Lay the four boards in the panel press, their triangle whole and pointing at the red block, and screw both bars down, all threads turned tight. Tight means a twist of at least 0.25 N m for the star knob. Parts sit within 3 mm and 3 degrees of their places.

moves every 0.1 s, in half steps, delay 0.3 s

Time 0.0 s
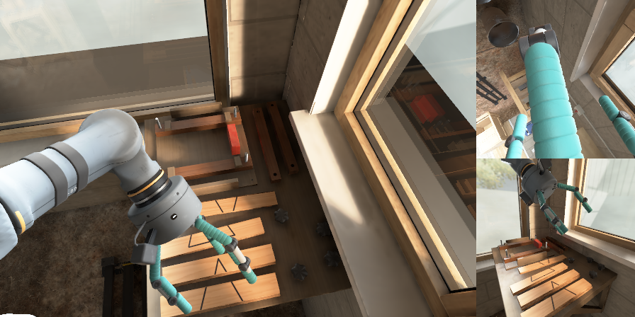C559 R492631264549568446574499567128e430563254

hold
B500503502
B500511506
B500523512
B501535518
B502544524
B502552528
B503559532
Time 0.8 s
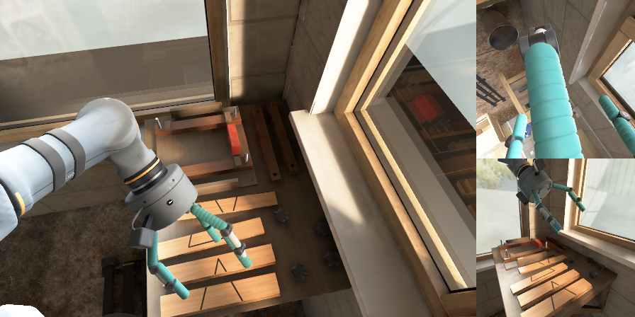C559 R488631276551569448572499570128e427563264

B505564534
B508566535
B510565535
B510563535
B511560533
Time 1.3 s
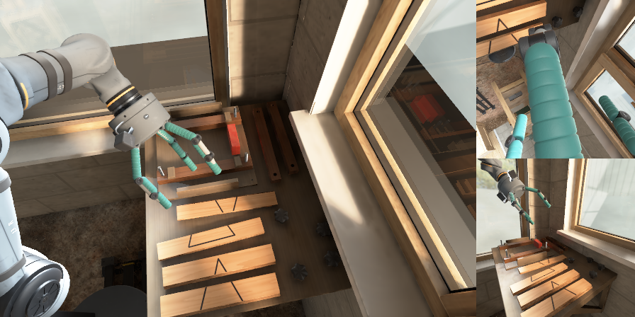C559 R472631323557568455563499578128e413563303

B512555530
B511547526
B510537521
B508527516
B505517510
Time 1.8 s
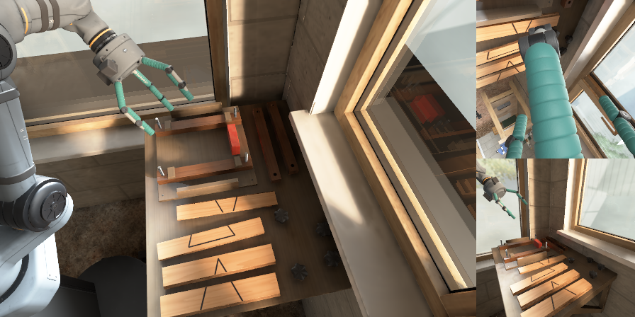C559 R456632367562568461553499585128e399563340

hold
hold
hold
hold
hold
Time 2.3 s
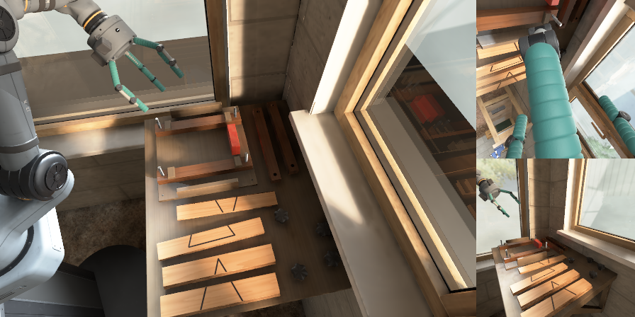C559 R451632378563568463551499586128e395563349

hold
hold
R503504493507504500495
R518522470537518500500
R535542443570536502490
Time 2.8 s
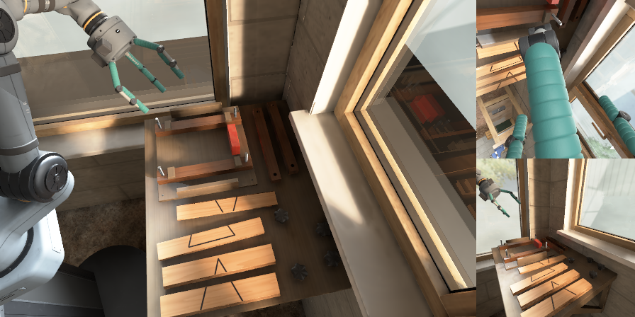C559 R451631377563568464551499586128e396563349

R548552419586548507500
R549554413586554510493
R550554412573558512500
R552554408555558512495
R557554400539554506500
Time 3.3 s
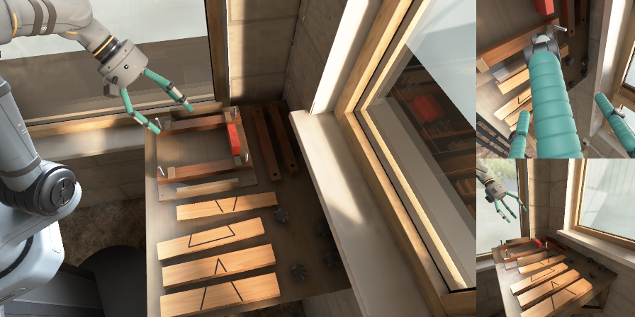C559 R460642362554584489575459552114e403556320

R560552395528552505495
R559548396522552504500
R559550396518554502495
R560552395517554500500
R559552396518552502496
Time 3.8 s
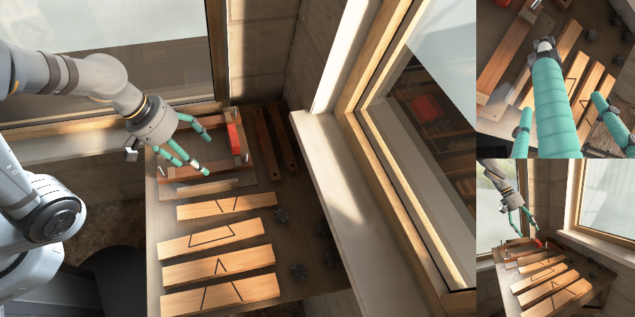C559 R475657336546589496588454492105e410555304

R555552399520552503500
R553552403521554505496
R549556413521554512500
R545562421524556520496
R539564430524558527500
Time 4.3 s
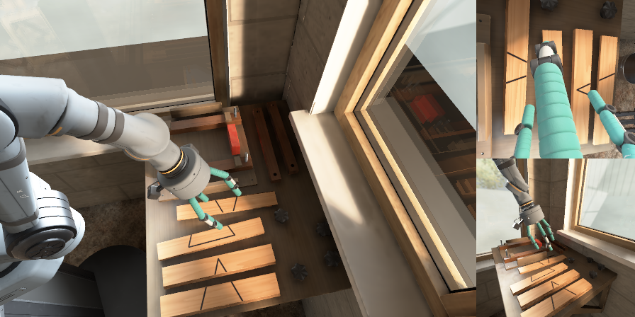C559 R489671308539592491573463442094e426559299

R532566435522558531496
R530568442520558535500
R527562449516554533500
R517542468511534519500
R506520491
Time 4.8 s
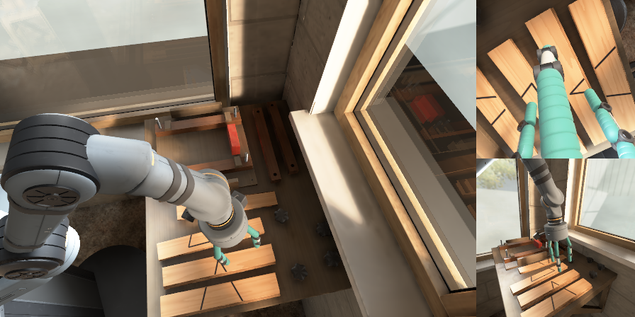C559 R499689289509600496535493406087e452573287

hold
hold
hold
R502500499
hold
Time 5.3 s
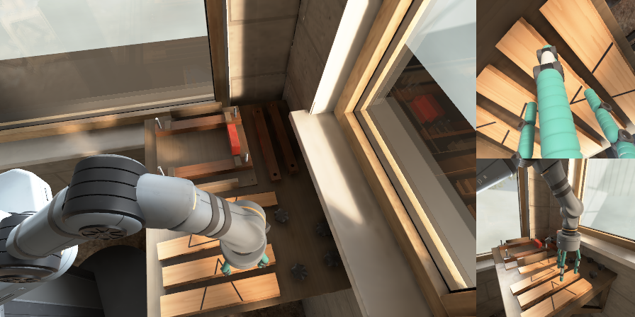C559 R501694286500600500520500402087e459580283

hold
R499516496
R496532491498500501497
R495536489
R497532492
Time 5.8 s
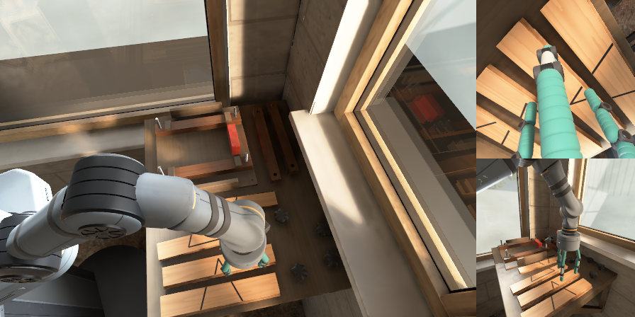C559 R501696285500600500521500402087e459580283

R499526496
R499520498500500500476
hold
R500500503
hold
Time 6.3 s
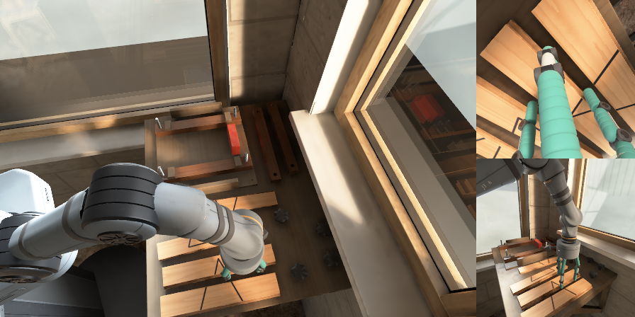C559 R500704284500600500521500402080e463585282

hold
hold
R500476500
R499450506500502500500
R493430532501516502500
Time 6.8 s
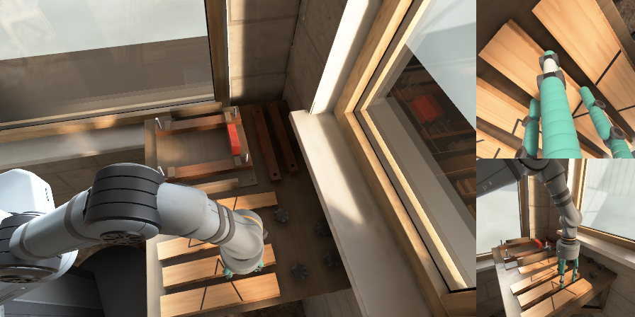C559 R500704284500600500521500402071e463585282

R487426564501532502500
R484424580500540500500
R483428583498542501500
R481440587500544503500
R480454593501548502500
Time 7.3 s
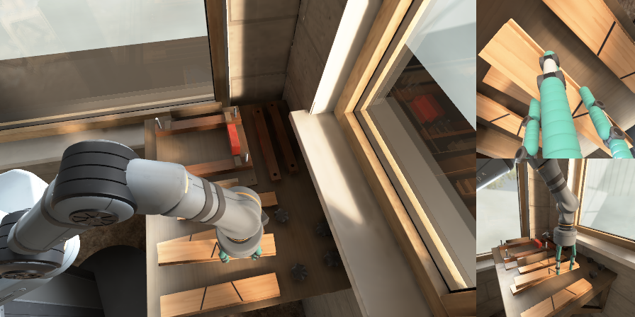C559 R498687295501600500501500400070e454574289

R480472603501552502500
R478486607501554502500
R478496607501554502500
R478500607500556500500
R478502604500554500500
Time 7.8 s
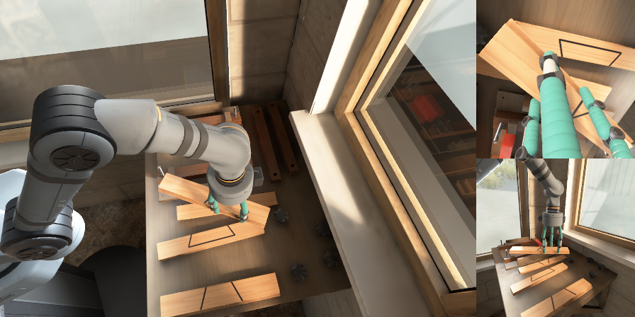C559 R493676321499600500456499410070e447570305

R478504604503552500500
R479510598503550500500
R481516590501548502500
R482522584500544500500
R484528580502540499500
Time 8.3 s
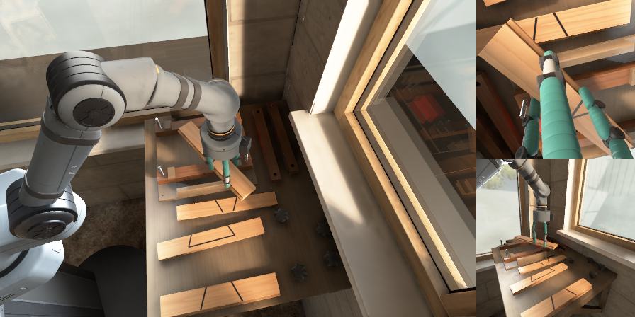C559 R488677349499600500418499443070e444573324

R485528575502538499500
R486526569503536500500
R491520543503522500500
R498512514
hold
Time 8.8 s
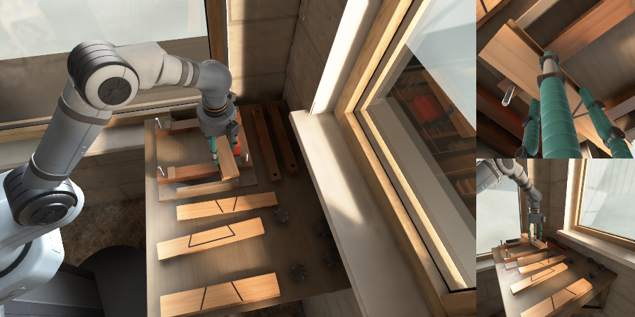C559 R483684370499600500402499478070e443581340

hold
R500500500500500500500
hold
R500502500
R505516497500502500500
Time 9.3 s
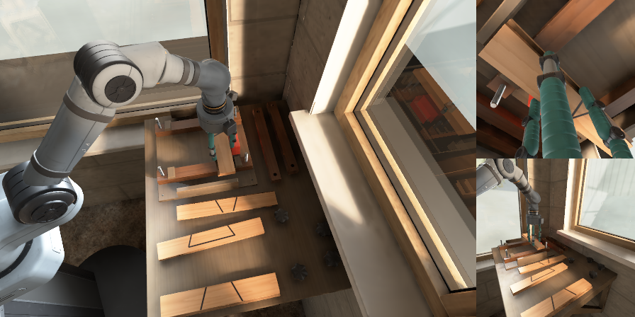C559 R483686371499600500402499481070e443582341

R508534494500504500500
R507538495
R503528498
R503514500502500499500
R506504501502500499510
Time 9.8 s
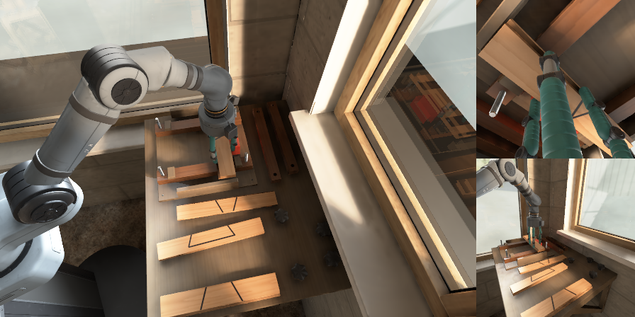C559 R484692371499600500402499483070e446585342

R506502501500500500507
hold
hold
R498500501
hold
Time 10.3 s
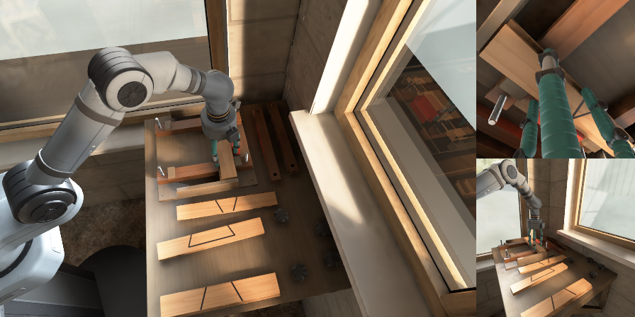C559 R485694371499600499402499483078e447587343

hold
R500480500
R501460494500496497500
R506446471499470481500
R510442441497444465500e448418444
R512440427492430461500
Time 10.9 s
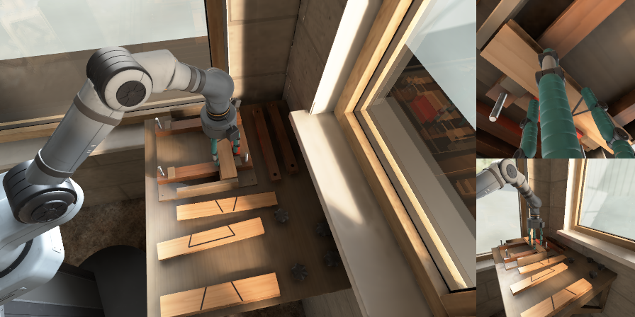C559 R485690371500600500402500482078e445584341

R515444421487428465500
R513458422480426472500
R509472420473424480503
R508484415467426489500
R508494415466426497500
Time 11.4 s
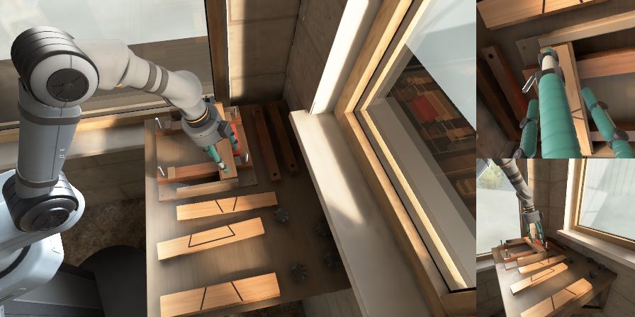C559 R488675352531595502435523428078e431565325

R508512415467426506500
R507530421470428517500
R501556440481446528500
R499578464491466536500
R498588484499484540500
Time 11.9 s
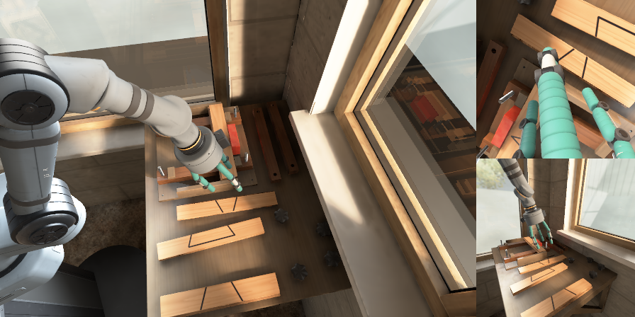C559 R490676330531595498499498400081e433563311

R496582498504494536500
R497550502504498522500
R497516500
hold
hold
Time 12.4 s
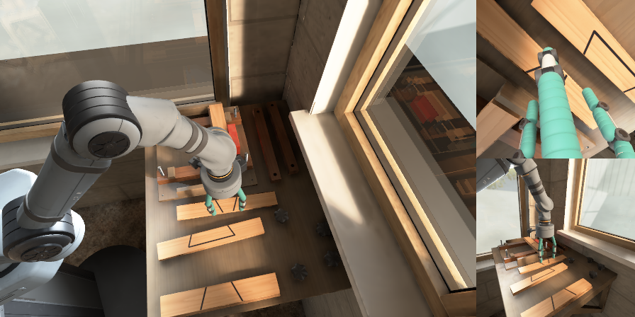C559 R490695326500600499515499401081e453578310

R503500500
hold
R502510499
R505530497501500502500
R508540497
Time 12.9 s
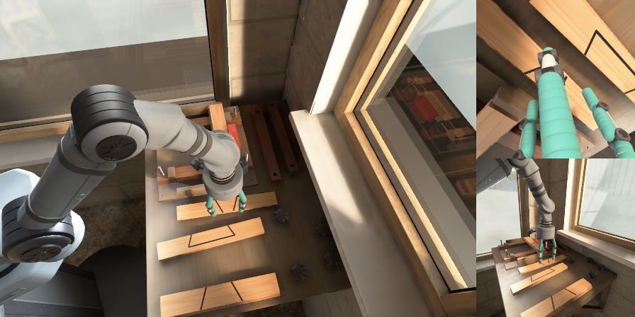C559 R489695325500600500515499401081e453578310

R506538498
R501524502500500500474
hold
hold
R501498502
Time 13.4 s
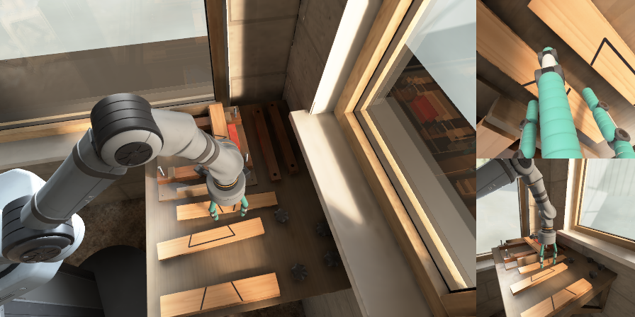C559 R490704325499600500515500401080e458583311

hold
hold
hold
hold
hold
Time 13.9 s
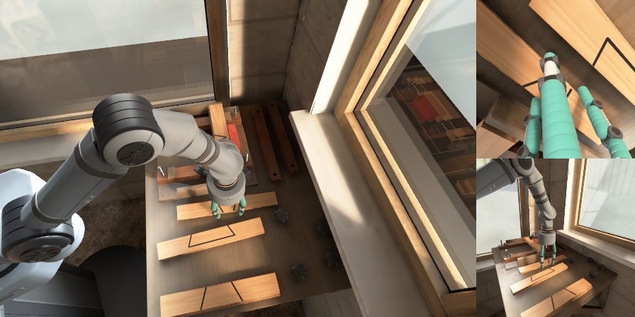C559 R491704325499600500515500401066e458583311

R499474498
R498448504500498500500
R492420520500484500500
R487406541499470498500
R483406559499456496500
R480420571499444496500
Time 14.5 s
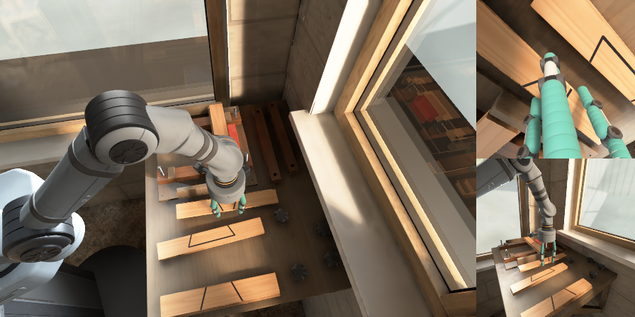C559 R490696326500600500517500401065e453577310

R478446582499436496500
R475472589498434497500
R475492589498434497500
R475502589499432496500
R475508589498432494500
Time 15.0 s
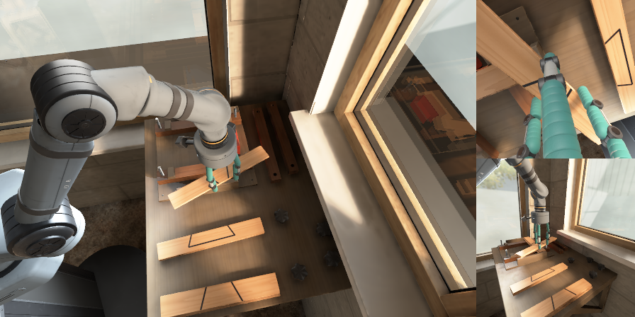C559 R486676344503600500561498421065e441571318

R475512589498432494500
R475518589498434494500
R476524583498436494500
R477526578495440493500
R480526571495444493500
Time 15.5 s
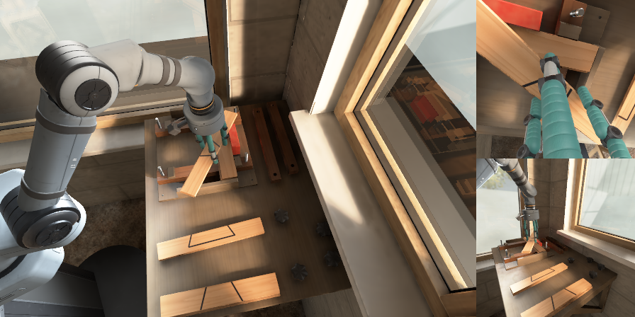C559 R479678368507600501596493474065e438575333

R487520547498464497500
R496512515
hold
R502500496
hold
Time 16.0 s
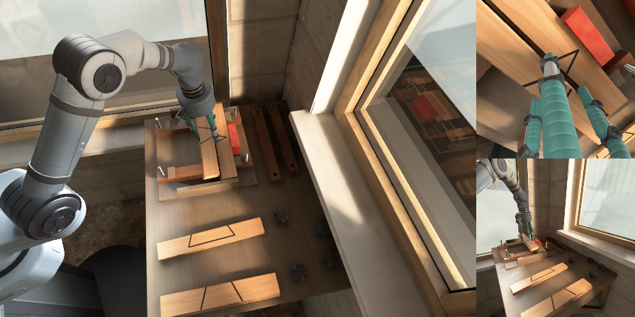C559 R474684385511599501598489519065e436581344

hold
R500520500
R500538500499502498500
R500542500
R498530501500500500510
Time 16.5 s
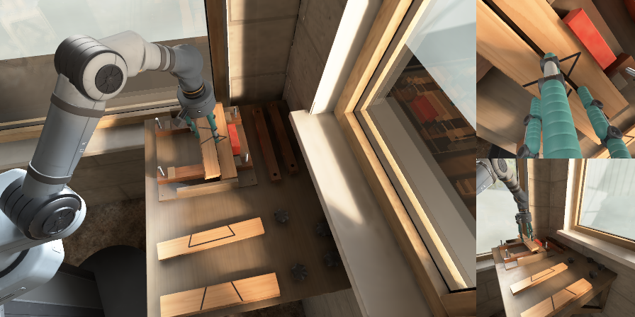C559 R475685385511599502598489518065e436582344

R499516498500500500507
hold
R500504500500500500500
hold
R506504501
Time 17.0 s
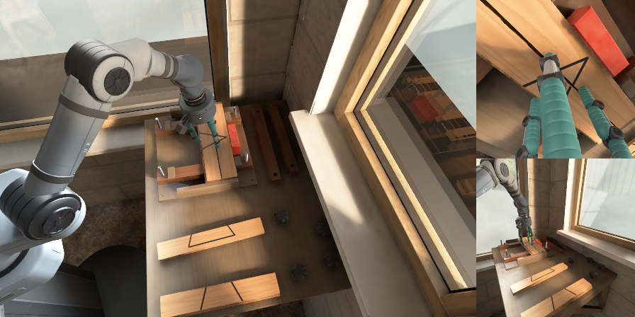C559 R475692385512599501598488518072e437585346

R511502502
R514504502
R510504500
R507504500
hold
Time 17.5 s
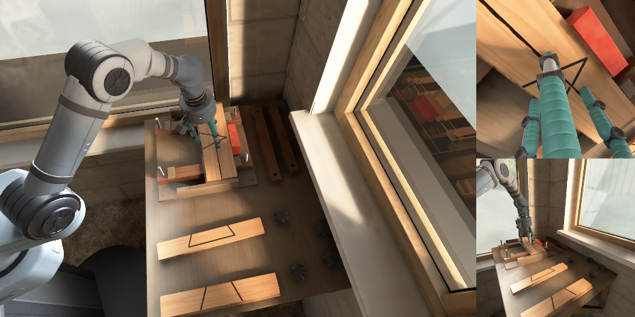C559 R476692385511599501598489518072e438585346

hold
R502484499
R501466494500502497503
R506454474506514484500
R510454449511528470500
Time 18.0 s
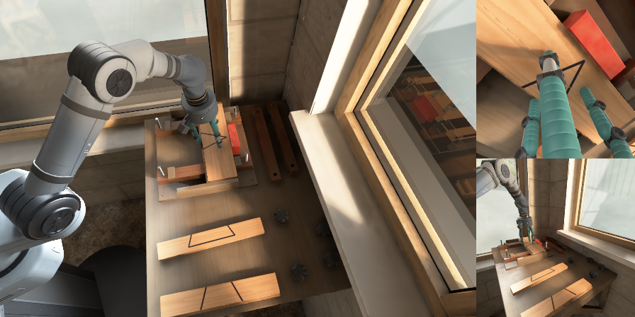C559 R476692385511599501598489518073e438585346

R509454437516534464500e453440435
R507458431517536466500e456454425
R509460423518536467500e463468421
R513460415519538469503
R512470400516536478500
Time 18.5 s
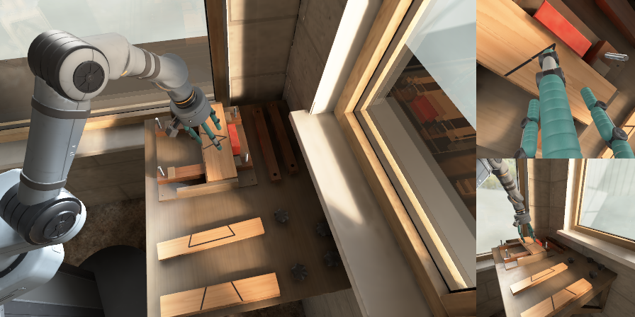C559 R478681374533594506594467497076e428571331

R511482389512534489505
R513492380506530498500
R514498375502528503500
R511500374500528507500
R511502374500528507500
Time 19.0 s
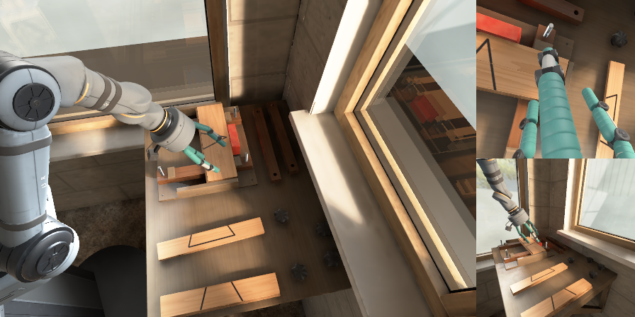C559 R481673348554584504579451463081e422565310

R512502376501526504500
R511502374501526504503
R511500374500528503500
R511500374500528503504
R512500376500528503500
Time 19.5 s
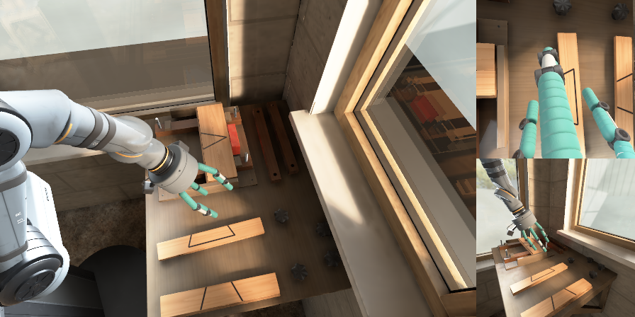C559 R484673314549587493570456444081e423562291

R512504376500528503500
R511518384507532510500
R507536397514536517504
R505550425519536523500
R501556453521534526500
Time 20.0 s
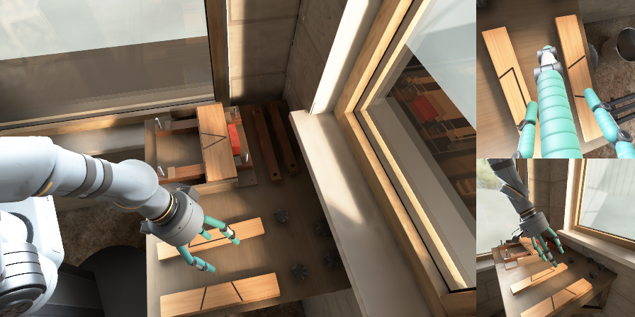C559 R486674281543589482554459427085e425561276

R502560464524536530500
R499570464527542535500
R498572470527540537500
R500544486518522522500
hold
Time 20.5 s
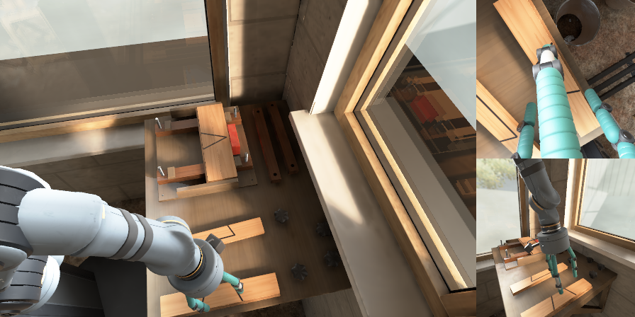C559 R486688264514599491531487406089e444570267

hold
hold
R502520499497500500500
R500538500
R498538501
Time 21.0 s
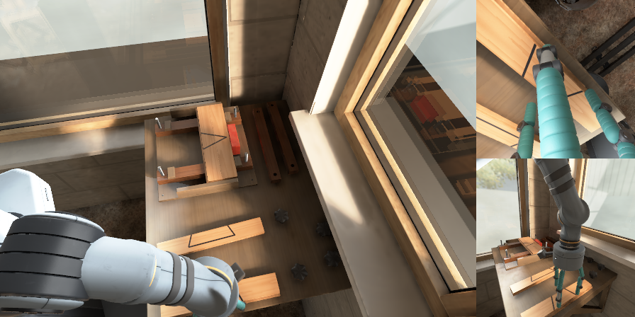C559 R486696261500600500518500402089e450575263

R500526500500500500475
R501512502
hold
R500498503
hold
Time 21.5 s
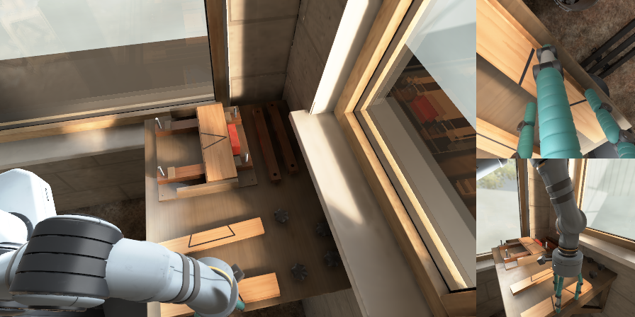C559 R486703261500600499518499402085e454580263

hold
hold
R500474500
R499450506
R490434531499512498500
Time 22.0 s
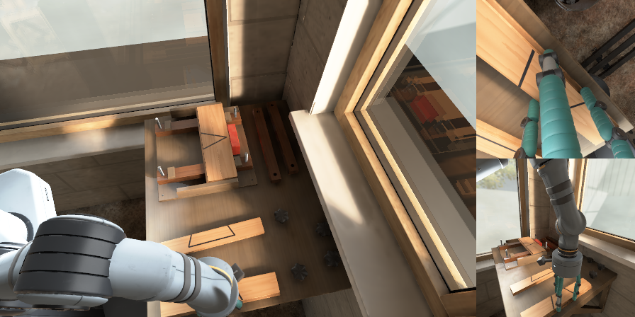C559 R486703262500600499518499402075e454580264

R483428562499524498500
R481426580502528499500
R481430583502528499500
R477442585502532499500
R475454592503534500500
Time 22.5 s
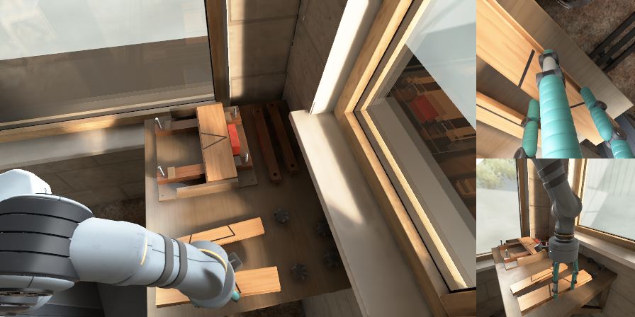C559 R484688270502600499507499400075e443568271

R475472599503536500500e473486549
R476488603502538499500e481494553
R472498606503538498500
R474500605503538498500
R474500605503538498500
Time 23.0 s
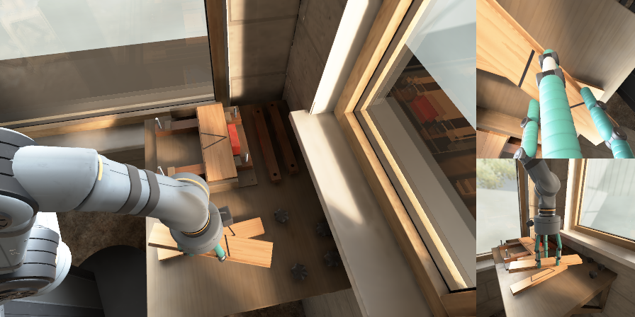C559 R478676295503600499475500403075e434562285

R472500606503540498500
R473500603505540497500
R473500603506540498500
R473500603504538499500
R472500606504538499500
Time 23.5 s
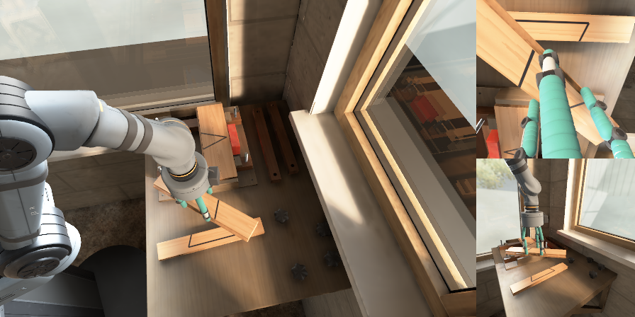C559 R471676323505600499442502419075e430562302

R474500605505538497500
R475504602505538497500
R476510593503536498500
R477516588504534499500
R481522583506530498500
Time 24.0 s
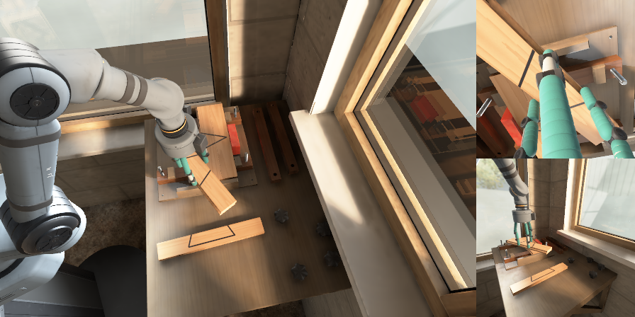C559 R464676351508600500417506445075e427564321

R480524578505528497500
R482526574503528498500
R482526567503524498500
R489520543503514498500
R498510514
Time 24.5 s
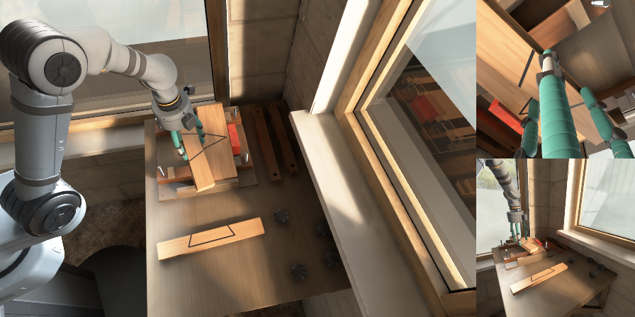C559 R458682374509600500404509472075e426570339

R502502499503502500500
R500500497
hold
hold
R500518500
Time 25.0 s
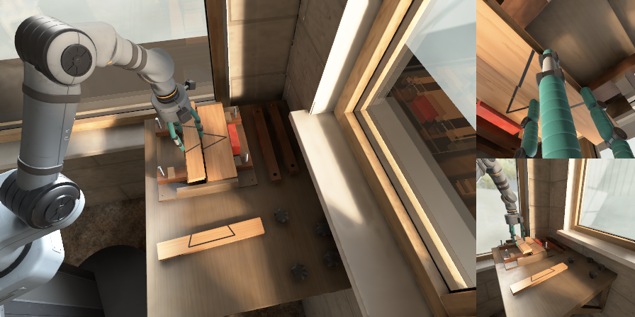C559 R457686381510599501402510482075e426573344

R502534499
R502538499
R500528500500500500510
R499514498500500500507
hold
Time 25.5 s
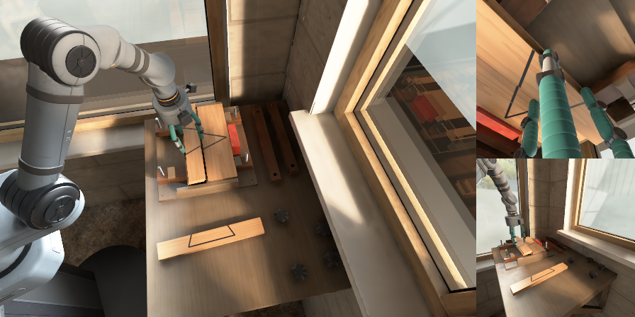C559 R457691381510600501402510482075e427575347

hold
hold
R506502501
R508500501
R510500503
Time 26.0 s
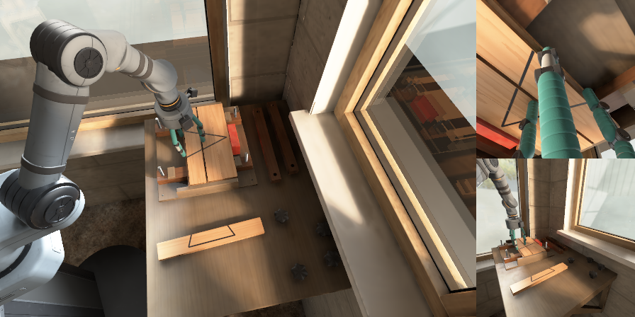C559 R457693381510599501402510482082e428576347

R508500501
hold
hold
hold
hold
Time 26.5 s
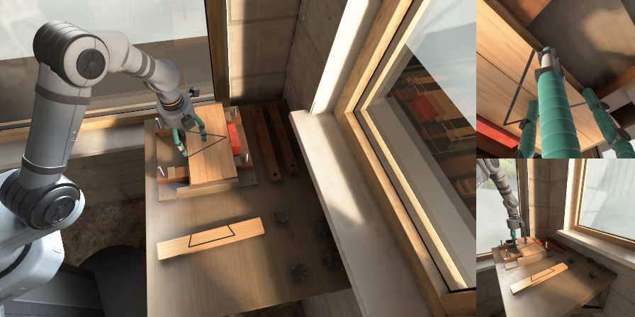C559 R458693381510600501402510482082e429577347

R498482501
R498462494500496497500
R511442457500476483500e474454443
R526434420497454468500e463438411
R533436398493442463500
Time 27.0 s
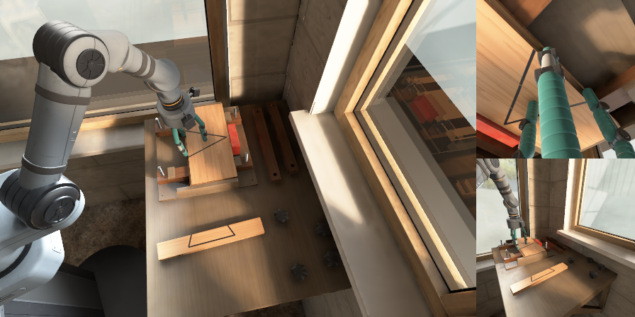C559 R458691382510599501402510481082e427574345

R532444393488440467500
R531462392478440476500
R533478385471440487503
R534492380467442494500
R535500377466442500500
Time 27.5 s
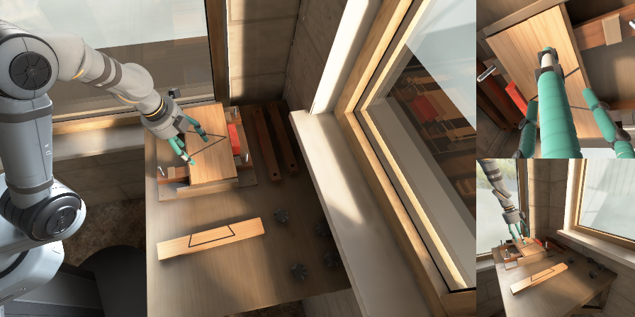C559 R465675359535593507427532440082e418560320

R531510382467444506500
R528520391471446511500
R523536402477450519500
R520548414483452524500
R520558424490456527500
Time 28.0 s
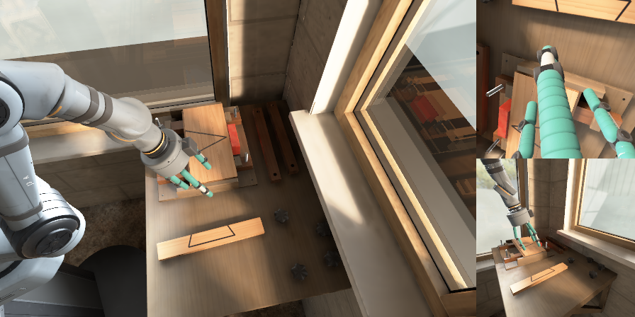C559 R473674327534594500471510405085e422558302

R517562434494460529500
R513564436497460530500
R512560442500462527500
R506538464500476517500
hold
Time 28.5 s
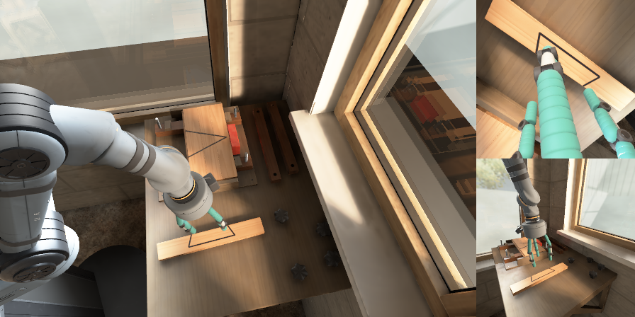C559 R478689306510599499511497401085e442568293

R498498501
hold
hold
hold
R500500500
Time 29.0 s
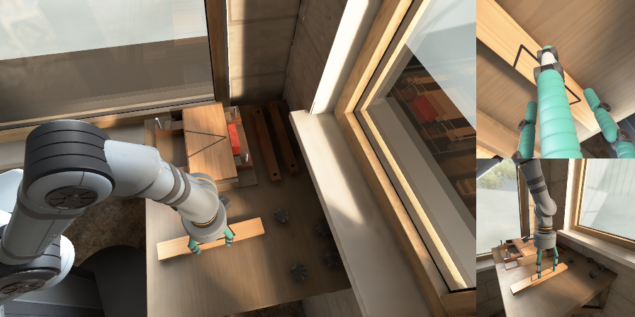C559 R479695300500600500525500403085e448572290

R502500499
hold
hold
hold
R497522500
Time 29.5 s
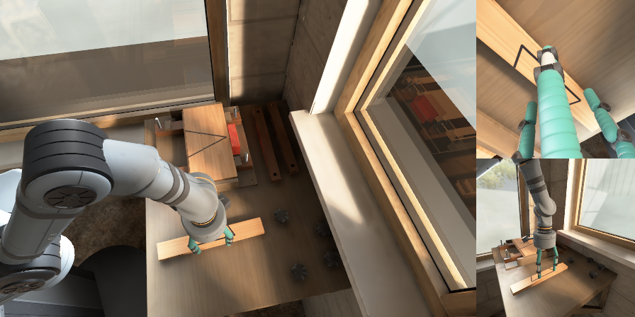C559 R479695299500600499525499403085e448572290

R497542500
R497544500501500502500
R500532500501500502474
R500514500
R500502503
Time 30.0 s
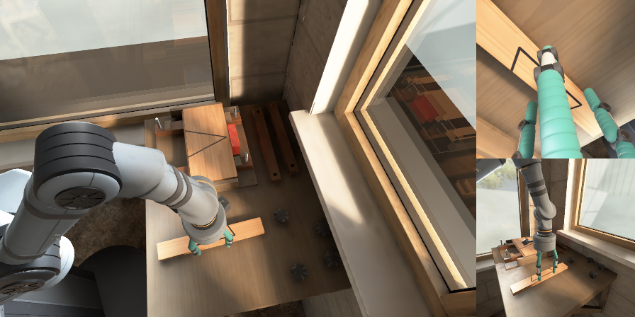C559 R479701299500600499525500403085e452576291

hold
hold
hold
hold
hold
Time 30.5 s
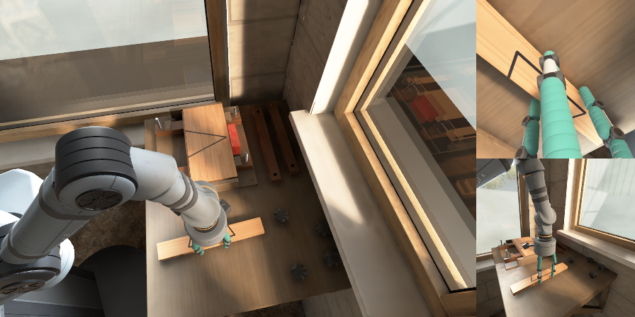C559 R479704300499600500525500403070e453578292

R500476500
R496450505500502500500
R487432529500516497500
R474430556500532497500
R468428572500540497500
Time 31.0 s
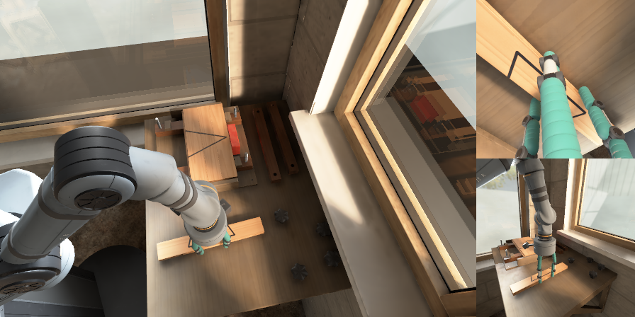C559 R479700300500600500525500403069e450574291

R468432575502544499500
R465440579503546500500
R463452583502548499500
R461470590503554498500
R459486594503556498500
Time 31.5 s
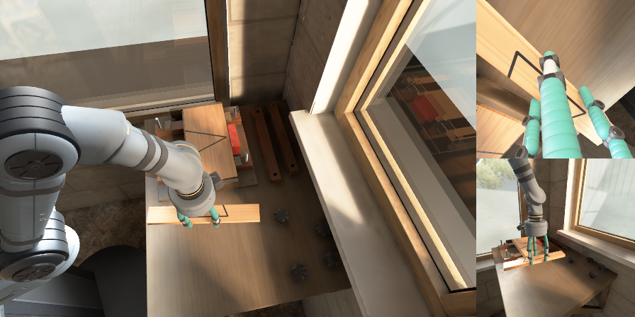C559 R472682316503600500492500400069e434563299

R458494596505556497500
R458498596506556498500
R458500596506556498500
R457500595506556498500e479506560
R457500597508556497500e476506559
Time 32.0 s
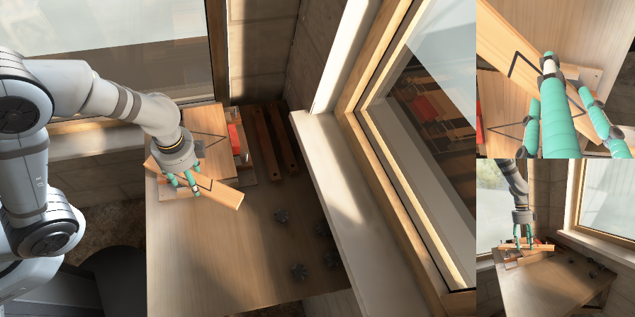C559 R461676340506600501445504417069e425561314

R457500597508558497500e474508563
R459502594508556497500
R460508588508554497500
R471532565506540498500
R482554540504524499500
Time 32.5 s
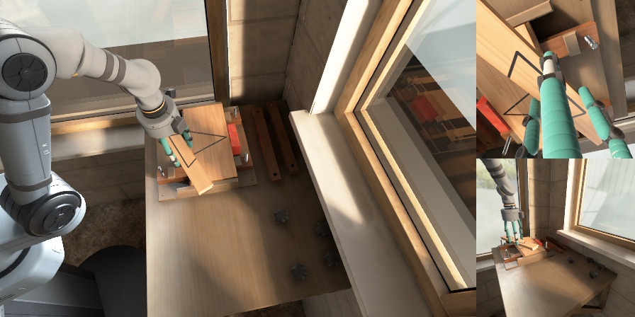C559 R450676366509600502410509457069e418563331

R494546516
R500522503
hold
hold
hold
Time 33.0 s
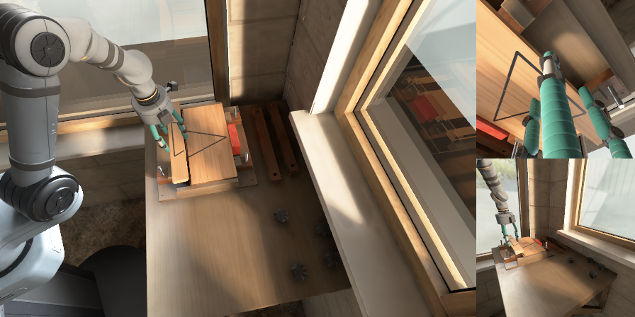C559 R445685379511599502403511481069e418568343

R502500499500502500500
hold
hold
R502514499499500498500
R503530500497502500500
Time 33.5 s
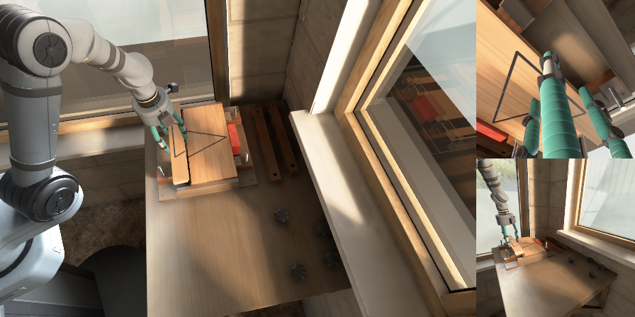C559 R445686379511599503402511482069e418568343

R503532500
R500524500
R496512498
R494504499
R497504500
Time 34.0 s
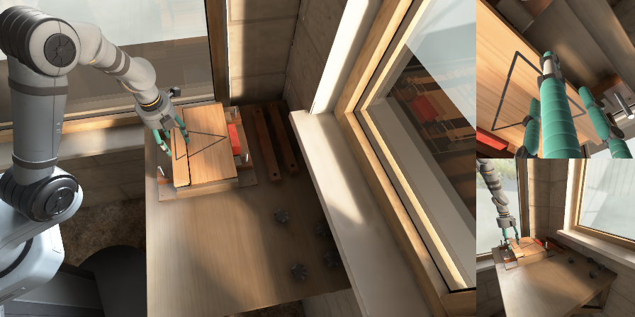C559 R445691379511599501402511482069e420571347

R497506500
R496506498
R496506498500502500510
R496506498500502500507
hold
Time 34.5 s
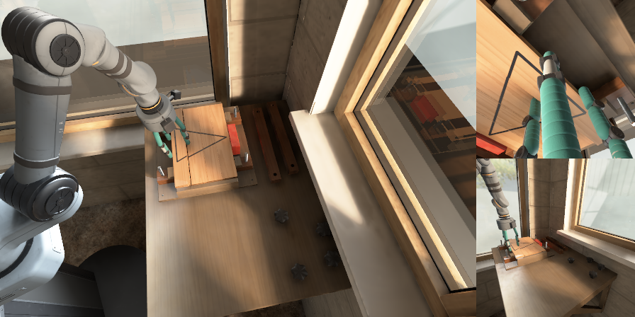C559 R445693379512599502402512482069e420571348

R500504500500500503500
R500504500
R496504498
R490502497
hold
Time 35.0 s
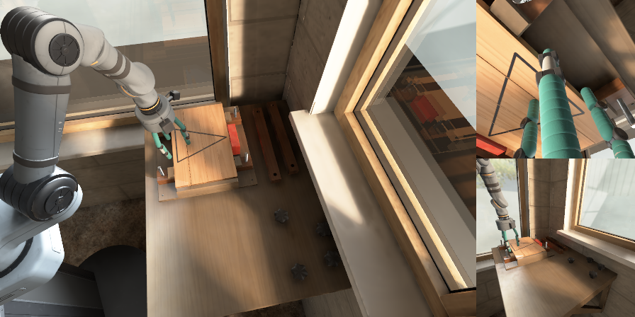C559 R445693379512599502402512482076e420571348

hold
R489474498
R492450499
R502456499500500497500
R510478497501500494500
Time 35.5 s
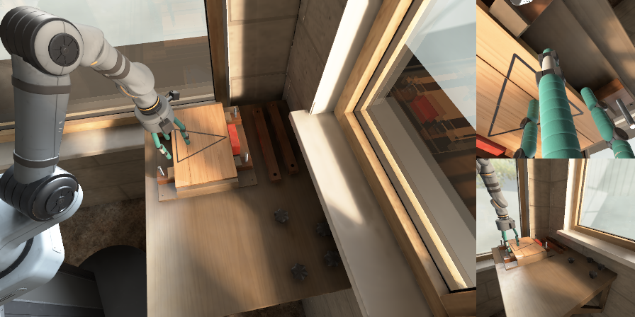C559 R444693378512599501402512482076e418570347

R516492501503500493500
R515494504504500492500
R514492500501500492500
R513490501501500492500
R514492502503500493500
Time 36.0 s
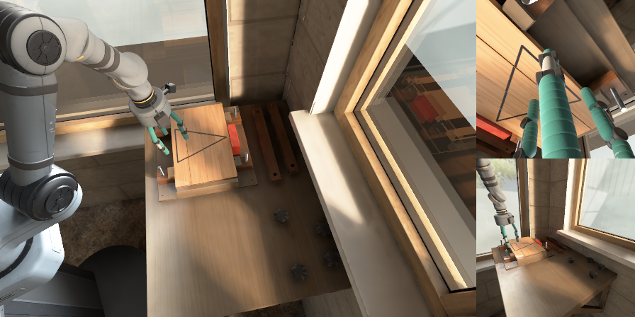C559 R445685378516599503403516482076e416566343

R516492501504500492500
R516492501503500490500
R514492502501500492500
R514492502501500492500
R516492501503500493500
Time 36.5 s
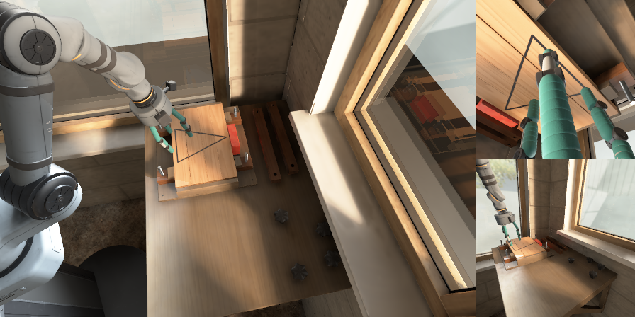C559 R449683378523597506404524483076e414565341

R518492502504500492500
R523490505503500490500e488494511
R521492505503500490500e475492523
R511492502501500492500e463492524
R514490500502500489500e459498522
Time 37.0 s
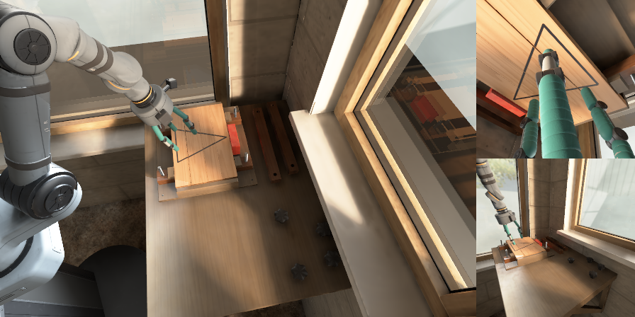C559 R454681379530595508406531484076e413564342

R524486500503500488500e461502518
R527486500502500486500e464506516
R530486501502500486500e467510512
R531486502502500486500e470512509
R531484502502502486500e473514507
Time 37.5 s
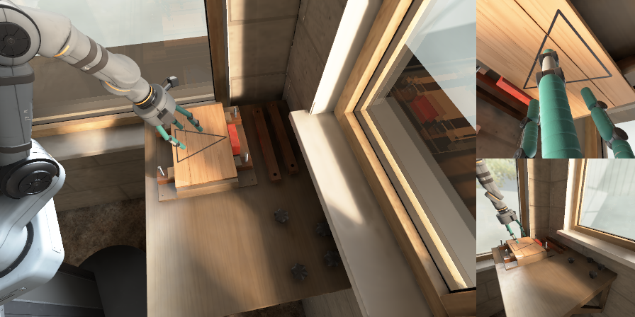C559 R459678379538592511409539484076e404564346

R531484502502502486500e473516504
R536486502502500486500e480520502
R566486502501500484500e506528505
R604486504500502486503e532538507
R627490505496502488500e557542511
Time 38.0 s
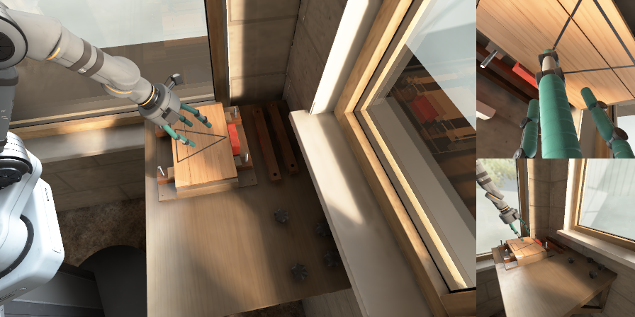C559 R467675380548586514415550486076e398568348

R628496504496502491500e575542512
R627500505495502493500
R621508504494502499500
R606530503494502512500
R581554503493500527500e621556497
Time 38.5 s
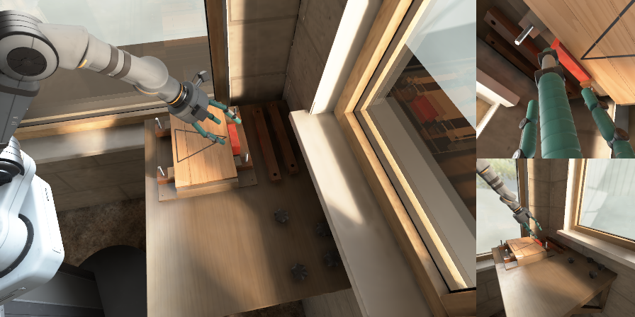C559 R495673380557582511420558486079e415577350

R551564503496498535500e610570492
R523564505498498538500
R510560507500498537500
R505548507501498529500
R501530502
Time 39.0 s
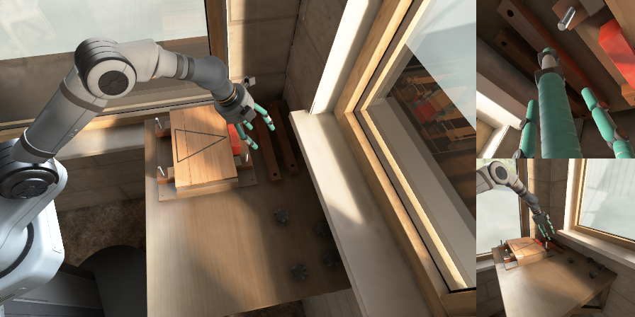C559 R517684381539592504410539483079e444594350

R497510502
hold
hold
hold
R504504499500500500494
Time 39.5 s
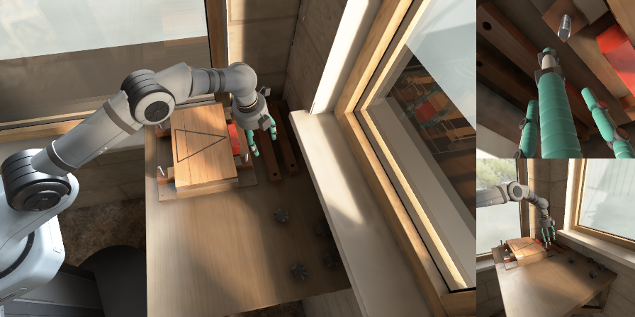C559 R518692382524597504405524482079e452605349

R512518496500502500500
R521536492501502502494
R523544494501502502500
R516538498
R510532503
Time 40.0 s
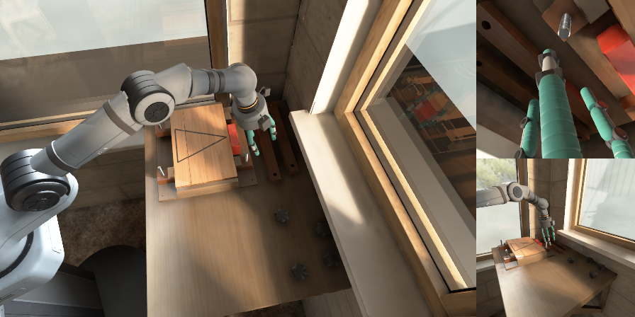C559 R519695381524597504404524483073e454609349

R507528503499500498464
R507518500
R507504500
hold
hold
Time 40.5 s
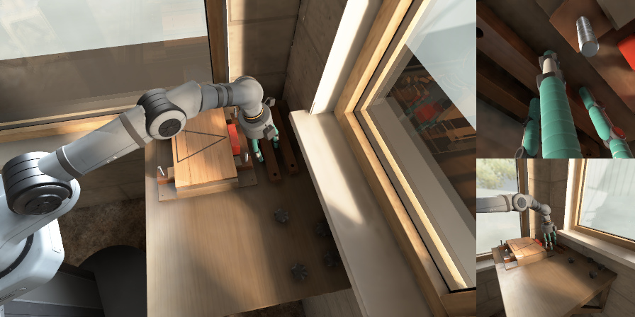C559 R523704381523597503404524484067e457619349

hold
hold
R501476502
R500444500
R494414499
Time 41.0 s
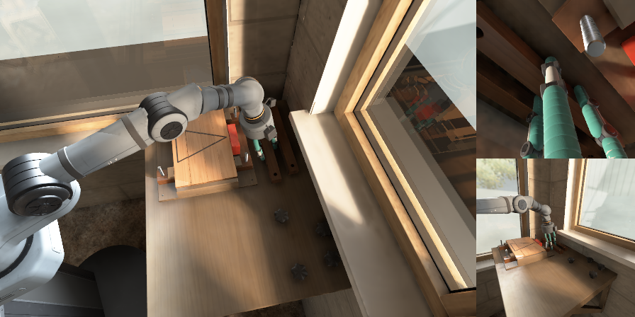C559 R523704381524597503404524484054e457620348

R484400499
R480392500500498500500
R477398502498492501500
R462414512493476505500
R443432524489458505500
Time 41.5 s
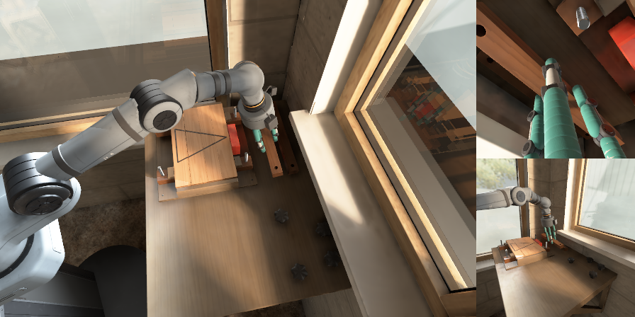C559 R521685381524597503404524484050e453604347

R434460532487446507500
R434482538486442508500
R436494538487440509500
R438500537490440510500
R437502535491438509500
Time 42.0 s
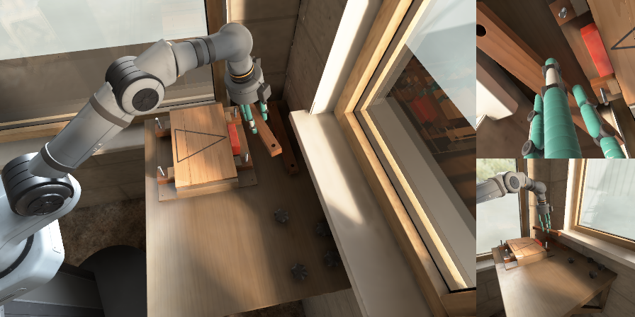C559 R509668386519598503414518451050e447595350

R434506535491438509500
R432508536493440507500
R432512536494440509500
R433516533494440509500
R431522534495440511500
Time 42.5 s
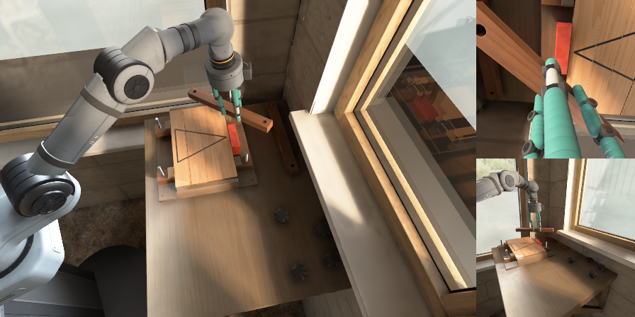C559 R492668396510600501454505411050e441593355

R430524533497442510500
R437522528499446508500
R461516518499468506500
R486510505500490503500
hold
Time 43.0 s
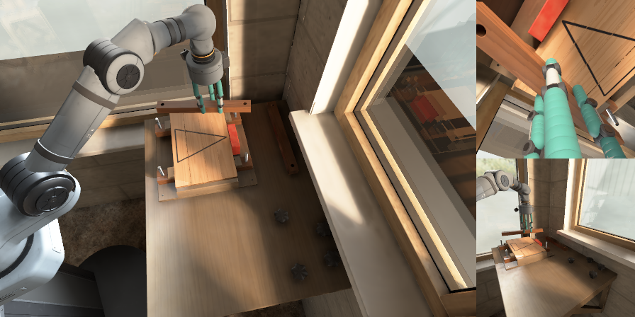C559 R474674405501600500509500400050e435593361

hold
R500498500
hold
hold
hold
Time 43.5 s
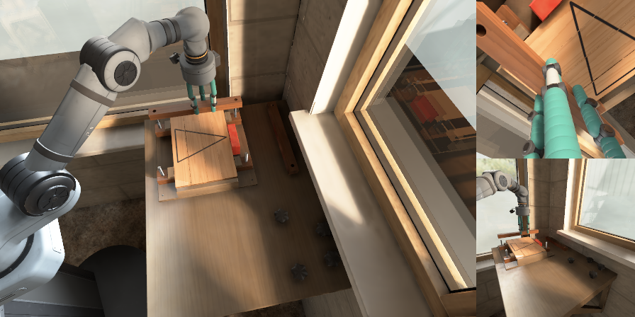C559 R471676407500600500518500402050e434593361

R500506500504498502500
R500514500508498504500
R500516497
R499512498504500502500
R498510501
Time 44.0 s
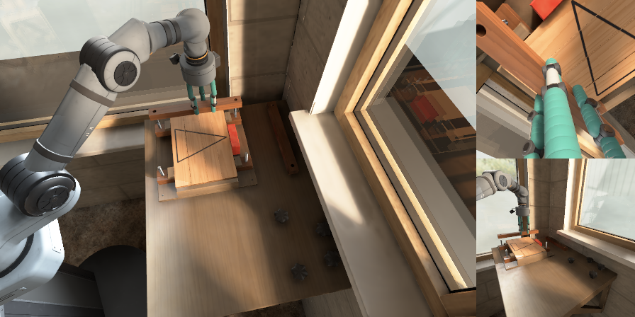C559 R471678407499600502519502402050e435593360

R500510500
hold
R499506498
hold
hold
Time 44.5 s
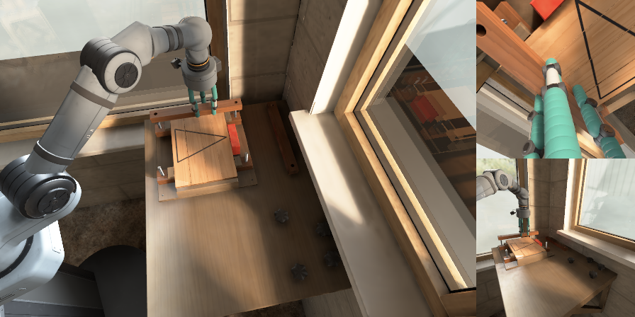C559 R471680407498600504519505402050e436593359

R500504497
R503504498
hold
R503502500
hold
R500504503
hold
R497504502
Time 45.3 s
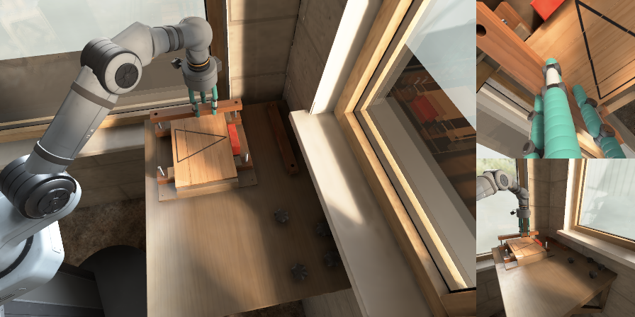C559 R471680407498600504519504402050e436593359

hold
hold
R497506502
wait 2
R497504502
hold
R495504503
R494504502
R493502500
hold
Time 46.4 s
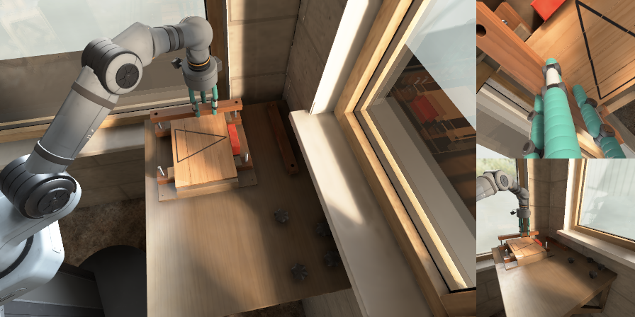C559 R471680407498600504519504402050e436593360

R496502498
R498500497
R499500498
hold
R500500500
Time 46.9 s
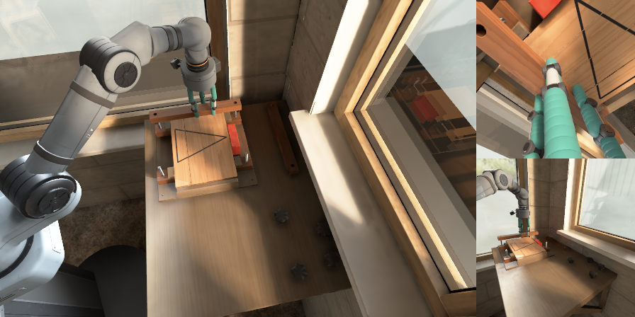C559 R470680407498600504518504402049e435592359

hold
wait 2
R500512500
R500524500
R500530500
R500528500
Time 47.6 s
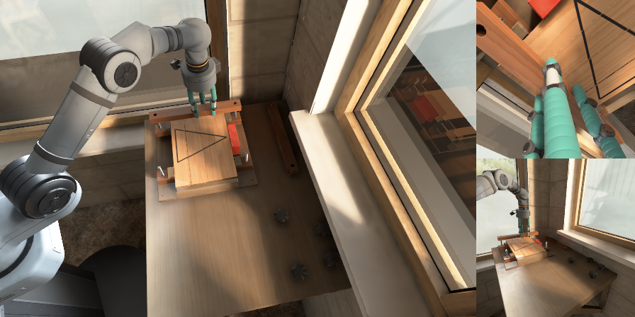C559 R470681407498600504519504402049e436593359

R499522498
R499516498
R502508499
hold
hold
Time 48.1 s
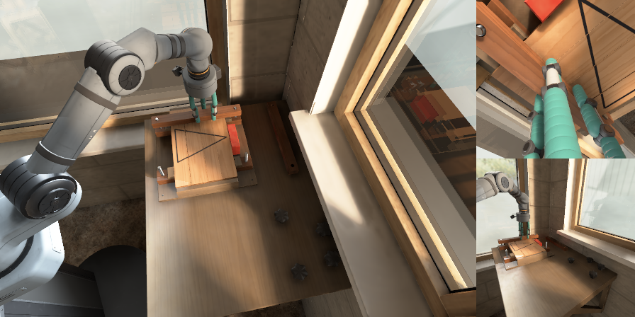C559 R470688406498600504518504402049e437595360

R502502499500500500513
hold
hold
hold
hold
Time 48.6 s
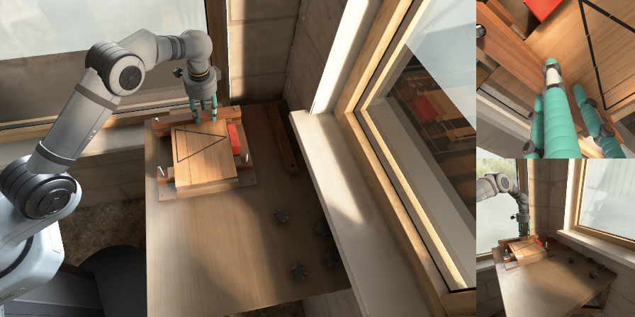C559 R470689406498600504518504402051e437595360

hold
R500484500
R502456499
R520450498504508485491e491466477
R553472492510526463500
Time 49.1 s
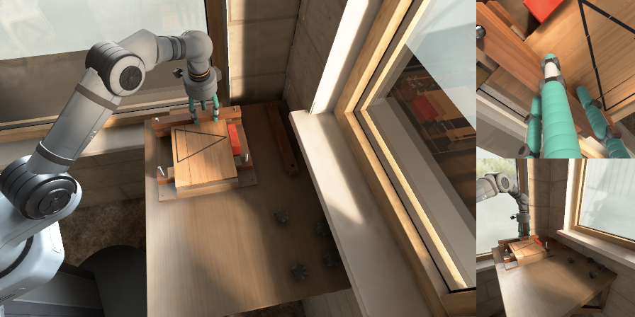C559 R470689406498600504518504402063e437595360

R577492487517540448481
R575496491522540452500e467450484
R558496495524534461500
R550496494522532469500
R550496491522532472500
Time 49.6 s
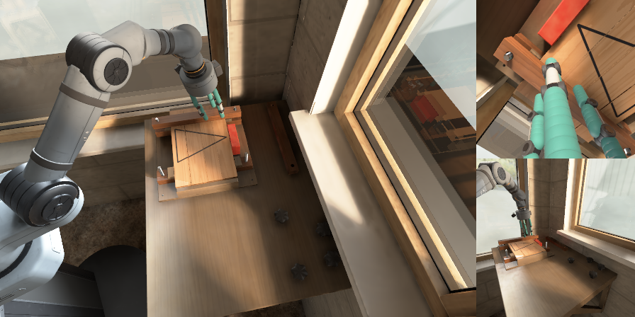C559 R482681404527596510500510401043e431583354

R554496486525540477485
R559498480538560488500
R571504472550576498477
R586512468553576506500
R590520478547562508489
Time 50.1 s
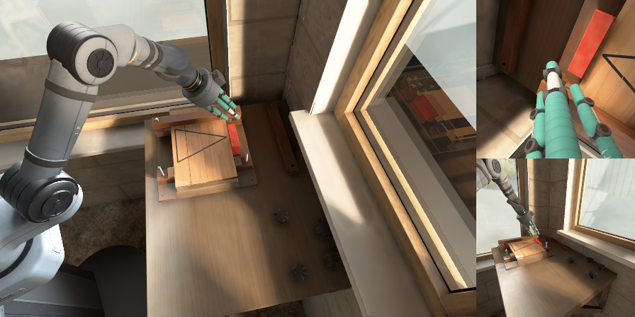C559 R496680401554582516472535411036e431582352

R591528489538544505500
R589534500530530501496
R588536503527524500500
R591534504526522501500
R591532504526522501500
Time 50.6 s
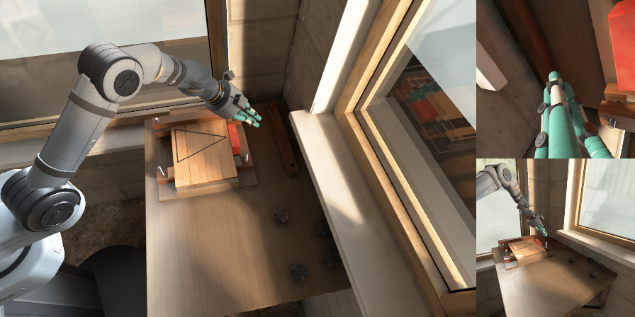C559 R519685396560578516432561459011e444593349

R577528504522518499500
R541516503513508498500
R512502503506502498500
R501496502502500499503
R500498503500500500503
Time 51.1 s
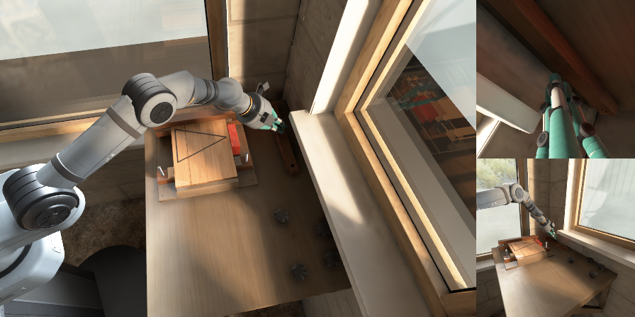C559 R540694396563575520426566486007e454609348

R501502502500500500503
R501502502500500500496
R500500500
hold
hold
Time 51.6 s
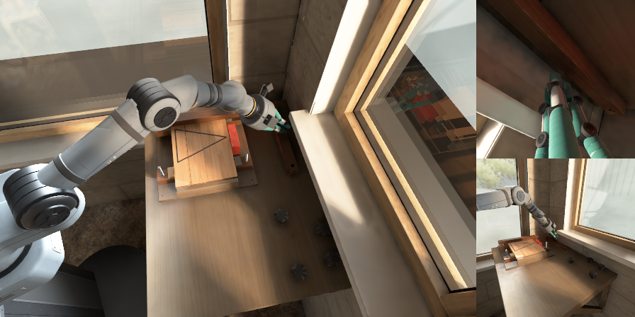C559 R541694396563575521426566487011e454610348

R513514505499500498500
R527528510
R530532511
R520524508502498499500
R511514502
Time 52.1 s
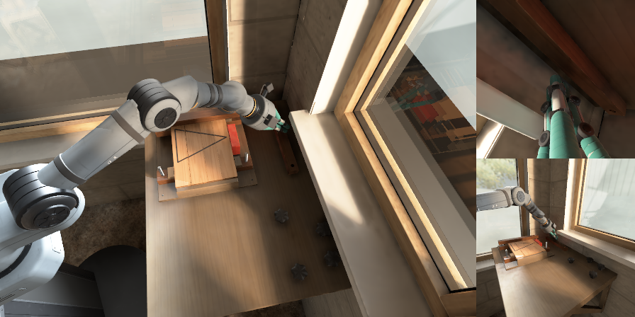C559 R542696397563575521426566487003e455615349

R503506500500500500500
R483506497497500507500
R465504496495500513500
R453504492496502518500
R453504492496502518500
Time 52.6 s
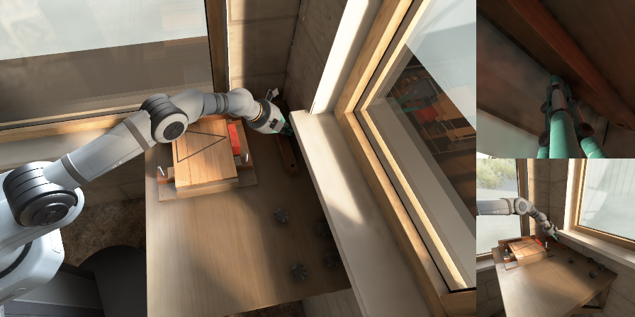C559 R546700398563575521426566486003e456621350

R456504490494502519500
R456504490494502519500
R454504491494500519500
R457504494496500518500
R473502497
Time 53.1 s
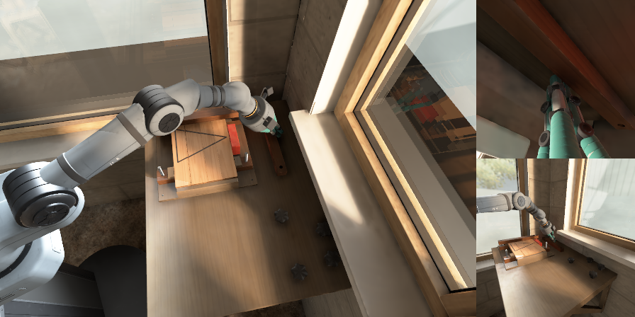C559 R534701396551585517417553485003e454614350

R489500498498500504500
hold
hold
R489476495
R479452491500500500516
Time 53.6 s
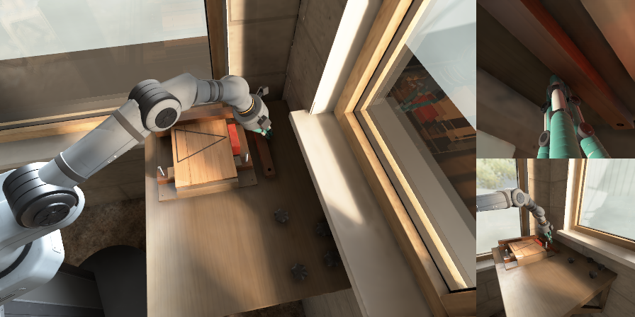C559 R527701395542590514412544484003e454612350

R474454484501500502500
R473478480502500506530
R482494481500500507500
R487496485500500507532
R489496491
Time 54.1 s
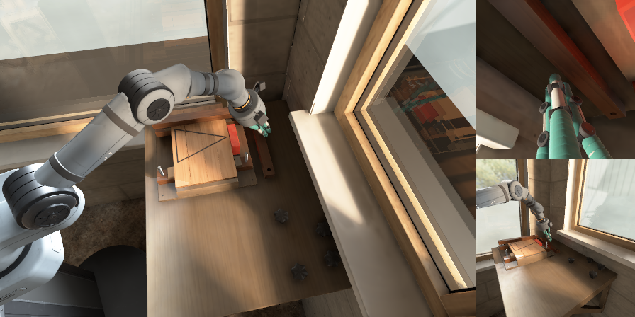C559 R522694392541590515411543484014e451601347

R491496491498500504530
R494496492496500508500
R492496489493502510527
R483496480487502517500
R476494477484502522500
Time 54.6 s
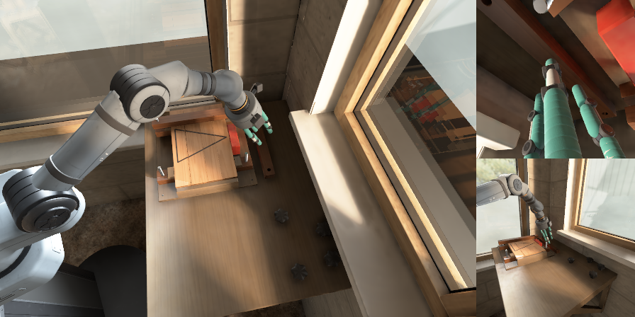C559 R519693389537592514409539484058e452598345

R484498484487502517500
R494506495
hold
R500502500
hold
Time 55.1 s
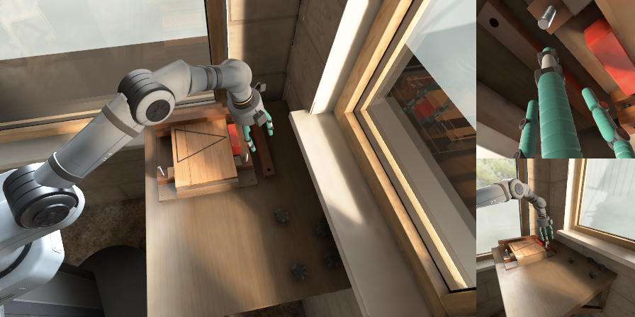C559 R515692385524597504405524482080e453604347

hold
hold
R504522499500502500493
R508542501500504500492
R510546503
R510536503
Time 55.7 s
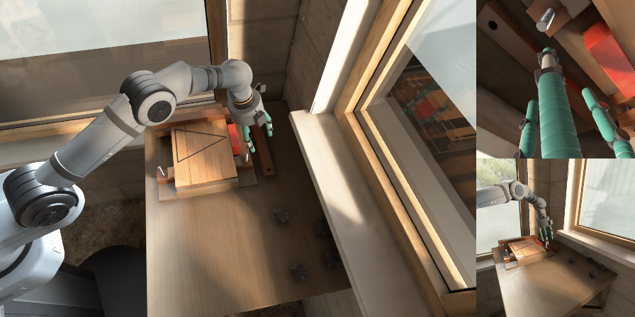C559 R515693385524597504405524482080e453605348

R508530501
R507526503500500500464
R507516503
R504504502
R504500499
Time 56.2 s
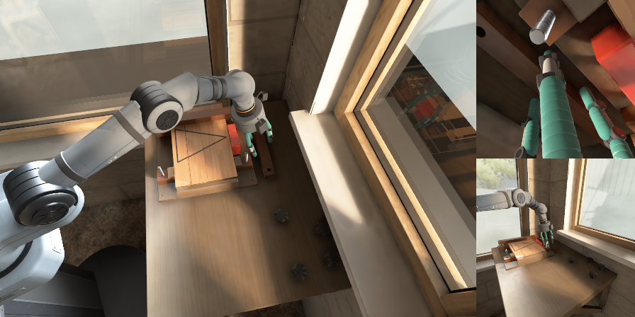C559 R517703385524597503404524484071e455615349

R502500499
hold
hold
R502474499
R500442500
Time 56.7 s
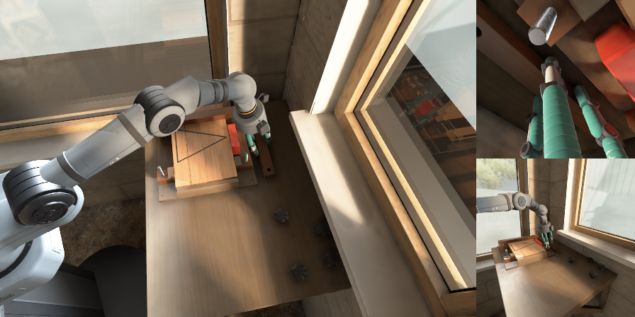C559 R518704386523597503404524484054e456616349

R494410499
R483390497
R475384493498494501500
R470392489497486502500
R461416476491464504500
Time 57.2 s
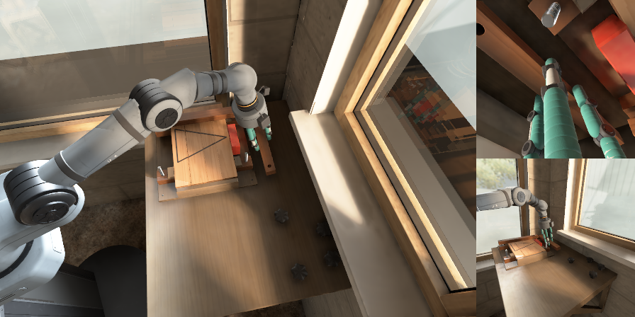C559 R517690385524597503404524484050e453604348

R450442464486444508500
R448470458484436509500
R451488459484434509500
R451500459487432509500
R451504459488432511500
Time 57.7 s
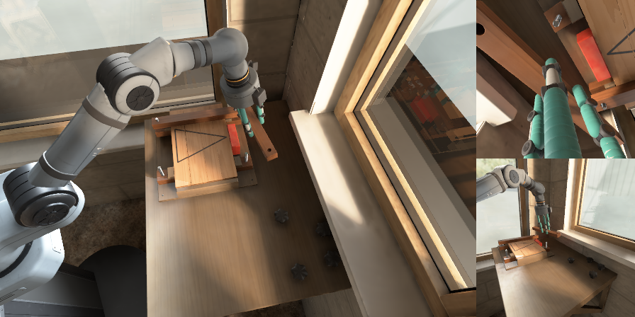C559 R507668380519598503414518453050e447586341

R450508457491434511500e492474461
R448510458491432511500e492478461
R445516458493432510500
R443520458494434512500
R441522459495434511500
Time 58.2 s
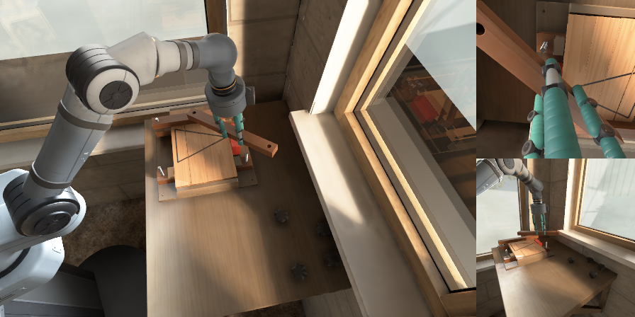C559 R494669369510600501458505410050e443577331

R446524460495436511500
R467518474497460507500
R489512491
hold
hold
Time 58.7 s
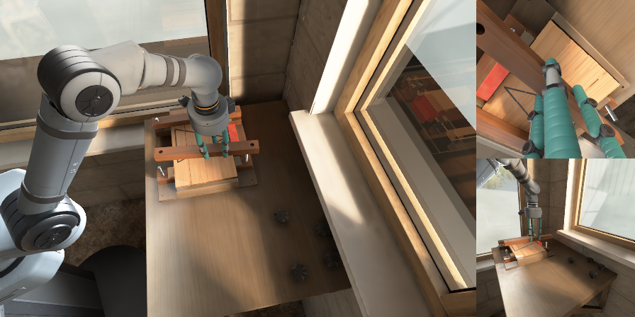C559 R480675358501600499516499401050e440573324

hold
hold
R497508500505500504500
R496516498509500506500
R499516496
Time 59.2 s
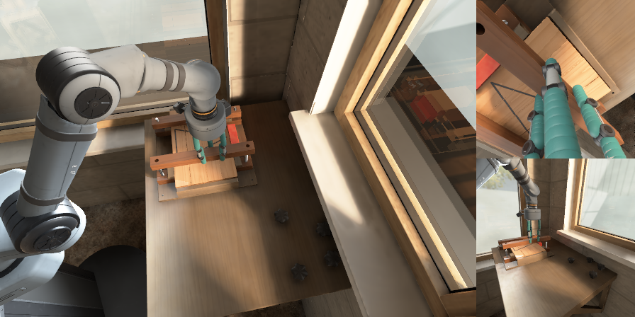C559 R479676358500600499518499402050e440573324

R500510497
R498510501
R498510501
R500506500
hold
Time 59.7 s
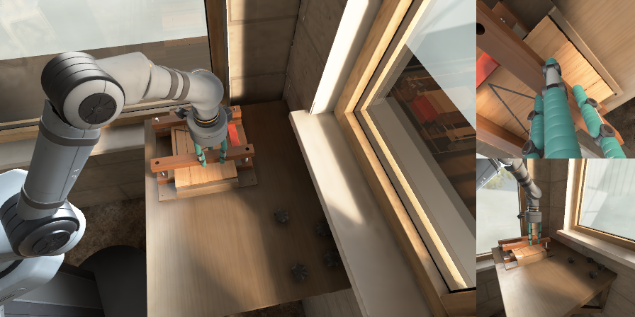C559 R479680357498600503518504402050e442574323

hold
R500510500
R500524500
R500530500
R500528500
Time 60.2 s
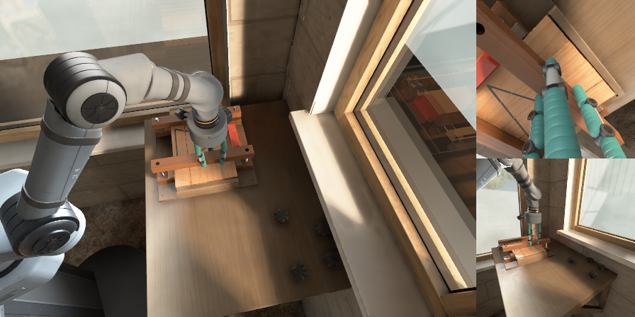C559 R479681357498600503518504402050e442575324

R499522498
R499516498
hold
R500502500
R500500500
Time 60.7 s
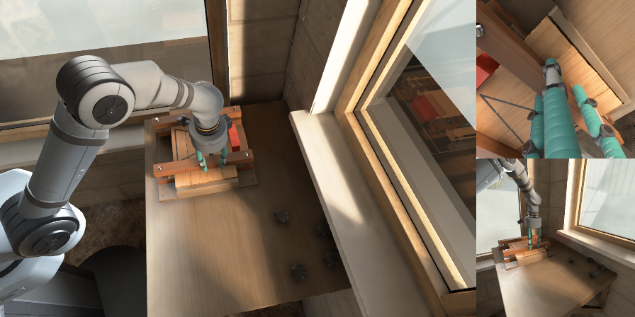C559 R479688357498600504518504402050e445578325

hold
R500500500501500502513
hold
R500500500500500500500
hold
R500496500
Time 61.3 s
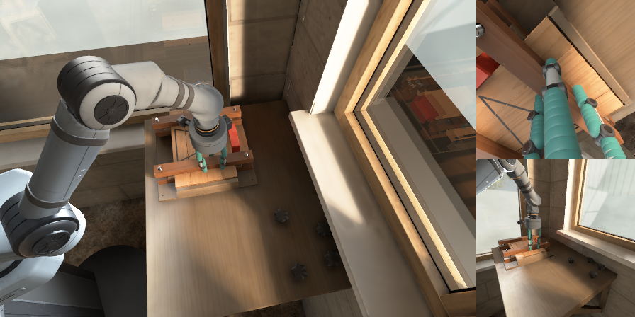C559 R479688357498600504518504402053e445578325

R500476500
R506454491499496496500
R529446462494478467500
R554448432486460439500
R561452424483452436500
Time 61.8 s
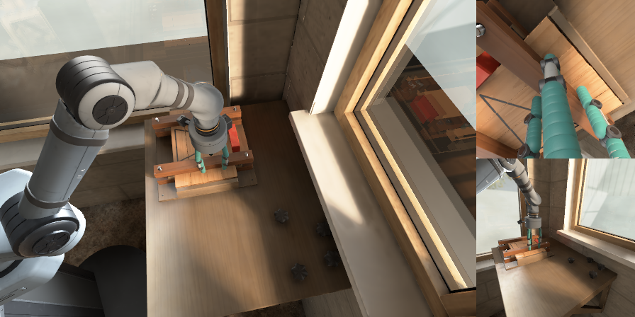C559 R479685357499600504518504402063e443575323

R556460430479456446500e459472450
R555470429474460457500e478492449
R561478417468458466500
R565486402462456481500
R564494397459458495500
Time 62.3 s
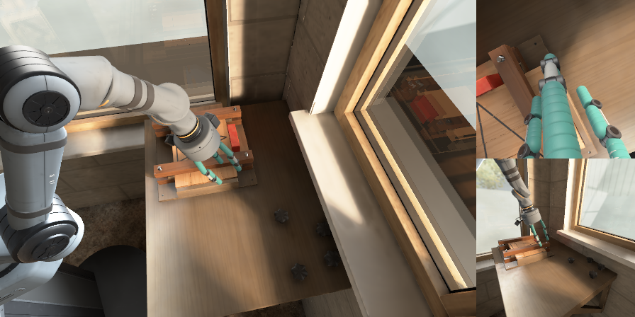C559 R492673340544590498548475416063e430565310

R566498396460462502500
R566500393459464505500
R564504397463462507500
R560516405469462512500
R557528418476464517500
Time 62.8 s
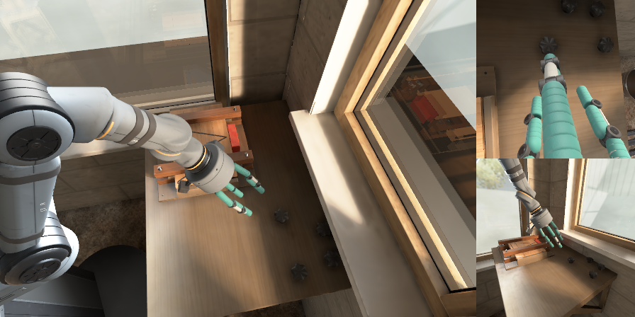C559 R509670314555583489571447453063e437566299

R549534438484470519500
R541538454491474521500
R539540458495474521500
R540544459498472521500e552554448
R540550459502470523500e554564444
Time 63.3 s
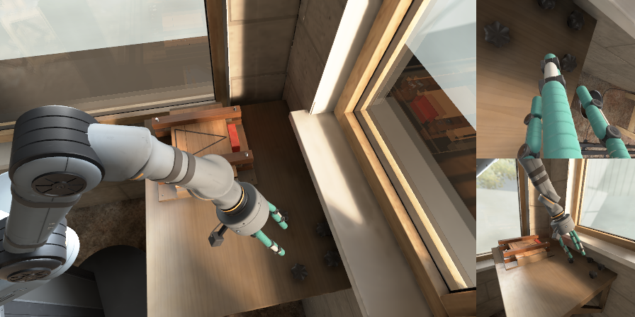C559 R524677292546588487588453490063e450572291

R540556459503466525500e559580448
R538552463504468522500
R525532480504480512500
R510508493502492503500
hold
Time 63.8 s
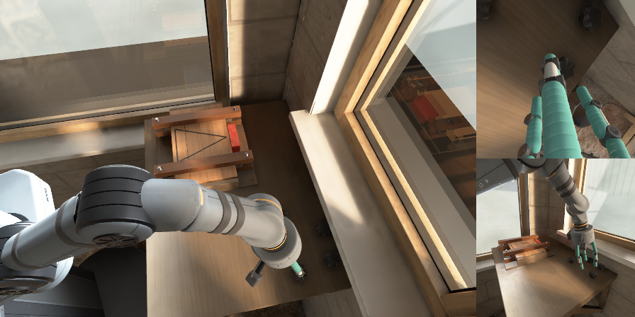C559 R534690280527596496596474514063e465591278

hold
hold
R503502500499498498493
R509514499
R518528497499496498491
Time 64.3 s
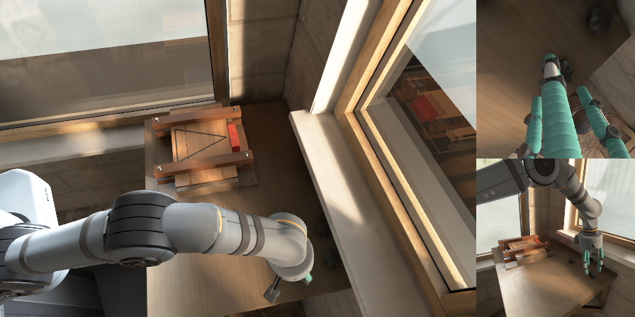C559 R536693279523597500595477520063e467593277

R519534496
R515532497
R510528497
R507524500
R503516500
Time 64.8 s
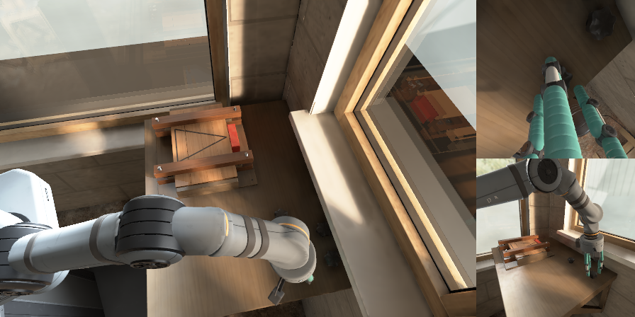C559 R539698278524597499595477522054e469598277

hold
R500500500
R500500500500500500474
hold
R500500500
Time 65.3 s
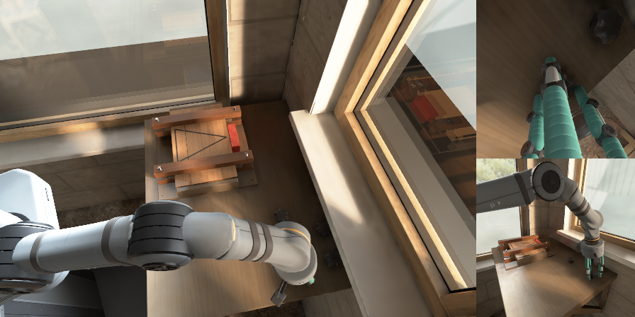C559 R540703278524597499595477522054e471602277

hold
hold
hold
hold
hold
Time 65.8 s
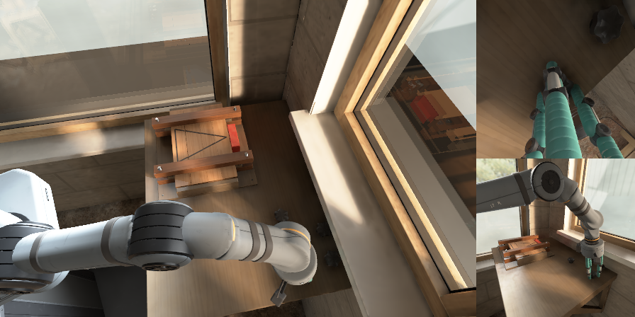C559 R540703278524597499595477522041e471603277

R500476500
R498448504498498497500
R485426528488490487500
R471416553478480476500
R463410568472476471500
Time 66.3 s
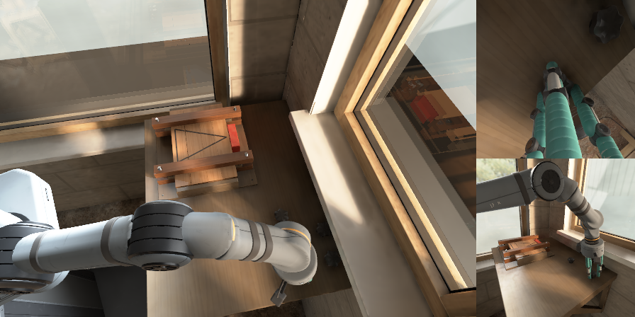C559 R541700278525597499595476522040e470599277

R461412572472476471500
R462422584474476474500
R461434594478478479500
R464456607483480487500
R465480616491480494500
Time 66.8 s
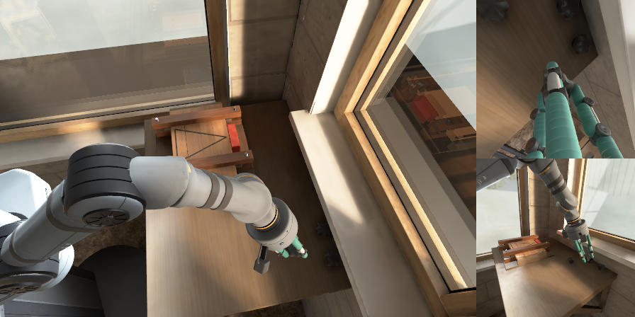C559 R533677293548587487581462546040e451575292

R467494622499480498500
R467500622501482502500
R466500620501482502500
R465502623503480500500e485508555
R467502622502480499500e486514552
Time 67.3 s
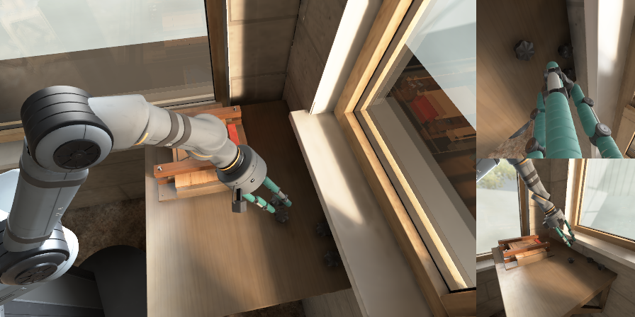C559 R523669323558581490567461563040e442572308

R466500620502480499500
R467500622502480499500
R467500622502480499500
R467500622502482499500
R467500622502482499500
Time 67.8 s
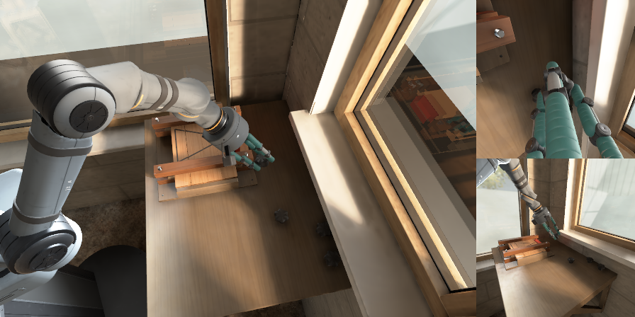C559 R514669356558581500555460574040e438575323

R466504618501478504500
R466510610499474516500
R470516595497472527500
R470520585496470535500
R474518573498470536500
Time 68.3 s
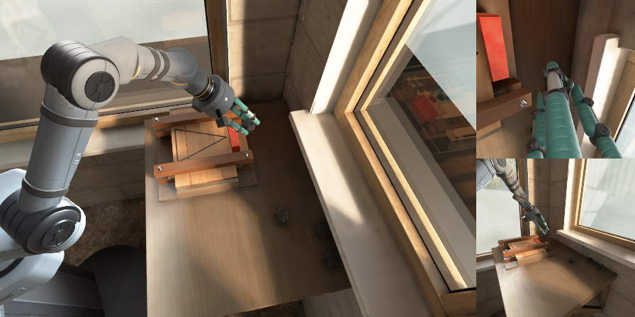C559 R505670388555583511541462583040e435580341

R478514558500474532500
R481514546501476526500
R485514540500478524500
R486512535501482519500
R492510520503490510500
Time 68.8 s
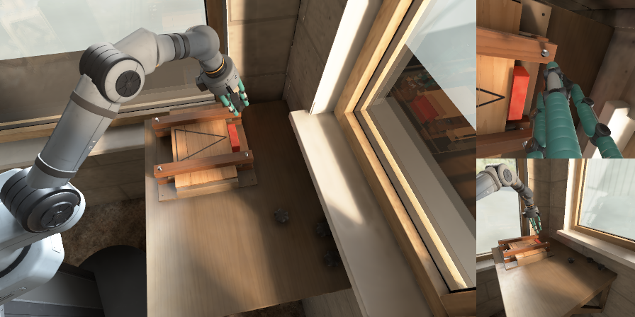C559 R498675408524595518530475592040e443594352

R499506506
R502502499500500500500
R502500499
hold
hold
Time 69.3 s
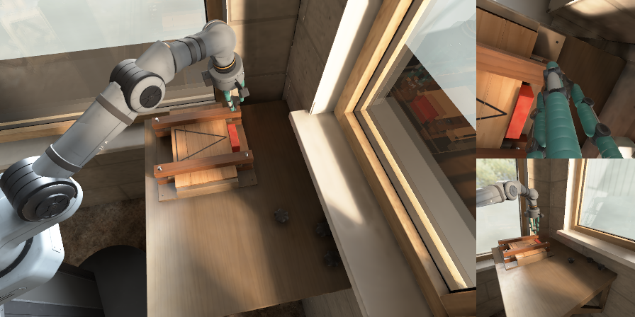C559 R496677414511597521523477595040e446604357

R503504500500502500500
R504510502
R502512503500502500500
R501510502
R500510500
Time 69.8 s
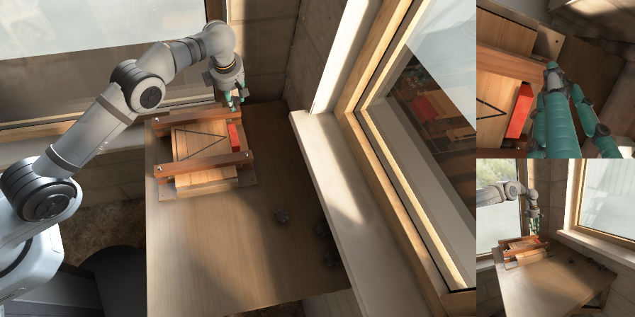C559 R496678414511597521523477595040e446606357

R502510499
hold
R500504500
hold
hold
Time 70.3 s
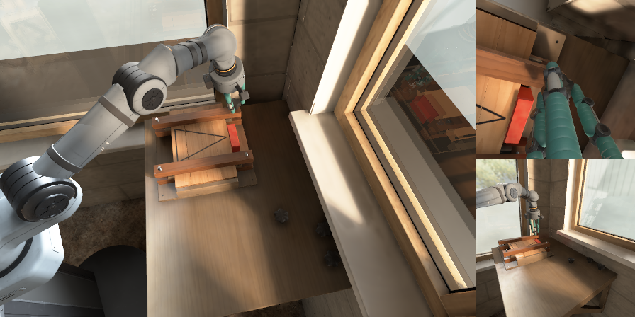C559 R497681414511597521524477594040e446606357

R500504500
R500506500501508502506
R500506500504546509500
R500506500507586517500
R500506500510606520500
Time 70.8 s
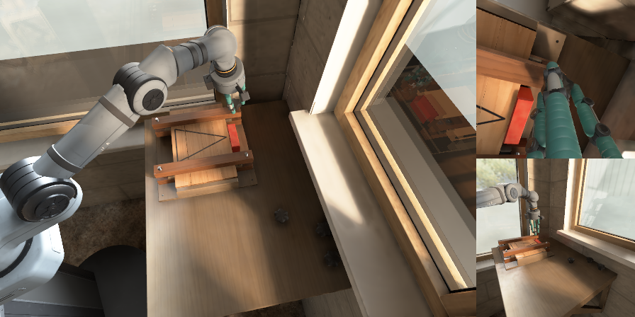C559 R497681414512597521526477594040e446606357

R502504499511610519500
R502502499513612518500
R502502499514612517500
R502500499514612517500
R502500499517610517500
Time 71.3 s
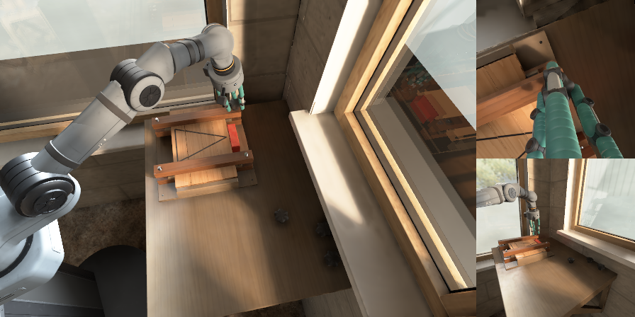C559 R497682414515598516592480534040e444606360

R502500499520610518500e489504513
R502500499520610518500
R502500499520610518500
R502500499520610518500
R502500499520610518500
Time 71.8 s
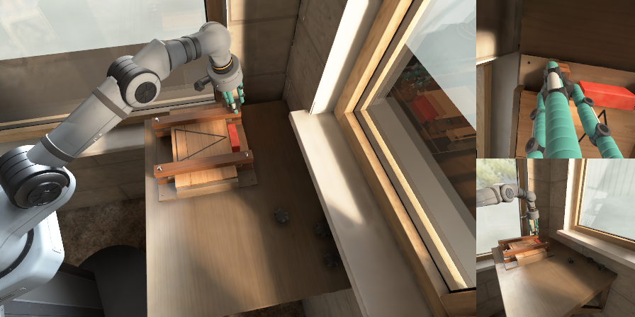C559 R497681414516598514577496436040e441608363

R502500499520610518500
R502500499520610518500
R502500499520610518500
R503498498520610518500
R503498498522612516500
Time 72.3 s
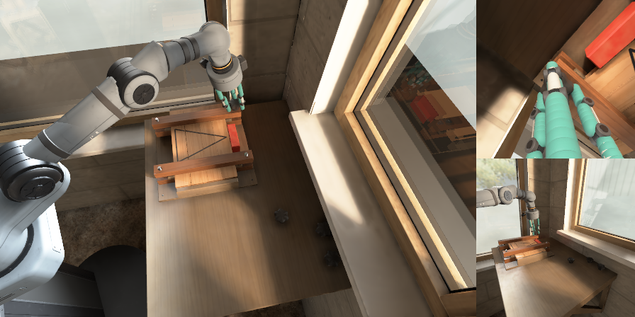C559 R497682414517598514485516403040e440611365

R503498498522612516500e497522502
R502498499520610518500
R502498499520610518500e502510499
R502498499522610516500
R502500499520610518500e500502497
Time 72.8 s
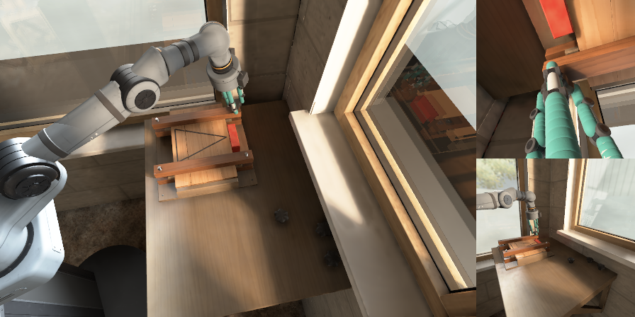C559 R497682414517598514408520467040e440616366

R502500499520610518500
R502498499521610519500
R502498499519604516500e502498499
R503498498511564509500
R503496498506524505500
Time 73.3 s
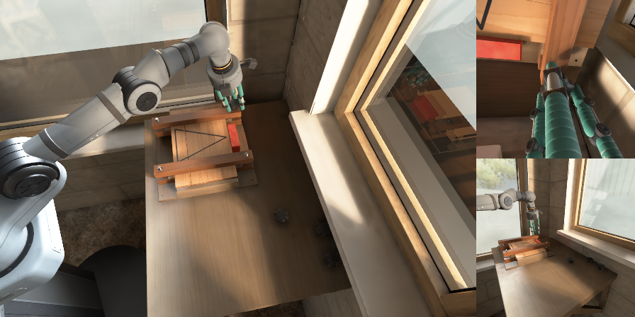C559 R497682414516598514423504564040e439618366

R502496499504504502500
hold
hold
R503496498500500500514
hold
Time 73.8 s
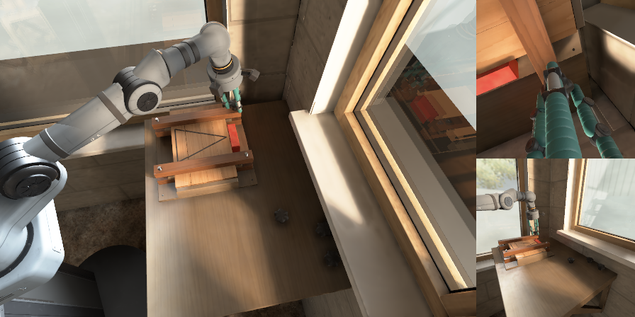C559 R497682414516598514445497584040e439617366

hold
R498500501502498499500
R498500504499490498500
R500500503493452493500
R502500499485410486500
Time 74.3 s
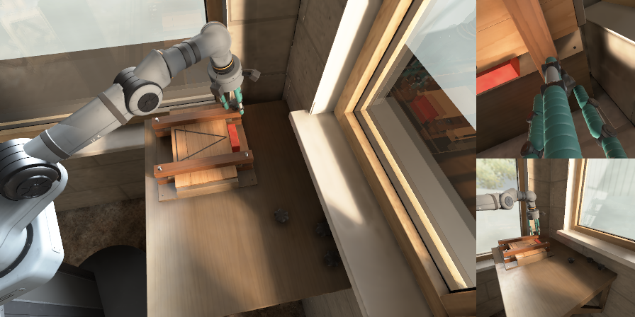C559 R497682413517598514445497584054e440617366

R499500498482390481500
R497500502482386481500
R498500501480386482500
R503500498480386482500
R502500499480386482500
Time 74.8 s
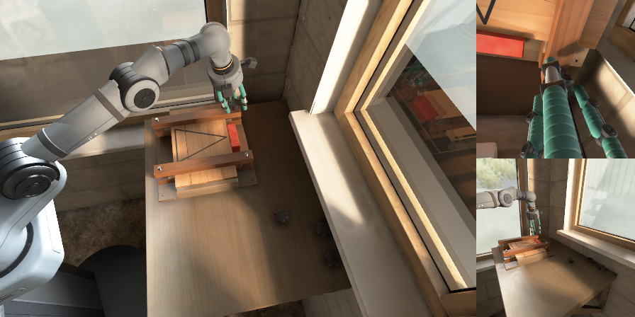C559 R497682414517597515403513521054e439612365

R498498501482386481500
R498500501482386481500
R502500499480388482500
R500500500480386482500
R500500500481386484500
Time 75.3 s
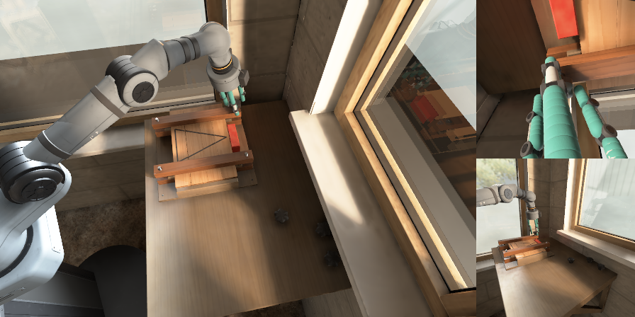C559 R497682414517597515439522424054e440606364

R500500500481386484500
R500500500480386482500
R500500500480386482500
R500500500480386482500
R500500500480386482500
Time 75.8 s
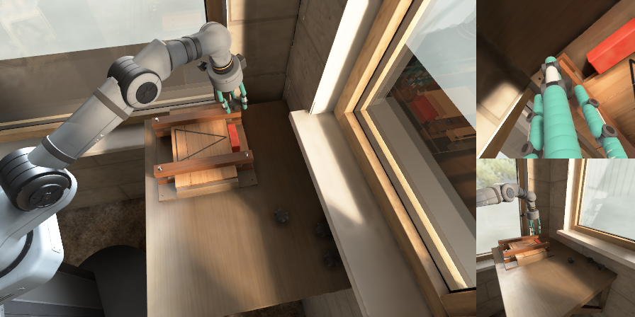C559 R497682414517598515530509405054e442606362

R499500498480386482500
R499500498480384482500
R500500500481386484500
R500502500481386484500
R500502500482386481500
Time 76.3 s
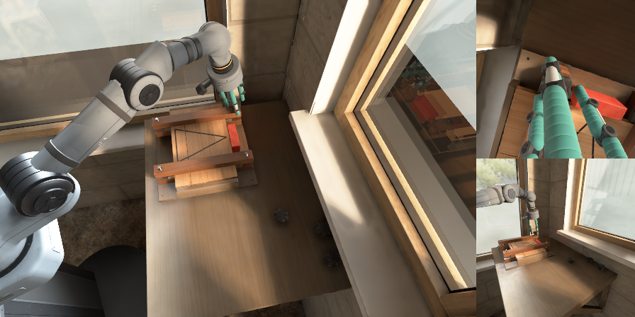C559 R497681414517598514598484492054e444607361

R500500500482386481500
R499498498483396483482
R500500500487432489500
hold
hold
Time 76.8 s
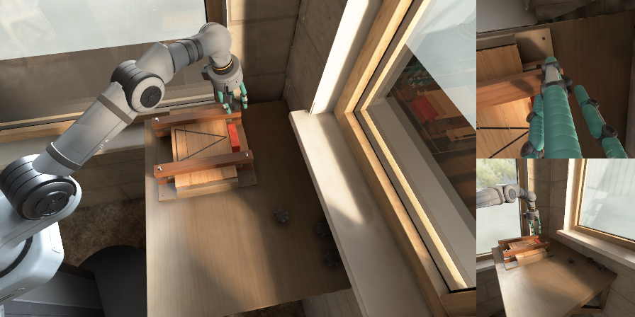C559 R497682414517597515553478582054e444607360

hold
hold
R500500500501508502500
R500500500507546507500
R500500500515588514500
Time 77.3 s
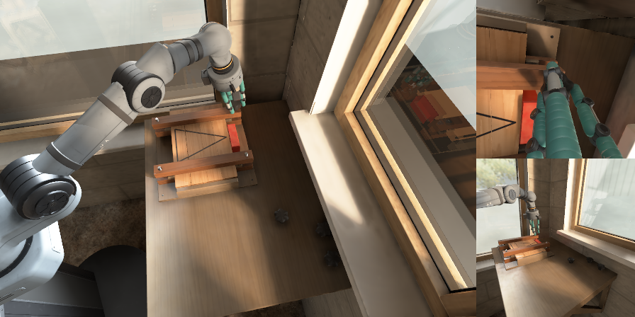C559 R497682414516598515543480588040e444608360

R502500499520610518500
R502498499523614518500
R502498499523616518500
R502496499521614519500
R502496499521614519500
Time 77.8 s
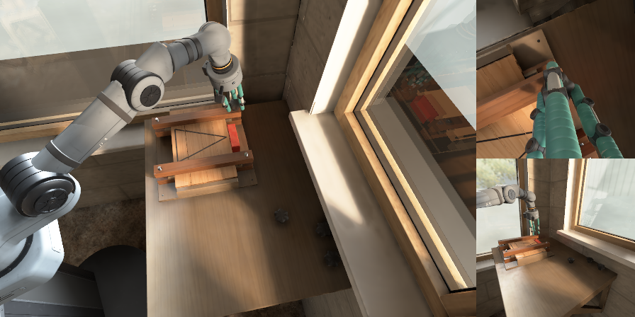C559 R497682414517598514593480531040e443607361

R502498499523614518500
R502498499522614516500
R502498499520614518500
R502498499520614518500
R502500499521614519500
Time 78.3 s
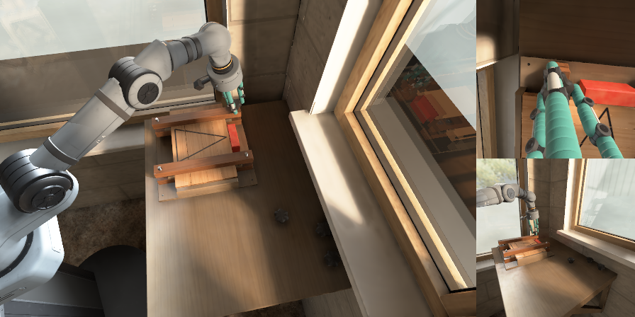C559 R497682414517598514572498431040e442606362

R502500499523614518500
R502498499523614518500
R503498498520614518500
R503498498520614518500
R503498498521616519500
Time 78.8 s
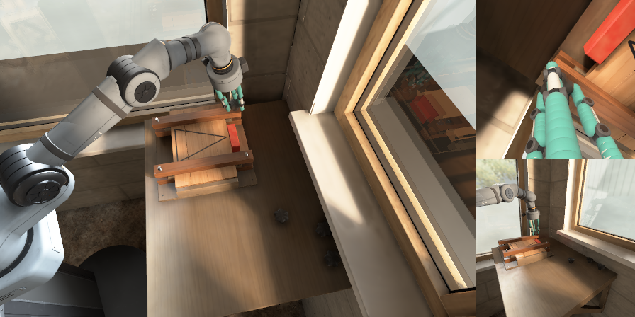C559 R497682414516598514475518405040e441607363

R502498499523616518500
R502498499520616518500
R502498499520614518500
R502500499520612518500
R502500499520614518500
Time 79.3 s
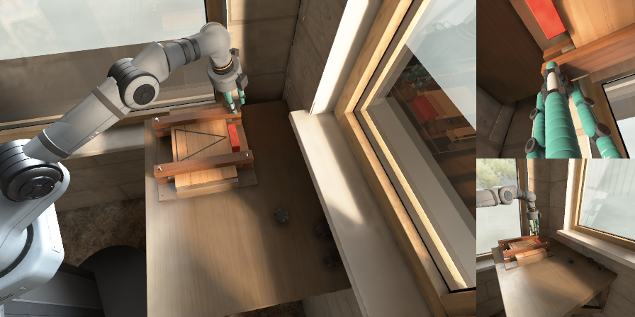C559 R497682414517598514404519481040e440611365

R502498499520614518500
R502498499520606518500
R503498498514568510500
R503498498507524503500
R503498498503504500500
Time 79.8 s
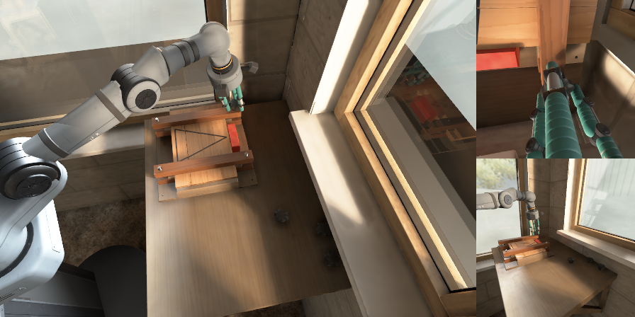C559 R497682414517598514434501575040e439616366

hold
R503498498501500502514
hold
R502498499
hold
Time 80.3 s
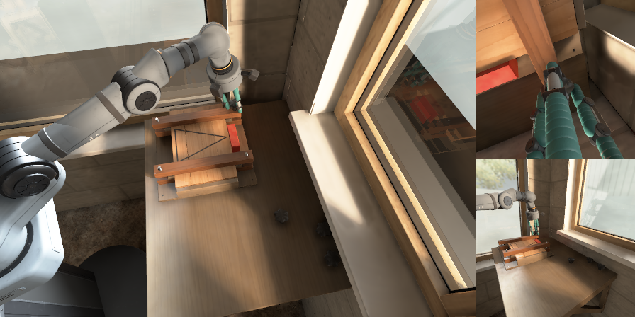C559 R497682414517598514443498582042e439616366

R498500504499492498500
R500500503491452491500
R502500499484410484500
R500500500483390483500
R498500501480386482500
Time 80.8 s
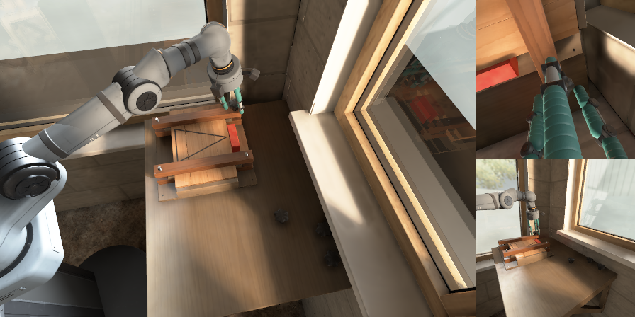C559 R497682414517598514432501573054e440615366

R500500500480386482500
R500500500482386481500
R502500499482386481500
R498498501480386482500
R500498500480386482500
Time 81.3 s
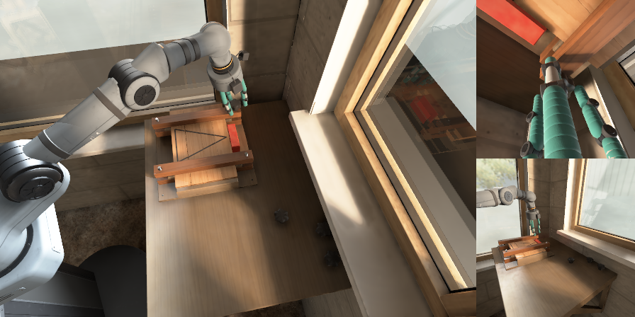C559 R497682414517598515405520476054e440609364

R502500499481386484500
R500500500480386482500
R500500500482386481500
R500500500482386481500
R500500497480386482500
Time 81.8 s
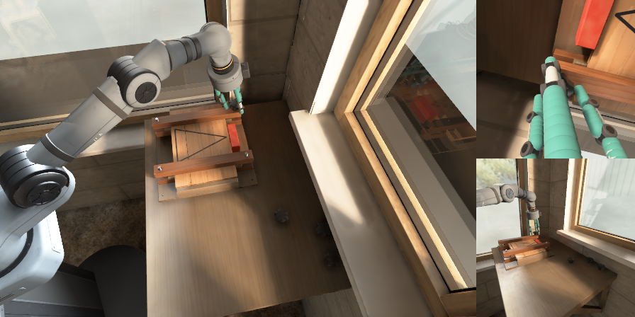C559 R497682414517598514479518404054e442607363

R500500500480386482500
R500500500480386482500
R500500500480386482500
R500500500480386482500
R500500500480386482500
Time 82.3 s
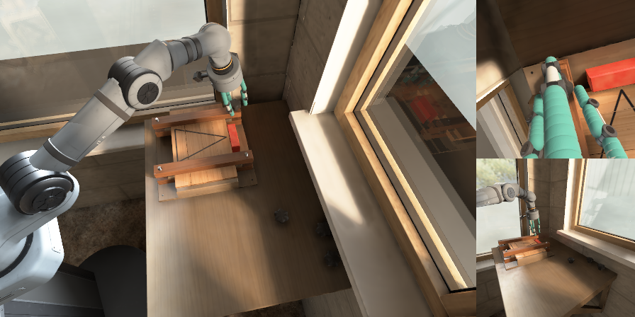C559 R497682414517597515576497435054e443606361

R499502498480386482500
R499500498480386482500
R498500501480386482500
R500500500480386482500
R500500500481394484482
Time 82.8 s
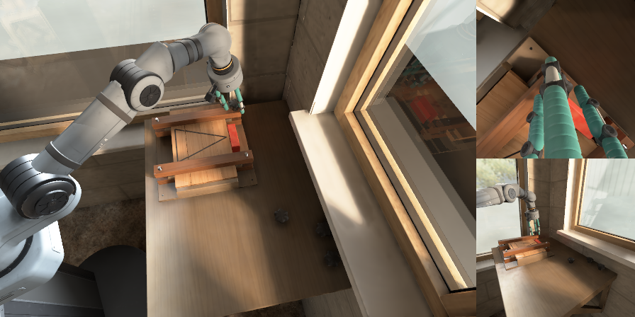C559 R497682414517597515591479536054e444607360

R500500500487434489500
R500500500495476496500
hold
hold
hold
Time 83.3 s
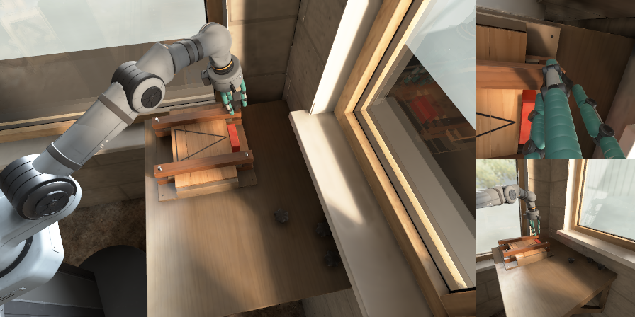C559 R497682414517598514541480589041e444608360

R500500500503508500500
R500500500510548507500
R500500500516590516500
R502500499520610518500
R502500499521614519500
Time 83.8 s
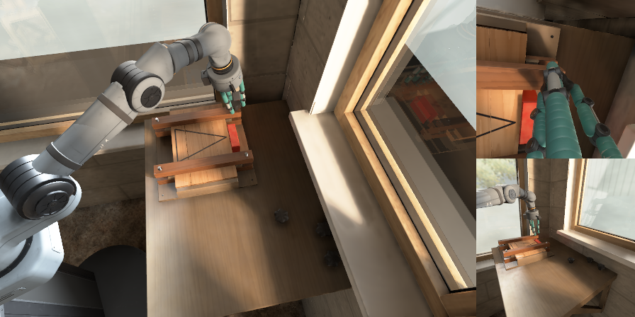C559 R497682414517597514554479581040e444607360

R502498499521614519500
R502498499521614519500e502502499
R502498499522614516500
R502498499523614518500
R502498499521616519500
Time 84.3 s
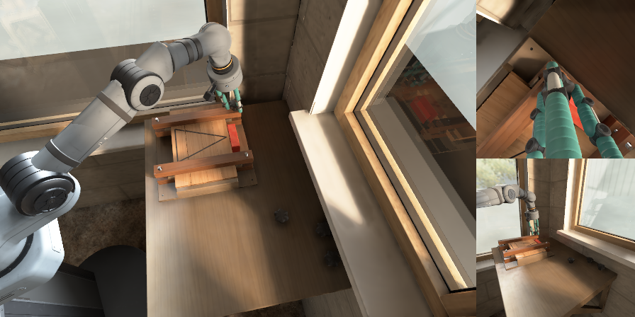C559 R497682414517598514598485490041e443608361

R502498499521616519500
R502498499520616518500
R502500499520614518500
R503498500523614518500
R503498500523616518500
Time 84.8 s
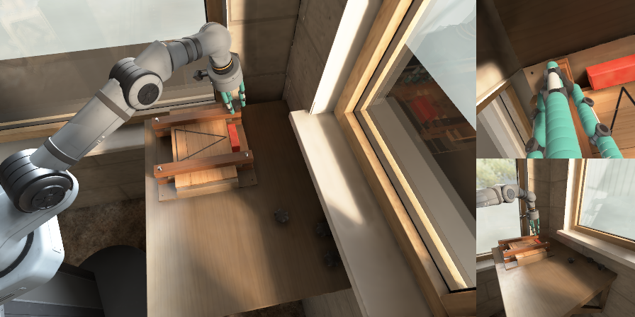C559 R497682414517598514539506408040e442607362

R504498499522616516500
R503496498520614518500
R503496498520614518500
R502496499523614518500
R502498499522614516500
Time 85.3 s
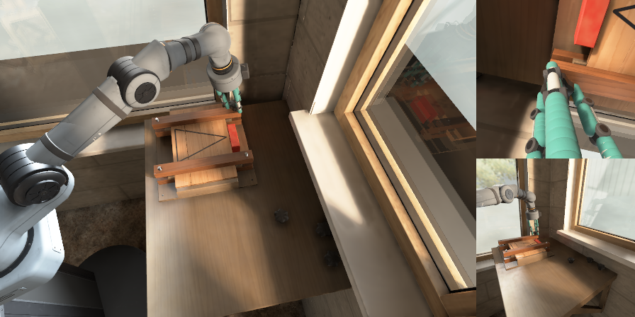C559 R497682414517598514437521425041e441608364

R502498499520616518500
R503498500520616518500
R503498500521614519500
R503498500523614518500
R504498499522606516500
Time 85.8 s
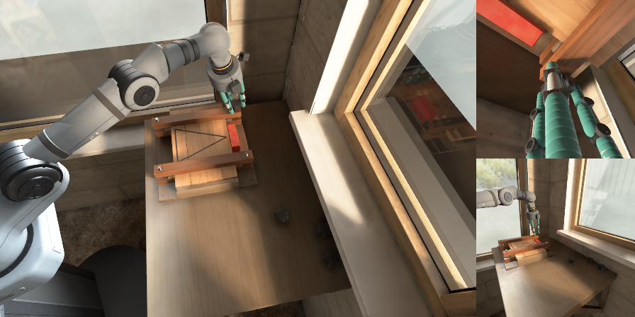C559 R497682414517598514404513523041e439612365

R503498498513568511500
R503496498505526504500
hold
hold
R503496498502500499514
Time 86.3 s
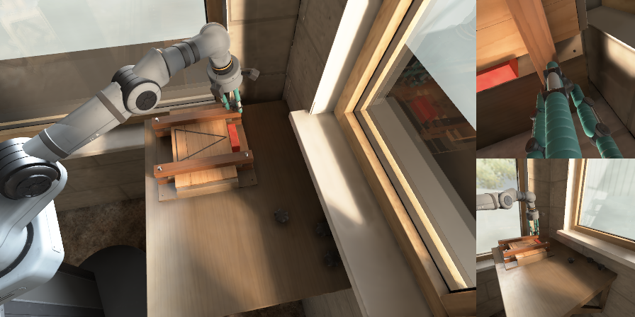C559 R497683414516598514443498582040e439616366

hold
hold
hold
R498502504498492501500
R497502502493452493500
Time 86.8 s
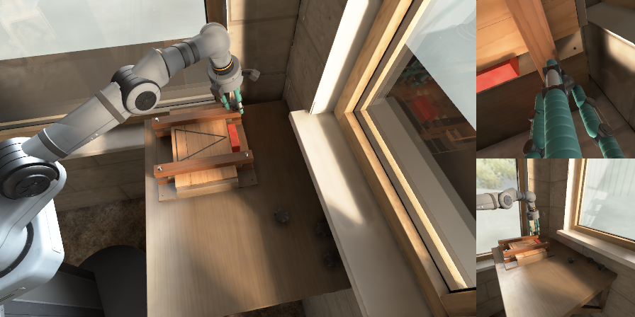C559 R497682413517597515443498582054e439616365

R500500500485410486500
R498498501482390481500
R500500500480386482500
R500500500480386482500
R502500499480386482500
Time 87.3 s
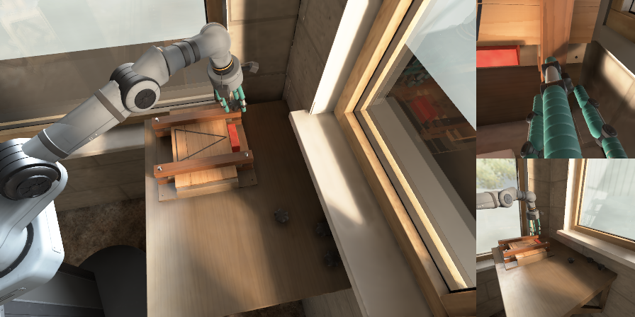C559 R497682414517597515409510540054e439612365

R500500500482388481500
R500500500483386483500
R500498500480386482500
R502500499480386482500
R498502501480386482500
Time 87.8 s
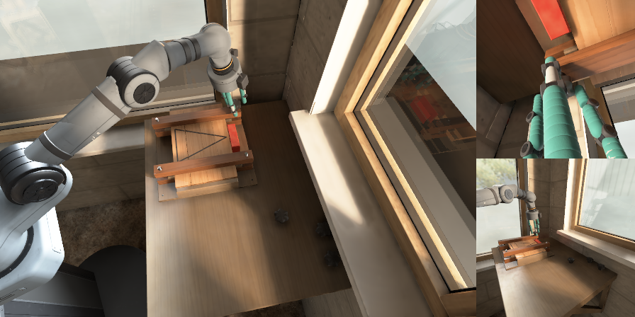C559 R497682414517597515425522438054e441607363

R500500500480386482500
R500500500481388484500
R500500500481386484500
R500500500480386482500
R497500500482386481500
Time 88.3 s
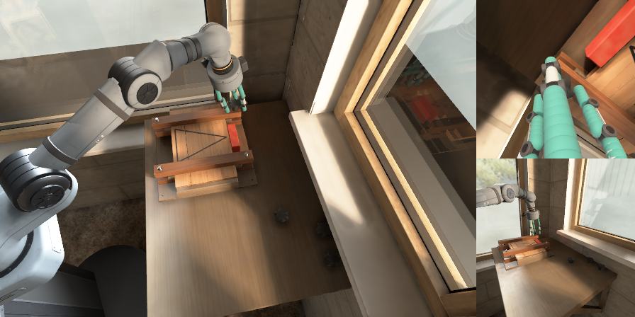C559 R497682414517598514522511403054e443607362

R497500500480386482500
R502500499480386482500
R500500500480386482500
R500500500480386482500
R500500500480386482500
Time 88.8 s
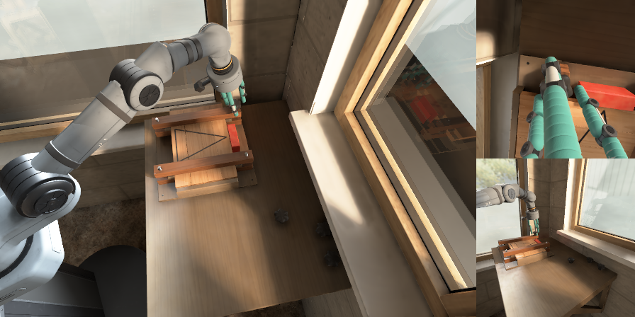C559 R497682414517597514595488472054e444608361

R500500500480386482500
R500500500480386482500
R500500500483394483482
R500500500489434491500
R500500500495476496500
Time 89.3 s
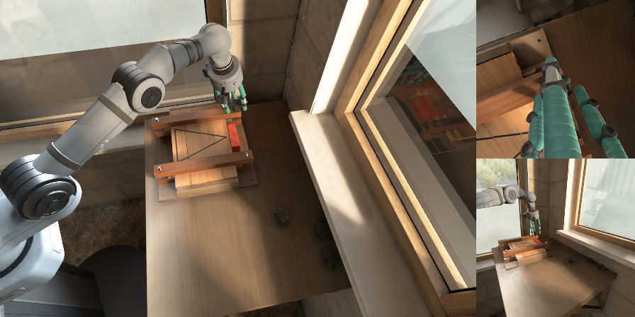C559 R497682414517598514566478572054e444608360

hold
hold
hold
R500500500501508502500
R500500500509548509500
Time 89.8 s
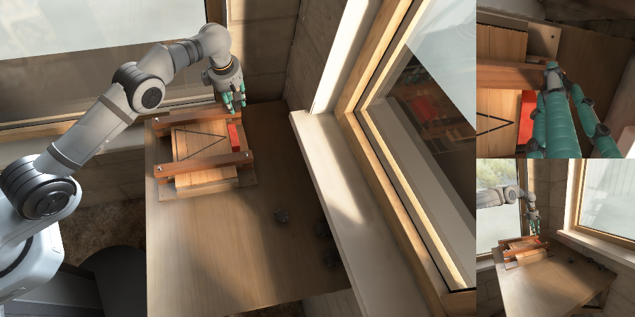C559 R497682414517598514541480589040e444609360

R500500500516590516500
R500498500520610518500
R502498499522612516500
R502498499523614518500
R503496498523614518500
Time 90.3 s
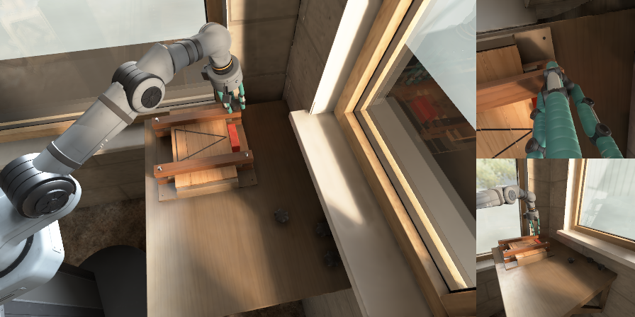C559 R497683414517598513583479552040e444609361

R503496498521614519500
R502496499521614519500
R502496499520614518500e500500497
R502498499520614518500
R502498499522614516500
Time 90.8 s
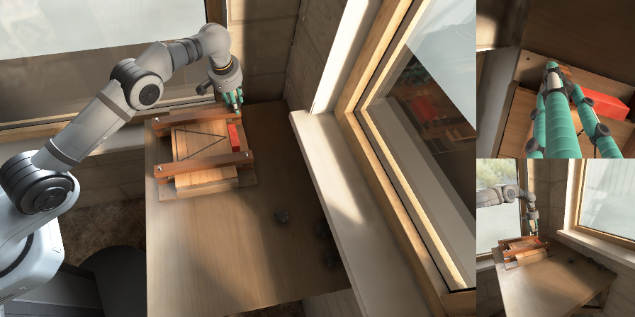C559 R497683414516598514586493449040e443608362

R503500500522614516500
R503498500521614519500
R503498500521614519500
R504498499522614516500
R504496499522614516500
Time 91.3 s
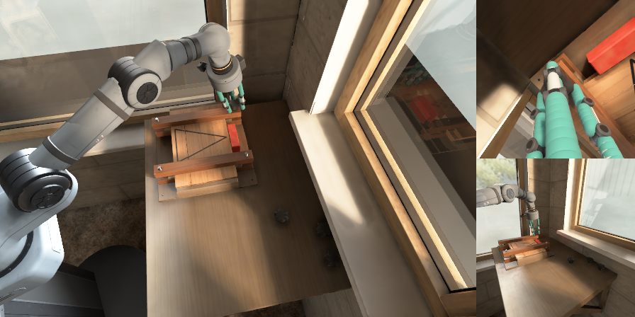C559 R497683414516598514498514401040e442608363

R503496498522614516500
R502496499520614518500
R502496499520614518500
R503498500520614518500
R503498500522616516500
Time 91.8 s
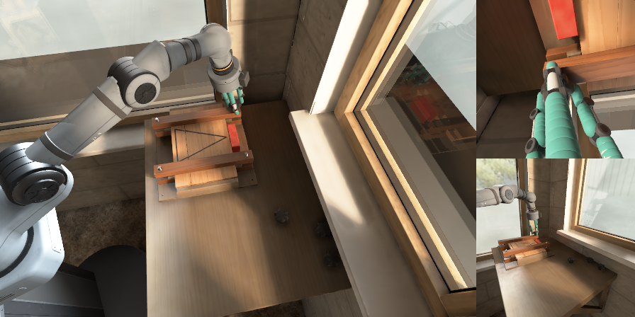C559 R497683414516598514411521458040e441609364

R503498500522614516500
R503498500520614518500
R504498499520606518500
R504498499514566510506
R503496498507526503500
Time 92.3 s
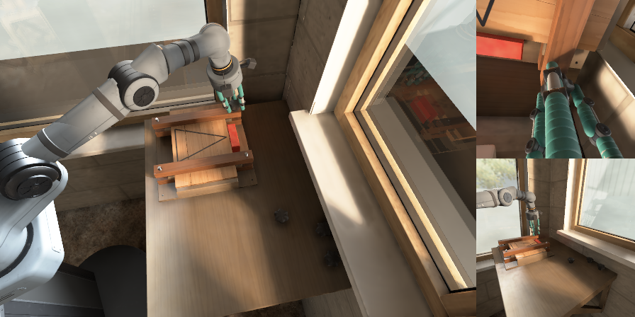C559 R497683414517598514421505560040e440613365

hold
hold
hold
hold
R503496498500498500514
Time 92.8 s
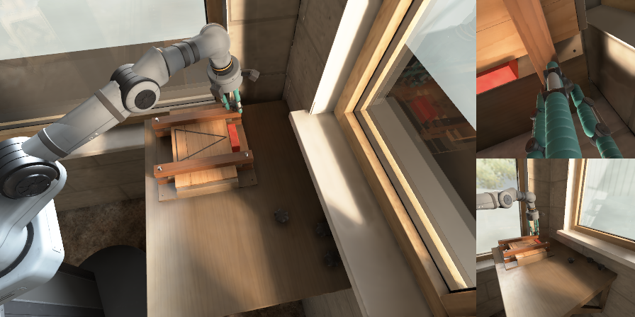C559 R497683414517598514442498582040e439615366

hold
hold
hold
hold
hold
R498500501497476495500
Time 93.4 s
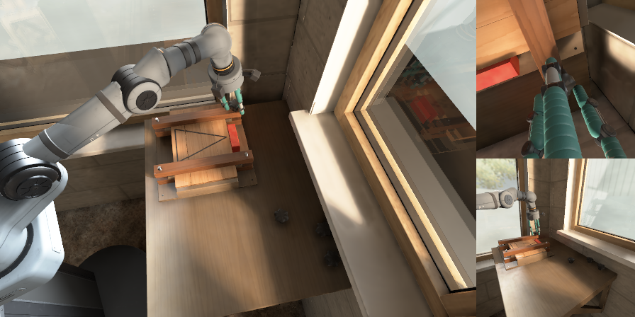C559 R498682413517598515442498581054e440615365

R498500501489432488500
R498500501482402486500
R502500499481394484500e507490495
R503500498483390483500
R498500501482390481500
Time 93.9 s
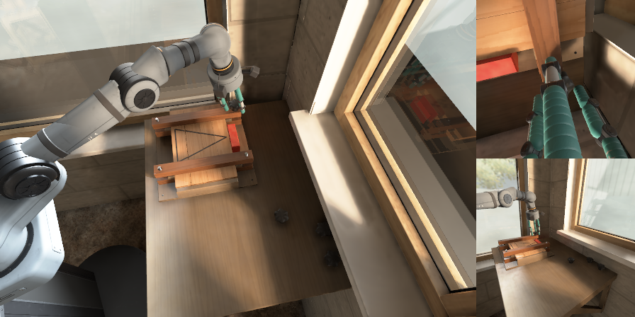C559 R497682414517597515419505558054e440612365

R497500502480390482500
R502500499481392484500
R503500498481390484500
R500500500483392483500
R498500501483390483500
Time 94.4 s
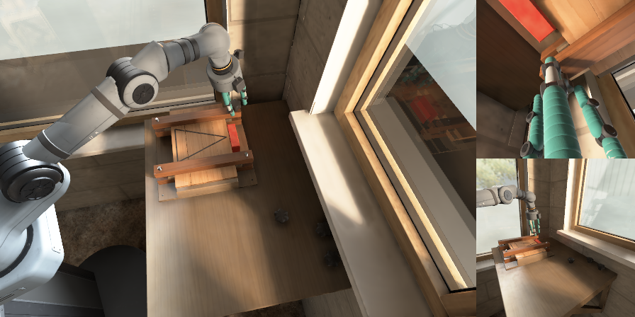C559 R497682414517598514411521460054e441609364

R500500500481390484500
R502500499481392484500
R500500500483392483500
R498500501482390481500
R498500501480390482500
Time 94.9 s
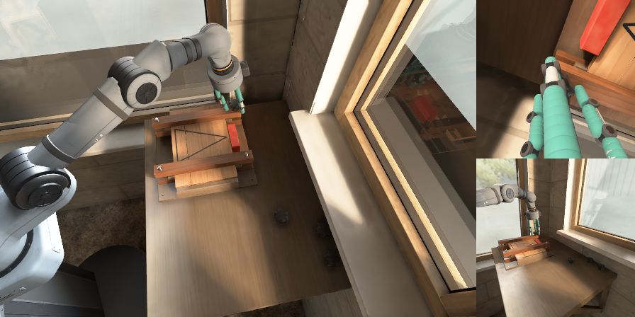C559 R497682414516598514492516402054e443608362

R500500500481392484500
R500500500481390484500
R500500497481390484500
R497500500481390484500
R500500500485414486482
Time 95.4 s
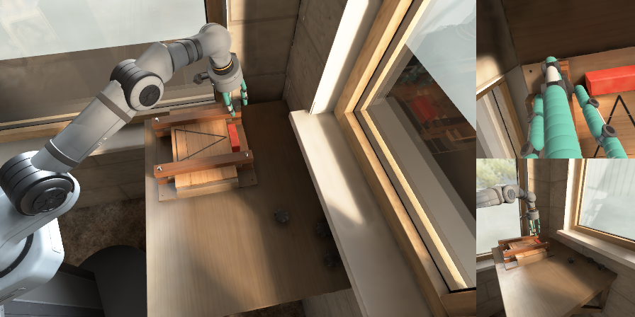C559 R497683414517598515581495441054e444608361

R500500500493458493500
R500500500499490498500
hold
hold
hold
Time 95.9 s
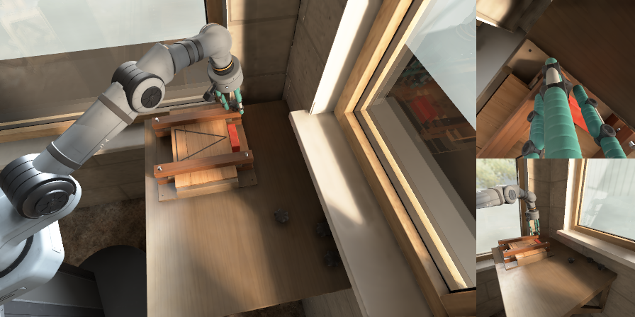C559 R497682414516598514598482508044e444608361

R501500502505526504500
R503500500513570511500
R503500500516600516500
R503498500519608516500
R502498499520610518500
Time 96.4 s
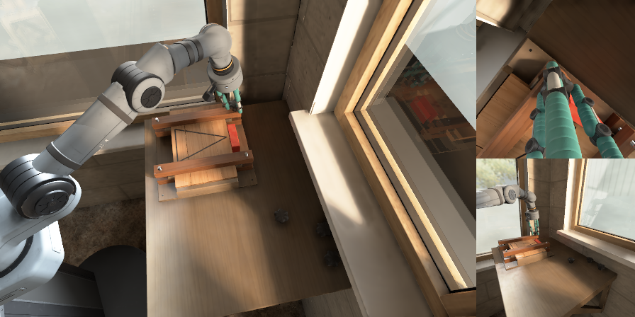C559 R497683414516598515599484494041e444608361

R503500500523612518500
R503500500520612518500
R503500500519610516500
R503500500520612518500
R503498500523612518500
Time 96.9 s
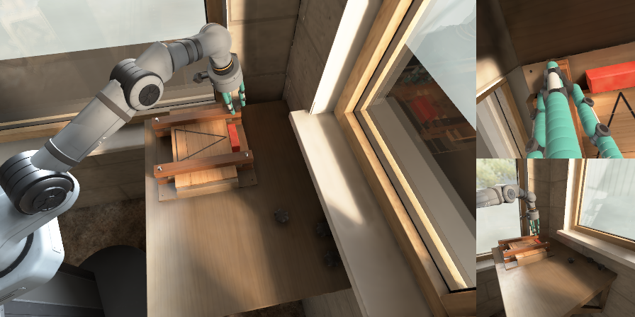C559 R497683414516598514556503417040e443607361

R504498499522612516490
R504496499519610516500
R504496499519610516500
R503496500522612516500
R503496500523610518500
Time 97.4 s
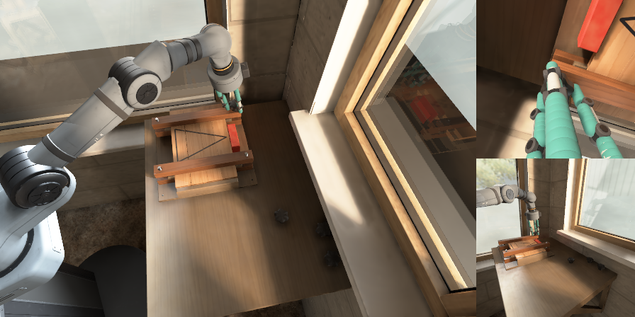C559 R497683414517598514447521417040e441609364

R503498500523610518500
R503498500522610516500
R503498500520612515500
R503498500519588513500
R504498499513542508500
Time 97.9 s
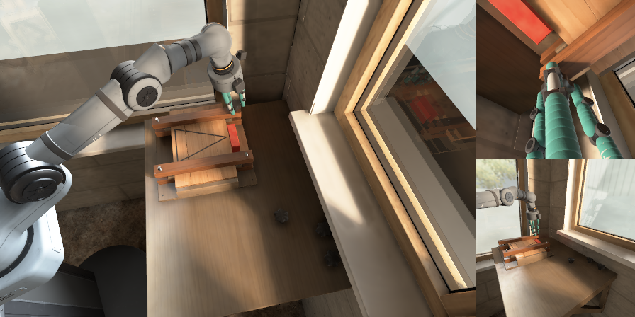C559 R497683414516598514401516496040e441612365

hold
hold
R504498499502500499514
hold
hold
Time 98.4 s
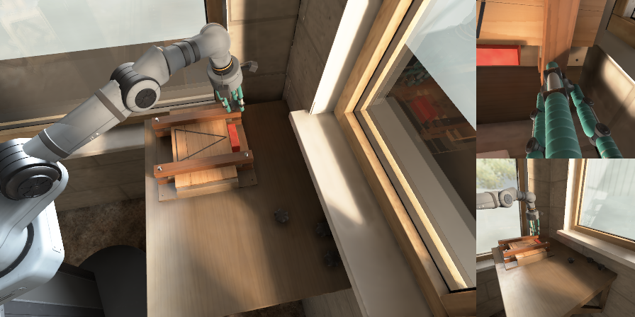C559 R497683414516598514416506554039e440614366

hold
hold
hold
R498496501
R495474496
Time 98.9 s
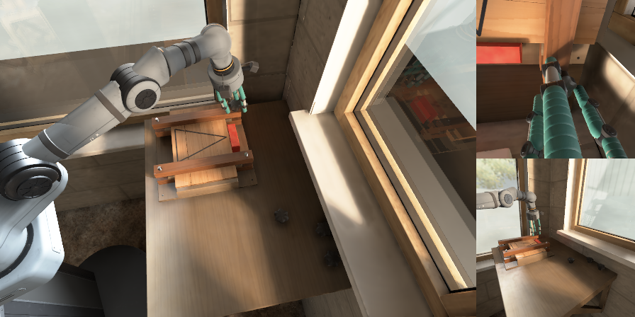C559 R497683413517598514416506554054e440614365

R494454492502498499500
R502456482502484489500e471430487
R511470470500470480500e455420475
R513478463501462474500
R518478463501460474503
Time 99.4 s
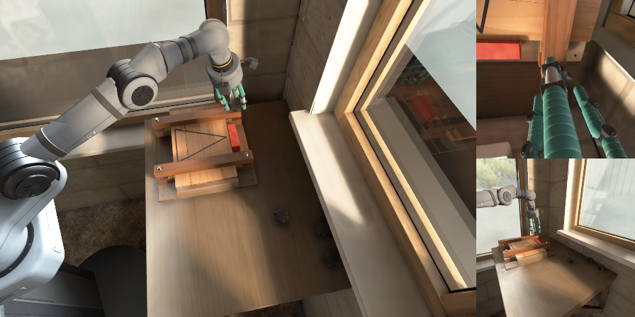C559 R497677413518597516415507553054e436605364

R524470451497452465500
R531464433493440453500
R533464420486432449500
R538470406476432449500
R544482397466434456500e486486443
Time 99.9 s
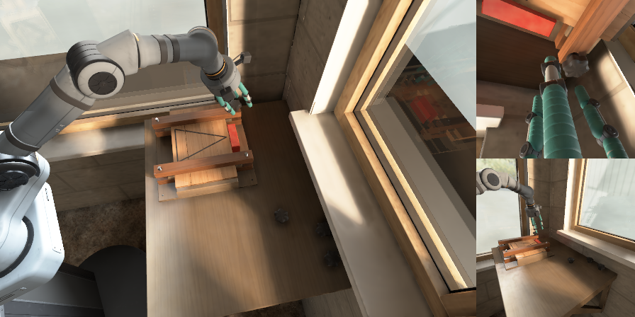C559 R501670402535590527407532515057e423589353

R546492389456436463500
R546496386450438467503
R545500384447438471500
R543504385447438474500
R544504383445438475500
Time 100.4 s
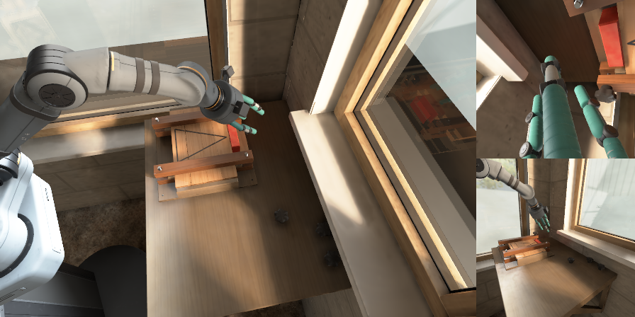C559 R511664375551580531437559450057e421585338

R540512390446440482500
R537526400448440496500
R532546413450438509500
R526562427454440521500
R519568437459444529500
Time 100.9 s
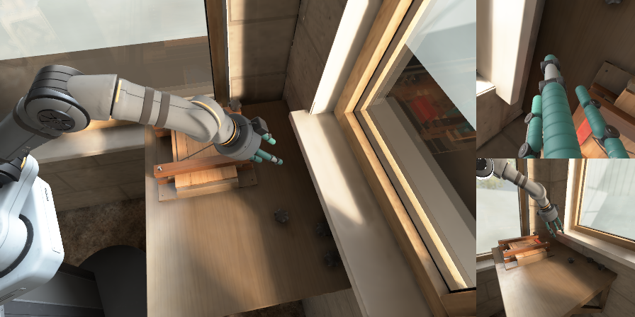C559 R522666345552583521491530405060e430587327

R517570441464444533500
R516568447472448533503e606566469
R512556455479456530500e587572470
R509546464486464525500e572574470
R506540471489468523500e563574467
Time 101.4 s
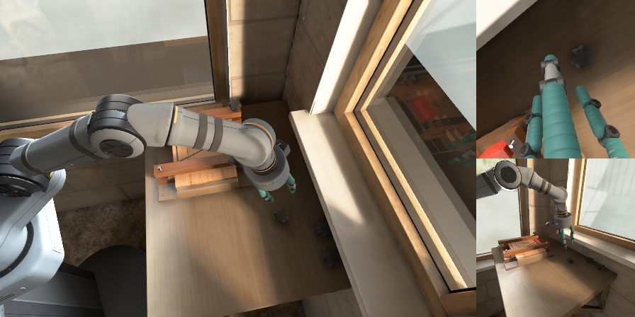C559 R528682326522597507542497409060e457599319

R504526482493480515500e540552476
R503510493e513522491
hold
hold
hold
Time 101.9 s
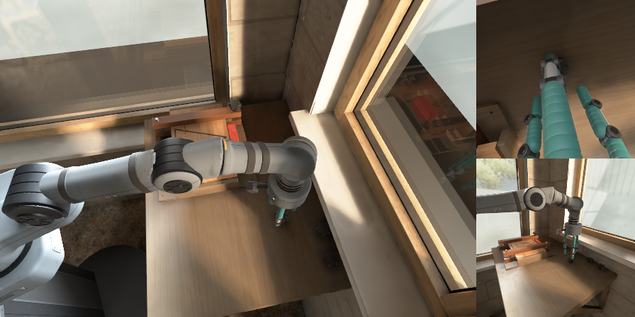C559 R531693318501600499566499425063e471614312

hold
R504516499502510499493
R507532500502520496491
R509540499500518497500
R504536499502510499500
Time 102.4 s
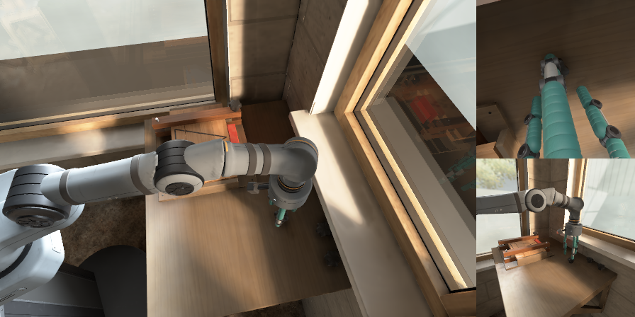C559 R531692318502600500565499424063e471615312

R504530499502504499500
R502526499
R501514502
R500506500
hold
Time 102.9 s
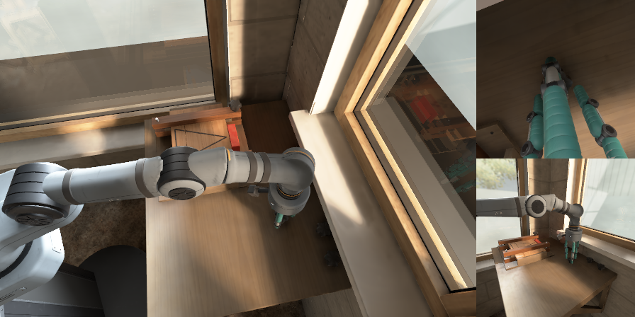C559 R532702318503600501556499417054e471621312

R500500500500500500474
hold
R500500500
hold
hold
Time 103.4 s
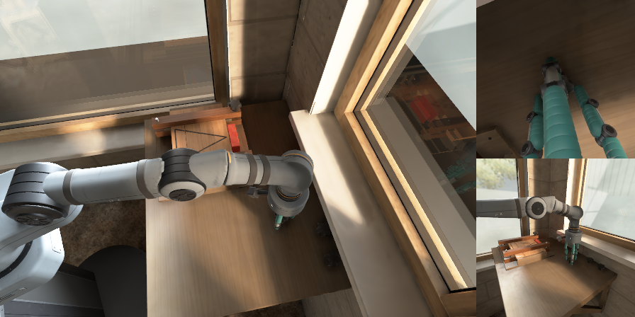C559 R532703318503600501556499417051e471621313

hold
hold
hold
R500476500
R500452500499498498500
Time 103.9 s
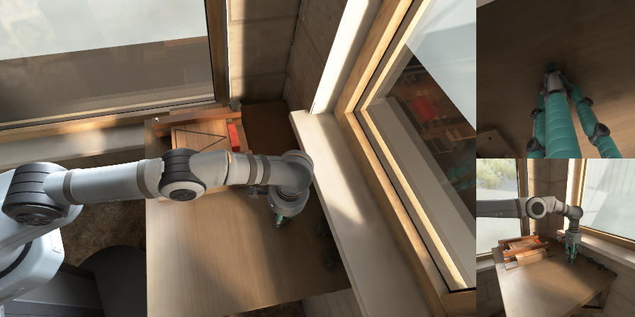C559 R532703318503600501556499417038e471621313

R493448507501488492500
R482458516503480483500e445422527
R476464522502476479500e435412527
R476462522502474479500e438422520
R480464517502474479500e440436513
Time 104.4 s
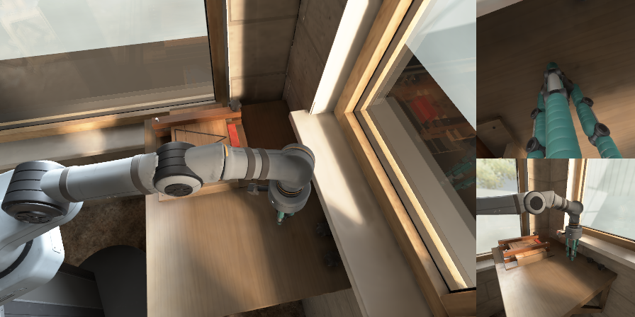C559 R531695319508600502561497421038e465610315

R475456520501468474500
R461436535498454462500
R448422547495446452500
R429426556489444454500
R416442565485444462500
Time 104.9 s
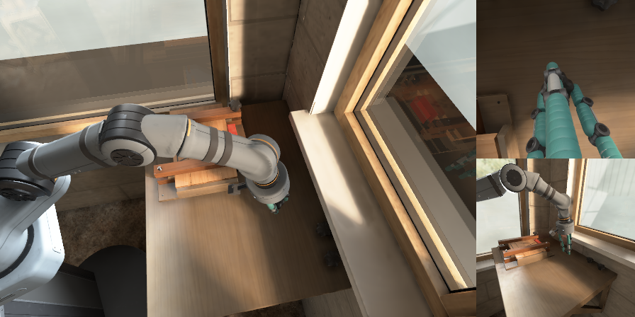C559 R525684325530595510578482440038e444590320

R408470574482448478500
R399490579484452492500
R399500582484456499500
R398502585484456499500
R397502586486454498500
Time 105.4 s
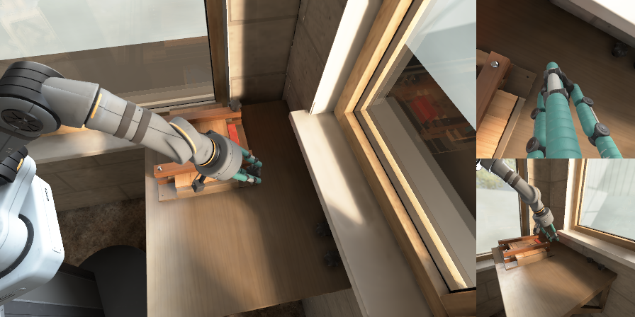C559 R503669343552582522585450487038e412578326

R396502585488454497500
R397502583488456497500
R397502583488456497500
R397502583489456495500
R397502583488454494500
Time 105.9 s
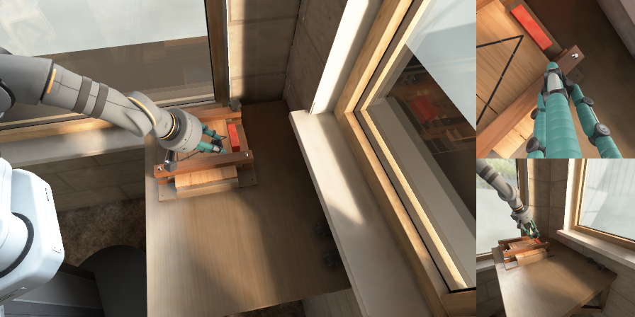C559 R476669365544584531580448529038e395573332

R401504578479450498500
R405512573468442503500e478492545
R413520567458434513500
R416524558448428520500
R424526549445424527500
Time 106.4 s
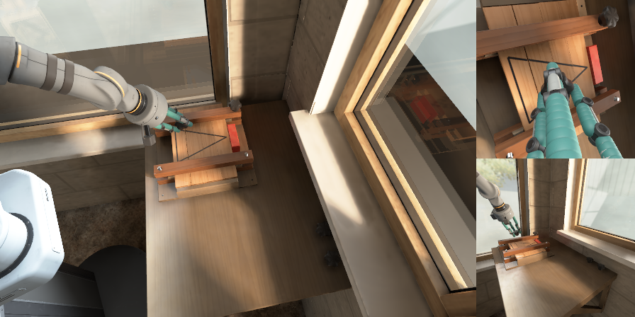C559 R449670387532588535556453568038e383570340

R433526543451426531500
R458520527472452523500
R484512509
R498504497501498502500
hold
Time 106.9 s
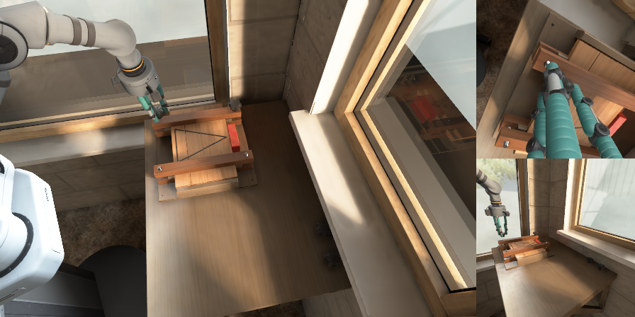C559 R429676401498600501503499600038e392578362

R501500502
hold
hold
hold
R498506501
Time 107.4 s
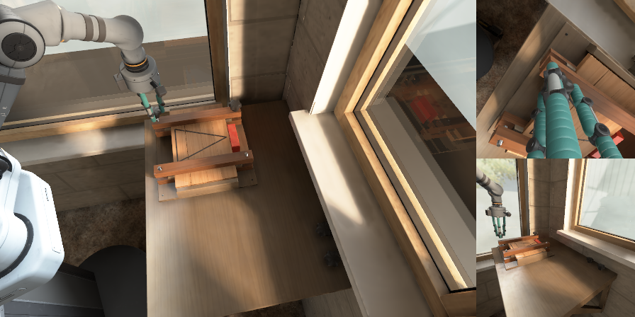C559 R428677401497600500500500600038e393579362

R497514500502502499500
R497516500
R500512500
R502512499
R500512500
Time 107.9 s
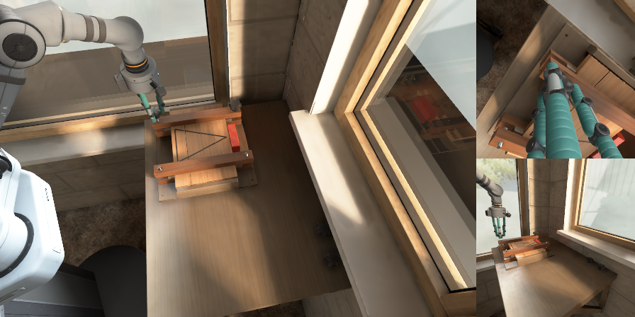C559 R428679401497600501501499600038e393579362

R500508500
hold
hold
R500502500
R500504500500508500508
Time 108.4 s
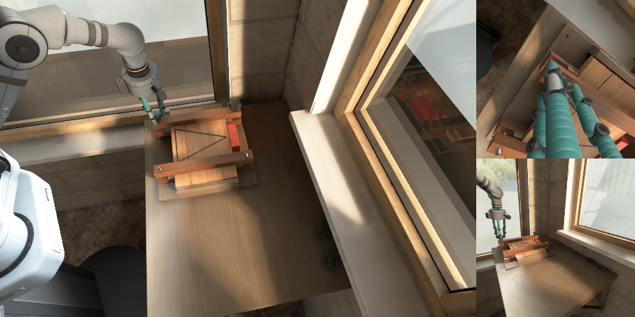C559 R428681401497600501501499600038e393580363

R500506500497546500500
R500504500497590500500e491514501
R500504500497610500500
R500504500499616498500
R501504502499616498500
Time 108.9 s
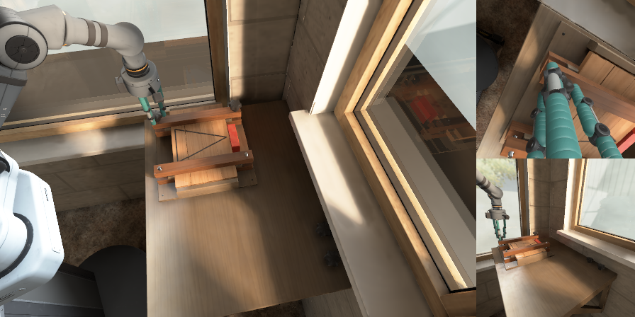C559 R428681401498600501533500594039e392581363

R501502502499614498500
R501502502500616500500e492516499
R501502502500616500500
R501502502500616500500
R501502502500614500500
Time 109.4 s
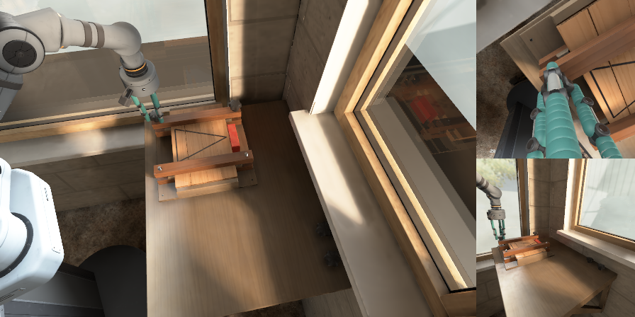C559 R428681401500600500599500517039e390583363

R501502502502614499500
R501502502502614499500e493512497
R501502502501614502500
R501502502503614500500
R501500502502614499500e493512497
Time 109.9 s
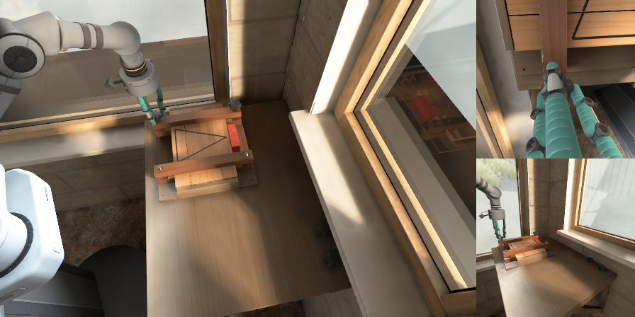C559 R428681401501600499562499422039e389586363

R501500502502614499500
R501500502503616500500
R501500502503614500500e499514498
R501500502500614500500
R501500502500614500500
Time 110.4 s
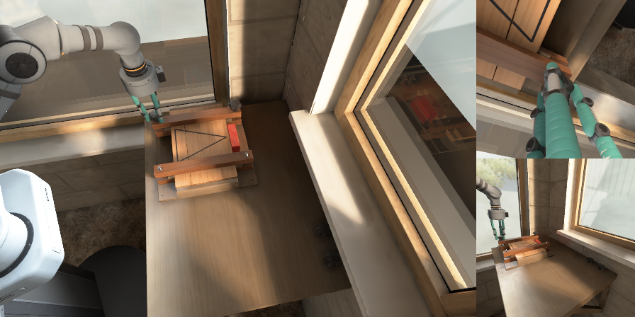C559 R428682401500600500462500408039e388589362

R501500502503614500500
R501500502503616500500e494518495
R501500502500614500500
R501500502500612500500
R501500502502614499500
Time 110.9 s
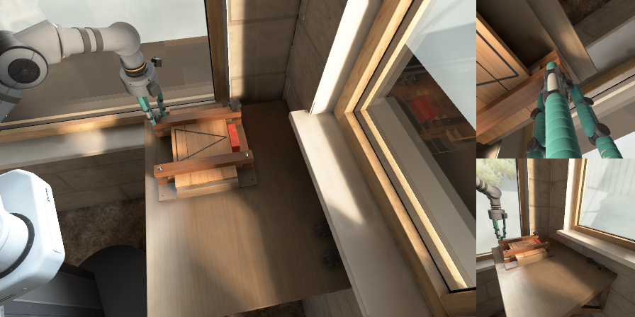C559 R428682401500600500401500489039e387593361

R501500502502606499500
R501500502501568502500
R501500502501526502500
hold
hold
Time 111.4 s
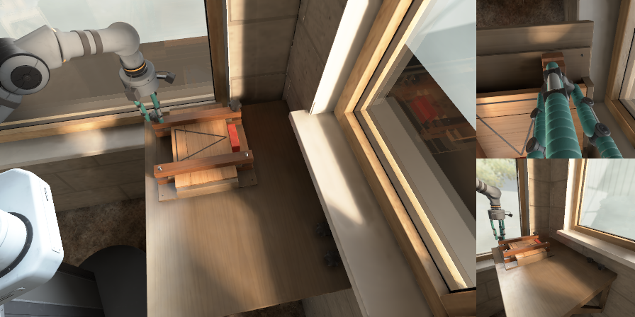C559 R428682401500600500430501572039e386595361

R501500502500498500515
hold
hold
hold
hold
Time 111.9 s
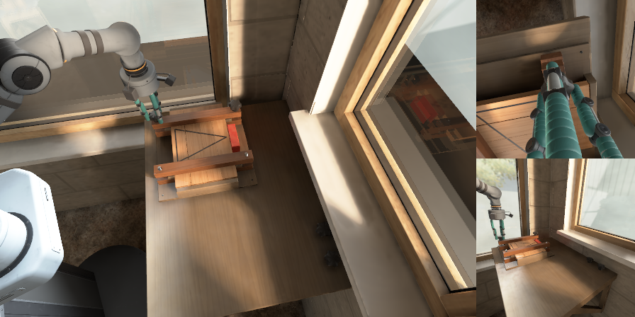C559 R428682401500600500432501573045e387595361

hold
R500500500500492500500
R500500500500452500500
R500500500500408500500e498496497
R500500500499388498500
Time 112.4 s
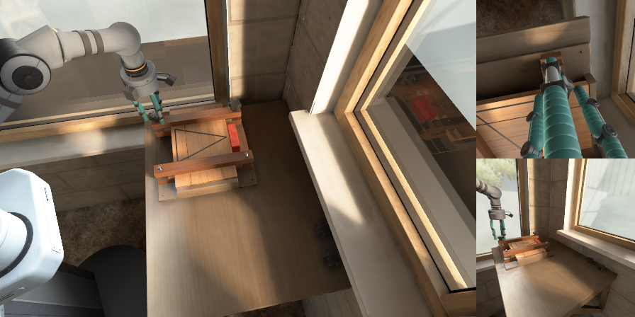C559 R428682401500600500430500571054e387595361

R499500498499384498500
R500500500500382500500
R500500500500382500500
R500500500500384500500
R500500500499382498500e501492502
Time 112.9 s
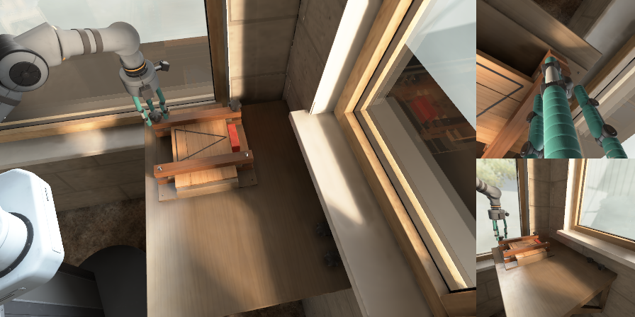C559 R428682401500600500402500482054e387592362

R502500499499382498500
R498500501500384500500
R501498502500384500500
R500500500497382500500e502490503
R500500500499382498500
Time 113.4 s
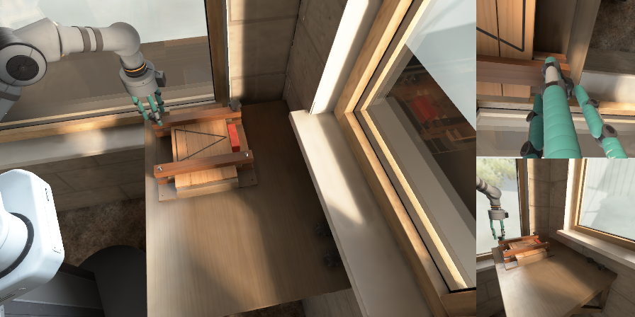C559 R428682401501600500471500404054e388589362

R500500500500384500500
R502500499498384501500e506494501
R502500499498382501500
R500500500500384500500
R500500500499384498500
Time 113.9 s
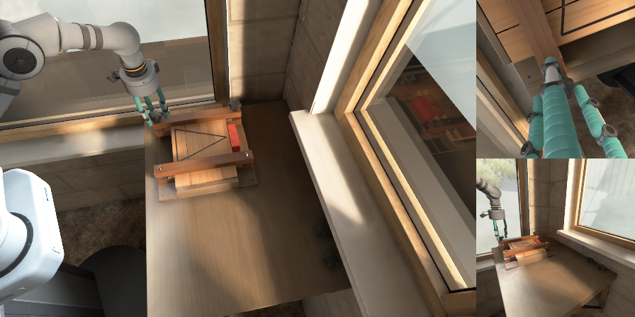C559 R428682401501600500572500430054e389586363

R500500500499384498500
R500500500500384500500e506494501
R500500500500384500500
R499500498499384498500
R500500500499382498500
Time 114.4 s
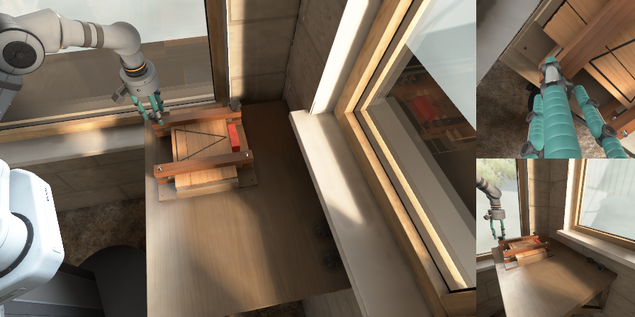C559 R428682401501600500595499531054e390583363

R500500500497390500482e505494504
R500500500498432501500
R500500500500476500500
hold
hold
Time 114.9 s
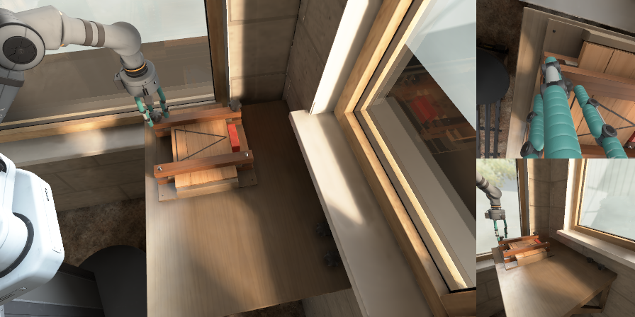C559 R428682401500600500531500595050e391581363

hold
R500500500500508500500
R500500500500548500500
R501500502500592500500
R501500502501614502500e497514500
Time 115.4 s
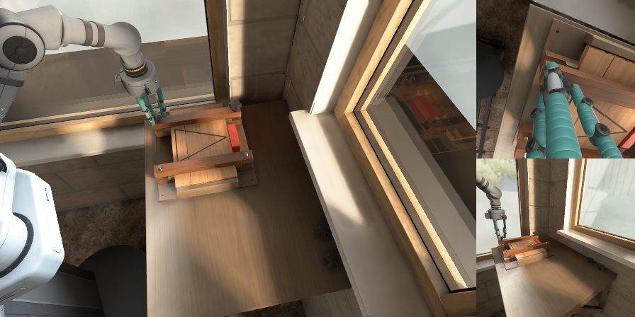C559 R428682401500600500531500595039e391581363

R501500502503618500500
R501500502503618500500
R501500502503618500500
R501500502501618502500e496514498
R501500502500618500500
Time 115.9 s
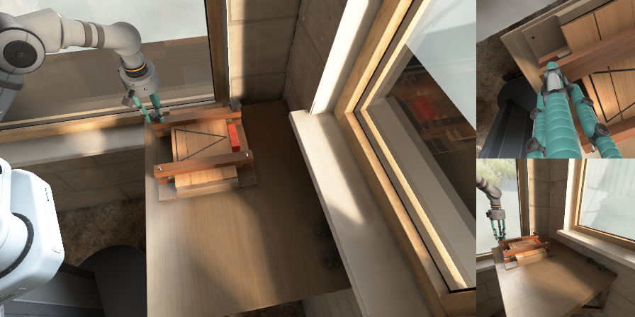C559 R428682401500600500596500527039e390583363

R501500502502618499500
R501500502502616499500
R501500502503618500500e495514496
R501500502503618500500
R501500502502618499500
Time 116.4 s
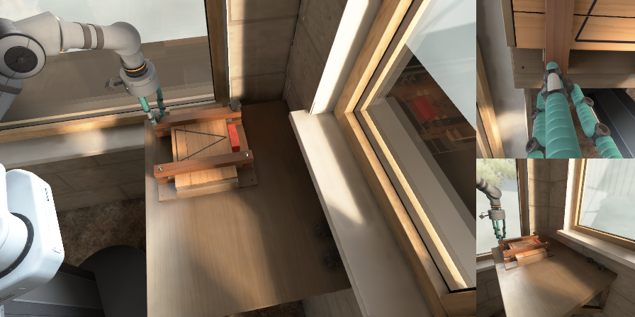C559 R428682401500600499568499427039e389586363

R501500502500618500500
R501500502503618500500e494516495
R501500502502618499500
R501500502502618499500
R501500502502618499500
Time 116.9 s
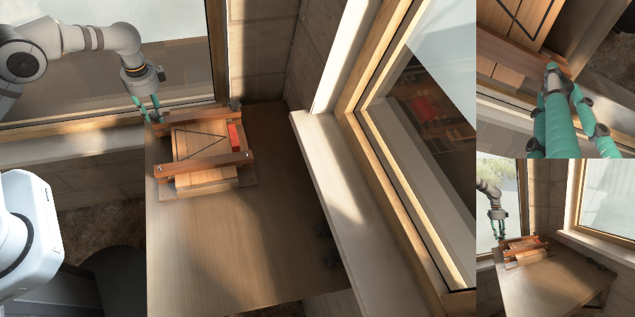C559 R428682401500600499466499406039e388589362

R501500502503618500500
R501500502501618502500
R501500502500618500500e493516497
R501500502500618500500
R501500502502616499500
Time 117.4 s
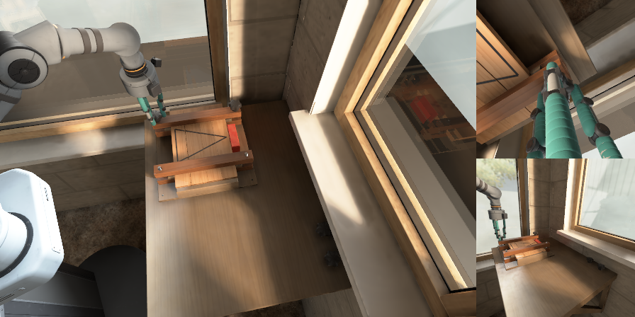C559 R428682401500600500401500486039e387592362

R501500502502608499500
R501500502502570499500
R501500502500526500500
R501500502500504500500
hold
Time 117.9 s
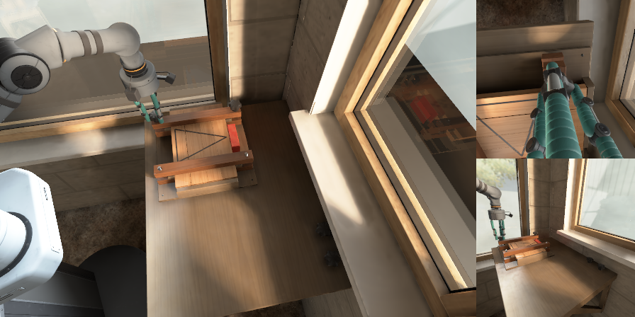C559 R428682401501600500431501573039e386595361

R501500502502500499515
hold
hold
hold
hold
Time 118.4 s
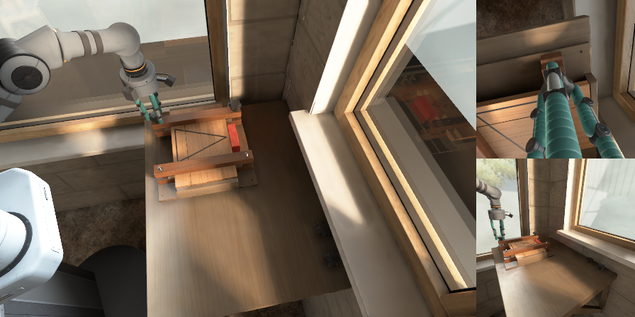C559 R428682401501600500433501574045e386595361

hold
R499500498500492500500
R500500500498450501500
R500500500498406501500
R500500500500388500500
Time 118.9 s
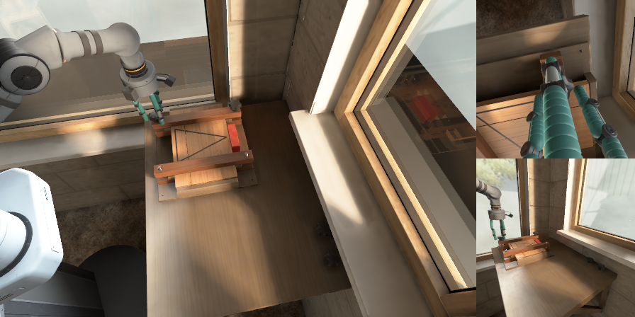C559 R428682401501600500431501573054e386595361

R500500500500384500500
R500498500499384498500e502490503
R500500500499382498500
R500500500500382500500
R500498500500384500500e504494502
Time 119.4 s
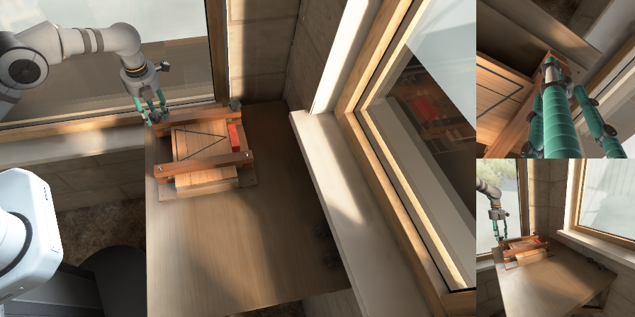C559 R428682401500600500401500484054e387591362

R500500500500384500500
R500500500500384500500
R500502500499382498500
R502500499499384498500
R500500500500384500500
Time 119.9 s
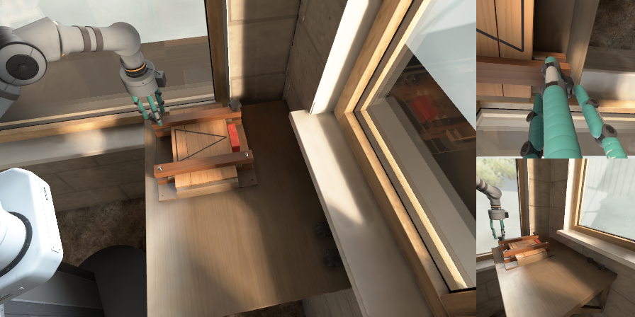C559 R428682401500600500470500405054e388588362

R500500500500384500500e507494503
R500500500497382500500
R500500500499384498500
R500500500500384500500
R502500499498382501500e506494501
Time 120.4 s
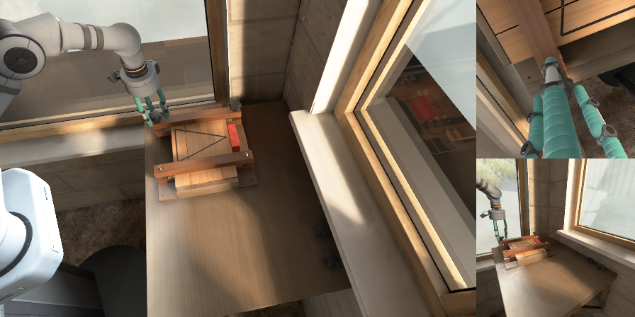C559 R428682401501600500571499429054e389585363

R500500500497382500500
R500500500499384498500
R500500500500384500500
R502500499500382500500e504496499
R500500500500382500500
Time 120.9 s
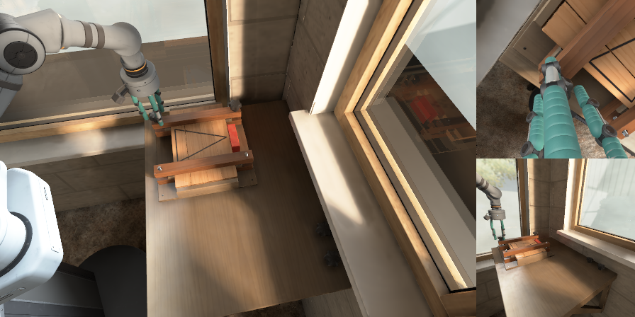C559 R428682401501600500596499529054e390583363

R498500501499390498482
R500500500499430498500
hold
hold
hold
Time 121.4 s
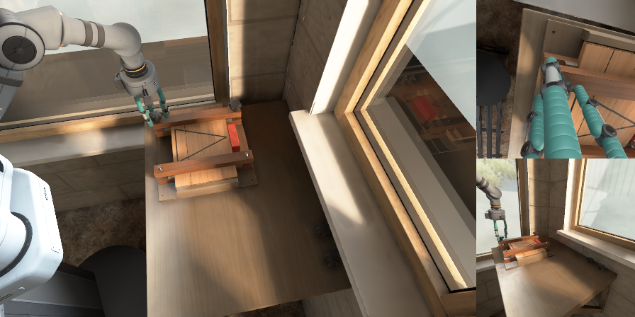C559 R428682401501600500531500595049e391581363

hold
R500500500500508500500
R500500500500548500500
R500500500501592502500
R500500500501612502500
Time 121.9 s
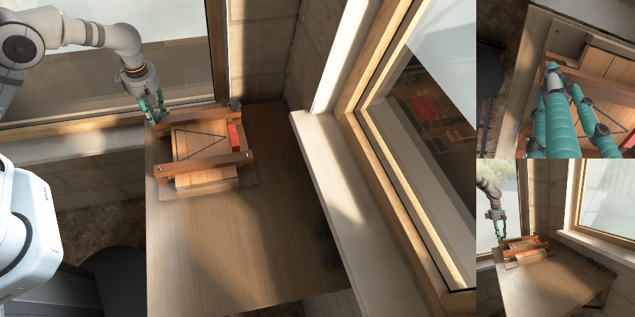C559 R428682401501600500532500595039e391581363

R501500502501618502500e493514497
R501500502501618502500
R501500502502618499500
R501498502500616500500
R501500502503616500500
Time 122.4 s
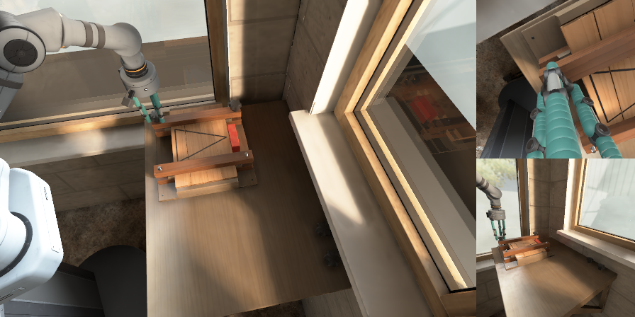C559 R428682401500600500597500526039e390583363

R501500502503618500500e494514495
R501500502502618499500
R501500502502616499500
R501500502503618500500
R501500502503618500500e495514496
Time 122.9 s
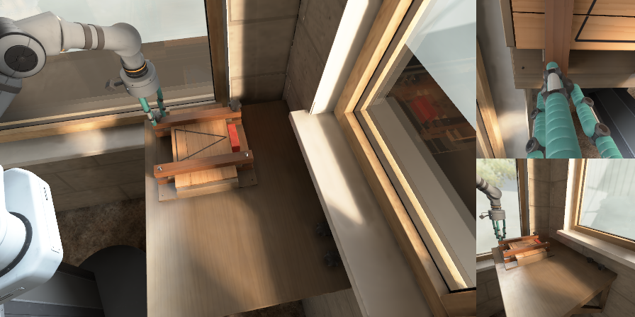C559 R428682401500600499568499426039e389586363

R501500502500616500500
R501500502500616500500
R501498502503618500500
R501498502502618499500
R501498502502618499500e493518497
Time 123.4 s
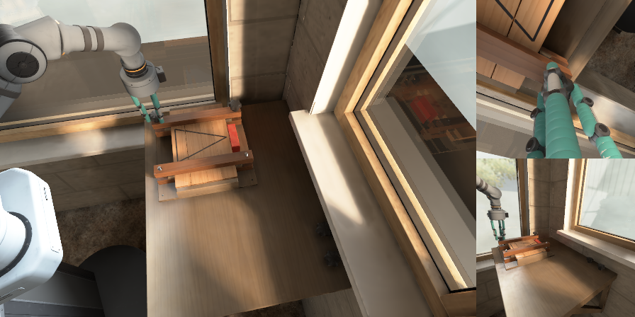C559 R428682401500600499466499406039e388589363

R501500502503618500500
R501500502503618500500
R501500502501616502500
R501500502500618500500
R501500502500618500500
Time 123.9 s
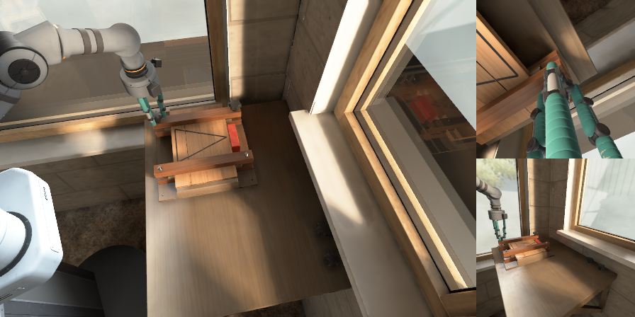C559 R428682401500600500401500487039e387592362

R501500502501608502500e498518497
R501500502502568499500
R501498502502526499500
hold
hold
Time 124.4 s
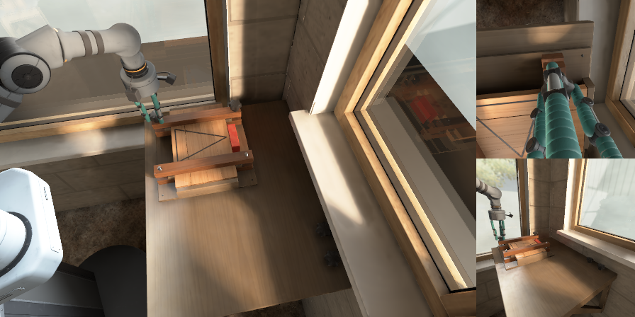C559 R428682401500600500431501572039e386595361

R501498502500498500515
hold
hold
R499502498
hold
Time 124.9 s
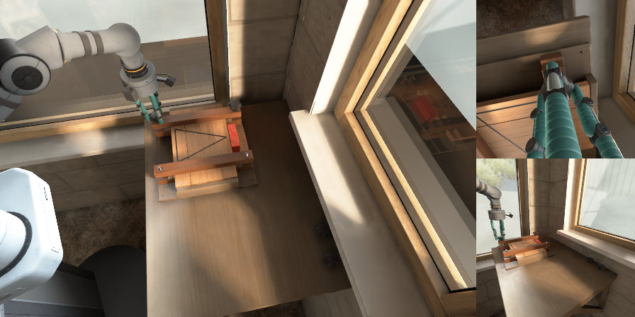C559 R428682401501600500432501574045e386595361

hold
R498500501500474500500
R498500501500428500500
R500500500500396500500
R502500499499386498500
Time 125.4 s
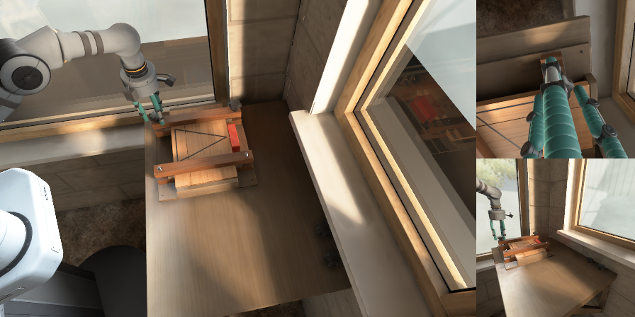C559 R428682401500600500427500568054e386595361

R500500500499384498500
R500500500500384500500e502494499
R500500500500382500500
R500500500499382498500
R500500500499384498500
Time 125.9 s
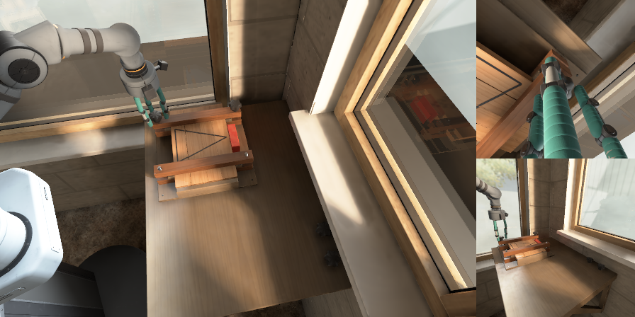C559 R428682401500600500404500473054e387591362

R500500500500382500500
R502500499498382501500
R503498500499382498500e505492504
R500500500499384498500
R497500500500384500500
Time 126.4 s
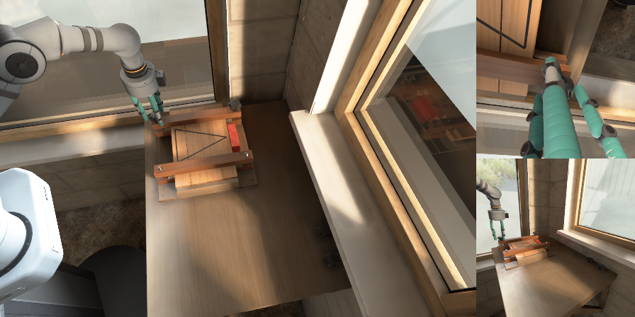C559 R428682401500600500481500402054e388588362

R500500500498384501500e503496500
R503500500497382500500
R500500500499384498500
R500500500500382500500
R500500500498384501500
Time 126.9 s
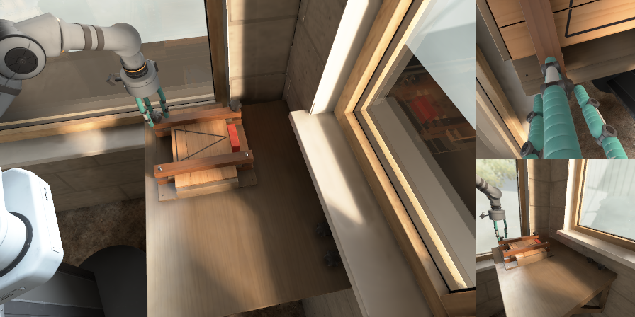C559 R428682401501600500578499437054e389586363

R500500500500384500500
R499500498500382500500e506494501
R500498500499382498500
R500500500499384498500
R500502500499382498500
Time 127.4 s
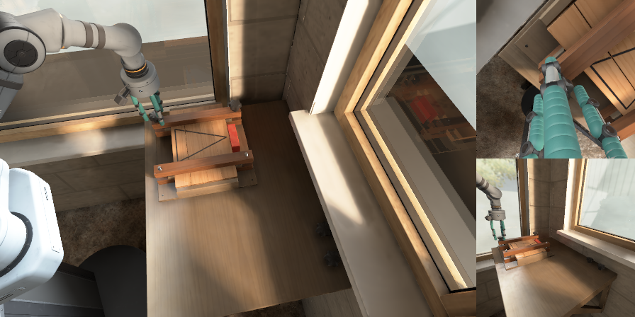C559 R428682401500600500591500541054e390582363

R500500500500408500482
R500498500498456501500
hold
R500502500500500500500
hold
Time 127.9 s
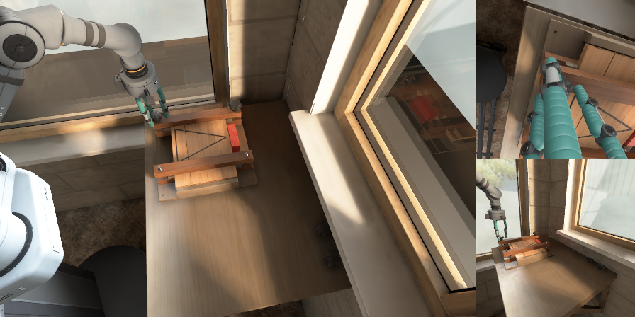C559 R428682401500600500531500595050e392580363

hold
R500502500500526500500e494508499
R500502500500572500500
R500502500500606500500
R501502502501616502500
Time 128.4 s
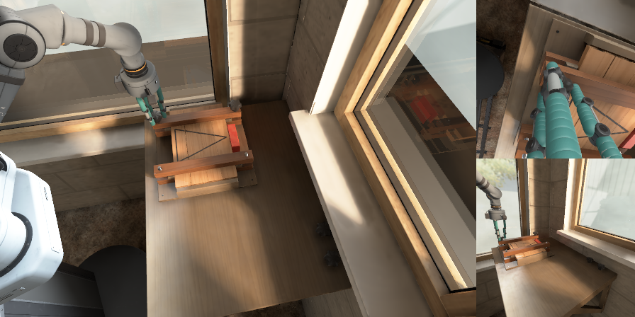C559 R428682401500600500536500593039e392581364

R501502502503616500500e492514496
R501502502502616499500
R501502502500618500500
R501502502501618502500
R501502502503618500500
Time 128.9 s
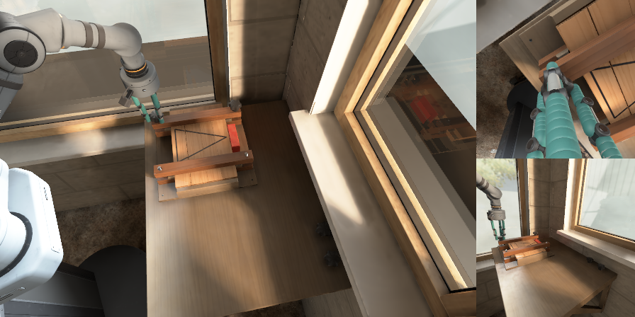C559 R428682401501600500599500516039e390583363

R501502502502618499500e493512497
R501500502502618499500
R501500502502618499500
R501500502503618500500e495516496
R501500502503618500500
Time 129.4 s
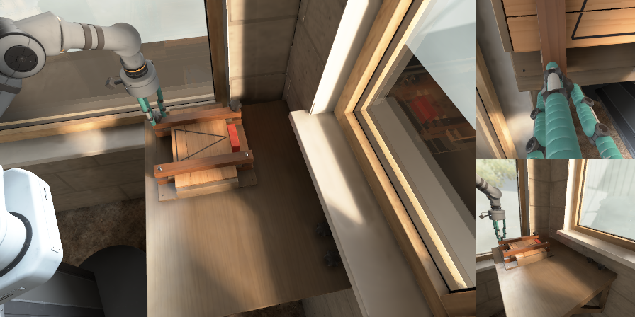C559 R428682401500600499560499420039e389586363

R501500502502618499500
R501500502500618500500
R501500502502618499500
R501500502502616499500e492518496
R501500502503618500500
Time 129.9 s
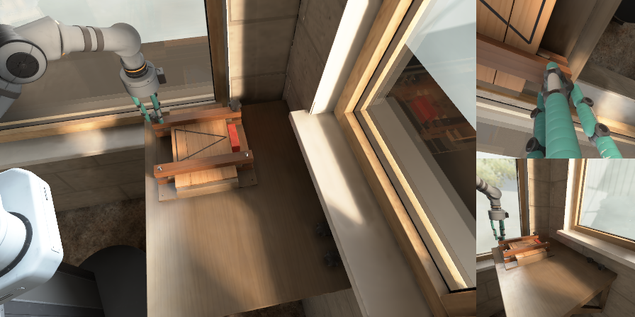C559 R428682401500600499456499410039e388589363

R501500502503618500500
R501500502500616500500
R501500502500618500500
R501500502502618499500
R501500502502616499500
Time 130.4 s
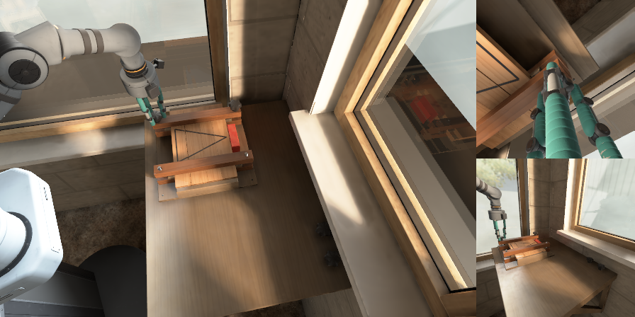C559 R428682401500600499400500497039e387592362

R501500502503590500500e498516497
R501500502501544502500
R501500502500512500500
hold
hold
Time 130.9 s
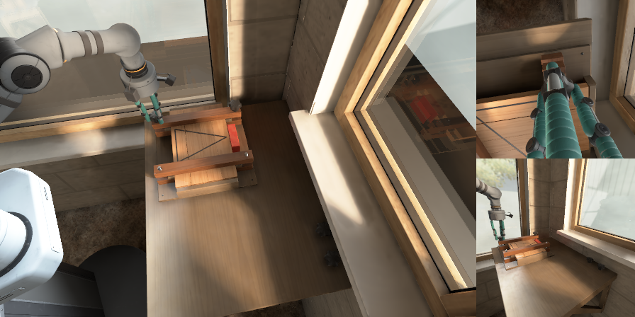C559 R428682401500600500432500573039e387595361

R501500502500498500515
hold
hold
R500502500500500500500
hold
R499500498
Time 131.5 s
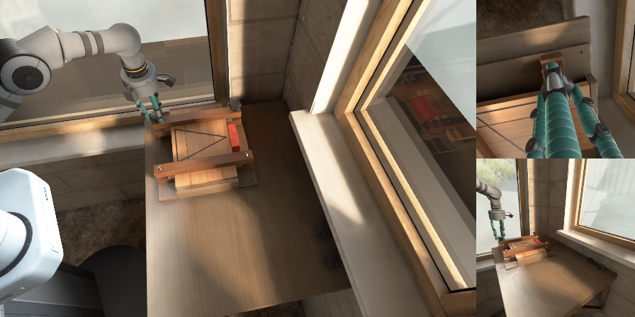C559 R428682401500600500432500574046e387595361

R499500498500474500500
R500500500500428500500
R500500500500394500500
R500500500499384498500
R500500500499382498500e502490503
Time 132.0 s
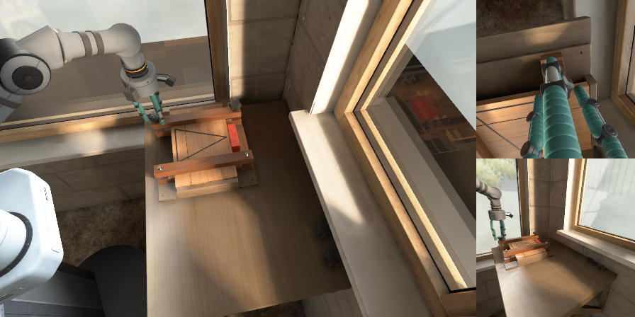C559 R428683401500600500422500563054e387594361

R498498501500382500500
R500500500500382500500
R500500500500384500500
R502500499499384498500e500494500
R500500500499384498500
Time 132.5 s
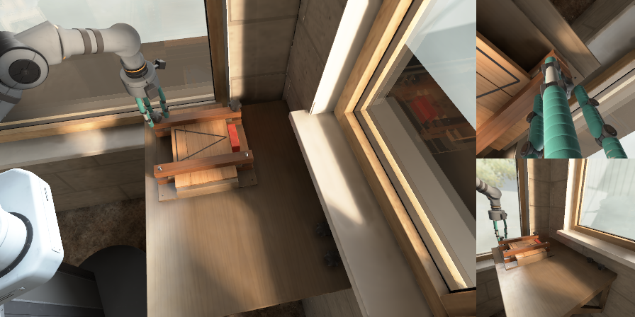C559 R428682401500600500408500461054e387590362

R500500500500384500500
R500500500500384500500
R503500500500382500500
R500500500499382498500e501494502
R500500500499382498500
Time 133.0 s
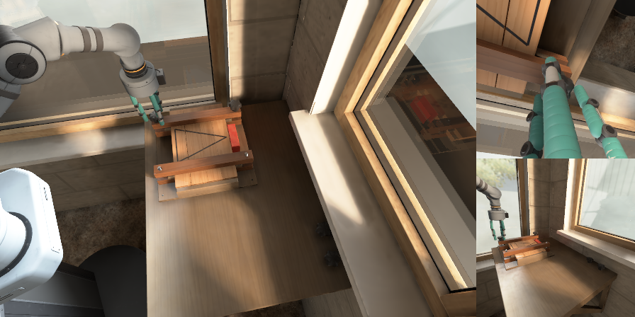C559 R428682401501600500491500400054e388587362

R500500500499384498500
R502500499497384500500
R500500500498384501500
R500500500500382500500e504494499
R500500500500382500500
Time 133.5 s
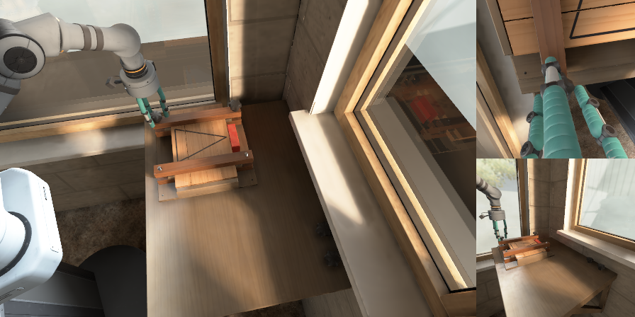C559 R428682401501600500584499446054e389585363

R497500500499382498500
R500500500499384498500
R500500500497384500500
R502500499497384500500e504496502
R500500500500408500482
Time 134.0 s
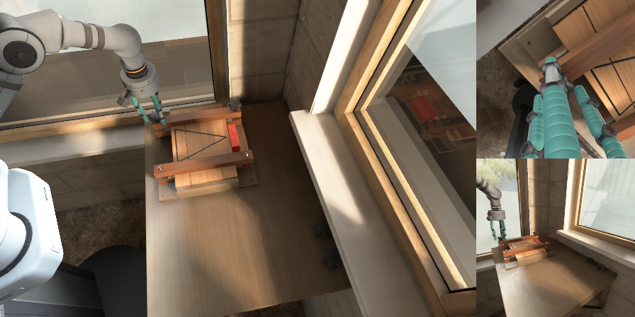C559 R428683401501600500591499540054e390583363

R500500500500456500500
R500500500
hold
hold
hold
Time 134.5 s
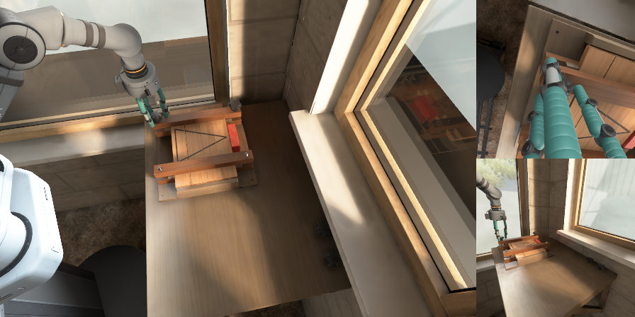C559 R428683401501600500529500596045e391581364

R500500500500524500500
R500500500501568502500
R500500500501600502500
R500500500501610502500
R500500503500610500500e493514500
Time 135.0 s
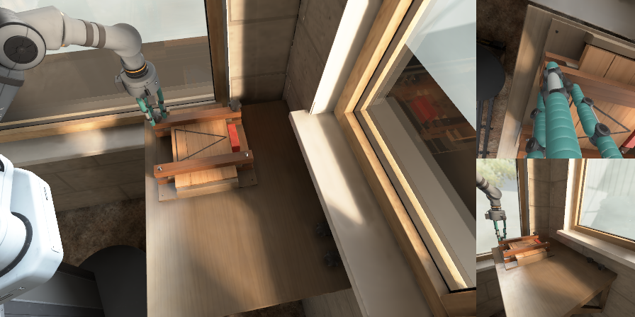C559 R428683401501600500542500591040e391581364

R500500503500610500500
R501500502502610499500
R501500502503610500500
R501500502503612500500e495514496
R501500502503612500500
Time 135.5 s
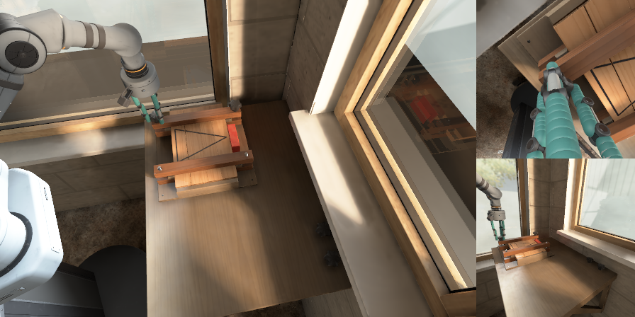C559 R428683401500600499599500512039e390584363

R501500502502610499500
R501500502500610500500
R501500502501610502500
R501500502503612500500e493514493
R501500502502610499500
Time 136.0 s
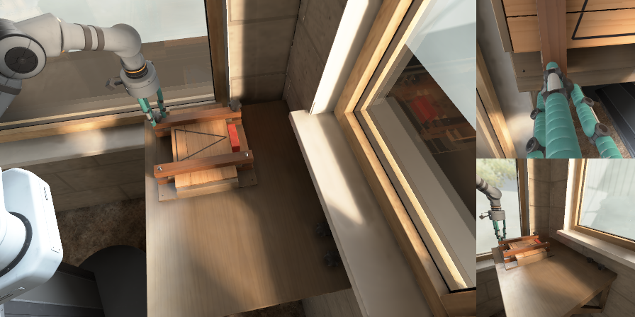C559 R428683401500600499562499421039e389586363

R501500502502610499500
R501500502502610499490
R501500502502612499500
R501500502503610500500
R501500502503610500500e498514497
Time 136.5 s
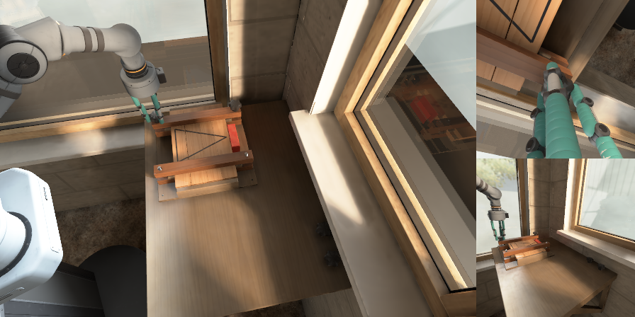C559 R428683401500600500464500407039e388589362

R501500502503610500500
R501500502503612500500
R501500502503612500500
R501500502503612500500
R501500502503588500500
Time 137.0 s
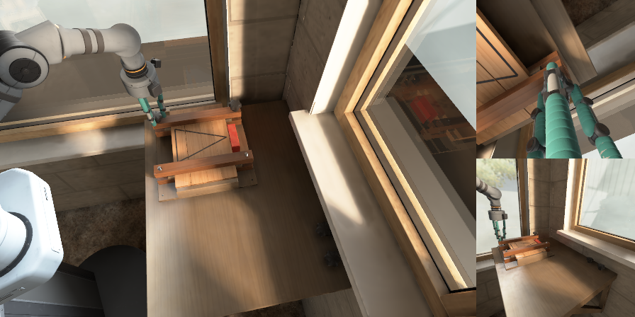C559 R428683401500600499402500482038e387592362

R501500502503544500500
hold
hold
R501500502502504499516
hold
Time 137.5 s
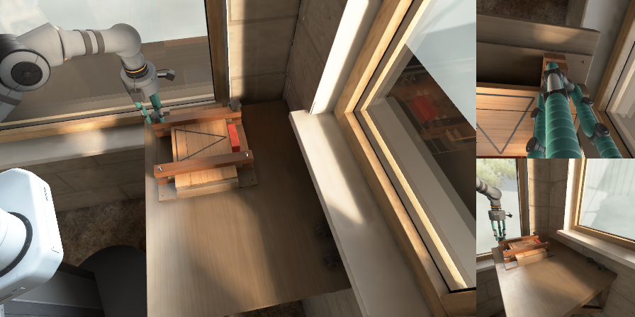C559 R428683401500600499413501549038e387593362

hold
hold
hold
hold
R499496498
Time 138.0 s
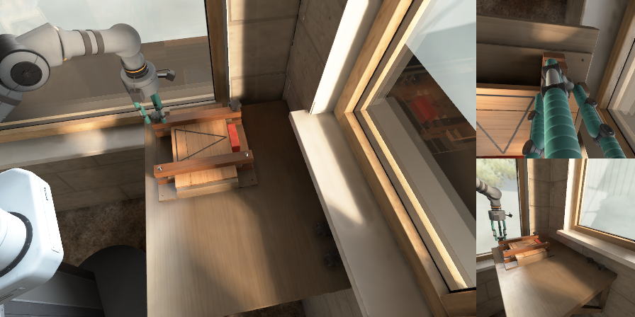C559 R428683401501600500414501551054e387593362

R499474498
R506452501503496498500
R539450509520472480500e486454466
R572460518538448463500e477442440
R588462520541438451500e485444437
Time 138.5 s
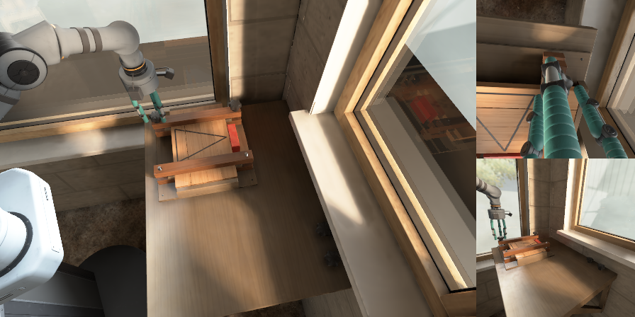C559 R428678401502600501413501550054e386590361

R596462520535434446503e494454443
R594470518519432444500e512472465
R592478515504432443503e524494483
R589488515486428446500e538512502
R587496512474426450500e546524509
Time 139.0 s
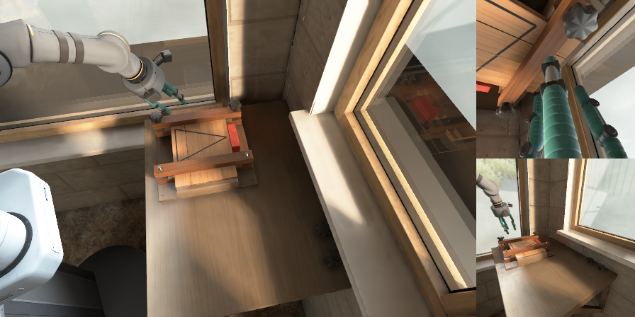C559 R450668406530588538405532501057e384578347

R587502514464424457500
R587508514457426467500
R589516515450428479500e598548548
R588522513450434492503e614566553
R569520507460450499500e600564544
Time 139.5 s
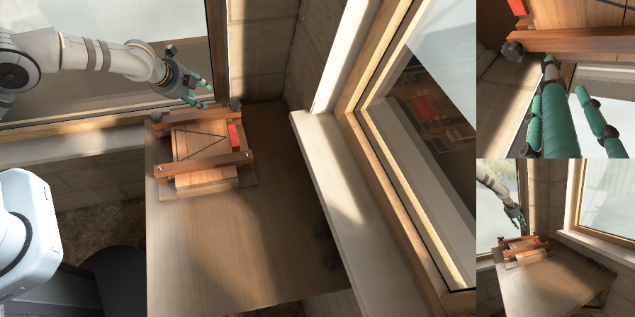C559 R473667410536584540448554434058e399584352

R547512503475468503500e576544527
R528506505483476504500e563530519
R525506504483478504500
R531510505483480504500
R531512505485480506500
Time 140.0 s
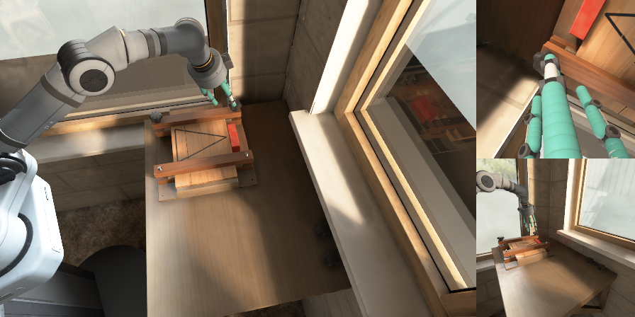C559 R489671412523595522483526405061e424597362

R521518502491486504500
R512528503
R501530509500498500500
R503530510
R508528504
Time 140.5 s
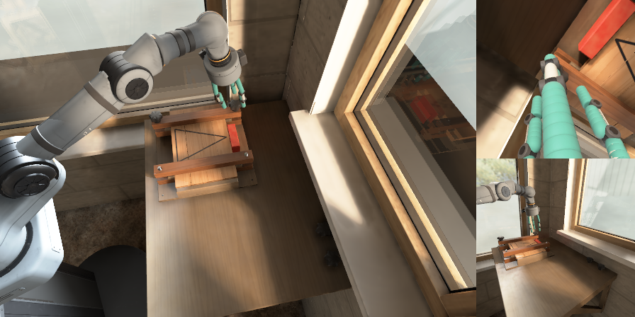C559 R496676412516598514496515401062e438606364

R507526503
R502516503
R501508504502500499466
R501500502
hold
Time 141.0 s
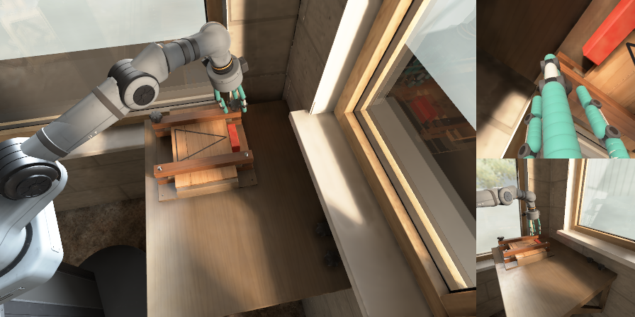C559 R497683413516598514496514401062e440611365

hold
hold
hold
hold
hold
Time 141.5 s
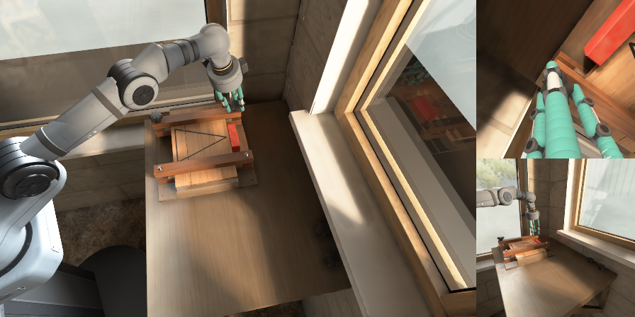C559 R497683414517598514497515401041e439611365

hold
hold
R500500500507540507500
R500500500514576512500
R502500499511560509500
hold
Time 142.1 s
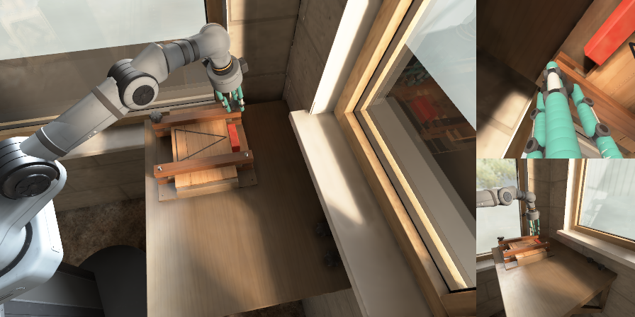C559 R497683414517598514486516402040e439612366

hold
hold
R502500499501506502514
hold
hold
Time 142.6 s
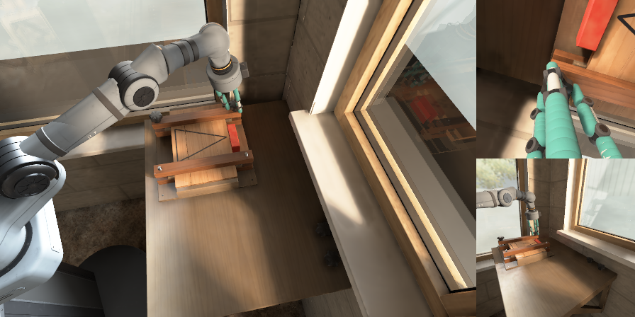C559 R497683414517598514463519409039e439613366

R500500500
hold
hold
R498484497
R494458495
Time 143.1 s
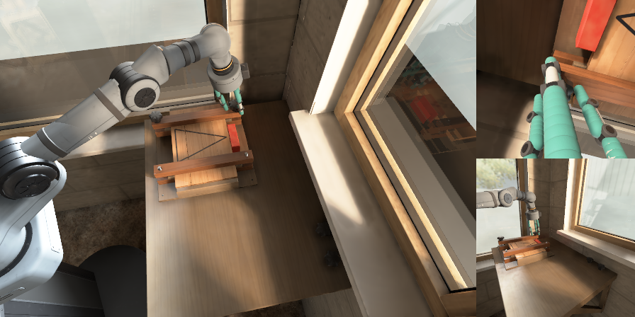C559 R497683414517598514460519410054e439613366

R498450487501494494493
R510466476504482485500e461442484
R519480469504474478500e450436472
R523484466504470475500e460440467
R524484465504470475500e466452466
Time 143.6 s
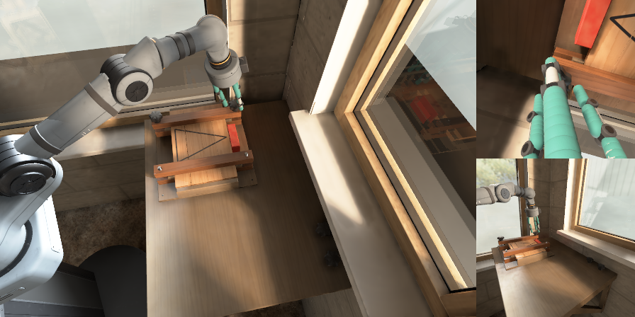C559 R497675411521596516467523408047e434604364

R527486459503468473492
R535480443498460462500
R543476423493450453491
R547478400486450456500
R549488383476456463495
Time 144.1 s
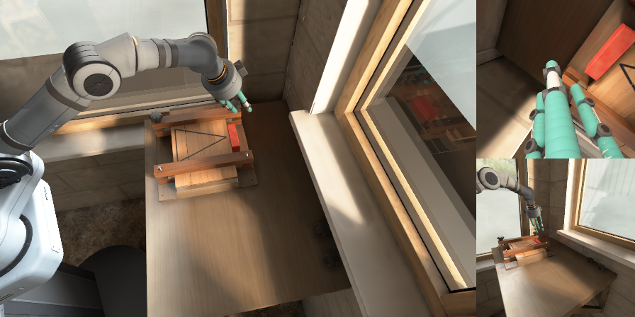C559 R504671400538588528504529404039e424592353

R547496380469460471500
R541500382466464477495e510502449
R539500379464466481500e517508451
R539500379463466482495
R540502380461466484500
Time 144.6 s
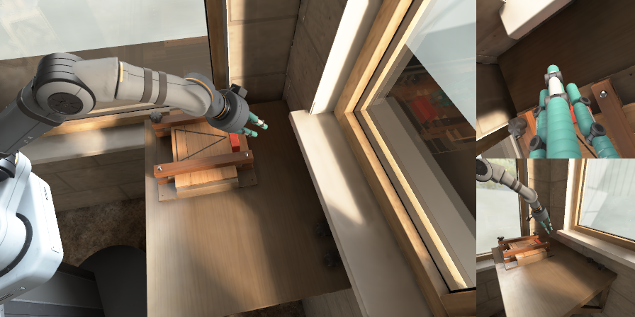C559 R515668370552580530548501412027e423588337

R540504380462466485495
R541504385462466485500
R543506385462466485495
R549516401463466487500
R558530416465466486496
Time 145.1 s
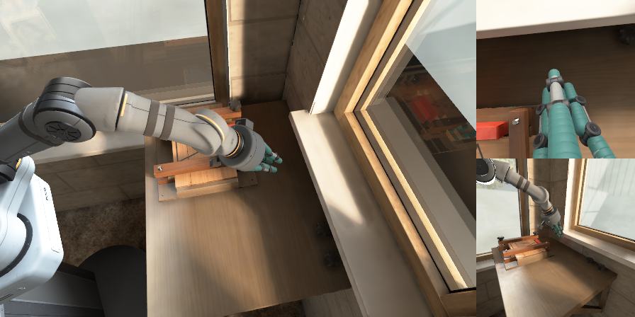C559 R526668338556580520571466438018e428590324

R563542437468466486500
R566548451469466488500
R567550459472468488500
R568552461472468488496
R568552464472468488500
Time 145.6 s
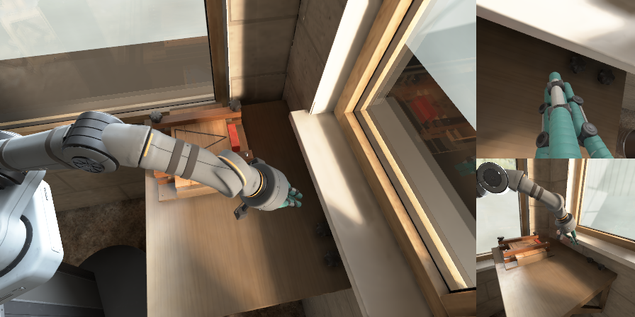C559 R541676317560579514580444477010e441601315

R566550465472470488500
R547536476480478490500
R520514490
hold
hold
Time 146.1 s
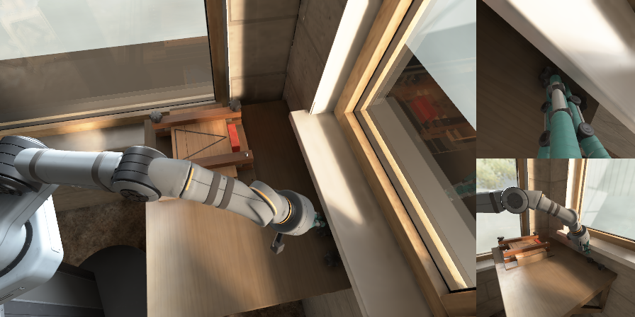C559 R557690307562577512576436513003e455617308

hold
hold
R507504500502500486500
R516510498505500472500
R526520501504500478500
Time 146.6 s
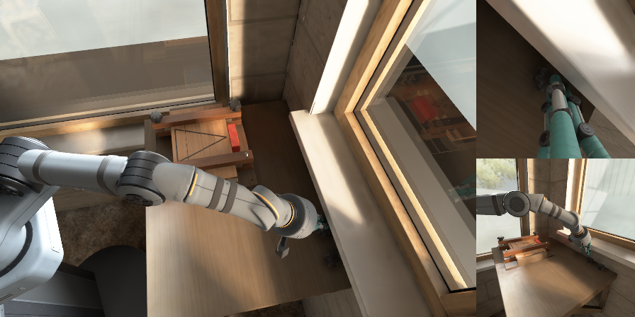C559 R558690307563576512575435513003e455618308

R534528503
R533528506
R525524504
R511516505
R498514501500500500500
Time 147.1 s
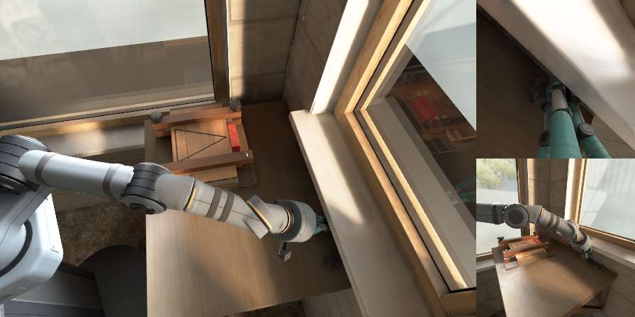C559 R565695307573567513566426512003e455630308

R479510498497500510500
R459510495497500520500
R447510494496500525500
R443510492495500528500
R444510494495500528500
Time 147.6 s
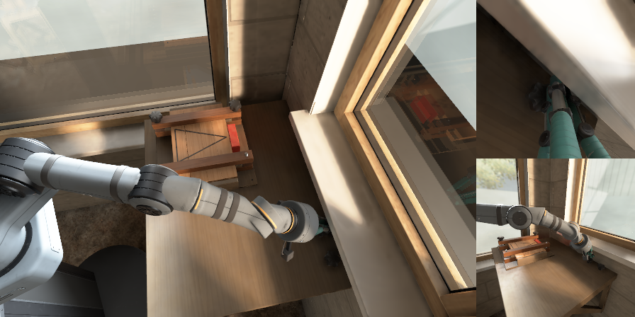C559 R563697307569571512570430513003e456627308

R445510492496500525500
R444512494496500525500
R444512494495500528500
R443512492495500528500
R445512492496500525500
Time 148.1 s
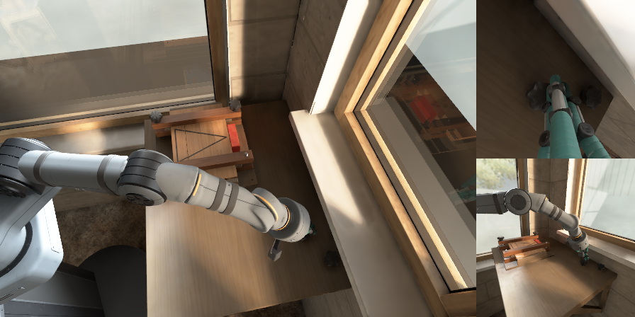C559 R549697305552585509583447516003e456614308

R462512495497500517500
hold
hold
hold
R487486499
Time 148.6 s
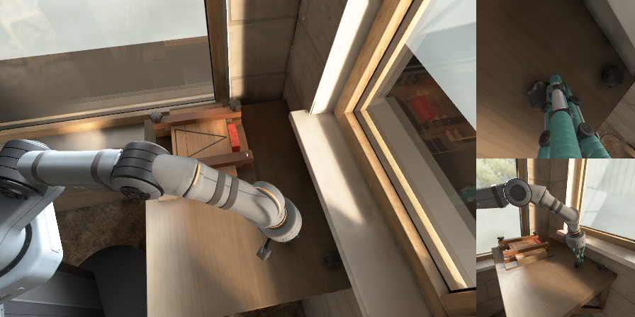C559 R539698304538592507591461517003e457609308

R479466498502506506511
R483468497512538513500
R488488497522574521522e522500499
R493502497523586525500e529516499
R493502500520582525522
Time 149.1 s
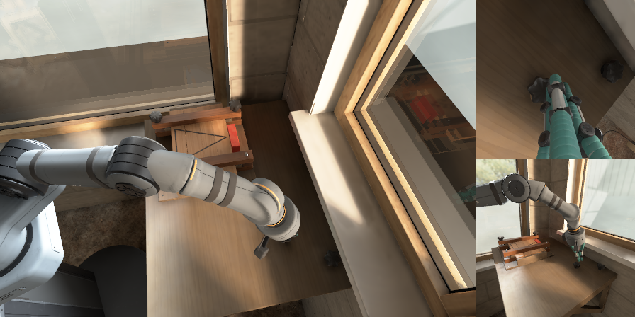C559 R536693304535594506594465505011e456604308

R493500500516570518500
R494500499512562516523
R494502499508566519500
R494502499508578521516
R494502499505586524500
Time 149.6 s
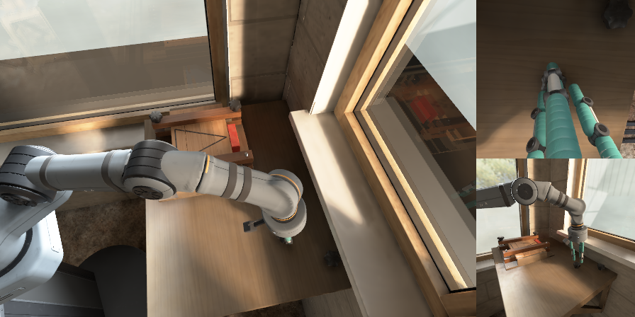C559 R534693304519598503577487438046e463608307

R492500499503588525500e549550475
R493502497502558516500
R496502501502522506500
hold
R499498506
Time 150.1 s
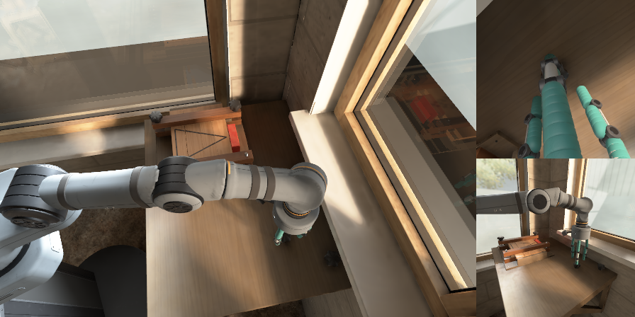C559 R533693302500600499519499402062e473617303

R503500500500500500500
hold
hold
R501516502500498500493
R502532503499498498492
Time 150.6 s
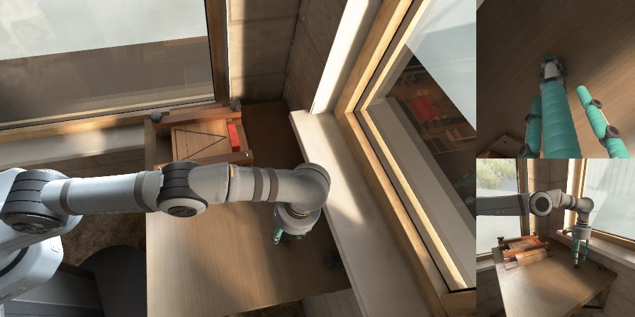C559 R532693303500600499518500402062e474617303

R503538500
R501532502
R502528499502500499500
R500524500
R500516500
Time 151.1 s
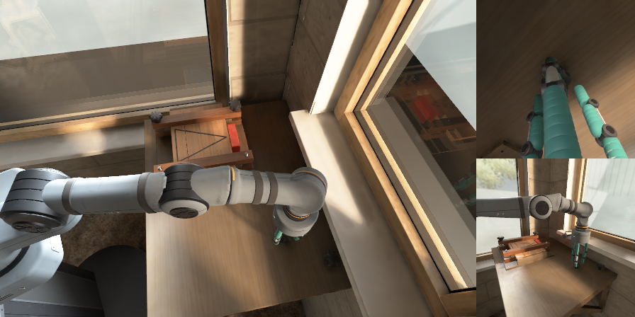C559 R533700303500600499519499402054e474621303

hold
hold
R502498499500500500474
hold
hold
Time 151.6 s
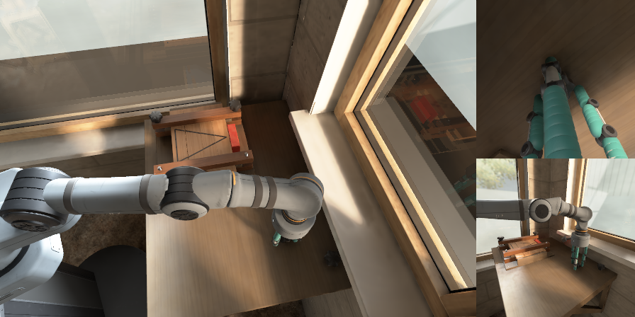C559 R533703303501600500519500402054e474623303

hold
hold
hold
hold
hold
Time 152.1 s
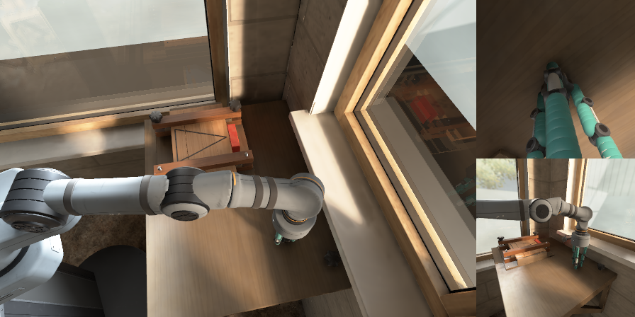C559 R533703303501600500519500402039e474623303

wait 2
R500476500e498492501
R498454501499498498500e493472507
R497450510501490492500e478446518
R492462520501482484500e459432532
R491466526500478480500e447432536
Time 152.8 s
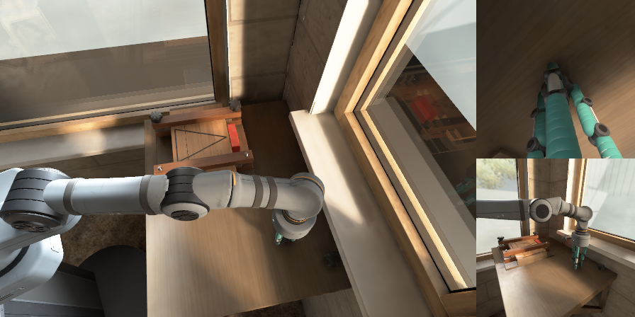C559 R533700303501600500519500402038e473620304

R490468527502476479500e448436527
R492468523502476479500e448438520
R492464523502476479500e446440517
R486448539500466468500e425436526
R482432554496454454500
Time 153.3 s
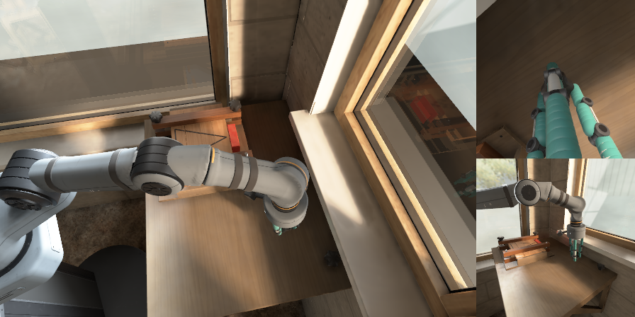C559 R531690309517599504536497407038e460603311

R474426563488442449500
R472434567476432453500
R473454569466424463500
R474474567459422473500
R472488567456420480500
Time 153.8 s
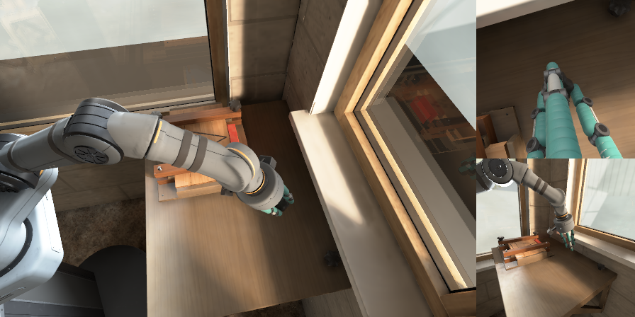C559 R526674322548587513567474430038e434587319

R469498567453420487500
R467506568450420496500
R467512570449420507500e515502541
R467516570452424519500
R465520564458432530500
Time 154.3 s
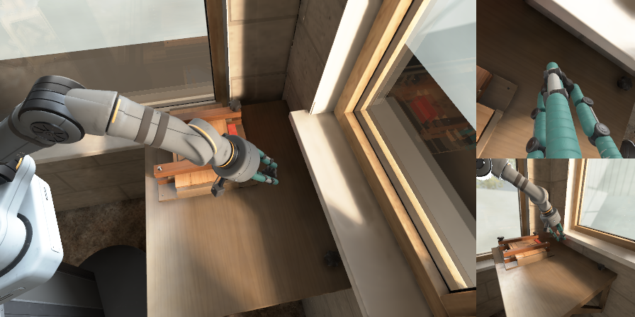C559 R518669340553582520583445506038e425586327

R468518558461440535500
R474516546472452533500
R478514538481462531500
R477512534485464530500
R479512532487468527500
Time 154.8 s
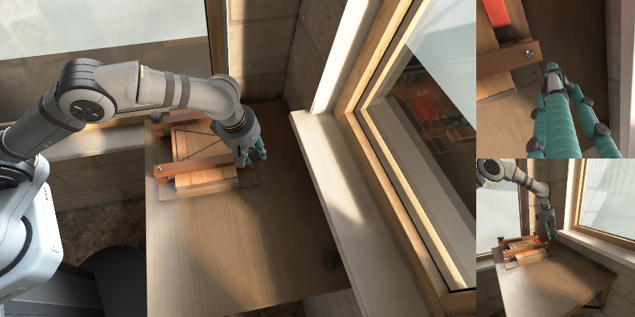C559 R510673358521597508565480573038e439589339

R488512521493482515500
R493508510
hold
R498500501
hold
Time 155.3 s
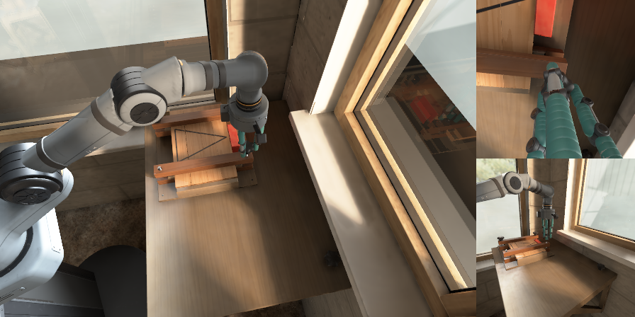C559 R506676364500600499547501588038e452598342

hold
hold
hold
R498500501
hold
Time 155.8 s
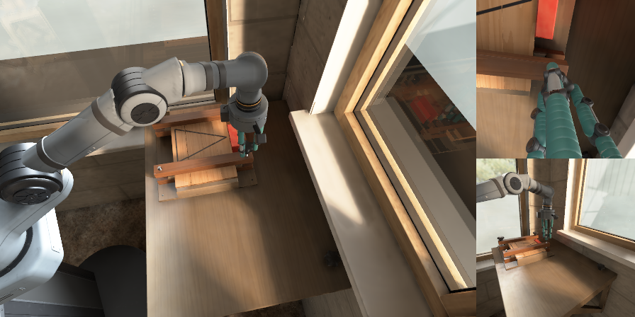C559 R505677365500600499547501588038e451597342

R498500501500498500500
hold
hold
hold
R503506500500502500500
R504512499
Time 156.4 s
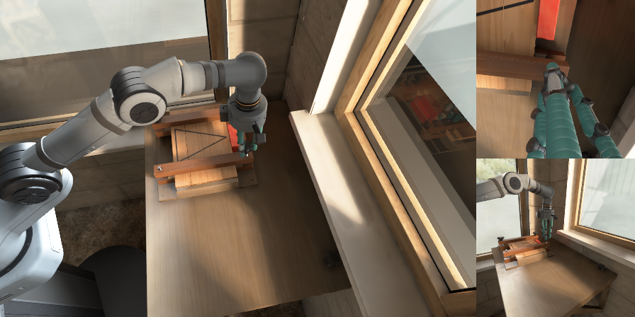C559 R505677365500600499546501589038e451597342

R504514499
R503512500501500502500
R500512500
R500512500
hold
hold
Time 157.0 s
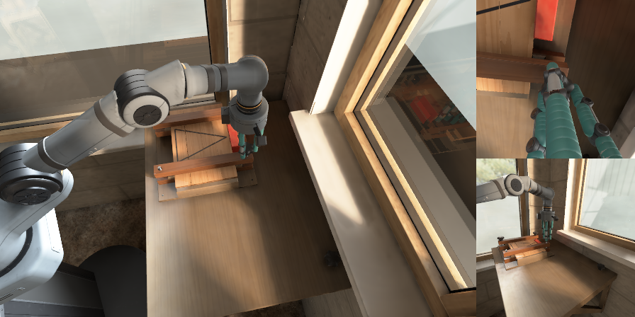C559 R506680365499600500547501588038e452600342

R500500500
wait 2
R500502500
R500504500500508500508
R500502500499548498500
R500502500499590498500e491516509
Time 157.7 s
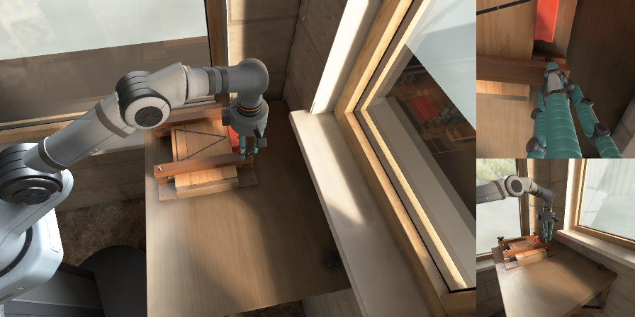C559 R506681365499600500547501588038e452600342

R500502500500610500500
R502502499500616500500
R502502499500618500500e495520503
R500502500500616500500
R500500500500614500500e495522503
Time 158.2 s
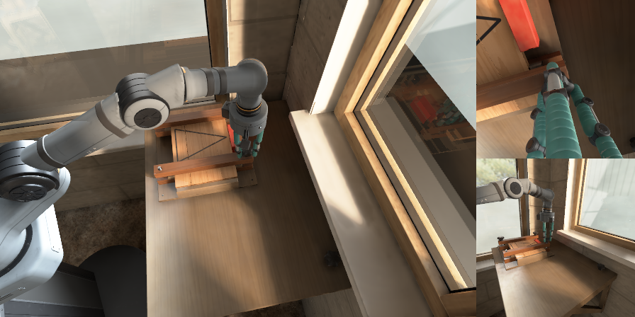C559 R506681365500600500591501541039e451603344

R500500500502616499500
R500500500502616499500e495524503
R500500500500614500500
R500500500501616502500
R500500500503614500500e503526500
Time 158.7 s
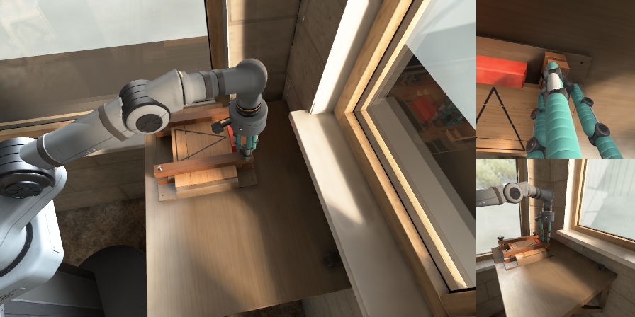C559 R506681365500600500579500439039e450609345

R500500500502616499500
R500500500500616500500
R500500500501616502500e504506499
R500500500503616500500e502496499
R500500500502614499500
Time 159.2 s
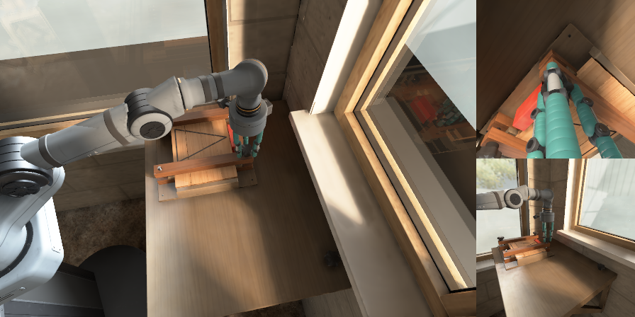C559 R506681365500600500485500401039e451615345

R500500500500616500500e497500500
R500500500501616502500e502496499
R500500500500614500500
R500500500500614500500e498494501
R500500500500614500500
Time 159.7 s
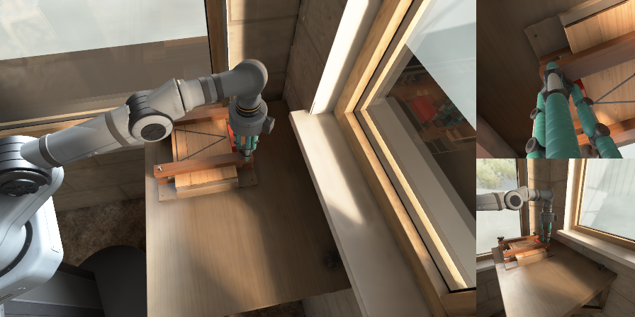C559 R506681365500600500406500467039e451615345

R502500499501616502500e503502498
R502500499501616502500e500502497
R499498498500616500500e501500502
R500498500500610500500
R499498498500568500500
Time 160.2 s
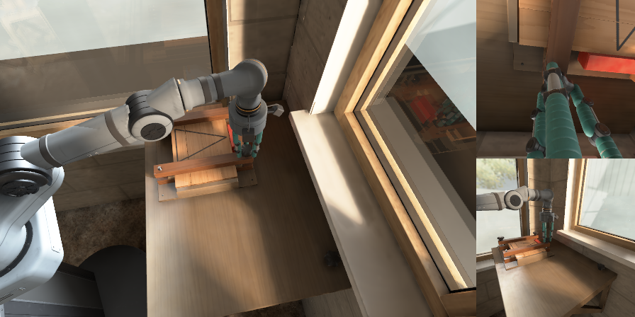C559 R506681365500600500425500566039e451615345

R499498498500524500500
hold
hold
R499498498500502500515
hold
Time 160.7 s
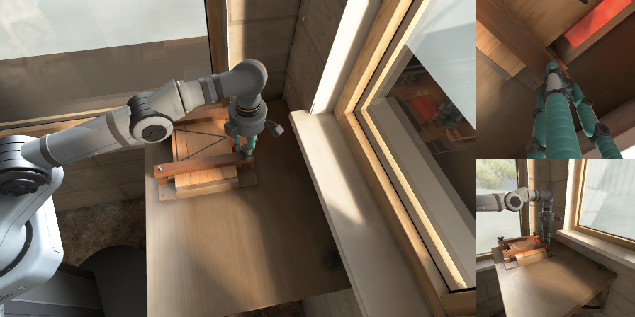C559 R506681365500600500479500598039e450617345

hold
R500500500
R501502502
hold
R500500500500472500500
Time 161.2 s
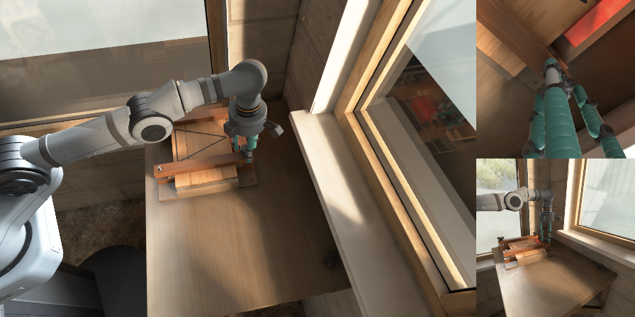C559 R506681364500600500480500598054e450616345

R500500500500426500500
R500500500500396500500
R500500500500384500500
R500498500500382500500
R500500500500384500500
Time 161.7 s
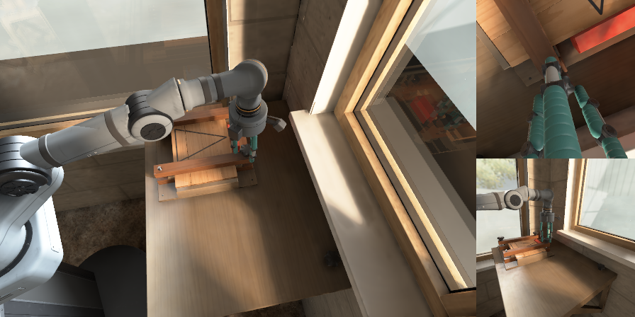C559 R506681365500600500438500579054e451614345

R500500500499384498500
R501500502500384497500
R500498500500382500500e499482496
R502498499500382500500
R500500500500384500500
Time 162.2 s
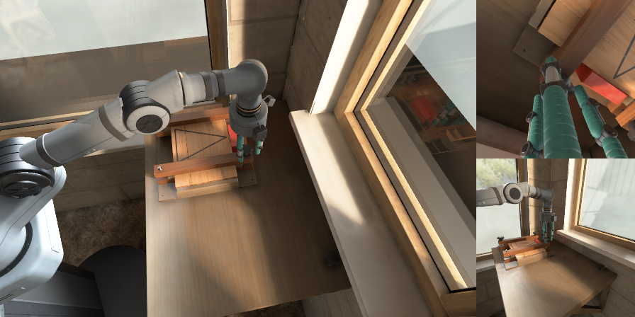C559 R506681365500600500402500482054e450606344

R500500500500384500500
R498500501500384500500
R500500500500382500500
R502500499500382500500e504490495
R502500499500384500500
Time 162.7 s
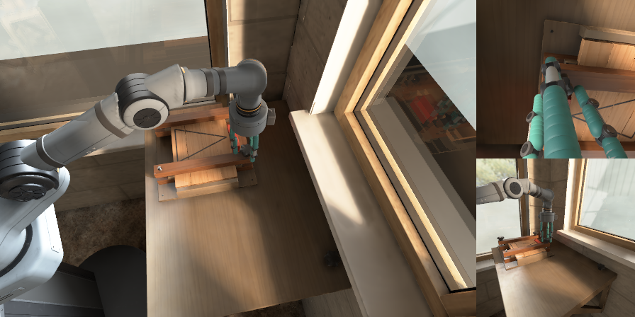C559 R506681365500600500471500404054e451601343

R498500501500384500500
R500500500500382500500
R500500500500382500500
R500500500500384500500
R500498500500384500500
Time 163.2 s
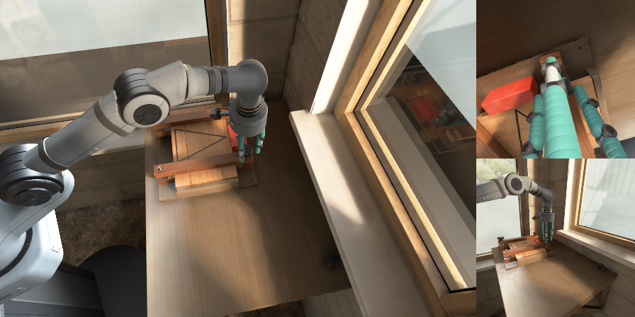C559 R506681365500600500572500430054e453597342

R500500500500384500500
R499500498500382500500
R499500498500382500500
R500500500502410499482
R500500500500456500500
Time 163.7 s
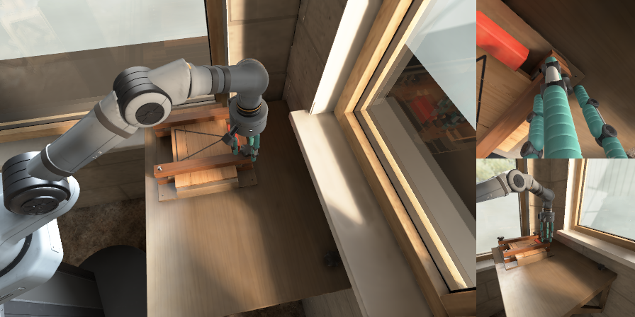C559 R506681365500600500595501531054e454594339

hold
R500500503500500500500
hold
hold
R500500500500526500500e495502506
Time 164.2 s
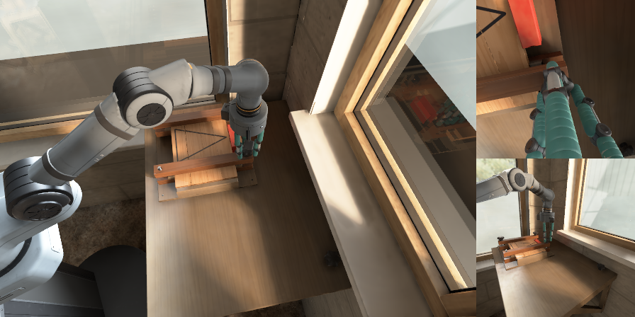C559 R506681365500600500574500567039e455594338

R502500499500574500500
R502500499500608500500
R502500499500618500500
R502500499500620500500
R502500499500622500500
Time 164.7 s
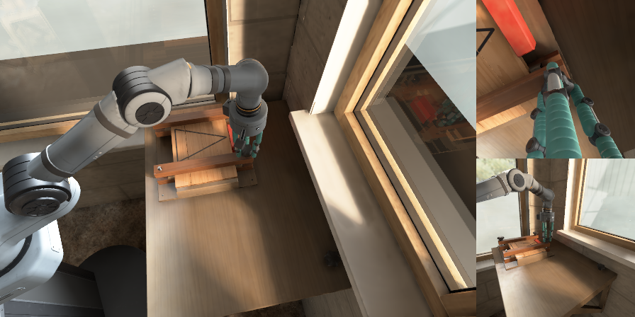C559 R506681365500600500596500527039e454595340

R502500499501620502500e492514506
R502500499503620500500
R502500499500620500500
R502500499500618500500
R502500499500618500500
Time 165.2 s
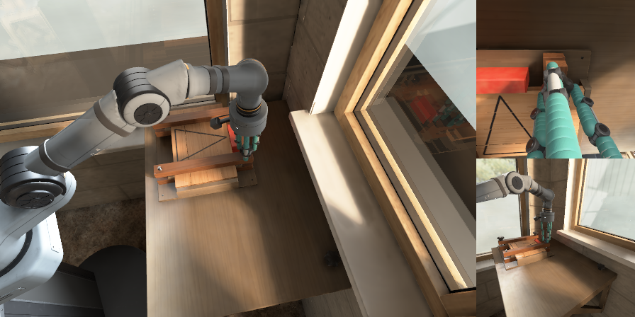C559 R506681365500600500566500425039e452597342

R502502499500620500500e492520506
R502502499500620500500
R502500499500620500500
R502500499500620500500
R502500499500620500500
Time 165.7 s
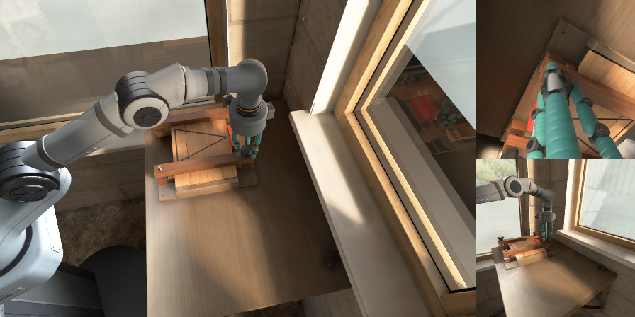C559 R506681365500600500463499407039e451602343

R502500499500618500500e495526503
R502500499500620500500
R500500500500620500500
R500500500500620500500
R500500500500620500500
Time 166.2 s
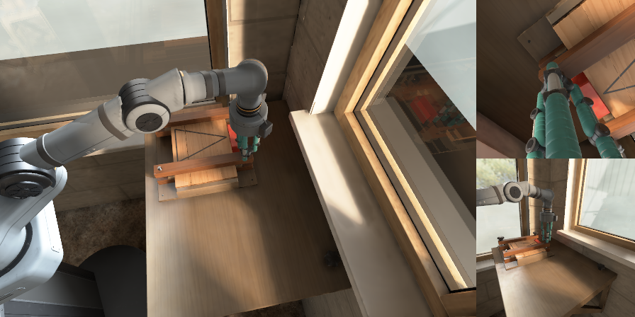C559 R506681365499600500400499493039e451608344

R500502500500618500500
R499502498500618500500e500530503
R499502498500620500500
R499500498500594500500
R500500500500546500500
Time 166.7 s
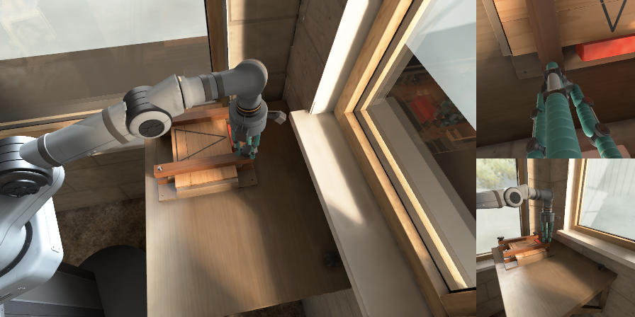C559 R506681365500600500449500586039e451614345

hold
hold
R499500498500500500515
hold
hold
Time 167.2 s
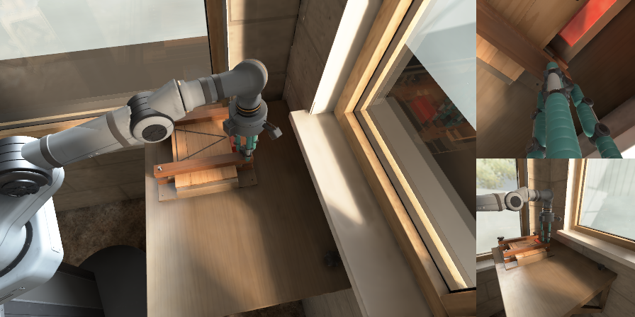C559 R506681365500600500490500599039e451616345

hold
hold
R501500502
R501500502500492500500
R500500500500452500500
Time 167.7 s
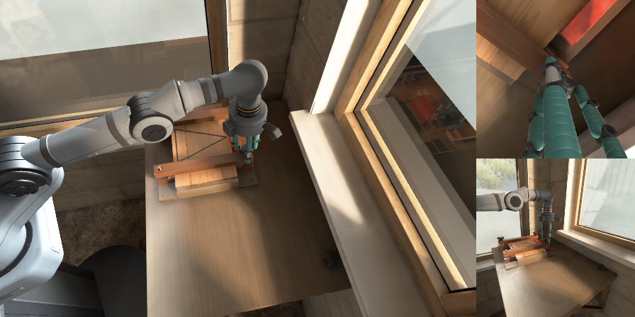C559 R505681365500600500490500599054e451616345

R500500500500408500500
R500500500500386500500
R500500500500382500500
R502500499500384500500e498482497
R501500502502382499500
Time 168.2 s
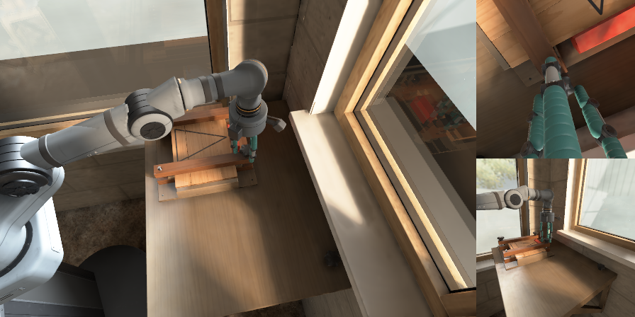C559 R505681365500600500438500578054e451613345

R501500502502384499500
R500500500499384498500
R500500497499384498500
R500498500500384500500e499484496
R500498500500382500500
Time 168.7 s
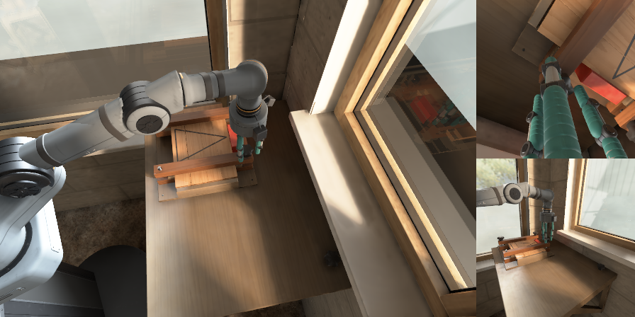C559 R506682365500600500402500481054e451606344

R500500500500382500500
R500500500500382500500
R500500500500384500500
R500500500500384500500
R500500500500382500500
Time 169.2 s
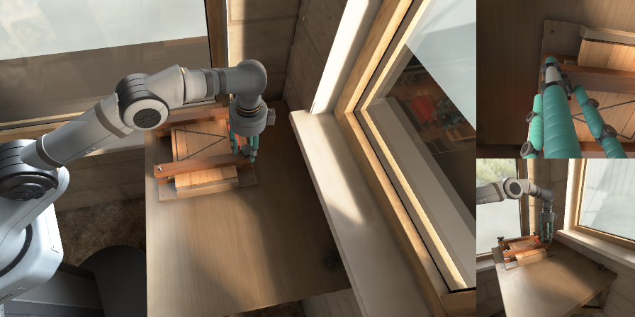C559 R506682365500600500461500408054e451602344

R500500500500382500500
R500500500500384500500e502492496
R500500500500384500500
R500500500500382500500
R500500500500384500500
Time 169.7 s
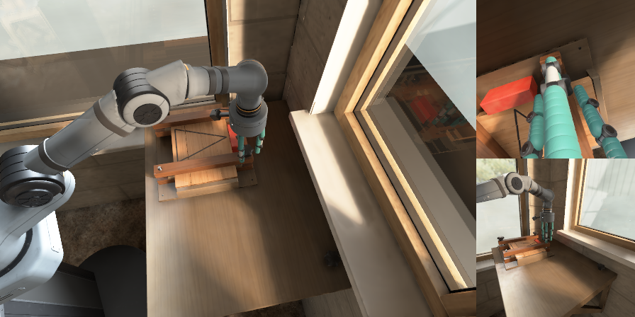C559 R506682365500600500572500430054e453597342

R500500500500384500500
R498500501500384500500
R500500500500390500482
R502500499500432500500
R500500500500476500500
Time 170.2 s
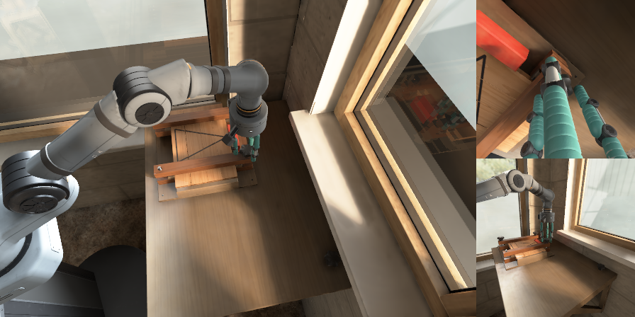C559 R505682365500600500595500532054e454595340

hold
hold
hold
R499498498500508500500
R499498498500548500500
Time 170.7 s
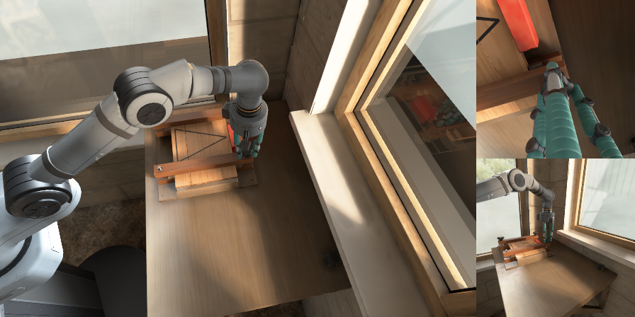C559 R506682365500600500581500559039e455594339

R500500500500592500500
R500500500500614500500e493510510
R500500500500616500500
R502500499500618500500
R502500499502616499500
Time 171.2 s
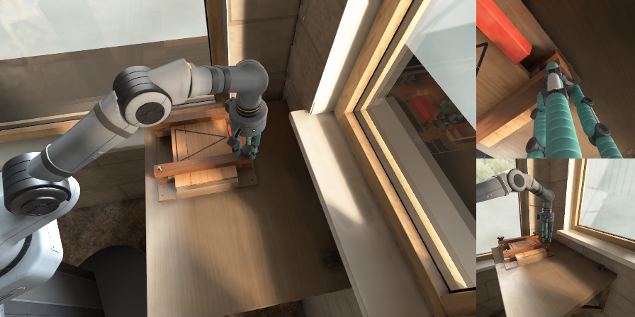C559 R506682365500600500600500506039e454595340

R502500499502616499500
R502500499500616500500e493516507
R502500499501618502500
R502500499502618499500
R502500499500618500500
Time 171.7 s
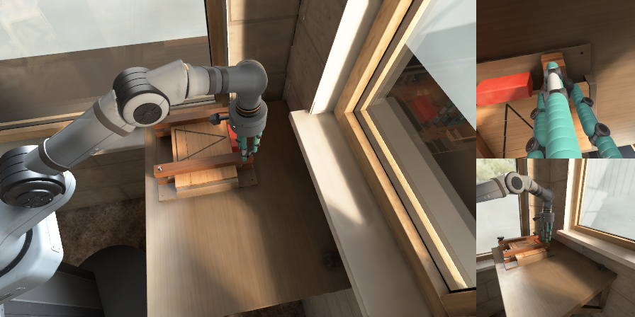C559 R505682365500600499552500415039e452598342

R502500499500616500500
R502500499500618500500e491520504
R502500499500618500500
R502500499500616500500
R502500499500616500500
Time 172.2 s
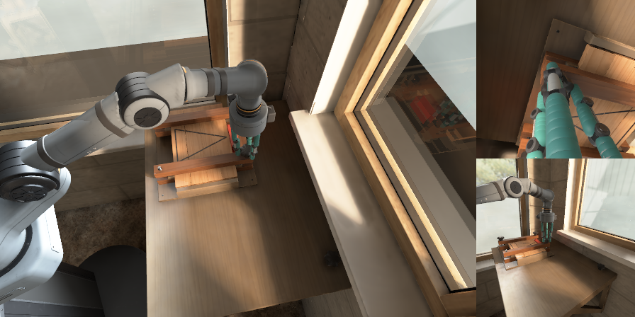C559 R506682365500600500448500415039e451603344

R502500499500616500500e495524503
R502500499500618500500
R500500500500618500500
R499500498500616500500
R499500498500616500500
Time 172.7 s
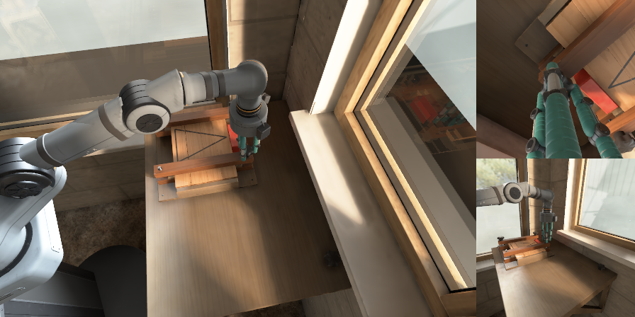C559 R506682365500600500400500507039e451608345

R499500498500618500500e502530503
R499500498500618500500
R499500498500610500500
R499500498502568499500
R499500498500524500500
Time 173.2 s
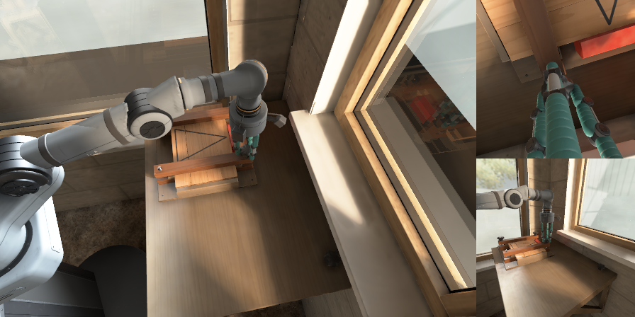C559 R506682365500600499460501592039e451615345

R499500498500504500500
hold
hold
R500500500500500500515
hold
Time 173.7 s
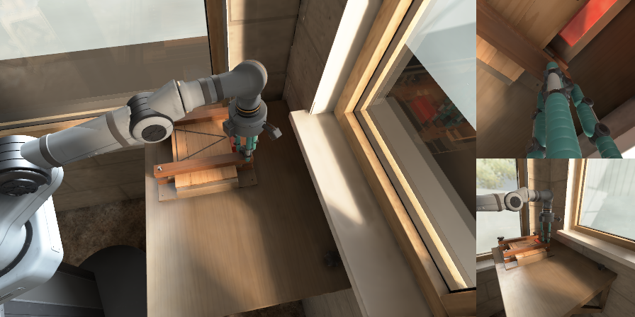C559 R506682365500600500490500599039e450617345

hold
hold
hold
hold
R500500500500490500500
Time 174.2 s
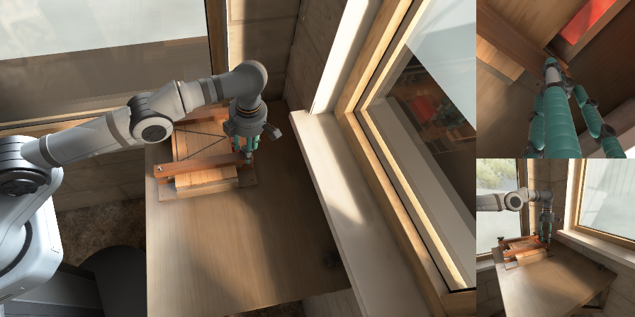C559 R506682365500600500490500600054e451617345

R500500500500450500500
R500498500500408500500
R500498500500388500500
R500500500500384500500
R500500500500384500500
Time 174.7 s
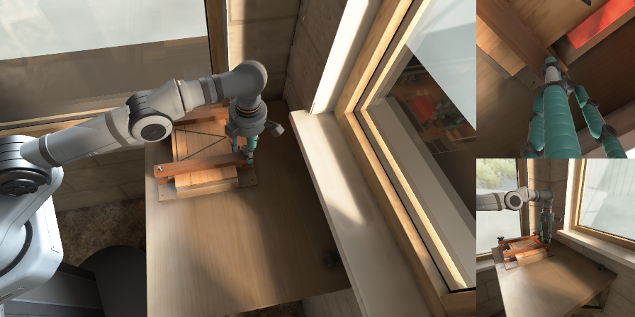C559 R506682365500600500456500590054e450614345

R502500499499384498500e499480498
R502500499499384498500
R500500503500382500500
R500500500500382500500
R502500499500384500500e502482496
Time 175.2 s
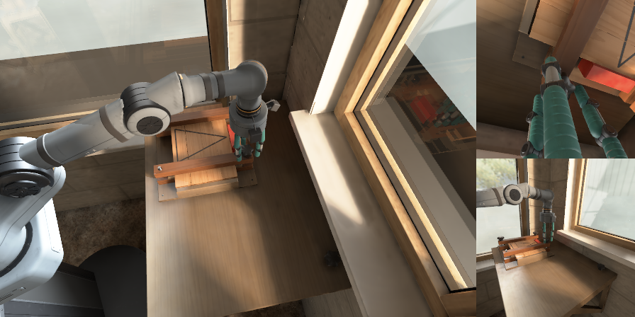C559 R506682364500600499401500514054e450609345

R500498500500382500500
R498500501500382500500
R500500500500384500500
R502498499500384500500e504486495
R502500499500382500500
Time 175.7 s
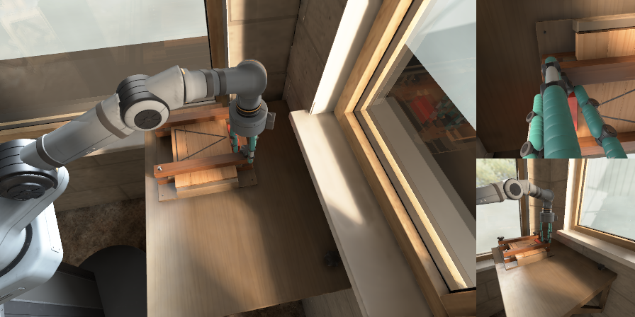C559 R505682365500600499452499412054e451602344

R500500500500384500500
R498500501500384500500
R500500500500384500500
R500500500500384500500
R499500498500382500500
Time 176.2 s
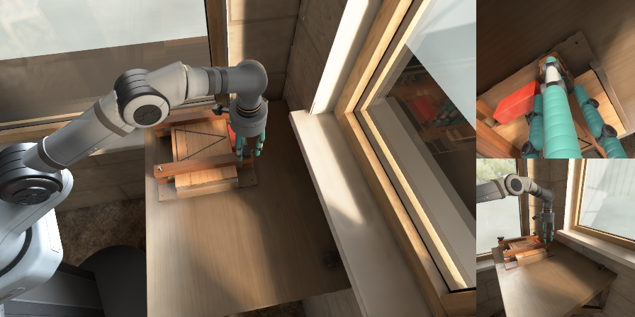C559 R506682365500600500555500417054e452598342

R500500500500382500500
R500500500500384500500e504498495
R500500500500384500500
R500500500500390500482
R500500500500432500500
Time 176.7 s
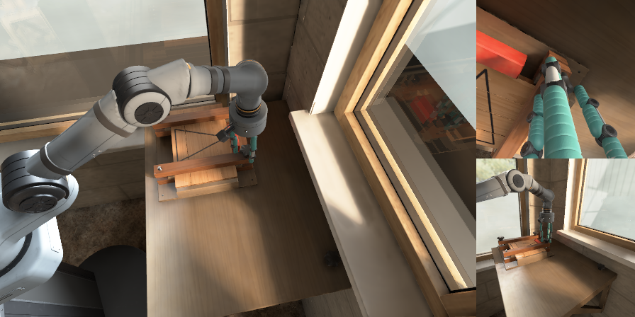C559 R506682365500600500599500510054e454595340

R502500499500476500500
hold
hold
hold
R499500498500508500500
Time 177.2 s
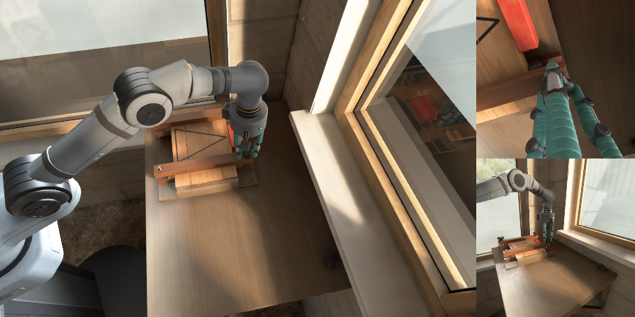C559 R506682365500600500581500559040e455595339

R500500500500548500500
R500500500500594500500
R500500500500614500500
R500500500500616500500
R500500500501616502500
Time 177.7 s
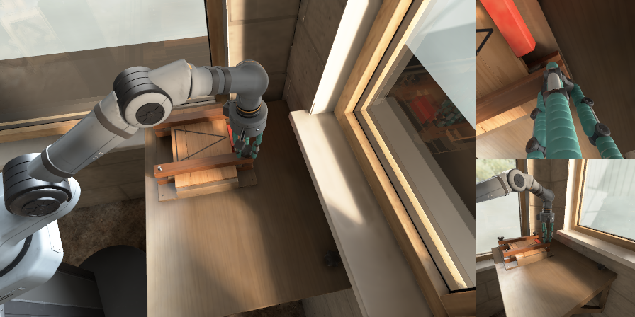C559 R506682365500600500596500528039e454595340

R500500500501618502500e494516509
R502500499500616500500
R502500499500618500500
R502500499500618500500
R502500499500616500500
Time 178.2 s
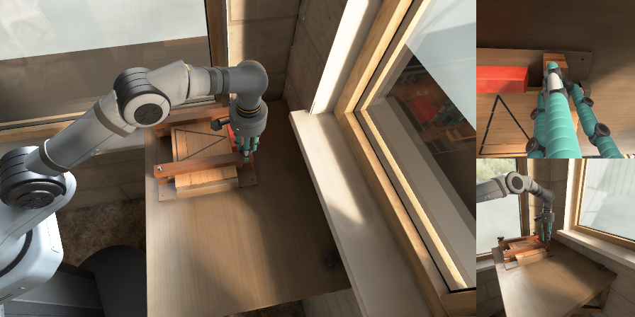C559 R505682365500600500569500428039e453598342

R502500499502618499500
R502500499502618499500e492520506
R502500499500618500500
R502500499500618500500
R502500499500616500500
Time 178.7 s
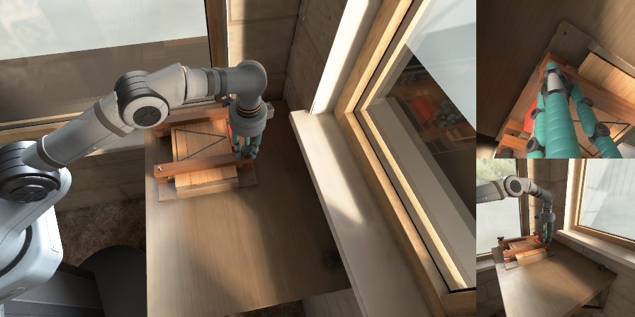C559 R505682365500600500468500405039e451602343

R502500499500618500500
R502500499500618500500
R502500499502616499500e495526503
R502500499500616500500
R502500499500618500500
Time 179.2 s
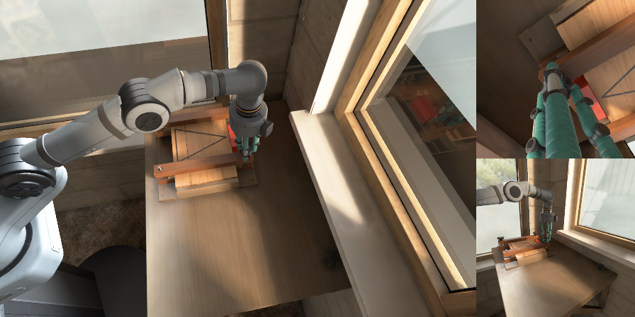C559 R506682365500600500401500485039e451607344

R502500499500618500500
R500500500500616500500
R499500498500616500500
R499500498500608500500e498528501
R499500498500570500500
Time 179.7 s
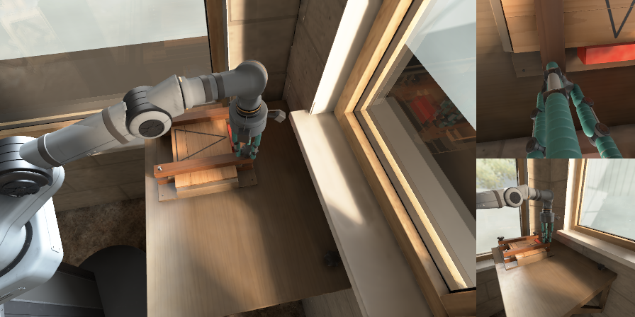C559 R506682365500600500441500581039e450613345

hold
hold
hold
R499500498500500500515
hold
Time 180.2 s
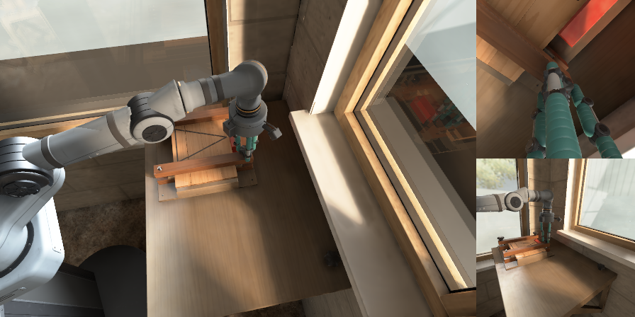C559 R506682365500600500490500599039e451617345

hold
hold
R500500503
hold
R500500500500474500500
R500500500500430500500
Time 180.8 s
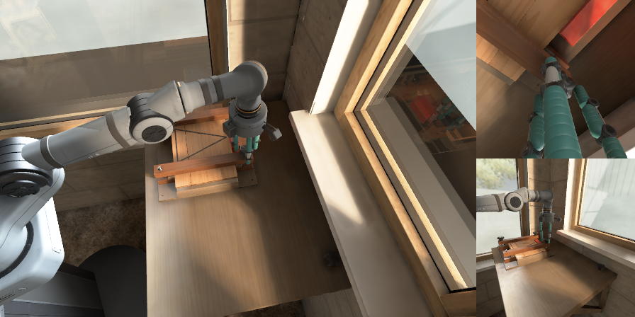C559 R506682364500600500490500599054e451617345

R500500500500398500500
R500500500500388500500
R500500500500388500500
R501498502500388500500
R500500500500388500500e498482497
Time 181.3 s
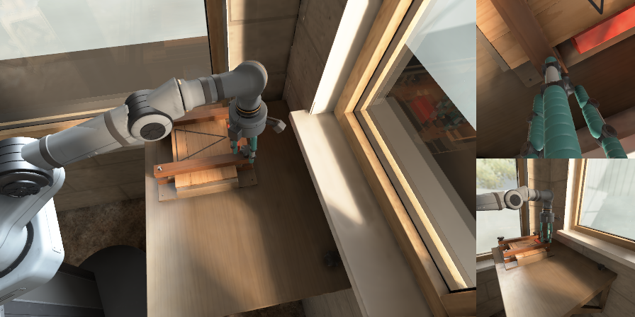C559 R505682365500600500439500579054e450612345

R500500500502388499500
R500500500502388499500
R502498499499388498500
R501500502499388498500
R501500502500388500500
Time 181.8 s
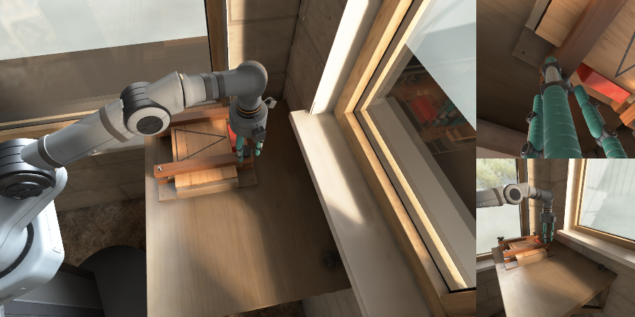C559 R506682365500600500401500487054e451607344

R500500500500388500500e505490497
R500500497500388500500
R500500500500388500500
R500498500500388500500
R500500500500388500500
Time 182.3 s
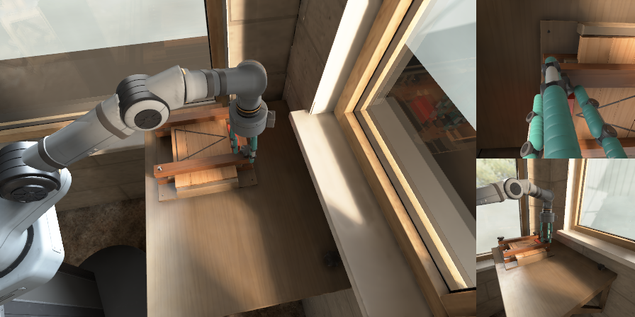C559 R506682365500600500461500408054e451602343

R500500500500388500500
R500500500500388500500
R500500500500388500500
R500500500500414500482
R500500500500456500500
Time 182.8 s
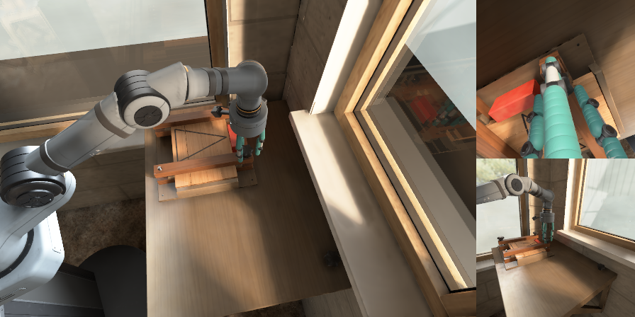C559 R506682365500600500560500420054e453598341

R500500500
hold
hold
hold
R500500500500528500500
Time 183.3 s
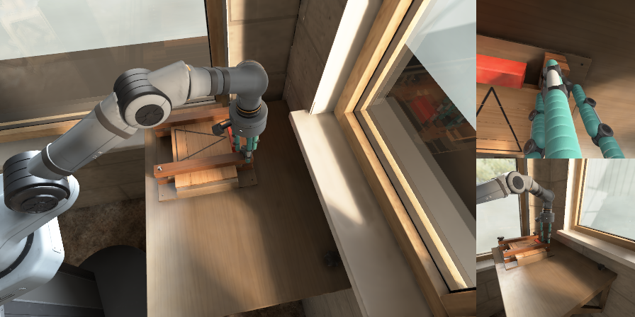C559 R506682365500600500592500460039e454597340

R500500500500574500500e491510509
R500500500500606500500
R500500500500616500500
R502500499500618500500
R502500499500618500500
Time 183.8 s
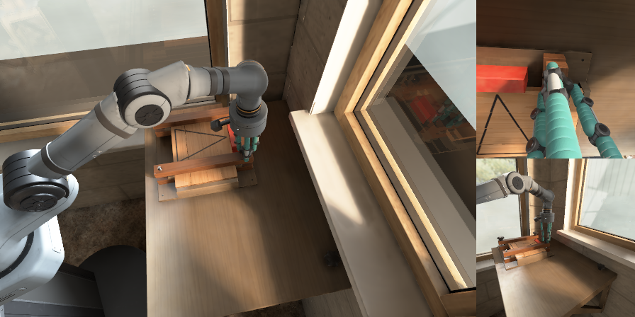C559 R506682365500600500572500430039e453598342

R502500499502620499500
R502500499502618499500e492518506
R502500499500620500500
R502500499500618500500
R502500499500618500490
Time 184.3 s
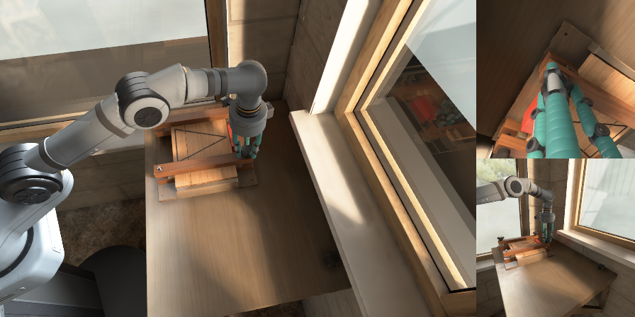C559 R505682365500600500471500404039e451602343

R502500499500618500500
R502500499502620499500
R502500499502618499500e495526503
R502500499502618499500
R502500499502618499500
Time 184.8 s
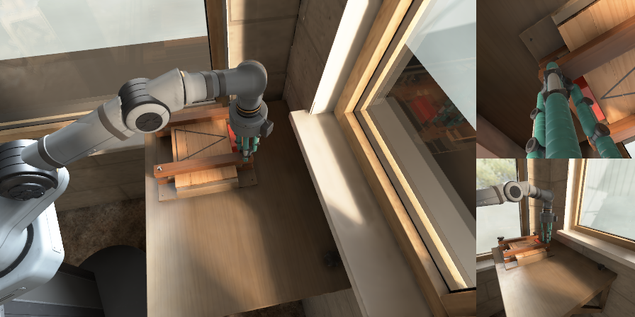C559 R506682365500600500401500483038e451607344

R502500499502592499500
R502500499500546500500
hold
hold
R499500498500498500516
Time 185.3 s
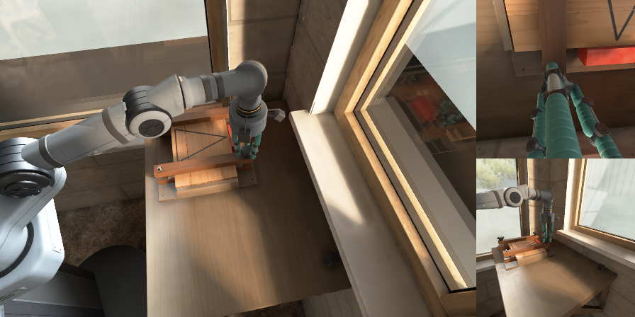C559 R506682365500600499429500571038e451612345

hold
hold
hold
R500500503
hold
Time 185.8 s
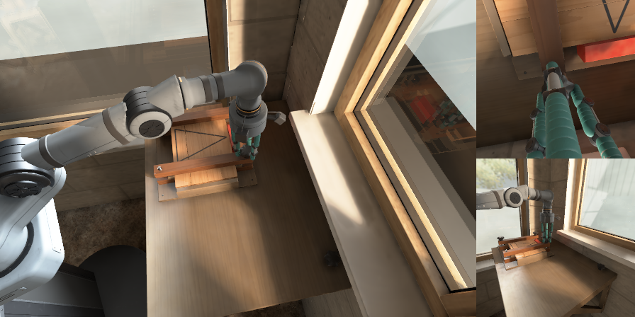C559 R506682364500600499431500572046e450612345

R500496500
R500472500
R502450499500496497493
R509460489505480487500e471460491
R517486476508464477500e447458481
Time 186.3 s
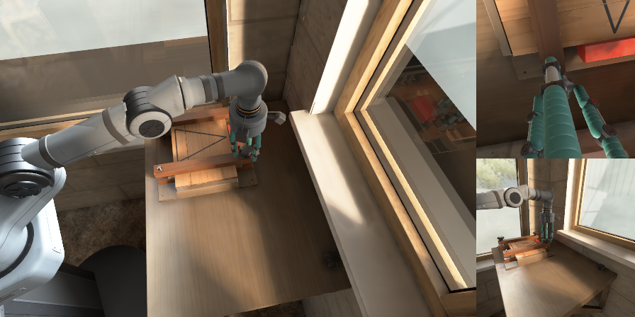C559 R506681365500600499430500572054e451611345

R521500468506450471492e440456474
R531502453498430470500
R541506436486412470495
R545506429479402471500
R545506429473400470494
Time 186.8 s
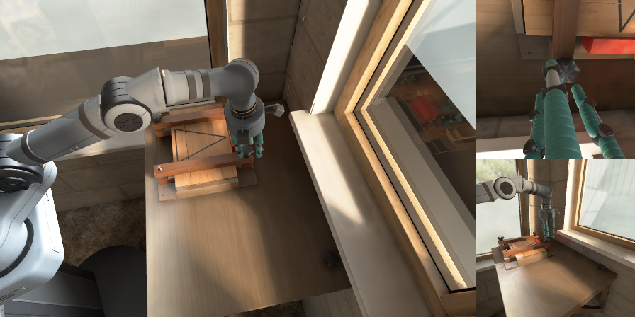C559 R509675359516599506413511548043e440600339

R543504430469402471500
R543504433466404470494e493508463
R543506430462404468500
R542506431458406469494
R542504431455408468500
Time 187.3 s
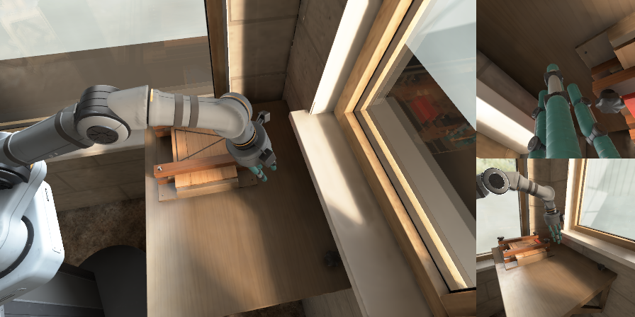C559 R521677340535593509417535458033e437599329

R545504429452410468494
R544506427447412467500
R543504430442412468496
R543508433438414475500e515542462
R546510430434416483496
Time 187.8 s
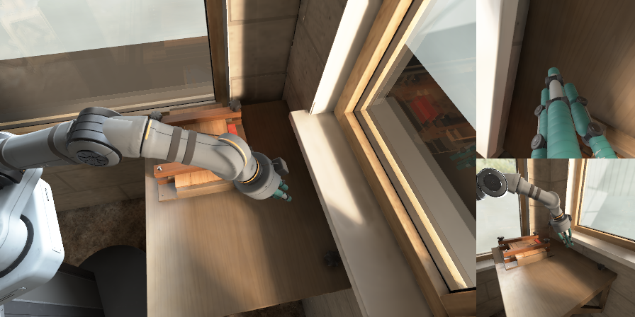C559 R532678321552584511490519402020e436603318

R552516428433416486500
R556522430435416488495
R561526434439418490500
R565528439441418490497
R566530441444420491500
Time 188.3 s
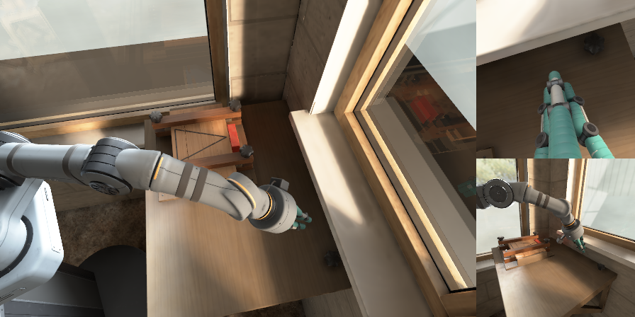C559 R545682302559580509562462431012e446613307

R561528444450426492500
R536516464468454493500
R513506488
hold
R498498504
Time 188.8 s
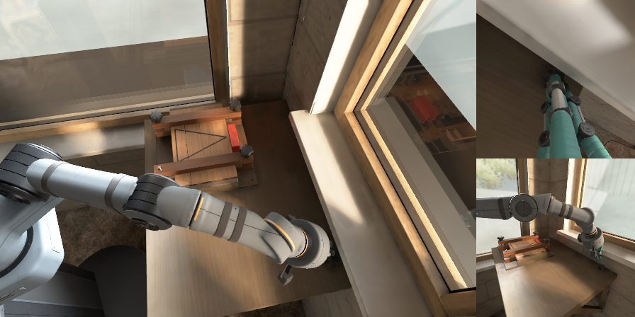C559 R561689286557581511581442511004e463622294

hold
hold
R517516507502500489500
R534532513503498480500
R533536508503498483500
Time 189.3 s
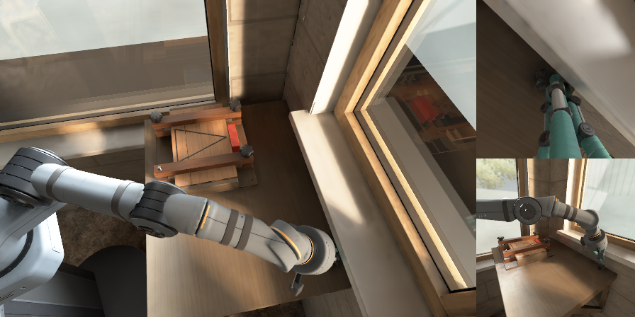C559 R562689286558581511580441514004e463622295

R524526503
R511518502
R501514502500500500500
R478510501499500508500
R457504499496500515500
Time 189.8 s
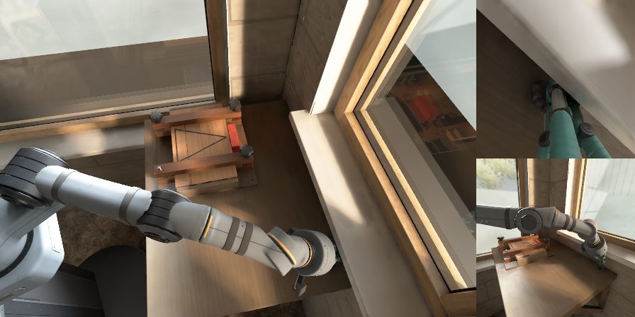C559 R568696288566574512573433514004e464632294

R447504498497500520500
R447504498497500520500
R449506497497502520500
R447506498497500520500
R447506498497500520500
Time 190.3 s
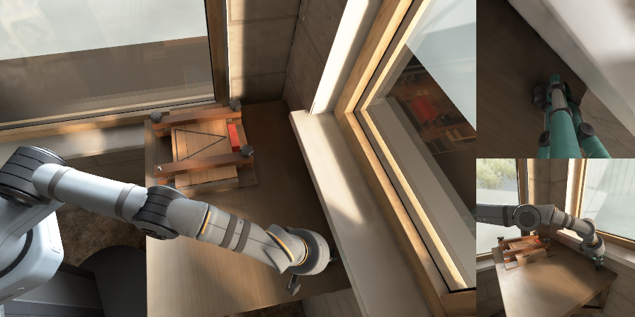C559 R559697288557581511580441515004e461626296

R449506497497500520500e487480507
R447506498497500520500
R449506497497500520500
R467506499
R490504500499500506500
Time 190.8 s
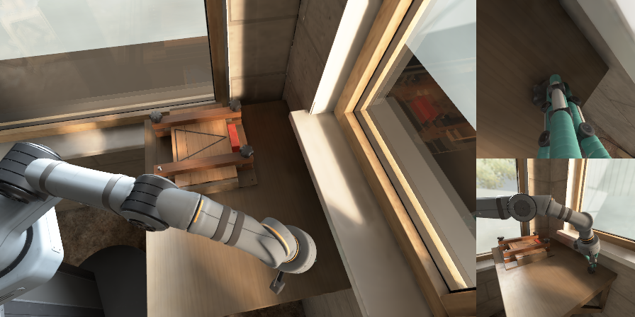C559 R546698287543590508588456516004e458619298

R498504501
hold
R500500500
R493482497
R485462496501506502515
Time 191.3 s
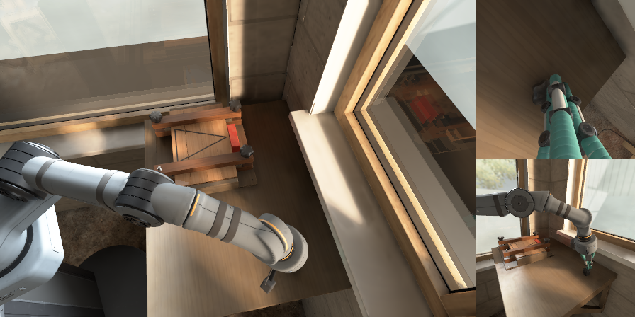C559 R540698287537593507591463517004e457617298

R483466497510538515500
R487486499519568526529
R496502498516568526500
R496504498511554522531e534508493
R493500500507546517500
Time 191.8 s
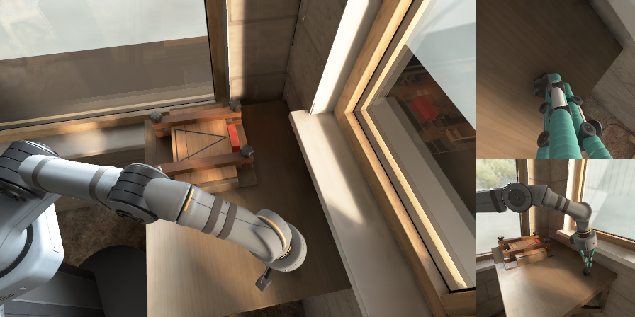C559 R536692287532595505595468498014e459612298

R493500500506544515526
R496500501506546518500
R494502499502550520500e540522486
R494502499502552520500
R494502502503544518500
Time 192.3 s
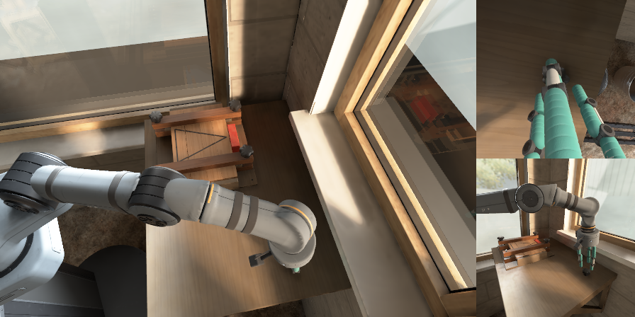C559 R535692286515599502586488450058e467613296

R497500500501524509500
R498500501
hold
R500498503500498500500
R502500499
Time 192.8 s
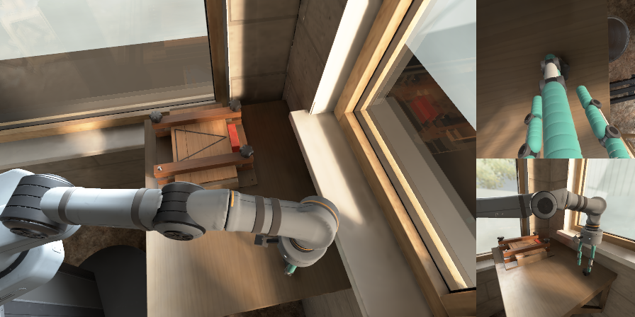C559 R534692286502600500564499423061e474617292

hold
hold
R504516499500484497494
R509532496500470497492
R508538494499474498500
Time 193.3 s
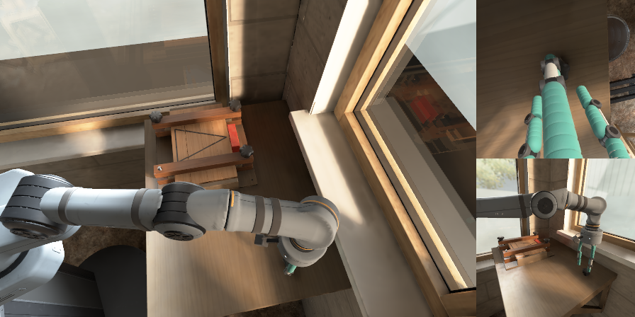C559 R534692286501600500564499423061e474617292

R505534497499486498500
R503530500e501526502
R501526502
R502516499
hold
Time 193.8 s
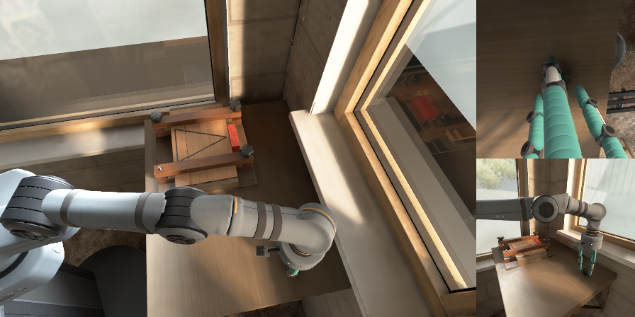C559 R535700285503600500576498435053e475623291

hold
R500498500500500500474
R500500500
hold
hold
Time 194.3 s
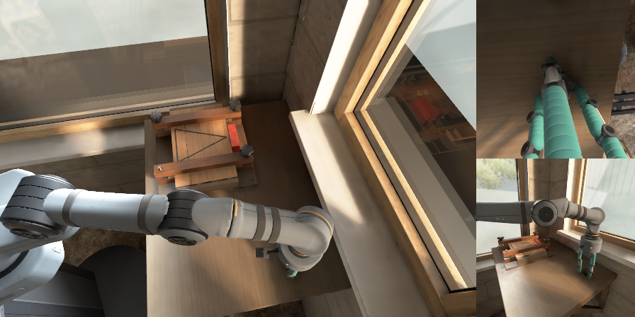C559 R535703285503600500576498435053e475624292

hold
hold
hold
hold
R500476500
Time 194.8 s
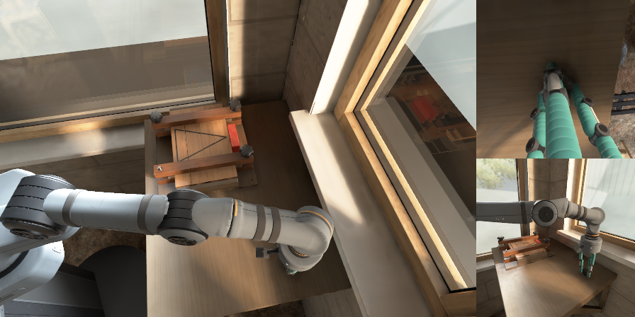C559 R535703285503600500576498435039e475624292

R500454500500498497500
R493452505500494493500
R485464513501488487500e459442532
R483470517498484484500e445436537
R480468514497484482500e444438532
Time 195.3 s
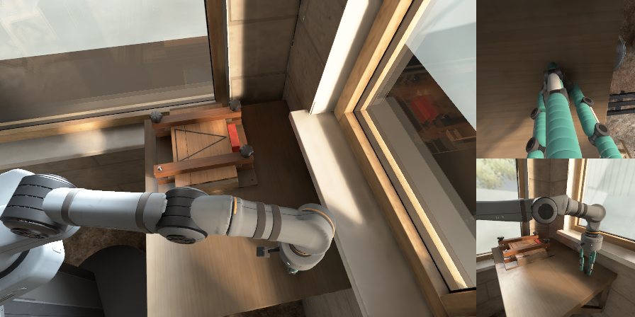C559 R535697285505600500577496436038e472618293

R480470510500484483500e448444520
R483470510500484483500e450448516
R479464515498480480500e436440521
R465442530494470467500e406412530
R447422540492460454500e371394533
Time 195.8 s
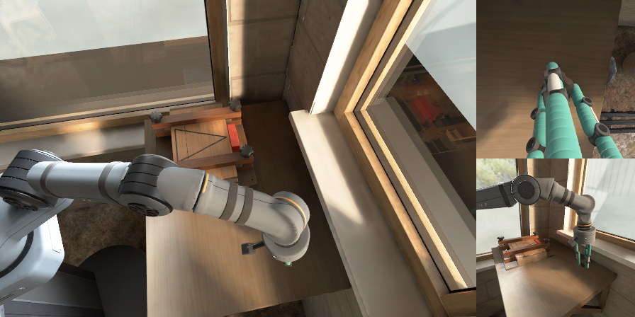C559 R530689289521598502584484448038e458602300

R426422548487456458500e364408536
R411438554483456470500e365438535
R402468565482458488500
R395488570481458501500
R392502572484460509500
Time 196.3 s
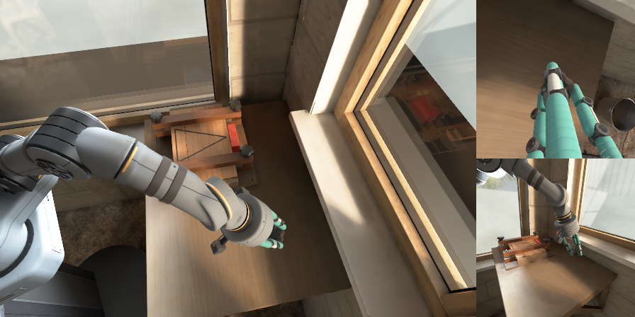C559 R517672299551586507585451479038e426581309

R393506574485460510500
R390506576485460510500
R390504576488460511500
R392504575488460511500
R393506574488460511500
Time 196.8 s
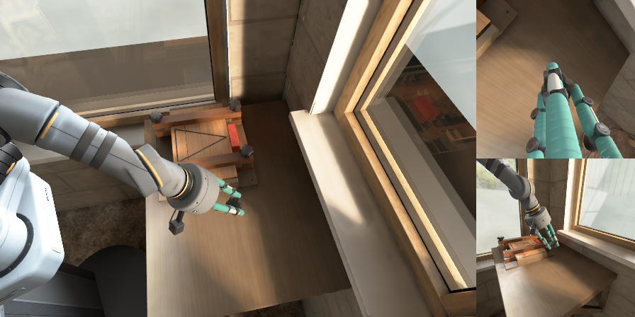C559 R489669318547587513585451519038e403571317

R394508571485456513500
R397512569483452517500
R403520564477446524500
R410524560472442530500
R414526554470438537500
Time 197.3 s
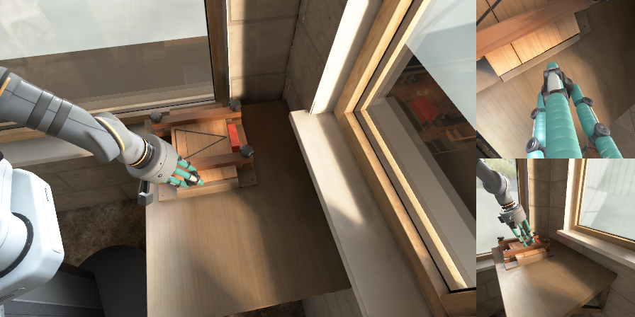C559 R460669337534592517574462556038e388565324

R421526547472440537500
R448522530483460527500
R481516511494484512500
hold
R500502497
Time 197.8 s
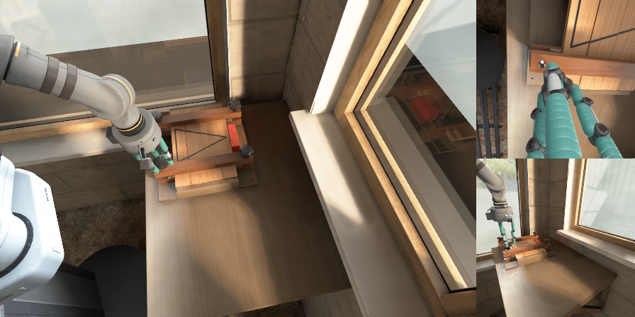C559 R438675352501600504539496592038e392567335

hold
hold
hold
hold
hold
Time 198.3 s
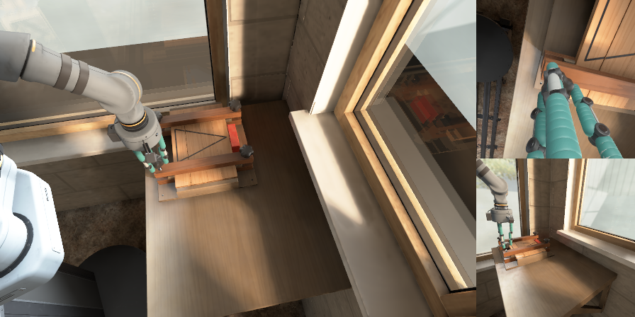C559 R437676352498600503536498593038e393567336

R502500499
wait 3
R498508501
R497514500502500499500
R499516498
R500514500
R498514501
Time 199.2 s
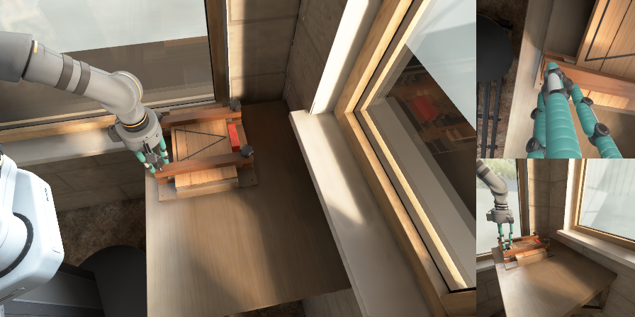C559 R437678352498600503536498593038e393568336

R498512501
R500508500
hold
hold
R500504500
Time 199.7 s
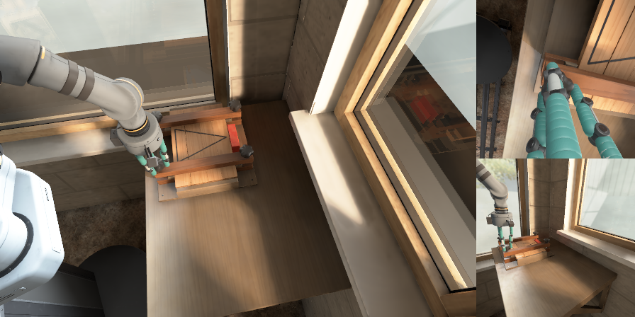C559 R436681352499600503536498593038e395569336

R500506500500508500508
R500506500498546501500
R500506500498588501500
R500504500497610502500
R501504502498614504500
R501504502500614503500
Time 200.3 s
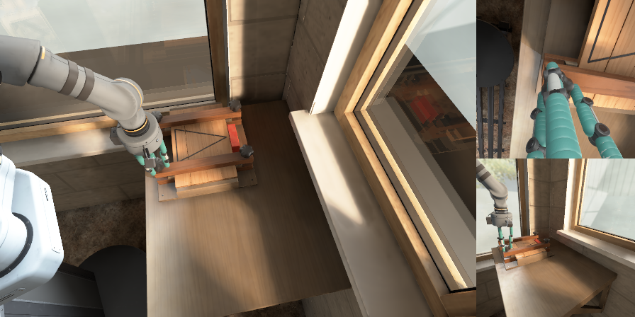C559 R436681352499600503556498583039e394569336

R501502502500614503500
R501502502498612501500
R501502502498612501500
R501502502501612502500
R501502502503614500500
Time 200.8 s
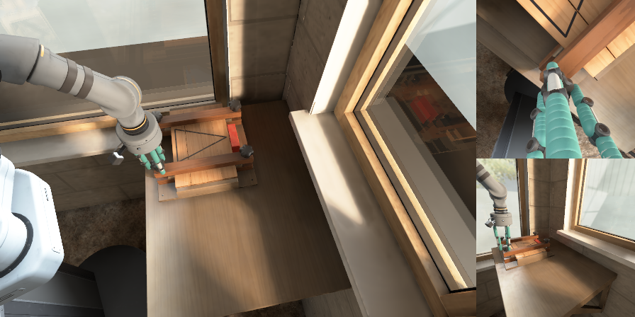C559 R436681352500600501600500493039e394569337

R501502502503612500500
R501502502501612502500
R501502502501612502500
R501500502500614500500
R501500502500612500500
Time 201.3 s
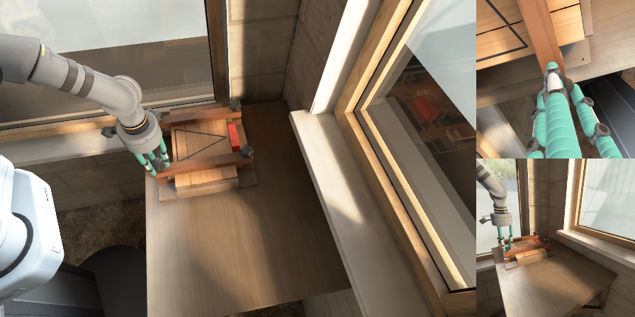C559 R436681352500600500544500410039e394569337

R501500502503612500500
R501500502503612500500
R500500503500612500500
R500500503500612500500
R501500502503612500500
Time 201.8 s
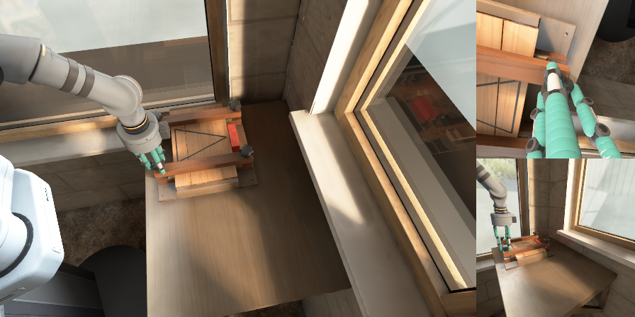C559 R436681352500600500444500417039e394570337

R501500502503614500500
R501500502501614502500e486520490
R501500502501612502500
R500500503502612499500
R500500503500612500500
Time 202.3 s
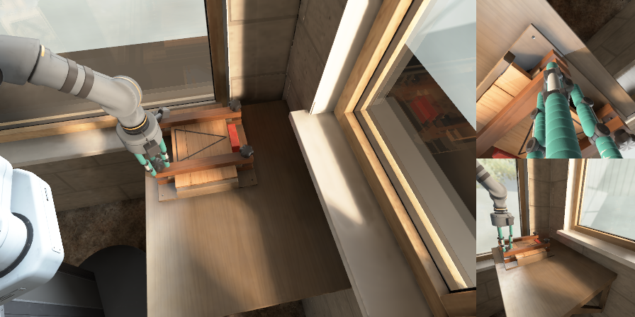C559 R436681352500600500400500507039e393571337

R500500503501604502500
R501500502500566500500
R500500503500524500500
hold
hold
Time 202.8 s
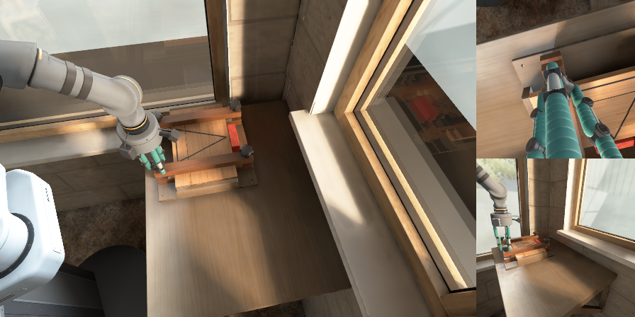C559 R436681352500600500450500587039e392572336

R500500503500500500515
hold
R500500500
hold
hold
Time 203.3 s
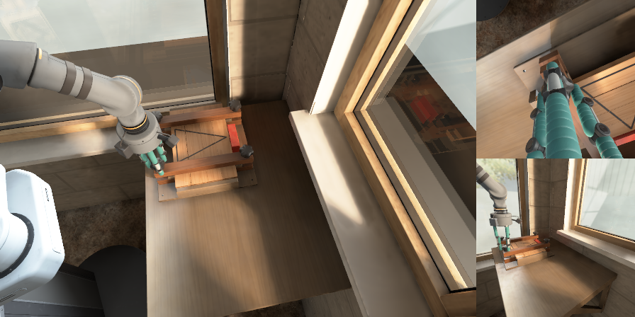C559 R436681352500600500455500589044e392572337

hold
R500500500500474500500
R500500500500428500500e495504496
R500500500500394500500
R499500498500384500500
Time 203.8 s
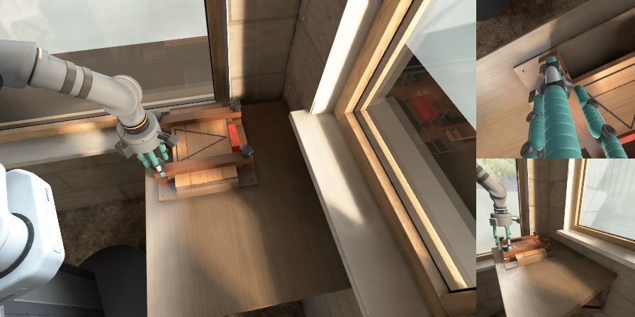C559 R436681352500600500452500588054e392572337

R500500500500384500500
R501500502499384498500
R500500500499384498500
R500500500500382500500
R500500500500382500500e502504499
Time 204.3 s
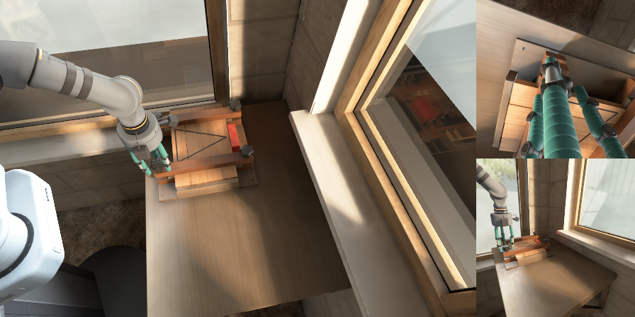C559 R436681352500600500400500509054e392572337

R500500500500382500500
R499500498500382500500
R502500499499384498500
R501500502499384498500
R498500501500382500500
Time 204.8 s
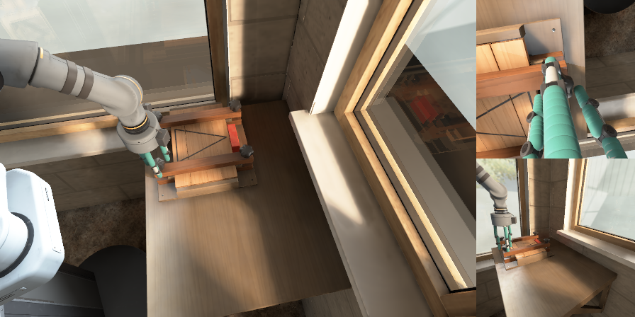C559 R436681352500600500446500416054e393572337

R500500500500382500500e502502499
R502500499500382500500
R500500500500382500500
R500500500500384500500
R500500500499384498500
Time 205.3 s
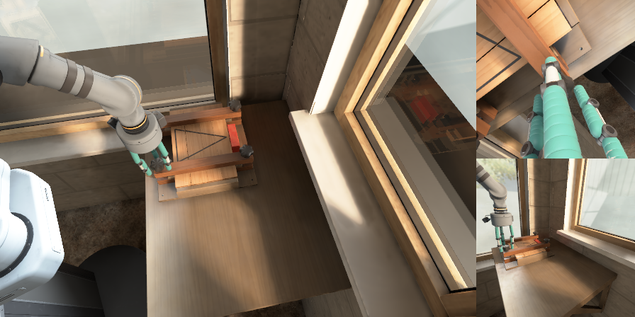C559 R436682352500600500550500413054e393571337

R500500500499382498500
R500500500499382498500e498500501
R500500500500384500500
R499500498500384500500
R500500500499384498500
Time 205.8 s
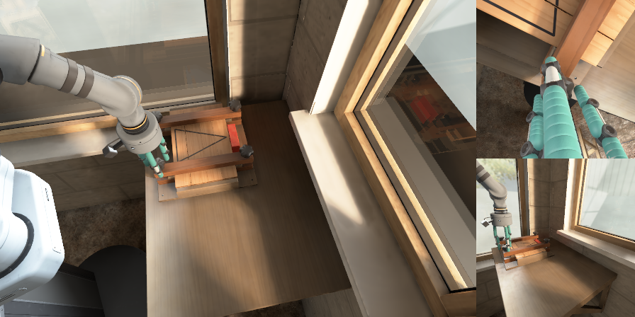C559 R436681352500600500600500504054e394570337

R500500500499408498482
R500500500500456500500
R500500500500488500500
hold
hold
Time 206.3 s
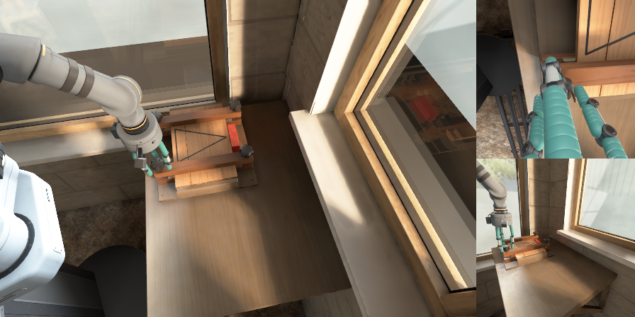C559 R436681352500600501555499583053e394569337

hold
R501500502500526500500
R501500502500572500500
R501500502500606500500
R501500502501616502500e493508500
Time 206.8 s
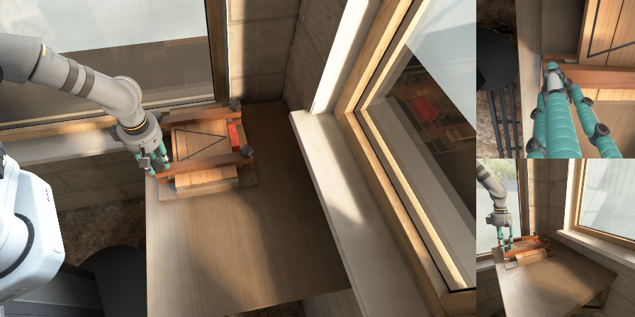C559 R436681352500600501556500583039e394569337

R501500502501618502500
R501500502501620502500
R501500502501620502500
R501500502501618502500
R501500502503618500500
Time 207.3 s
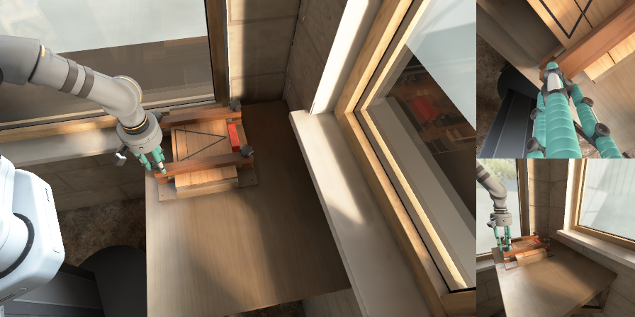C559 R436681352500600500600500500039e394570337

R501500502503616500500
R501500502501618502500
R501500502501618502500
R501500502503618500500
R501500502502616499500e490512493
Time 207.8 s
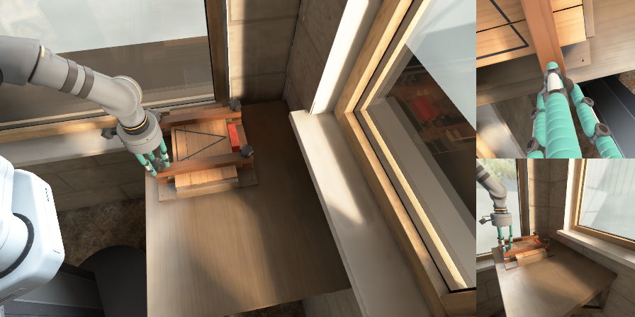C559 R436682352500600500546500411039e394570337

R501500502501618502500
R500500503503618500500
R501500502501616502500
R501500502500618500500
R501500502500618500500
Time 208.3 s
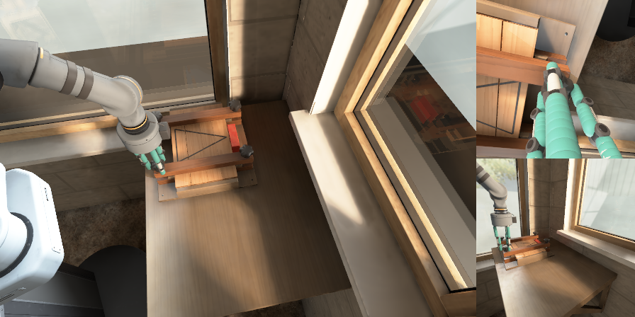C559 R436682352500600500451500413039e393572337

R501500502502618499500
R501500502503616500500e494506495
R500500503501618502500
R500500503501618502500
R500500503500618500500
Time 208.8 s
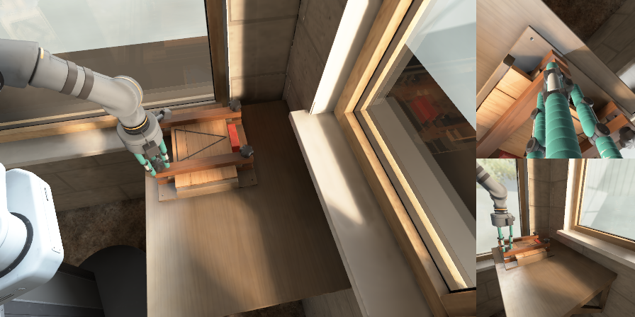C559 R436682352500600500401500513039e392572336

R500500503500592500500
R501500502500544500500
hold
hold
R500500503503498500515
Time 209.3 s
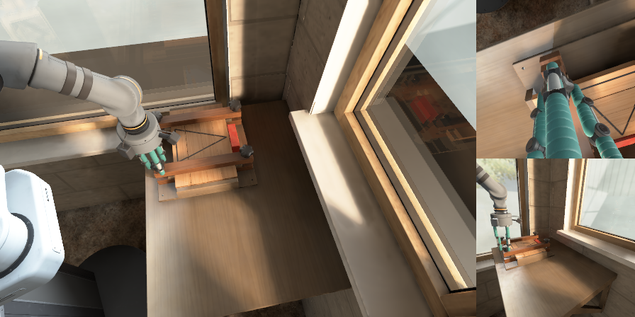C559 R436682352500600500453500588039e392573337

hold
hold
hold
R499500498
hold
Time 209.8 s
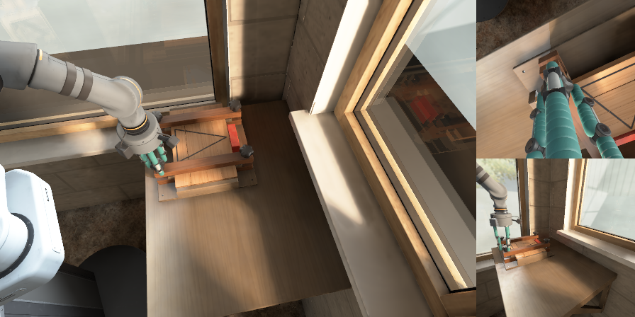C559 R436682352500600501454499589047e392573336

R500500500500492500500
R500500500499452498500
R500500500499408498500e497500500
R500500500499388498500
R500500500499384498500
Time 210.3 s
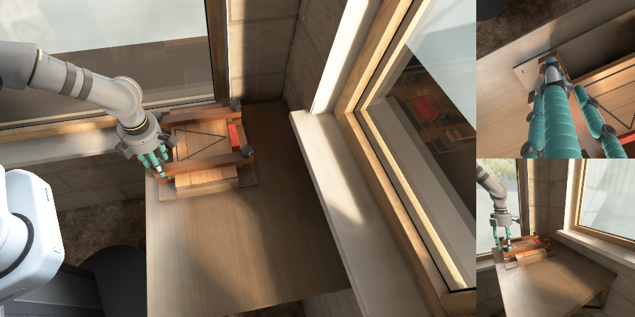C559 R436682352500600501448499586054e392572336

R502500499499382498500
R502500499500382500500e500502497
R500500500500382500500
R500500500499384498500
R500500500499382498500
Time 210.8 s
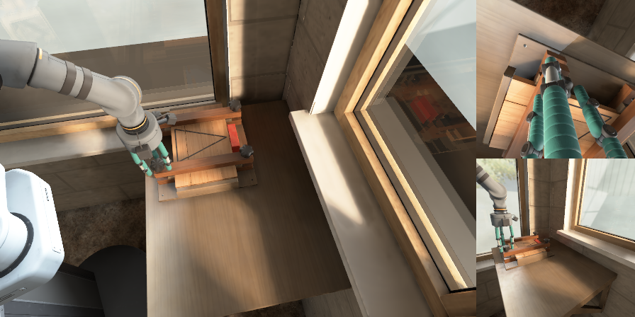C559 R436682352500600500400500499054e392572336

R500500500499382498500
R500500500500382500500
R500500500500382500500
R500500500499382498500e500502500
R500500500499384498500
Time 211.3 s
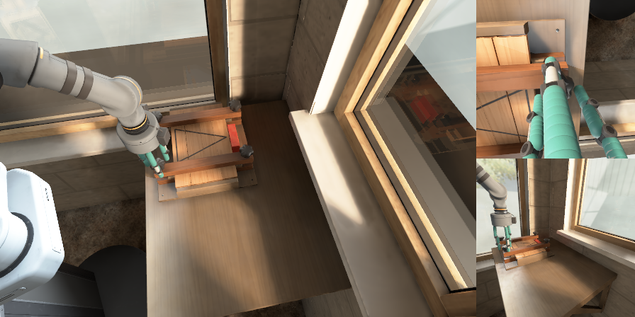C559 R436682352500600500455501411054e393571337

R497500500500384500500
R500500500500382500500
R503500500499382498500
R502500499499382498500e499504498
R499500498497384500500
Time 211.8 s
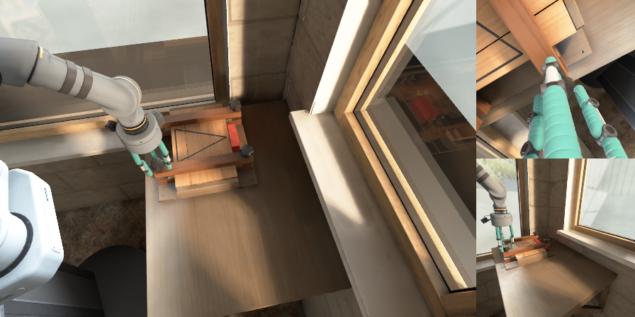C559 R436682352500600501558501419054e393570337

R500500500499384498500
R501500502500382500500
R500500500500382500500
R497500500499384498500
R500500500499392498482
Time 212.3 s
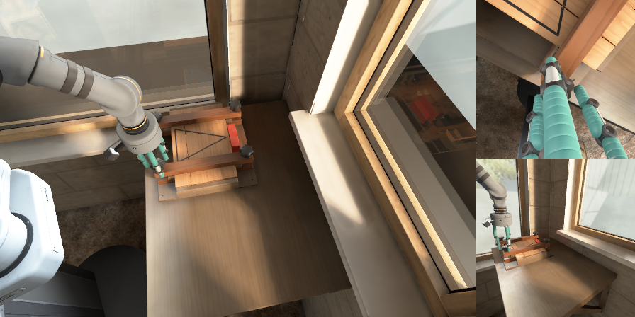C559 R436682352500600501599500514054e394570337

R500500500500430500500
hold
hold
hold
hold
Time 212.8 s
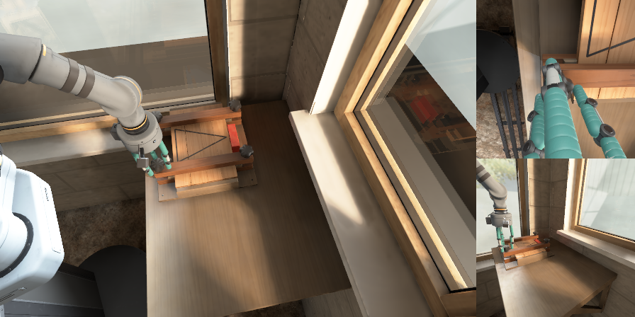C559 R436682352500600501554500584043e395569337

R501500502500508500500
R501500502500548500500
R501500502500592500500e493506500
R501500502500614500500
R501500502500618500500
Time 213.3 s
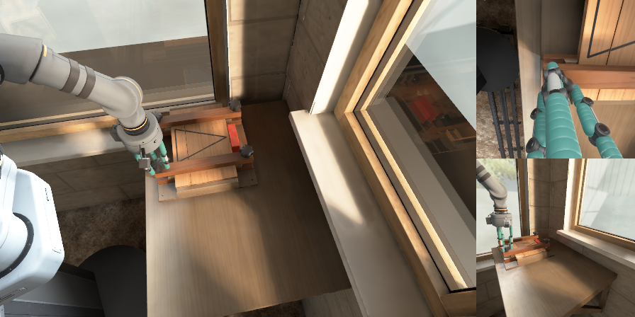C559 R436682352500600501559500580039e395569337

R501500502501618502500
R501500502501616502500
R501500502501618502500
R501500502501618502500
R501500502503618500500
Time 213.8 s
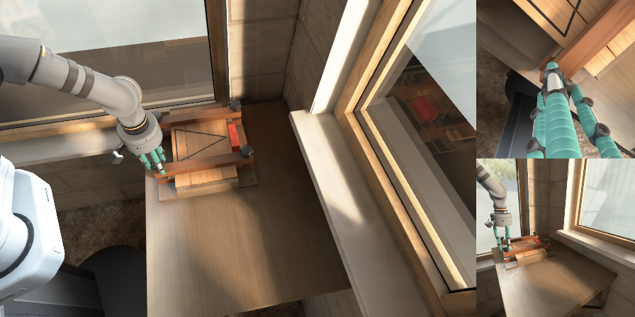C559 R436682352500600500599500489039e394570337

R501500502503616500500
R501500502503616500500
R501500502501618502500
R501500502501618502500
R501500502503616500500
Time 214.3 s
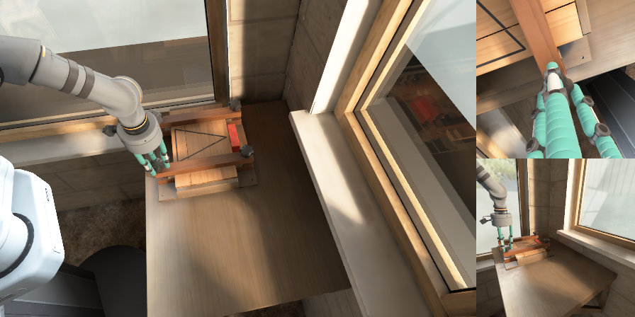C559 R436682352500600500536500407039e394570337

R500500503502616499500e487514492
R500500503500616500500
R500500503502618499500
R501500502503618500500
R501500502501618502500
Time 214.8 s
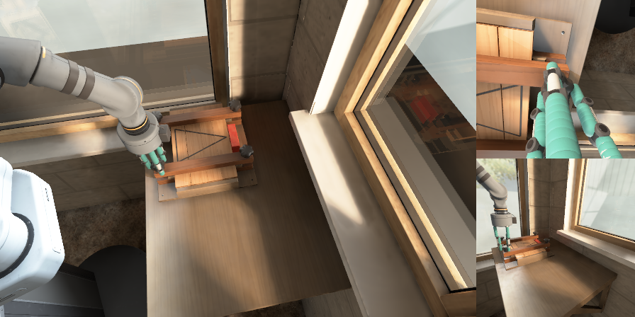C559 R436682352500600500434500425039e393572337

R501500502500616500500
R500500503500618500500
R500500503502618499500e493506497
R500500503503616500500
R500500503503608500500
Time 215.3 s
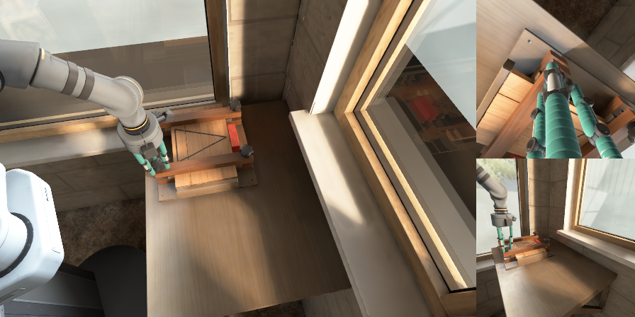C559 R436682352500600500403500523039e393572337

R501500502501570502500
R501500502500526500500
hold
hold
R500500503501500502515
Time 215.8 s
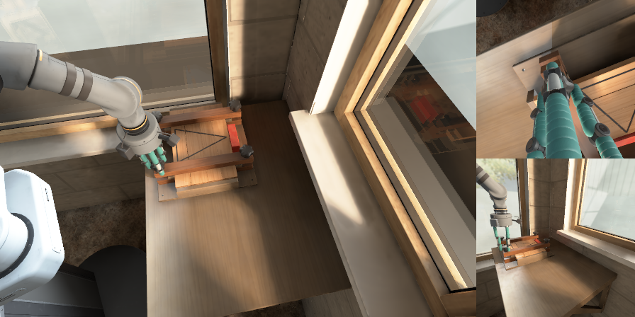C559 R436682352500600500453500588039e392573336

hold
R500500500500498500500
hold
R499500498500492500500
R500500500500452500500
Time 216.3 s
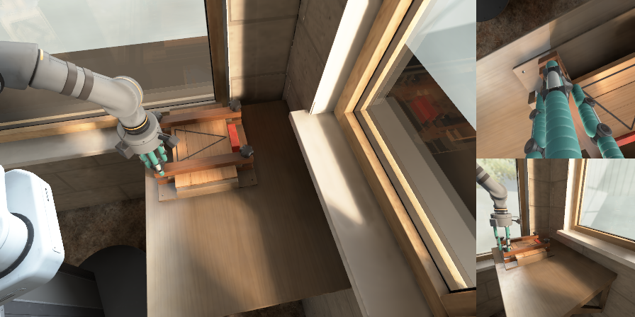C559 R436682352500600500454500589051e392573336

R500500500500408500500
R500500500500386500500e499500498
R500500500499384498500
R499500498499382498500
R500500500500382500500
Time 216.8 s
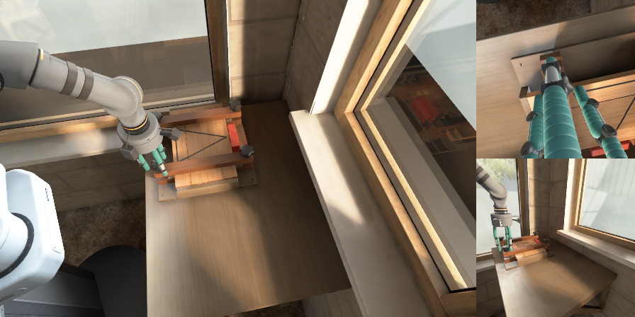C559 R436682352500600500419500559054e392573336

R501500502500384500500
R500500500500384500500e499502498
R499500498500382500500
R500500500500384497500
R501500502500384497500
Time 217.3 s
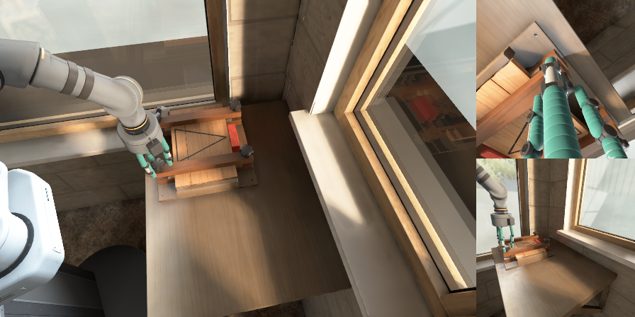C559 R436682352500600500410500456054e393572337

R500500500500384500500
R499500498498382501500
R502500499499382498500e500500500
R500500500499384498500
R498500501500384500500
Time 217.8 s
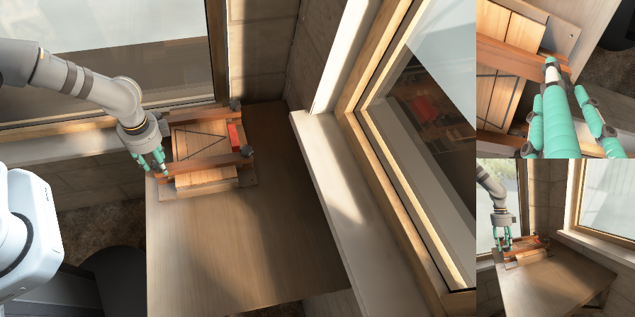C559 R436682352500600501498501400054e393571337

R501500502500382500500
R502502499499384498500e502500499
R499500498499384498500
R497500500499384498500
R500500500497382500500
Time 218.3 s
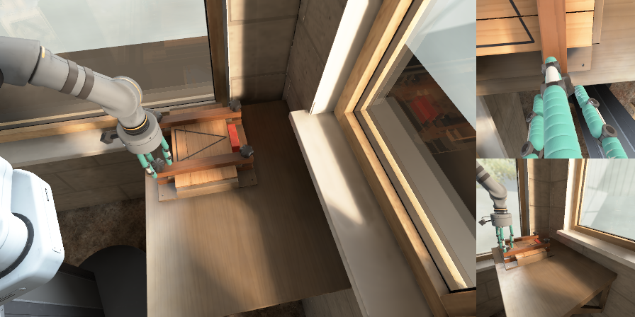C559 R436682352500600501588500452054e393570337

R503500500498382501500e504500502
R502500499500382500500
R500500500500392500482
R500500500499432498500
hold
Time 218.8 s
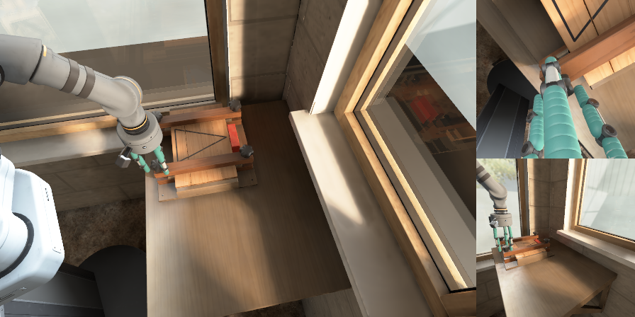C559 R436682352500600500583500556054e394570337

hold
hold
hold
R501498502501508502500
R501498502501548502500
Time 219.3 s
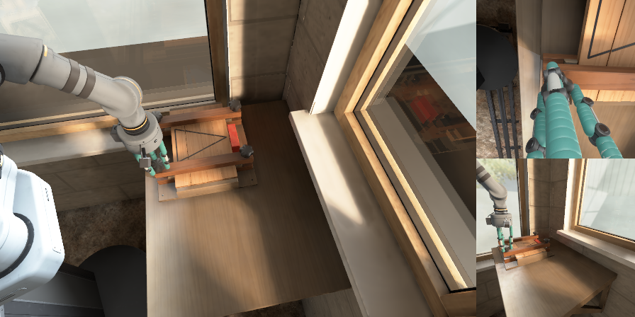C559 R436682352500600500553500585039e394569337

R501498502500592500500
R501498502500614500500
R501498502503618500500
R501498502503618500500
R501498502501616502500
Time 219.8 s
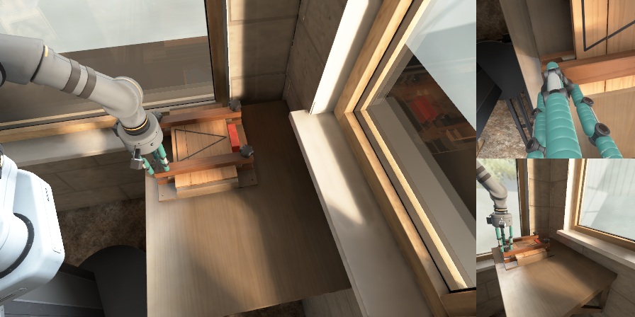C559 R436682352500600500585500553039e395570338

R501500502501618502500
R501500502501618502500
R501500502503618500500
R501500502503618500500
R501498502501618502500
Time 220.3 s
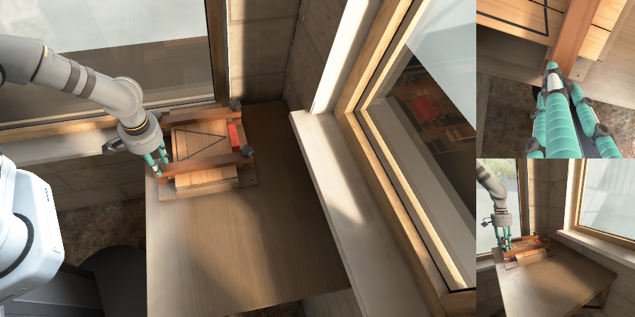C559 R436682352500600500586500448039e394570337

R501498502501616502500
R501498502500618500500
R501500502502618499500
R501500502503618500500
R501500502503618500500
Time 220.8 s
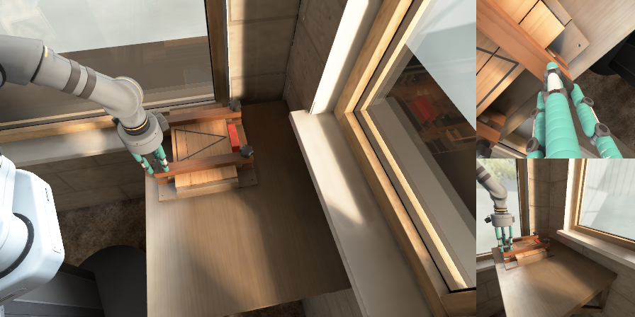C559 R436682352500600500494500400039e394570337

R501500502501618502500
R501500502500618500500
R501500502500618500500
R500500503503618500500
R501500502503618500500
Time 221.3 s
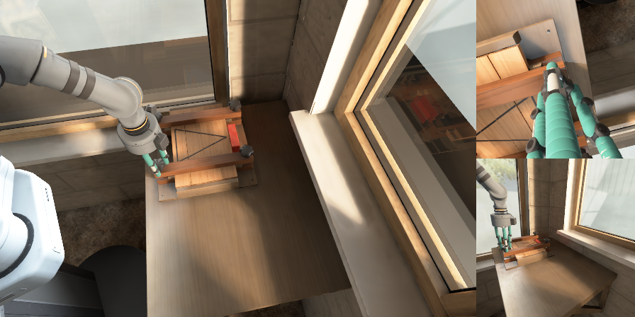C559 R436682352500600500409500459039e394570337

R501500502501616502500
R501500502501618502500
R500500503501610502500e483522490
R500498503500568500500
R500498503500524500500
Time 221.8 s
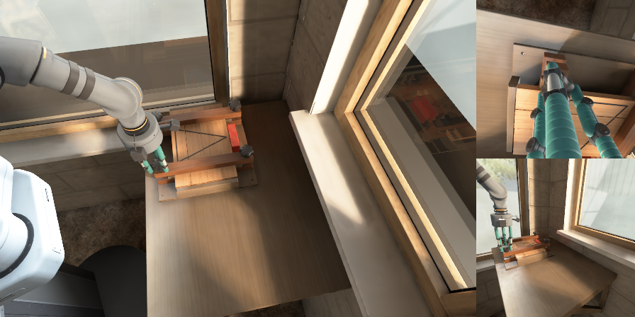C559 R436682352500600500422500562039e394571337

hold
hold
R501500502502500499515
hold
hold
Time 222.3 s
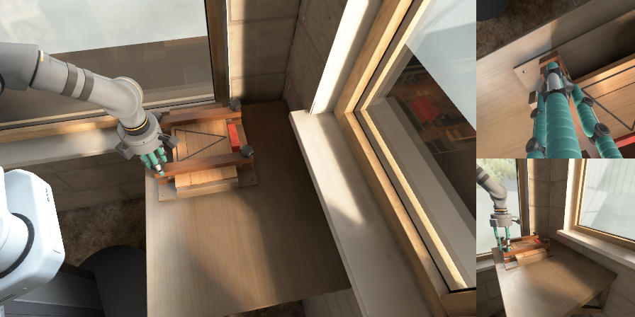C559 R436682352500600500454500589039e392573336

R497500500
R497500500498492501500
R500500500498452501500
R500500500500408500500
R500500500500386500500
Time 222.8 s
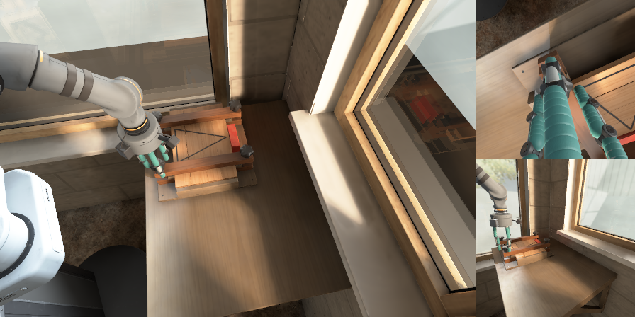C559 R436682352500600501454500589054e392573336

R499500498499382498500
R500500500499382498500e497500500
R500500500500382500500
R500500500500382500500
R502500499500382500500
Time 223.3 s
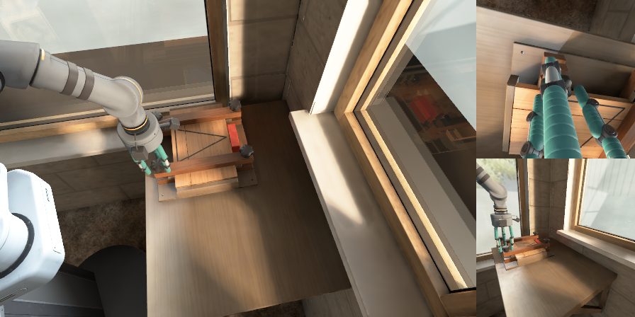C559 R436682352500600500402500520054e392573337

R503500500500384500500
R500500500500382500500e499502498
R497500500500384500500
R499500498500382497500
R503500500500382497500
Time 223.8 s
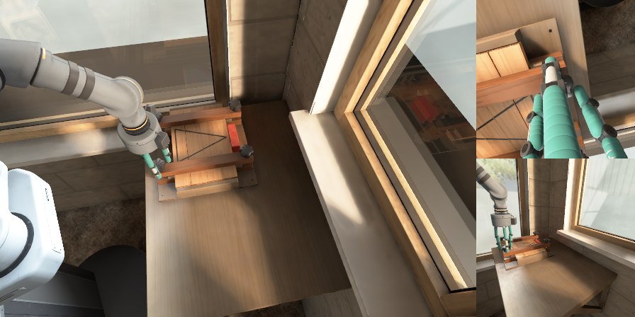C559 R436682352500600500437500422054e393572337

R500500500500382500500
R500500500498384501500
R500500500499384498500e500502500
R500500500499382498500
R500500500499382498500
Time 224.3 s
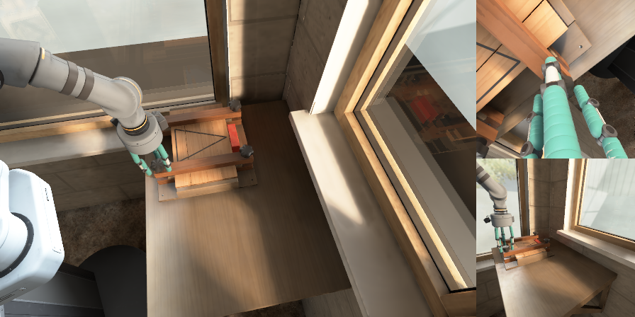C559 R436682352500600501540501408054e394571337

R500500500500384500500
R500500500500384500500
R500500500499382498500
R500500500499384498500e500502503
R500500500497384500500
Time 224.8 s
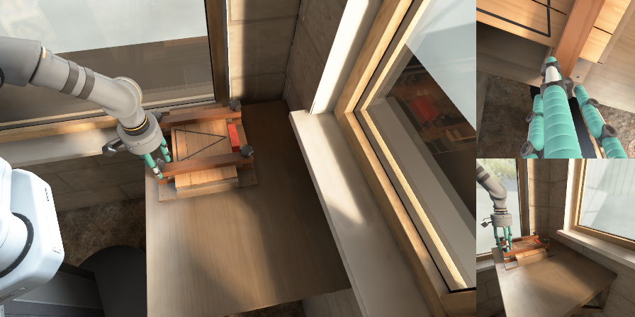C559 R436682352500600501600500493054e394570337

R500500500499390498482
R500500500500430500500
hold
hold
hold
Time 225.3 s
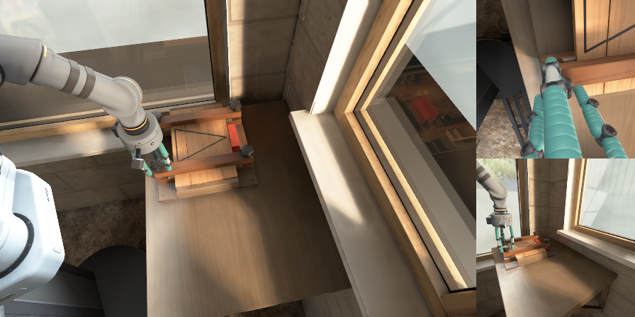C559 R436682352500600500557499582051e394570337

hold
R501500502500508500500
R501500502500546500500
R501500502500588500500
R501500502500610500500
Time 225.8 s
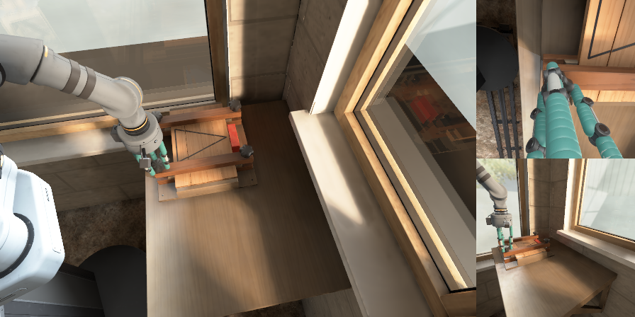C559 R436682352500600500554500584039e395570337

R500500500501614502500
R500500500503612500500
R500500500501614502500
R501500502501614502500
R501500502501612502500
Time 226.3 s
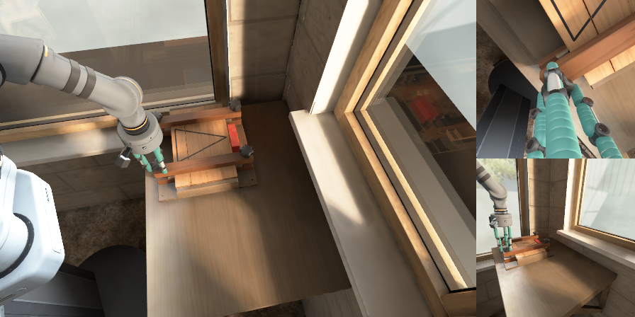C559 R436682352500600500599500514039e394570337

R500500500500612500500
R500500500501614502500
R500500500503614500500
R501500502503614500500
R500500503500612500500
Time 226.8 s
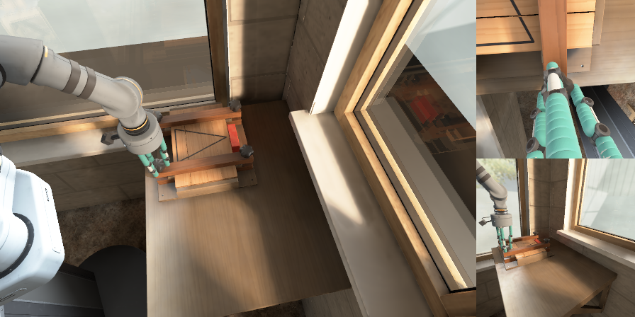C559 R436682352500600500562500422039e394570337

R501500502501612502500
R501500502503612500500
R501500502503614500490
R500500503500614500500
R500500503500614500500
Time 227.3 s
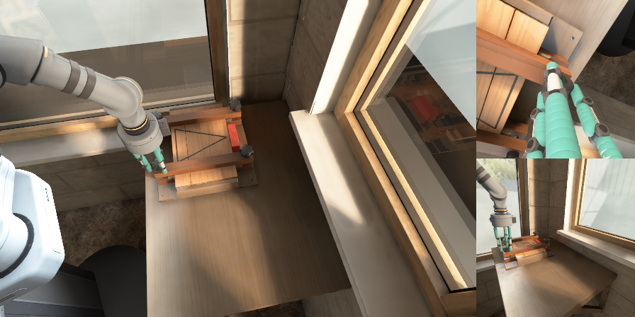C559 R436683352500600500463500407039e394570337

R500500503501612502500
R501500502501614502500
R501500502501612502500
R500500503501612502500
R500500503503614500500
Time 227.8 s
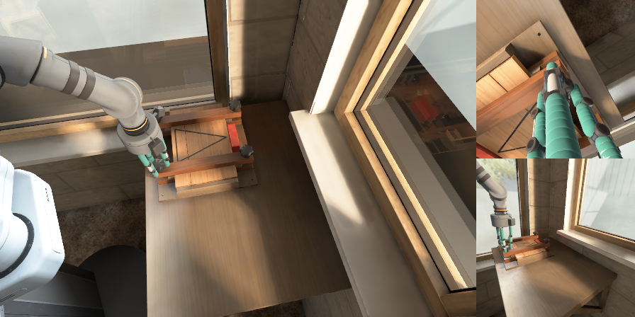C559 R436683352500600500401500487038e394571337

R500500503503608500500e485522489
R501500502503568500500
R500500503503528500500
hold
hold
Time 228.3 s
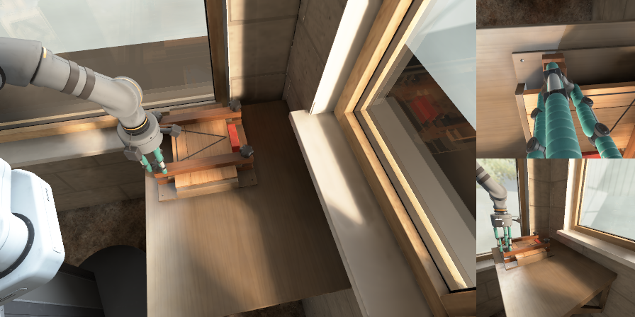C559 R436683352500600499433500574038e392574336

R501500502500504500516
hold
hold
hold
hold
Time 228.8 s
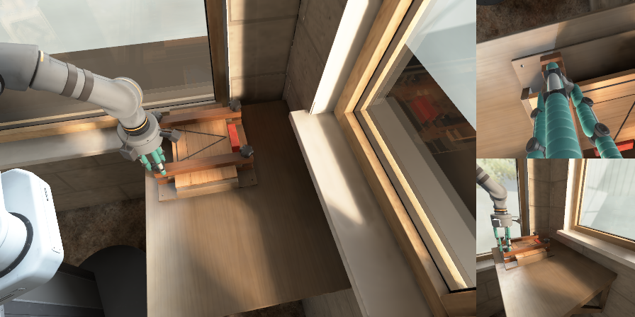C559 R437683352500600500437500577043e392574336

hold
R498486501
R497462500
R520450503507486490500
R555456512516460471500
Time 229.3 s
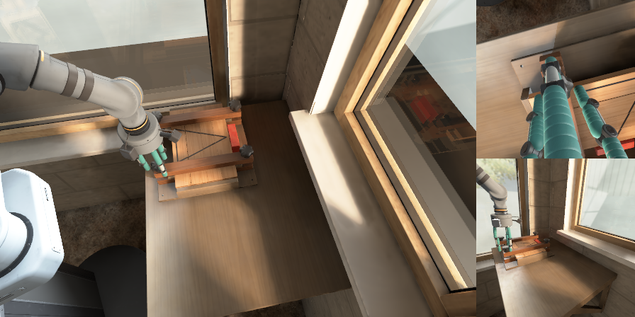C559 R436682352500600500437500578054e391573336

R580464516520440459500
R587468519517434451500
R590470519508432450503
R587476519499430451500e510504486
R586482517489430454503
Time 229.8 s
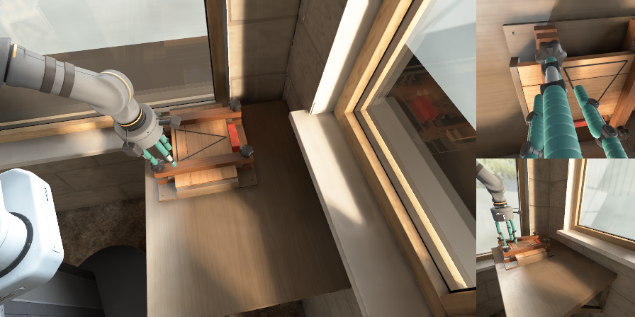C559 R449671355520597514417509555054e386568330

R588490516479428456500
R582494515472428464500e545526507
R579500515466428470500e555526515
R584506518462428481503e570538522
R582512518457430494500e588540533
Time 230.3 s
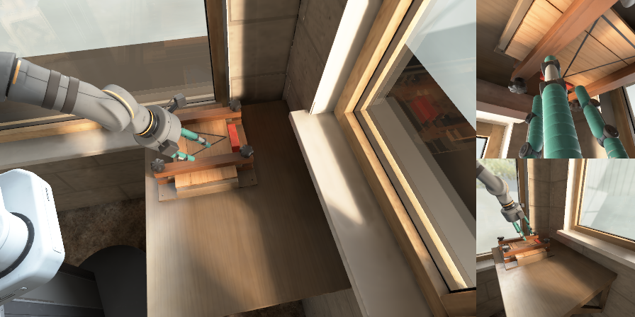C559 R471667359542586528411546492058e392573329

R577512514456434507500
R569516510458442517500e621560541
R559516507463450524500e621576539
R543512506474462521500e607562529
R533508506484472519500e590542516
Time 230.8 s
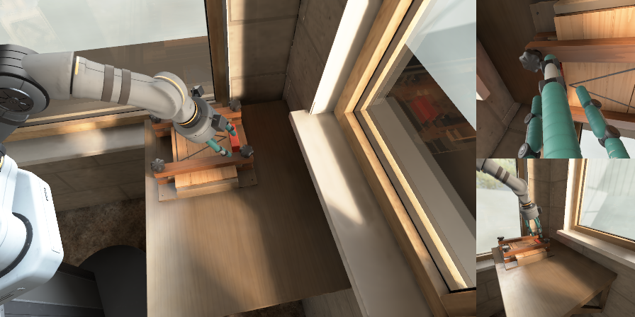C559 R492669363530593519442534426061e419584338

R525508504487478517500
R525508504487478517500
R523510505487478517500
R517520503493486510500
R504532502
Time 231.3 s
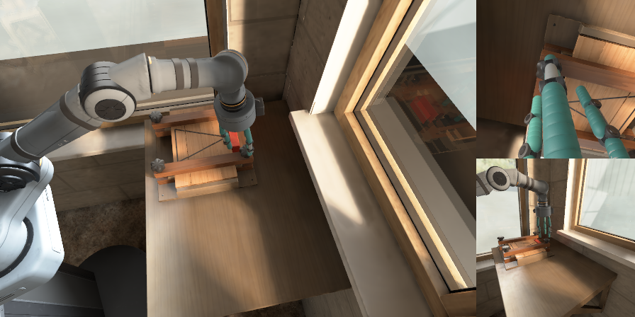C559 R503671364507600504464506407061e444597343

R496532505
R498528504
R503528500
R502526499
R500514500
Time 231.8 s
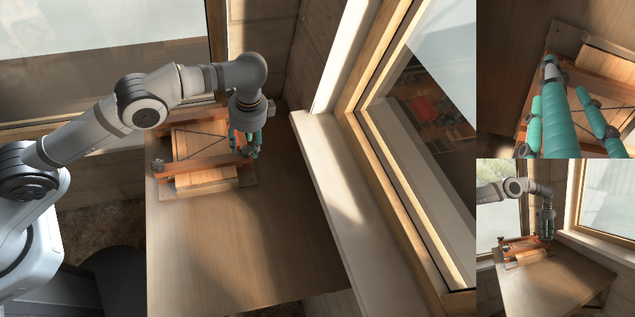C559 R505678365500600499472500404061e450603344

R498502501500500500467
hold
hold
hold
R500500500
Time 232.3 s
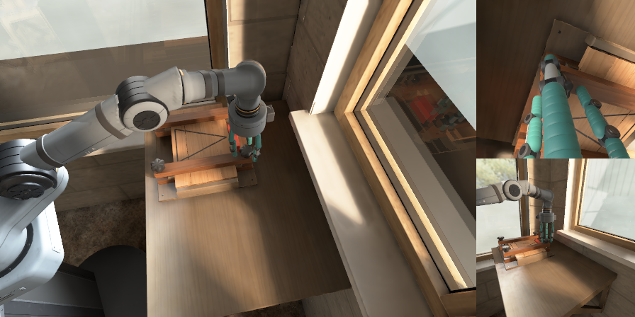C559 R505682365500600500472500404058e450604344

hold
hold
hold
hold
hold
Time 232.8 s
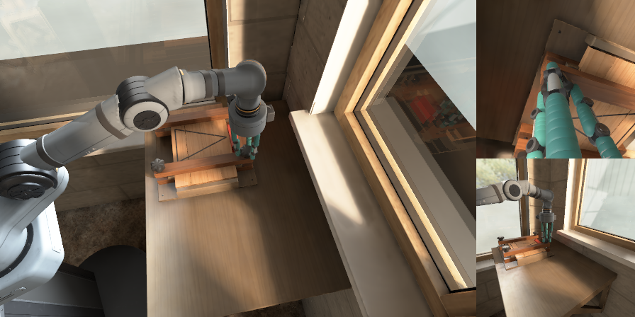C559 R506682365500600500472500404038e450604344

R500500500500542500500
R500500500500578500500
R500500500500564500500
hold
hold
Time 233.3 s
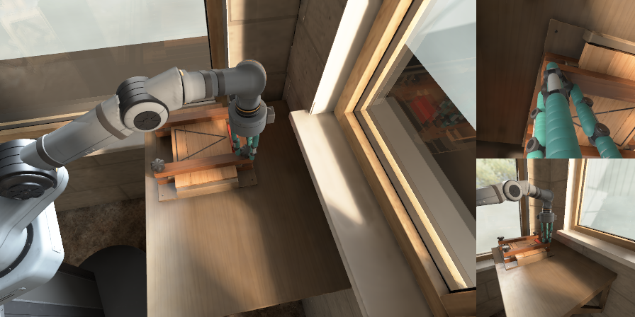C559 R506682365500600499448500415039e450605344

hold
R500500500500508500515
hold
hold
R500500500
hold
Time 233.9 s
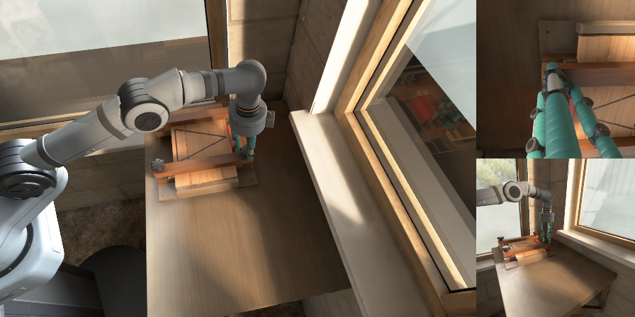C559 R505682365500600499439499421042e450606344

hold
R500486500
R500462500
R499438498504498495507
R496420498510498486500
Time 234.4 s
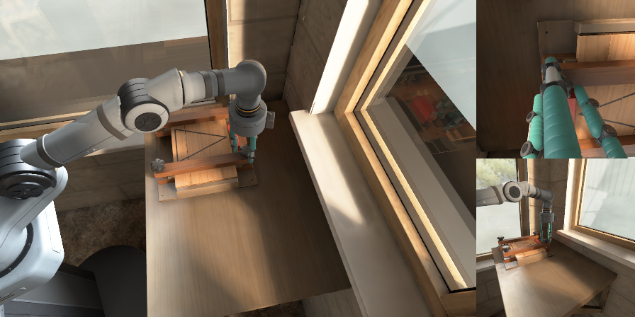C559 R505682365500600499438499422054e450605344

R492422499514500478521
R489436498518500470500e404434483
R491450494519500464523e389432476
R490448493523500459500e383426468
R489444491526500454500e379434461
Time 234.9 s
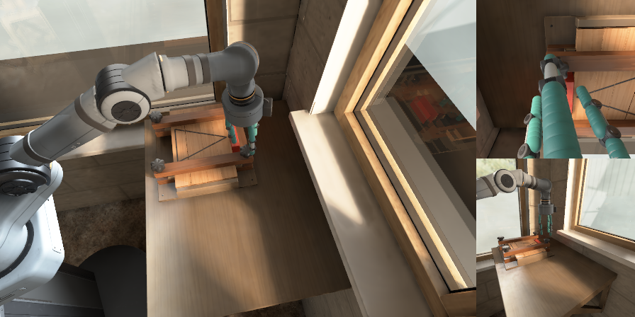C559 R505664364513599507439514422070e436591341

R492458489518502467500e416462472
Re469484488
hold
R506506501498500501500
hold
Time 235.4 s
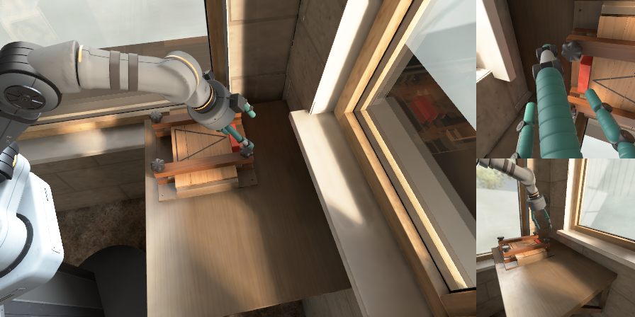C559 R501652363544586525449547428089e412577334

hold
hold
hold
hold
hold
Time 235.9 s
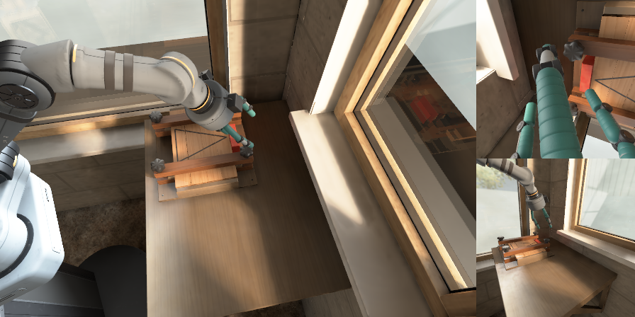C559 R502652363544586525449547428089e413577334

hold
hold
hold
hold
hold
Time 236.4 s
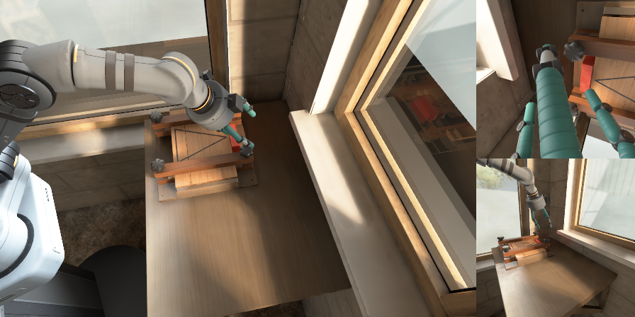C559 R502653363544586525449547428089e413577334

hold
hold
hold
hold
hold
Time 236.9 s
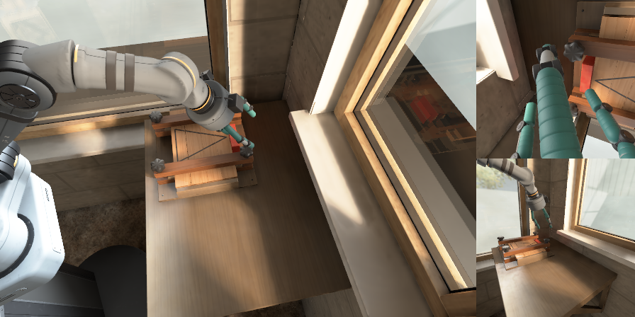C559 R502653363544586525449547428089e413577334

done
